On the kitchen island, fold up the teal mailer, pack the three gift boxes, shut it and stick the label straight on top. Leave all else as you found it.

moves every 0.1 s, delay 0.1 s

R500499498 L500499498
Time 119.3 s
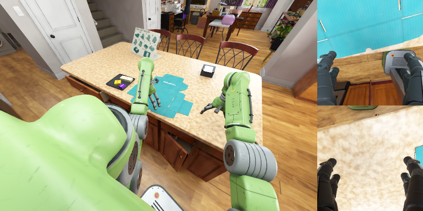C547 R582633349500600500425500567126t518426647i518574647m482574647r482426647e564586275 L483633381500600500575500434126t518574647i518426647m482426647r482574647e477598309 E543547

R500497498 L500497498
R500491498e501491501 L500491498e500492502
R500482498e500483501 L500482499e500484502
R500475498e501477501 L500474499e501477502
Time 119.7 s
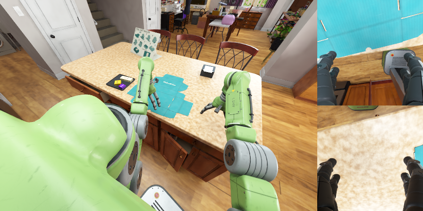C547 R582632349500600500425500567126t518426647i518574647m482574647r482426647e564586275 L483632381500600500575500434126t518574647i518426647m482426647r482574647e477598308 E543547

R500472498e501475502 L500472498e501475502
R500474498e501475502 L500474498e501476502
R500475498e500475501 L500475498e501477502
R500477498e500477501 L500477498e500478501
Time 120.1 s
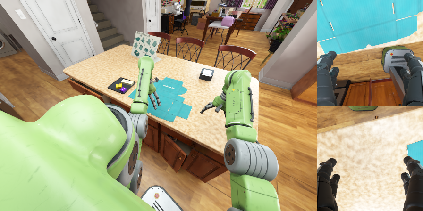C547 R582631349500600500425500567126t518426647i518574647m482574647r482426647e564586276 L483631381500600500575500434126t518574647i518426647m482426647r482574647e477597309 E543547

R500476498e500477501 L500476498e500478502
R500478498e500478501 L500478498e500479501
R500482498e500480501 L500481498e500482501
R500490498e500487501 L500490498e500489501
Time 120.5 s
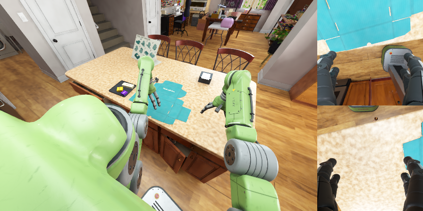C547 R582631349500600500425500567126t518426647i518574647m482574647r482426647e564586276 L483631381500600500575500434126t518574647i518426647m482426647r482574647e477597309 E543547

Le501496501
hold
hold
hold
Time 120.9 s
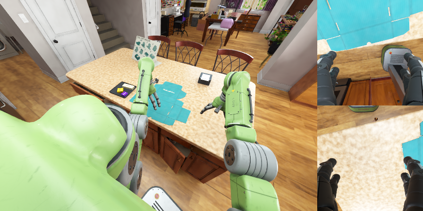C547 R582632349500600500425500566126t518426647i518574647m482574647r482426647e564585276 L483632381500600500575500434126t518574647i518426647m482426647r482574647e477597309 E543547

hold
hold
R501499497 L500498498
R503501497501499498500
R506503496501498497500
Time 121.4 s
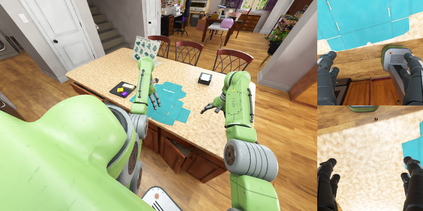C547 R583632349500600500425500566126t518426647i518574647m482574647r482426647e564585275 L483632381500600500575500434126t518574647i518426647m482426647r482574647e477597309 E543547

R508505495501496496500
R510507495501496495500
R512508494501495493500
R515509493501494492500
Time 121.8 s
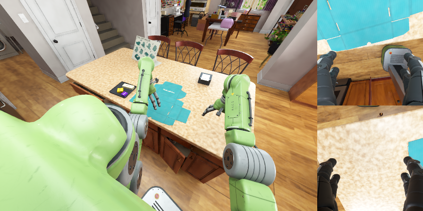C547 R586635348507600502422504563126t518426647i518574647m482574647r482426647e564588274 L483632381500600500575500434126t518574647i518426647m482426647r482574647e477597309 E543547

R517510492501493491500
R519510490501493490500
R520510489500492489500
R522509487500491488500
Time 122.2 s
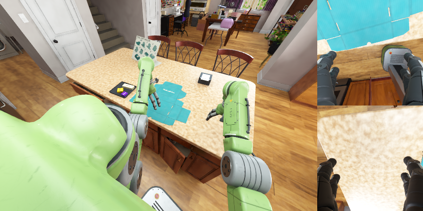C547 R594639346519598504417514554126t518426647i518574647m482574647r482426647e564594270 L483632381500600500575500434126t518574647i518426647m482426647r482574647e477597309 E543547

R523508486499490486500
R524507484499490485500
R524504482498489484500
R525504480497488483500
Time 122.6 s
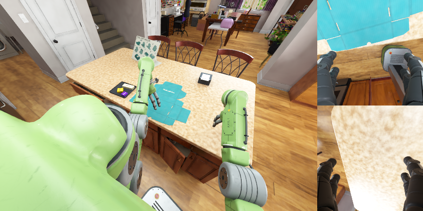C547 R604643341537592508415531542126t518426647i518574647m482574647r482426647e562602264 L483632381500600500575500434126t518574647i518426647m482426647r482574647e477597309 E543547

R523510477493486480500
R517524473487482476500e487538475 Le500499502
R510534469480479473500e482548470
R504537465476477471500e480551464 Le501501502
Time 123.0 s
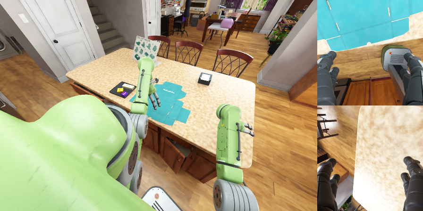C547 R614649331562578508422560516126t518426647i518574647m482574647r482426647e559614254 L483632381500600500575500434126t518574647i518426647m482426647r482574647e477597309 E543547

R500531462473475470500e480549456 Le500500501
R496522459471474468500e481545447 Le500498501
R497503464468472463500e484536445
R504469490469472458500
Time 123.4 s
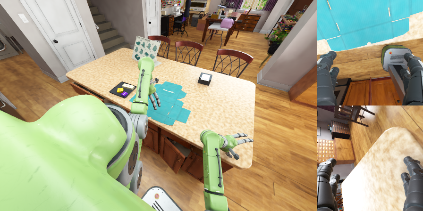C547 R615660316587548512459584464126t518426647i518574647m482574647r482426647e551634235 L483632381500600500575500434126t518574647i518426647m482426647r482574647e477597309 E543547

R508437523473473456500
R504423545475475456500
R494424551473477456500e503494509
R482430552471479454500
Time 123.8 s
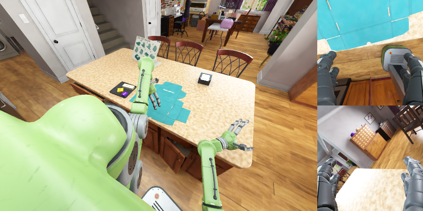C547 R617633327593498538530565430126t518426647i518574647m482574647r482426647e550639227 L483632381500600500575500434126t518574647i518426647m482426647r482574647e477597310 E543547

R471437551470480453500
R462449549469482452500
R457462546468484451500
R454478544467485450500
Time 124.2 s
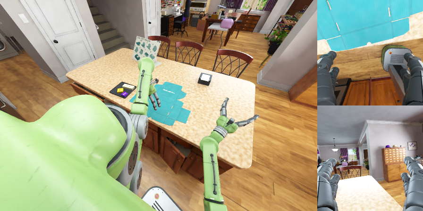C547 R602609349565466568571496430126t518426647i518574647m482574647r482426647e551637229 L483633381500600500575500434126t518574647i518426647m482426647r482574647e477597309 E543547

R454492542466487450500
R456507537465488450500
R461520531464489450500
R470532522464489450500e505485505
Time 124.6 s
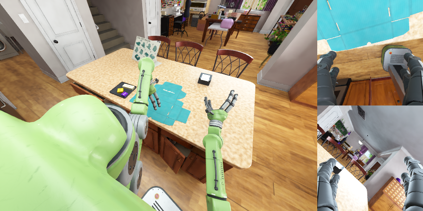C547 R582608366527472592549421462126t518426647i518574647m482574647r482426647e552633232 L483633381500600500575500434126t518574647i518426647m482426647r482574647e477597309 E543547

R480540514464490452500e505491506
R491548505463491454500
R502548498464491461500
R510545491467491474500
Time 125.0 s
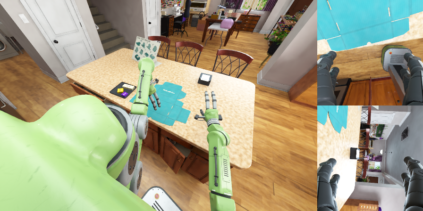C547 R574628372507511599485402512126t518426647i518574647m482574647r482426647e553629234 L483633381500600500575500434126t518574647i518426647m482426647r482574647e477597309 E543547

R513538485470492487500
R513532480472492495500
R513527476474492497500
R513524472475492497500
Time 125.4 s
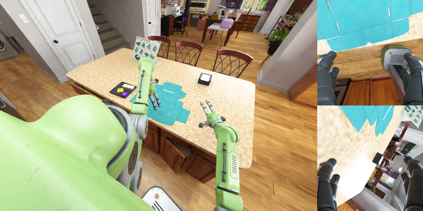C547 R579644365501549587463419546126t518426647i518574647m482574647r482426647e556624237 L483633381500600500575500434126t518574647i518426647m482426647r482574647e477597309 E543547

R512520468475492498500
R513516465476492498500
R514513464478492497500
R514510463479492497500
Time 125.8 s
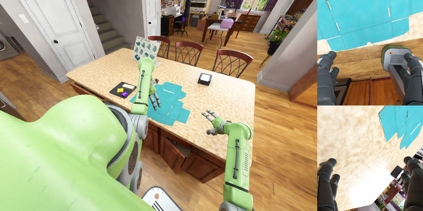C547 R585654352495575565453440565126t518426647i518574647m482574647r482426647e560619239 L483633381500600500575500434126t518574647i518426647m482426647r482574647e477597309 E543547

R515506462480492497500
R515503462481493497500e509490506
R515501463482493497500e508493506
R515499465483493497500
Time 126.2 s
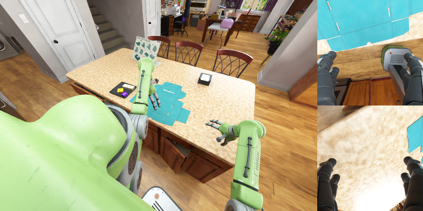C547 R591656336494591542443462573126t518426647i518574647m482574647r482426647e563614240 L483633381500600500575500434126t518574647i518426647m482426647r482574647e477597309 E543547

R515497466485493497500
R515497467486493497500
R514496470487493498500e507492504
R513494473488494498500e507494504
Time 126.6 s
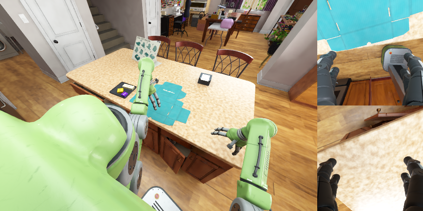C547 R598656322495597522434480573126t518426647i518574647m482574647r482426647e566611241 L483633381500600500575500434126t518574647i518426647m482426647r482574647e477597309 E543547

R513494475490495497500e505495503
R512494478491496497500e505495502
R510495480492496498500
R509495483493496499500
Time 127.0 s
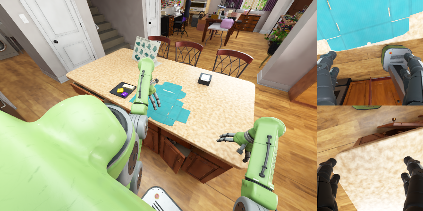C547 R604654312498600508428493570126t518426647i518574647m482574647r482426647e568609241 L483633381500600500575500434126t518574647i518426647m482426647r482574647e477597309 E543547

R508495486495497499500
R506496489496498499500
R504497492497499499500
R502498495498499499500
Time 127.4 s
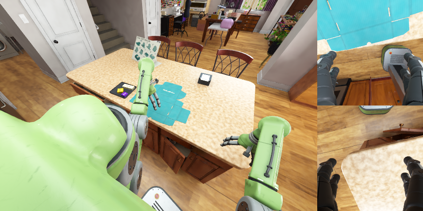C547 R607652307499600501426499567126t518426647i518574647m482574647r482426647e569607241 L483633381500600500575500434126t518574647i518426647m482426647r482574647e477597309 E543547

hold
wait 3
R500499498
R500499497
hold
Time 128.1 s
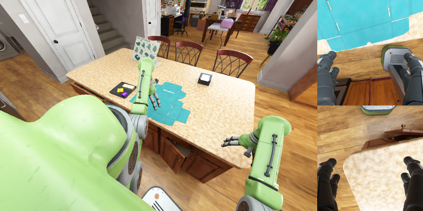C547 R607652306500600500425500566126t518426647i518574647m482574647r482426647e569606241 L483633381500600500575500434126t518574647i518426647m482426647r482574647e477597309 E543547

hold
hold
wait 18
R500499498 L515503494501517499500t500494500i500506500m500506500r500494500
R500499497 L529506490502535498500t500489500i500511500m500511500r500489500
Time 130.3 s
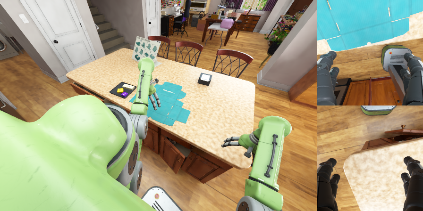C547 R607652306500600500425500566126t518426647i518574647m482574647r482426647e569606241 L483633381500600500574500432126t518574647i518426647m482426647r482574647e477597309 E543547

L536508488502543498500t500489500i500512500m500512500r500489500
L537508488502544498500t500491500i500511500m500511500r500489500
L537509488502543498500t500494500i500511500m500511500r500489500
L536509489502543497500t500495500i500511500m500511500r500489500
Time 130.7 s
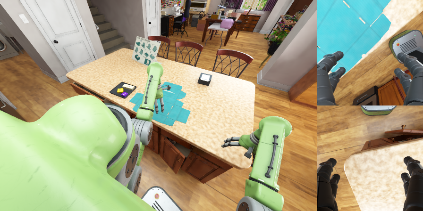C547 R607652306500600500425500566126t518426647i518574647m482574647r482426647e568606241 L499637377504600502521501402103t518560647i518441647m482441647r482559647e480603307 E543547

L535508489502543497500t500495500i500511500m500511500r500489500
L535508489502543497500t500493499i500511497m500511497r500489497e510509499
L536508489502543497500t500492500i500511493m500511493r500489494e511505499
L536508489502543498500t500491500i500512487m500512487r500488487e511502499
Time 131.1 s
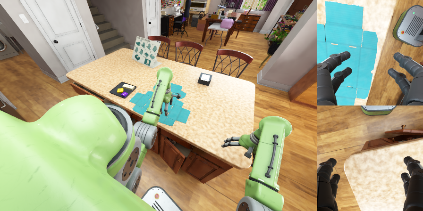C547 R607652306500600500425500566126t518426647i518574647m482574647r482426647e569606241 L514641373508600501460504408080t518552647i518456645m482456645r482544645e485608305 E543547

L536508489503544498500t500491498i500512487m500512487r500488487e511501500
L536508488502544497500t500491493i500504493m500504493r500496493e512501501
L536508488502544497500t500491490i500503496m500503496r500497496e512499502
L536508489502543497500t500489487e514497503
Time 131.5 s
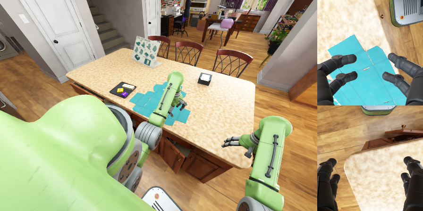C547 R607651306500600500425500566126t518426647i518574647m482574647r482426647e568606241 L529644369511599498414509450056t518540642i518468632m482468632r482532633e489608305 E543547

L535509490503543497500t500490495i500506497m500506497r500494497e515497504
L536508490503543497500t500502501i500501499m500501499r500499499
L536508489502544497500t500502499
L536508489502543498500t500499496i500498501m500498501
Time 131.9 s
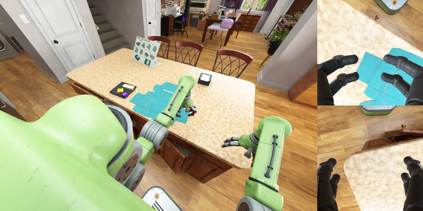C547 R607652306500600500425500566126t518426647i518574647m482574647r482426647e568606241 L544649366512599494401513509046t518533636i518471630m482471630r482529630e496608307 E543547

L535508489503543498500t500495498i500507498m500507498r500493498
L533507489503540497500t500501499i500499500m500499500r500501500
L521504493501526498500t500500499
L507500497500510499500t500500498
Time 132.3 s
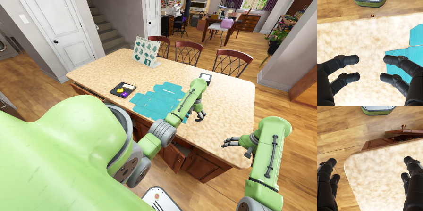C547 R607652306500600500425500566126t518426647i518574647m482574647r482426647e568606241 L559652362510599490424514563043t518531632i518472630m482472630r482528630e504610309 E543547

L500499498i500498501m500498501
hold
hold
hold
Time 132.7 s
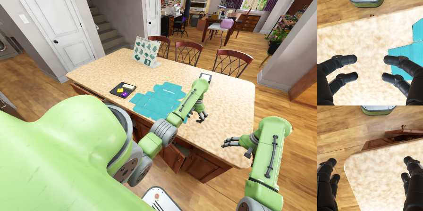C547 R607652306500600500425500566126t518426647i518574647m482574647r482426647e568606241 L559652362510599490426514566045t518531631i518469631m482469631r482530630e506610310 E543547

L499499499
L499498499
hold
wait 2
B501502501
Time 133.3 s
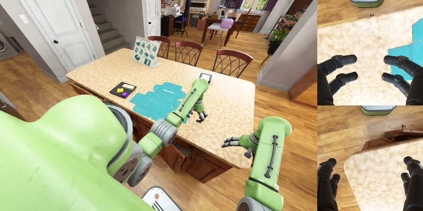C547 R607652306500600500425500566126t518426647i518574647m482574647r482426647e568606241 L559652362510599490426514566045t518531631i518469631m482469631r482530630e505610310 E543547

B502508504
B505517508
B508527512
L496501503500500499500 B510537516
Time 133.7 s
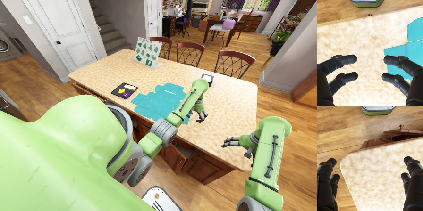C547 R606652307500600500425499566126t518426647i518574647m482574647r482426647e568606241 L559652363510599490426514566045t518531631i518469631m482469631r482530630e505610311 E543547

B512545519
B514551522
B515556525
B516560527
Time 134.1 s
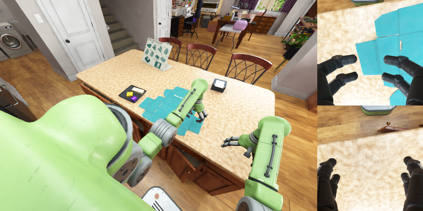C547 R607652306500600500425500566126t518426647i518574647m482574647r482426647e570606238 L559652362511599490426514566045t518531631i518469631m482469631r482530630e507610307 E543547

B517563528
L498499499 B517564529
B516564529
B516563528
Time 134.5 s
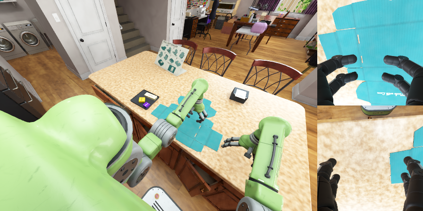C547 R607652306500600500425500566126t518426647i518574647m482574647r482426647e570606237 L559652362511599490426514566045t518531631i518469631m482469631r482530630e508610307 E543547

B516560526
B515555524
B513548522
B511541519
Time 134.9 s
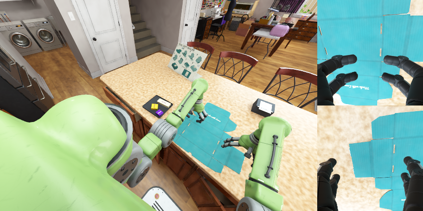C547 R607652305500600500425501566126t518426647i518574647m482574647r482426647e570606237 L559652361511599490426515566045t518531631i518469631m482469631r482530630e508610306 E543547

B510534515
B508525511
B505516507
B502507503
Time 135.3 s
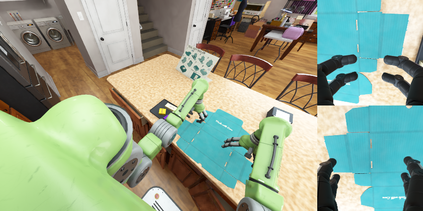C547 R607652305500600500425501566126t518426647i518574647m482574647r482426647e570606238 L560652361511599490426515566045t518531631i518469631m482469631r482530630e507610308 E543547

hold
hold
hold
hold
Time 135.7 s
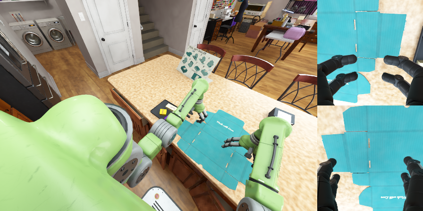C547 R607652306500600500425500566126t518426647i518574647m482574647r482426647e568606241 L559652362511599490426514566045t518531631i518469631m482469631r482530630e505610310 E543547

hold
E498500
E482499
E452499
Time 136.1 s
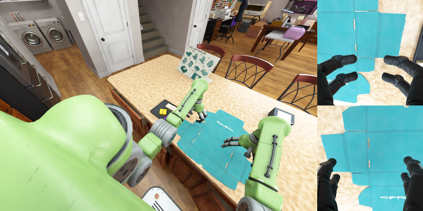C547 R607652306500600500425500566126t518426647i518574647m482574647r482426647e568606241 L559652362511599490426514565045t518531631i518469631m482469631r482530630e505610309 E543547

E417498
E390497
E378496
E385497
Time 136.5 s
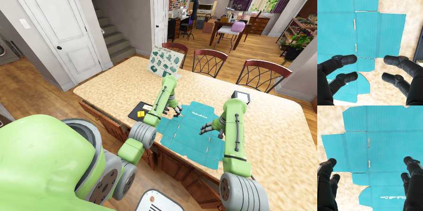C547 R575652336500600500407500538126t518426647i518574647m482574647r482426647e560607262 L512652373513599494408514537045t518531631i518469631m482469631r482530630e478611306 E523546

E410497
hold
hold
hold
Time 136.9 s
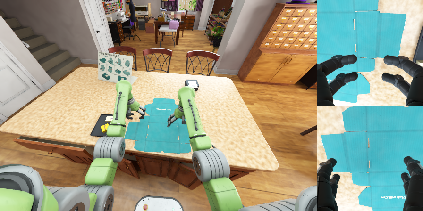C546 R533652355500600500400500502126t518426647i518574647m482574647r482426647e545607280 L460653367514599499401514502045t518531631i518469631m482469631r482530630e453611292 E503546

hold
hold
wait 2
R498521499500500499500 L511510508
R495542500 L521521518
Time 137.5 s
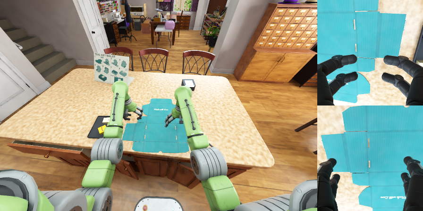C546 R530653356500600500400500501126t518426647i518574647m482574647r482426647e544607281 L458653366514599500401514501045t518531631i518469631m482469631r482530630e451611292 E502546

R494554501500500498500 L526527524
R495551502 L525525523
R497538500 L516515514
R499523498 L506504504
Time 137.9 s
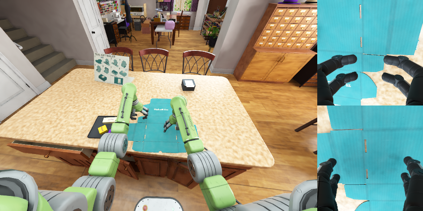C546 R528672356503600499400503501126t518426647i518574647m482574647r482426647e543616281 L467663375514599499401514500045t518531631i518469631m482469631r482531630e455612299 E502546

R499514497
R499514496
R500517497500500499500
R500522497
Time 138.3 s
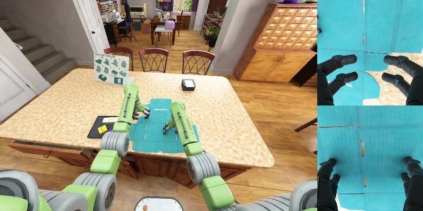C546 R528678357501600501400501501126t518426647i518574646m482574647r482426647e543619281 L468664377514599500401514501045t518531631i518469631m482469631r482531630e456613300 E502546

R499522497
L500502503
hold
Ri500499501
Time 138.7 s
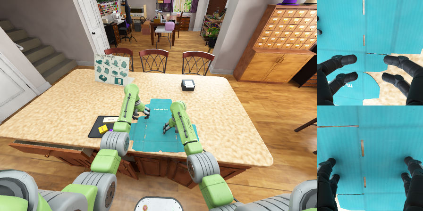C546 R528679359500600501400500500126t519425646i518575646m482574646r482426646e543619284 L468664378514599500401514501045t518531631i518469631m482469631r482531630e456613303 E502546

Ri500498501
Rt499502501
L499501503
L499503505
Ri500498502r500501501 L500503506
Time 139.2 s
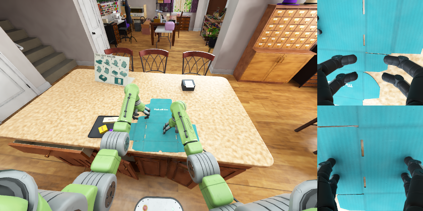C546 R528679359500600501400500501126t519425646i518575646m482574646r482425646e543619284 L468664378514599500401514501045t518531631i518469631m482469631r482531630e456613303 E502546

hold
Rr500502501
Rt498503501
hold
Ri500497501m500499501 L494509507
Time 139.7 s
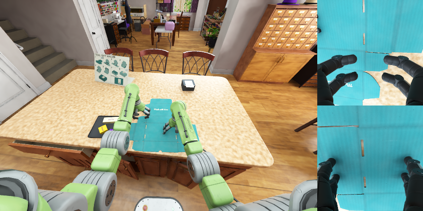C546 R528679359500600501400500500126t519425646i518575647m482574646r482425647e543619284 L468664379514599500401514501045t518531631i518469631m482469631r482531630e456612303 E502546

Rt498503502 L487522514
R499522497 L482531519
L480533520
L485528516
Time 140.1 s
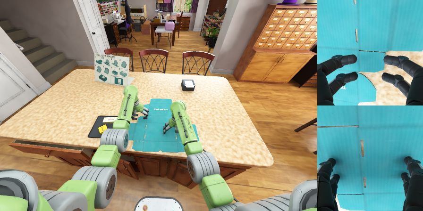C546 R528679359500600501400500501126t518425647i518575646m482574647r482426647e543619284 L464671383514599499401514501045t518531631i518469631m482469631r482531630e454613307 E502546

Rt498504501 L494521509
Ri500497501r500502500 L500516505
L502515503
Rm500499500 L504512502
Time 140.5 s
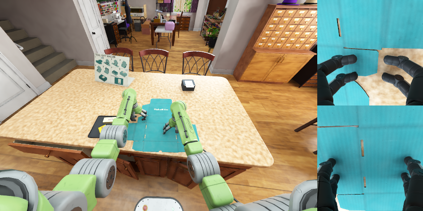C546 R528679359500600501400500501126t518425646i518575646m482574647r482426646e543619284 L460680386514599500401514501045t518531631i518469631m482469631r482531630e452612310 E502546

Ri500496502r500502501 L507507502
Rt499505502 L510504502
L511504501
L509500501r500500501
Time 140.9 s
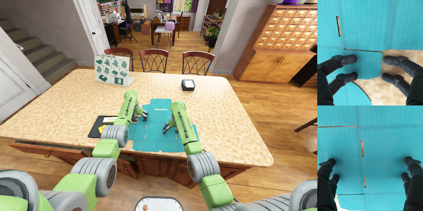C546 R528679359500600501400500501126t518425646i518575646m482574646r482426646e543619284 L463682386514599500401514501045t518530630i518469631m482469631r482531630e453612311 E502546

Ri500495502r500503501 L505495501
L505489501i500503499m500503499r500496499
Rt498506502 L506484502t500494498i500507498m500507498r500492497
Rm500499501r500503502 L510481502t500493498i500507498m500507498r500491497
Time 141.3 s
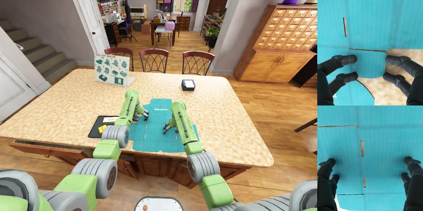C546 R528679359500600501400500501126t519425646i518575646m482574646r482425646e544619284 L464679386514599500401514501048t518534632i518470631m482470631r482533631e455612310 E502546

L515480502r500491497
Rt498507503r500504502 L521481501t500495499i500501500m500501500r500494498
L526484501t500497500i500498500m500498500r500496499
Ri500495503 L529489501t500499501i500497501m500497501r500498500
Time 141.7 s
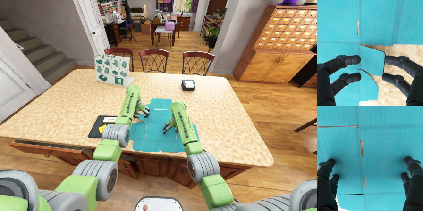C545 R528679359500600501400500501126t518425646i518574646m482574647r482425646e544620284 L468670386514599501401513500039t518531630i518476629m482476629r482531629e457609310 E502546

Rt499508503 L532495501i500496501m500497501r500499501
L532501501t500499501m500497501r500499501
L532507501
Rt499507502i500494502 L529515501i500498501
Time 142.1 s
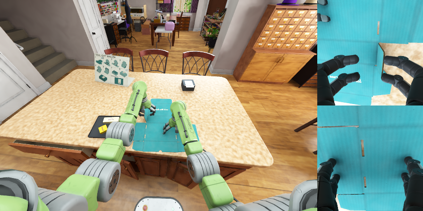C545 R528679359500600501400500501126t518426647i518575647m482575647r482426647e543619284 L480664386513599501401513501041t518529629i518473630m482473630r482528628e462606311 E502546

Ri500493502 L524522501m500498500r500502502
L519527501
Ri500492503m500497501 L516525502t500502501i500498500m500498501r500504502
L512522502
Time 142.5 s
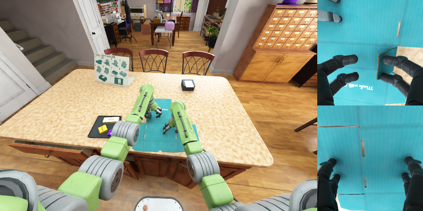C546 R528679359501600501400501501126t518426647i518576646m482575646r482427647e543619284 L490671386514599500401514500042t518529630i518471631m482471630r482529630e466607311 E502546

Ri500492503 L509521502i500499500
Ri500491503m500497501 L506517502
L503512503r500501501
Ri500491504r500503501 L499494503
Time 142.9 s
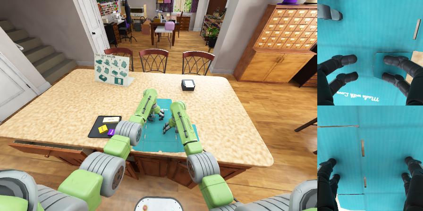C546 R528679359500600501400500501126t518426646i518575646m482575646r482426647e543619284 L494679386514599500401514501045t518530630i518469631m482470631r482531631e468607312 E502546

Rm500496502 L496471502e497500496
Rt499507503i500490504 L493457500
L491456497
Rr500503501 L486466488r500499499
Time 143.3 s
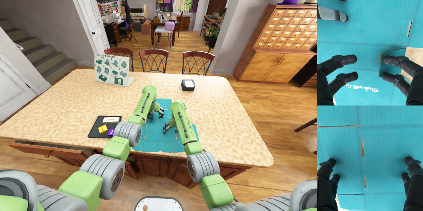C546 R528679359500600501400500501126t518426646i518575646m482575646r482426647e543619284 L493669385514599501401514501045t518530630i518469631m482470631r482532631e468607311 E502546

Ri500490504 L481480477
L476492467
Rt499508503r500503501 L474498462
L473501459
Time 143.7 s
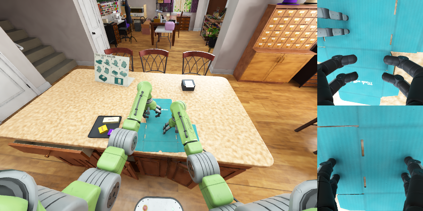C546 R528679359500600501400500500126t518425647i518575646m482574647r482426646e543619284 L486658376514599501401514501045t518530630i518469631m482470631r482531630e464611302 E502546

Ri500489504 L473502459
L473502459
Rt499508502 L473502459
L473503459
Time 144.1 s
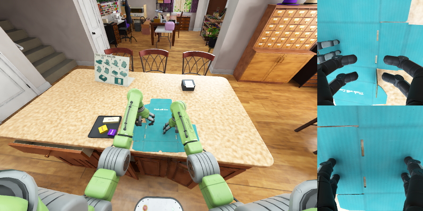C546 R528679359500600501400500501126t518425647i518575646m482574647r482426646e543619284 L476658358515599501401515501045t518530630i518469631m482470631r482531630e458618285 E502546

Rt499509502 L473503459
Rt499509503m500496501 L473502459
Ri500488504 L473502459
L479502470
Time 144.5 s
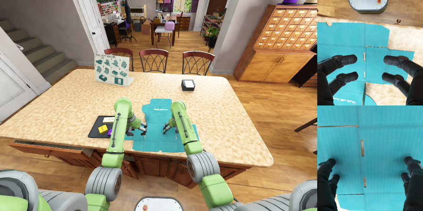C546 R528679359500600501400500500126t518425646i518575646m482574646r482426646e543619284 L465658340515599501401515501045t518530630i518469631m482470631r482531630e454620267 E502546

L490502487
Rt499510504r500504502
hold
hold
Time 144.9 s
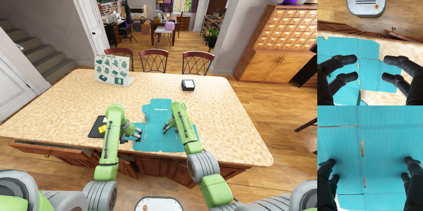C545 R528679359500600501400500501126t518425646i518575646m482574646r482425646e543619284 L461658331515599501401515501045t518530630i518469631m482470631r482531630e453620259 E502546

Ri500488504m500497502
Rt499510503
Rt499511503 L499502503
hold
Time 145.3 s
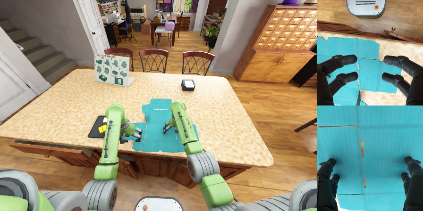C545 R528679359500600501400500501126t518425646i518575646m482574647r482426647e543619284 L460658331514599500401514501045t518530630i518469631m482470631r482531630e453620259 E502546

Ri500487505m500496502
Rt499511504
hold
L500506503
Ri500486504r500504501 L499522503
Rm500496501 L498538503
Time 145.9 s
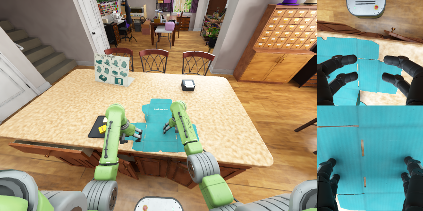C545 R528679359500600501400500501126t518426647i518575646m482574647r482426647e543619284 L460660331514599500401514501045t518530630i518469631m482470631r482531630e453621259 E502546

L498546503
L499543503
Ri500486505 L500532503
Rr500504502 L501521503
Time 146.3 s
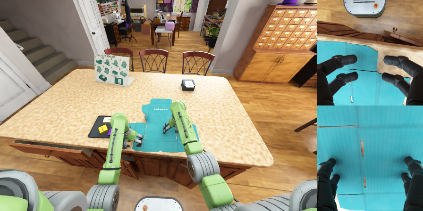C546 R528679359500600501400500501126t518425646i518575646m482574646r482426646e543619284 L460677331514599500401514501045t518530630i518469631m482470631r482531630e453630257 E502546

Ri500485505 L502515503
Rt500512504 L502513502
L505508502
L509504502
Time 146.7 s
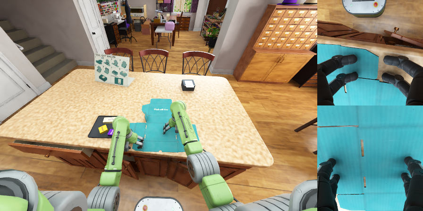C545 R528679359500600501400500501126t518425646i518575646m482574646r482426647e543619284 L460682331514599500401514501045t518530630i518470631m482470631r482530630e453633256 E502546

L511504502r500500501
Rm500496502 L511503502t500500501
L507498502
Ri500484506 L505493502
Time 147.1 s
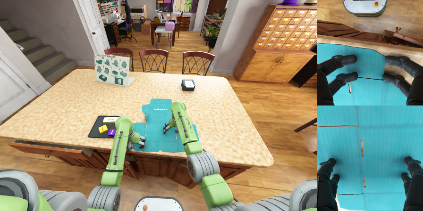C545 R528679359500600501400500500126t519426647i518575646m482574647r482426647e543619284 L464682331513599500401513501048t518533631i518469631m482470631r482533631e453633256 E502546

Rt499512504 L505487502t500496500r500497500
L507482502t500495499r500496500
L512480502t500494499r500495499
Rr500505502 L517479502t500493498
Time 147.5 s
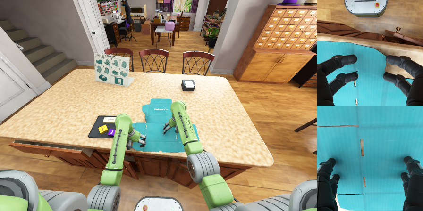C546 R528679359500600501400500500126t519425647i518574647m482574647r482426647e544619284 L465676331514599500401514501049t518534632i518469631m482470631r482534632e454630257 E502546

L523481501t500492498r500494498
Rm500497501 L528485501t500492498r500493498
Ri500485504 L532491501t500492498
L533498501r500495500
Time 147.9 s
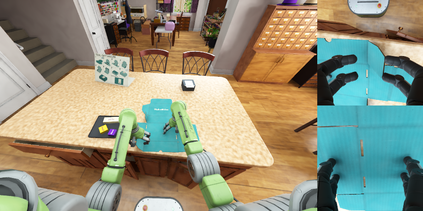C545 R528679359500600501400500501126t518425646i518574647m482573647r482425646e544619284 L473666331513599501401513501045t518530629i518469631m482470631r482529629e455625258 E502546

Rm500498501r500506502 L532505501
L530510501t500500502r500502503
L526517501t500502503r500505504
Rm500497501 L522523501t500504504r500507505
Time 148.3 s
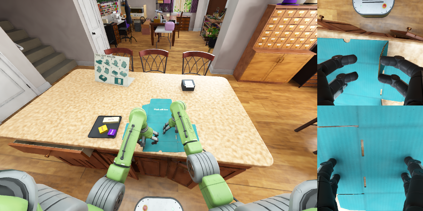C545 R528679359501600501400500501126t518426647i518575646m482574647r482427647e543619284 L485666331513599501401513501038t518524628i518469631m482470631r482523627e457624260 E502546

L518524502t500505503r500506503
Rt499511503i500483505 L515522503r500503500
L511521503t500503501
Rt499510503 L507519502t500502500
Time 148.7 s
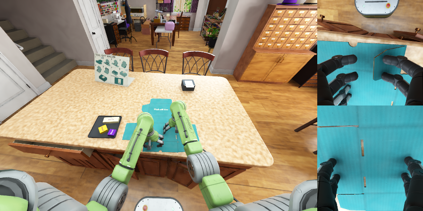C546 R528679359500600501400500501126t518426647i518575646m482574646r482426647e543619284 L493676331514599500401514501044t518529632i518469631m482470631r482530631e459627261 E502546

L504514502t500502500
Rr500504501 L501504502
L498482503t500501500
Ri500482506 L495462503e500488504
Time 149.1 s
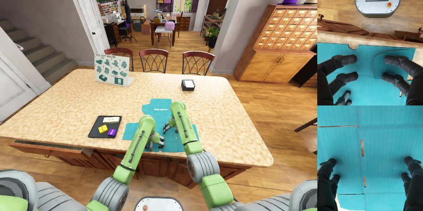C546 R528679359500600501400500501126t518426647i518575646m482574646r482426646e543619284 L494679331514599500401514501046t518531631i518470631m482470631r482531631e459629260 E502546

L494450504t500500499
L494453503t500499499
L496472503
Rr500504502 L498491503
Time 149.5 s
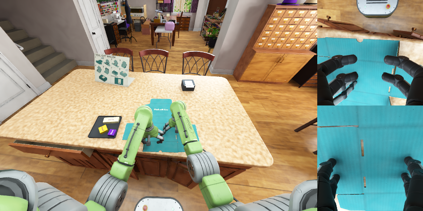C546 R528679359500600501400500501126t518426647i518575646m482574646r482426646e543619284 L492660331515599501401515501046t518531630i518469631m482470631r482531631e459623262 E502546

Rt500510503
Rm500496502
Ri500481506
L500501503
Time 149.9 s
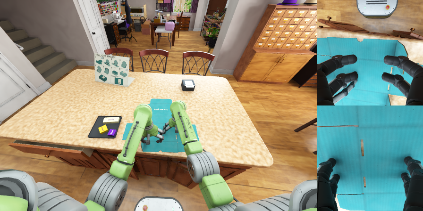C546 R528679359500600501400500500126t519426646i518574646m482574647r482426646e543619284 L492659331514599500401514501045t518531630i518469631m482470631r482531631e459621262 E502546

Rr500505502
R501519497t500509502i500488503m500495501r500506501 L498501507500500501500t500502502i500497502m500497502r500503502
R503504501t500511501i500488501m500491500r500510500 L492502523500500503500t500506507i500492509m500491509r500508509
R506488506499500498500t500514500i500487500m500488500r500513500 L486503539500500505500t500511514i500490514m500490514r500510514
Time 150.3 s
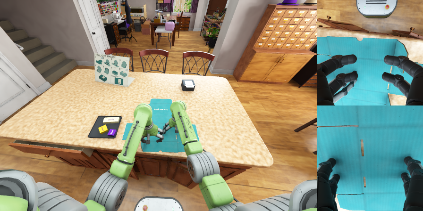C546 R528679359500600501400500501126t519426646i518575646m482574646r482427646e543619284 L491659332513599500401513501048t518532632i518468632m482468632r482532632e459621263 E502546

R510474513500500500500t500512500i500487500m500487500r500513500 L483503546500500506500t500514513i500485512m500485512r500515512
R513468517500500501500t500506500i500489500m500489500r500511500 L482503544501500507500t500515508i500483507m500483507r500517507
R517474520500500503500t500505500i500488500m500488500r500512500 L483504538501500507500t500516503i500482503m500482503r500518503
R520484524501500505500t500504500i500488500m500488500r500512500 L485507531501500506500t500519501i500482501m500482501r500518501
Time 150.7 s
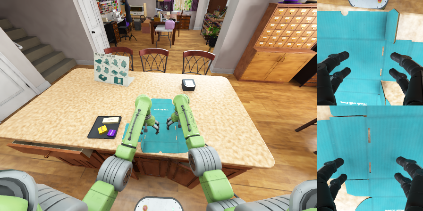C546 R532669362499600500400499500100t519441647i518557647m482558647r482444647e544614285 L483660348505600499400505501086t518550647i518448646m482448647r482552647e462618274 E502546

R524492530501500506500t500505500i500488499m500488500r500512498 L490516521501500505500t500520500i500482500m500482500r500518500
R525496533500500506500t500507500i500488494m500488495r500512493 L493525512t500512500i500487499m500487499r500513499
R526497535500500506500t500508500i500487489m500488490r500513487 L496532505501500502500t500507499
R523498532501500506500t500509499i500487486m500487485r500512487 L498532501502500502500t500505499
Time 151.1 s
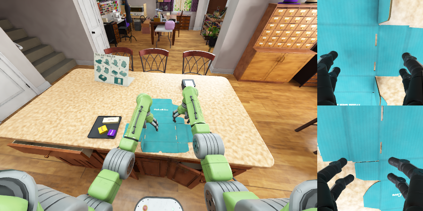C546 R541666376491600499400491501076t519449647i518541643m482541644r482460642e549608297 L479668357499600499400499501126t518571647i518428646m482427647r482573647e463619283 E502546

R514498519t500509495i500496493m500494491r500504493 L499526499t500503499i500499500m500499500r500501500
Rt500510491i500497495m500497494r500503496 L499519497
R500499497t500510488m500498498r500501498 L499515497t500499500
R499499497t500513491i500496498m500495498r500504498 L499514497
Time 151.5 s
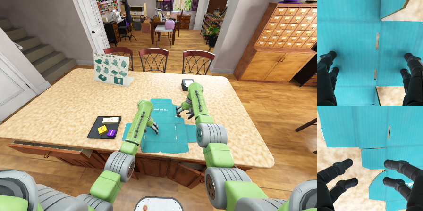C546 R546666383486599499401486500054t519462640i518532632m482532632r482469632e553603305 L478678357497600500400497501126t518574646i518426646m482426646r482574646e462624281 E502546

Rt500513498i500486494m500485494r500514494 L499518498
Rt500498500i500500499m500500499r500499500 L500521498i500501501
Rt500497496m500504501 L501522498i500502502m500502501
hold
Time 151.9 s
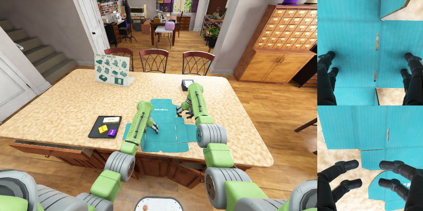C546 R546666384486599500401486500039t519470635i518525629m482525629r482475629e553603308 L479679360500600502400500501126t519574646i518424645m482425646r482574646e462625285 E502546

Ri500503501r500497501 Lt499499501i500503502
Lm500502501
Rm500501500 L500522497
Li500503502m500502501
R500502504 Lr500498501
R500503506 Lt498498501i500504501
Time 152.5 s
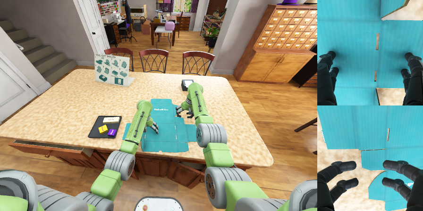C546 R546666385486599500401486500045t518469630i518530630m482530630r482470631e553603308 L479679360500600501400500501126t519575646i518425646m482425646r482575646e462625285 E502546

R500503506 Li500504501m500502501
Lt498497501
Lt498497502i500504502m500503501
Lt498496502r500497502
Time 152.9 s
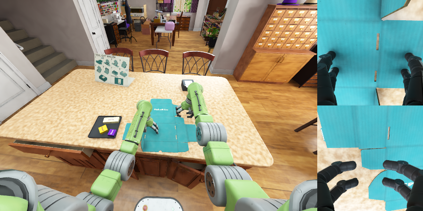C546 R546666386487599500401487500045t518469630i518530630m482530630r482470631e553603309 L479679360500600501400500501126t519575646i518425646m482425646r482575646e462625285 E502546

Li500505502
R501514503
R503535504
R503543503 Lt498495502i500505503r500496501
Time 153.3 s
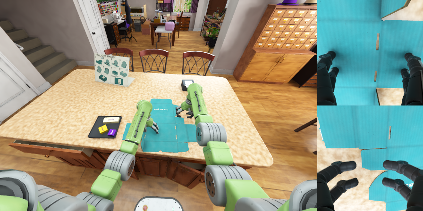C545 R547670386486599500401486500045t518469630i518530630m482530630r482470631e553603310 L479679360500600501400500501126t519575646i518425646m482425646r482575647e462625285 E502546

R501531503 Li500506503
R500519503 Lm500504502
R499515503
R496512503 Li500507503
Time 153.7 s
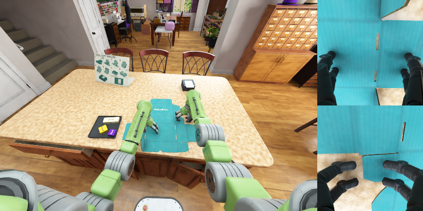C546 R547681386486599500401486500045t518469630i518530630m482530630r482470631e553607311 L479679360500600501400500501126t519575647i518425646m482425646r482574646e462625285 E502546

R492507503 Lt498495501r500496501
R490504502 Lt498494501
R489504502t500500501e495504498
R491501502e496503498 L500522498499500503500t498494502i500508503m500505502
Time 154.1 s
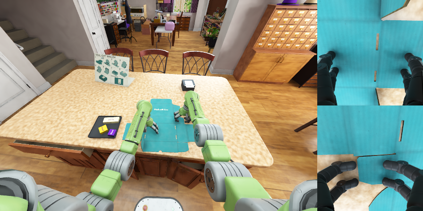C545 R544682386487599501401487500045t518469630i518530630m482530630r482470630e552608311 L479679360500600501400500501126t518575646i518424646m482425646r482574646e462625285 E502546

R495496502t500501501e498502498 Lr500496502
R496491502e499499498 Lt498493503i500509504
R494485502t500504499 Lm500505502
R491481503r500503499 Lr500495502
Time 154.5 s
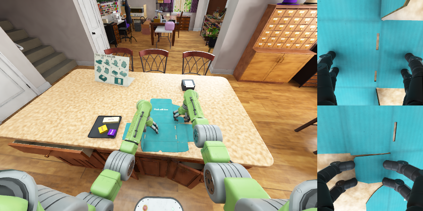C546 R543679386487599500401487500048t518467632i518530630m482530630r482467631e551608310 L478679360500600501400500501126t518575646i518425646m482425646r482575646e462625285 E502546

R486480503t500505498 L500522497
R481481503t500506498r500504499 Lt498492503i500509503m500505502
R476483503 Lr500495502
R471487503t500507499r500504500 Li500509503m500505502
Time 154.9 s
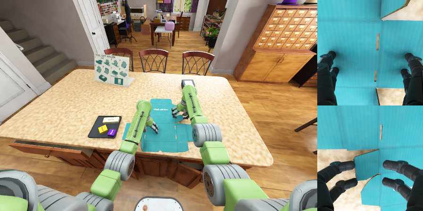C545 R538670386487599501401487500047t519467631i518530630m482530630r482468630e549605310 L478679360500600501400500501126t518575646i518425646m482426647r482575646e462625285 E502546

R468493503r500504500 Li500510503r500494502
R466500503 Lt499491504
R467507503r500500502
R471514503t500500502r500497503 Lt499490504r500494503
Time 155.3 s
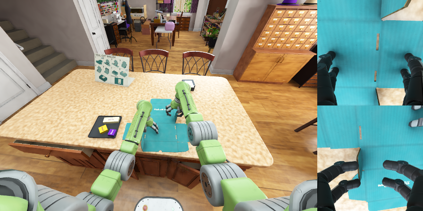C545 R526665387487599501401487500040t519474628i518530630m482530630r482474628e544602311 L479679360500600502400500501126t518575646i518425646m482425646r482574646e462625286 E502546

R475521503t500498502 Li500511504m500506502
R480526502t500496503r500493504
R484526503t500496502r500496501 Lt499491503i500512505m500507503r500495502
R486523503t500496501 Li500513505
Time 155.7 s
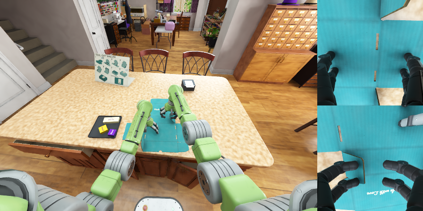C546 R517672386487599500401487500042t519472631i518530630m482530630r482471631e539602311 L479679360499600501400499501126t518574647i518424645m482425646r482574647e462625285 E502546

R490521503
R494517503 Lm500508503
R497513503 Li500514505r500495501
R500497502 Lt499491502
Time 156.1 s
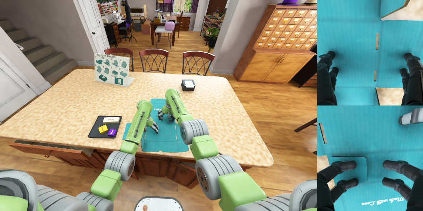C546 R513679386487599500401487500045t519469631i518530630m482530630r482470631e537603313 L479679360500600501400500501126t518574647i518424646m482425646r482574647e462625285 E502546

R503473502
R506458501 Lt499490503i500515506
R509456497 Li500515505m500508503r500495502
R512466488 Li500515505
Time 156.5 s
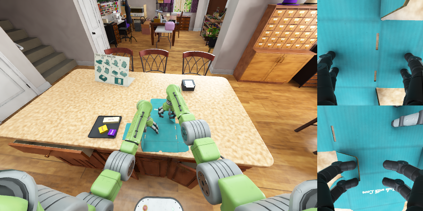C546 R514667386486599501401486500045t519469631i518530630m482530630r482469631e538602311 L479679360500600501400500501126t519575646i518424646m482425646r482574646e462625285 E502546

R517478477 Li500516505m500509503
R521490467
R524498461 Lt499489504
R525501458
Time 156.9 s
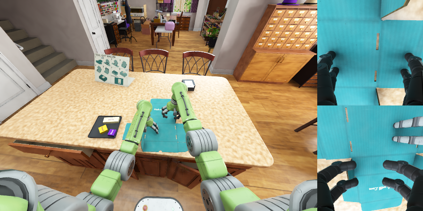C546 R522658375486599501401486500045t519469631i518530630m482530630r482469631e542604301 L479679360500600501400500501126t519575646i518425646m482426646r482575646e462625285 E502546

R525502457 Lt499488504i500516505
R524502457e512515458
R524503457
R525502458 Lt499487504i500517505r500494503
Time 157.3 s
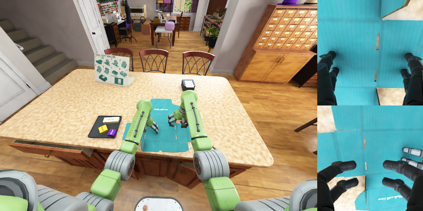C546 R532658356486599502401486500045t519469631i518530630m482530630r482469631e547610283 L479679360500600501400500501126t519575646i518425646m482426646r482575646e462625285 E502546

R525502458e508511460 Le502507495
R524502457
R524502458
R519501468 Lt499487504i500517506
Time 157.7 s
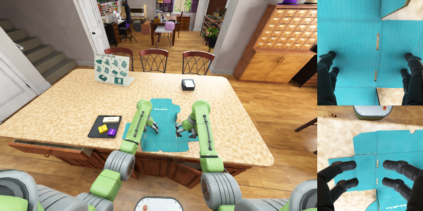C546 R542658338486599502401486500045t519469631i518530630m482530630r482469631e551615265 L479678360500600501400500501126t518575646i518425646m482426646r482575647e462624285 E502546

R510502485 Lt499486504r500493502
R503502498 Li500518506
hold
Lt499487504
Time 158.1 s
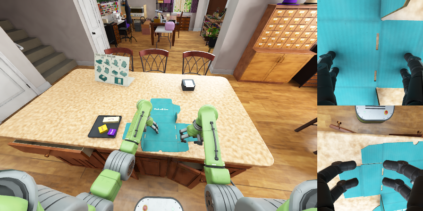C545 R546658331486599501401486500045t519469631i518530630m482530630r482469631e552615257 L479678360500600501400500501126t518574646i518425646m482426646r482574647e462624285 E502546

hold
R500505503
R501520503 Li500519506
R501537503 Lt499486505i500520506
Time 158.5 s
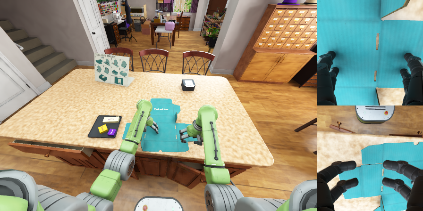C545 R546659331486599500401486500045t519469631i518530630m482530630r482469631e552615257 L479678360500600501400500501126t518574646i518425646m482426646r482574647e462624285 E502546

R502545503 Lm500509503
R502544503
R500533503e500521497 L500522497e501507495
R498522503e500512498 Lt499486504r500494502e501507496
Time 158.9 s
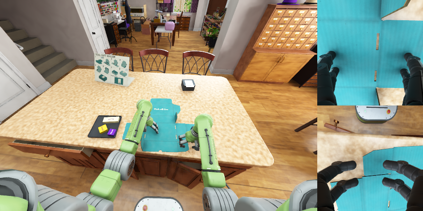C545 R547676331486599500401486500045t519469631i518530630m482530630r482469631e552623256 L479678360500600501400500501126t518574647i518425646m482426646r482574647e462624285 E502546

R498515503 Li500521505
R498513503
R495509503
R491505503 Li500521506
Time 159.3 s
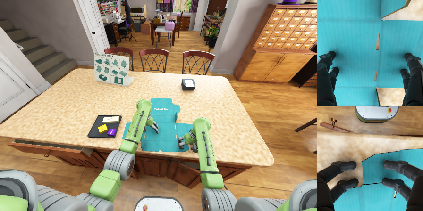C545 R546681331487599500401487500045t519469631i518530630m482530630r482470631e552626255 L479677360500600501400500501126t518575647i518425646m482426646r482574646e462623285 E502546

R489505502 Lt499485504
R489503502t500501500
R492499502
R495493502 Li500521507m500508504
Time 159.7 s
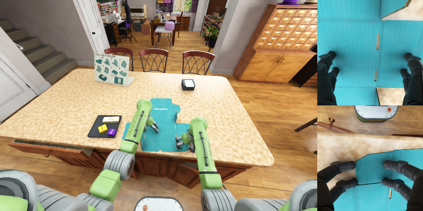C545 R543680331487599501401487500047t519467631i518530630m482530630r482467631e551626255 L479678360500600502400500501126t518575646i518425646m482426646r482574646e462623285 E502546

R495487503
R493483503t500505499r500503499
R488480503r500504499 Lm500508503
R484479503t500507498 Li500521506
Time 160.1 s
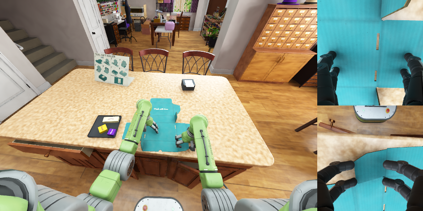C545 R541674331487599501401487500048t519466632i518530630m482530630r482467631e551624255 L478677360500600502400500501126t518575646i518426647m482426647r482574646e462623285 E502546

R478481503r500505498e497494503 Lm500508502e502506497
R473485503t500508498r500506498e496497504 Lt500485505i500521506m500507502
R469490503e495497504
R467496503t500507500e495498504
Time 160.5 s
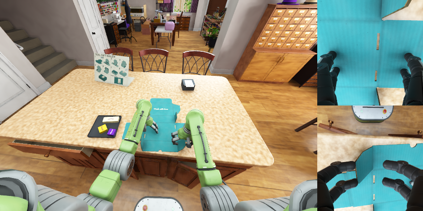C545 R534665331488599501401488500045t519470629i518530630m482530630r482470629e550621257 L478678360500600502400500501126t518575646i518426647m482427647r482574646e461623285 E502546

R467503503r500501502 Lr500495503
R469509503t500501502
R473516503t500498503r500496504
R478522503t500496503r500493504 Lm500507502
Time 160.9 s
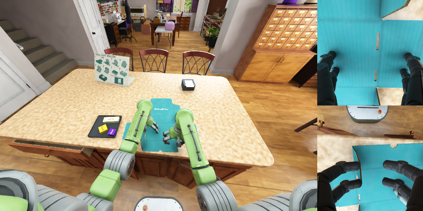C545 R521665331487599501401487500038t518476628i518530630m482530630r482477627e548620259 L479678360500600501400500501126t519574647i518426647m482426647r482574647e462623286 E502546

R482524504t499495503
R485523504t499496502r500497500 Lt499486504m500506502r500495501
R488522503 Li500522505
R492519503t500498500
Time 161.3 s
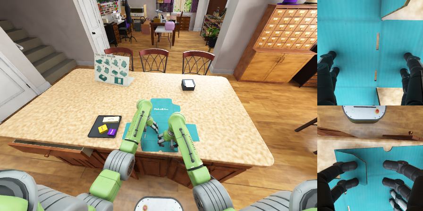C546 R514674331487599500401487500044t518471632i518530630m482530630r482470631e546623260 L479678360500600501400500501126t519574647i518426647m482427647r482574647e462623285 E502546

R496514503
R499506502t500499500
R501485502 Lt499487504i500522506
R504463503t501499500
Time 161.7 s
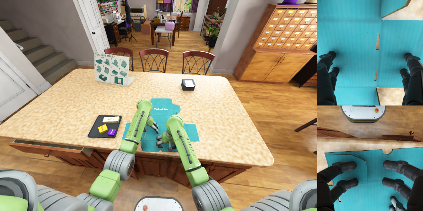C546 R513678331487599500401487500045t518469631i518530630m482530630r482469631e546625260 L479678360500600502400500501126t519574647i518426646m482426647r482574647e462623285 E502546

R506450503
R506452503t501500499e500481505 Lr500496501
R504470503t500501499e499490504 Li500523507
R502489504e499497503
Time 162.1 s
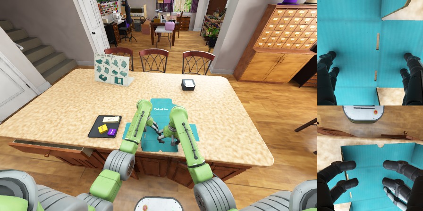C545 R515659331486599501401486500045t519469631i518530630m482530630r482469631e546618261 L479678360500600502400500501126t518574647i518426646m482426647r482574647e462623285 E502546

Re500500501
Lm500505502
Lt499488503
hold
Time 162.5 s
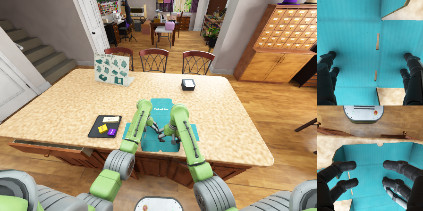C546 R515658331486599501401486500045t519469630i518530630m482530630r482469631e546618261 L479678360500600501400500501126t518574647i518426647m482426647r482574646e462623285 E502546

hold
Lt499488504
R509503507500500498500t500506500i500495500m500495500r500505500
R525506513500500494500
R537509518499500491500t500505500i500495500m500495500r500505500
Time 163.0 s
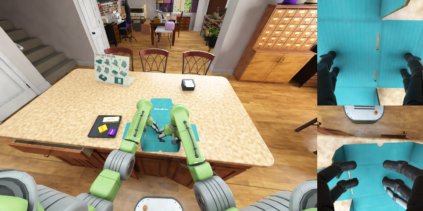C546 R516658332487599501401487500042t519471630i518529630m482529630r482470631e546618262 L479678360500600501400500501126t518574646i518426647m482426647r482574646e462623285 E502546

R541509520499500491500t500503500i500495500m500495500r500505500 Lr500497502
R533512516499500492500i500496500m500495500r500505500
R517515509t500502500 Li500523506
R504519504t500502500
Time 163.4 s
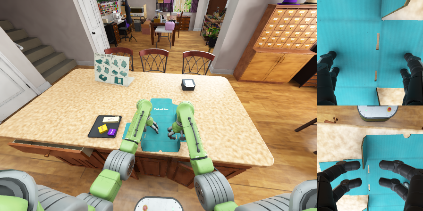C546 R531661338499600500400499500030t519476630i518523630m482523630r482477631e547618266 L479678360500600501400500501126t518574646i518426647m482427647r482574647e462623285 E502546

R500519503t500501500i500496499m500496499r500504499 Li500523506m500504502
R499515503i500499500m500500501r500501500
R499509503t500501499i500498499m500498499r500502499
Rt500501500i500501500m500502500r500498500
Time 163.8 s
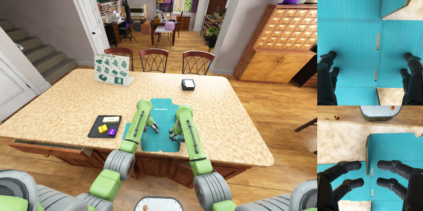C546 R532668338500600500400500500026t519478631i518520630m482520630r482480630e547622266 L479678360500600501400500501126t518575646i518426647m482427647r482574647e462623285 E502546

Lr500496501
Ri500501501
Ri500501501
Rt500503500i500498500m500498500r500502500
R500501502500500500500t500505500i500495500m500496500r500504500 Lm500503501
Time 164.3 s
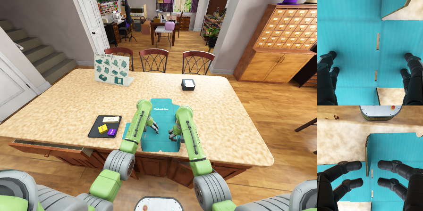C546 R532668338500600500400500500026t518479630i518521630m482521630r482479630e547622266 L479678360500600501400500501126t518575646i518426647m482427647r482574646e462623285 E502546

Rt500505500
Ri500495500m500496500r500504500 Lt499487505r500496502
Rt500502500i500495500m500496500r500504500
Rt500502500i500495500m500496500r500504500
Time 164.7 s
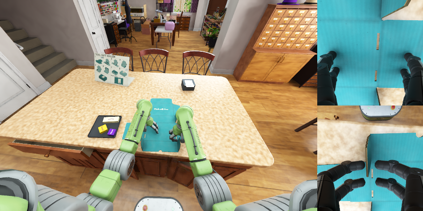C546 R532668338500600500400500500015t519484631i518515630m482517630r482483630e547622265 L479678360500600501400500501126t518574647i518426647m482426647r482574647e462623285 E502546

Rt500503500i500495500m500496500r500504500 Lt499488504m500503501
Rt500503500i500495500m500496500r500504500
Rt500504500i500495500m500496500r500504500
Rt500504500i500495500m500496500r500504500
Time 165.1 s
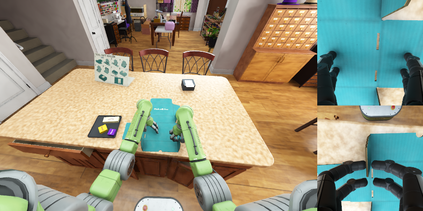C546 R532668338500600500400500500006t519488631i518509630m482512630r482488630e547622265 L479678360500600501400500501126t518574647i518426647m482426647r482574647e462623285 E502546

Rt500504500i500495500m500496500r500504500
Rt500499500m500496501r500504501 Lt499489503r500496501
Ri500501500m500496501r500504501 Lm500502501
Rt500503498i500496497m500497498r500503498
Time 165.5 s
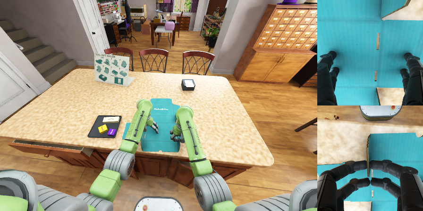C546 R532668338500600500400500500001t519489631i518506631m482508631r482492631e547622265 L479678360500600501400500501126t518574647i518426647m482426647r482574647e462623285 E502546

Rt500510494i500488492m500489492r500511492
Rt500515491i500480486m500482486r500518486
Rt500515490i500478484m500481485r500519485
Ri500477483m500480485r500520485
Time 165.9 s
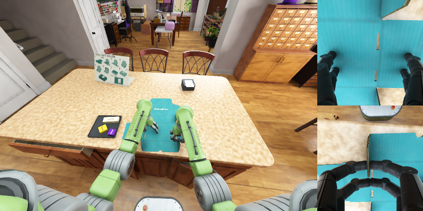C546 R532668338500600500400500500000t519492630i518506630m482506629r482494629e547622265 L479678360500600501400500501126t518574647i518426647m482426647r482574646e462623285 E502546

Rt500514490
Rm500481486r500519486
Lt499490504
R501502504
R502500511
R504499518 Lt499490503m500502500
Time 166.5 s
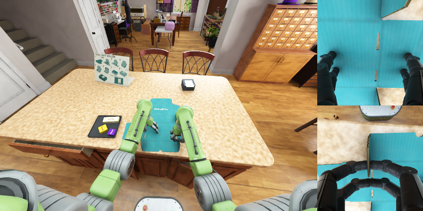C545 R532668339500600500400500500000t519492630i518506630m482505629r482495629e547622266 L479678360500600501400500501126t518574647i518426647m482426647r482574646e462623286 E502546

R503500523
R502502524 Lr500496502
R502505524
R502507524
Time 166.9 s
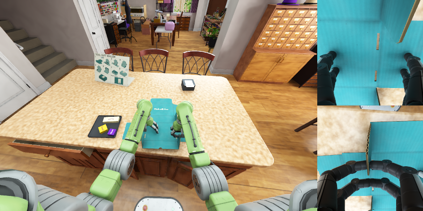C545 R533668346500600500400500501000t519492630i518506630m482505629r482495629e546621272 L479678360500600501400500501126t518574647i518426647m482426646r482574647e463623286 E502546

R502510523 Lt500491503
R502513522
R501516520e499508513 Le501507494
R501518518 Lm500501502
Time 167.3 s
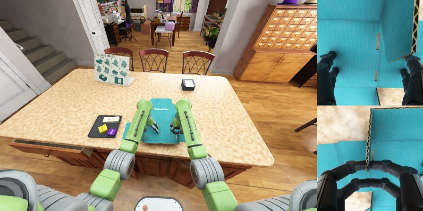C545 R533670354500600499400500501000t519491631i518506630m482505629r482495629e546620279 L479678360500600501400500501126t518574647i518426647m482426646r482574647e462623286 E502546

R501519515
R502519512
R502515508 Lr500496501
Lm500502500
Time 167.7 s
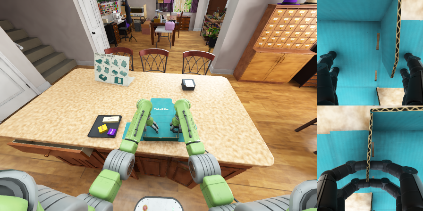C545 R533676358500600499400500501000t519491631i518506630m482505629r482495629e545622284 L479677360500600501400500501126t519574647i518426647m482426647r482574647e462622285 E502546

hold
hold
Rt500508495i500488493m500490494r500510494
R501504503t500500499i500499500m500499500r500501500
Rt500499500i500501500m500501500r500499500
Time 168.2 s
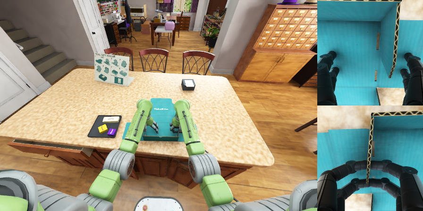C545 R533676358500600500400500501000t519491631i518506630m482505629r482495629e545622284 L479677360500600501400500501126t519575647i518426647m482426647r482574646e462622286 E502546

Rt500498500m500501500r500499500
R499503502t500498500i500502500m500501499r500499499
R499499502t500497500i500503500m500502499r500498499
R502484502t500492500i500510500m500509500r500492500
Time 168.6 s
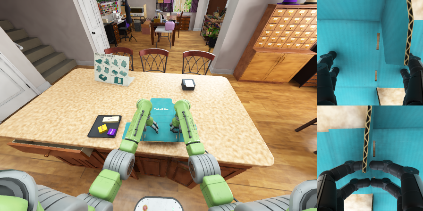C546 R533677358500600500400500501002t519489631i518507630m482507629r482493630e545623284 L479677360500600501400500501126t519575647i518426647m482426647r482574646e462622285 E502546

R505468502t500488499i500515500m500514501r500486501 Lr500496502e501512496
R509462503t500485501i500518501m500518502r500482502 Lt499492502
R513466503t500488500i500515501m500516501r500484501
R521477502499500502500 Li500522506
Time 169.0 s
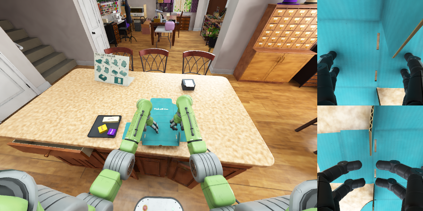C546 R535666358500600501400500500029t519476631i518521630m482520630r482480630e546618284 L479677360500600501400500501126t519575646i518426647m482426647r482574646e462623285 E502546

R530488502499500504500m500505500 Lt499491503
R537497502499500505500
R540502502500500504500
R537507501500500502500
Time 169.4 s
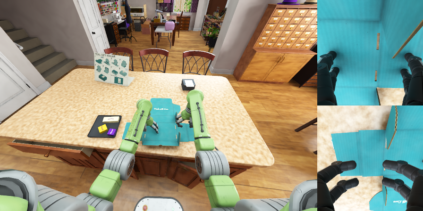C546 R547658358495600500400495500045t519469631i518530631m482530630r482470631e551614284 L479677360501600501400501501126t519575646i518426647m482426647r482574647e462623285 E502546

R532511501 Lt499490504
R530513502 Lm500501501
R527513502 Lr500495502
R517509502 Lm500501500
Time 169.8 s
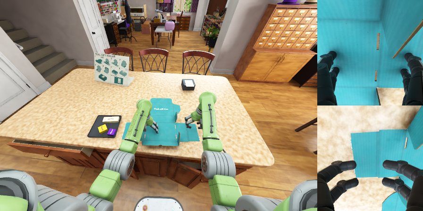C546 R561662358493600500400493500045t519469631i518530631m482530630r482470631e556616284 L479677360500600501400500501126t519575646i518426647m482426647r482574647e462623285 E502546

Lt498490503m500501500
R500501503
hold
hold
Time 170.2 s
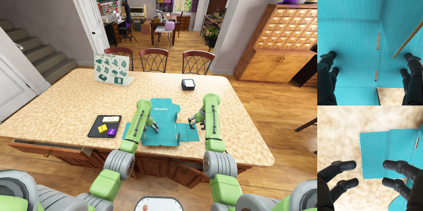C546 R565664358493600500400493500045t519469631i518530631m482530630r482470631e558617284 L479677360500600501400500501126t518575646i518426647m482426646r482574647e462623285 E502546

hold
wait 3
R501514503 Li500521506r500495502
R503526503 Lt499489504
R504532502
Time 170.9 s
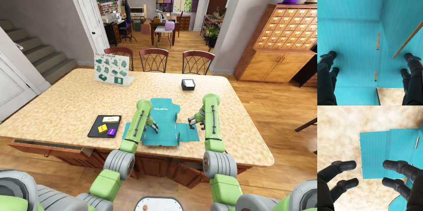C546 R566665358494600501400494500045t519469631i518530631m482530630r482470631e558618284 L479677360500600501400500501126t518575646i518426647m482426646r482574647e462623285 E502546

R504530502500500499500
R502525502
R499518502
R498514503
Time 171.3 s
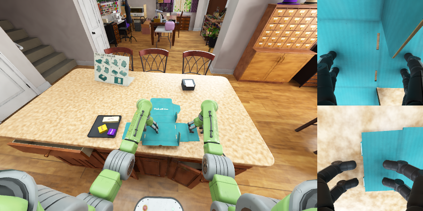C546 R567677358494600500400494500045t519469631i518530631m482530630r482470631e558623284 L479677360500600501400500501126t518575647i518426647m482426646r482574647e462623285 E502546

R497514502 Lm500501501
R494509502
R490504502
R488504502
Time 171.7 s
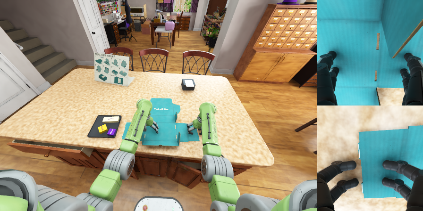C546 R566681358494600501400494500044t519469631i518529630m482530630r482470630e558625283 L479677360500600501400500501126t518574647i518426647m482426647r482574647e462623285 E502546

R488504502499500499500t499501500
R491502502499500496500i500502501
R492500502499500494500t499501500i500500501m500499500r500502500 Lt499490503m500502500
R493498502500500492500t500505499i500496499m500496499r500506498
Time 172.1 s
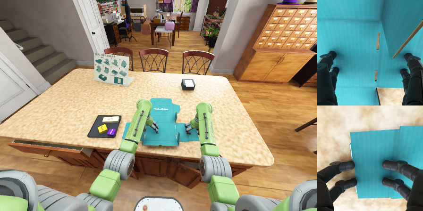C546 R563681358497600500400497500047t518466631i518529630m482530630r482467631e556625283 L478677360500600501400500501126t518575647i518426647m482426647r482574647e462623285 E502546

R493495503500500493500t500507498i500494498m500494498r500509497
R492491503
R490486503500500502500r500509497 Lm500501501
R487483503500500506500t500506499i500500501m500501501r500507498
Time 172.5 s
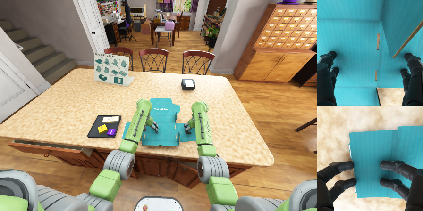C546 R562678358506600500400506501044t518465632i518524629m482525629r482466631e553624282 L478677360500600501400500501126t518575646i518426647m482426646r482574647e461623285 E502546

R484483503500500508500i500502501m500502501r500506498 Lt499489504
R481485503500500508500t501505498i500503501m500503501r500506498
R479487503499500508500i500503501m500503501r500506499
R477490503499499510500t500506499r500506499
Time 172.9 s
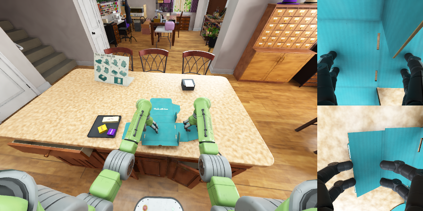C546 R558670358498600501400498501047t518462632i518525630m482526629r482464631e554621283 L478677360501600501400501501126t518575646i518427647m482426647r482574647e461623285 E502546

R475493503499499511500 Lr500494501
R475497503500500511500t500509500i500504501m500503501r500503500
R475501503500500512500t500511500
R480501503500500512500t500505500i500503500m500502500 Li500520506
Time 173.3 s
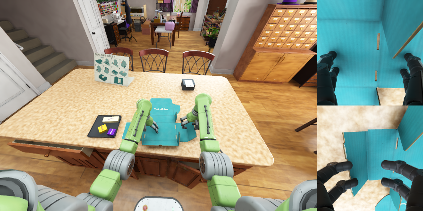C545 R550665359486599500401486500046t518466631i518528630m482529630r482469631e554617284 L479677360500600501400500501126t518575647i518426647m482426647r482573646e462623286 E502546

R484499503500500513500t500501500
R488500503500500513500t500499500 Lt500490503r500496502
R492502503500500512500 Li500521506
R496504502500500509500 Lr500497502
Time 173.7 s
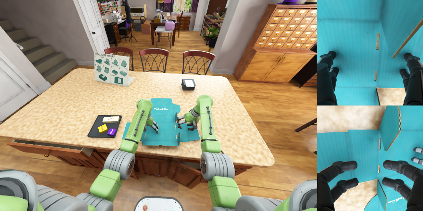C546 R543664358469595500405469500044t518470631i518531631m482530630r482469631e555617283 L479677360500600501400500501126t518574647i518426647m482425647r482573646e462623285 E502546

R499505502500500506500
R500504502500500504500
R500503503
Lt499491503m500502500r500497501
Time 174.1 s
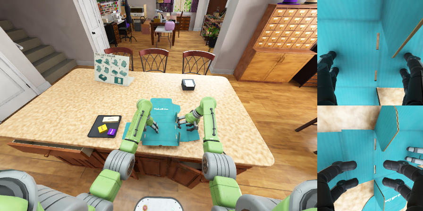C546 R542665358460592501408460500045t518470631i518531631m482530630r482469631e557617283 L479677360500600501400500501126t519574647i518426647m482425647r482573647e462623285 E502546

hold
R501502502499500499500
R510504502499500493500 Lm500502501r500498501
R520505502500500487500
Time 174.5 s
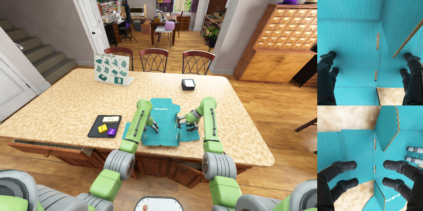C546 R542666358460592500408460500045t518470631i518531631m482530630r482469631e557617283 L479677360500600501400500501126t519574647i518426647m482426646r482573647e462623285 E502546

R526507502500500484500
R527507501499500483500
R526507502499500483500
R526507502499500483500
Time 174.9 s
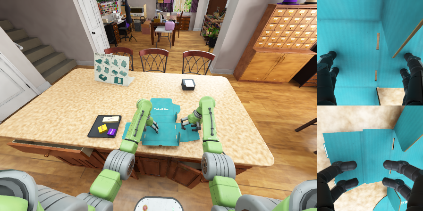C546 R552668358479598500402479500045t518470631i518531631m482530630r482470631e556618283 L479677360500600501400500501126t519574647i518426647m482426646r482573647e462623285 E502546

R526508502499500484500
R524508502500500485500 Lr500498501
R516510502500500490500 Lt499491503
R508512502 Lm500503501
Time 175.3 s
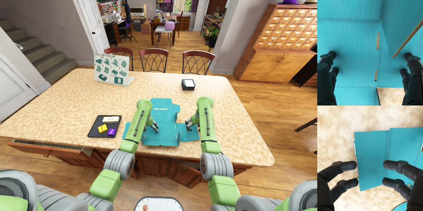C546 R564670358501600500400501500045t518470631i518531631m482530630r482470631e555620283 L479677360500600501400500501126t519574647i518426647m482426646r482574647e462623285 E502546

R503513502 Li500521505
R502512502
R498509502 Lr500498501
R493505503 Li500521506m500502502r500498501
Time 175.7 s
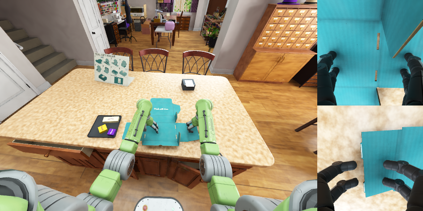C546 R566675358505600500400505500045t518470631i518531631m482530630r482470631e555622283 L479677360500600501400500501126t519575646i518426646m482426646r482574647e462623285 E502546

R490502503
R490502502
R491502502
R491501503
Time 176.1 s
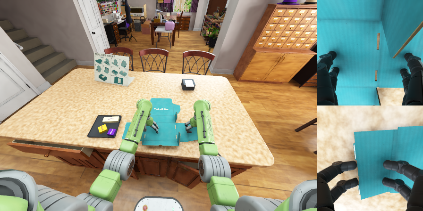C546 R563676358505600500400505500045t518470631i518531631m482530630r482469631e554623283 L479677360500600501400500501126t519575646i518426646m482426647r482574647e462623285 E502546

R488494503500500504500 Lm500502500
R484487503500500507500r500503499
R481485502499500509500t500504499r500505499 Li500520506r500498501
R480487502499500509500t500506499r500506499
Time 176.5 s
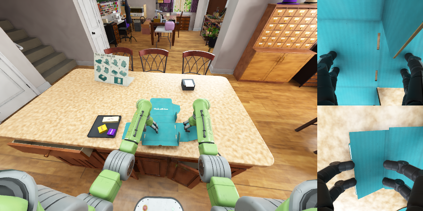C546 R560672359501600501400501500049t518466631i518531631m482530630r482466631e554621283 L478677360501600501400501501126t519575646i518427646m482427647r482574647e461623285 E502546

R479490503499500510500
R477493503499500510500t500507499r500507499 Lt499489504
R476497503499500511500
R477501503499500512500t500505500
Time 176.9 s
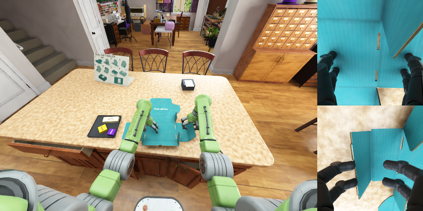C545 R553665359490599501401490501046t518469630i518531631m482530630r482469629e554617284 L479677360501600501400501501126t518575646i518427647m482426647r482574647e462623286 E502546

R480502503500500512500t500502501r500502501 Li500519507
R484500503500500512500r500501501 Lm500501501
R487501502500500513500t500500501r500499501
R491501503500500512500t500500501r500497501 Li500520506m500502501
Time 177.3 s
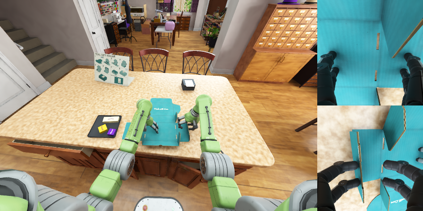C546 R544664358474596500404474501042t518472630i518531631m482530630r482473630e555616283 L479677360500600501400500501126t518574647i518426647m482426646r482573647e462623285 E502546

R495504503500500510500t500499500 Li500520505
R498506503500500507500t500499500r500498500 Lt499491503r500499500
Rt500499500
Rt500499501
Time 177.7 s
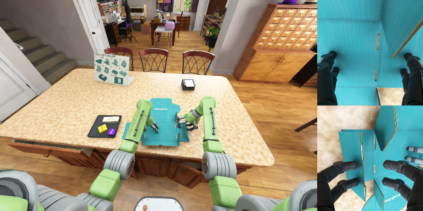C546 R542665358460592500408460500043t518471630i518531631m482530630r482470631e557617283 L479677360500600501400500501126t518574647i518426647m482426647r482574647e462623285 E502546

Rt500499501 Li500519505
Rt500499501 Lm500502500
R501506502t500499500
R511524502500500498500t500499500
R520539501500500497500t500499500
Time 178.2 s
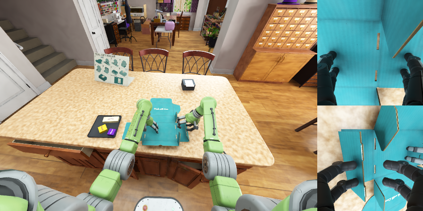C546 R542666358460592500408460500045t518470631i518531631m482530630r482470631e557617283 L479677360500600501400500501126t518575647i518426647m482426646r482574647e462623285 E502546

R513524501
R499498502 Lt499491503
R485477503500500499500 Lm500502501
R477469503
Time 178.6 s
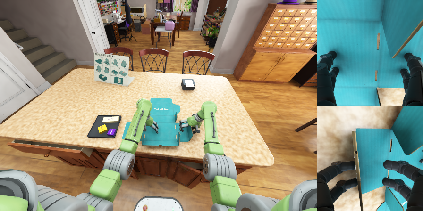C546 R547673358462592501408462500046t518468631i518531631m482530630r482469631e558620283 L479677360500600501400500501126t518575647i518426647m482426646r482574646e462623285 E502546

R470469504t500502500
R463474504t500503500
R458482504
R458489504t500503500r500502500 Li500518505m500501501
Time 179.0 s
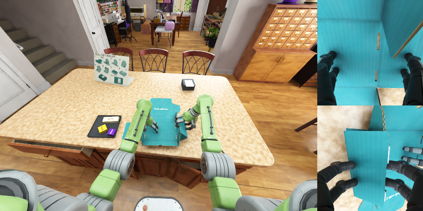C546 R536661358463593501407463500047t518468631i518531631m482531631r482468630e554615283 L479677360500600501400500501126t518575646i518427647m482426646r482574646e462623286 E502546

R471498503
R486503503i500498500r500501501
Rm500498500 Li500518506
Lm500502501
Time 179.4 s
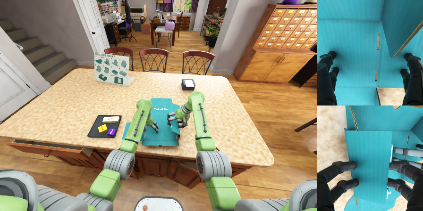C546 R526657359464593501407464500045t518471630i518532631m482532631r482471629e550613284 L479677360500600501400500501126t518575647i518426646m482426647r482574646e462623286 E502546

Rm500497500r500499502
R503505502t500497504i500501501m500500501r500496504
R517507502t500496504m500501501r500495504
R530510502499500500500i500501501r500494504
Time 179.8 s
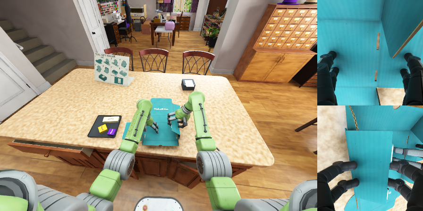C545 R527657359463593501407463500045t518471631i518532632m482532632r482471631e551613284 L479677360500600501400500501126t518575647i518426647m482426647r482574647e462623286 E502546

R536514501499500497500t500495503r500494503
R534511501499500492500i500501500m500501500
R528496502499500486500r500499500 Lr500499501
R519478502500500484500t500500499r500501498
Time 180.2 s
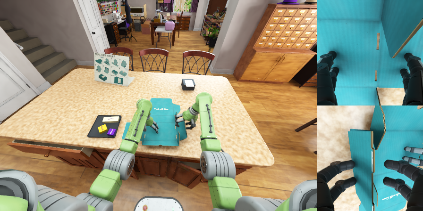C546 R541660358470596500404470500051t518466634i518533632m482532632r482465634e554613283 L479677360500600501400500501126t518575647i518426647m482426647r482574647e462623285 E502546

R505465502500500489500t500501498r500502498
R495463502
R494476503t500501499 Li500518505m500503501
hold
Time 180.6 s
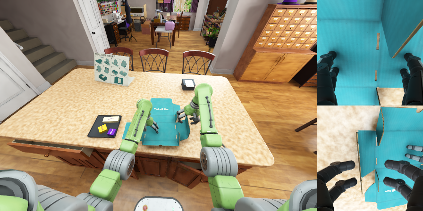C546 R543646358483599501401483500051t518467632i518533632m482533632r482467632e553606284 L479677360500600501400500501126t518574647i518426647m482426647r482574647e462623285 E502546

hold
Lr500499500
R498502507501501500500t500503499i500497499m500497499r500504499
R493505522506502500500t500505499i500495499m500495499r500505499
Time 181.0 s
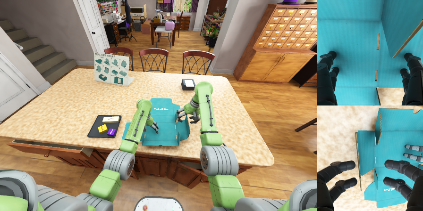C546 R543645358483599501401483500050t518467632i518533632m482533632r482467632e552604285 L479677360500600501400500501126t518575647i518426647m482426647r482574647e462623285 E502546

R487508537511502501500t500504499i500495499r500505499
R484510545514503501500m500496499r500504499
R484510547515503501500t500505499i500494499m500494499r500506499
R485510547516503501500t500506500r500505500
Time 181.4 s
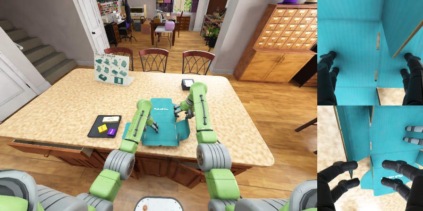C546 R538648373482597516402481501040t518472631i518528631m482528631r482473631e551609289 L479677360500600501400500501126t518575647i518426647m482426647r482574646e462623285 E502546

R485510547516503501500t500504500i500495500m500495500r500505500
R485511547516503500500t500502500i500495500m500495500r500505500
R486511544515503500500t500501500i500495500m500495500r500505500
R491514536510502500500t500502500i500495500m500495500r500505500
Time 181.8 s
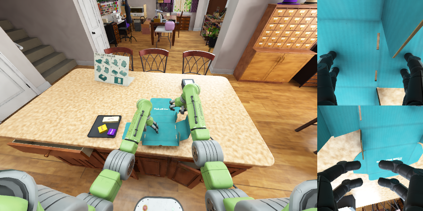C546 R531651391482591536402480501028t518477630i518522631m482521630r482479631e548613294 L479677360500600501400500501126t518575647i518426647m482426647r482574646e462623285 E502546

R497518528t500503500i500495500m500495500r500505500
R500520524t500504500i500495500m500495500r500505500
R501520520t500504500i500495500m500495500r500505500
R499521512t500504500i500495500m500495500r500505500
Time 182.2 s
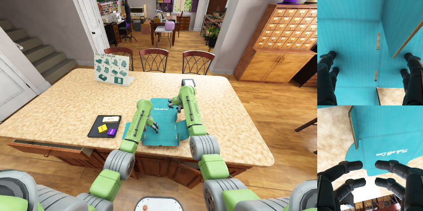C546 R530658402482589542402480501019t518481631i518516631m482515630r482485631e547613300 L479677360500600501400500501126t518575647i518426647m482426647r482574646e462623285 E502546

R498523504t500504500i500495500m500495500r500505500
R498524500t500504500i500495500m500495500r500505500
R498520500t500504500i500495500m500495500r500505500
R499514501t500505500i500495500m500495500r500505500
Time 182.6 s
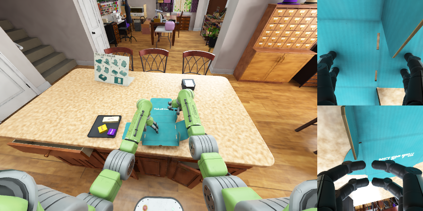C546 R529666403482589542402480501008t518486631i518510631m482509631r482491631e547615301 L479677360500600501400500501126t518575647i518426647m482426647r482574646e462623285 E502546

Rt500505500i500495500m500495500r500505500
Rt500505500
Rt500505500
R499502501t500505500
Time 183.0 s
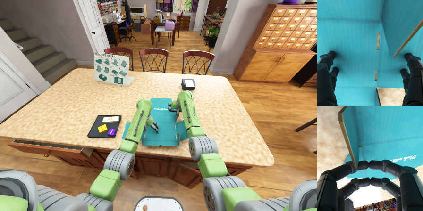C546 R529668403482589542402480501000t518492631i518505631m482506632r482494632e547616301 L479677360500600501400500501126t519575647i518426647m482426647r482574646e462623285 E502546

R499504498t500502498i500495497m500495497r500506497
R499503493t500502498m500494497
R499497488
R499490484 Li500517506
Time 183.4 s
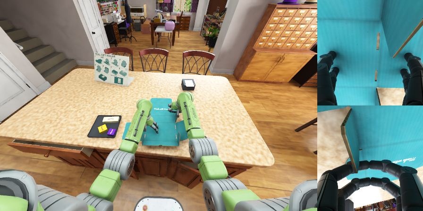C546 R529668401482589543402480501000t518493631i518505631m482506632r482494632e547617299 L479677360500600501400500501126t519575647i518426647m482426647r482574646e462623285 E502546

R499489481t500508494i500488492m500487491r500513491
R499490479t500513490i500481485m500480484r500520484
R499493478t500514489i500479483m500478482r500522482
R500496477t500509493i500485489m500483487r500517487 Lr500500501
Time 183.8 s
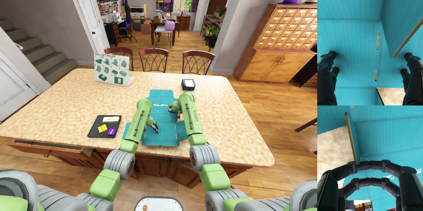C546 R529662393482588543402480500000t518494630i518504630m482505630r482495630e547620292 L479677360500600501400500501126t519575647i518426647m482426647r482574646e462623285 E502546

R500499476t500504496i500491494m500490493r500510493 Lt499491502
R499503475t500500499i500497498m500496497r500503497 Lm500503501
R499507474t500498500i500500499m500499499r500501499
R499511473m500499499e501515473
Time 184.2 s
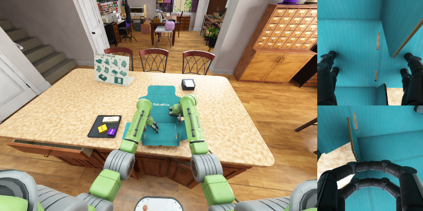C546 R528660383482588543402480500000t518493629i518504629m482506630r482494630e547623284 L479677360500600501400500501126t518574646i518426647m482426647r482574647e462623285 E502546

R499517474t501501499i500495497m500495496r500506496e502516472 Lt499492503i500517505
R499519477t501507495i500487491m500486489r500514489e502514474
R500518487t500512492i500480485m500479484r500520484e501509483 Lr500499500
R500514497r500520486e501505492
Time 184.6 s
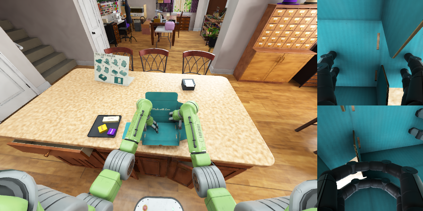C545 R528662373482588543402480500000t519494627i518504628m482506628r482495628e548627274 L479677360501600502400500501126t518574646i518426647m482426647r482574647e462623286 E502546

Re501502498
R500510503499500501500t500511494i500480487m500479486r500521486 Lr500499500
Rt500512494 L499521497t500492502i500511502m500505500r500496500
Rm500478485 L499516497t500489501i500511500m500509500r500491500
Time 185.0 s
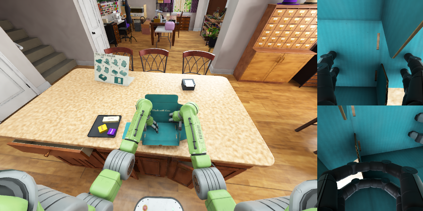C545 R528662372482589543402480501000t518494627i518504628m482505629r482495629e548628273 L479677360500600501400500501126t518574646i518426647m482426647r482574647e462623286 E502546

Ri500479486r500521485 L499509497t500486500i500513500m500513500r500488500
L499503497i500516501m500515501r500486501
Rm500478484r500522484 L499496497t501488501i500517502m500517502r500486501
Rt501512493i500478486m500477484 L496487497501500501500t501492501i500517502m500516502r500487501
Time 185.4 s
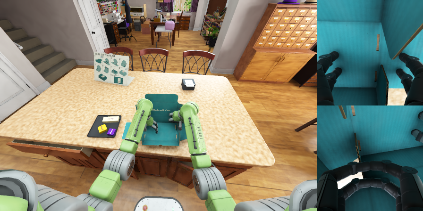C546 R528662372482589543402480501000t518495627i518505628m482505630r482495629e548627272 L479676358499600500400499501112t518562646i518434645m482435645r482562646e463622284 E502546

L495479498i500515501m500515501r500488500
L494476497502500500500t500496500i500513500m500513500r500488500
L494476497502500500500t500495500i500512495m500512495r500489496
Rr500523484 L494477497502500500500t500493500i500512490m500512490r500488491
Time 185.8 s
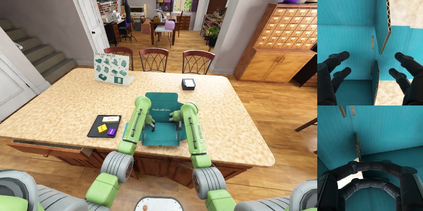C546 R528662372482589543402480501000t519495628i518505629m482505630r482495630e548627272 L477668357499600503400499501086t519555647i518454646m482454646r482547647e462620282 E502546

L494477498502500500500t500491500i500513485m500513485r500487485
L494477498502500499500t500490497i500511489m500511489r500489488
L494477497502500499500t500490492i500510494m500510494r500490493
L494477497502500499500t500490489i500510498m500509498r500490498
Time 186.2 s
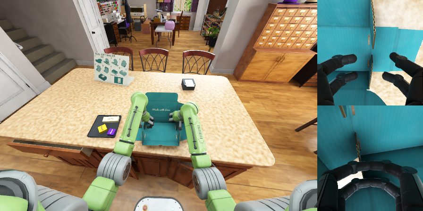C546 R528662372482589543402480501000t519495628i518505629m482505630r482495630e548627272 L474657355500600507400500501057t519543645i518470631m482470632r482531632e460617280 E502546

L495479496502500499500t500488487i500506499m500506499r500494499
L496491489503500500500t500489492i500505500m500505500r500495500
L498503481505500500500t500491496
L500509477505500500500t500492499r500498500
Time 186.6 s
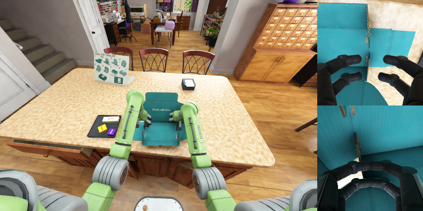C546 R528662372482589543402480501000t519495628i518505629m482505630r482495630e548627272 L472651352500599512400500501035t519529631i518478631m482478631r482523631e459615275 E502546

L500508479505500500500t500497499i500501499m500501499r500499499
L500506488t500493497i500509496m500509496r500490496
Lt500498500i500499500m500499500r500499500
Lt500498499i500503499m500503499r500497499
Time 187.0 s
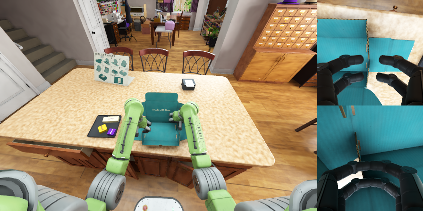C546 R529662372482589543402480501000t519495628i518505629m482505630r482495630e548627272 L472653345500598518400500501022t519521629i518483629m482483629r482517629e458621265 E502546

L500501502t500501501i500496502m500496502r500505502
L501503501m500497501
L502510501r500503501
L503517501
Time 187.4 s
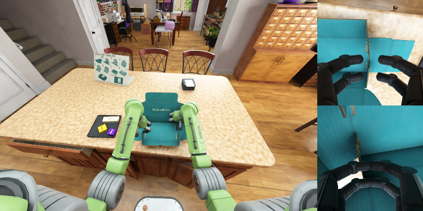C546 R529662372482589543402480501000t519495628i518505629m482505630r482495630e548627272 L473654344500598517400500501025t519521630i518480630m482480630r482521630e458621264 E502546

L504521502
L504520502
L503513501
hold
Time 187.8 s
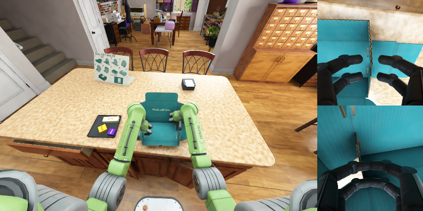C546 R528662372482589543402480501000t519495628i518505629m482505630r482495630e548627272 L474662345500599517400500501026t519521630i518479631m482479630r482521630e458624263 E502546

L500501501
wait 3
L501500500
hold
hold
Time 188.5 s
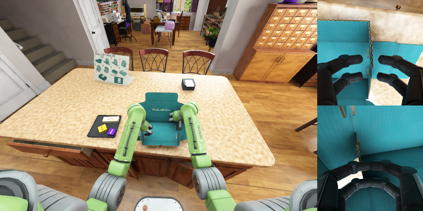C546 R528662372482589543402480501000t519495628i518505629m482505630r482495630e548627272 L474662344500598517400500501026t519521630i518479631m482479630r482521630e458625263 E502546

hold
Lt500496500i500503500m500503500r500497500
Lt500494500i500505500m500505500r500495500
Li500505500r500495500
Lt500497500i500505500m500505500r500495500
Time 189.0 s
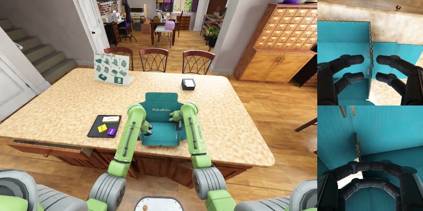C546 R528662372482589543402480501000t519495628i518505629m482505630r482495630e548627272 L474662344500598517400500501018t519517630i518482631m482482630r482518631e458625263 E502546

Lt500498500i500505500m500505500r500495500
Lt500498500i500505500m500505500r500495500
Lt500497500i500505500m500505500r500495500
Lt500497500i500505500m500505500r500495500
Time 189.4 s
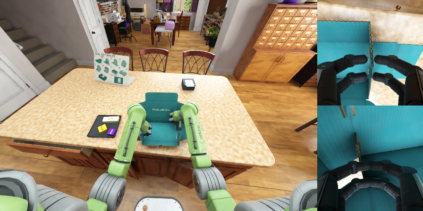C546 R528662372482589543402480501000t519495628i518505629m482505630r482495630e548627272 L474662344500598517400500501010t519514630i518488631m482488630r482512631e458625263 E502546

Lt500496500i500505500m500505500r500495500
Lt500496500i500505500m500505500r500495500
Lt500496500i500504500m500505500r500496500
Lt500498498i500504497m500504497r500496497
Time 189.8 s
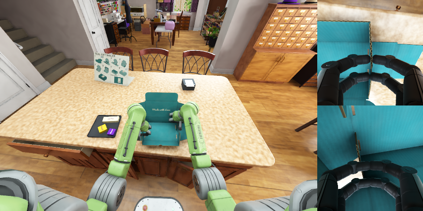C546 R529662372482589543402480501000t519495628i518505629m482505630r482495630e548627272 L474662344500598517400500501000t519510631i518493631m482493631r482507631e458625263 E502546

Lt500493494i500513491m500512491r500488491
Lt500488490i500520484m500519485r500481484
Lt500487491i500521484m500520485r500480485
L500500501t499486491i500521484m500520486r500479485
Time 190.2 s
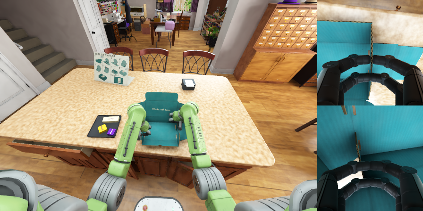C546 R528662372482589543402480501000t519495628i518505629m482505630r482495630e548627272 L474662344500598517400500501000t519509629i518494630m482495629r482505629e458625263 E502546

hold
hold
hold
hold
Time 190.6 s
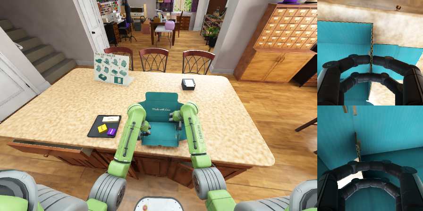C546 R529662372482589543402480501000t519495628i518505629m482505630r482495630e548627272 L474662344501598517400500501000t518508630i518494630m482495629r482505629e458625263 E502546

L500502501502500500500
L499503502505500500500
L500504509510500500500
L500506517515500500500
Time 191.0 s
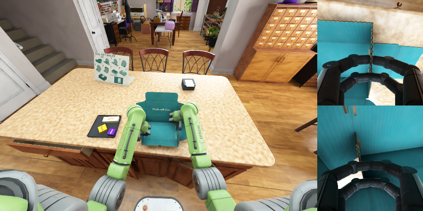C546 R528662372482589543402480501000t519495628i518505629m482505630r482495630e548627272 L474662345501597522400500501000t518508630i518494630m482495629r482505629e457626261 E502546

L500509522519500500500
L500512523520500499500
L500516524517500500500
L500519523512500500500
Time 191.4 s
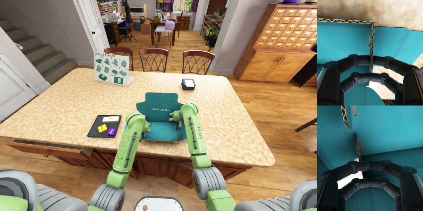C546 R528662372482588543402480501000t519495628i518505629m482505630r482495630e548627272 L474664354501589546400501501000t518508630i518494630m482495629r482505629e456633256 E502546

L500517516502500501500
L500513508491500501500
L500513504485500501500
L499515502484500501500
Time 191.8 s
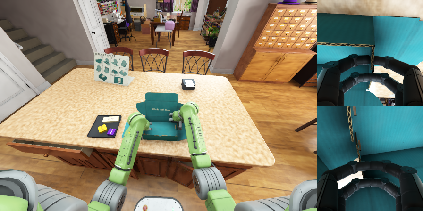C546 R528662372482588543402480501000t519495628i518505629m482505630r482495630e548627272 L474668359501590544400500501000t518508630i518494630m482495629r482505629e457634259 E502546

L499515501489500500500
hold
Rm500477483
hold
hold
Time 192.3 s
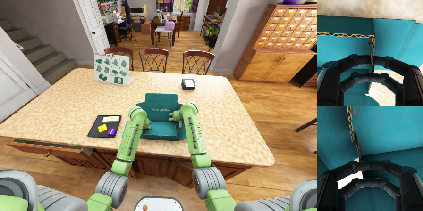C545 R528662372482588543402480501000t519495628i518505629m482505630r482495630e548628273 L474668360501593536400501500000t518508630i518494630m482495628r482505628e458631266 E502546

hold
hold
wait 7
R501492499 L500516501502501500500
R501473497t500509495i500483489m500483487r500517487 L500517501507501500500
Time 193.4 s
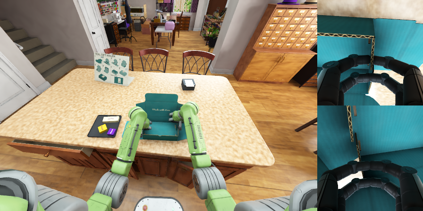C545 R528662372482588543402480501000t519495628i518505629m482505630r482495630e548627273 L474668360501593536400501500000t518508630i518494630m482495628r482505628e458631266 E502546

R504459497t500499499i500497496m500496495r500503495
R510463495t500491501i500510500m500509499r500491499 L499516501500500500500
R523475494498500503500t500490502i500512501m500511501r500489501
R537487494496500507500
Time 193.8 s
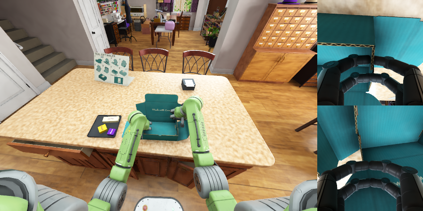C546 R530649369482588543402479501000t519491629i518506629m482507629r482493629e549623273 L474669360501590544400501501000t517508630i518494630m482495628r482505628e457634261 E502546

R548497493496500508500
R553502493496500508500
R553506493496500508500m500501500
R549509494497500508500r500499500
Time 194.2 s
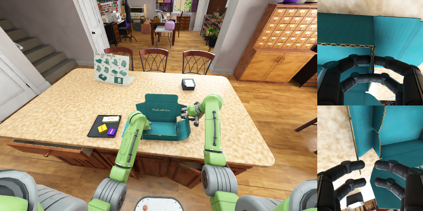C546 R548645366473588539405469502016t519484631i518516631m482516631r482484630e556620272 L474669360501590544400501500000t517508630i518494630m482495628r482505628e457634261 E502546

R539516496500501508500
R528524498504502508500
R516529500505503506500
R507531501504502503500
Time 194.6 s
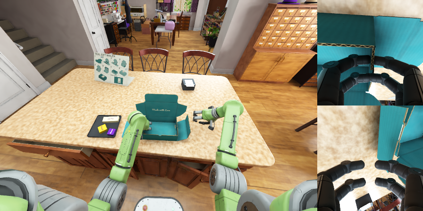C546 R565651364462584539409458503016t519484631i518516631m482516631r482483631e562622271 L474669360501590544400501500000t517508630i518494630m482495628r482505628e457634261 E502546

R500531502503502502500
R497530502503502502500
R497519502
hold
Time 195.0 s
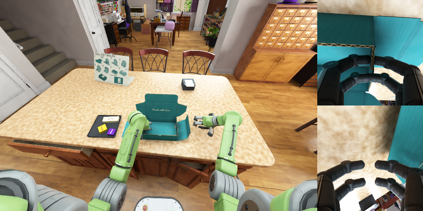C546 R566663364459580544412453503016t519484631i518516631m482516631r482483631e562628267 L474669360501590544400501500000t517508630i518494630m482495628r482505628e457634261 E502546

R499502502
hold
R497500502
R486495503502501500500
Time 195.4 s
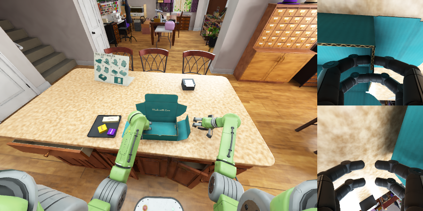C546 R566665364459579545412453503016t519484631i518516631m482516631r482483631e562629266 L474669360501590544400501500000t517508630i518494630m482495628r482505628e457634261 E502546

R473490504503502500500
R466488504504502499500
R464486504505502500500
R458487504505503500500
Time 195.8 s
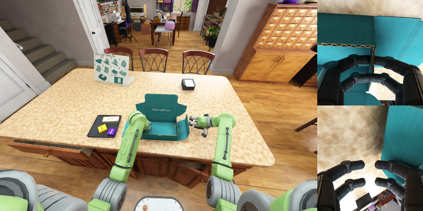C546 R557661364461578549411454503016t519484631i518516631m482516631r482483631e558629263 L474669360501590544400501500000t517508630i518494630m482495628r482505628e457634261 E502546

R453487504506503500500i500501500
R457493504506503501500
R467502503506503502500
R479510501504502503500
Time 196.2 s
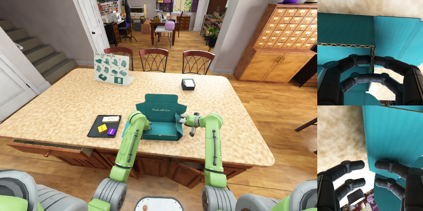C546 R540656365463573557412453503016t519484631i518516630m482516631r482483631e553631256 L474669360501590544400501500000t517508630i518494630m482495628r482505628e457634261 E502546

R488514498
R491516499500500498500
R490517501499500493500i500501501
R492516501t499498501
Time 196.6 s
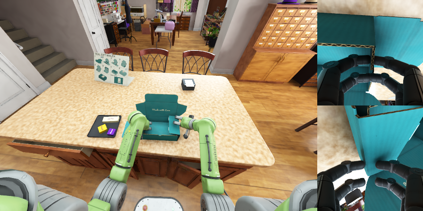C546 R534658364463570561413452503017t519485629i518518630m482516631r482483631e552633252 L474669360501590544400501500000t517508630i518494630m482495628r482505628e457634261 E502546

Rt499497503i500499501
Rt500495505i500498501
Rt500494506i500497501
R498513500499500499500t500493506
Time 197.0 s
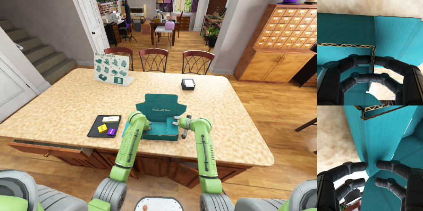C546 R532659365467572561410456503016t518487626i518519631m482516631r482483631e552633253 L474669360501590544400501501000t517508630i518494630m482495628r482505628e457634261 E502546

R497516501498500495500t500493507i500497500
R497520501498500491500t500492507i500497500
R496523501498500489500t500491508
R496526501498500488500t500490509i500496500
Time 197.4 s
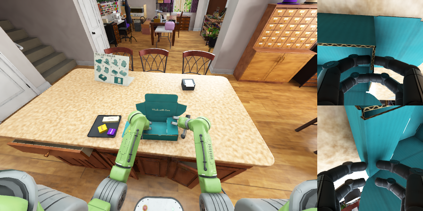C545 R532659365471574561408461503015t518487626i518518631m482516631r482483631e551633253 L474669361501590544400501501000t517508630i518494630m482495628r482505628e457634262 E502546

R496529501497500488500t500492508i500498500
R496532500497500489500t500494506i500496499m500497499r500503499
R496535500497500489500t500496505i500494497m500494497r500506497
R496537499497500489500r500505498
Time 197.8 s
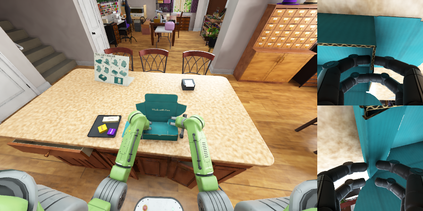C545 R531660366482577561403476503013t518488623i518517630m482516631r482484630e550633255 L474669361501590544400501501000t517508630i518494630m482495628r482505628e457634262 E502546

R496536499498501489500t500497506
R500518502501501489500t500502500i500493498r500502499
R501520501500500489500t500502500i500495500m500500501r500502500
R501521501499500490500t500501499i500496500m500501501r500501500
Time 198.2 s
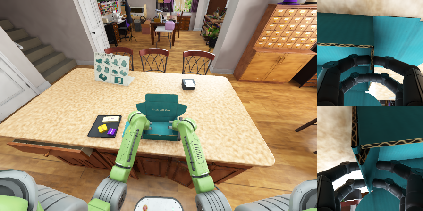C546 R531669364494580559401490503019t518483629i518518629m482512628r482486629e549634254 L474669360501590544400501501000t518508630i518494630m482495628r482505628e457634261 E502546

R501519501498500493500i500496500m500502502
Rt500499500r500501500
Rt500501500r500502500
Rt500502500i500491498m500498499r500505499
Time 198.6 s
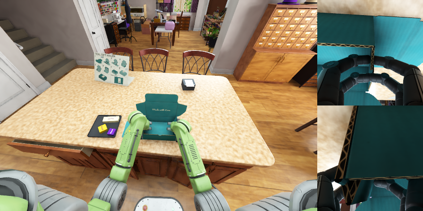C546 R530672364501580559400499504022t518483629i518521631m482514630r482484629e548635255 L474669360501590544400501501000t518508630i518494630m482495628r482505628e457634261 E502546

Rt500504499i500488496m500495497r500508498 L499514500
R504508501t500508496i500482492m500489493r500513494 L499509500
R504506501m500488493r500513494 L499503500
R504505501t500507497i500481491m500487493r500513494 L499502500
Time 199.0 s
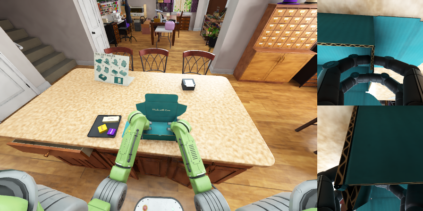C546 R530672364501581559400499504020t518484628i518520631m482514630r482485629e548635254 L474669360501590544400501501000t518508630i518494630m482495628r482505628e457633261 E502546

Rt500507497m500486493r500513495
Ri500481490m500486492r500514494
R503504500500500499500t500507496i500480489m500485491
hold
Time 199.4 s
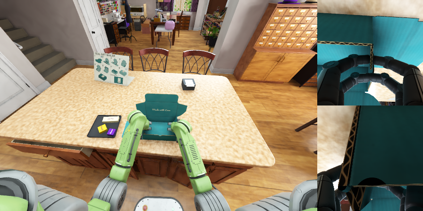C546 R531672363501581559400499503018t518486628i518519631m482514630r482486628e549635253 L474668359501590543400501500000t518508630i518494631m482495628r482505628e457633260 E502546

Rt500508496i500479488m500483490r500515493
hold
Rt500509495i500478486m500482488r500517492
hold
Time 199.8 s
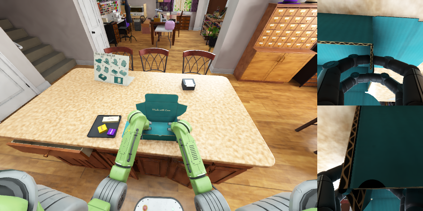C546 R531673363502581559400500503017t518486628i518519631m482514630r482486628e549635253 L474668359501590543400501500000t518508630i518494631m482495628r482505628e457633260 E502546

Rt500510495i500477485m500481487r500518491 Lt501487490i500522483
hold
Rt501510494i500476484m500479486r500519490
L501503500
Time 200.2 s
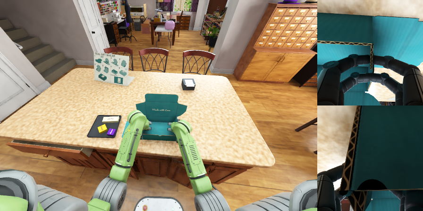C546 R531673363502580559400500503016t518486627i518518631m482514630r482487628e549635253 L474668359501590543400501500000t518508630i518494631m482495628r482505629e457633260 E502546

hold
hold
R500500500500500500500
hold
hold
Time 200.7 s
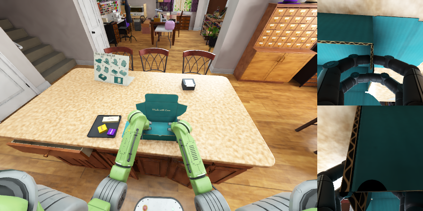C546 R531673363502580560400500503015t519486628i518517631m482513630r482486628e549635252 L474668359501590543400501500000t518508630i518494631m482495628r482505629e457633260 E502546

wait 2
Rt500506497i500487493m500489493r500510496
Rt500500499i500499500m500499500r500501500
Rt500499500i500501500m500501500r500499500
Rt500499500i500501500m500501500
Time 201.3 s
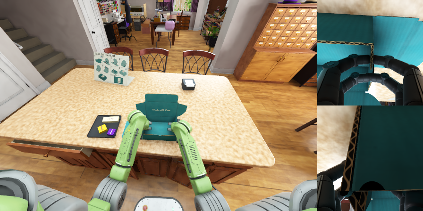C546 R531673363502580560400500503016t520486628i518518631m482513630r482486628e549635252 L474668359501590543400501501000t518508630i518494631m482495628r482505629e457633260 E502546

hold
hold
Rt499500502i500495498m500497499r500501501
Rt499506499i500486493m500488494r500509497
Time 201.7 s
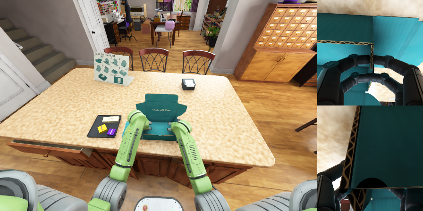C546 R531673363502580559400500503020t520484628i518520631m482515630r482485628e549635253 L474668359501590543400501501000t518508630i518494631m482495628r482505629e457633260 E502546

Rt499511495i500479487m500480488r500517491
Rt500513493i500478486m500479486r500519488 Li501522482
Rt500508496i500486492m500485491r500514493
Ri500488493
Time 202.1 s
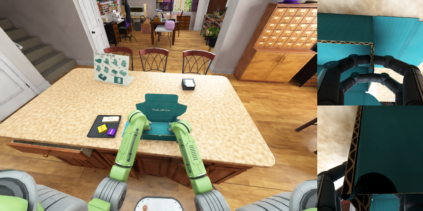C546 R531673363502580559400500503011t519487628i518514629m482511629r482487628e549635252 L474668359501590543400501501000t518508630i518494630m482495628r482505629e457633260 E502546

Rt500506496i500490494m500487492r500512494
hold
Rt500507496i500489494m500486491r500513493 L500503499i501522482
Ri500490495m500487492r500512494 Li501522482
Li501522482
Li501522482
Rt499508495i500488493m500485490r500514492 Li502522482
Rt499510494i500486492m500483488r500516491 Li502522482
Rt500511493i500484490m500481486r500518489 Li502522482
Li502522482
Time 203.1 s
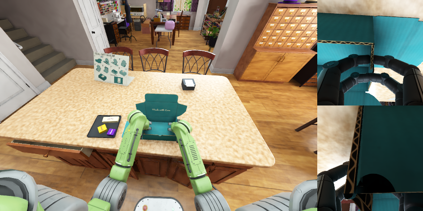C546 R531673363502580559400500503010t518488628i518514629m482511630r482488628e549635252 L474668359501590543400501501000t518508630i518494630m482495628r482505629e457633260 E502546

Li502522482
Rt500509494i500487492m500483489r500515491 Li502522482
Rt500504498i500494497m500492496r500507497 Li502522482
Rt499500500i500500501m500500501r500501500 Li502522482
Rt500499500i500501500m500501500r500499500 Li502522482
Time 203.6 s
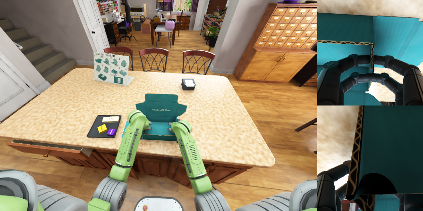C546 R531673363502580559400500503010t519488628i518514629m482511630r482488628e549635252 L474668359501590543400501501000t518508630i518494630m482495628r482505629e457633260 E502546

Rt500499500 Li502522482
Li502522482
Li502522482
Rt500500502i500499500m500499500r500499502 Li502522482
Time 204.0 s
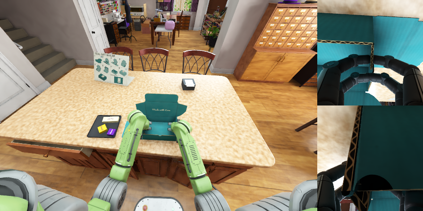C546 R531673363502580559400500503014t519486628i518516630m482513630r482486628e549635252 L474668359501590543400501501000t518508630i518494630m482495628r482505629e457633260 E502546

Rt500505500i500492497m500492497r500506499 Li502522482
Rt500509497i500486493m500487493r500512495 Li502522482
Rt500511494i500484491m500484490r500515491 Li502522482
Ri500485491m500484490r500515491 Li502522482
Rt499511493i500484490m500482488r500516490 Li503522482
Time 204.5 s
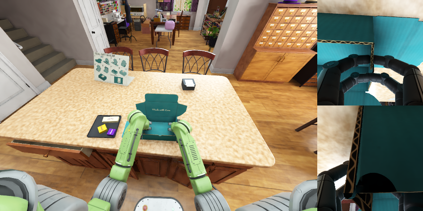C546 R531673363502580559400500503008t519488629i518512629m482510630r482488628e548635252 L474668359501590543400501501000t518508630i518494630m482495628r482505629e457633260 E502546

Rt499512493i500483489m500481487r500518489 Li503522482
Li503522482
Rt500512493 Li503522482
Rt501511493i500485490m500482488r500516490 Li503522482
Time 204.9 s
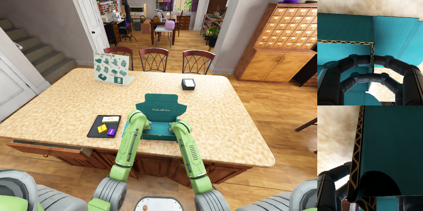C546 R531673363502580559400500503006t518489629i518511629m482510630r482489628e548635252 L474668359501590543400501501000t518508630i518494630m482495628r482505629e457633260 E502546

R499502499t501508495i500489493m500486491r500512493 Li503522482
R501506499499500500500t500506496i500493495m500489493r500509495 Li503522482
R501510499t500504498i500495497m500492495r500507497 Li503522482
R501516499t500503498i500496498m500493496r500505498 Li503522482
R500521499t500502499i500497498m500494497r500504499 Li503522482
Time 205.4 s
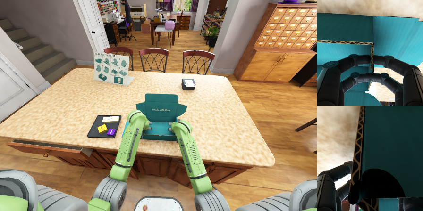C546 R532673364502580559400500503006t518489628i518511629m482511629r482489627e549635253 L474668360501590543400501501000t518508630i518494630m482495629r482505629e457633261 E502546

R501525499t500502501r500503500 Li503522482
R501525498m500495498 Li503522482
R501528498t500501501i500499500m500496499r500502500 Li503522482
R501528498 Lt500487491i503522482
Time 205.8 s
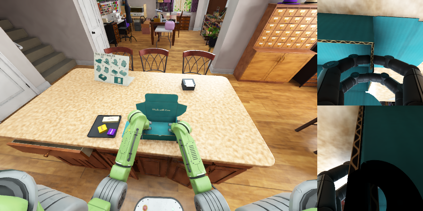C546 R532676365502581559400499503006t519488628i518510627m482510628r482488628e549636254 L474668360501590543400501501000t518508630i518494630m482495629r482505629e457633262 E502546

Rm500497500 Li503522482
R501515499 Li503522482
R501503499 Li503522482
R501499500 Li504522482
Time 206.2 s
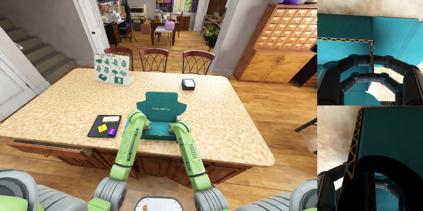C546 R532677364502583556400500503007t519488629i518510628m482509628r482487628e549635256 L474668360501590543400501501000t518508630i518494630m482495629r482505629e457633262 E502546

Li504522482
Li504522482
Rt500501499i500501500m500498499r500502499 Li504522482
Rt500502498i500499499m500496497r500504498 Lt500489492i502520485m500518488r500482488
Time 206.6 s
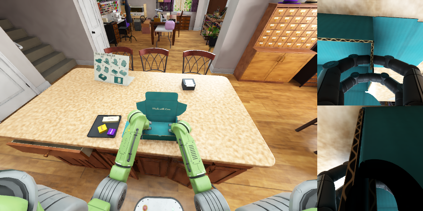C546 R532676363502582558400500503007t519488629i518510628m482510629r482487629e549635254 L474668359501590543400501500000t518508630i518494630m482495629r482505629e457633261 E502546

R501499500t500507496i500492495m500489493r500510494 L500502500t500495497i502509495m500508496r500492496
R501498500t500512493i500485490m500483488r500517489 L501498500t500501500i500501500m500501500r500499500
Rm500483488 L501497500t500501500i500499500m500499500r500501500
Rt500507496i500491495m500488492r500512493 Lt500502500i500498500m500499500r500501500
R499498498m500487492 Lt500502499i500498499m500498499r500502499
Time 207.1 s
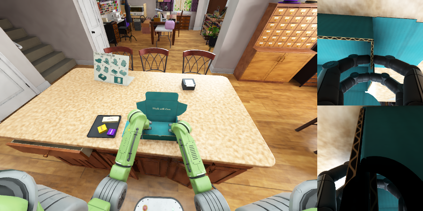C546 R532676363502582558400500504005t519489629i518510627m482509628r482488628e549635252 L474667359501591542400501501000t518510631i518494631m482493630r482506630e457632260 E502546

Rt500507495i500490494m500486491r500513492 L500498498t500504499i500495499m500496499r500504499
Ri500491495m500487492r500512493 L498483499t500509500i500489500m500490501r500511501
L496465499t500513500i500484500m500485501r500516501
R503500500t500507496 L489467501493500499500t500516500i500482500m500481501r500519501
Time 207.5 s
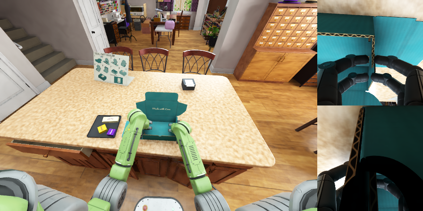C546 R532676363502581558400500503005t519489629i518510628m482509629r482488628e549635252 L474665359501591542400501501011t518515630i518488630m482489629r482511629e457632261 E502546

R507499500500499500500 L480484502485501499500t500511500
R509499500 L474496503481501498500i500492500
R509500500501499500500 L473498503480501498500t500501500
R509500500501498500500t500508494i500489493m500485490r500514491 L473498503480501498500
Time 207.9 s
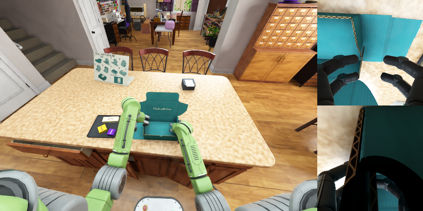C546 R534676363502581558400500502005t519489629i518510628m482509629r482488628e549635252 L467656359503596527400503501044t518531630i518471630m482471630r482529630e456623271 E502546

R508500499t500507496i500491495m500487492r500512493 L473498502480501498500
R506502499 L474504501486500498500
R503504499 L476511500
R501506499t500507495i500490494m500486491r500513492 L476517499
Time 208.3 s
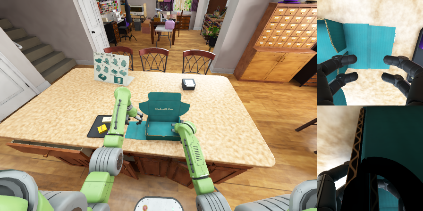C546 R537676363501581559400500501005t519489629i518510628m482509629r482488629e550635251 L456657359507600501400507501045t518530630i518469630m482470630r482530630e452613284 E502546

R501508499t500509494i500488492m500484489r500515490 L477517499
R501508499t500510493i500486491m500482487r500517488 L485512499
R501508498t499511493i500485491r500518488 L494505500
hold
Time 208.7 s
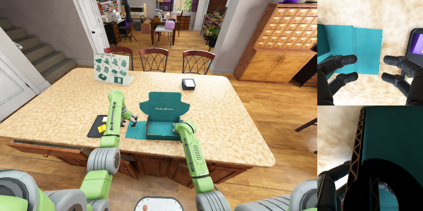C546 R537677364501582558400500501005t519489629i518510627m482509629r482488628e550635253 L447663360508600500400508501045t518530630i518469630m482470630r482530630e449616285 E502546

hold
hold
hold
L501499499
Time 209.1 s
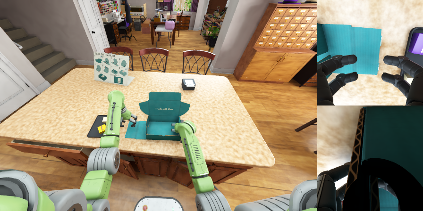C546 R537677364501582558400500501005t518489629i518510627m482509629r482488628e550635253 L447663360507600500400507501045t518530630i518469630m482470630r482530630e449616285 E502546

L501498498
hold
hold
hold
L499512501
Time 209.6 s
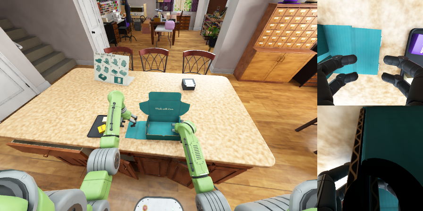C546 R537677364501582558400500501005t518489629i518510627m482509628r482488628e550635253 L447663359507600500400507501045t518530630i518469630m482470630r482530630e449616284 E502546

L497524502500501501500
L496530502
L497528502
L499523501
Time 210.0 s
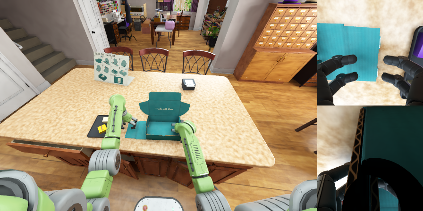C546 R537677364501582558400500501005t518489629i518510627m482509628r482488628e550635253 L445673360507600500400507502045t518530630i518469630m482470630r482530630e449620284 E502546

L501516500
L502512500
L503512499
L506507500
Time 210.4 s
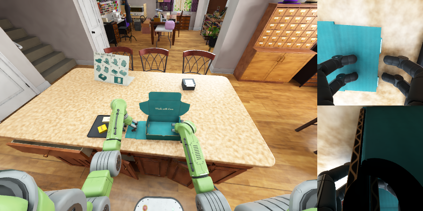C546 R537677364501582558400500501005t518489629i518510627m482509629r482488628e550635253 L445680360507600500400507502045t518530630i518469630m482470630r482530630e449623284 E502546

L510503499500500501500
L512502498
L512502498500500501500m500499501
L510500499500500503500i500499501r500500501
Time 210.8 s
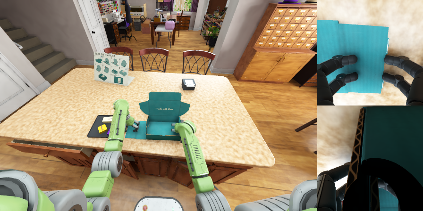C546 R537677364501582558400500501005t518489629i518510627m482509628r482488628e550635253 L448680361505600500400505502046t518532630i518470630m482470630r482532630e450624284 E502546

L509498499500500506500t500498501i500502500m500502500r500496500
L508496499500500508500t500494500i500506499m500505499r500491498
Rt501511493i499486492m499481487 L508493499500500507500t500493498m500506498r500490497
L509488499t500492497i500505498m500505498r500489496
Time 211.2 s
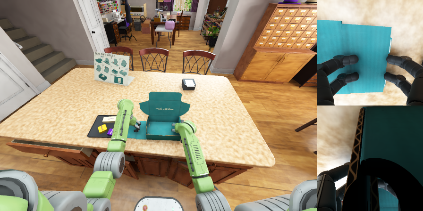C546 R538677364501582558400500501005t518489629i518510627m482509629r482488628e550635253 L450679360496600500400496502047t518536633i518473630m482473630r482535632e453623284 E502546

L511484499500500498500i500502499m500502499
L513482499500500494500t500493498i500499500m500499500r500491497
L516482499500500492500t500494499i500497501m500498501r500492498
L519483499500500492500t500495499m500497501r500494498
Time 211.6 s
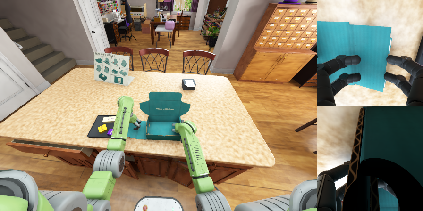C546 R538677364501582558400500501005t519489629i518509627m482509629r482488629e551635253 L452673360499600500400499501045t518536632i518476629m482475628r482535631e454621284 E502546

L522485499499501492500i500497501m500497501e501494502
L524488499499501490500e501496502
L526492499499500489500
L526496499499500488500r500492499
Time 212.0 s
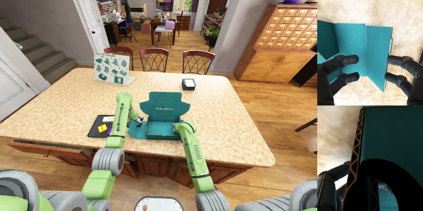C546 R538677365501582558400500501005t519489629i518509628m482509629r482488629e550636253 L458665361509600500400509502048t519537631i518472630m482472630r482536630e453618285 E502546

L526501499499501488500t500494500r500493500
Ri499486492m499481486r499518487 L522504499499501487500i500501500m500501500
L518506499499500486500i500499500m500500501
L513506499499500486500t500501503m500499501r500502503
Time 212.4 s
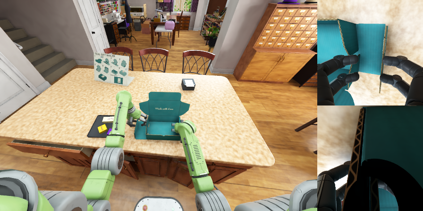C546 R537677365500582558400500501005t519489629i518510628m482509629r482488629e550635254 L467662361524597500403524502039t518527627i518472630m482472630r482526627e453616285 E502546

L509506499499500487500r500504503
L505507499499500489500t500503503
L502507498499500492500t500502501i500498501m500498500r500508504
L500503499r500506502
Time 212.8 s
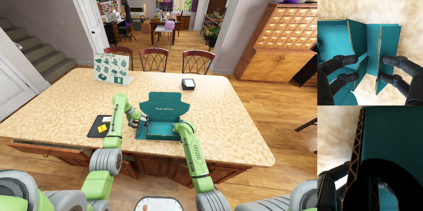C546 R537677364501582558400500501005t519489629i518509628m482509629r482488629e550635253 L470664360539592500408539501042t519529630i518471630m482472630r482528630e451617284 E502546

Lr500503501
Lt500501500r500501500
Lr500499500
L499504500
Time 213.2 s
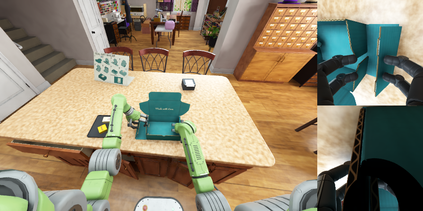C546 R537677364501582558400500501005t519489629i518509628m482509629r482488629e550635253 L470665360541591500409541501045t519531630i518470631m482470630r482532631e450618284 E502546

L489522500500500502500
L481537500500500503500
L488523499500500502500
L502496499t500499501
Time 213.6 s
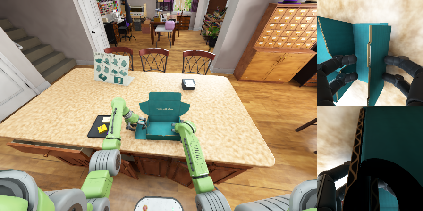C546 R537677364501582558400500501005t519489629i518509628m482509629r482488629e550635253 L465675360539592499408539501046t519531630i518470631m482470630r482531631e449621284 E502546

L515474499501500501500r500499500
L523467499
L531468499t500497499r500498499
L537472499
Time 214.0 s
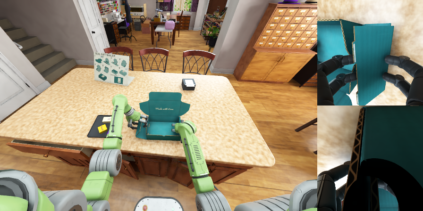C546 R538677364501582558400500501005t519489629i518509628m482509629r482488629e550635253 L471665360537593500407537502047t519533632i518470631m482470630r482532631e451618284 E502546

L542480498t500496499r500498499
L543488498r500498500
L529497498
L513502499i500502499r500499502
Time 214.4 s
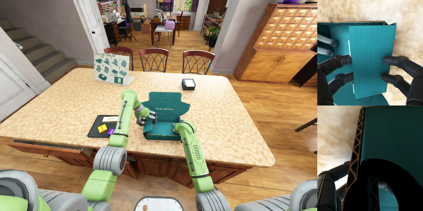C546 R537677365501582558400500501005t519489629i518509628m482509629r482488629e550635253 L486656360537593500407537502046t519530629i518468631m482468631r482529629e456614285 E502546

Lt499499502r500500502
Lm500503499r500501503
Lt500501502r500502503
L500503500t500504502i500501499m500502499r500505503
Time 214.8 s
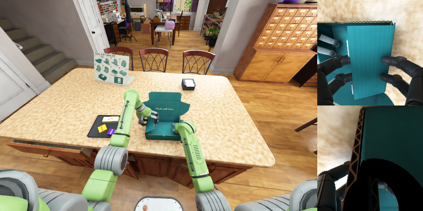C546 R537677364501582558400500501005t519489629i518509628m482509629r482488629e550635253 L487656360537593500407537502044t518528629i518468631m482468631r482528629e457613285 E502546

L488505500t500505504i500500501m500500501r500507505
L473508500t500506504i500499501r500508505
L465511501499500502500t500505504r500508505
L465513500499500506500t500505503m500500501r500508504
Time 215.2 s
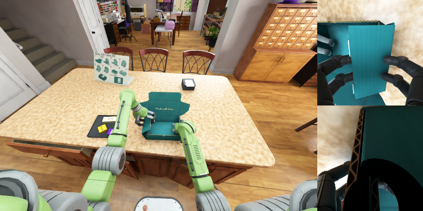C546 R537677364501582558400500501005t519489629i518509628m482509629r482488629e550635253 L479657360537593500407537502048t518532632i518468632m482468632r482531632e455613285 E502546

L470500500500500512500
L477482500501500516500m500499500r500500499
L491465500501500513500t500498499r500497498
Ri500487493m500481485 L503459500t500498498r500496498e506479507
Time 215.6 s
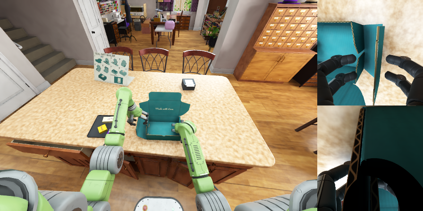C546 R537677364501582558400500501005t519489629i518509628m482509629r482488629e550635252 L468655360520598500402520502052t518535634i518468632m482467632r482536634e454612285 E502546

Re501503495 L507469500r500497498e504483505
L504486500t500499499
hold
hold
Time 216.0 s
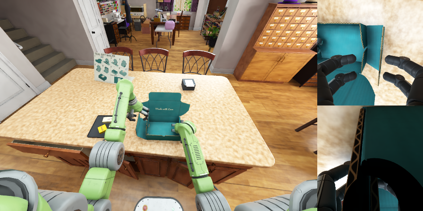C546 R537677364501582558400500501005t519489629i518510628m482509629r482488629e550636253 L469645360518598500402518502050t518533632i518468632m482467632r482533632e455606286 E502546

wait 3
L500501499
hold
L500500500
hold
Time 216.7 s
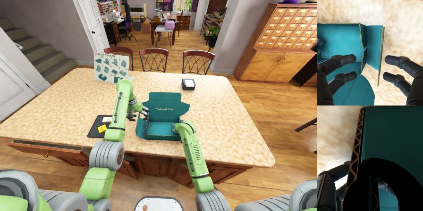C546 R537677364501582558400500501005t519489629i518510628m482509629r482488629e550636253 L469645360518598500402518502049t518533632i518468632m482467632r482533632e455606286 E502546

hold
L487501502506498496500t500496499i500504499m500504499r500496499
L474502505512496492500t500491499i500510499m500510499r500490499
L467502506515496490500t500490499i500511499m500511499r500489499
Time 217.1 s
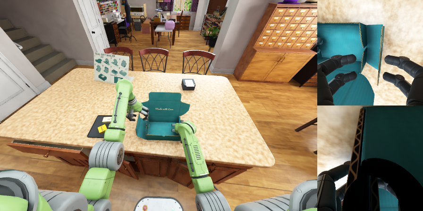C546 R537677364500582558400500501005t519489629i518510628m482509629r482488628e550636252 L467645360520598503402520501048t518532632i518468632m482468632r482532632e454607285 E502546

L467502507516496490500t500493499i500512499m500511499r500489499
L469505507516495490500t500496499i500505499m500506499r500494499
L471508506515495490500i500505500m500506500r500495500
L474515504511496490500
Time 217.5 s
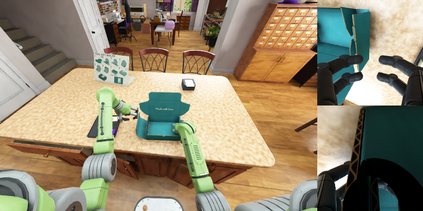C546 R537677364501582558400500501005t519489629i518509628m482509629r482488628e550636253 L454646364532591526406533501025t518522631i518481630m482480631r482520631e447617277 E502546

L479522503508497491500t500498500
L487527502506498494500t500497500
L494529500504498496500t500501500r500499500
Rr500519486 L500530499503498497500t500499499i500504498m500504498r500495498
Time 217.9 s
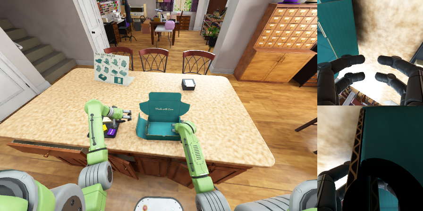C546 R537677364501582558400500501005t519489629i518509628m482509629r482488628e550636253 L446654366541582539410544502020t518519630i518483631m482483631r482517631e443625272 E502546

L503528499503498498500t500498500i500499500m500500499r500499500
L503518499i500502499m500502499r500498499
L502506499501499500500i500498501m500498501r500502501
hold
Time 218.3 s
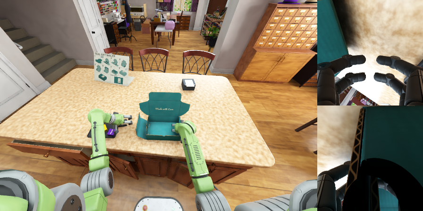C546 R537677364501582558400500501005t519489629i518510628m482509629r482488628e550636253 L446665366543580543412547502017t518518630i518485630m482485630r482515630e444630268 E502546

hold
hold
hold
L514494499502499500500
L527489499504498500500
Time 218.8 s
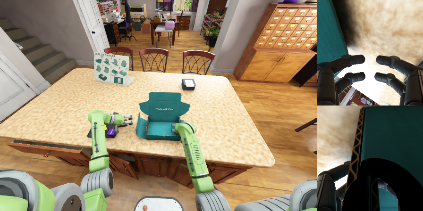C546 R537677364501582558400500501005t519489629i518509628m482509629r482488628e550636253 L446665366543579543412547501018t518517630i518483631m482484631r482516631e444630267 E502546

L534486498504498500500
L535486498504498500500
L542485498505498500500
L547486498506497499500
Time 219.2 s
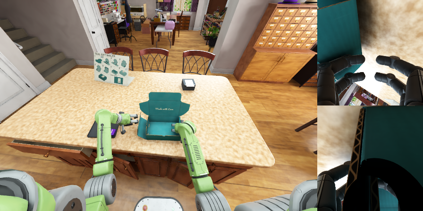C546 R537677364501582558400500501005t519489629i518510628m482509629r482488628e550636253 L458660366541577549412547501018t518517630i518483631m482484631r482516631e448631263 E502546

L542492497507497498500
L533500497506497497500
L520508496504498497500
L511512495
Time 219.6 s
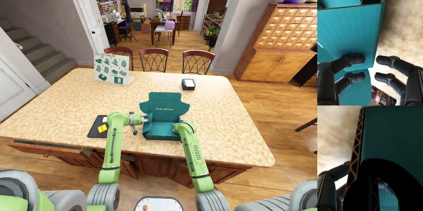C546 R537677364501582558400500501005t519489629i518510628m482509629r482488628e550636253 L475657366540572557412548501018t518517630i518484630m482484631r482516631e452633256 E502546

L509515495500500502500
L510515497500500506500
L507511499500500506500t500499500
Ri500487494m500480484
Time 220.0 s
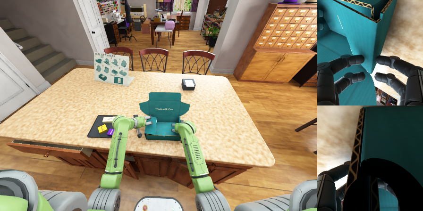C546 R537677364501582558400500501005t519489629i518510628m482509629r482488628e550636253 L479661364538572558411546501019t518517630i518482630m482484631r482516631e453635253 E502546

Li500502501
hold
Li500503500
L500505500500501503500t501499500
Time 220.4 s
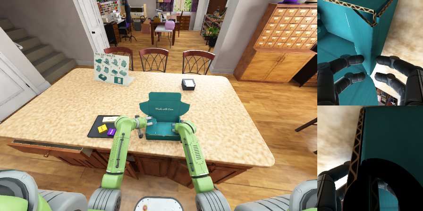C546 R537677364501582558400500501005t519489629i518509628m482509629r482488628e550636253 L480662364536572559410544501019t518517631i518482631m482484631r482516631e454635253 E502546

L501508500500501507500
L502510500500500510500i500504500
L502511500500500512500
L502512499500500512500
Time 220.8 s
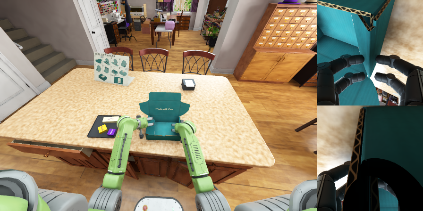C546 R537677364501582558400500501005t519489629i518509628m482509629r482488628e550636253 L480664365531575558407537502019t519517631i518482631m482484631r482516631e454635254 E502546

L501512499500500511500
L501511500500500511500i500503499
L501510500500500511500
L500512499500500511500
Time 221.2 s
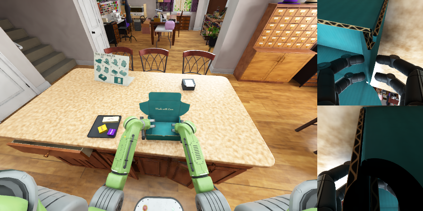C546 R537677364501582558400500501005t519489629i518509628m482509629r482488628e550636253 L481667365519579559403522502018t519517631i518482631m482484631r482516631e455635254 E502546

L499515499500500511500i500505498
L499517500500500511500t499499500
L499517500500500511500
L499514499500500509500i500507498
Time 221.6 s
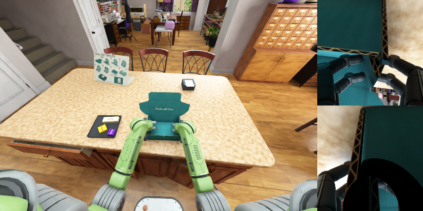C546 R537677365500582558400500501005t519489629i518510628m482509629r482488628e549636253 L481671365507580559400508502020t519517631i518481631m482484631r482516631e456636255 E502546

L498510499i500508498
hold
Li500508498
Li500508498
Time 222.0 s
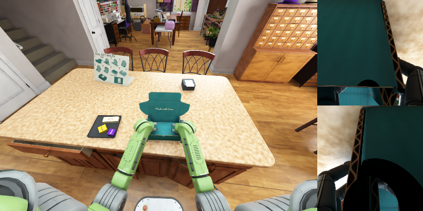C546 R537677365500582558400500501005t519489629i518510628m482509629r482488628e550636253 L481674365502580559400501502020t518517631i518482631m482484631r482517631e457636256 E502546

Lt500499500i500505498m500502500
L497504499t501500500i500502499m500505500
L496502499i500501500m500505500
Lm500505500
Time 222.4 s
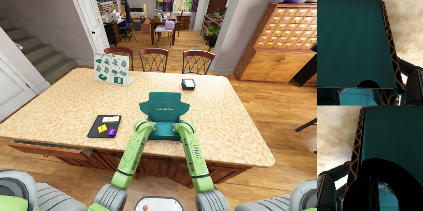C546 R537677364500582558400500501005t519489629i518510628m482509629r482488628e550636253 L481674365502581559400501502020t519517631i518481631m482486631r482517631e457636255 E502546

Lt500498499i500504498m500503498r500497498
Lt499492496i500513493m500512493r500488494
Lt499487492i500521487m500520486r500481488
Lt500486491i500524485m500523484r500478486
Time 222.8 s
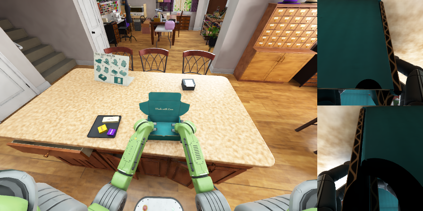C546 R537677364500582558400500501005t519489629i518510628m482509629r482488628e549636253 L481674364501581559400500502016t518515630i518483630m482487631r482515629e457636255 E502546

Li500521486r500480488
Lt500489494i500520487r500481489
hold
hold
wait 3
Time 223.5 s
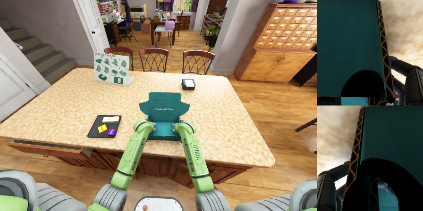C546 R537677364500582558400500501005t519489629i518509628m482509629r482488628e550636253 L480674364501581559400500502011t518513629i518486630m482488630r482513628e457636255 E502546

Lt500494496i500512493m500514491r500488494
Lt500499499i500502499m500503499r500498499
Lt500501500i500499500m500499500r500501500
Lt500501500
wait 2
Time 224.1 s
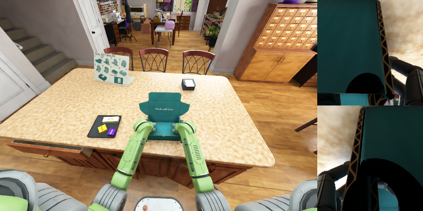C546 R537677364500582558400500501005t519489629i518509628m482509629r482488628e550636253 L480674364501581559400500502015t518514629i518483631m482487631r482514629e457636255 E502546

Lt501499501i500503499m500503499r500499501
Lt501493498i500512494m500512494r500491496
Lt500488494i500520489m500519488r500483491
Lt500486492i500522486m500522485r500480488
Li500519488r500482489
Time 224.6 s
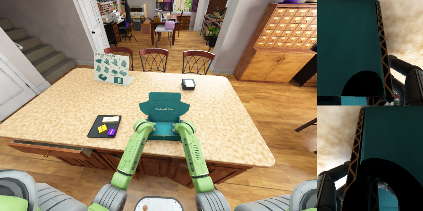C546 R537677364500582558400500500005t519489629i518509628m482509629r482488628e550636253 L480674364501581559400500502009t519512629i518487630m482489630r482512628e457636255 E502546

Lt500489493i500517488m500520486
hold
hold
L501501500t500491494i500515490m500518488r500485491
L501503500t500493496i500511493m500514491r500489494
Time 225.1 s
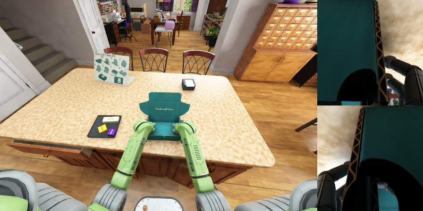C546 R537677364500582558400500500005t519489629i518509628m482509629r482488628e550636253 L480674364501581559400500502007t518511628i518488629m482489630r482511628e457636255 E502546

L501507500t500495497i500508495m500511493r500492496
L501513499t500496498i500506496m500509494r500494497
L501518499t500497499i500504497m500508496r500495498
L500523499t500498500m500507497r500496499
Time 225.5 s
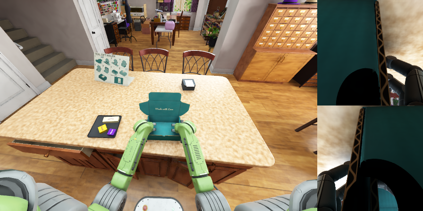C546 R537677365500582558400500501005t519489629i518509628m482509629r482488629e550636254 L480675365501580560400500502007t518511628i518488628m482490629r482512627e457637255 E502546

L500526499i500503499m500505498
L500528498t500498500i500501500m500504499r500497500
L500528498
L500523499r500497500
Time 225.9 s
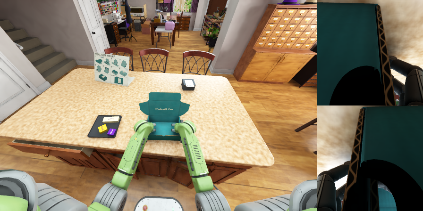C546 R537677365500582558400500501005t519489629i518509628m482509629r482488629e550636255 L480677366501581558400500502006t518512628i518490627m482491628r482512628e457637257 E502546

L500512499t500498501i500500501m500503500
L500501499t500498500m500502500e498506494
L500499500
Rt500510494m500480483r500519485
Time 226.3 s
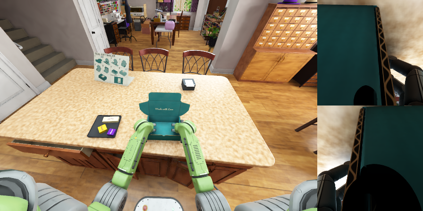C546 R537676364500582558400500501005t519489629i518509628m482509629r482488628e550635253 L480676364501582557400500502007t518512629i518489628m482491629r482513629e458636256 E502546

hold
hold
R497506506t500509495i500489495m500481485r500518487e499496502 L497500507i500502499m500504498r500496498e500495502
R494505513t500507496i500492497m500483487r500516489 L494500513t500495497i500506496m500508495r500492495
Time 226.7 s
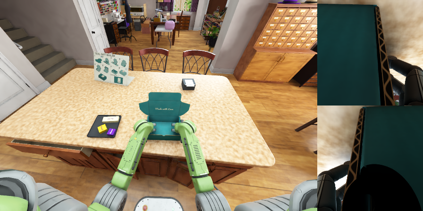C546 R537676364501582558400500501005t519489629i518509628m482509628r482488628e550636253 L480676365501581558400500502007t518512629i518489628m482490629r482512629e457637256 E502546

R492503519t500508495i500490493m500487492r500512493 L492500518m500509494
R491501519t500507495i500491494m500489493r500511494 L491500517t500498499i500502499m500506497r500496498
R491500519t500506496i500492495m500489494r500510495 L490499517501499500500i500502499
R491498517i500493496m500490494r500509495 L491498515t500498499m500506497r500495498
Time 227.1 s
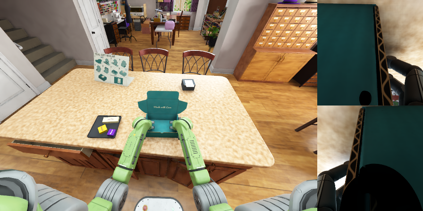C546 R534678371501582558400500500005t519489629i518510628m482509629r482488628e548635259 L476677371501582558400500502006t518511629i518490628m482490629r482512629e457636260 E502546

R494499511 L494499509r500496498
Rt500505497i500494496m500491494 L497499503
Rr500508495
Rm500491495 Li500503498r500495497
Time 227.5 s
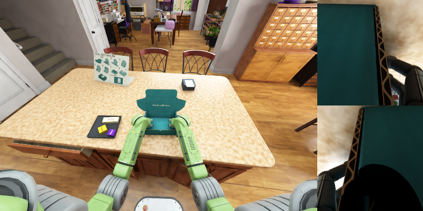C546 R532677374500581558400500500005t519489629i518510628m482509629r482488629e547634262 L474677374500581558400500501006t518511629i518489628m482490629r482512629e458636262 E502546

Rr500508496 Lr500496498
R500500499
R500499499t500502498i500497498m500495497r500504498 L500499499t500499499i500501499m500503498r500498499
R500497499t499500500i500499500m500499500r500501500 L500497499t500500501i500500501m500501500r500499500
R500496499t500499500i500501500m500501500r500499500 L500496499t500501500i500499500m500499500r500501500
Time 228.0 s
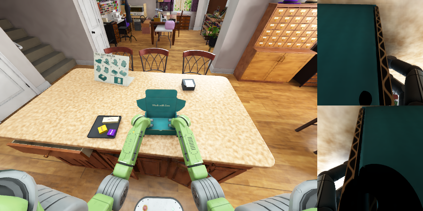C546 R532677374500581558400500500006t519488629i518510628m482510629r482488629e547634262 L474677374500581558400500501007t518512629i518489628m482490629r482512629e458636262 E502546

Rt500498500i500502500m500502500r500498500 Lt500502500i500498500m500498500r500502500
R500489499t500498500i500502500m500502500r500498500 L500489498t500502499i500498499m500498499r500502499
R500473499t500497500i500503500m500503500r500497500 L500473498t500503500i500497500m500497500r500503500
R500463498496500500500t500492501i500510501m500510500r500491501 L500464498497500499500t500509501i500491501m500490501r500509501
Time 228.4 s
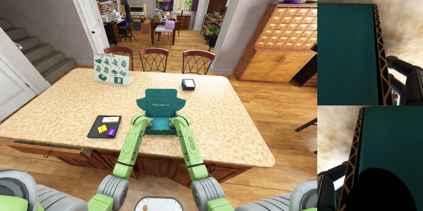C546 R532674374501581559400500501010t519486629i518512629m482512629r482486629e547634262 L474673374500581559400500501011t518514629i518487628m482488629r482514629e458635262 E502546

R500465495490500500500t500490502i500511502m500511501r500490501 L500466495490500500500t500510502i500489501m500489501r500509501
R501470493485500501500m500509501 L499470493484499500500i500492501m500491501r500507501
R504473492482500501500i500505501 L496472492482499500500t500503500i500496501
R511473491483499500500t500499499 L489473491483500501500i500498501r500502501
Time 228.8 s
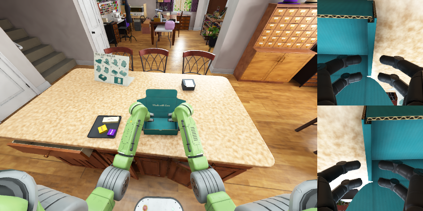C546 R532660372500589547400500501031t519476631i518523630m482523630r482476630e546627269 L474660372501589546400501500031t518524631i518477630m482477630r482523630e459629269 E502546

R519474489485499500500 L481474489485500501500
R526475487487500500500 L474475487487500501500
R531475487487500500500 L469475487488500500500
R526481489490500500500 L474481489490500500500
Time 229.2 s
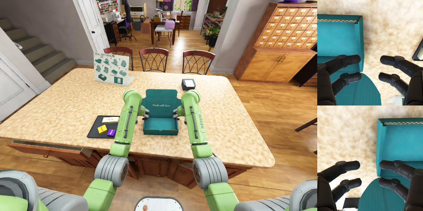C546 R541650367500596528400500500033t519476630i518524630m482524630r482476630e547617276 L466650366500596528400500500033t518524631i518476630m482476630r482524631e458619277 E502546

R514490494 L486491494
R504498498498500500500 L496498498
hold
hold
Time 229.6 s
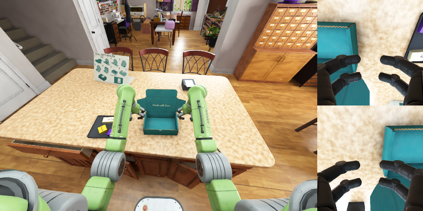C546 R546647366500598521400500500033t519476630i518524630m482524630r482476630e550612279 L461646364500598521400500500033t518524631i518476630m482476630r482524631e456614279 E502546

Lt500502502i500498502m500497502r500502502
Lt500511510i500488511m500487511r500512511
Lt500526516i500470517m500469517r500530517
Lt500541513i500463513m500463513r500537513
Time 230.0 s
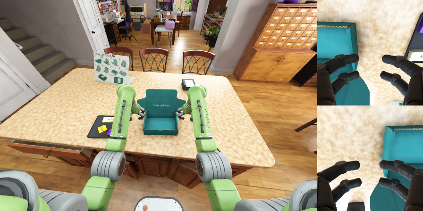C546 R546647365500598521400500500033t519476630i518524630m482524630r482476630e550612280 L461646364500598521400500500049t518532638i518468638m482467638r482532638e456614279 E502546

Lt500531506i500469505m500469505r500531505
Lt500520500i500480500m500480500r500521499
Lt500510499i500489499m500489499
hold
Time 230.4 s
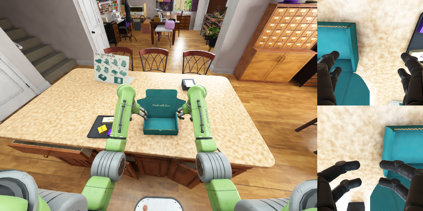C546 R546647366500598521400500500033t519476630i518524630m482524630r482476630e550612280 L461646364500598521400500500125t518570648i518429647m482429647r482571647e456614279 E502546

hold
R524494498499500500500 L485504503498512501500t500491500i500506500m500506500r500494500
R549490497498500500500 L470508508497523503500t500487500i500512500m500512500r500488500
R561487498498501500500 L462511511497529503500i500511500m500511500r500489500
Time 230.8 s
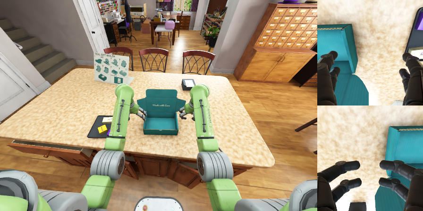C546 R552645366500598520400500500033t519476630i518524630m482524630r482476630e551611280 L457648365502598519401499511122t518569648i518431647m482430647r482569647e455614281 E502546

R556488498498501500500 L463510511497529503500t500493499i500510499m500510499r500489499
R536492498 L462510510497529503500t500495499i500510499m500511499r500489499
L462510509497529504500t500495500i500511500m500511500r500489500
R501499497 L462510509497529504500t500494500i500512500m500512500r500487500
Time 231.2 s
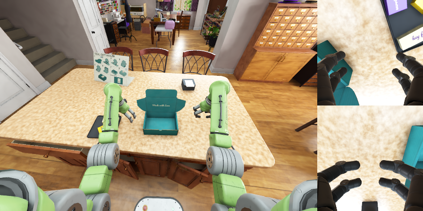C546 R571642365500598518400500501033t519476630i518524630m482524630r482476630e558607282 L441652369504599513414497551097t518558647i518445646m482445646r482554646e448614287 E502546

R498498498 L462510509497529503500t500493500i500512500m500513500r500487500
L462510510498529503500t500492500i500510500m500510500r500495500
L463510510498529504500t500491500i500505500m500505500r500495500
L464510510498529504500t500491500i500503500m500503500
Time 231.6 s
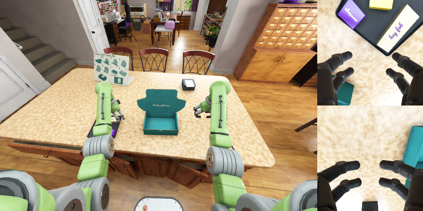C546 R571642365500598518400500501033t519476630i518524630m482524630r482476630e559607282 L425657374505600506442497582075t518549647i518458647m482459646r482542646e441613295 E502546

L464510510497529504500t500501500r500498500
L463510510497529504500t500496500i500513499m500512499r500488499
L466509509498527503500t500498500i500501500m500501500r500499500
L478505505499517502500t500495499m500498500
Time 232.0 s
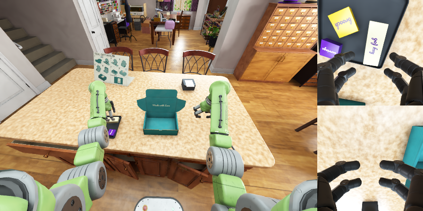C546 R571642365500598518400500501033t519476630i518524630m482524630r482476630e559608282 L410662378502600500481500598062t518544647i518465646m482465646r482535646e433609303 E502546

L493501501500507502500t500497500
hold
hold
L501498499
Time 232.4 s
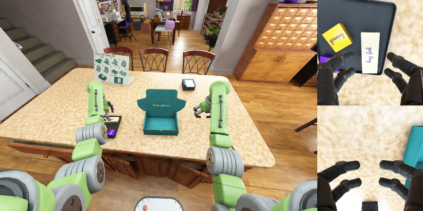C546 R571642365500598518400500501033t519476630i518524630m482524630r482476630e559608282 L406663378500600499491501600063t518540647i518461647m482461646r482539646e431608306 E502546

hold
R500499498
R500498496
hold
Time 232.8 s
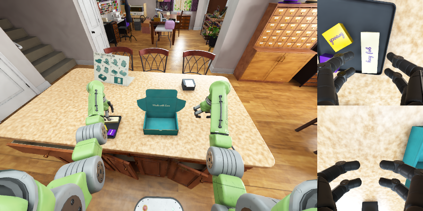C546 R571641365500598518400500501033t519476630i518524630m482524630r482476630e559607282 L406663379500600499491501600063t518540647i518461647m482461646r482539646e431608306 E502546

R501499497 L501499498
hold
hold
hold
R500499499 L500514498
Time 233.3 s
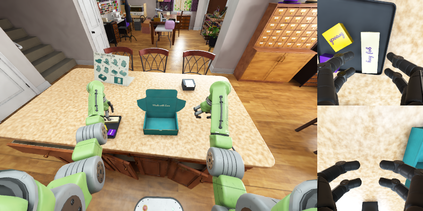C546 R571641364500598518400500501033t519476630i518524630m482524630r482476630e559608282 L406663379500600499491501600063t518540647i518461647m482461646r482539646e431608306 E502546

L500526498
L500526498
L500515499501500500500
L500512498
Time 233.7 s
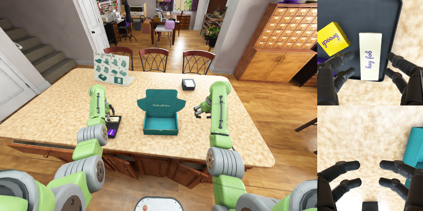C546 R571641364500598518400500501033t519476630i518524630m482524630r482476630e559607281 L406671379500600499491501600063t518540647i518461647m482461646r482539646e431610306 E502546

L501510498
L501505498
hold
Lr500502501
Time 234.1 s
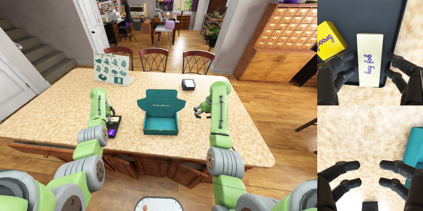C546 R571641364500598518400500501033t519476630i518524630m482524630r482476630e559607282 L406675379500600500491500600062t518539647i518461647m482461646r482538646e431612305 E502546

hold
Lt500497500i500503500m500503500r500498501
Lt500495500i500505500m500505500r500495500
Lt500495500i500505500r500495500
Lt500495500i500505500m500505500r500495500
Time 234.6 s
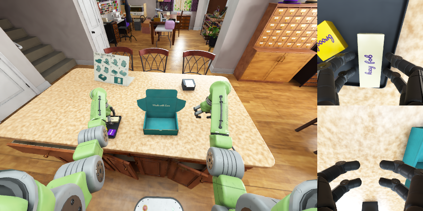C546 R571641364500598518400500501033t519476630i518524630m482524630r482476630e559607282 L406675378500600500491500600056t518536647i518464647m482464646r482535647e431612305 E502546

Lt500495500i500505500m500505500r500495500
Lt500494500i500505500m500505500r500495500
Lt500494500i500505500m500505500r500495500
Lt500494500i500505500m500505500r500495500
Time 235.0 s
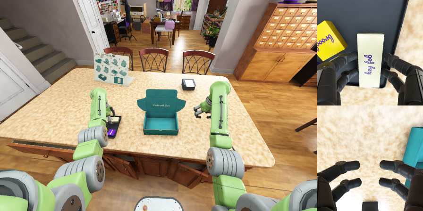C546 R571641364500598518400500501033t519476630i518524630m482524630r482476630e559607281 L406675378500600500491500600044t518529647i518469647m482469646r482529647e431612305 E502546

Lt500498500i500502500m500501500r500498500
Lt500495498i500507498m500507498r500493498
Lt500492497i500513496m500512497r500488496
Lt500490497i500515496m500514496r500486496
hold
Lm500513497
hold
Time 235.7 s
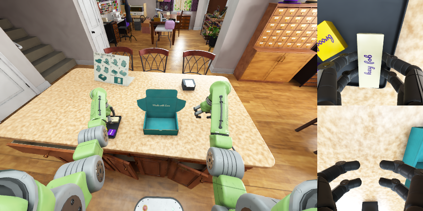C546 R571641364500598518400500501033t519476630i518524630m482524630r482476630e559607281 L406675378500600500491500600040t518527646i518471646m482471646r482527646e431612305 E502546

hold
hold
hold
L501498498
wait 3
L504485498
L509470497500498500500
L519459497500490500500
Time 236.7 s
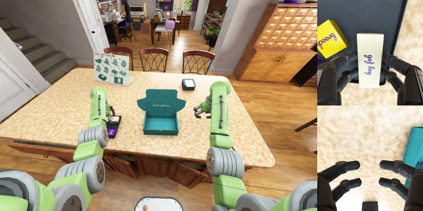C546 R571641364500598518400500501033t519476630i518524630m482524630r482476630e559607281 L407671378500600500491500600040t518527646i518471646m482471646r482527646e432612305 E502546

L530456495500480500500
L539456494500475500500
L546460493500474500500e521488499
L553471492499474499500
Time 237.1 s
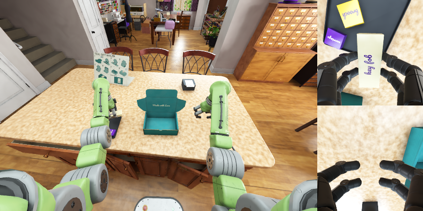C546 R571641364500598518400500501033t519476630i518524630m482524630r482476630e559607282 L419654377499600500464499593040t518527646i518471646m482471646r482527646e437608303 E502546

L558484492499475499500
L562495491499474499500
L565500491500474499500
L565502491500474499500
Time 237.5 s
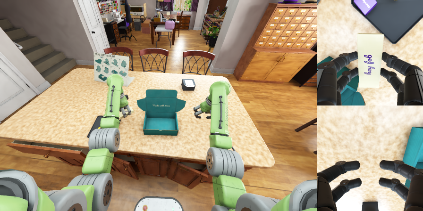C546 R571642364500598518400500501033t519476630i518524630m482524630r482476630e559608281 L443649375500600500433500574040t518527646i518471646m482471646r482527646e447606300 E502546

L565501490499475500500
L565501490499475499500
L564502491500474499500
L563501491500474499500
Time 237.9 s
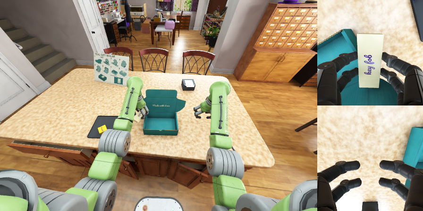C546 R571642364500598518400500501033t519476630i518524630m482524630r482476630e559608282 L470650372500600500411500545040t518527646i518471646m482471646r482527646e459604297 E502546

L563501491500475500500
L564501491500475499500
L560501492500476499500
L537500494500484499500
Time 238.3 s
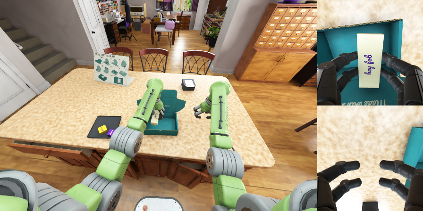C546 R571642364500598518400500501033t519476630i518524630m482524630r482476630e558608282 L497651369500600500400500510040t518527646i518471646m482471646r482527646e471600296 E502546

L513499497
hold
hold
hold
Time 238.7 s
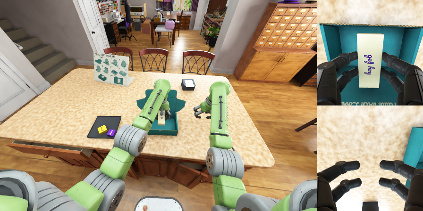C546 R571642364500598518400500501033t519476630i518524630m482524630r482476630e558608281 L503651368500600499400500500040t518527646i518471646m482471646r482527646e475597297 E502546

hold
hold
L498500499
hold
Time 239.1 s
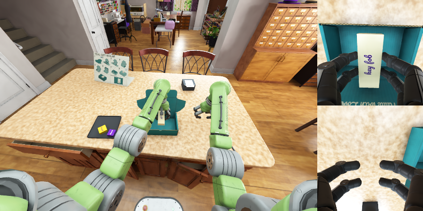C546 R571642364500598518400500501033t519476630i518524630m482524630r482476630e558608281 L503651369500600499400500500040t518527646i518471646m482471646r482527646e475597297 E502546

hold
hold
Re500499502 L499519498e500515500
Re501502504 L499540498e500514501
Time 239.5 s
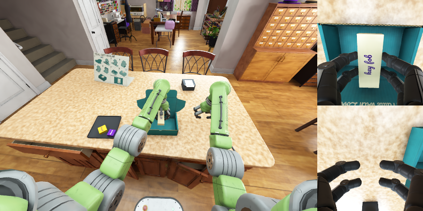C546 R571642364500598518400500501033t519476630i518524630m482524630r482476630e558608282 L503651369501600500400501500040t518527646i518471646m482471646r482527646e475598297 E502546

L499551498
L499545500
L499534499501501500500
L499517499
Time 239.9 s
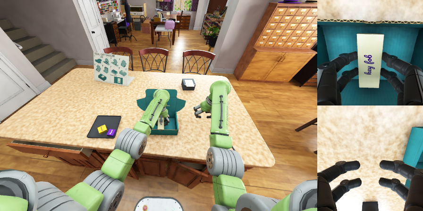C546 R571641364500598518400500501033t519476630i518524630m482524630r482476630e558608282 L503671368500600499400500501040t518527646i518471646m482471646r482527646e475604297 E502546

L499507499
L499506498
L499504499
hold
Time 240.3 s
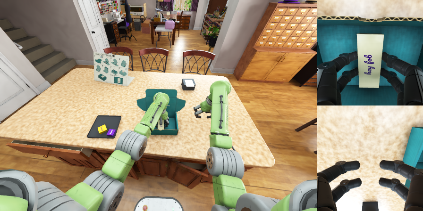C546 R571641364500598518400500501033t519476630i518524630m482524630r482476630e558608282 L503675369500600500400500501040t518527646i518471646m482471646r482527646e475607297 E502546

hold
hold
L500498498t500493498i500510498m500510498r500490498
Lt500498499i500504499m500503499r500497499
Lt500501500i500499500m500499500r500501500
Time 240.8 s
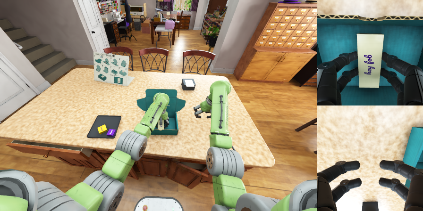C546 R571641364500598518400500501033t519476630i518524630m482524630r482476630e558608282 L503675369500600500400500501040t518527646i518471646m482471646r482527646e475607296 E502546

Lt500501500i500499500m500499500r500501500
Lt500502500i500498500m500498500r500501500
Lt500502500i500498500m500498500r500502500
Lt500506500i500495500m500495500r500506500
L499495499t500508500i500494500m500493500r500508500
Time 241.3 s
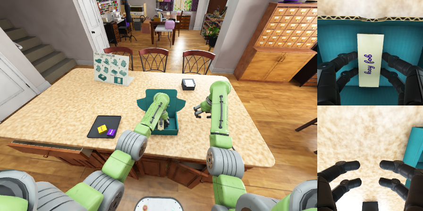C546 R571641364500598518400500501033t519476630i518524630m482524630r482476630e558608282 L503675369500600500400500501046t518530647i518468646m482468646r482530647e475607296 E502546

L499477499t500506500m500495500
L499456499
L499445498
L499448498r500501500
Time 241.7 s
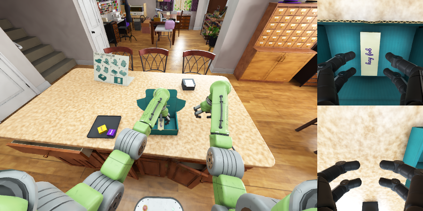C546 R571641364500598518400500501033t519476630i518524630m482524630r482476630e558608282 L503663369500600500400500501058t518537646i518463646m482463646r482537646e475603296 E502546

L499466498
L499486499
hold
hold
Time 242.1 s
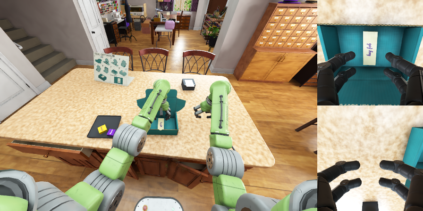C546 R571641364500598518400500501033t519476630i518524630m482524630r482476630e558608282 L503651369500600500400500501058t518537647i518463646m482463646r482537646e475596297 E502546

L473499497500495500500t500503500i500497500m500497500r500503500e487510496
L447499494500490500500t500507500i500493500m500493500r500507500e474514490
L433499492500488500500e469512486
L432497493500488500500e470507488
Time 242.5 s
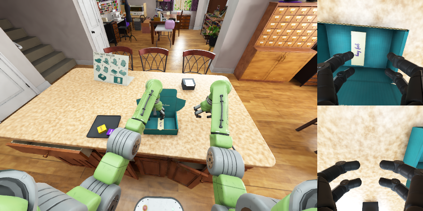C546 R571640364500598518400500501033t519476630i518524630m482524630r482476630e558607282 L489651367500600500400500492067t518542647i518459646m482459646r482541647e469598294 E502546

L433499493500488500500
L435499493500487501500
L436499494499487501500
L436499494499488501500
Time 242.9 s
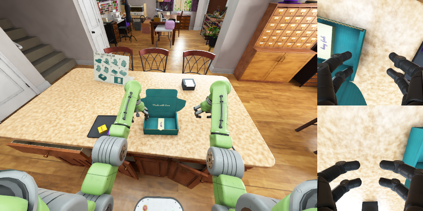C546 R571641364500598518400500501033t519476630i518524630m482524630r482476630e559607282 L463651364501600501403501475072t518544647i518456646m482456646r482544646e458601288 E502546

L436499493500488500500
L435499493500488500500
L435498493500488501500
L436498493500488501500
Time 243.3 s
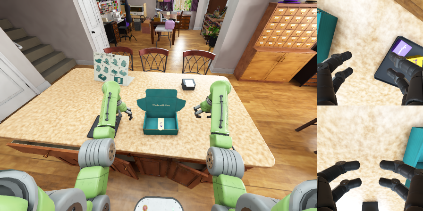C546 R571641364500598518400500501033t519476630i518524630m482524630r482476630e559607282 L436651362501600500409501458072t518544647i518456646m482456646r482544646e447601286 E502546

L439501493500488501500
L443504494500489501500
L452511495500493501500
L460518496
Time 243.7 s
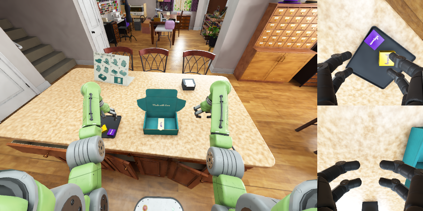C546 R571641364500598518400500501033t519476630i518524630m482524630r482476630e559607282 L411652359501600500417501444072t518544647i518456646m482456646r482544646e438601287 E502546

L466524496
L472524496
L484516497
hold
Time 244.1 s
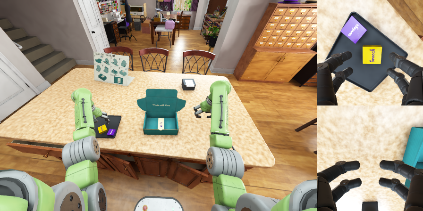C546 R571641364500598518400500501033t519476630i518524630m482524630r482476630e559607282 L398661357501600500418501443072t518544647i518456646m482456646r482544646e431605288 E502546

L501500499
hold
hold
hold
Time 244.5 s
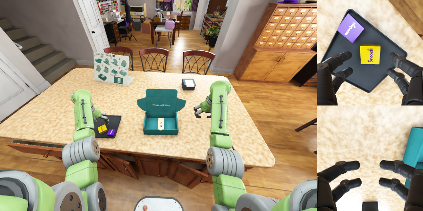C546 R571641364500598518400500501033t519476630i518524630m482524630r482476630e559607282 L397662357500600500417500444072t518544647i518456646m482456646r482544646e430606288 E502546

L501499499
L502499499
hold
hold
L501499499
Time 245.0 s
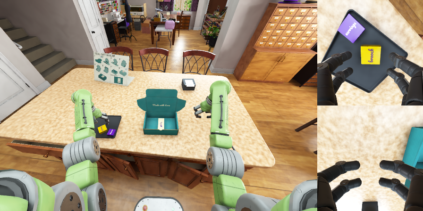C546 R571641364500598518400500501033t519476630i518524630m482524630r482476630e559607282 L398662357500600500417500444072t518544647i518456646m482456646r482544646e431606287 E502546

hold
L500506499
L499519499
L498527499
L499523499
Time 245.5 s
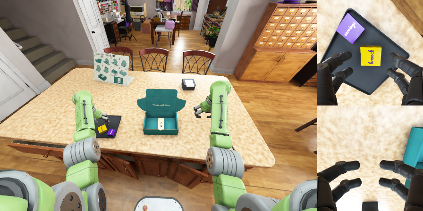C546 R571641364500598518400500501033t519476630i518524630m482524630r482476630e559607282 L397666357500600500417500443072t518544647i518456646m482456646r482544646e431607288 E502546

L500517499
L500515499
L500511499
L500505498
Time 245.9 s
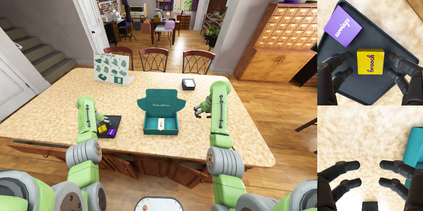C546 R571641364500598518400500501033t519476630i518524630m482524630r482476630e559607282 L397674357500600500417500444072t518544647i518456646m482456646r482544646e430611288 E502546

hold
L501499499
hold
Lt500495500i500505500m500505500r500495500
hold
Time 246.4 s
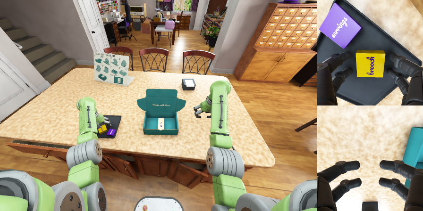C546 R571641364500598518400500501033t519476630i518524630m482524630r482476630e559607282 L397676358500600500417500444072t518544647i518456646m482456646r482544646e431612288 E502546

Lt500495500i500505500m500505500r500495500
Lt500495500i500505500m500505500r500495500
Lt500495500i500505500m500505500r500495500
Lt500495500i500505500m500505500r500495500
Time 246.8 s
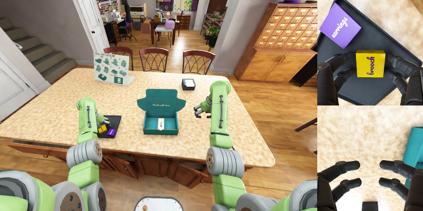C546 R571641364500598518400500501033t519476630i518524630m482524630r482476630e559607282 L397676358500600500417500444060t518538647i518462646m482462646r482538646e431612288 E502546

Lt500495500i500505500m500505500r500495500
Lt500495500i500505500m500504500r500495500
Lt500499500i500500501m500504500r500495500
Lt500498500i500504500r500497500
Lt500494499i500510498m500509499r500492499
Lt500490498i500515497m500514498r500487497
Li500514497r500486497
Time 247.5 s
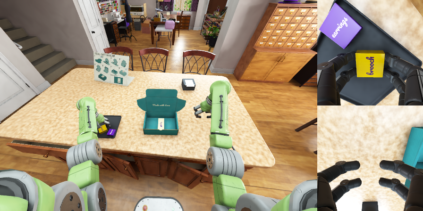C546 R571641364500598518400500501033t519476630i518524630m482524630r482476630e559607282 L397676358500600500417500444048t518532647i518468647m482468646r482532647e430612288 E502546

hold
Lm500512497
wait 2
L500492499
L500485499
L501480499
L503480498500501500500
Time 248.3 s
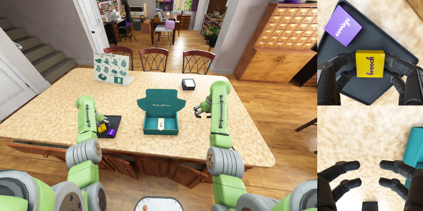C546 R571641364500598518400500501033t519476630i518524630m482524630r482476630e559607282 L397672358500600500417500444048t518532647i518468647m482468646r482532647e431610288 E502546

L512475499500510500500
L522469500500519500500
L528466501500524500500
L529467501499525500500
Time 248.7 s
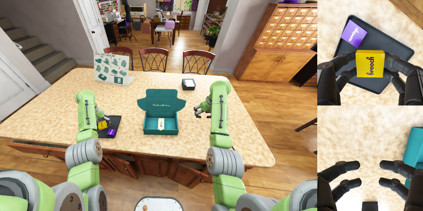C546 R571641364500598518400500501033t519476630i518524630m482524630r482476630e559607282 L403661358500600500409500459048t518532647i518468647m482468646r482532647e433607287 E502546

L532469502499525500500
L536473502500526499500
L544481502500527499500
L552490502499528500500e520501500
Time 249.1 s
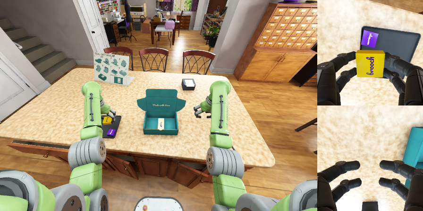C546 R571641364500598518400500501033t519476630i518524630m482524630r482476630e559607282 L417649359500600501400500495048t518532647i518468647m482468646r482532647e438602286 E502546

L559496503499528500500
L563499504500528499500
L564500504500528499500
L563502503500528499500
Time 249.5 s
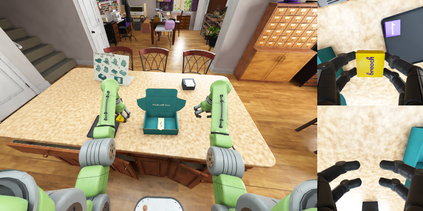C546 R571640364500598518400500501033t519476630i518524630m482524630r482476630e559607282 L441647362500600500406500535048t518532647i518468647m482468646r482532647e447602287 E502546

L563501503500528499500
L564501503500528500500
L564501503500528500500
L563500503500528499500
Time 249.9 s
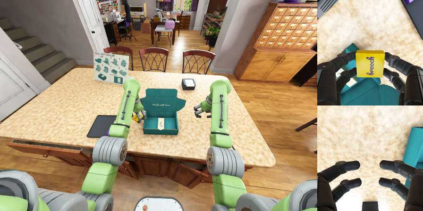C546 R571640364500598518400500501033t519476630i518524630m482524630r482476630e559607282 L468648364499600500428500569048t518532647i518468647m482468646r482532647e458603289 E502546

L563500503500528499500
L563500503500528499500
L562501503500528499500
L563501503501528499500
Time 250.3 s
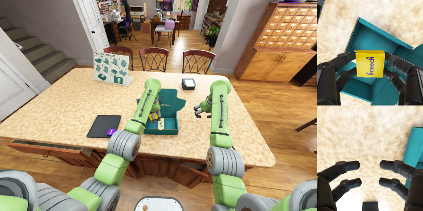C546 R571640364500598518400500501033t519476630i518524630m482524630r482476630e559607282 L494649366499600499462501592048t518532647i518468647m482468646r482532647e469602294 E502546

L563501503501528499500
L559500503501526499500
L536499502501517499500
L512499500
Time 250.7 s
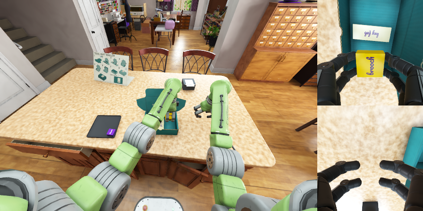C546 R571640364500598518400500501033t519476630i518524630m482524630r482476630e558607282 L519649368499600499499501600048t518532647i518468647m482468646r482532647e483598300 E502546

L499499499
hold
L497502499
L498521499
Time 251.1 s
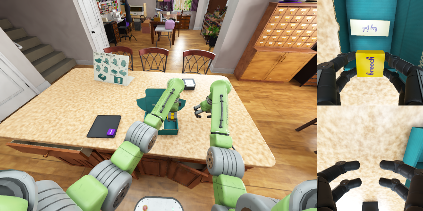C546 R571640364500598518400500501033t519476630i518524630m482524630r482476630e558607282 L521649369500600500501500600048t518532647i518468647m482468646r482532647e485597301 E502546

L499541499
L499553499
L499550499
L498535498
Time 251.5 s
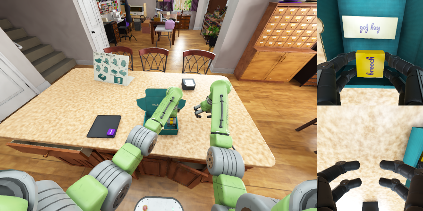C546 R571640364500598518400500501033t519476630i518524630m482524630r482476630e558607282 L520666369500600499501501600048t518532647i518468647m482468646r482532647e484604300 E502546

L498518498
L499508499
L499506498
L499503498
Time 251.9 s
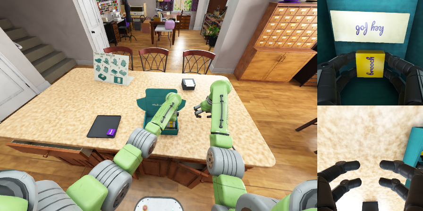C546 R571640364500598518400500501033t519476630i518524630m482524630r482476630e558607282 L520675369500600500501500600048t518532647i518468647m482468646r482532647e484608300 E502546

L499500499
hold
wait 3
L498499498
L497499498
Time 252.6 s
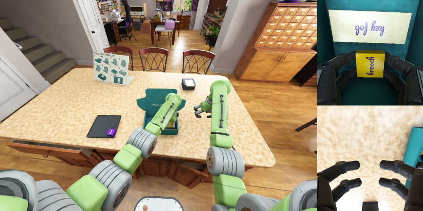C546 R571640364500598518400500501033t519476630i518524630m482524630r482476630e558607282 L520675369500600500501500600048t518532647i518468647m482468646r482532647e484609300 E502546

hold
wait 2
Lt500495499i500507499m500507499r500493499
L499498498t500499500i500501500m500501500r500499500
Lt500501500i500499500m500499500r500501500
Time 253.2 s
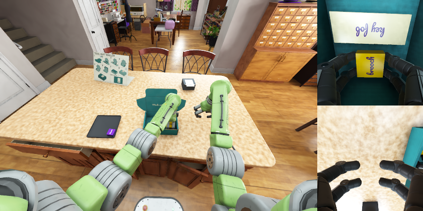C546 R571640364500598518400500501033t519476630i518524630m482524630r482476630e558607282 L520675368500600500501500600048t518532647i518468647m482468646r482532647e484609300 E502546

Lt500502500i500499500m500499500r500501500
Lt500502500i500498500m500498500r500502500
Lt500503500i500498500m500498500r500503500
Lt500507500i500493500m500493500r500508500
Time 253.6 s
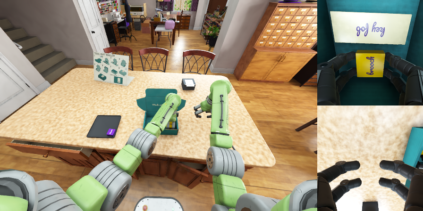C546 R571640364500598518400500501033t519476630i518524630m482524630r482476630e558607282 L520675368500600500501500600053t518534647i518465647m482466646r482535647e484609299 E502546

L498497499t500507500i500493500m500493500
L498483499m500494500
L499469499
L500460499
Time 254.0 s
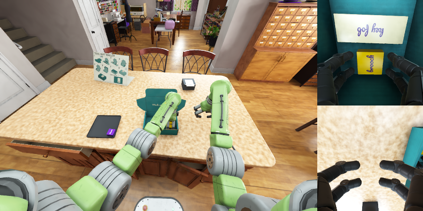C546 R571640364500598518400500501033t519476630i518524630m482524630r482476630e558607282 L520671368500600500501500600067t518541647i518459647m482459647r482542647e484608299 E502546

L499460498
L499460499
L498463499
L498476499
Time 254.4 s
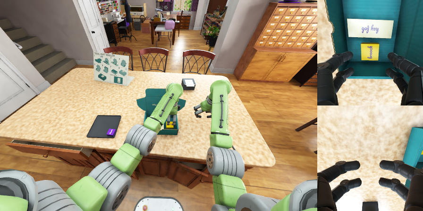C546 R571640364500598518400500501033t519476630i518524630m482524630r482476630e558607282 L520655368500600500501500600067t518542647i518458647m482458646r482542647e484602300 E502546

hold
L499499499
hold
L495499498i500501500m500501500
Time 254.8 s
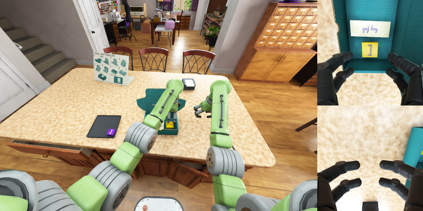C546 R571640364500598518400500501033t519476630i518524630m482524630r482476630e558607282 L520650369500600500501500600067t518542647i518458647m482458646r482542647e484598300 E502546

L473499494500501500500t500496499i500506499m500506499r500494499
L450499491500502500500t500499500i500501500m500501500r500499500
L436499489
L433498488499502500500
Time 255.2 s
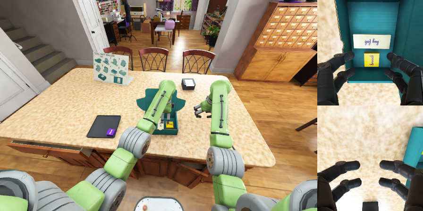C546 R570640364500598518400500501033t519476630i518524630m482524630r482476630e558607282 L507650366500600500503500600063t518540647i518461646m482461646r482540647e478602297 E502546

L434499489499502500500
L436499489499502501500
L436499489500502501500
L436499489500502501500
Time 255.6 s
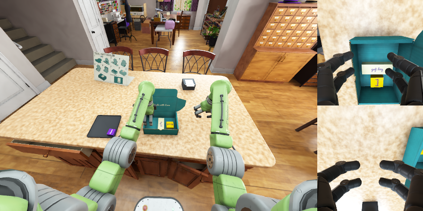C546 R571640364500598518400500501033t519476630i518524630m482524630r482476630e559607282 L481650362500600500505500600065t518541647i518460647m482460646r482541647e465607289 E502546

Re500501501 L435499489499502501500e474501488
L435499489499503500500
L435499489
L437500489500502501500
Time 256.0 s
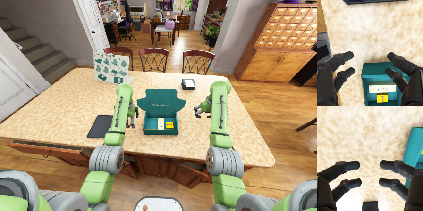C546 R571641364500598518400500501033t519476630i518524630m482524630r482476630e559608282 L454651357501600500509500600065t518541647i518460647m482460646r482541647e454609283 E502546

L440500490500502501500
L444504491500502501500
L452512492
L460518493
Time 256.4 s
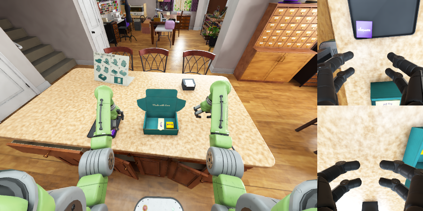C546 R571641364500598518400500501033t519476630i518524630m482524630r482476630e559608282 L430652353501600500511500599065t518541647i518460647m482460646r482541647e446611281 E502546

L466524493
L471524494
L483516496
hold
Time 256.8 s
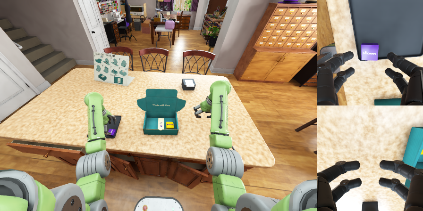C546 R571641364500598518400500501033t519476630i518524630m482524630r482476630e559608282 L416661350500600500511500599065t518541647i518460647m482460646r482541647e440617279 E502546

Le500490500
Le500489500
Le500492501
hold
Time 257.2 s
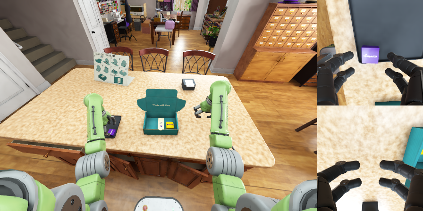C546 R571641364500598518400500501033t519476630i518524630m482524630r482476630e559608282 L416662350500600500511500599065t518541647i518460647m482460646r482541647e440617279 E502546

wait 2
L500500499
L501500499
Le500494502
hold
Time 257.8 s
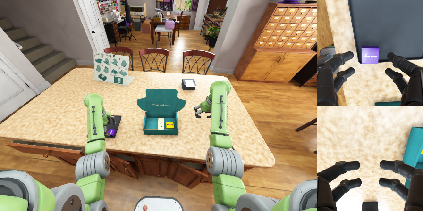C546 R571641364500598518400500501033t519476630i518524630m482524630r482476630e559608282 L416662350500600500511500599065t518541647i518460647m482460646r482541647e440617279 E502546

hold
L500499499500500500500
L500507499500501500500
L501521498
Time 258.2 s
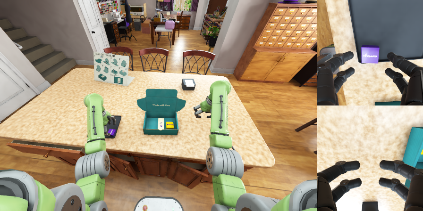C546 R571641364500598518400500501033t519476630i518524630m482524630r482476630e559608282 L416662350500600500511500599065t518541647i518460647m482460646r482541647e440617279 E502546

L501526497500502500500
L501520498
L500513499
L500511499
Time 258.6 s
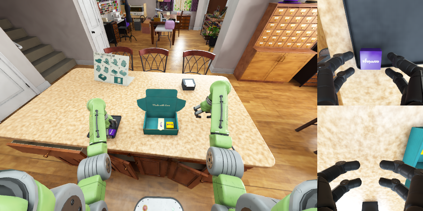C546 R571641364500598518400500501033t519476630i518524630m482524630r482476630e559608282 L416671350500600499514501599065t518541647i518460647m482460646r482541647e441621278 E502546

L500509498
hold
hold
hold
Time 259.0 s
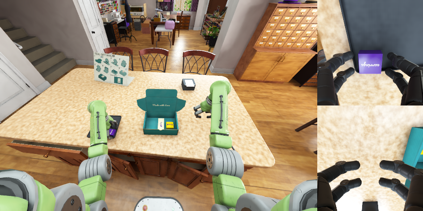C546 R571641364500598518400500501033t519476630i518524630m482524630r482476630e559608283 L416674350500600500514500599065t518541647i518460647m482460646r482541646e440623278 E502546

Lt500497500i500503500m500503500r500497500
Lt500495500i500505500m500505500r500495500
Lt500495500i500505500m500505500
Lt500495500i500501500m500505500r500495501
Lt500495500m500505500
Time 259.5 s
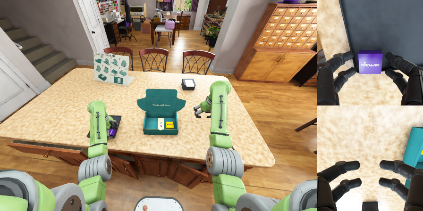C546 R571641364500598518400500501033t519476630i518524630m482524630r482476630e559608283 L416674350500600501514499599060t518536647i518460647m482463646r482540646e440623278 E502546

Lt500495500m500505500
Lt500495500m500501500r500499500
Lt500494500m500500499r500499500
Lt500494500m500500499
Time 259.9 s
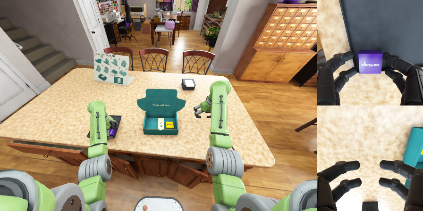C546 R571641364500598518400500501033t519476630i518524630m482524630r482476630e559608283 L416674350500600501513499599054t518530647i518460647m482465647r482540647e440623278 E502546

Lt500494500m500501500r500500501
Lt500494500m500500501
Lt500494500
Lt500494500
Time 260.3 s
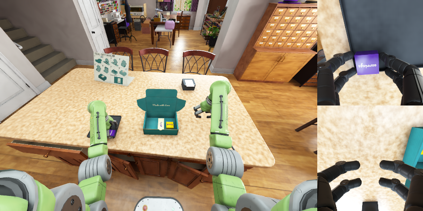C546 R571641364500598518400500501033t519476630i518524630m482524630r482476630e559608283 L416674350500600501514499599047t518523647i518460647m482465647r482540646e440623278 E502546

Lt500498499i500503499m500503499r500497500
Lt500495498i500510499m500509498r500491499
Lt500492497i500515498m500514497r500486498
Lt500491496i500516497m500515497r500485498
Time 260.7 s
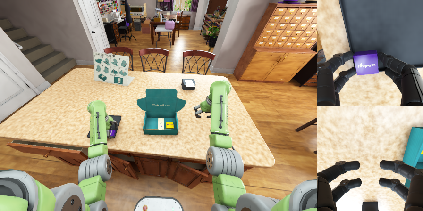C546 R571641364500598518400500501033t519476630i518524630m482524630r482476630e559608283 L416674350500600501514499599044t518520647i518460647m482465647r482539646e440623278 E502546

Lr500492500
Li500514498r500502501
Lt500490497i500513498m500511498r500498500
hold
L501499500
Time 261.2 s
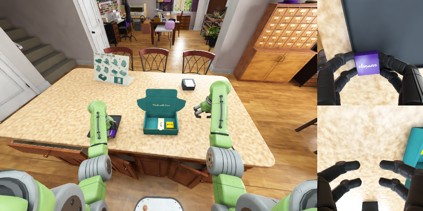C546 R571641365500598518400500501033t519476630i518524630m482524630r482476630e559608283 L416674350500600500514500599042t519521646i518463646m482468646r482528645e440623278 E502546

L504488500
L508474502
L518461503500499500500i500511499m500509499
L529456505500498500500
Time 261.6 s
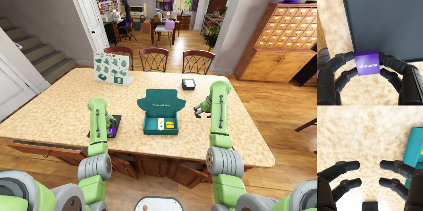C546 R571641364500598518400500501033t519476630i518524630m482524630r482476630e559608282 L419667351500600500513500599042t519521647i518464646m482469646r482528645e441620278 E502546

L538456507500498500500
L544460510500498500500
L551473512499497500500
L557486513499497500500
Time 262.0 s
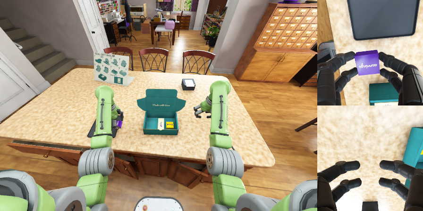C546 R571641364500598518400500501033t519476630i518524630m482524630r482476630e559608282 L434650355499600500510500599042t519521647i518464646m482469646r482528645e446610281 E502546

L561496514500497499500
L563500515500497499500
L563502514500497499500
L564502514501497499500
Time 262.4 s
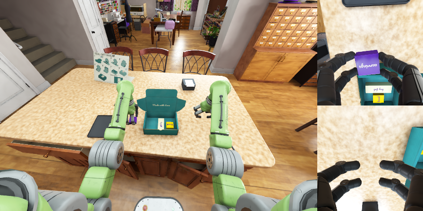C546 R571641364500598518400500501033t519476630i518524630m482524630r482476630e559608282 L460649362499600499506501600042t519521647i518464646m482469646r482528645e454605286 E502546

L564503514501497499500
L560502514501497500500
L538501508
L514500502
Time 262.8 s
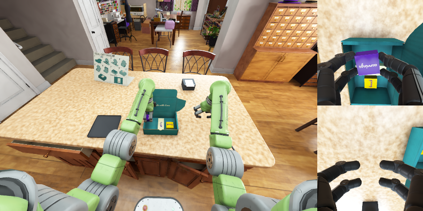C546 R571641364500598518400500501033t519476630i518524630m482524630r482476630e558608282 L485650368499600499501501600042t519521647i518464646m482469646r482528645e466601294 E502546

hold
hold
L497499499
L498499499500500499500
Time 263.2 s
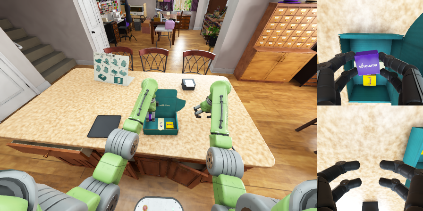C546 R571641364500598518400500501033t519476630i518524630m482524630r482476630e559608282 L487650369499600500501500600042t519521647i518464646m482469646r482528645e467601295 E502546

L499510500m500508498r500496499
L499530499
L499545498
L499550498500499500500
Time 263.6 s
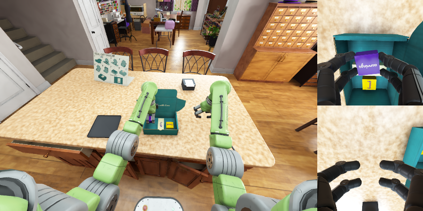C546 R571641364500598518400500501033t519476630i518524630m482524630r482476630e558608282 L486658369500600499501501600042t519521647i518464646m482469646r482528645e467604295 E502546

L499541498
L499524498
L499511498
L499507499501500500500
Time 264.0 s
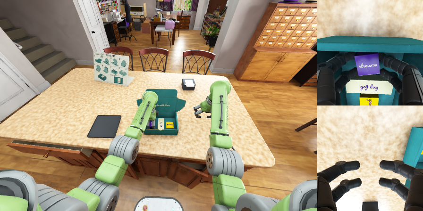C546 R571641364500598518400500501033t519476630i518524630m482524630r482476630e559608282 L486673368500600499500501600042t519521647i518464646m482469646r482528645e467611294 E502546

L500505499
L500502499
hold
hold
Lt500495499i500506500m500504500r500498500
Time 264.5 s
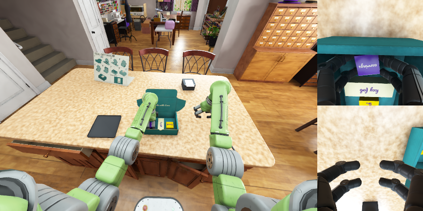C546 R571641364500598518400500501033t519476630i518524630m482524630r482476630e559608282 L486674369500600500500500600042t519521646i518463646m482469646r482528645e467613294 E502546

L499500499t500501500i500501500m500501500r500500501
Li500499500m500499500r500501500
Lt500502500i500499500m500499500r500502500
Lt500502500i500498500m500498500r500503500
Lt500503500i500497500m500497500r500503500
Lt500512500i500492500m500492500r500509501
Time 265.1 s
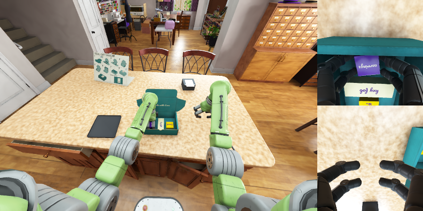C546 R571641364500598518400500501033t519476630i518524630m482524630r482476630e559608282 L486675369500600500500500600047t519524647i518461647m482466647r482530645e467613294 E502546

L500495498t500514500m500492500r500509501
L500477498i500496500m500495500r500506501
L500456499i500501500m500499500
L499445499i500503500m500502500
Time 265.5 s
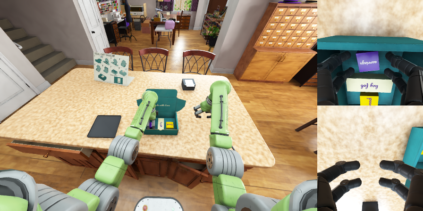C546 R571641364500598518400500501033t519476630i518524630m482524630r482476630e559608282 L486669368500600500500500600068t519538647i518454647m482459647r482538646e467611293 E502546

L499448499i500504500
L499466499i500504500
L499486499i500504500
hold
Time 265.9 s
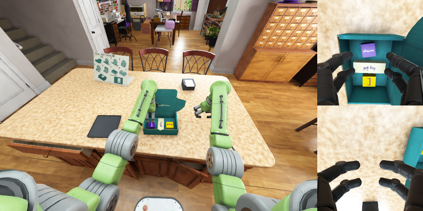C546 R571641364500598518400500501033t519476630i518524630m482524630r482476630e559608282 L486652369500600500500500600064t519538647i518458647m482461647r482539646e467602295 E502546

Li500502500
hold
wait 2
L499499498
hold
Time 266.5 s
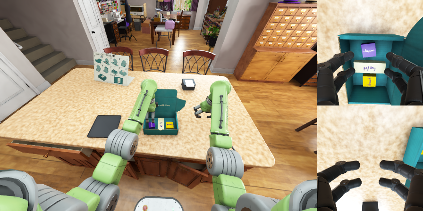C546 R571641364500598518400500501033t519476630i518524630m482524630r482476630e559608282 L486651369500600500500500600062t519538647i518461647m482461647r482539646e467601295 E502546

hold
L499480493507500500500t500497500i500503500m500503500r500497500
L498460488515500500500t500492500i500508500m500508500r500492500
L497449484519500500500t500488500i500512500m500512500r500488500
R499498497500500500500 L497452484517500499500t500488500i500512500m500512500r500488500
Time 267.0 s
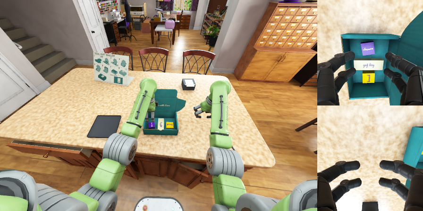C546 R571641364500598518400500501033t519476630i518524630m482524630r482476630e559608281 L486644366500600510501490600056t519535647i518464647m482464647r482536646e466602288 E502546

L498469490510500499500t500496500
L499488497t500492498i500511498m500511498r500490498
L499499501500500501500t500497500i500502500m500502500r500499500
Lt500497499i500505499m500504499r500496499
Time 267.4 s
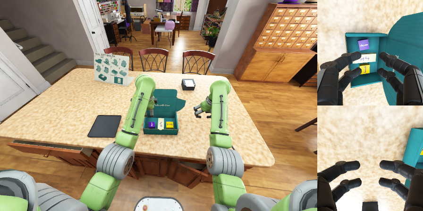C546 R571641365500598518400500501033t519476630i518524630m482524630r482476630e559608284 L485631364501597526500474597032t519524646i518476646m482476646r482523646e465603282 E502546

Lt500490497i500515495m500515495r500485495
L500496498501500500500t500499500i500502500m500502500r500499500
L503483500506500499500t500494499i500508498m500508498r500493498
R496500498 L506469503511500499500t500505502i500492503m500492503r500507503e505502501
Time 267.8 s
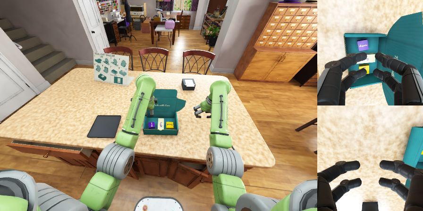C546 R571641364500598517400500501033t519476630i518524630m482524630r482476630e559608282 L485631364500597526501474597014t519516644i518487644m482486644r482514643e465603280 E502546

R481506500499499502500 L508462505513500500500
R464513501499499504500 L508462507513500500500m500493502
R455516502499499504500 L509462510514500499500r500503501
R453518501499500504500 L509467513512500500500
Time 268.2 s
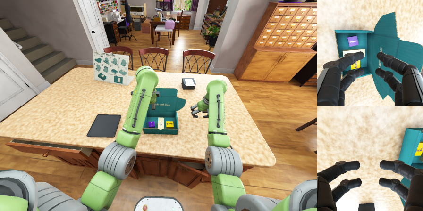C546 R563641365497599517400497500033t519476630i518524630m482524630r482476630e556607283 L488615367500591542501458591025t519521646i518480647m482480646r482520646e467601281 E502546

R458515501499500505500 L511475519500500500500e513481526
R464513501499499505500 L512482526488500500500
R468512502500499504500 L512486530482500500500
R471512502500500503500 L511490528482500500500
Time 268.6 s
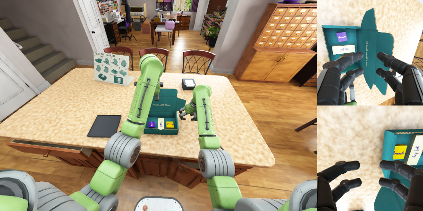C546 R546649365492599515400492499033t519476630i518524630m482524630r482476630e552610283 L493605376500590543501457590026t519521646i518479647m482479646r482521647e472594291 E502546

R474509501500500503500 L510491525484501500500
R476508499499499503500e497503502 L509491523485500500500e509453540
R480506498 L506492517488500500500
R488502499 L503495507
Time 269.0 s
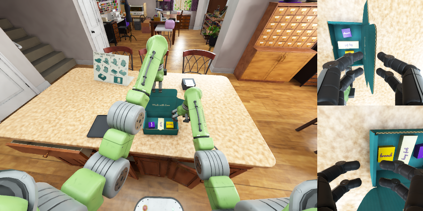C546 R535654365488598514401488499033t519476630i518524630m482524630r482476630e548612281 L497602386500598519501481598026t519521646i518479647m482479646r482521647e475571306 E502546

L500500500
hold
hold
hold
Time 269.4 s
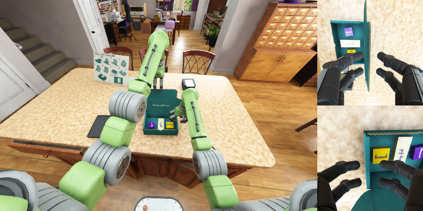C546 R532656365487598514401487498033t519476630i518524630m482524630r482476630e547613282 L498601388500599514501486599026t519521646i518479647m482479646r482521647e476566311 E502546

hold
L499501499
hold
hold
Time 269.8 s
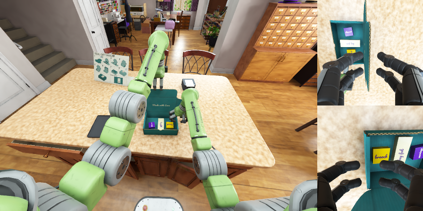C546 R532656365487598514401487498033t519476630i518524630m482524630r482476630e547613282 L498601389500599514501486599026t519521646i518479647m482479646r482521647e476567311 E502546

hold
R500511498 L500509498498500500500
R500524498e500507500 L500519499496500500500e501510508
R500531498500500501500e501513496 L499524500495500500500e501513510
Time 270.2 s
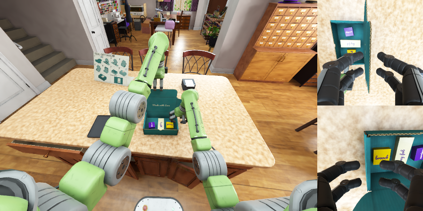C546 R532659365487598513401487499033t519476630i518524630m482524630r482476630e547614282 L498604389500599512501488599026t519521646i518479647m482479646r482521647e476567311 E502546

R500527498e501509498 L499522500496500500500e500512509
R500517498 L499513499497500500500
L499503498
hold
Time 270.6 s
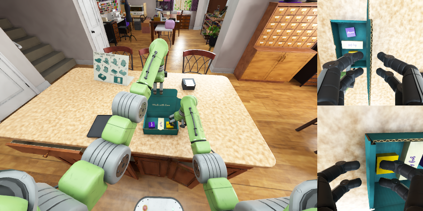C546 R532667365486598513401486498033t519476630i518524630m482524630r482476630e548616279 L498611389500600506501494600026t519521646i518479647m482479646r482521647e476571313 E502546

hold
hold
hold
R499500500
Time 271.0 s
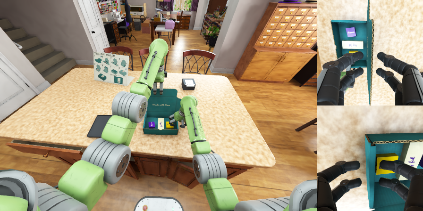C546 R532667365486598514401486498033t519476630i518524630m482524630r482476630e548617280 L498611389500600506501494600026t519521646i518479647m482479646r482521647e476571314 E502546

hold
R499499499
hold
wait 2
Rt500506500i500495500m500495500r500505500 Lt500495500i500505500m500504500r500495500
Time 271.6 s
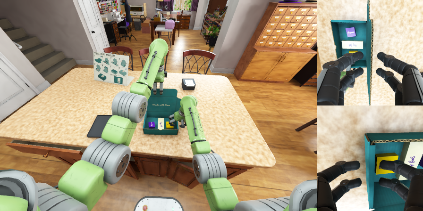C546 R532667365486598514401486498033t519476630i518524630m482524630r482476630e548617280 L498611389500600506501494600026t519521646i518479647m482479646r482521647e476571314 E502546

hold
Ri500495500 Lt500495500i500505500m500505500r500495500
Rt500502500i500495500m500495500r500505500 Lt500495500i500506500m500505500r500495500
Ri500495500 Lt500495500i500505500m500505500r500495500
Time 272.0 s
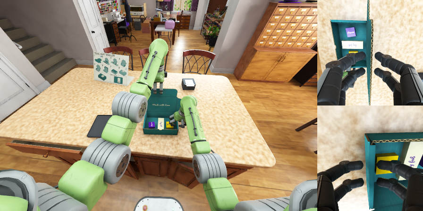C546 R532667365486598514401486498022t519481630i518519630m482519630r482480630e548617280 L498611389500600506501494600016t519515646i518484647m482483646r482516647e476571314 E502546

Rt500502500i500495500m500495500r500504500 Lt500495500i500506500m500505500r500495500
Rt500503500i500495500m500495500r500505500 Lt500495500i500506500m500505500r500495500
Rt500504500i500495500m500495500 Lt500495500i500506500m500505500r500495500
Rt500504500i500495500m500495500r500505500 Lt500495500i500506500m500505500r500495500
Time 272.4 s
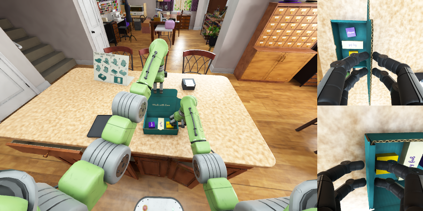C546 R532667365486598514401486498013t519484630i518513630m482513630r482486630e548617280 L498611389500600506501494600002t519509647i518491647m482489647r482510647e476571314 E502546

Rt500504500i500495500m500495500r500505500 Lt499500500i500501499m500505500r500495500
Rt500504500i500501500m500501500r500500501 Lt500499500i500503499m500501500r500498500
Rt500501500r500499500 Lt500489495i500517492m500513493r500486493
Rt500504497i500490495m500491495r500509495 Lt500480489i500529483m500526484r500473483
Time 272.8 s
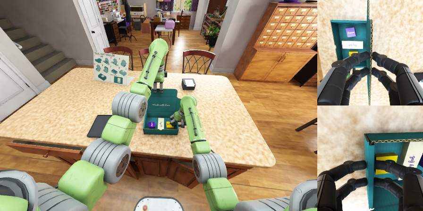C546 R532667365486598514401486499008t519488631i518512631m482512631r482488631e548616280 L498611389500600506501494600000t518508647i518492647m482492647r482508648e476571314 E502546

Rt500509493i500481488m500481488r500518488 Lt500474484i500537475m500534477r500465475
Rt500513491i500476484m500476484r500522485 Lr500466476
Rm500478485 Lt500476485r500467477
Ri500478485 Lm500532479
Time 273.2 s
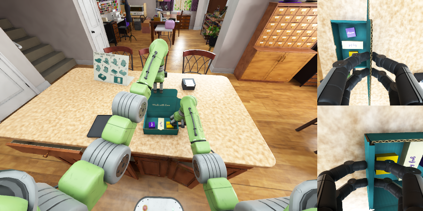C546 R532667365487598514401487499005t519489630i518510630m482510630r482489630e547617280 L498611389500600506501494600000t519506646i518493646m482494646r482506646e476571314 E502546

Li500535476
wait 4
R499498498 L499498498
hold
hold
hold
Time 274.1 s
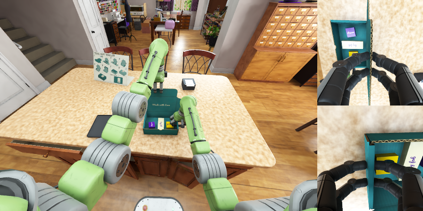C546 R532667365487598514401487499005t519489630i518510630m482510630r482488630e547616280 L498611389500600506501494600000t519506646i518493646m482494646r482506646e476570314 E502546

L500500493508500499500
L500501488516500499500
L499502484520500499500
Re500505503 L499502484520500499500e498530483
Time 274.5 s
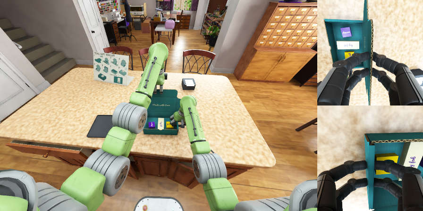C546 R532667365487598513401487499005t519489630i518510630m482509630r482488630e547616279 L498611386500598521501479598000t519506646i518494646m482494646r482506646e476579308 E502546

L499504485522500500500
L499507485526500499500
L499509485527500499500
L499511487526500499500i500534478m500531480r500466477
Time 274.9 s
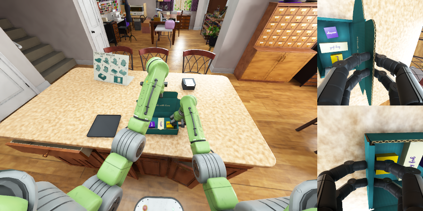C546 R532666365487598513401487499005t519489630i518510630m482509630r482488630e547617280 L498611382501586552500448586000t519507646i518494646m482494645r482507646e474598293 E502546

L499513492524500500500
L500514498521500500500
L500516501520500500500t500474484i500532479m500530481r500465476
L500517503520500500500
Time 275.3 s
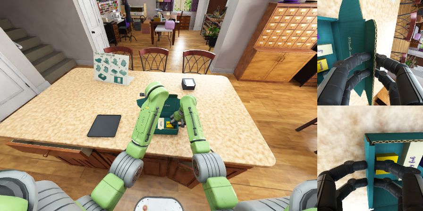C546 R532666366487598513401487499005t519489630i518510630m482509630r482488630e547617282 L498613381500564577500423564000t519507646i518495646m482495645r482507646e471618279 E502546

L500519504519500500500
L499519506519500500500
L499519507518500500500
L499519507518500500500
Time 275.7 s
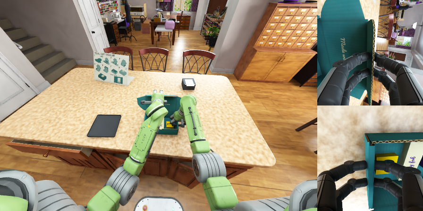C546 R532666366487598513401487499005t519489630i518510630m482509630r482488630e547617282 L498617383500540592500408540000t519507646i518495646m482495645r482507646e467630268 E502546

L499519507517500500500
L499520508515500500500
L499519508514500500500
Rt499513491r500523484 L499518508513500499500
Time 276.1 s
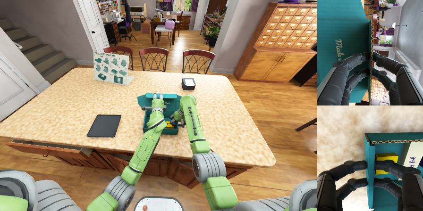C546 R532666366487598513401487499005t519489630i518510630m482509630r482488630e547617281 L498622386500517599500401517000t519507646i518494646m482494645r482507646e464638261 E502546

L500514505508500500500
hold
hold
L499504500499500500500
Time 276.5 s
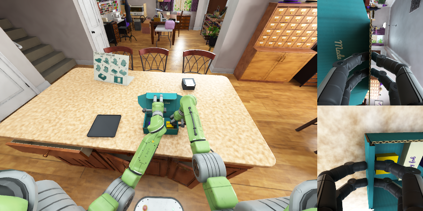C546 R532666365487598513401487499005t518489630i518510630m482509630r482488630e547617281 L498624387501506600500400506000t519506646i518494646m482494645r482506646e463641259 E502546

hold
L499503500498500500500
L499497496490499500500
L498490490482499500500
L499485487478500501500
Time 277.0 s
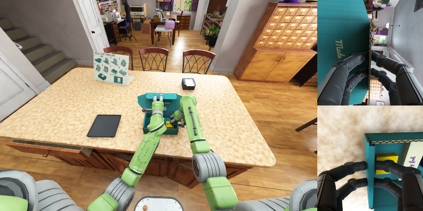C546 R532666365487598513401487499005t518489630i518510630m482510630r482488630e547617281 L498623386500514599500401514000t519506646i518494646m482494645r482506646e463640259 E502546

L499485487477501501500
L499486490475500501500
L499486492475500501500
R500499499 L500486494475500500500
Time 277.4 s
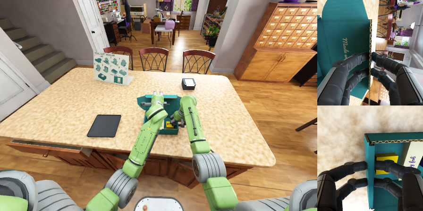C546 R532666365487598514401487499005t518489630i518510630m482510630r482489630e547617281 L498617381500545589500411545000t519506646i518494646m482494645r482506646e466631266 E502546

L500487494476500500500
L500491496484500501500
hold
hold
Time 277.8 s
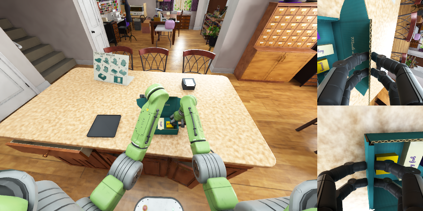C546 R532666365487598514401487499005t518489630i518509630m482510630r482489630e547617280 L498614379500567574501426567000t519506646i518494646m482494645r482506646e471619277 E502546

hold
Rt501507496i500488494m500488494r500513493 L499498498t500487493i500519491m500517491r500481490
R500498499t500500501i500499500m500499500r500501500 Lt500501500i500501500m500501500r500499500
Rt500499500i500501500m500501500r500499500 Li500499500m500499500r500501500
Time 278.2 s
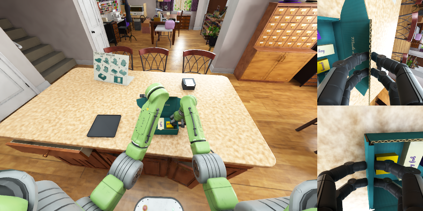C546 R532666365487598514401487499005t518489630i518510631m482510631r482488631e547617280 L498614379500567574501426567000t519506646i518493647m482493646r482507646e471618277 E502546

Rt500498499i500501499m500501499r500499499 Lt500501500m500499500r500501500
Rt500498499i500502499m500502499r500498499 Lt500501499i500499499m500499499r500501499
Rt500497499i500502499m500502499r500498499 Lt500502499i500498499m500498499r500502499
Rt500492501i500510500m500509500r500492500 Lt500509500i500490500m500491500r500509500
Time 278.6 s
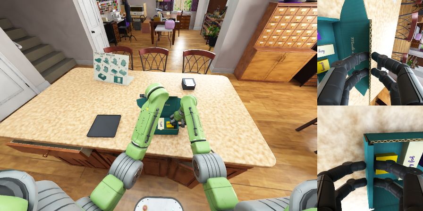C546 R532666365486598514401486499010t518486630i518512631m482512630r482486630e548617280 L498614379500567574501426567002t519509646i518491647m482491646r482509646e471618277 E502546

Rt500492501i500510500m500510500r500491500 L499497496t500511501i500487500m500488501r500512501
Ri500508500 L495489486498500500500t500509501i500490500
R499497499r500497500 L490481476497500499500r500505500
R499487499 L478483474496496495500t500502500i500499500
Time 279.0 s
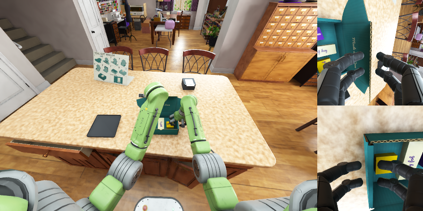C546 R532666365486598514401486499028t518478631i518521630m482521630r482478630e548617280 L497611375500568573500427568025t519520646i518479646m482480647r482520647e471618276 E502546

R499476498 L466490478496491491500
R499470498 L456497483496488489500
R501470500501498500500 L452500487496488489500
R509467504505490500500 L454502490496488489500
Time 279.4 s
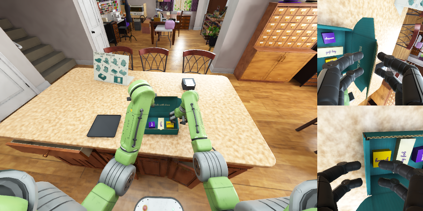C546 R532657365486598514401486498029t518477631i518522630m482522630r482478630e547614281 L483608367500572570483431571026t519521646i518479646m482479647r482521646e465617272 E502546

R517464508510481500500 L459502495495490490500
R522463509513476501500 L469503504490499490500
R524463510514475501500 L478504514484508490500
R523463510514475501500 L485505522482513490500
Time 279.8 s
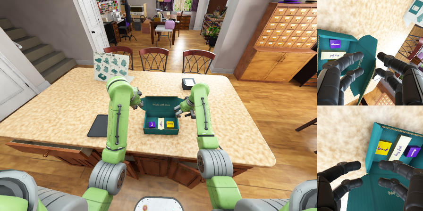C546 R539642369480595524406487470029t518477631i518522630m482522630r482478630e551610282 L468609367507578562468443576026t519521646i518479646m482479647r482521646e458615271 E502546

R523463511514475501500 L488506526482514490500
R522463511514475502500 L489506527482514490500
R520466510513475501500 L489506526482514490500
R511478512508475501500 L490506525483514490500
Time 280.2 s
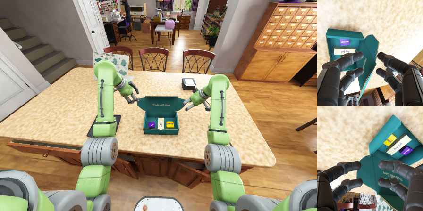C546 R547626374467589533423495436029t518477631i518522630m482522630r482478630e557607285 L463612377530589535478470593026t519521646i518479646m482479647r482521646e450600287 E502546

R501492514503475501500 L491506525484514490500
R495499515501476501500 L493507523484513490500e484465550
R494501515500478501500e504491516 L495508520485512491500e487468547
R494501514500477501500 L499510514489509493500e491479538
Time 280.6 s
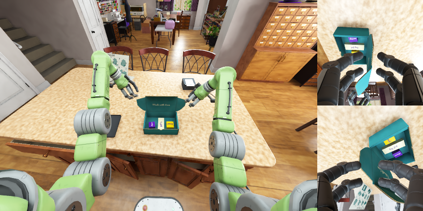C546 R548623380456587523450498413029t518477631i518522630m482522630r482478630e562600294 L460615386547588506495496600026t519521646i518479646m482479647r482521646e443583306 E502546

R494501515500475501500 L504514507e498498520
R494499516500474501500 L507515501499501499500
R494499516500474501500 L506509498
R495497512501479500500
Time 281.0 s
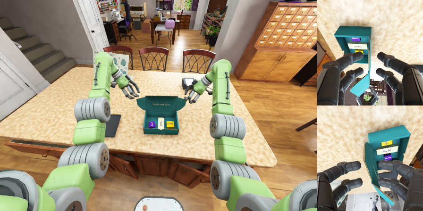C546 R545623386449586505485496401029t518477631i518522630m482522630r482478630e564590307 L461620389552585496501504600026t519521646i518479646m482479647r482521646e441578315 E502546

R497499505501489500500
hold
hold
hold
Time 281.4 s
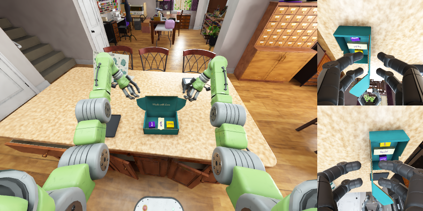C546 R544623389448586497500496400029t518477631i518522630m482522630r482478630e564582315 L461620389552585496501504600026t519521646i518479646m482479647r482521646e441579315 E502546

R500499498
hold
L501500498
hold
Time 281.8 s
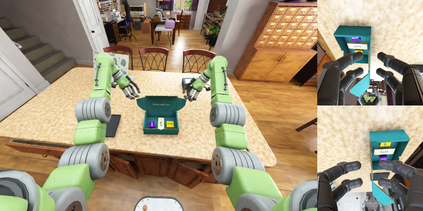C546 R543623389448586498499497400029t518477631i518522630m482522630r482478630e564583315 L461620389552585496501504600026t519521646i518479646m482479647r482521646e441579315 E502546

hold
hold
R497504497501499500500 L503504495501499500500
R493509498501498500500 L506509494
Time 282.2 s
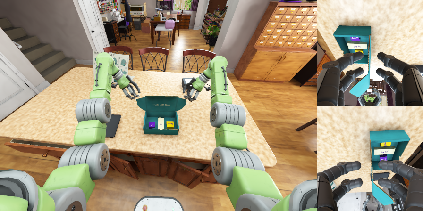C546 R543623389448586498499497400029t518477631i518522630m482522630r482478630e564583315 L461620389552585497501503600026t519521646i518479646m482479647r482521646e441579315 E502546

R489514498 L511514494
R487515498 L513515496
R485517497 L515518497500499500500
R485516497 L514516498
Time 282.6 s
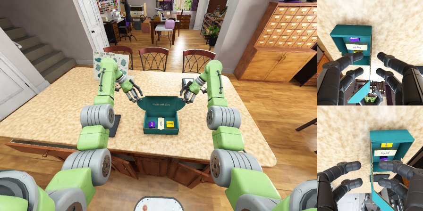C546 R539629389448586497501497400029t518477631i518522630m482522630r482478630e562587315 L466626388552586498500503600026t519521646i518479646m482479647r482521646e443585313 E502546

R491510497 L509510497
R497503498 L503503497
hold
hold
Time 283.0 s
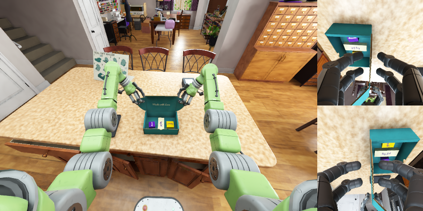C546 R536633389448586497501497400029t518477631i518522630m482522630r482478630e560591314 L469630388552586498499503600026t519521646i518479646m482479647r482521646e445589312 E502546

hold
hold
R500499497
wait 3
Rt501507499i500495500m500495500r500505500 Lt500495500i500505500m500505500r500495500
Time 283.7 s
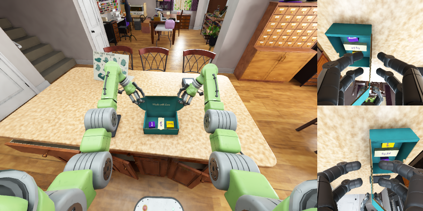C546 R536633389448586497501497400029t518477631i518522630m482522630r482478630e560591314 L469630388552586498499503600026t519521646i518479646m482479647r482521646e445589312 E502546

hold
Rt500506500i500495500r500505500 Lt500495500i500505500m500505500r500495500
Ri500495500m500495500r500505500 Lt500495500i500505500m500505500r500495500
Ri500495500m500495500r500505500 Lt500496500i500505500m500505500r500495500
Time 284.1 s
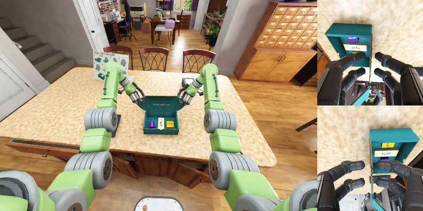C546 R536633389448586497501497400017t518484630i518517630m482518630r482483630e560591314 L469630388552586498499503600016t519516646i518484647m482484647r482516646e445589312 E502546

Rt500502500i500495500m500495500r500505500 Lt500495500i500505500m500505500r500495500
Rt500503500i500495500m500495500r500505500 Lt500495500i500505500m500505500r500495500
Rt500504500i500495500m500495500r500505500 Lt500495500i500505500m500505500r500495500
Rt500504500i500495500m500495500r500505500 Lt500495500i500505500m500505500r500495500
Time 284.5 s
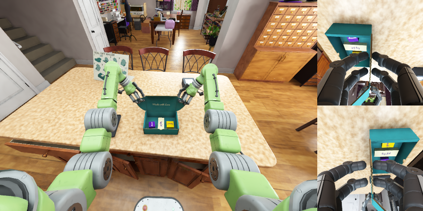C546 R536633389448586497501497400008t518487631i518511631m482512631r482489630e560591314 L469630388552586498499503600004t519510647i518490647m482490647r482510647e445589312 E502546

Rt500504500i500495500m500501500r500505500 Lt500501500i500505500m500506500r500495500
Rt500504500i500495500r500505500 Lt500495498i500508497m500507497r500492497
Rt500504500i500500499r500500499 Lt500485492i500521488m500520488r500479488
Rt500502498i500495497m500495498r500504497 Lt500476486i500531479m500531479r500468478
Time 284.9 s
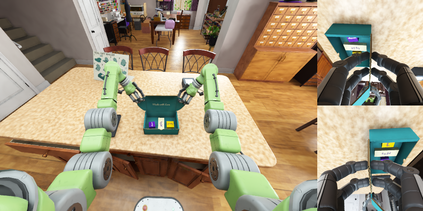C546 R536633389448586497501497400000t518491631i518508631m482511631r482493631e560591314 L469630388552586498499503600000t519508647i518493647m482493647r482508647e445589312 E502546

Rt500507494i500486491m500486492r500512492 Lt500476485i500533477m500533477r500466476
Rt500511490i500478484m500479486r500519486 Li500532478r500467478
Rt500513490i500478483m500480486r500521485
hold
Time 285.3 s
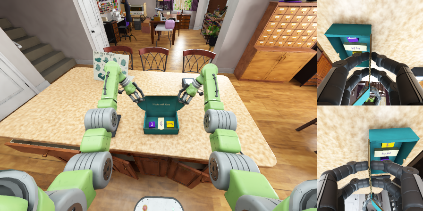C546 R536633389448586497501497400000t518493630i518507630m482508629r482493630e560591314 L469630388552586498499503600000t519506646i518494646m482494646r482506646e445589312 E502546

hold
hold
hold
L499498498
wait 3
R500499495500512499500 L500499495500489501500
R500500492500523499500 L501499491500477501500
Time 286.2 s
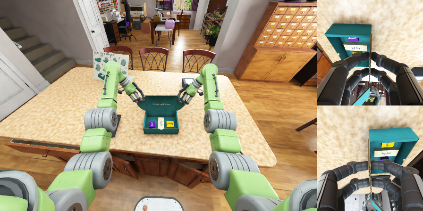C546 R536633389448586498499497400000t518493630i518507630m482508629r482493630e560591314 L469630388552586499498503600000t519506646i518494646m482494646r482506646e445589312 E502546

R499499489500528499500 L501498487500471500500
R498498489500529499500 L502497487500471500500
R497499491500530499500 L503498490500471501500
R497500493500530499500 L505499492500471501500
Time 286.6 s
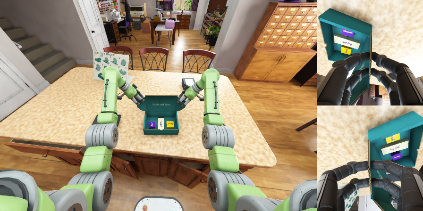C546 R535633386453586518460498408000t518493630i518507630m482508629r482493630e558602303 L470630385547586519459502591000t519506646i518494646m482493646r482506646e447599301 E502546

R496500495500529500500 L505500492500471500500
R495500495500529500500 L506500492500471500500
R494499494500529499500 L507499493500471500500
R494499494500529499500 L507498493500471500500
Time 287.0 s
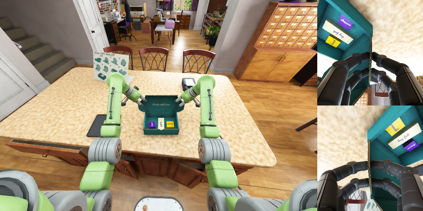C546 R534633385465587536426498433000t518493630i518507630m482508630r482493630e554610293 L472630382534587536425502566000t519506646i518494646m482493646r482506646e451607290 E502546

R494499495500529499500 L508498494500471500500
R493500496500529499500 L508499495500471501500
R493500497500528499500 L508499496500472501500
R493500498500527499500 L508499497501473500500
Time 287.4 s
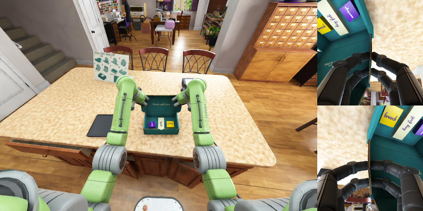C546 R532633384484587547405499469000t518493630i518507630m482508629r482493630e549614287 L474630381515587547405500530000t519506646i518494646m482493646r482506646e457610284 E502546

R493499498500526499500 L509499498501473500500
R493500497502525500500 L508500497502475500500
R496503491508516500500 L506503490508484499500
R498507484515506500500 L502508482515494499500
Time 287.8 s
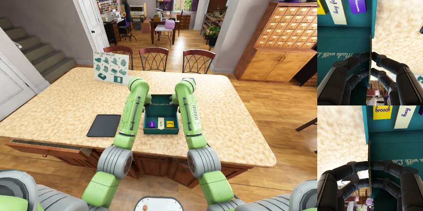C546 R530633383502586551400500504000t518493630i518507630m482508630r482493630e543614284 L477630380497586551400500495000t519506646i518494646m482494646r482506646e462610281 E502546

R499509478519501499500 L500510476519499500500
R500511478519500499500 L500511475520500500500
R500512482518500500500t501512492 L500512480519500500500
R500512486516500500500 L500512485517501500500
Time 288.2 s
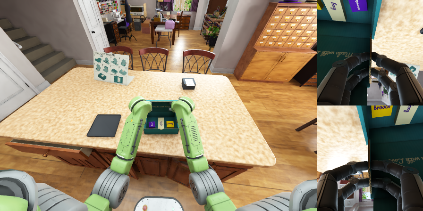C546 R530635377503569572400498506000t518493630i518507630m482508630r482493630e545627268 L477633373496570572400502492000t519506646i518494646m482494646r482506646e460623265 E502546

R500513488515500499500 L500513487516501500500
R500514489516500499500 L500514487516500500500
R500516488517499499500 L499517486517500500500
R501517488518499499500 L499518486519501500500
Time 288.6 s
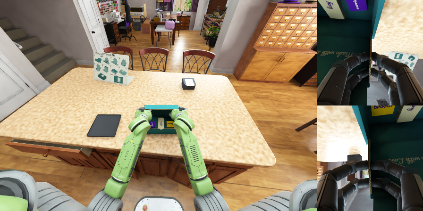C546 R530639372503551586400496506000t519493630i518507630m482508630r482493630e548635252 L477637368496551586400503493000t519506646i518494646m482493646r482506646e455632249 E502546

R501518488519499499500 L499520486520501500500
R501520489519499498500 L498521487520501501500
R502526489520499497500 L497528487520502502500
R501531489520498497500 L498533488520503502500
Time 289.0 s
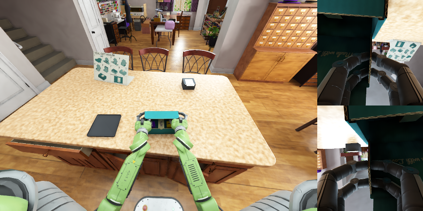C546 R530644367502525597400497503000t519493630i518507630m482508630r482493630e553641237 L477644363496526597400503496000t518506646i518494646m482493646r482505646e449638234 E502546

R500526492513497498500 L499527491513502502500
Ri500477481r500521485 L500515497505501501500
R499508501
hold
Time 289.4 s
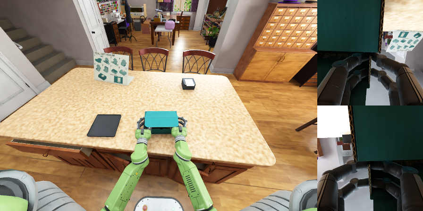C546 R531650365500508600400498500000t519493631i518507631m482507629r482493630e555645230 L477651360499508600400501499000t518506646i518494646m482494645r482506645e446643228 E502546

hold
Rt499510492i500481485m500485490r500518489 Lt500481489i500526483m500527484r500474484
Rt500504497i500492495m500494497r500508497 Lt500492496i500511495m500511495r500489495
Rt500499500i500500501m500500501r500501500 Lt500501500i500499500m500500501r500500501
Ri500501500m500501500r500499500 Lt500501500i500499500m500499500r500501500
Rt500499500i500502500m500502500r500498500 Lt500501500i500498500m500499500r500501500
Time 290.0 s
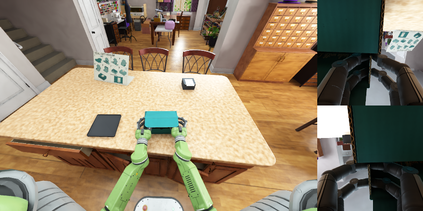C546 R530651365500509600400498500000t519491631i518507632m482507629r482492630e555646230 L477651360499509600400501499000t518509647i518493646m482492646r482508646e446643228 E502546

Rt500498499i500503499m500503500r500498500 Lt500501499m500498499r500501499
Rt500495499i500506499m500505500r500495500 Lt500504499i500494500m500495500r500505500
Rt500489499i500511499m500511500r500489500 Lt500511500i500488500m500488500r500512500
Rt500483499i500515500m500516501r500484500 Lt500516500i500484500m500484501r500517500
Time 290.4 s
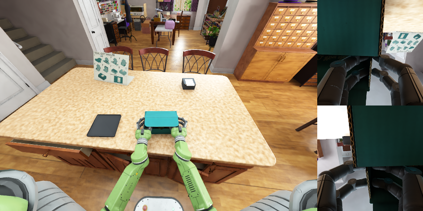C546 R530652364500510599400498500009t519487631i518512631m482512629r482488630e556645229 L477652360499510599400501499008t518513646i518489646m482489646r482511646e446643227 E502546

R501499499t500483500i500517500m500518501r500483500 Lt500516501i500483501m500483501r500517501
Rt500490501m500512501 Li500488500
Rr500494501 Lr500506500
Lt500501500
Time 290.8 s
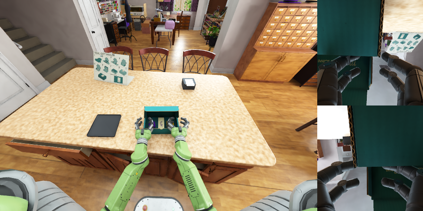C546 R531652365500510599400498500044t519469631i518529631m482529630r482470630e556645229 L477652360499510599400501499043t518530647i518471647m482471647r482529647e446643227 E502546

Rt500501500
R500499498t500501499 L499499498
R502498487 L497498487
R505496475499500500500 L494496475499500500500
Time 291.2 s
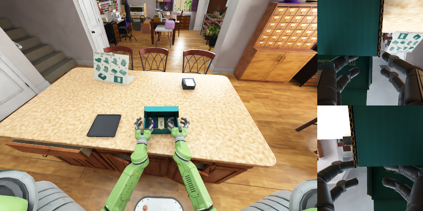C546 R531652364500510599400498500045t519469631i518530631m482530630r482469631e556645229 L477652359499510599400501499045t518530647i518470646m482470647r482530646e446643227 E502546

R512495473492500499500 L488495474492500501500
R518493479484500499500 L482493481484500501500
R523493489479500499500e493483495 L477494491479500501500e501486492
R529494500477499500500 L470495504477501501500
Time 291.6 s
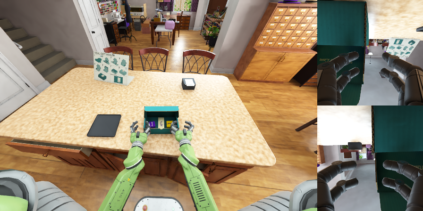C546 R537650355500525597400500501045t519470631i518530631m482530630r482469631e558640221 L471650350498525597400500498045t518530647i518470646m482470647r482530646e443638219 E502546

R534494510476499500500 L466494516476501500500
R535492517476499500500 L466491523476501500500
R531489521476499501500 L471486523476503502500
R521484524477500501500 L479476517479509508500
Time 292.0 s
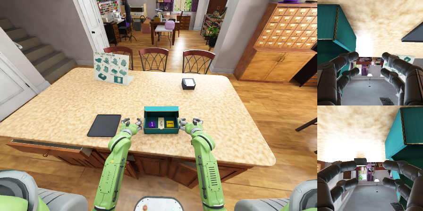C546 R551648359500555583400500499045t519470631i518530631m482530630r482469631e552636230 L457648356499555583400500499045t518530647i518470646m482470647r482530646e451634227 E502546

R511480526479500500500 L489467509482516513500
R503476527480500500500 L496461504483519515500
R500474527480500500500 L499458501483519515500
R499473528480500500500 L501458501483519515500
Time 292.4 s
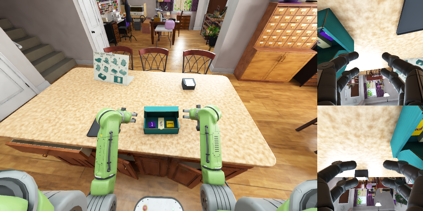C546 R554640370499577564400500499045t519470631i518530631m482530630r482469631e552628257 L453635359504575566404485523045t518530647i518470646m482470647r482530646e453627248 E502546

R499474528480500500500e501475539 L501458501483519516500e501467554
R499475529480500499500e501482533 L501458502483519516500e502466555
R499477526481500499500 L500462502485517514500
R500483517487500500500 L500477501491510508500e502477525
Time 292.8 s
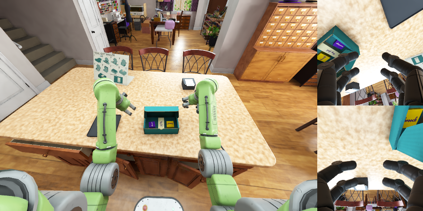C546 R554631381500591542400500499045t519470631i518530631m482530630r482469631e553613283 L453618360502589545419475553045t518530647i518470646m482470647r482530646e452613269 E502546

R500492504 L500493498497503503500
hold
hold
hold
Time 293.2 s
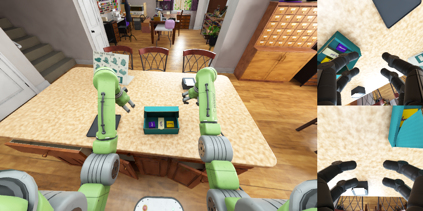C546 R554628383500594534400500499045t519470631i518530631m482530630r482469631e553604292 L453614359500591541423474558045t518530647i518470646m482470647r482530646e453606274 E502546

hold
R500501502 L500502502
R500501502 L500502502
hold
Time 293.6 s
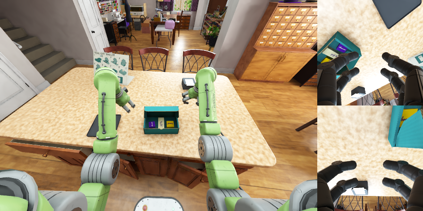C546 R554628384500594534400500499045t519470631i518530631m482530630r482469631e553604293 L453614360500591540423474558045t518530647i518470646m482470647r482530646e453607275 E502546

hold
L500499497
hold
R499501503499500500500t500496503i500505504m500505504r500496504 L510499500500505502500
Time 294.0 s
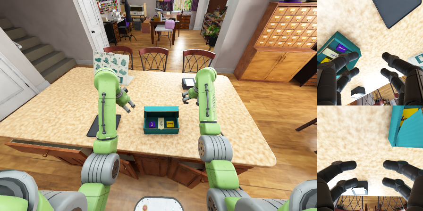C546 R554628384500594534400500499045t519470631i518530631m482530630r482469631e553604293 L453614360500591541423474558045t518530647i518470646m482470647r482530646e453607275 E502546

R498505514497500500500t500493508i500507510m500507510r500490511 L531499504499515506500
R497509523495499500500t500487515i500514515m500514515r500487514 L549498507498523510500
R497510526494499500500t499483512i500512510m500512510r500489509 L556498508497527512500
R497509525494499500500t499481507i500518506m500517506r500484505 L557498507497528511500
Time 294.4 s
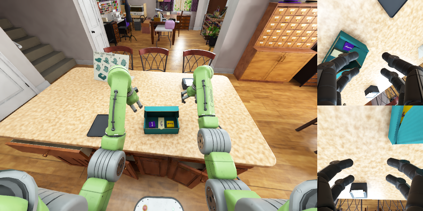C546 R553631390500596529400500498068t519458643i518543643m482543643r482457643e552601299 L467614362500592539442469575045t518530647i518470646m482470647r482530646e458606278 E502546

R497508524495499500500t500482502i500518502m500518502r500482502 L556497506498527511500
R495508523495499500500t500484500i500519501m500519501r500481501e499489516 L556497505499527511500e526485513
R493509521495499500500t500490499e499494516 L555497505498527510500e526480511
R490511517495500500500t500494500 L545501502498522508500e521487509
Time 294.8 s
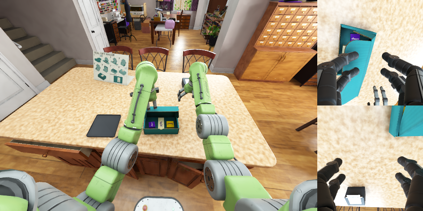C546 R550635400500598521400500497113t518436647i518564647m482564647r482436647e551593310 L490614365499594535481466592045t518530647i518470646m482470647r482530646e468601284 E502546

R485515511t500497500 L524511497500512504500
R480517505t500499500 L505518491
R476515499t500501500 L497520485
R474510497 L497519481500500499500
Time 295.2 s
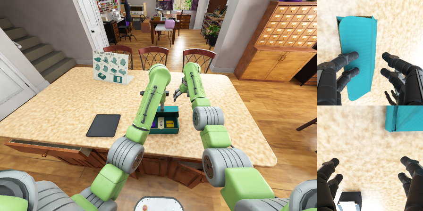C546 R544641404500599516400500497120t518432647i518568647m482567647r482433647e548589316 L499618364498594534497466594045t518530647i518470646m482471647r482530646e473600284 E502546

R475510497 L499520480
R471513496 L500521482m500498500
R460514493 L500522486
R450516490 L500523488m500498500
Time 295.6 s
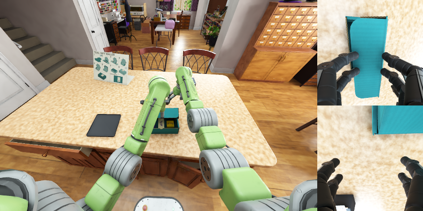C546 R533646404500599517400500497119t518433647i518568647m482567647r482433647e543591316 L500626357499594534497466594044t518530647i518470646m482471646r482530646e471607278 E502546

R445516488 L499523488
R455515488 L499521489m500498501
R476516489 L499518494500500501500m500499500r500502501
R494517491 L500514499501500501500t500501500m500501500
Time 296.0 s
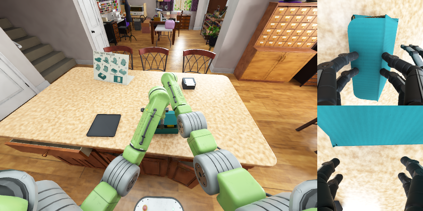C546 R513653399500598517400501497119t518433647i518568647m482567647r482433647e533594314 L500635353499594534497466594044t518530647i518470646m482468647r482529646e470613272 E502546

R502517492 L501511500r500501501
R502514492 L501512501501500500500r500501501
R501507493 L500513503502500500500m500502500
R500501495 L500512505505500500500m500502500
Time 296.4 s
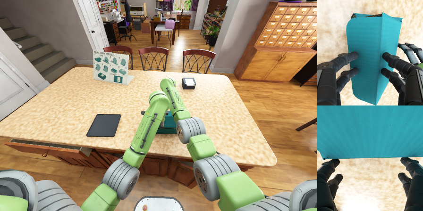C546 R513660396500599517400500497119t518433647i518568647m482567647r482433647e533600310 L500640353499593536498464593046t518531647i518469646m482468647r482532647e469617270 E502546

R500499496 L499508508510500500500m500503500r500499500
L499506511509500500500i500502501
L500507515499500500500
R500500498 L500506514492499500500m500504500
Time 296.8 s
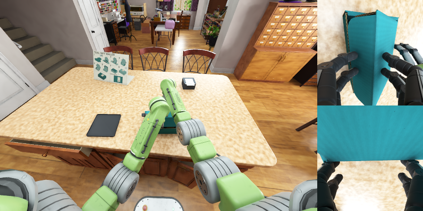C546 R513659395500598517400500497119t518433647i518568647m482567647r482433647e533602310 L500643357498590544498456590047t518531647i518468647m482468647r482531647e468622269 E502546

Ri500499500 L500504509
Rt501500499 Li500503500
hold
Li500502499m500503499
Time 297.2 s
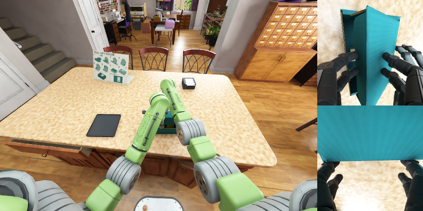C546 R513660395499599517400500497119t518433647i518567647m482567647r482433647e533602309 L499645360498593537497463593046t518531647i518469647m482469647r482531647e469619274 E502546

L499502498502500500500
Ri500500499 L499507496504500500500
L499512492508500500500
L499515487512500500500t500499500m500502500r500499499
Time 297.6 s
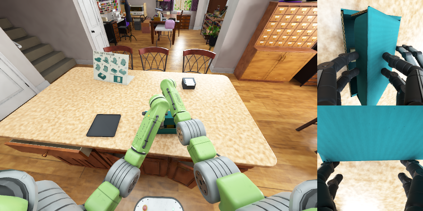C546 R513660395499599517400500497118t519433646i518567646m482567647r482433647e533602309 L499646359498591541497459591045t518531647i518470646m482470646r482531647e469621272 E502546

L499514487512500500500
Rt500500501 L499507492507500500500m500502501r500497499
Lt500496499i500504500m500504500r500495499
Ri500501501 Lt500492498i500509498m500509498r500490498
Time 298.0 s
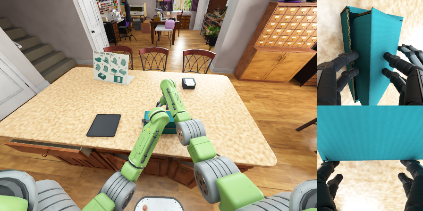C546 R513660395500599517400500497118t519433647i518567646m482567647r482433647e533602309 L499650356498585552497448585048t518533647i518470646m482470647r482533647e465628262 E502546

hold
R500499500t500505500i500493501m500495500r500505500 L500500499495500500500t500497499i500504499m500504499r500495499
R499498502t500510500i500488500m500490500r500511500 L501497497484500500500t500501500i500499500m500499500r500501500
R501490504t500511500i500489500m500489500r500512500 L501497496475500500500t500502501i500497501m500497501r500502501
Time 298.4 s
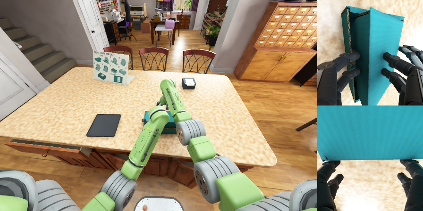C546 R513660395500599517400500497112t519436647i518564647m482564647r482436647e533602309 L499650356498588548497452588044t518532646i518472646m482471646r482532646e466627263 E502546

R504477505t500508500i500489500m500489500r500511500 L501501497472500500500t500501500i500497500r500501500
R511470504501499500500t500505500i500488500m500489500r500512500 L500504498475500500500i500498500
R520474498503496500500t500504499i500488499m500489499r500512498 L500504498484500499500
R528483492504494500500t500505499i500489494m500489495r500512494 L500504497492500500500
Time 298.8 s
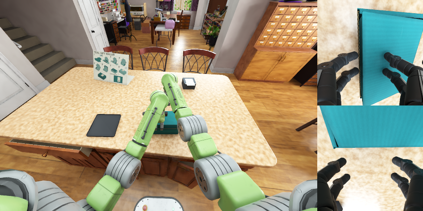C546 R516651397499598518400500496086t519447647i518549647m482550647r482451647e534597311 L500651354499599514497486599050t518534647i518469646m482469647r482535646e470614277 E502546

R533488488505494500500t500507500i500488488m500488490r500513488 L500505497495500500500
R536490487505494500500t500509498i500488485m500487485r500511486 L500504497495500500500r500499501
R537492487504493500500t500509494i500496493m500495493r500504493 L500505498495500500500r500498501
R535491487504492501500t500509491i500497495m500496494r500502495 L500505499495501500500
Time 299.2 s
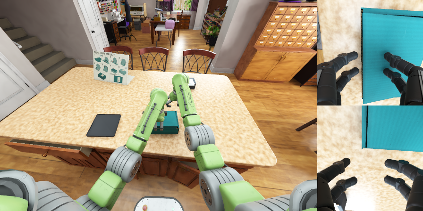C546 R529646394497597525401500487060t519456645i518533633m482533634r482468633e541604305 L499652354500600506497494600050t518534646i518468646m482469647r482537647e470611281 E502546

R533490485504491501500t500510488r500501498 L500506499496501500500r500496500
R531489483504489501500t500510494i500495498m500496498r500504498 L500506499497500500500r500496500
R530488481504488501500t500511500i500486495m500486495r500514495 L500506498498500500500r500496500
R524489484504490501500t500497502i500501500m500500499r500499500 L500507498498500500500r500496500
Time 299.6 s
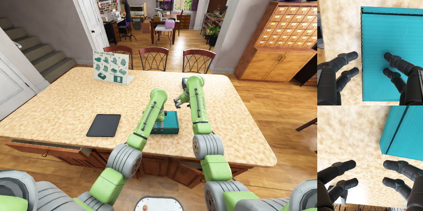C546 R543642388491595531404500472044t519469634i518529630m482530631r482470630e549610297 L499654353500600501497499600050t518534646i518468646m482469647r482536647e470610283 E502546

R513494491502495500500t500498495r500496501 L500509498r500496500
R503498497t500497495m500507502 L499509498
Lr500496500
Rt500500499i500501500
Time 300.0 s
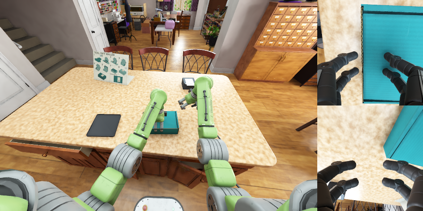C546 R548640385489594533406500466046t519468632i518531630m482530630r482470630e553612294 L499656354501600501497499600050t518534646i518468646m482469647r482535646e470610284 E502546

L499506498
Lt500500501
R506497495502502500500t500504500i500495500m500495500r500505500 L498498499t500496500i500505500m500506499r500494500
R519493487505507501500t500510500i500490500 L495483501t500495500r500495500
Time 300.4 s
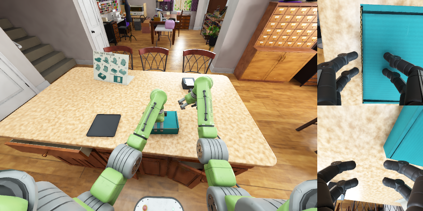C546 R548640385489594533406501466046t519469631i518531631m482531631r482469630e553612294 L499656354501600501497499600049t518533647i518469646m482469647r482534646e470611283 E502546

R531489480508511501500t500506500i500495500m500495500r500505500 L488472508500498500500t500495500r500495500
R535487476509512501500t500504500i500495500m500495500r500505500 L480471516503495500500t500495500i500504500m500504500r500496500
R535487475509512501500i500497500m500495500r500505500 L472480523504493500500t500495500i500504500m500504500r500496500
R534488477509512502500t500501500e509515477 L465486529505492499500t500495500i500504500m500504500r500496500e495494511
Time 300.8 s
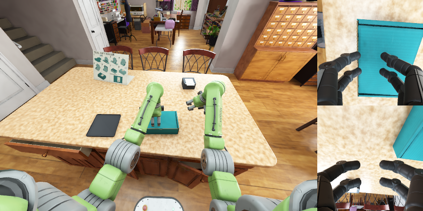C546 R561635378493589544402502481031t519476631i518523631m482524631r482476630e556617285 L493646358500600502492498600037t518527647i518474646m482475646r482527646e469605286 E502546

R534489478508512501500t500502500 L462490532505492499500t500495500i500504500m500504500r500496500
R534489479508512501500t500501499i500496499m500496499r500504499 L461491533505491499500t500495500i500504500m500504500r500496500
R528489482507510501500i500499500m500499500r500501500 L462490533505491499500t500495500i500504500m500504500r500496500
R515495489t500501499i500498499m500498499r500502499 L463491531505492499500t500495500i500504500m500504500r500496500
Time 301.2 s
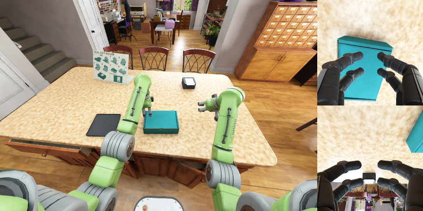C546 R576630370499583556400500498026t519478630i518520630m482520630r482480630e560622274 L478641372501600508480492598025t518520646i518479646m482480646r482523646e464601293 E502546

R504498496501502500500t500501500i500501500m500501500r500499500 L463490531506492500500t500495500i500504500m500504500r500496500
Rr500499501 L462490532506491500500t500495500i500504500m500504500r500496500
L469492526505493500500t500495500i500504500m500504500r500496500
Ri500501501 L483496514503496500500t500495500i500504500m500504500r500496500
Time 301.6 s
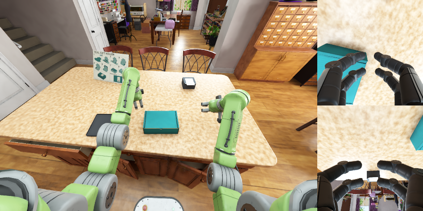C546 R578629368501582558400500501025t519479630i518520630m482520630r482479630e561623272 L462637385500599515468486594014t518514647i518484646m482485646r482518646e458598301 E502546

Lt500495500i500504500m500504500r500496500
Lt500495500i500504500m500504500r500496500
Lt500495500i500504500m500504500r500496500
Lt500496500i500504500m500504500r500496500
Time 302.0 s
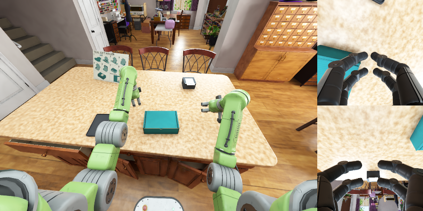C546 R578629368501582557400500501026t519479630i518521631m482521630r482479631e561623272 L460637387500599517467484593003t518507647i518488646m482489646r482513646e456598303 E502546

L500499499i500504500m500504500r500496500
Li500505500m500504500r500496500
L500498498i500505500m500504500r500496500
Lr500496500
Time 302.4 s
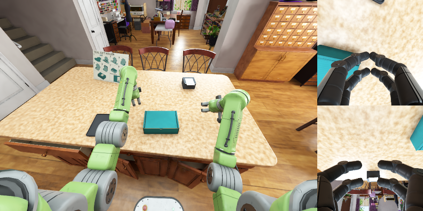C546 R578629368501582557400500501026t519479630i518521631m482521630r482479631e561623272 L460637387500599517467484593000t518505647i518492647m482494646r482509646e456598303 E502546

L500499498i500504499r500495500
Lt500495498i500507497m500505498r500495498
Rt500500501 Li500507497m500506498
Rt500495506i500505505m500506506r500495505 Lm500506497r500496497
Rt500485512i500520514m500521515r500480514 Lt500495498
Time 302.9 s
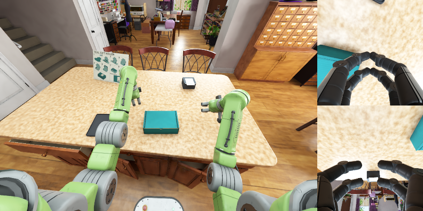C546 R578629368501582557400500501026t519479630i518521631m482521630r482479631e561623272 L460637387500599517467484593000t518505647i518493647m482494647r482507647e456598303 E502546

Rt500466516i500539516m500539517r500461516
Rt500459511i500543510m500543510r500456510 Lt500496498
Rt500466503i500528502m500528502r500472502 Li500506497
Rt500481498i500516498m500516498r500484498
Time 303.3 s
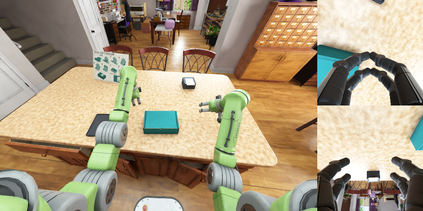C546 R578629368501582557400500501097t519445648i518558648m482558649r482442649e561623272 L460637387500599517467484593000t518505647i518493647m482495646r482508646e456598303 E502546

Lm500504498
hold
Lt500497498i500505497r500496498
Lt500506502i500497501m500495502r500504502
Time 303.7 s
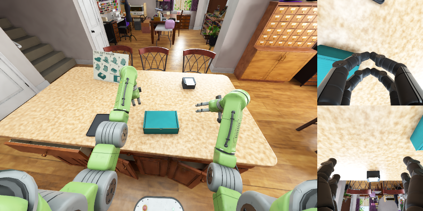C546 R578629368501582557400500501126t519426646i518573647m482574647r482426647e561623272 L460637387500599517467484593000t518505647i518493647m482495646r482508646e456598303 E502546

Lt500525506i500474506m500473507r500523505
Lt500548506i500459506m500458506r500541506
Lt500553500i500440498m500444499r500552500
Lt500536496m500460496r500540497
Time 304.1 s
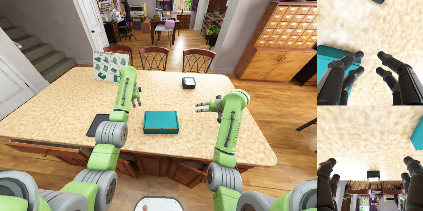C546 R578629368501582557400500501126t519426646i518573647m482574647r482426647e561623272 L460637387500599517467484593045t518532653i518471653m482472653r482528652e456598303 E502546

Lt500523493i500472493m500471493r500529494
Lt500513495i500490496m500486496r500515496
hold
Lr500502499
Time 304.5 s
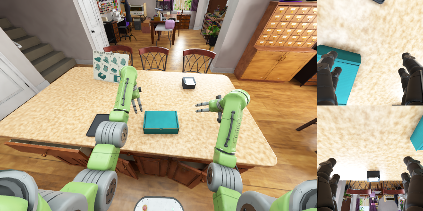C546 R578629368501582557400500501126t519426646i518573647m482574647r482426647e561623272 L460637387500599517467484593126t518573647i518427647m482429647r482572648e456598303 E502546

B501500503
Lt500499500 B503499513
Lt500498501 B506498528
B510497543
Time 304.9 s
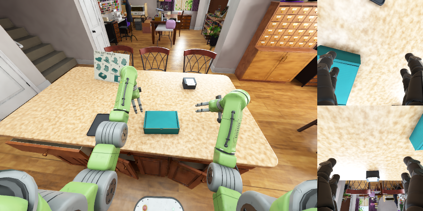C546 R578629368501582557400500501126t519426646i518573647m482574647r482426647e560623272 L460637387500599517467484593126t518576646i518426646m482426647r482574647e456598303 E502546

B513497556
B516497566
B517496572
B518496575
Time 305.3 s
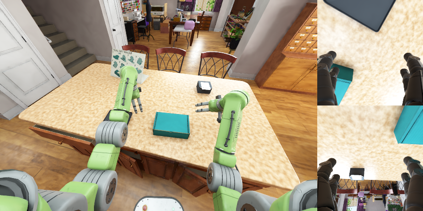C546 R578629369501582557400500501126t519426646i518573647m482574647r482426647e560623272 L460637388500599517467484593126t518574647i518426646m482426647r482574647e456598303 E502546

B517496576
B517497573
B515497567
B513497558
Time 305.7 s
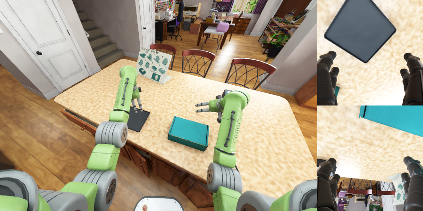C546 R578629368501582557400500501126t519426646i518573647m482574647r482426647e561623271 L460637387500599517467484593126t518574647i518426646m482426647r482574647e456598302 E502546

B510497546
B507498531
B504499517
hold
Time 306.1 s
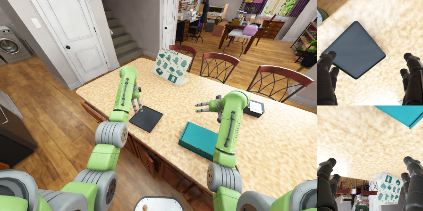C546 R578629368501582557400500501126t519426646i518574647m482574647r482426647e561623271 L460637387500599517467484593126t518574647i518426646m482426647r482574647e456598302 E502546

hold
hold
hold
hold
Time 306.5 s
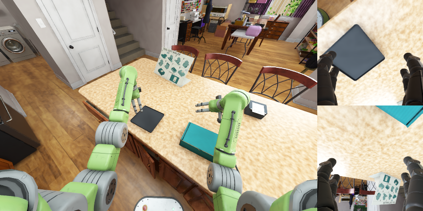C546 R578629368501582557400500501126t519426646i518574647m482574647r482426647e561623272 L460637387500599517467484593126t518574647i518426646m482426647r482574647e456598303 E502546

hold
hold
hold
R502499499501501501500t500501500i500499500m500499500r500501500 Li500501500m500501500
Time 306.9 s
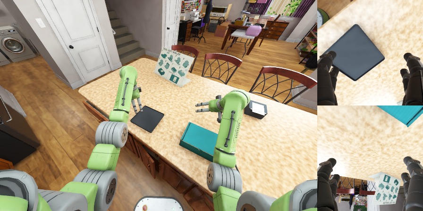C546 R578629368501582557400500501126t519426646i518574647m482574647r482426647e561623272 L460637387500599517467484593126t518574647i518426646m482426647r482574647e456598302 E502546

R516500501504507505500t500507500i500494500m500493500r500506500 Lt500494500i500507500m500506500r500494500
R532501503507513510500t500512500i500488500m500488500r500511500 Lt500488500i500512500m500512500r500488500
R541502504508516512500t500511500i500489500m500489500r500511500 Li500512500m500511500r500489500
R543502505509517512500t500509500i500489499m500490499r500511499 Lt500492499i500512499m500510499r500489499
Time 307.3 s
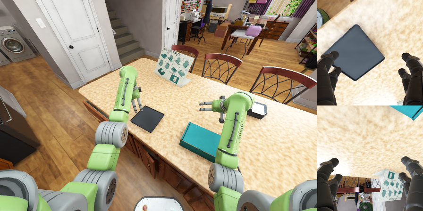C546 R585629369500579561401493510117t519433647i518567647m482567647r482433647e563624271 L460637387500599517467484593118t518567647i518433647m482433647r482567647e456598303 E502546

R542502504509517512500t500506500i500489500m500490500r500511500 Lt500494500i500512500m500510500r500489500
R540501502509517513500t500505500i500488500m500489500r500511500 Lt500495500i500512500m500511500r500489500
R539501499509517513500t500505500i500488500m500488500r500512500 Lt500494500i500512500m500511500r500488500
R538501498510517512500t500506500i500488500m500489500r500512500 Lt500493500i500505500m500510499r500490499
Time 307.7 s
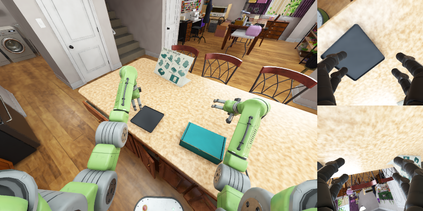C546 R602630372502572570409472531092t519444647i518552647m482554647r482447647e569625270 L460637387500599517467484593093t518558647i518448646m482446647r482553647e456598302 E502546

R537502496509517512500t500508500i500488500m500489500r500512500 Lt500492500i500504500m500504500r500495500
R535501494509517512500t500509500i500488500m500488500r500512500 Lt500491499m500503499r500498499
R534501493509517512500t500509500i500488500m500488500r500512500 Lt500501500i500505500m500505500r500495500
R533502493509517512500t500509500i500488500m500488500r500512500 Lt500493500i500518498m500519498r500482498
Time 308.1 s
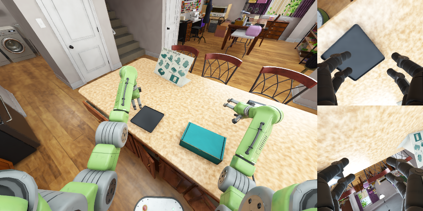C546 R618631372507563577426451547069t519453647i518538647m482540647r482461647e573626268 L460637387500599517467484593077t518548647i518455646m482455646r482544646e456598303 E502546

R532502492509517512500t500509500i500488500m500488500r500512500 Lt500498500i500500499m500501500r500501500
R531501492509517512500t500512500i500495500m500489500r500507500 Lt500495500i500503500m500503500r500498500
R532500494509517512500t500512500i500495500m500494500r500505500 Lt500499499i500491500m500491500r500509500
R534501497509517512500t500512500i500497500m500496500r500504500 Lr500505500
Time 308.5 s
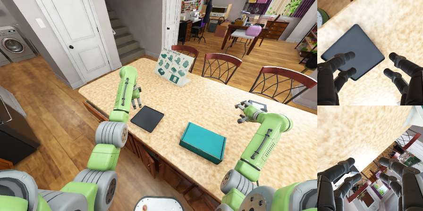C546 R633632369516556582449434555043t519465647i518525647m482525647r482475647e575628266 L460637387500599517467484593066t518544647i518462646m482462646r482538646e456598303 E502546

R536501499509517512500t500503500i500494499m500494499r500506499 Li500495500
R537501499509517512500t500509497i500483494m500483494r500518494
R536501499509517512500t500504500i500499500m500500499r500501500
R536501499509518512500t500507498i500495498m500495498r500505498
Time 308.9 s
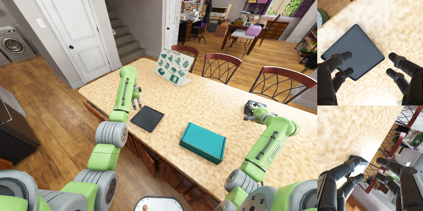C546 R648632369526549583477420555025t519476646i518517645m482516645r482483645e579627267 L460637387500599517467484593070t518543646i518457646m482457646r482543646e456598303 E502546

R535501498509518512500t500499501i500508503m500508503r500492503
R535500499509517512500t500499501m500506502r500494502
R536500499508517513500
R534500499508516512500
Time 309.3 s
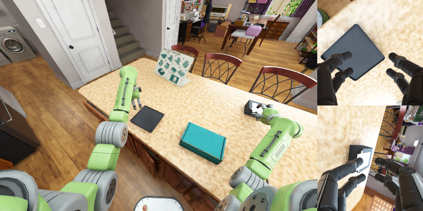C546 R664633370537545581505412547023t519479646i518519646m482518646r482482646e584625269 L460637387500599517467484593071t518543646i518457646m482457646r482543646e456598303 E502546

R520500499505510507500
R506499499502504502500
hold
hold
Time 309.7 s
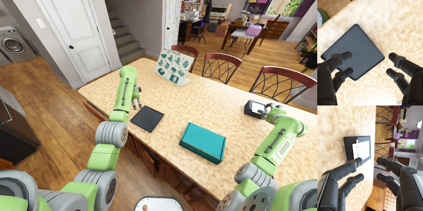C546 R674634370544544578522410538026t519479647i518521647m482521646r482479647e588622271 L460637387500599517467484593071t518543646i518457646m482457646r482543646e456598302 E502546

hold
hold
hold
R498499499 L498499499
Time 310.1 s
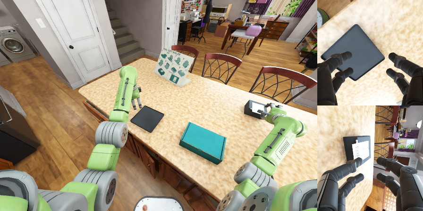C546 R674633370544544578522410538026t519479647i518521647m482521646r482479647e588622271 L460637387500599517467484593071t518543646i518457646m482457646r482543646e456598303 E502546

hold
hold
hold
R500515501504500498500e497502498 Lt500495493i500506492m500505492r500495492
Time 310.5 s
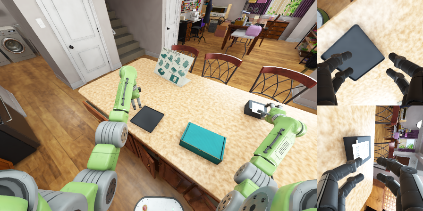C546 R673633370544544578522410538026t519479647i518521647m482521646r482479647e588622271 L460637387500599517467484593071t518543646i518457646m482457646r482543646e456598303 E502546

R502531504508500495500 Lt500491489i500511485m500511485r500489485
R503542505510500494500 Lt500489487i500511487m500511487r500489487
R504540506511500493500 Lt500491491i500510492m500511492r500490492
R507534510511500493500 Li500510497m500510497r500490497
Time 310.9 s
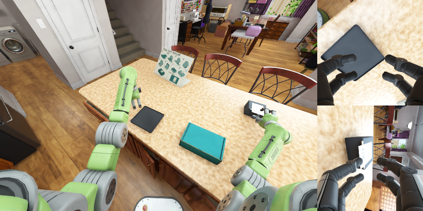C546 R675647372546533582516405528026t519479647i518521647m482521646r482479647e587627270 L460638387500599517467484593047t518532633i518469632m482469632r482531632e456598303 E502546

R509529515511500494500 Li500506499m500506499r500494499
R511521517508501495500 Lt500497499i500505500m500505500r500495500
R511512516 Lt500494500i500503500r500497500
R510503516e518479520 Lt500496499i500501499m500501499r500499499
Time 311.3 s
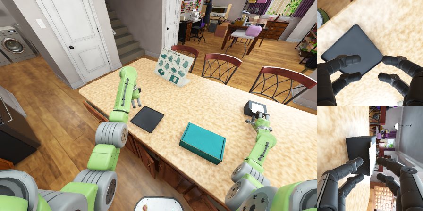C546 R679658379549518585509402516026t519479647i518521647m482521646r482479647e590631274 L460638387500599517467484593034t518527630i518477631m482477630r482523631e456598302 E502546

R509500517 Lt500494498i500506497m500506497r500494497
R507499513500500500500 Lt500498500i500501500m500501500r500499500
R503499506 L499500498t500499500i500504500m500504500r500496500
Lt500501501i500498502m500498502r500502502
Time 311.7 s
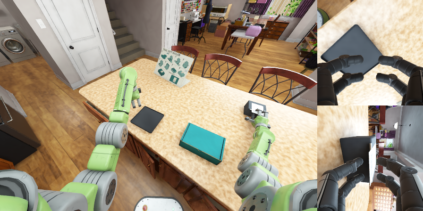C546 R683659385549517585509402515026t519479647i518521647m482521646r482479647e597624282 L459638387500599517467484593025t518521630i518480629m482480629r482520629e456599302 E502546

Lt500500501
hold
Li500499500r500501500
hold
R497497498
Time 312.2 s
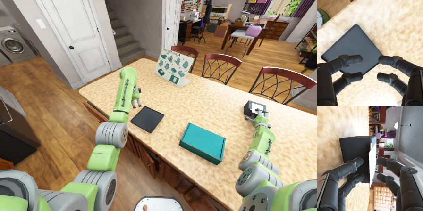C546 R683660385549518585509402515026t519479647i518521647m482521646r482479647e598623282 L460638387500599517467484593027t518522631i518479631m482479631r482521631e456599302 E502546

R497496498
hold
hold
hold
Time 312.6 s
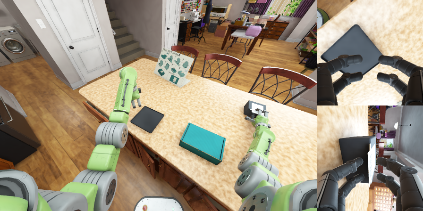C546 R683659385549518585509402515026t519479647i518521647m482521646r482479647e598623282 L460638387500599517467484593027t518522631i518479631m482479631r482521631e456599302 E502546

Rt500505500i500495500m500495500r500505500
hold
Rt500505500i500494500m500495500r500506500
Rt500505500i500494500m500495500r500506500
Rt500505500i500494500m500495500r500506500
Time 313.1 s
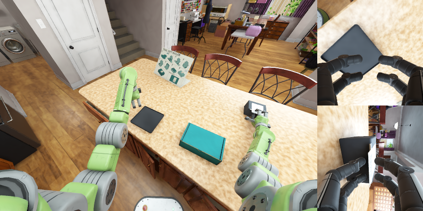C546 R683659385549518585509402515015t519485647i518516647m482516646r482485647e597623282 L460638387500599517467484593027t518522631i518479631m482479631r482521631e456599302 E502546

Rt500505500i500494500m500495500r500506500
Rt500505500i500494500m500495500r500506500
Rt500505500i500494500m500495500r500506500
Rt500505500i500495500m500495500r500505500
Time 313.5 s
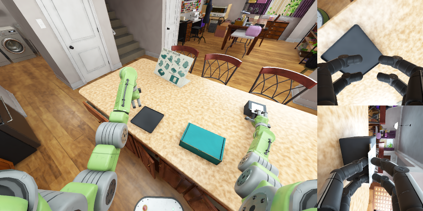C546 R683659385549518585509402515001t519491647i518509647m482510647r482492647e597623282 L460638387500599517467484593027t518522631i518479631m482479631r482521631e456599302 E502546

Rt500504500i500498500m500495500
Rt500502499i500495498m500497499r500505498
Rt500505497i500489495m500492496r500510495
Rt500509495i500484492m500488493r500514492
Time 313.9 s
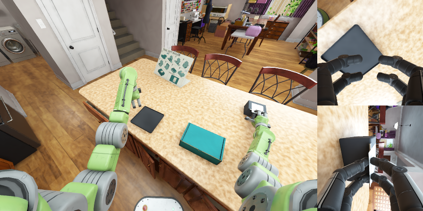C546 R683659385549518585509402515000t519493647i518507648m482508647r482494647e597623282 L460638387500599517467484593027t518522631i518479631m482479631r482521631e456599302 E502546

hold
hold
Ri500486493r500513494
hold
hold
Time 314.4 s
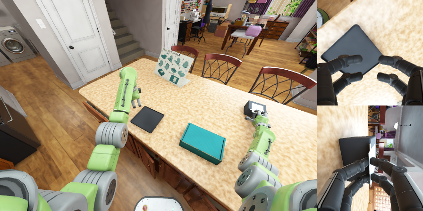C546 R683659385549518586509402515000t519494646i518506647m482507646r482495646e597623282 L460638387500599517467484593027t518522631i518479631m482479631r482521631e455599302 E502546

R498495497 Lt500494500i500505500m500505500r500495500
R498493497
R498491496 Li500505500m500505500r500495500
R497488496 Lt500497500i500505500m500505500r500495500
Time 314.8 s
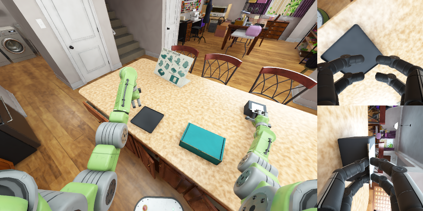C546 R682658385549518585509402516000t519494646i518506647m482507646r482495646e597624281 L459638387500599517467484593018t518516631i518483631m482483631r482517631e455599302 E502546

R495481495498500501500 Li500505500m500505500r500495500
R495474494495500503500e494497495 Lt500497500i500505500m500505500r500495500
R495470493493500504500 Lt500497500i500505500m500505500r500495500
R496469493492500505500 Lt500496500i500505500m500505500r500495500
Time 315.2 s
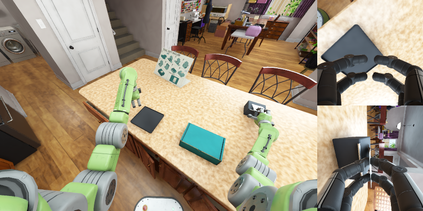C546 R681651384548523585511403520000t519494646i518506647m482507646r482495646e595625279 L460639387500599517467484593009t518513631i518488631m482488631r482512631e456599302 E502546

R494469489491500506500 Lt500496500i500505500m500505500r500495500
R492467485490500506500 Lt500496500i500505500m500505500r500495500
R489467482490500506500 Lt500495500i500504500
R489467481490501506500 Lt500495500
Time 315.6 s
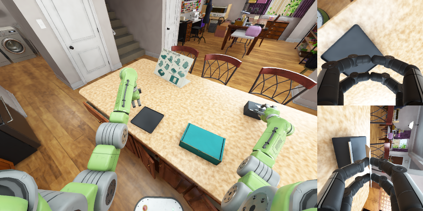C546 R679639379546538580518408533000t519494646i518506647m482507646r482495646e593620277 L460639387500599517467484593000t518509631i518494631m482493631r482507631e456599302 E502546

R492476486493501505500 Lt500498498i500504498m500505497r500495497
R496488494 Lt500498498i500505497m500506497r500494497
R498497499499499501500
R499499500
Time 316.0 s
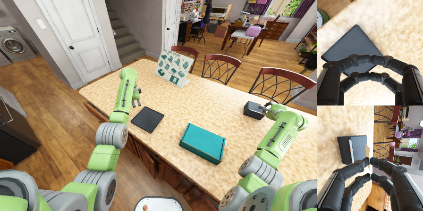C546 R677632374544547577524412540000t519494646i518506647m482507646r482496646e592617276 L460639387500599517467484593000t518507631i518495631m482494631r482506631e456599302 E502546

hold
hold
Lt500498498m500505497r500495497
Lm500504497r500496497
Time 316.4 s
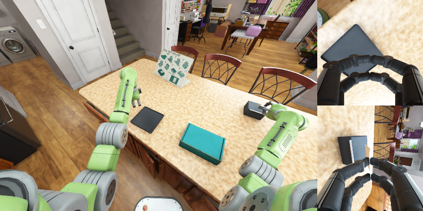C546 R676632374544547577523412541000t519494646i518506647m482507646r482496646e592616275 L460639387500599517467484593000t518507631i518495631m482494631r482506631e456599302 E502546

L498499498
hold
hold
R474499498500498500500 Lt500498499i500503498
R448499498500496500500 Lm500503498r500497498
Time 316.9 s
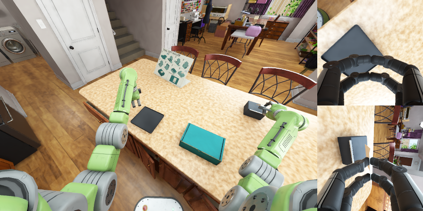C546 R676632374544547577523412541000t519494646i518506647m482507646r482496646e592616276 L459639387500599517467484593000t518507631i518495631m482494631r482506631e456599302 E502546

R435500497500495500500i500486493r500511495
R434498498500494500500 Lt500499499
R435499498500494500500
R437500498499494500500 Lr500497498
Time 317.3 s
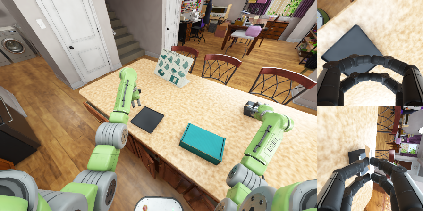C546 R653632373539547579521412542000t519494646i518506647m482507646r482495646e578623269 L459639387500599517467484593000t518508631i518495630m482494631r482506631e456599302 E502546

R438501499499494500500 Lm500503498
R438501501500494501500
R440501506500494501500
R442500510500494500500 Lr500498498
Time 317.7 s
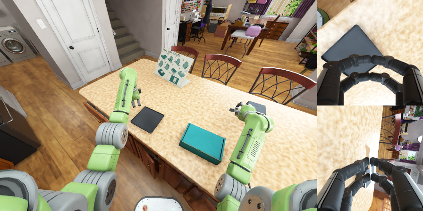C546 R628632373533548582517412545000t519494646i518506647m482507646r482495646e566628261 L460639387500599517467484593000t518508631i518495630m482494631r482506630e456599302 E502546

R441499510500494500500 Lm500502498
R439500508500494500500
R436500504499494500500
R435500501499494501500
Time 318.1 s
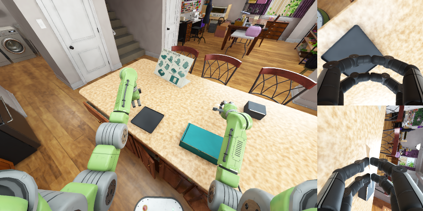C546 R603633377526548584514412546000t519494646i518506647m482507646r482495646e559629257 L460639387500599517467484593000t518508631i518495630m482494630r482506630e456599302 E502546

R434500497500494501500
R433500494500494500500 Li500502499
R433500491500494500500
R434500489500494501500
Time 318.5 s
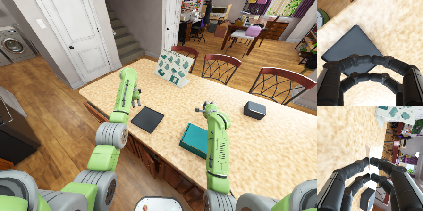C546 R576633376520549585510413548000t519494646i518506647m482507646r482495646e553630251 L460639387500599517467484593000t518508631i518495630m482494630r482506630e456599302 E502546

R436501488500494501500
R437501488499494500500
R437501491499494500500
R438500494500494501500
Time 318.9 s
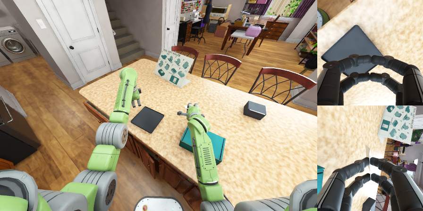C546 R549633371513549586507413549000t519494646i518506647m482507646r482495646e551630245 L460639387500599517467484593000t518508631i518495630m482494630r482506630e456599302 E502546

R438500496500494501500 Lt500499499
R438500497499494500500
R437500498499494500500
R442500498500494501500 Li500502498
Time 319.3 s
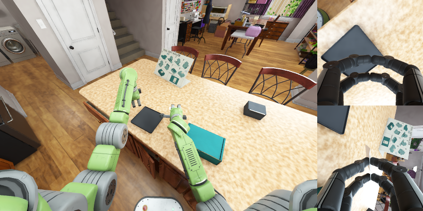C546 R522634369506550587503413550000t519494646i518506647m482507646r482495646e548630248 L460639387500599517467484593000t518508631i518495630m482494630r482506630e456599302 E502546

R463500498
hold
R500500499500499500500 Li500502499r500498499
R502499499
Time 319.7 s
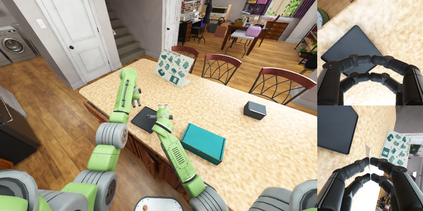C546 R506634368502550587501413550000t519494646i518506647m482507646r482495646e544629252 L460639387500599517467484593000t518508630i518495630m482494630r482506630e457599302 E502546

B500500499
Lm500502499 B497500492
B492501479
B486502464
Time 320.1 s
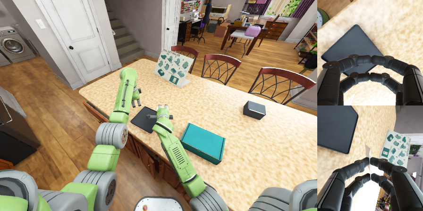C546 R506634368501550587500413550000t519494646i518506647m482507646r482495646e544629252 L460639387500599517467484593000t518508630i518495630m482494630r482506630e456599302 E502546

B481503450
B477503438
B475503430
B473504426
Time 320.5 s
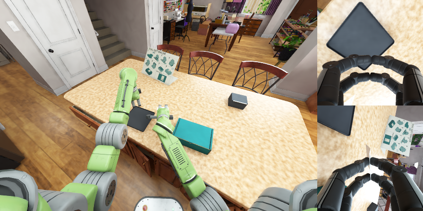C546 R506634367501550587500413550000t519494646i518506647m482507646r482495646e544629251 L460639386500599517467484593000t518508630i518495630m482494630r482506630e456599301 E502546

B472504424
B473504426
B475504432
B478504441
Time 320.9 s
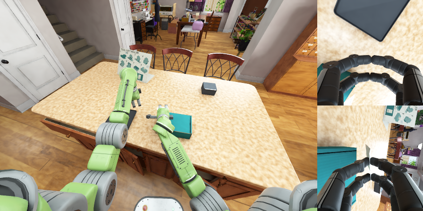C546 R506634368501550587500413550000t519494646i518506647m482507646r482495646e544629252 L460639387500599517467484593000t518508630i518495630m482494630r482506630e456599302 E502546

B482502451
B488501465
B494501481
hold
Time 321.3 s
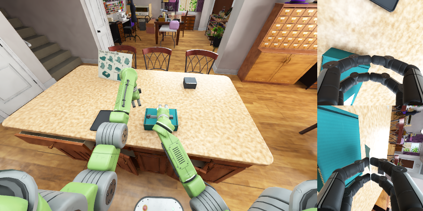C546 R506634369501550587500413550000t519494646i518506647m482507646r482495646e544629253 L460639388500599517467484593000t518508630i518495630m482494630r482506630e456599304 E502546

hold
hold
hold
Lr500499499
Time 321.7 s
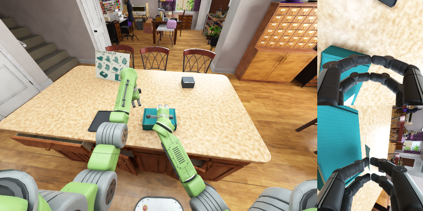C546 R506634368501550587500413550000t519494646i518506647m482507646r482495646e544629252 L460640387500599517467484593000t518508630i518495630m482494630r482506630e456599302 E502546

hold
Lt500498499
Lr500498499
hold
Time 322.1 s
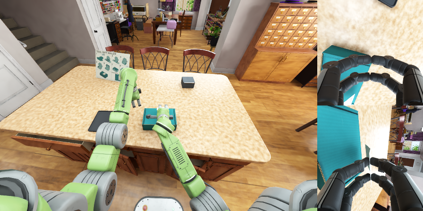C546 R506634368501550587500413550000t519494646i518506647m482507646r482495646e544629252 L460639387500599517467484593000t518508630i518495630m482494630r482507630e456599303 E502546

Li500503499
R500502498502500500500
R500513496510500500500
R499523494517499500500
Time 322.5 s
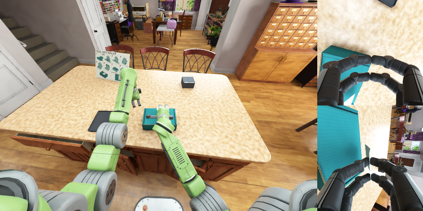C546 R506634368501549587500413549000t519494646i518506647m482507646r482495646e544629251 L460639387500599517467484593000t518508630i518495630m482494630r482507630e456599302 E502546

R499519495514498499500t500509495i500485492m500489495r500510495
R499508497 Lt500499499
hold
hold
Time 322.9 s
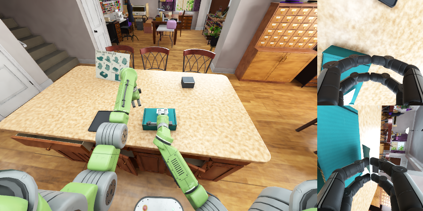C546 R506640367500534594499406534000t519494646i518506646m482507646r482495646e548635246 L460639387500599517467484593000t518508630i518495630m482494630r482507630e456599303 E502546

Li500502499
hold
R501499498 Lr500497499
R502500499
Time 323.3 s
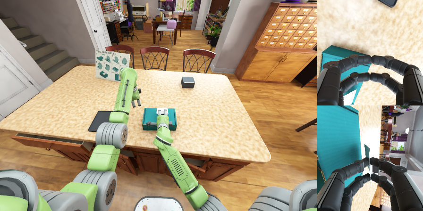C546 R506641367500534594499406534000t519494646i518506646m482507646r482495646e548635245 L460639387500599517467484593000t518508630i518495630m482494630r482507630e456599302 E502546

R502501499
hold
hold
R501501499i500486493r500510496e500493500 L503500499500501500500
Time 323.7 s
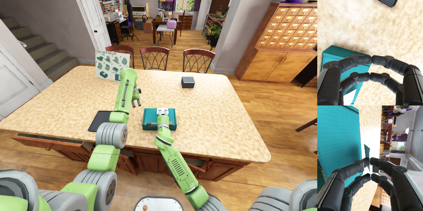C546 R506641367500534594499406534000t519494646i518506646m482507646r482495646e548635245 L460639387500599517467484593000t518508630i518495630m482494630r482506630e456599302 E502546

R502512499t500504498i500493497m500495498r500505498e501496499 L517503503501505501500
R502522499t500499500i500500501m500501500r500499500 L532507507501509502500
R502525498497500500500i500501500 L541511509501511502500r500498499
R502517498494500501500t500499500i500502500m500502500r500498500 L542509511502511502500
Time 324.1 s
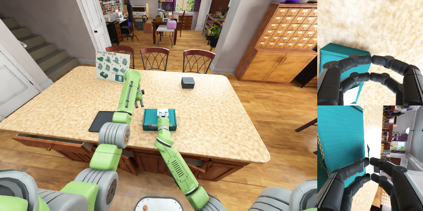C546 R507647367500534594499406534000t519493646i518506647m482508646r482495647e549635244 L466642389500599517473484595000t518508630i518495630m482494630r482506630e460600304 E502546

R501512498491500501500t500498500i500503500m500502500r500498500 L542510510502511502500
R500507498489500500500t500497500i500504500m500503500r500496500 L541509509502511502500
R499504499488500500500t500490500i500509500m500508500r500488500 L540509509502511502500
R499504499489500500500t500489500m500507500r500487500 L539509508502511502500
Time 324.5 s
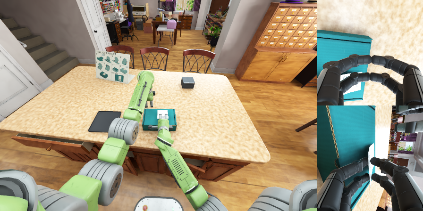C546 R507653367500545589500411545002t519491646i518509647m482510646r482492646e548634245 L483647394500598519489481598000t518508630i518495630m482494630r482506630e467599308 E502546

R500502499493500500500t500490500i500506500r500488500 L536510503502507501500
R500501499t500494500 L533511498
R500501498499500500500r500492501 L530511495
Rt500501500i500495498m500497499r500500499 L527511494
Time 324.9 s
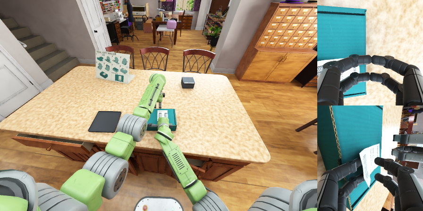C546 R507654367500554584500416554021t519479646i518517647m482517646r482484646e546632248 L498651396499598520500480598000t518508630i518495630m482494630r482506630e475596310 E502546

Rt500507498i500490496m500492497r500507498 L517514493
Rt500510497i500486494m500487495r500512496 L507517493
Ri500490497 L500515495
Rt500503499i500496499m500496499r500504499 L499512497
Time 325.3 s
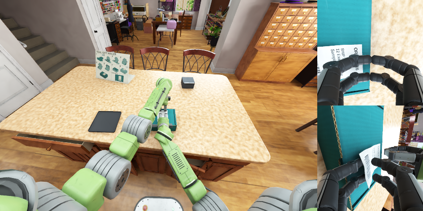C546 R507655367500554584500416554007t519485644i518508643m482510643r482489644e546633248 L506657395499598521500479598000t518508630i518495630m482494630r482506630e479598309 E502546

Rt500498502i500502502m500502502r500498502 L499509498
Rt500497502i500504502m500503502r500496502 L499508498
Rm500503502r500497502 L499508498
Ri500502502 L499511498
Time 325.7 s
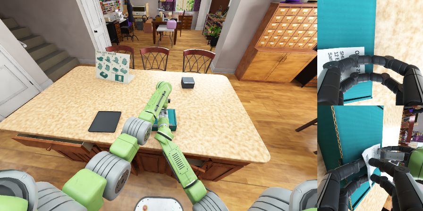C546 R507655367500554584500416554004t519486645i518506643m482508644r482490644e546633248 L506661394500598521500479598000t518508630i518495630m482494630r482506630e479600309 E502546

Ri500502502m500502501r500499501
Ri500502501m500502501 Li500501499
Rt500499501r500499501 Lr500498499
Rm500502501 Lt500499499
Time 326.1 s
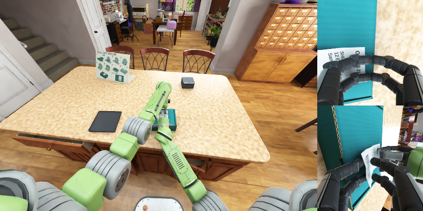C546 R507655367500554584500416554008t519485645i518509645m482510645r482488646e546633250 L506662395500598521500479598000t518508630i518496629m482494629r482507630e479600310 E502546

Ri500501501 Lm500501500
Ri500501501r500499500
R500500502 L499510499
R500501503i500501500m500501500
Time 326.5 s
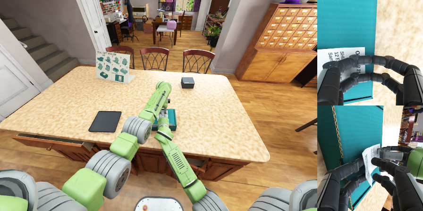C546 R507655367500554584500416554010t519484646i518510646m482512646r482487646e546633250 L506662395500598520500480598000t518509630i518496629m482494629r482507630e479600311 E502546

Rt500499500
hold
hold
hold
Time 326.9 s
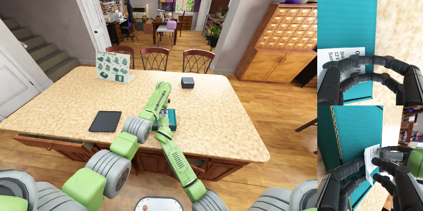C546 R507655368500554584500416554011t519484646i518511646m482513646r482487646e546633250 L506662395500598520500480598000t518509630i518496629m482494629r482507630e479599311 E502546

R500500499 Lr500499499
R500499497
R499499496
R499498495t500501500 Li500501500r500498499
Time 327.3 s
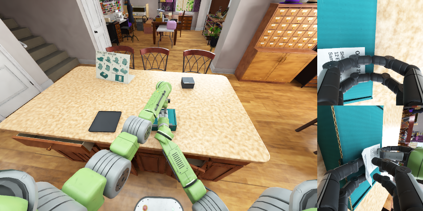C546 R507655367500554584500416554012t519482647i518511646m482513646r482486647e546633250 L506662395500598520500480598000t518509630i518496629m482494629r482507630e479599311 E502546

R499498494i500506501m500504501r500496500 Lm500501500
R500498494
R499498493i500505500 Li500501500
R499498492m500502500r500497498
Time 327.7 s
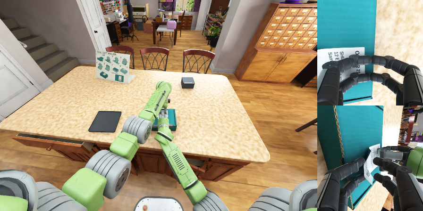C546 R507654366499554584500416554016t519483647i518515647m482515647r482484648e547633248 L506662395500598520500480598000t518509630i518495629m482494629r482507630e479599310 E502546

R499498490
R499497487t500501499 Lr500498499
R499497485r500498497
R500496485 L498510497
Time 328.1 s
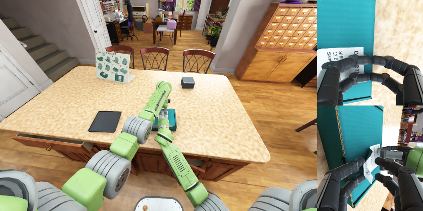C546 R507654364499554584500416554018t519483647i518517646m482517647r482483648e548633246 L507662394500598520500480598000t518508630i518495629m482493629r482507630e479599309 E502546

R500497488 Lm500503500r500498499
hold
Rr500502496 Li500502500
Rr500501498 Lt500498500
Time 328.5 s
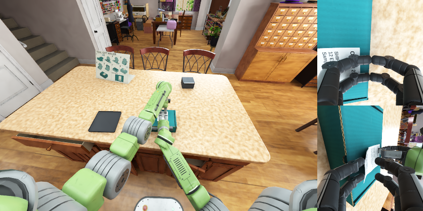C546 R507653361499554584500416554018t519483646i518517646m482517647r482481646e549633245 L507662395500598520500480598000t518508630i518495629m482494629r482507630e479600310 E502546

Rr500501501
Lt500498499
R499501502r500501502 Lm500501500
R499501502
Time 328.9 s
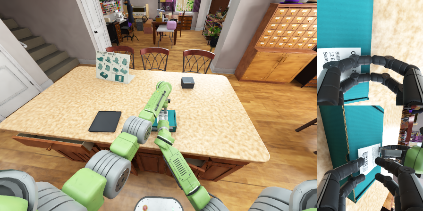C546 R507653361500554584500416554018t519483646i518517646m482517647r482482646e549633245 L506662395500598520499480598000t518509630i518496629m482495629r482507630e479599311 E502546

R499500501 Lt500499499m500501500
hold
R499500500
hold
R503499499 L498505499r500498499
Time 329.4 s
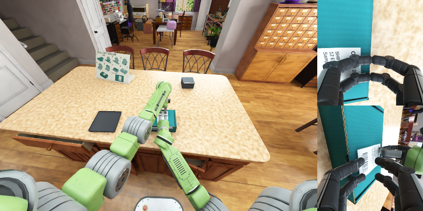C546 R506653361500554584500416554018t519483646i518517646m482517647r482483647e548633246 L506662395500598520499480598000t518509630i518496629m482494629r482507630e479599311 E502546

R510496497 L498496499
R516493495 L498491493i500500499
R518491494 L498491482i500501499
R521491494499499499500 L499497478
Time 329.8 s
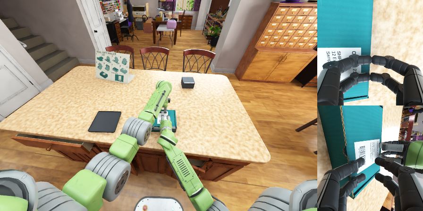C546 R511652359499554584500416554018t519483646i518517646m482517647r482483647e550632241 L506660392500598520499480598000t518509630i518495629m482494629r482507630e479600308 E502546

R527491497497498496500 L499505485
R531492501495496495500 L500511493
R533494504494496494500 L499515498
R534493505495496494500 L499512499
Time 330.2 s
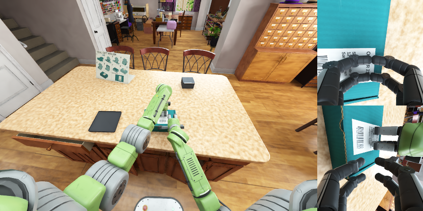C546 R523648360499558581493419558018t519483646i518517646m482517647r482483647e552631240 L506662388500598521499479598000t518509630i518495629m482494629r482507630e478606304 E502546

R534493505495496494500
R533494504494495494500 L499506499
R533493504494495494500 L499496498
R533493504495496494500 L499491492
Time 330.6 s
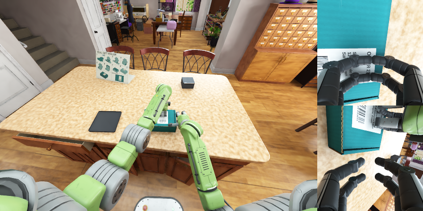C546 R537646362499565576482425563018t519483646i518517646m482517647r482483647e551628242 L506662388500598520499480598000t518509630i518496629m482495629r482507630e478605304 E502546

R533492503495496494500 L499490481i500501500m500501500
R526492500496497495500 L499496477
R512494498 L499505485
R502498498 L499511494t500498499
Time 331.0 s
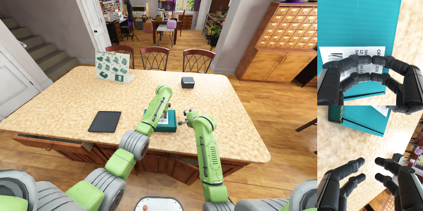C546 R549643363499569572473430567018t519483646i518517646m482517647r482483647e551626244 L506660381500598521500479598000t518509630i518495629m482494629r482507630e477609298 E502546

L499514498
L499511499i500502499
L499511499
L499506499i500501500
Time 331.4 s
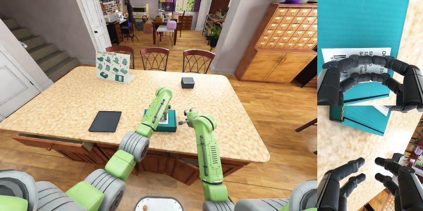C546 R549643363500569572473430567018t519483646i518517646m482517647r482483647e551626246 L506662382500598521500479598000t518508630i518496629m482495628r482507630e477610298 E502546

L499496499
L499490493
L499490482
L499497478
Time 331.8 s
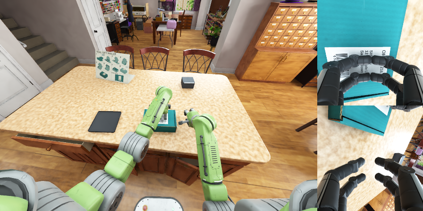C546 R549643363500569572474431567018t519483646i518517646m482517647r482483647e551626244 L506660379500598520499480598000t518508630i518495629m482494629r482507630e476610296 E502546

L499506485
L499511494
L499514498r500497499
L499512499
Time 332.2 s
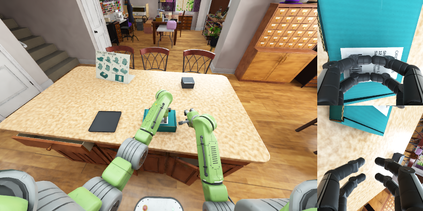C546 R549643363500569572474430567018t519483646i518517646m482517647r482483647e551626246 L506662375500598521500479598000t518508630i518495629m482494629r482507630e475614292 E502546

hold
hold
hold
hold
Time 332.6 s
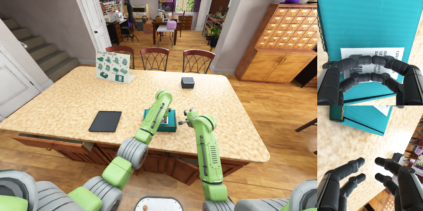C546 R549643364500569572473430567018t519483646i518517646m482517647r482483647e551626246 L506663375500598521500479598000t518508630i518496629m482495628r482507630e475614293 E502546

hold
R500499500
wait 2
R500500500 Lt500499499r500498498
Lr500498498
Lr500498499
Rt500494500i500506500m500506500r500494500 L497500500t500501500i500497501m500497501r500501500
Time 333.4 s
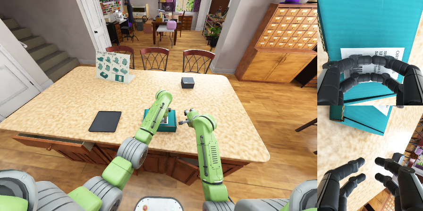C546 R549643363500569572473430567018t519483646i518517646m482517647r482483647e551626246 L506663375500598520500480598000t518509630i518496629m482495628r482507630e475613293 E502546

Rt500488500i500512500m500511500r500488500 L493481501t500512503i500485504m500485504r500513503
Rt500484500i500516500m500516500r500484500 L483467503501498500500t500522504i500472505m500472505r500526504
Rt500485500i500516500m500516500r500484500 L471465504501494499500t500524503i500472504m500472504r500528503
L460474504500492498500r500518502
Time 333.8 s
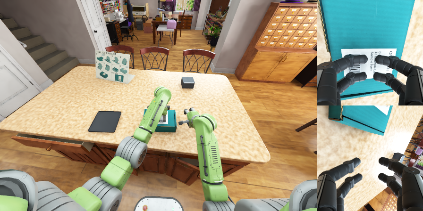C546 R549643363500569572474431567040t519472646i518527647m482527647r482473647e551626244 L503656374500598520499480598022t518521633i518483632m482481632r482519632e474611291 E502546

L453480506499491498500m500492500r500508500
Ri500502500m500502500 L449484507499490498500t500501500i500497500m500498500r500502500
L449485508499490498500
L449485508498491499500i500501500m500501500r500499500
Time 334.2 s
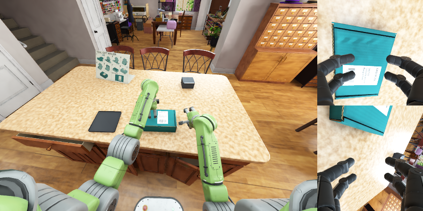C546 R549643363500569572473430567059t519462646i518537646m482537647r482463647e551626245 L485647377500598520486480597056t518536634i518464634m482464634r482536634e466608293 E502546

L450484508498491499500
L450483507499490499500
L450484506500490498500m500501500r500499500
L461488505500493499500t500499500r500499500
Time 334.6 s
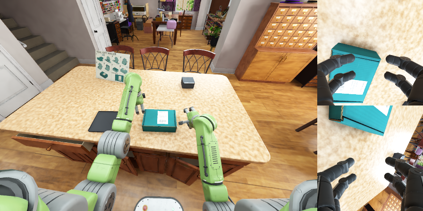C546 R549643363500569572473430567059t519462646i518538646m482538647r482462647e551626244 L464641380500598518472483594054t518535634i518465634m482464634r482536634e458603296 E502546

L480493502m500501500r500499500
L495498500500499500500
hold
hold
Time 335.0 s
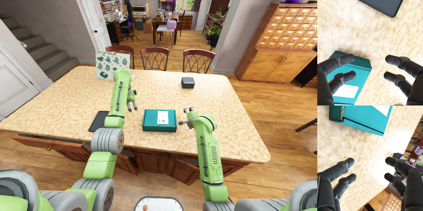C546 R549643363500569572473430567059t519462646i518538646m482538647r482462647e552626245 L454638382500598518466484592053t518534634i518465634m482465634r482535634e454601297 E502546

hold
hold
R500499497 L501499499
L502500499
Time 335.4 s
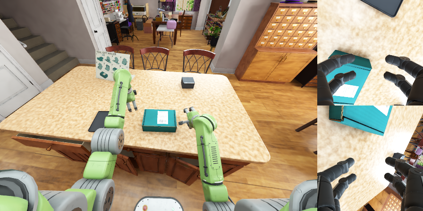C546 R549643363500569572473430567059t519462646i518538646m482538647r482462647e551626245 L454638382500598518465484592053t518534634i518465634m482465634r482535634e453601297 E502546

hold
hold
L500499499
hold
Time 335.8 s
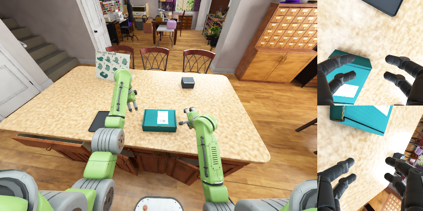C546 R549643362500569572473430567059t519462646i518538646m482538647r482462647e551626244 L454638382500598518465484592053t518534634i518465634m482465634r482535634e454601297 E502546

hold
hold
hold
hold
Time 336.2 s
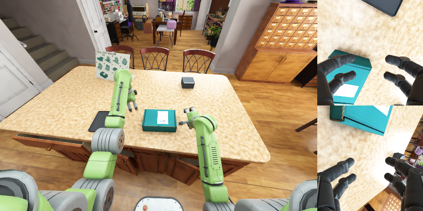C546 R549643362500569572473430567059t519462646i518538646m482538647r482462647e552626244 L454638382500598518465484592053t518534634i518465634m482465634r482535634e454601297 E502546

hold
hold
hold
hold
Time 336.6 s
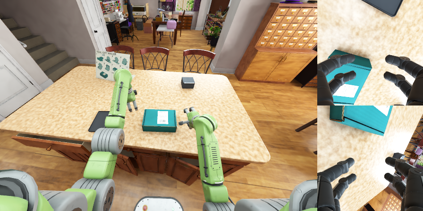C546 R549643362500569572473430567059t519462646i518538646m482538647r482462647e552626244 L454638382500598518465484592053t518534634i518465634m482465634r482535634e454601297 E502546

done
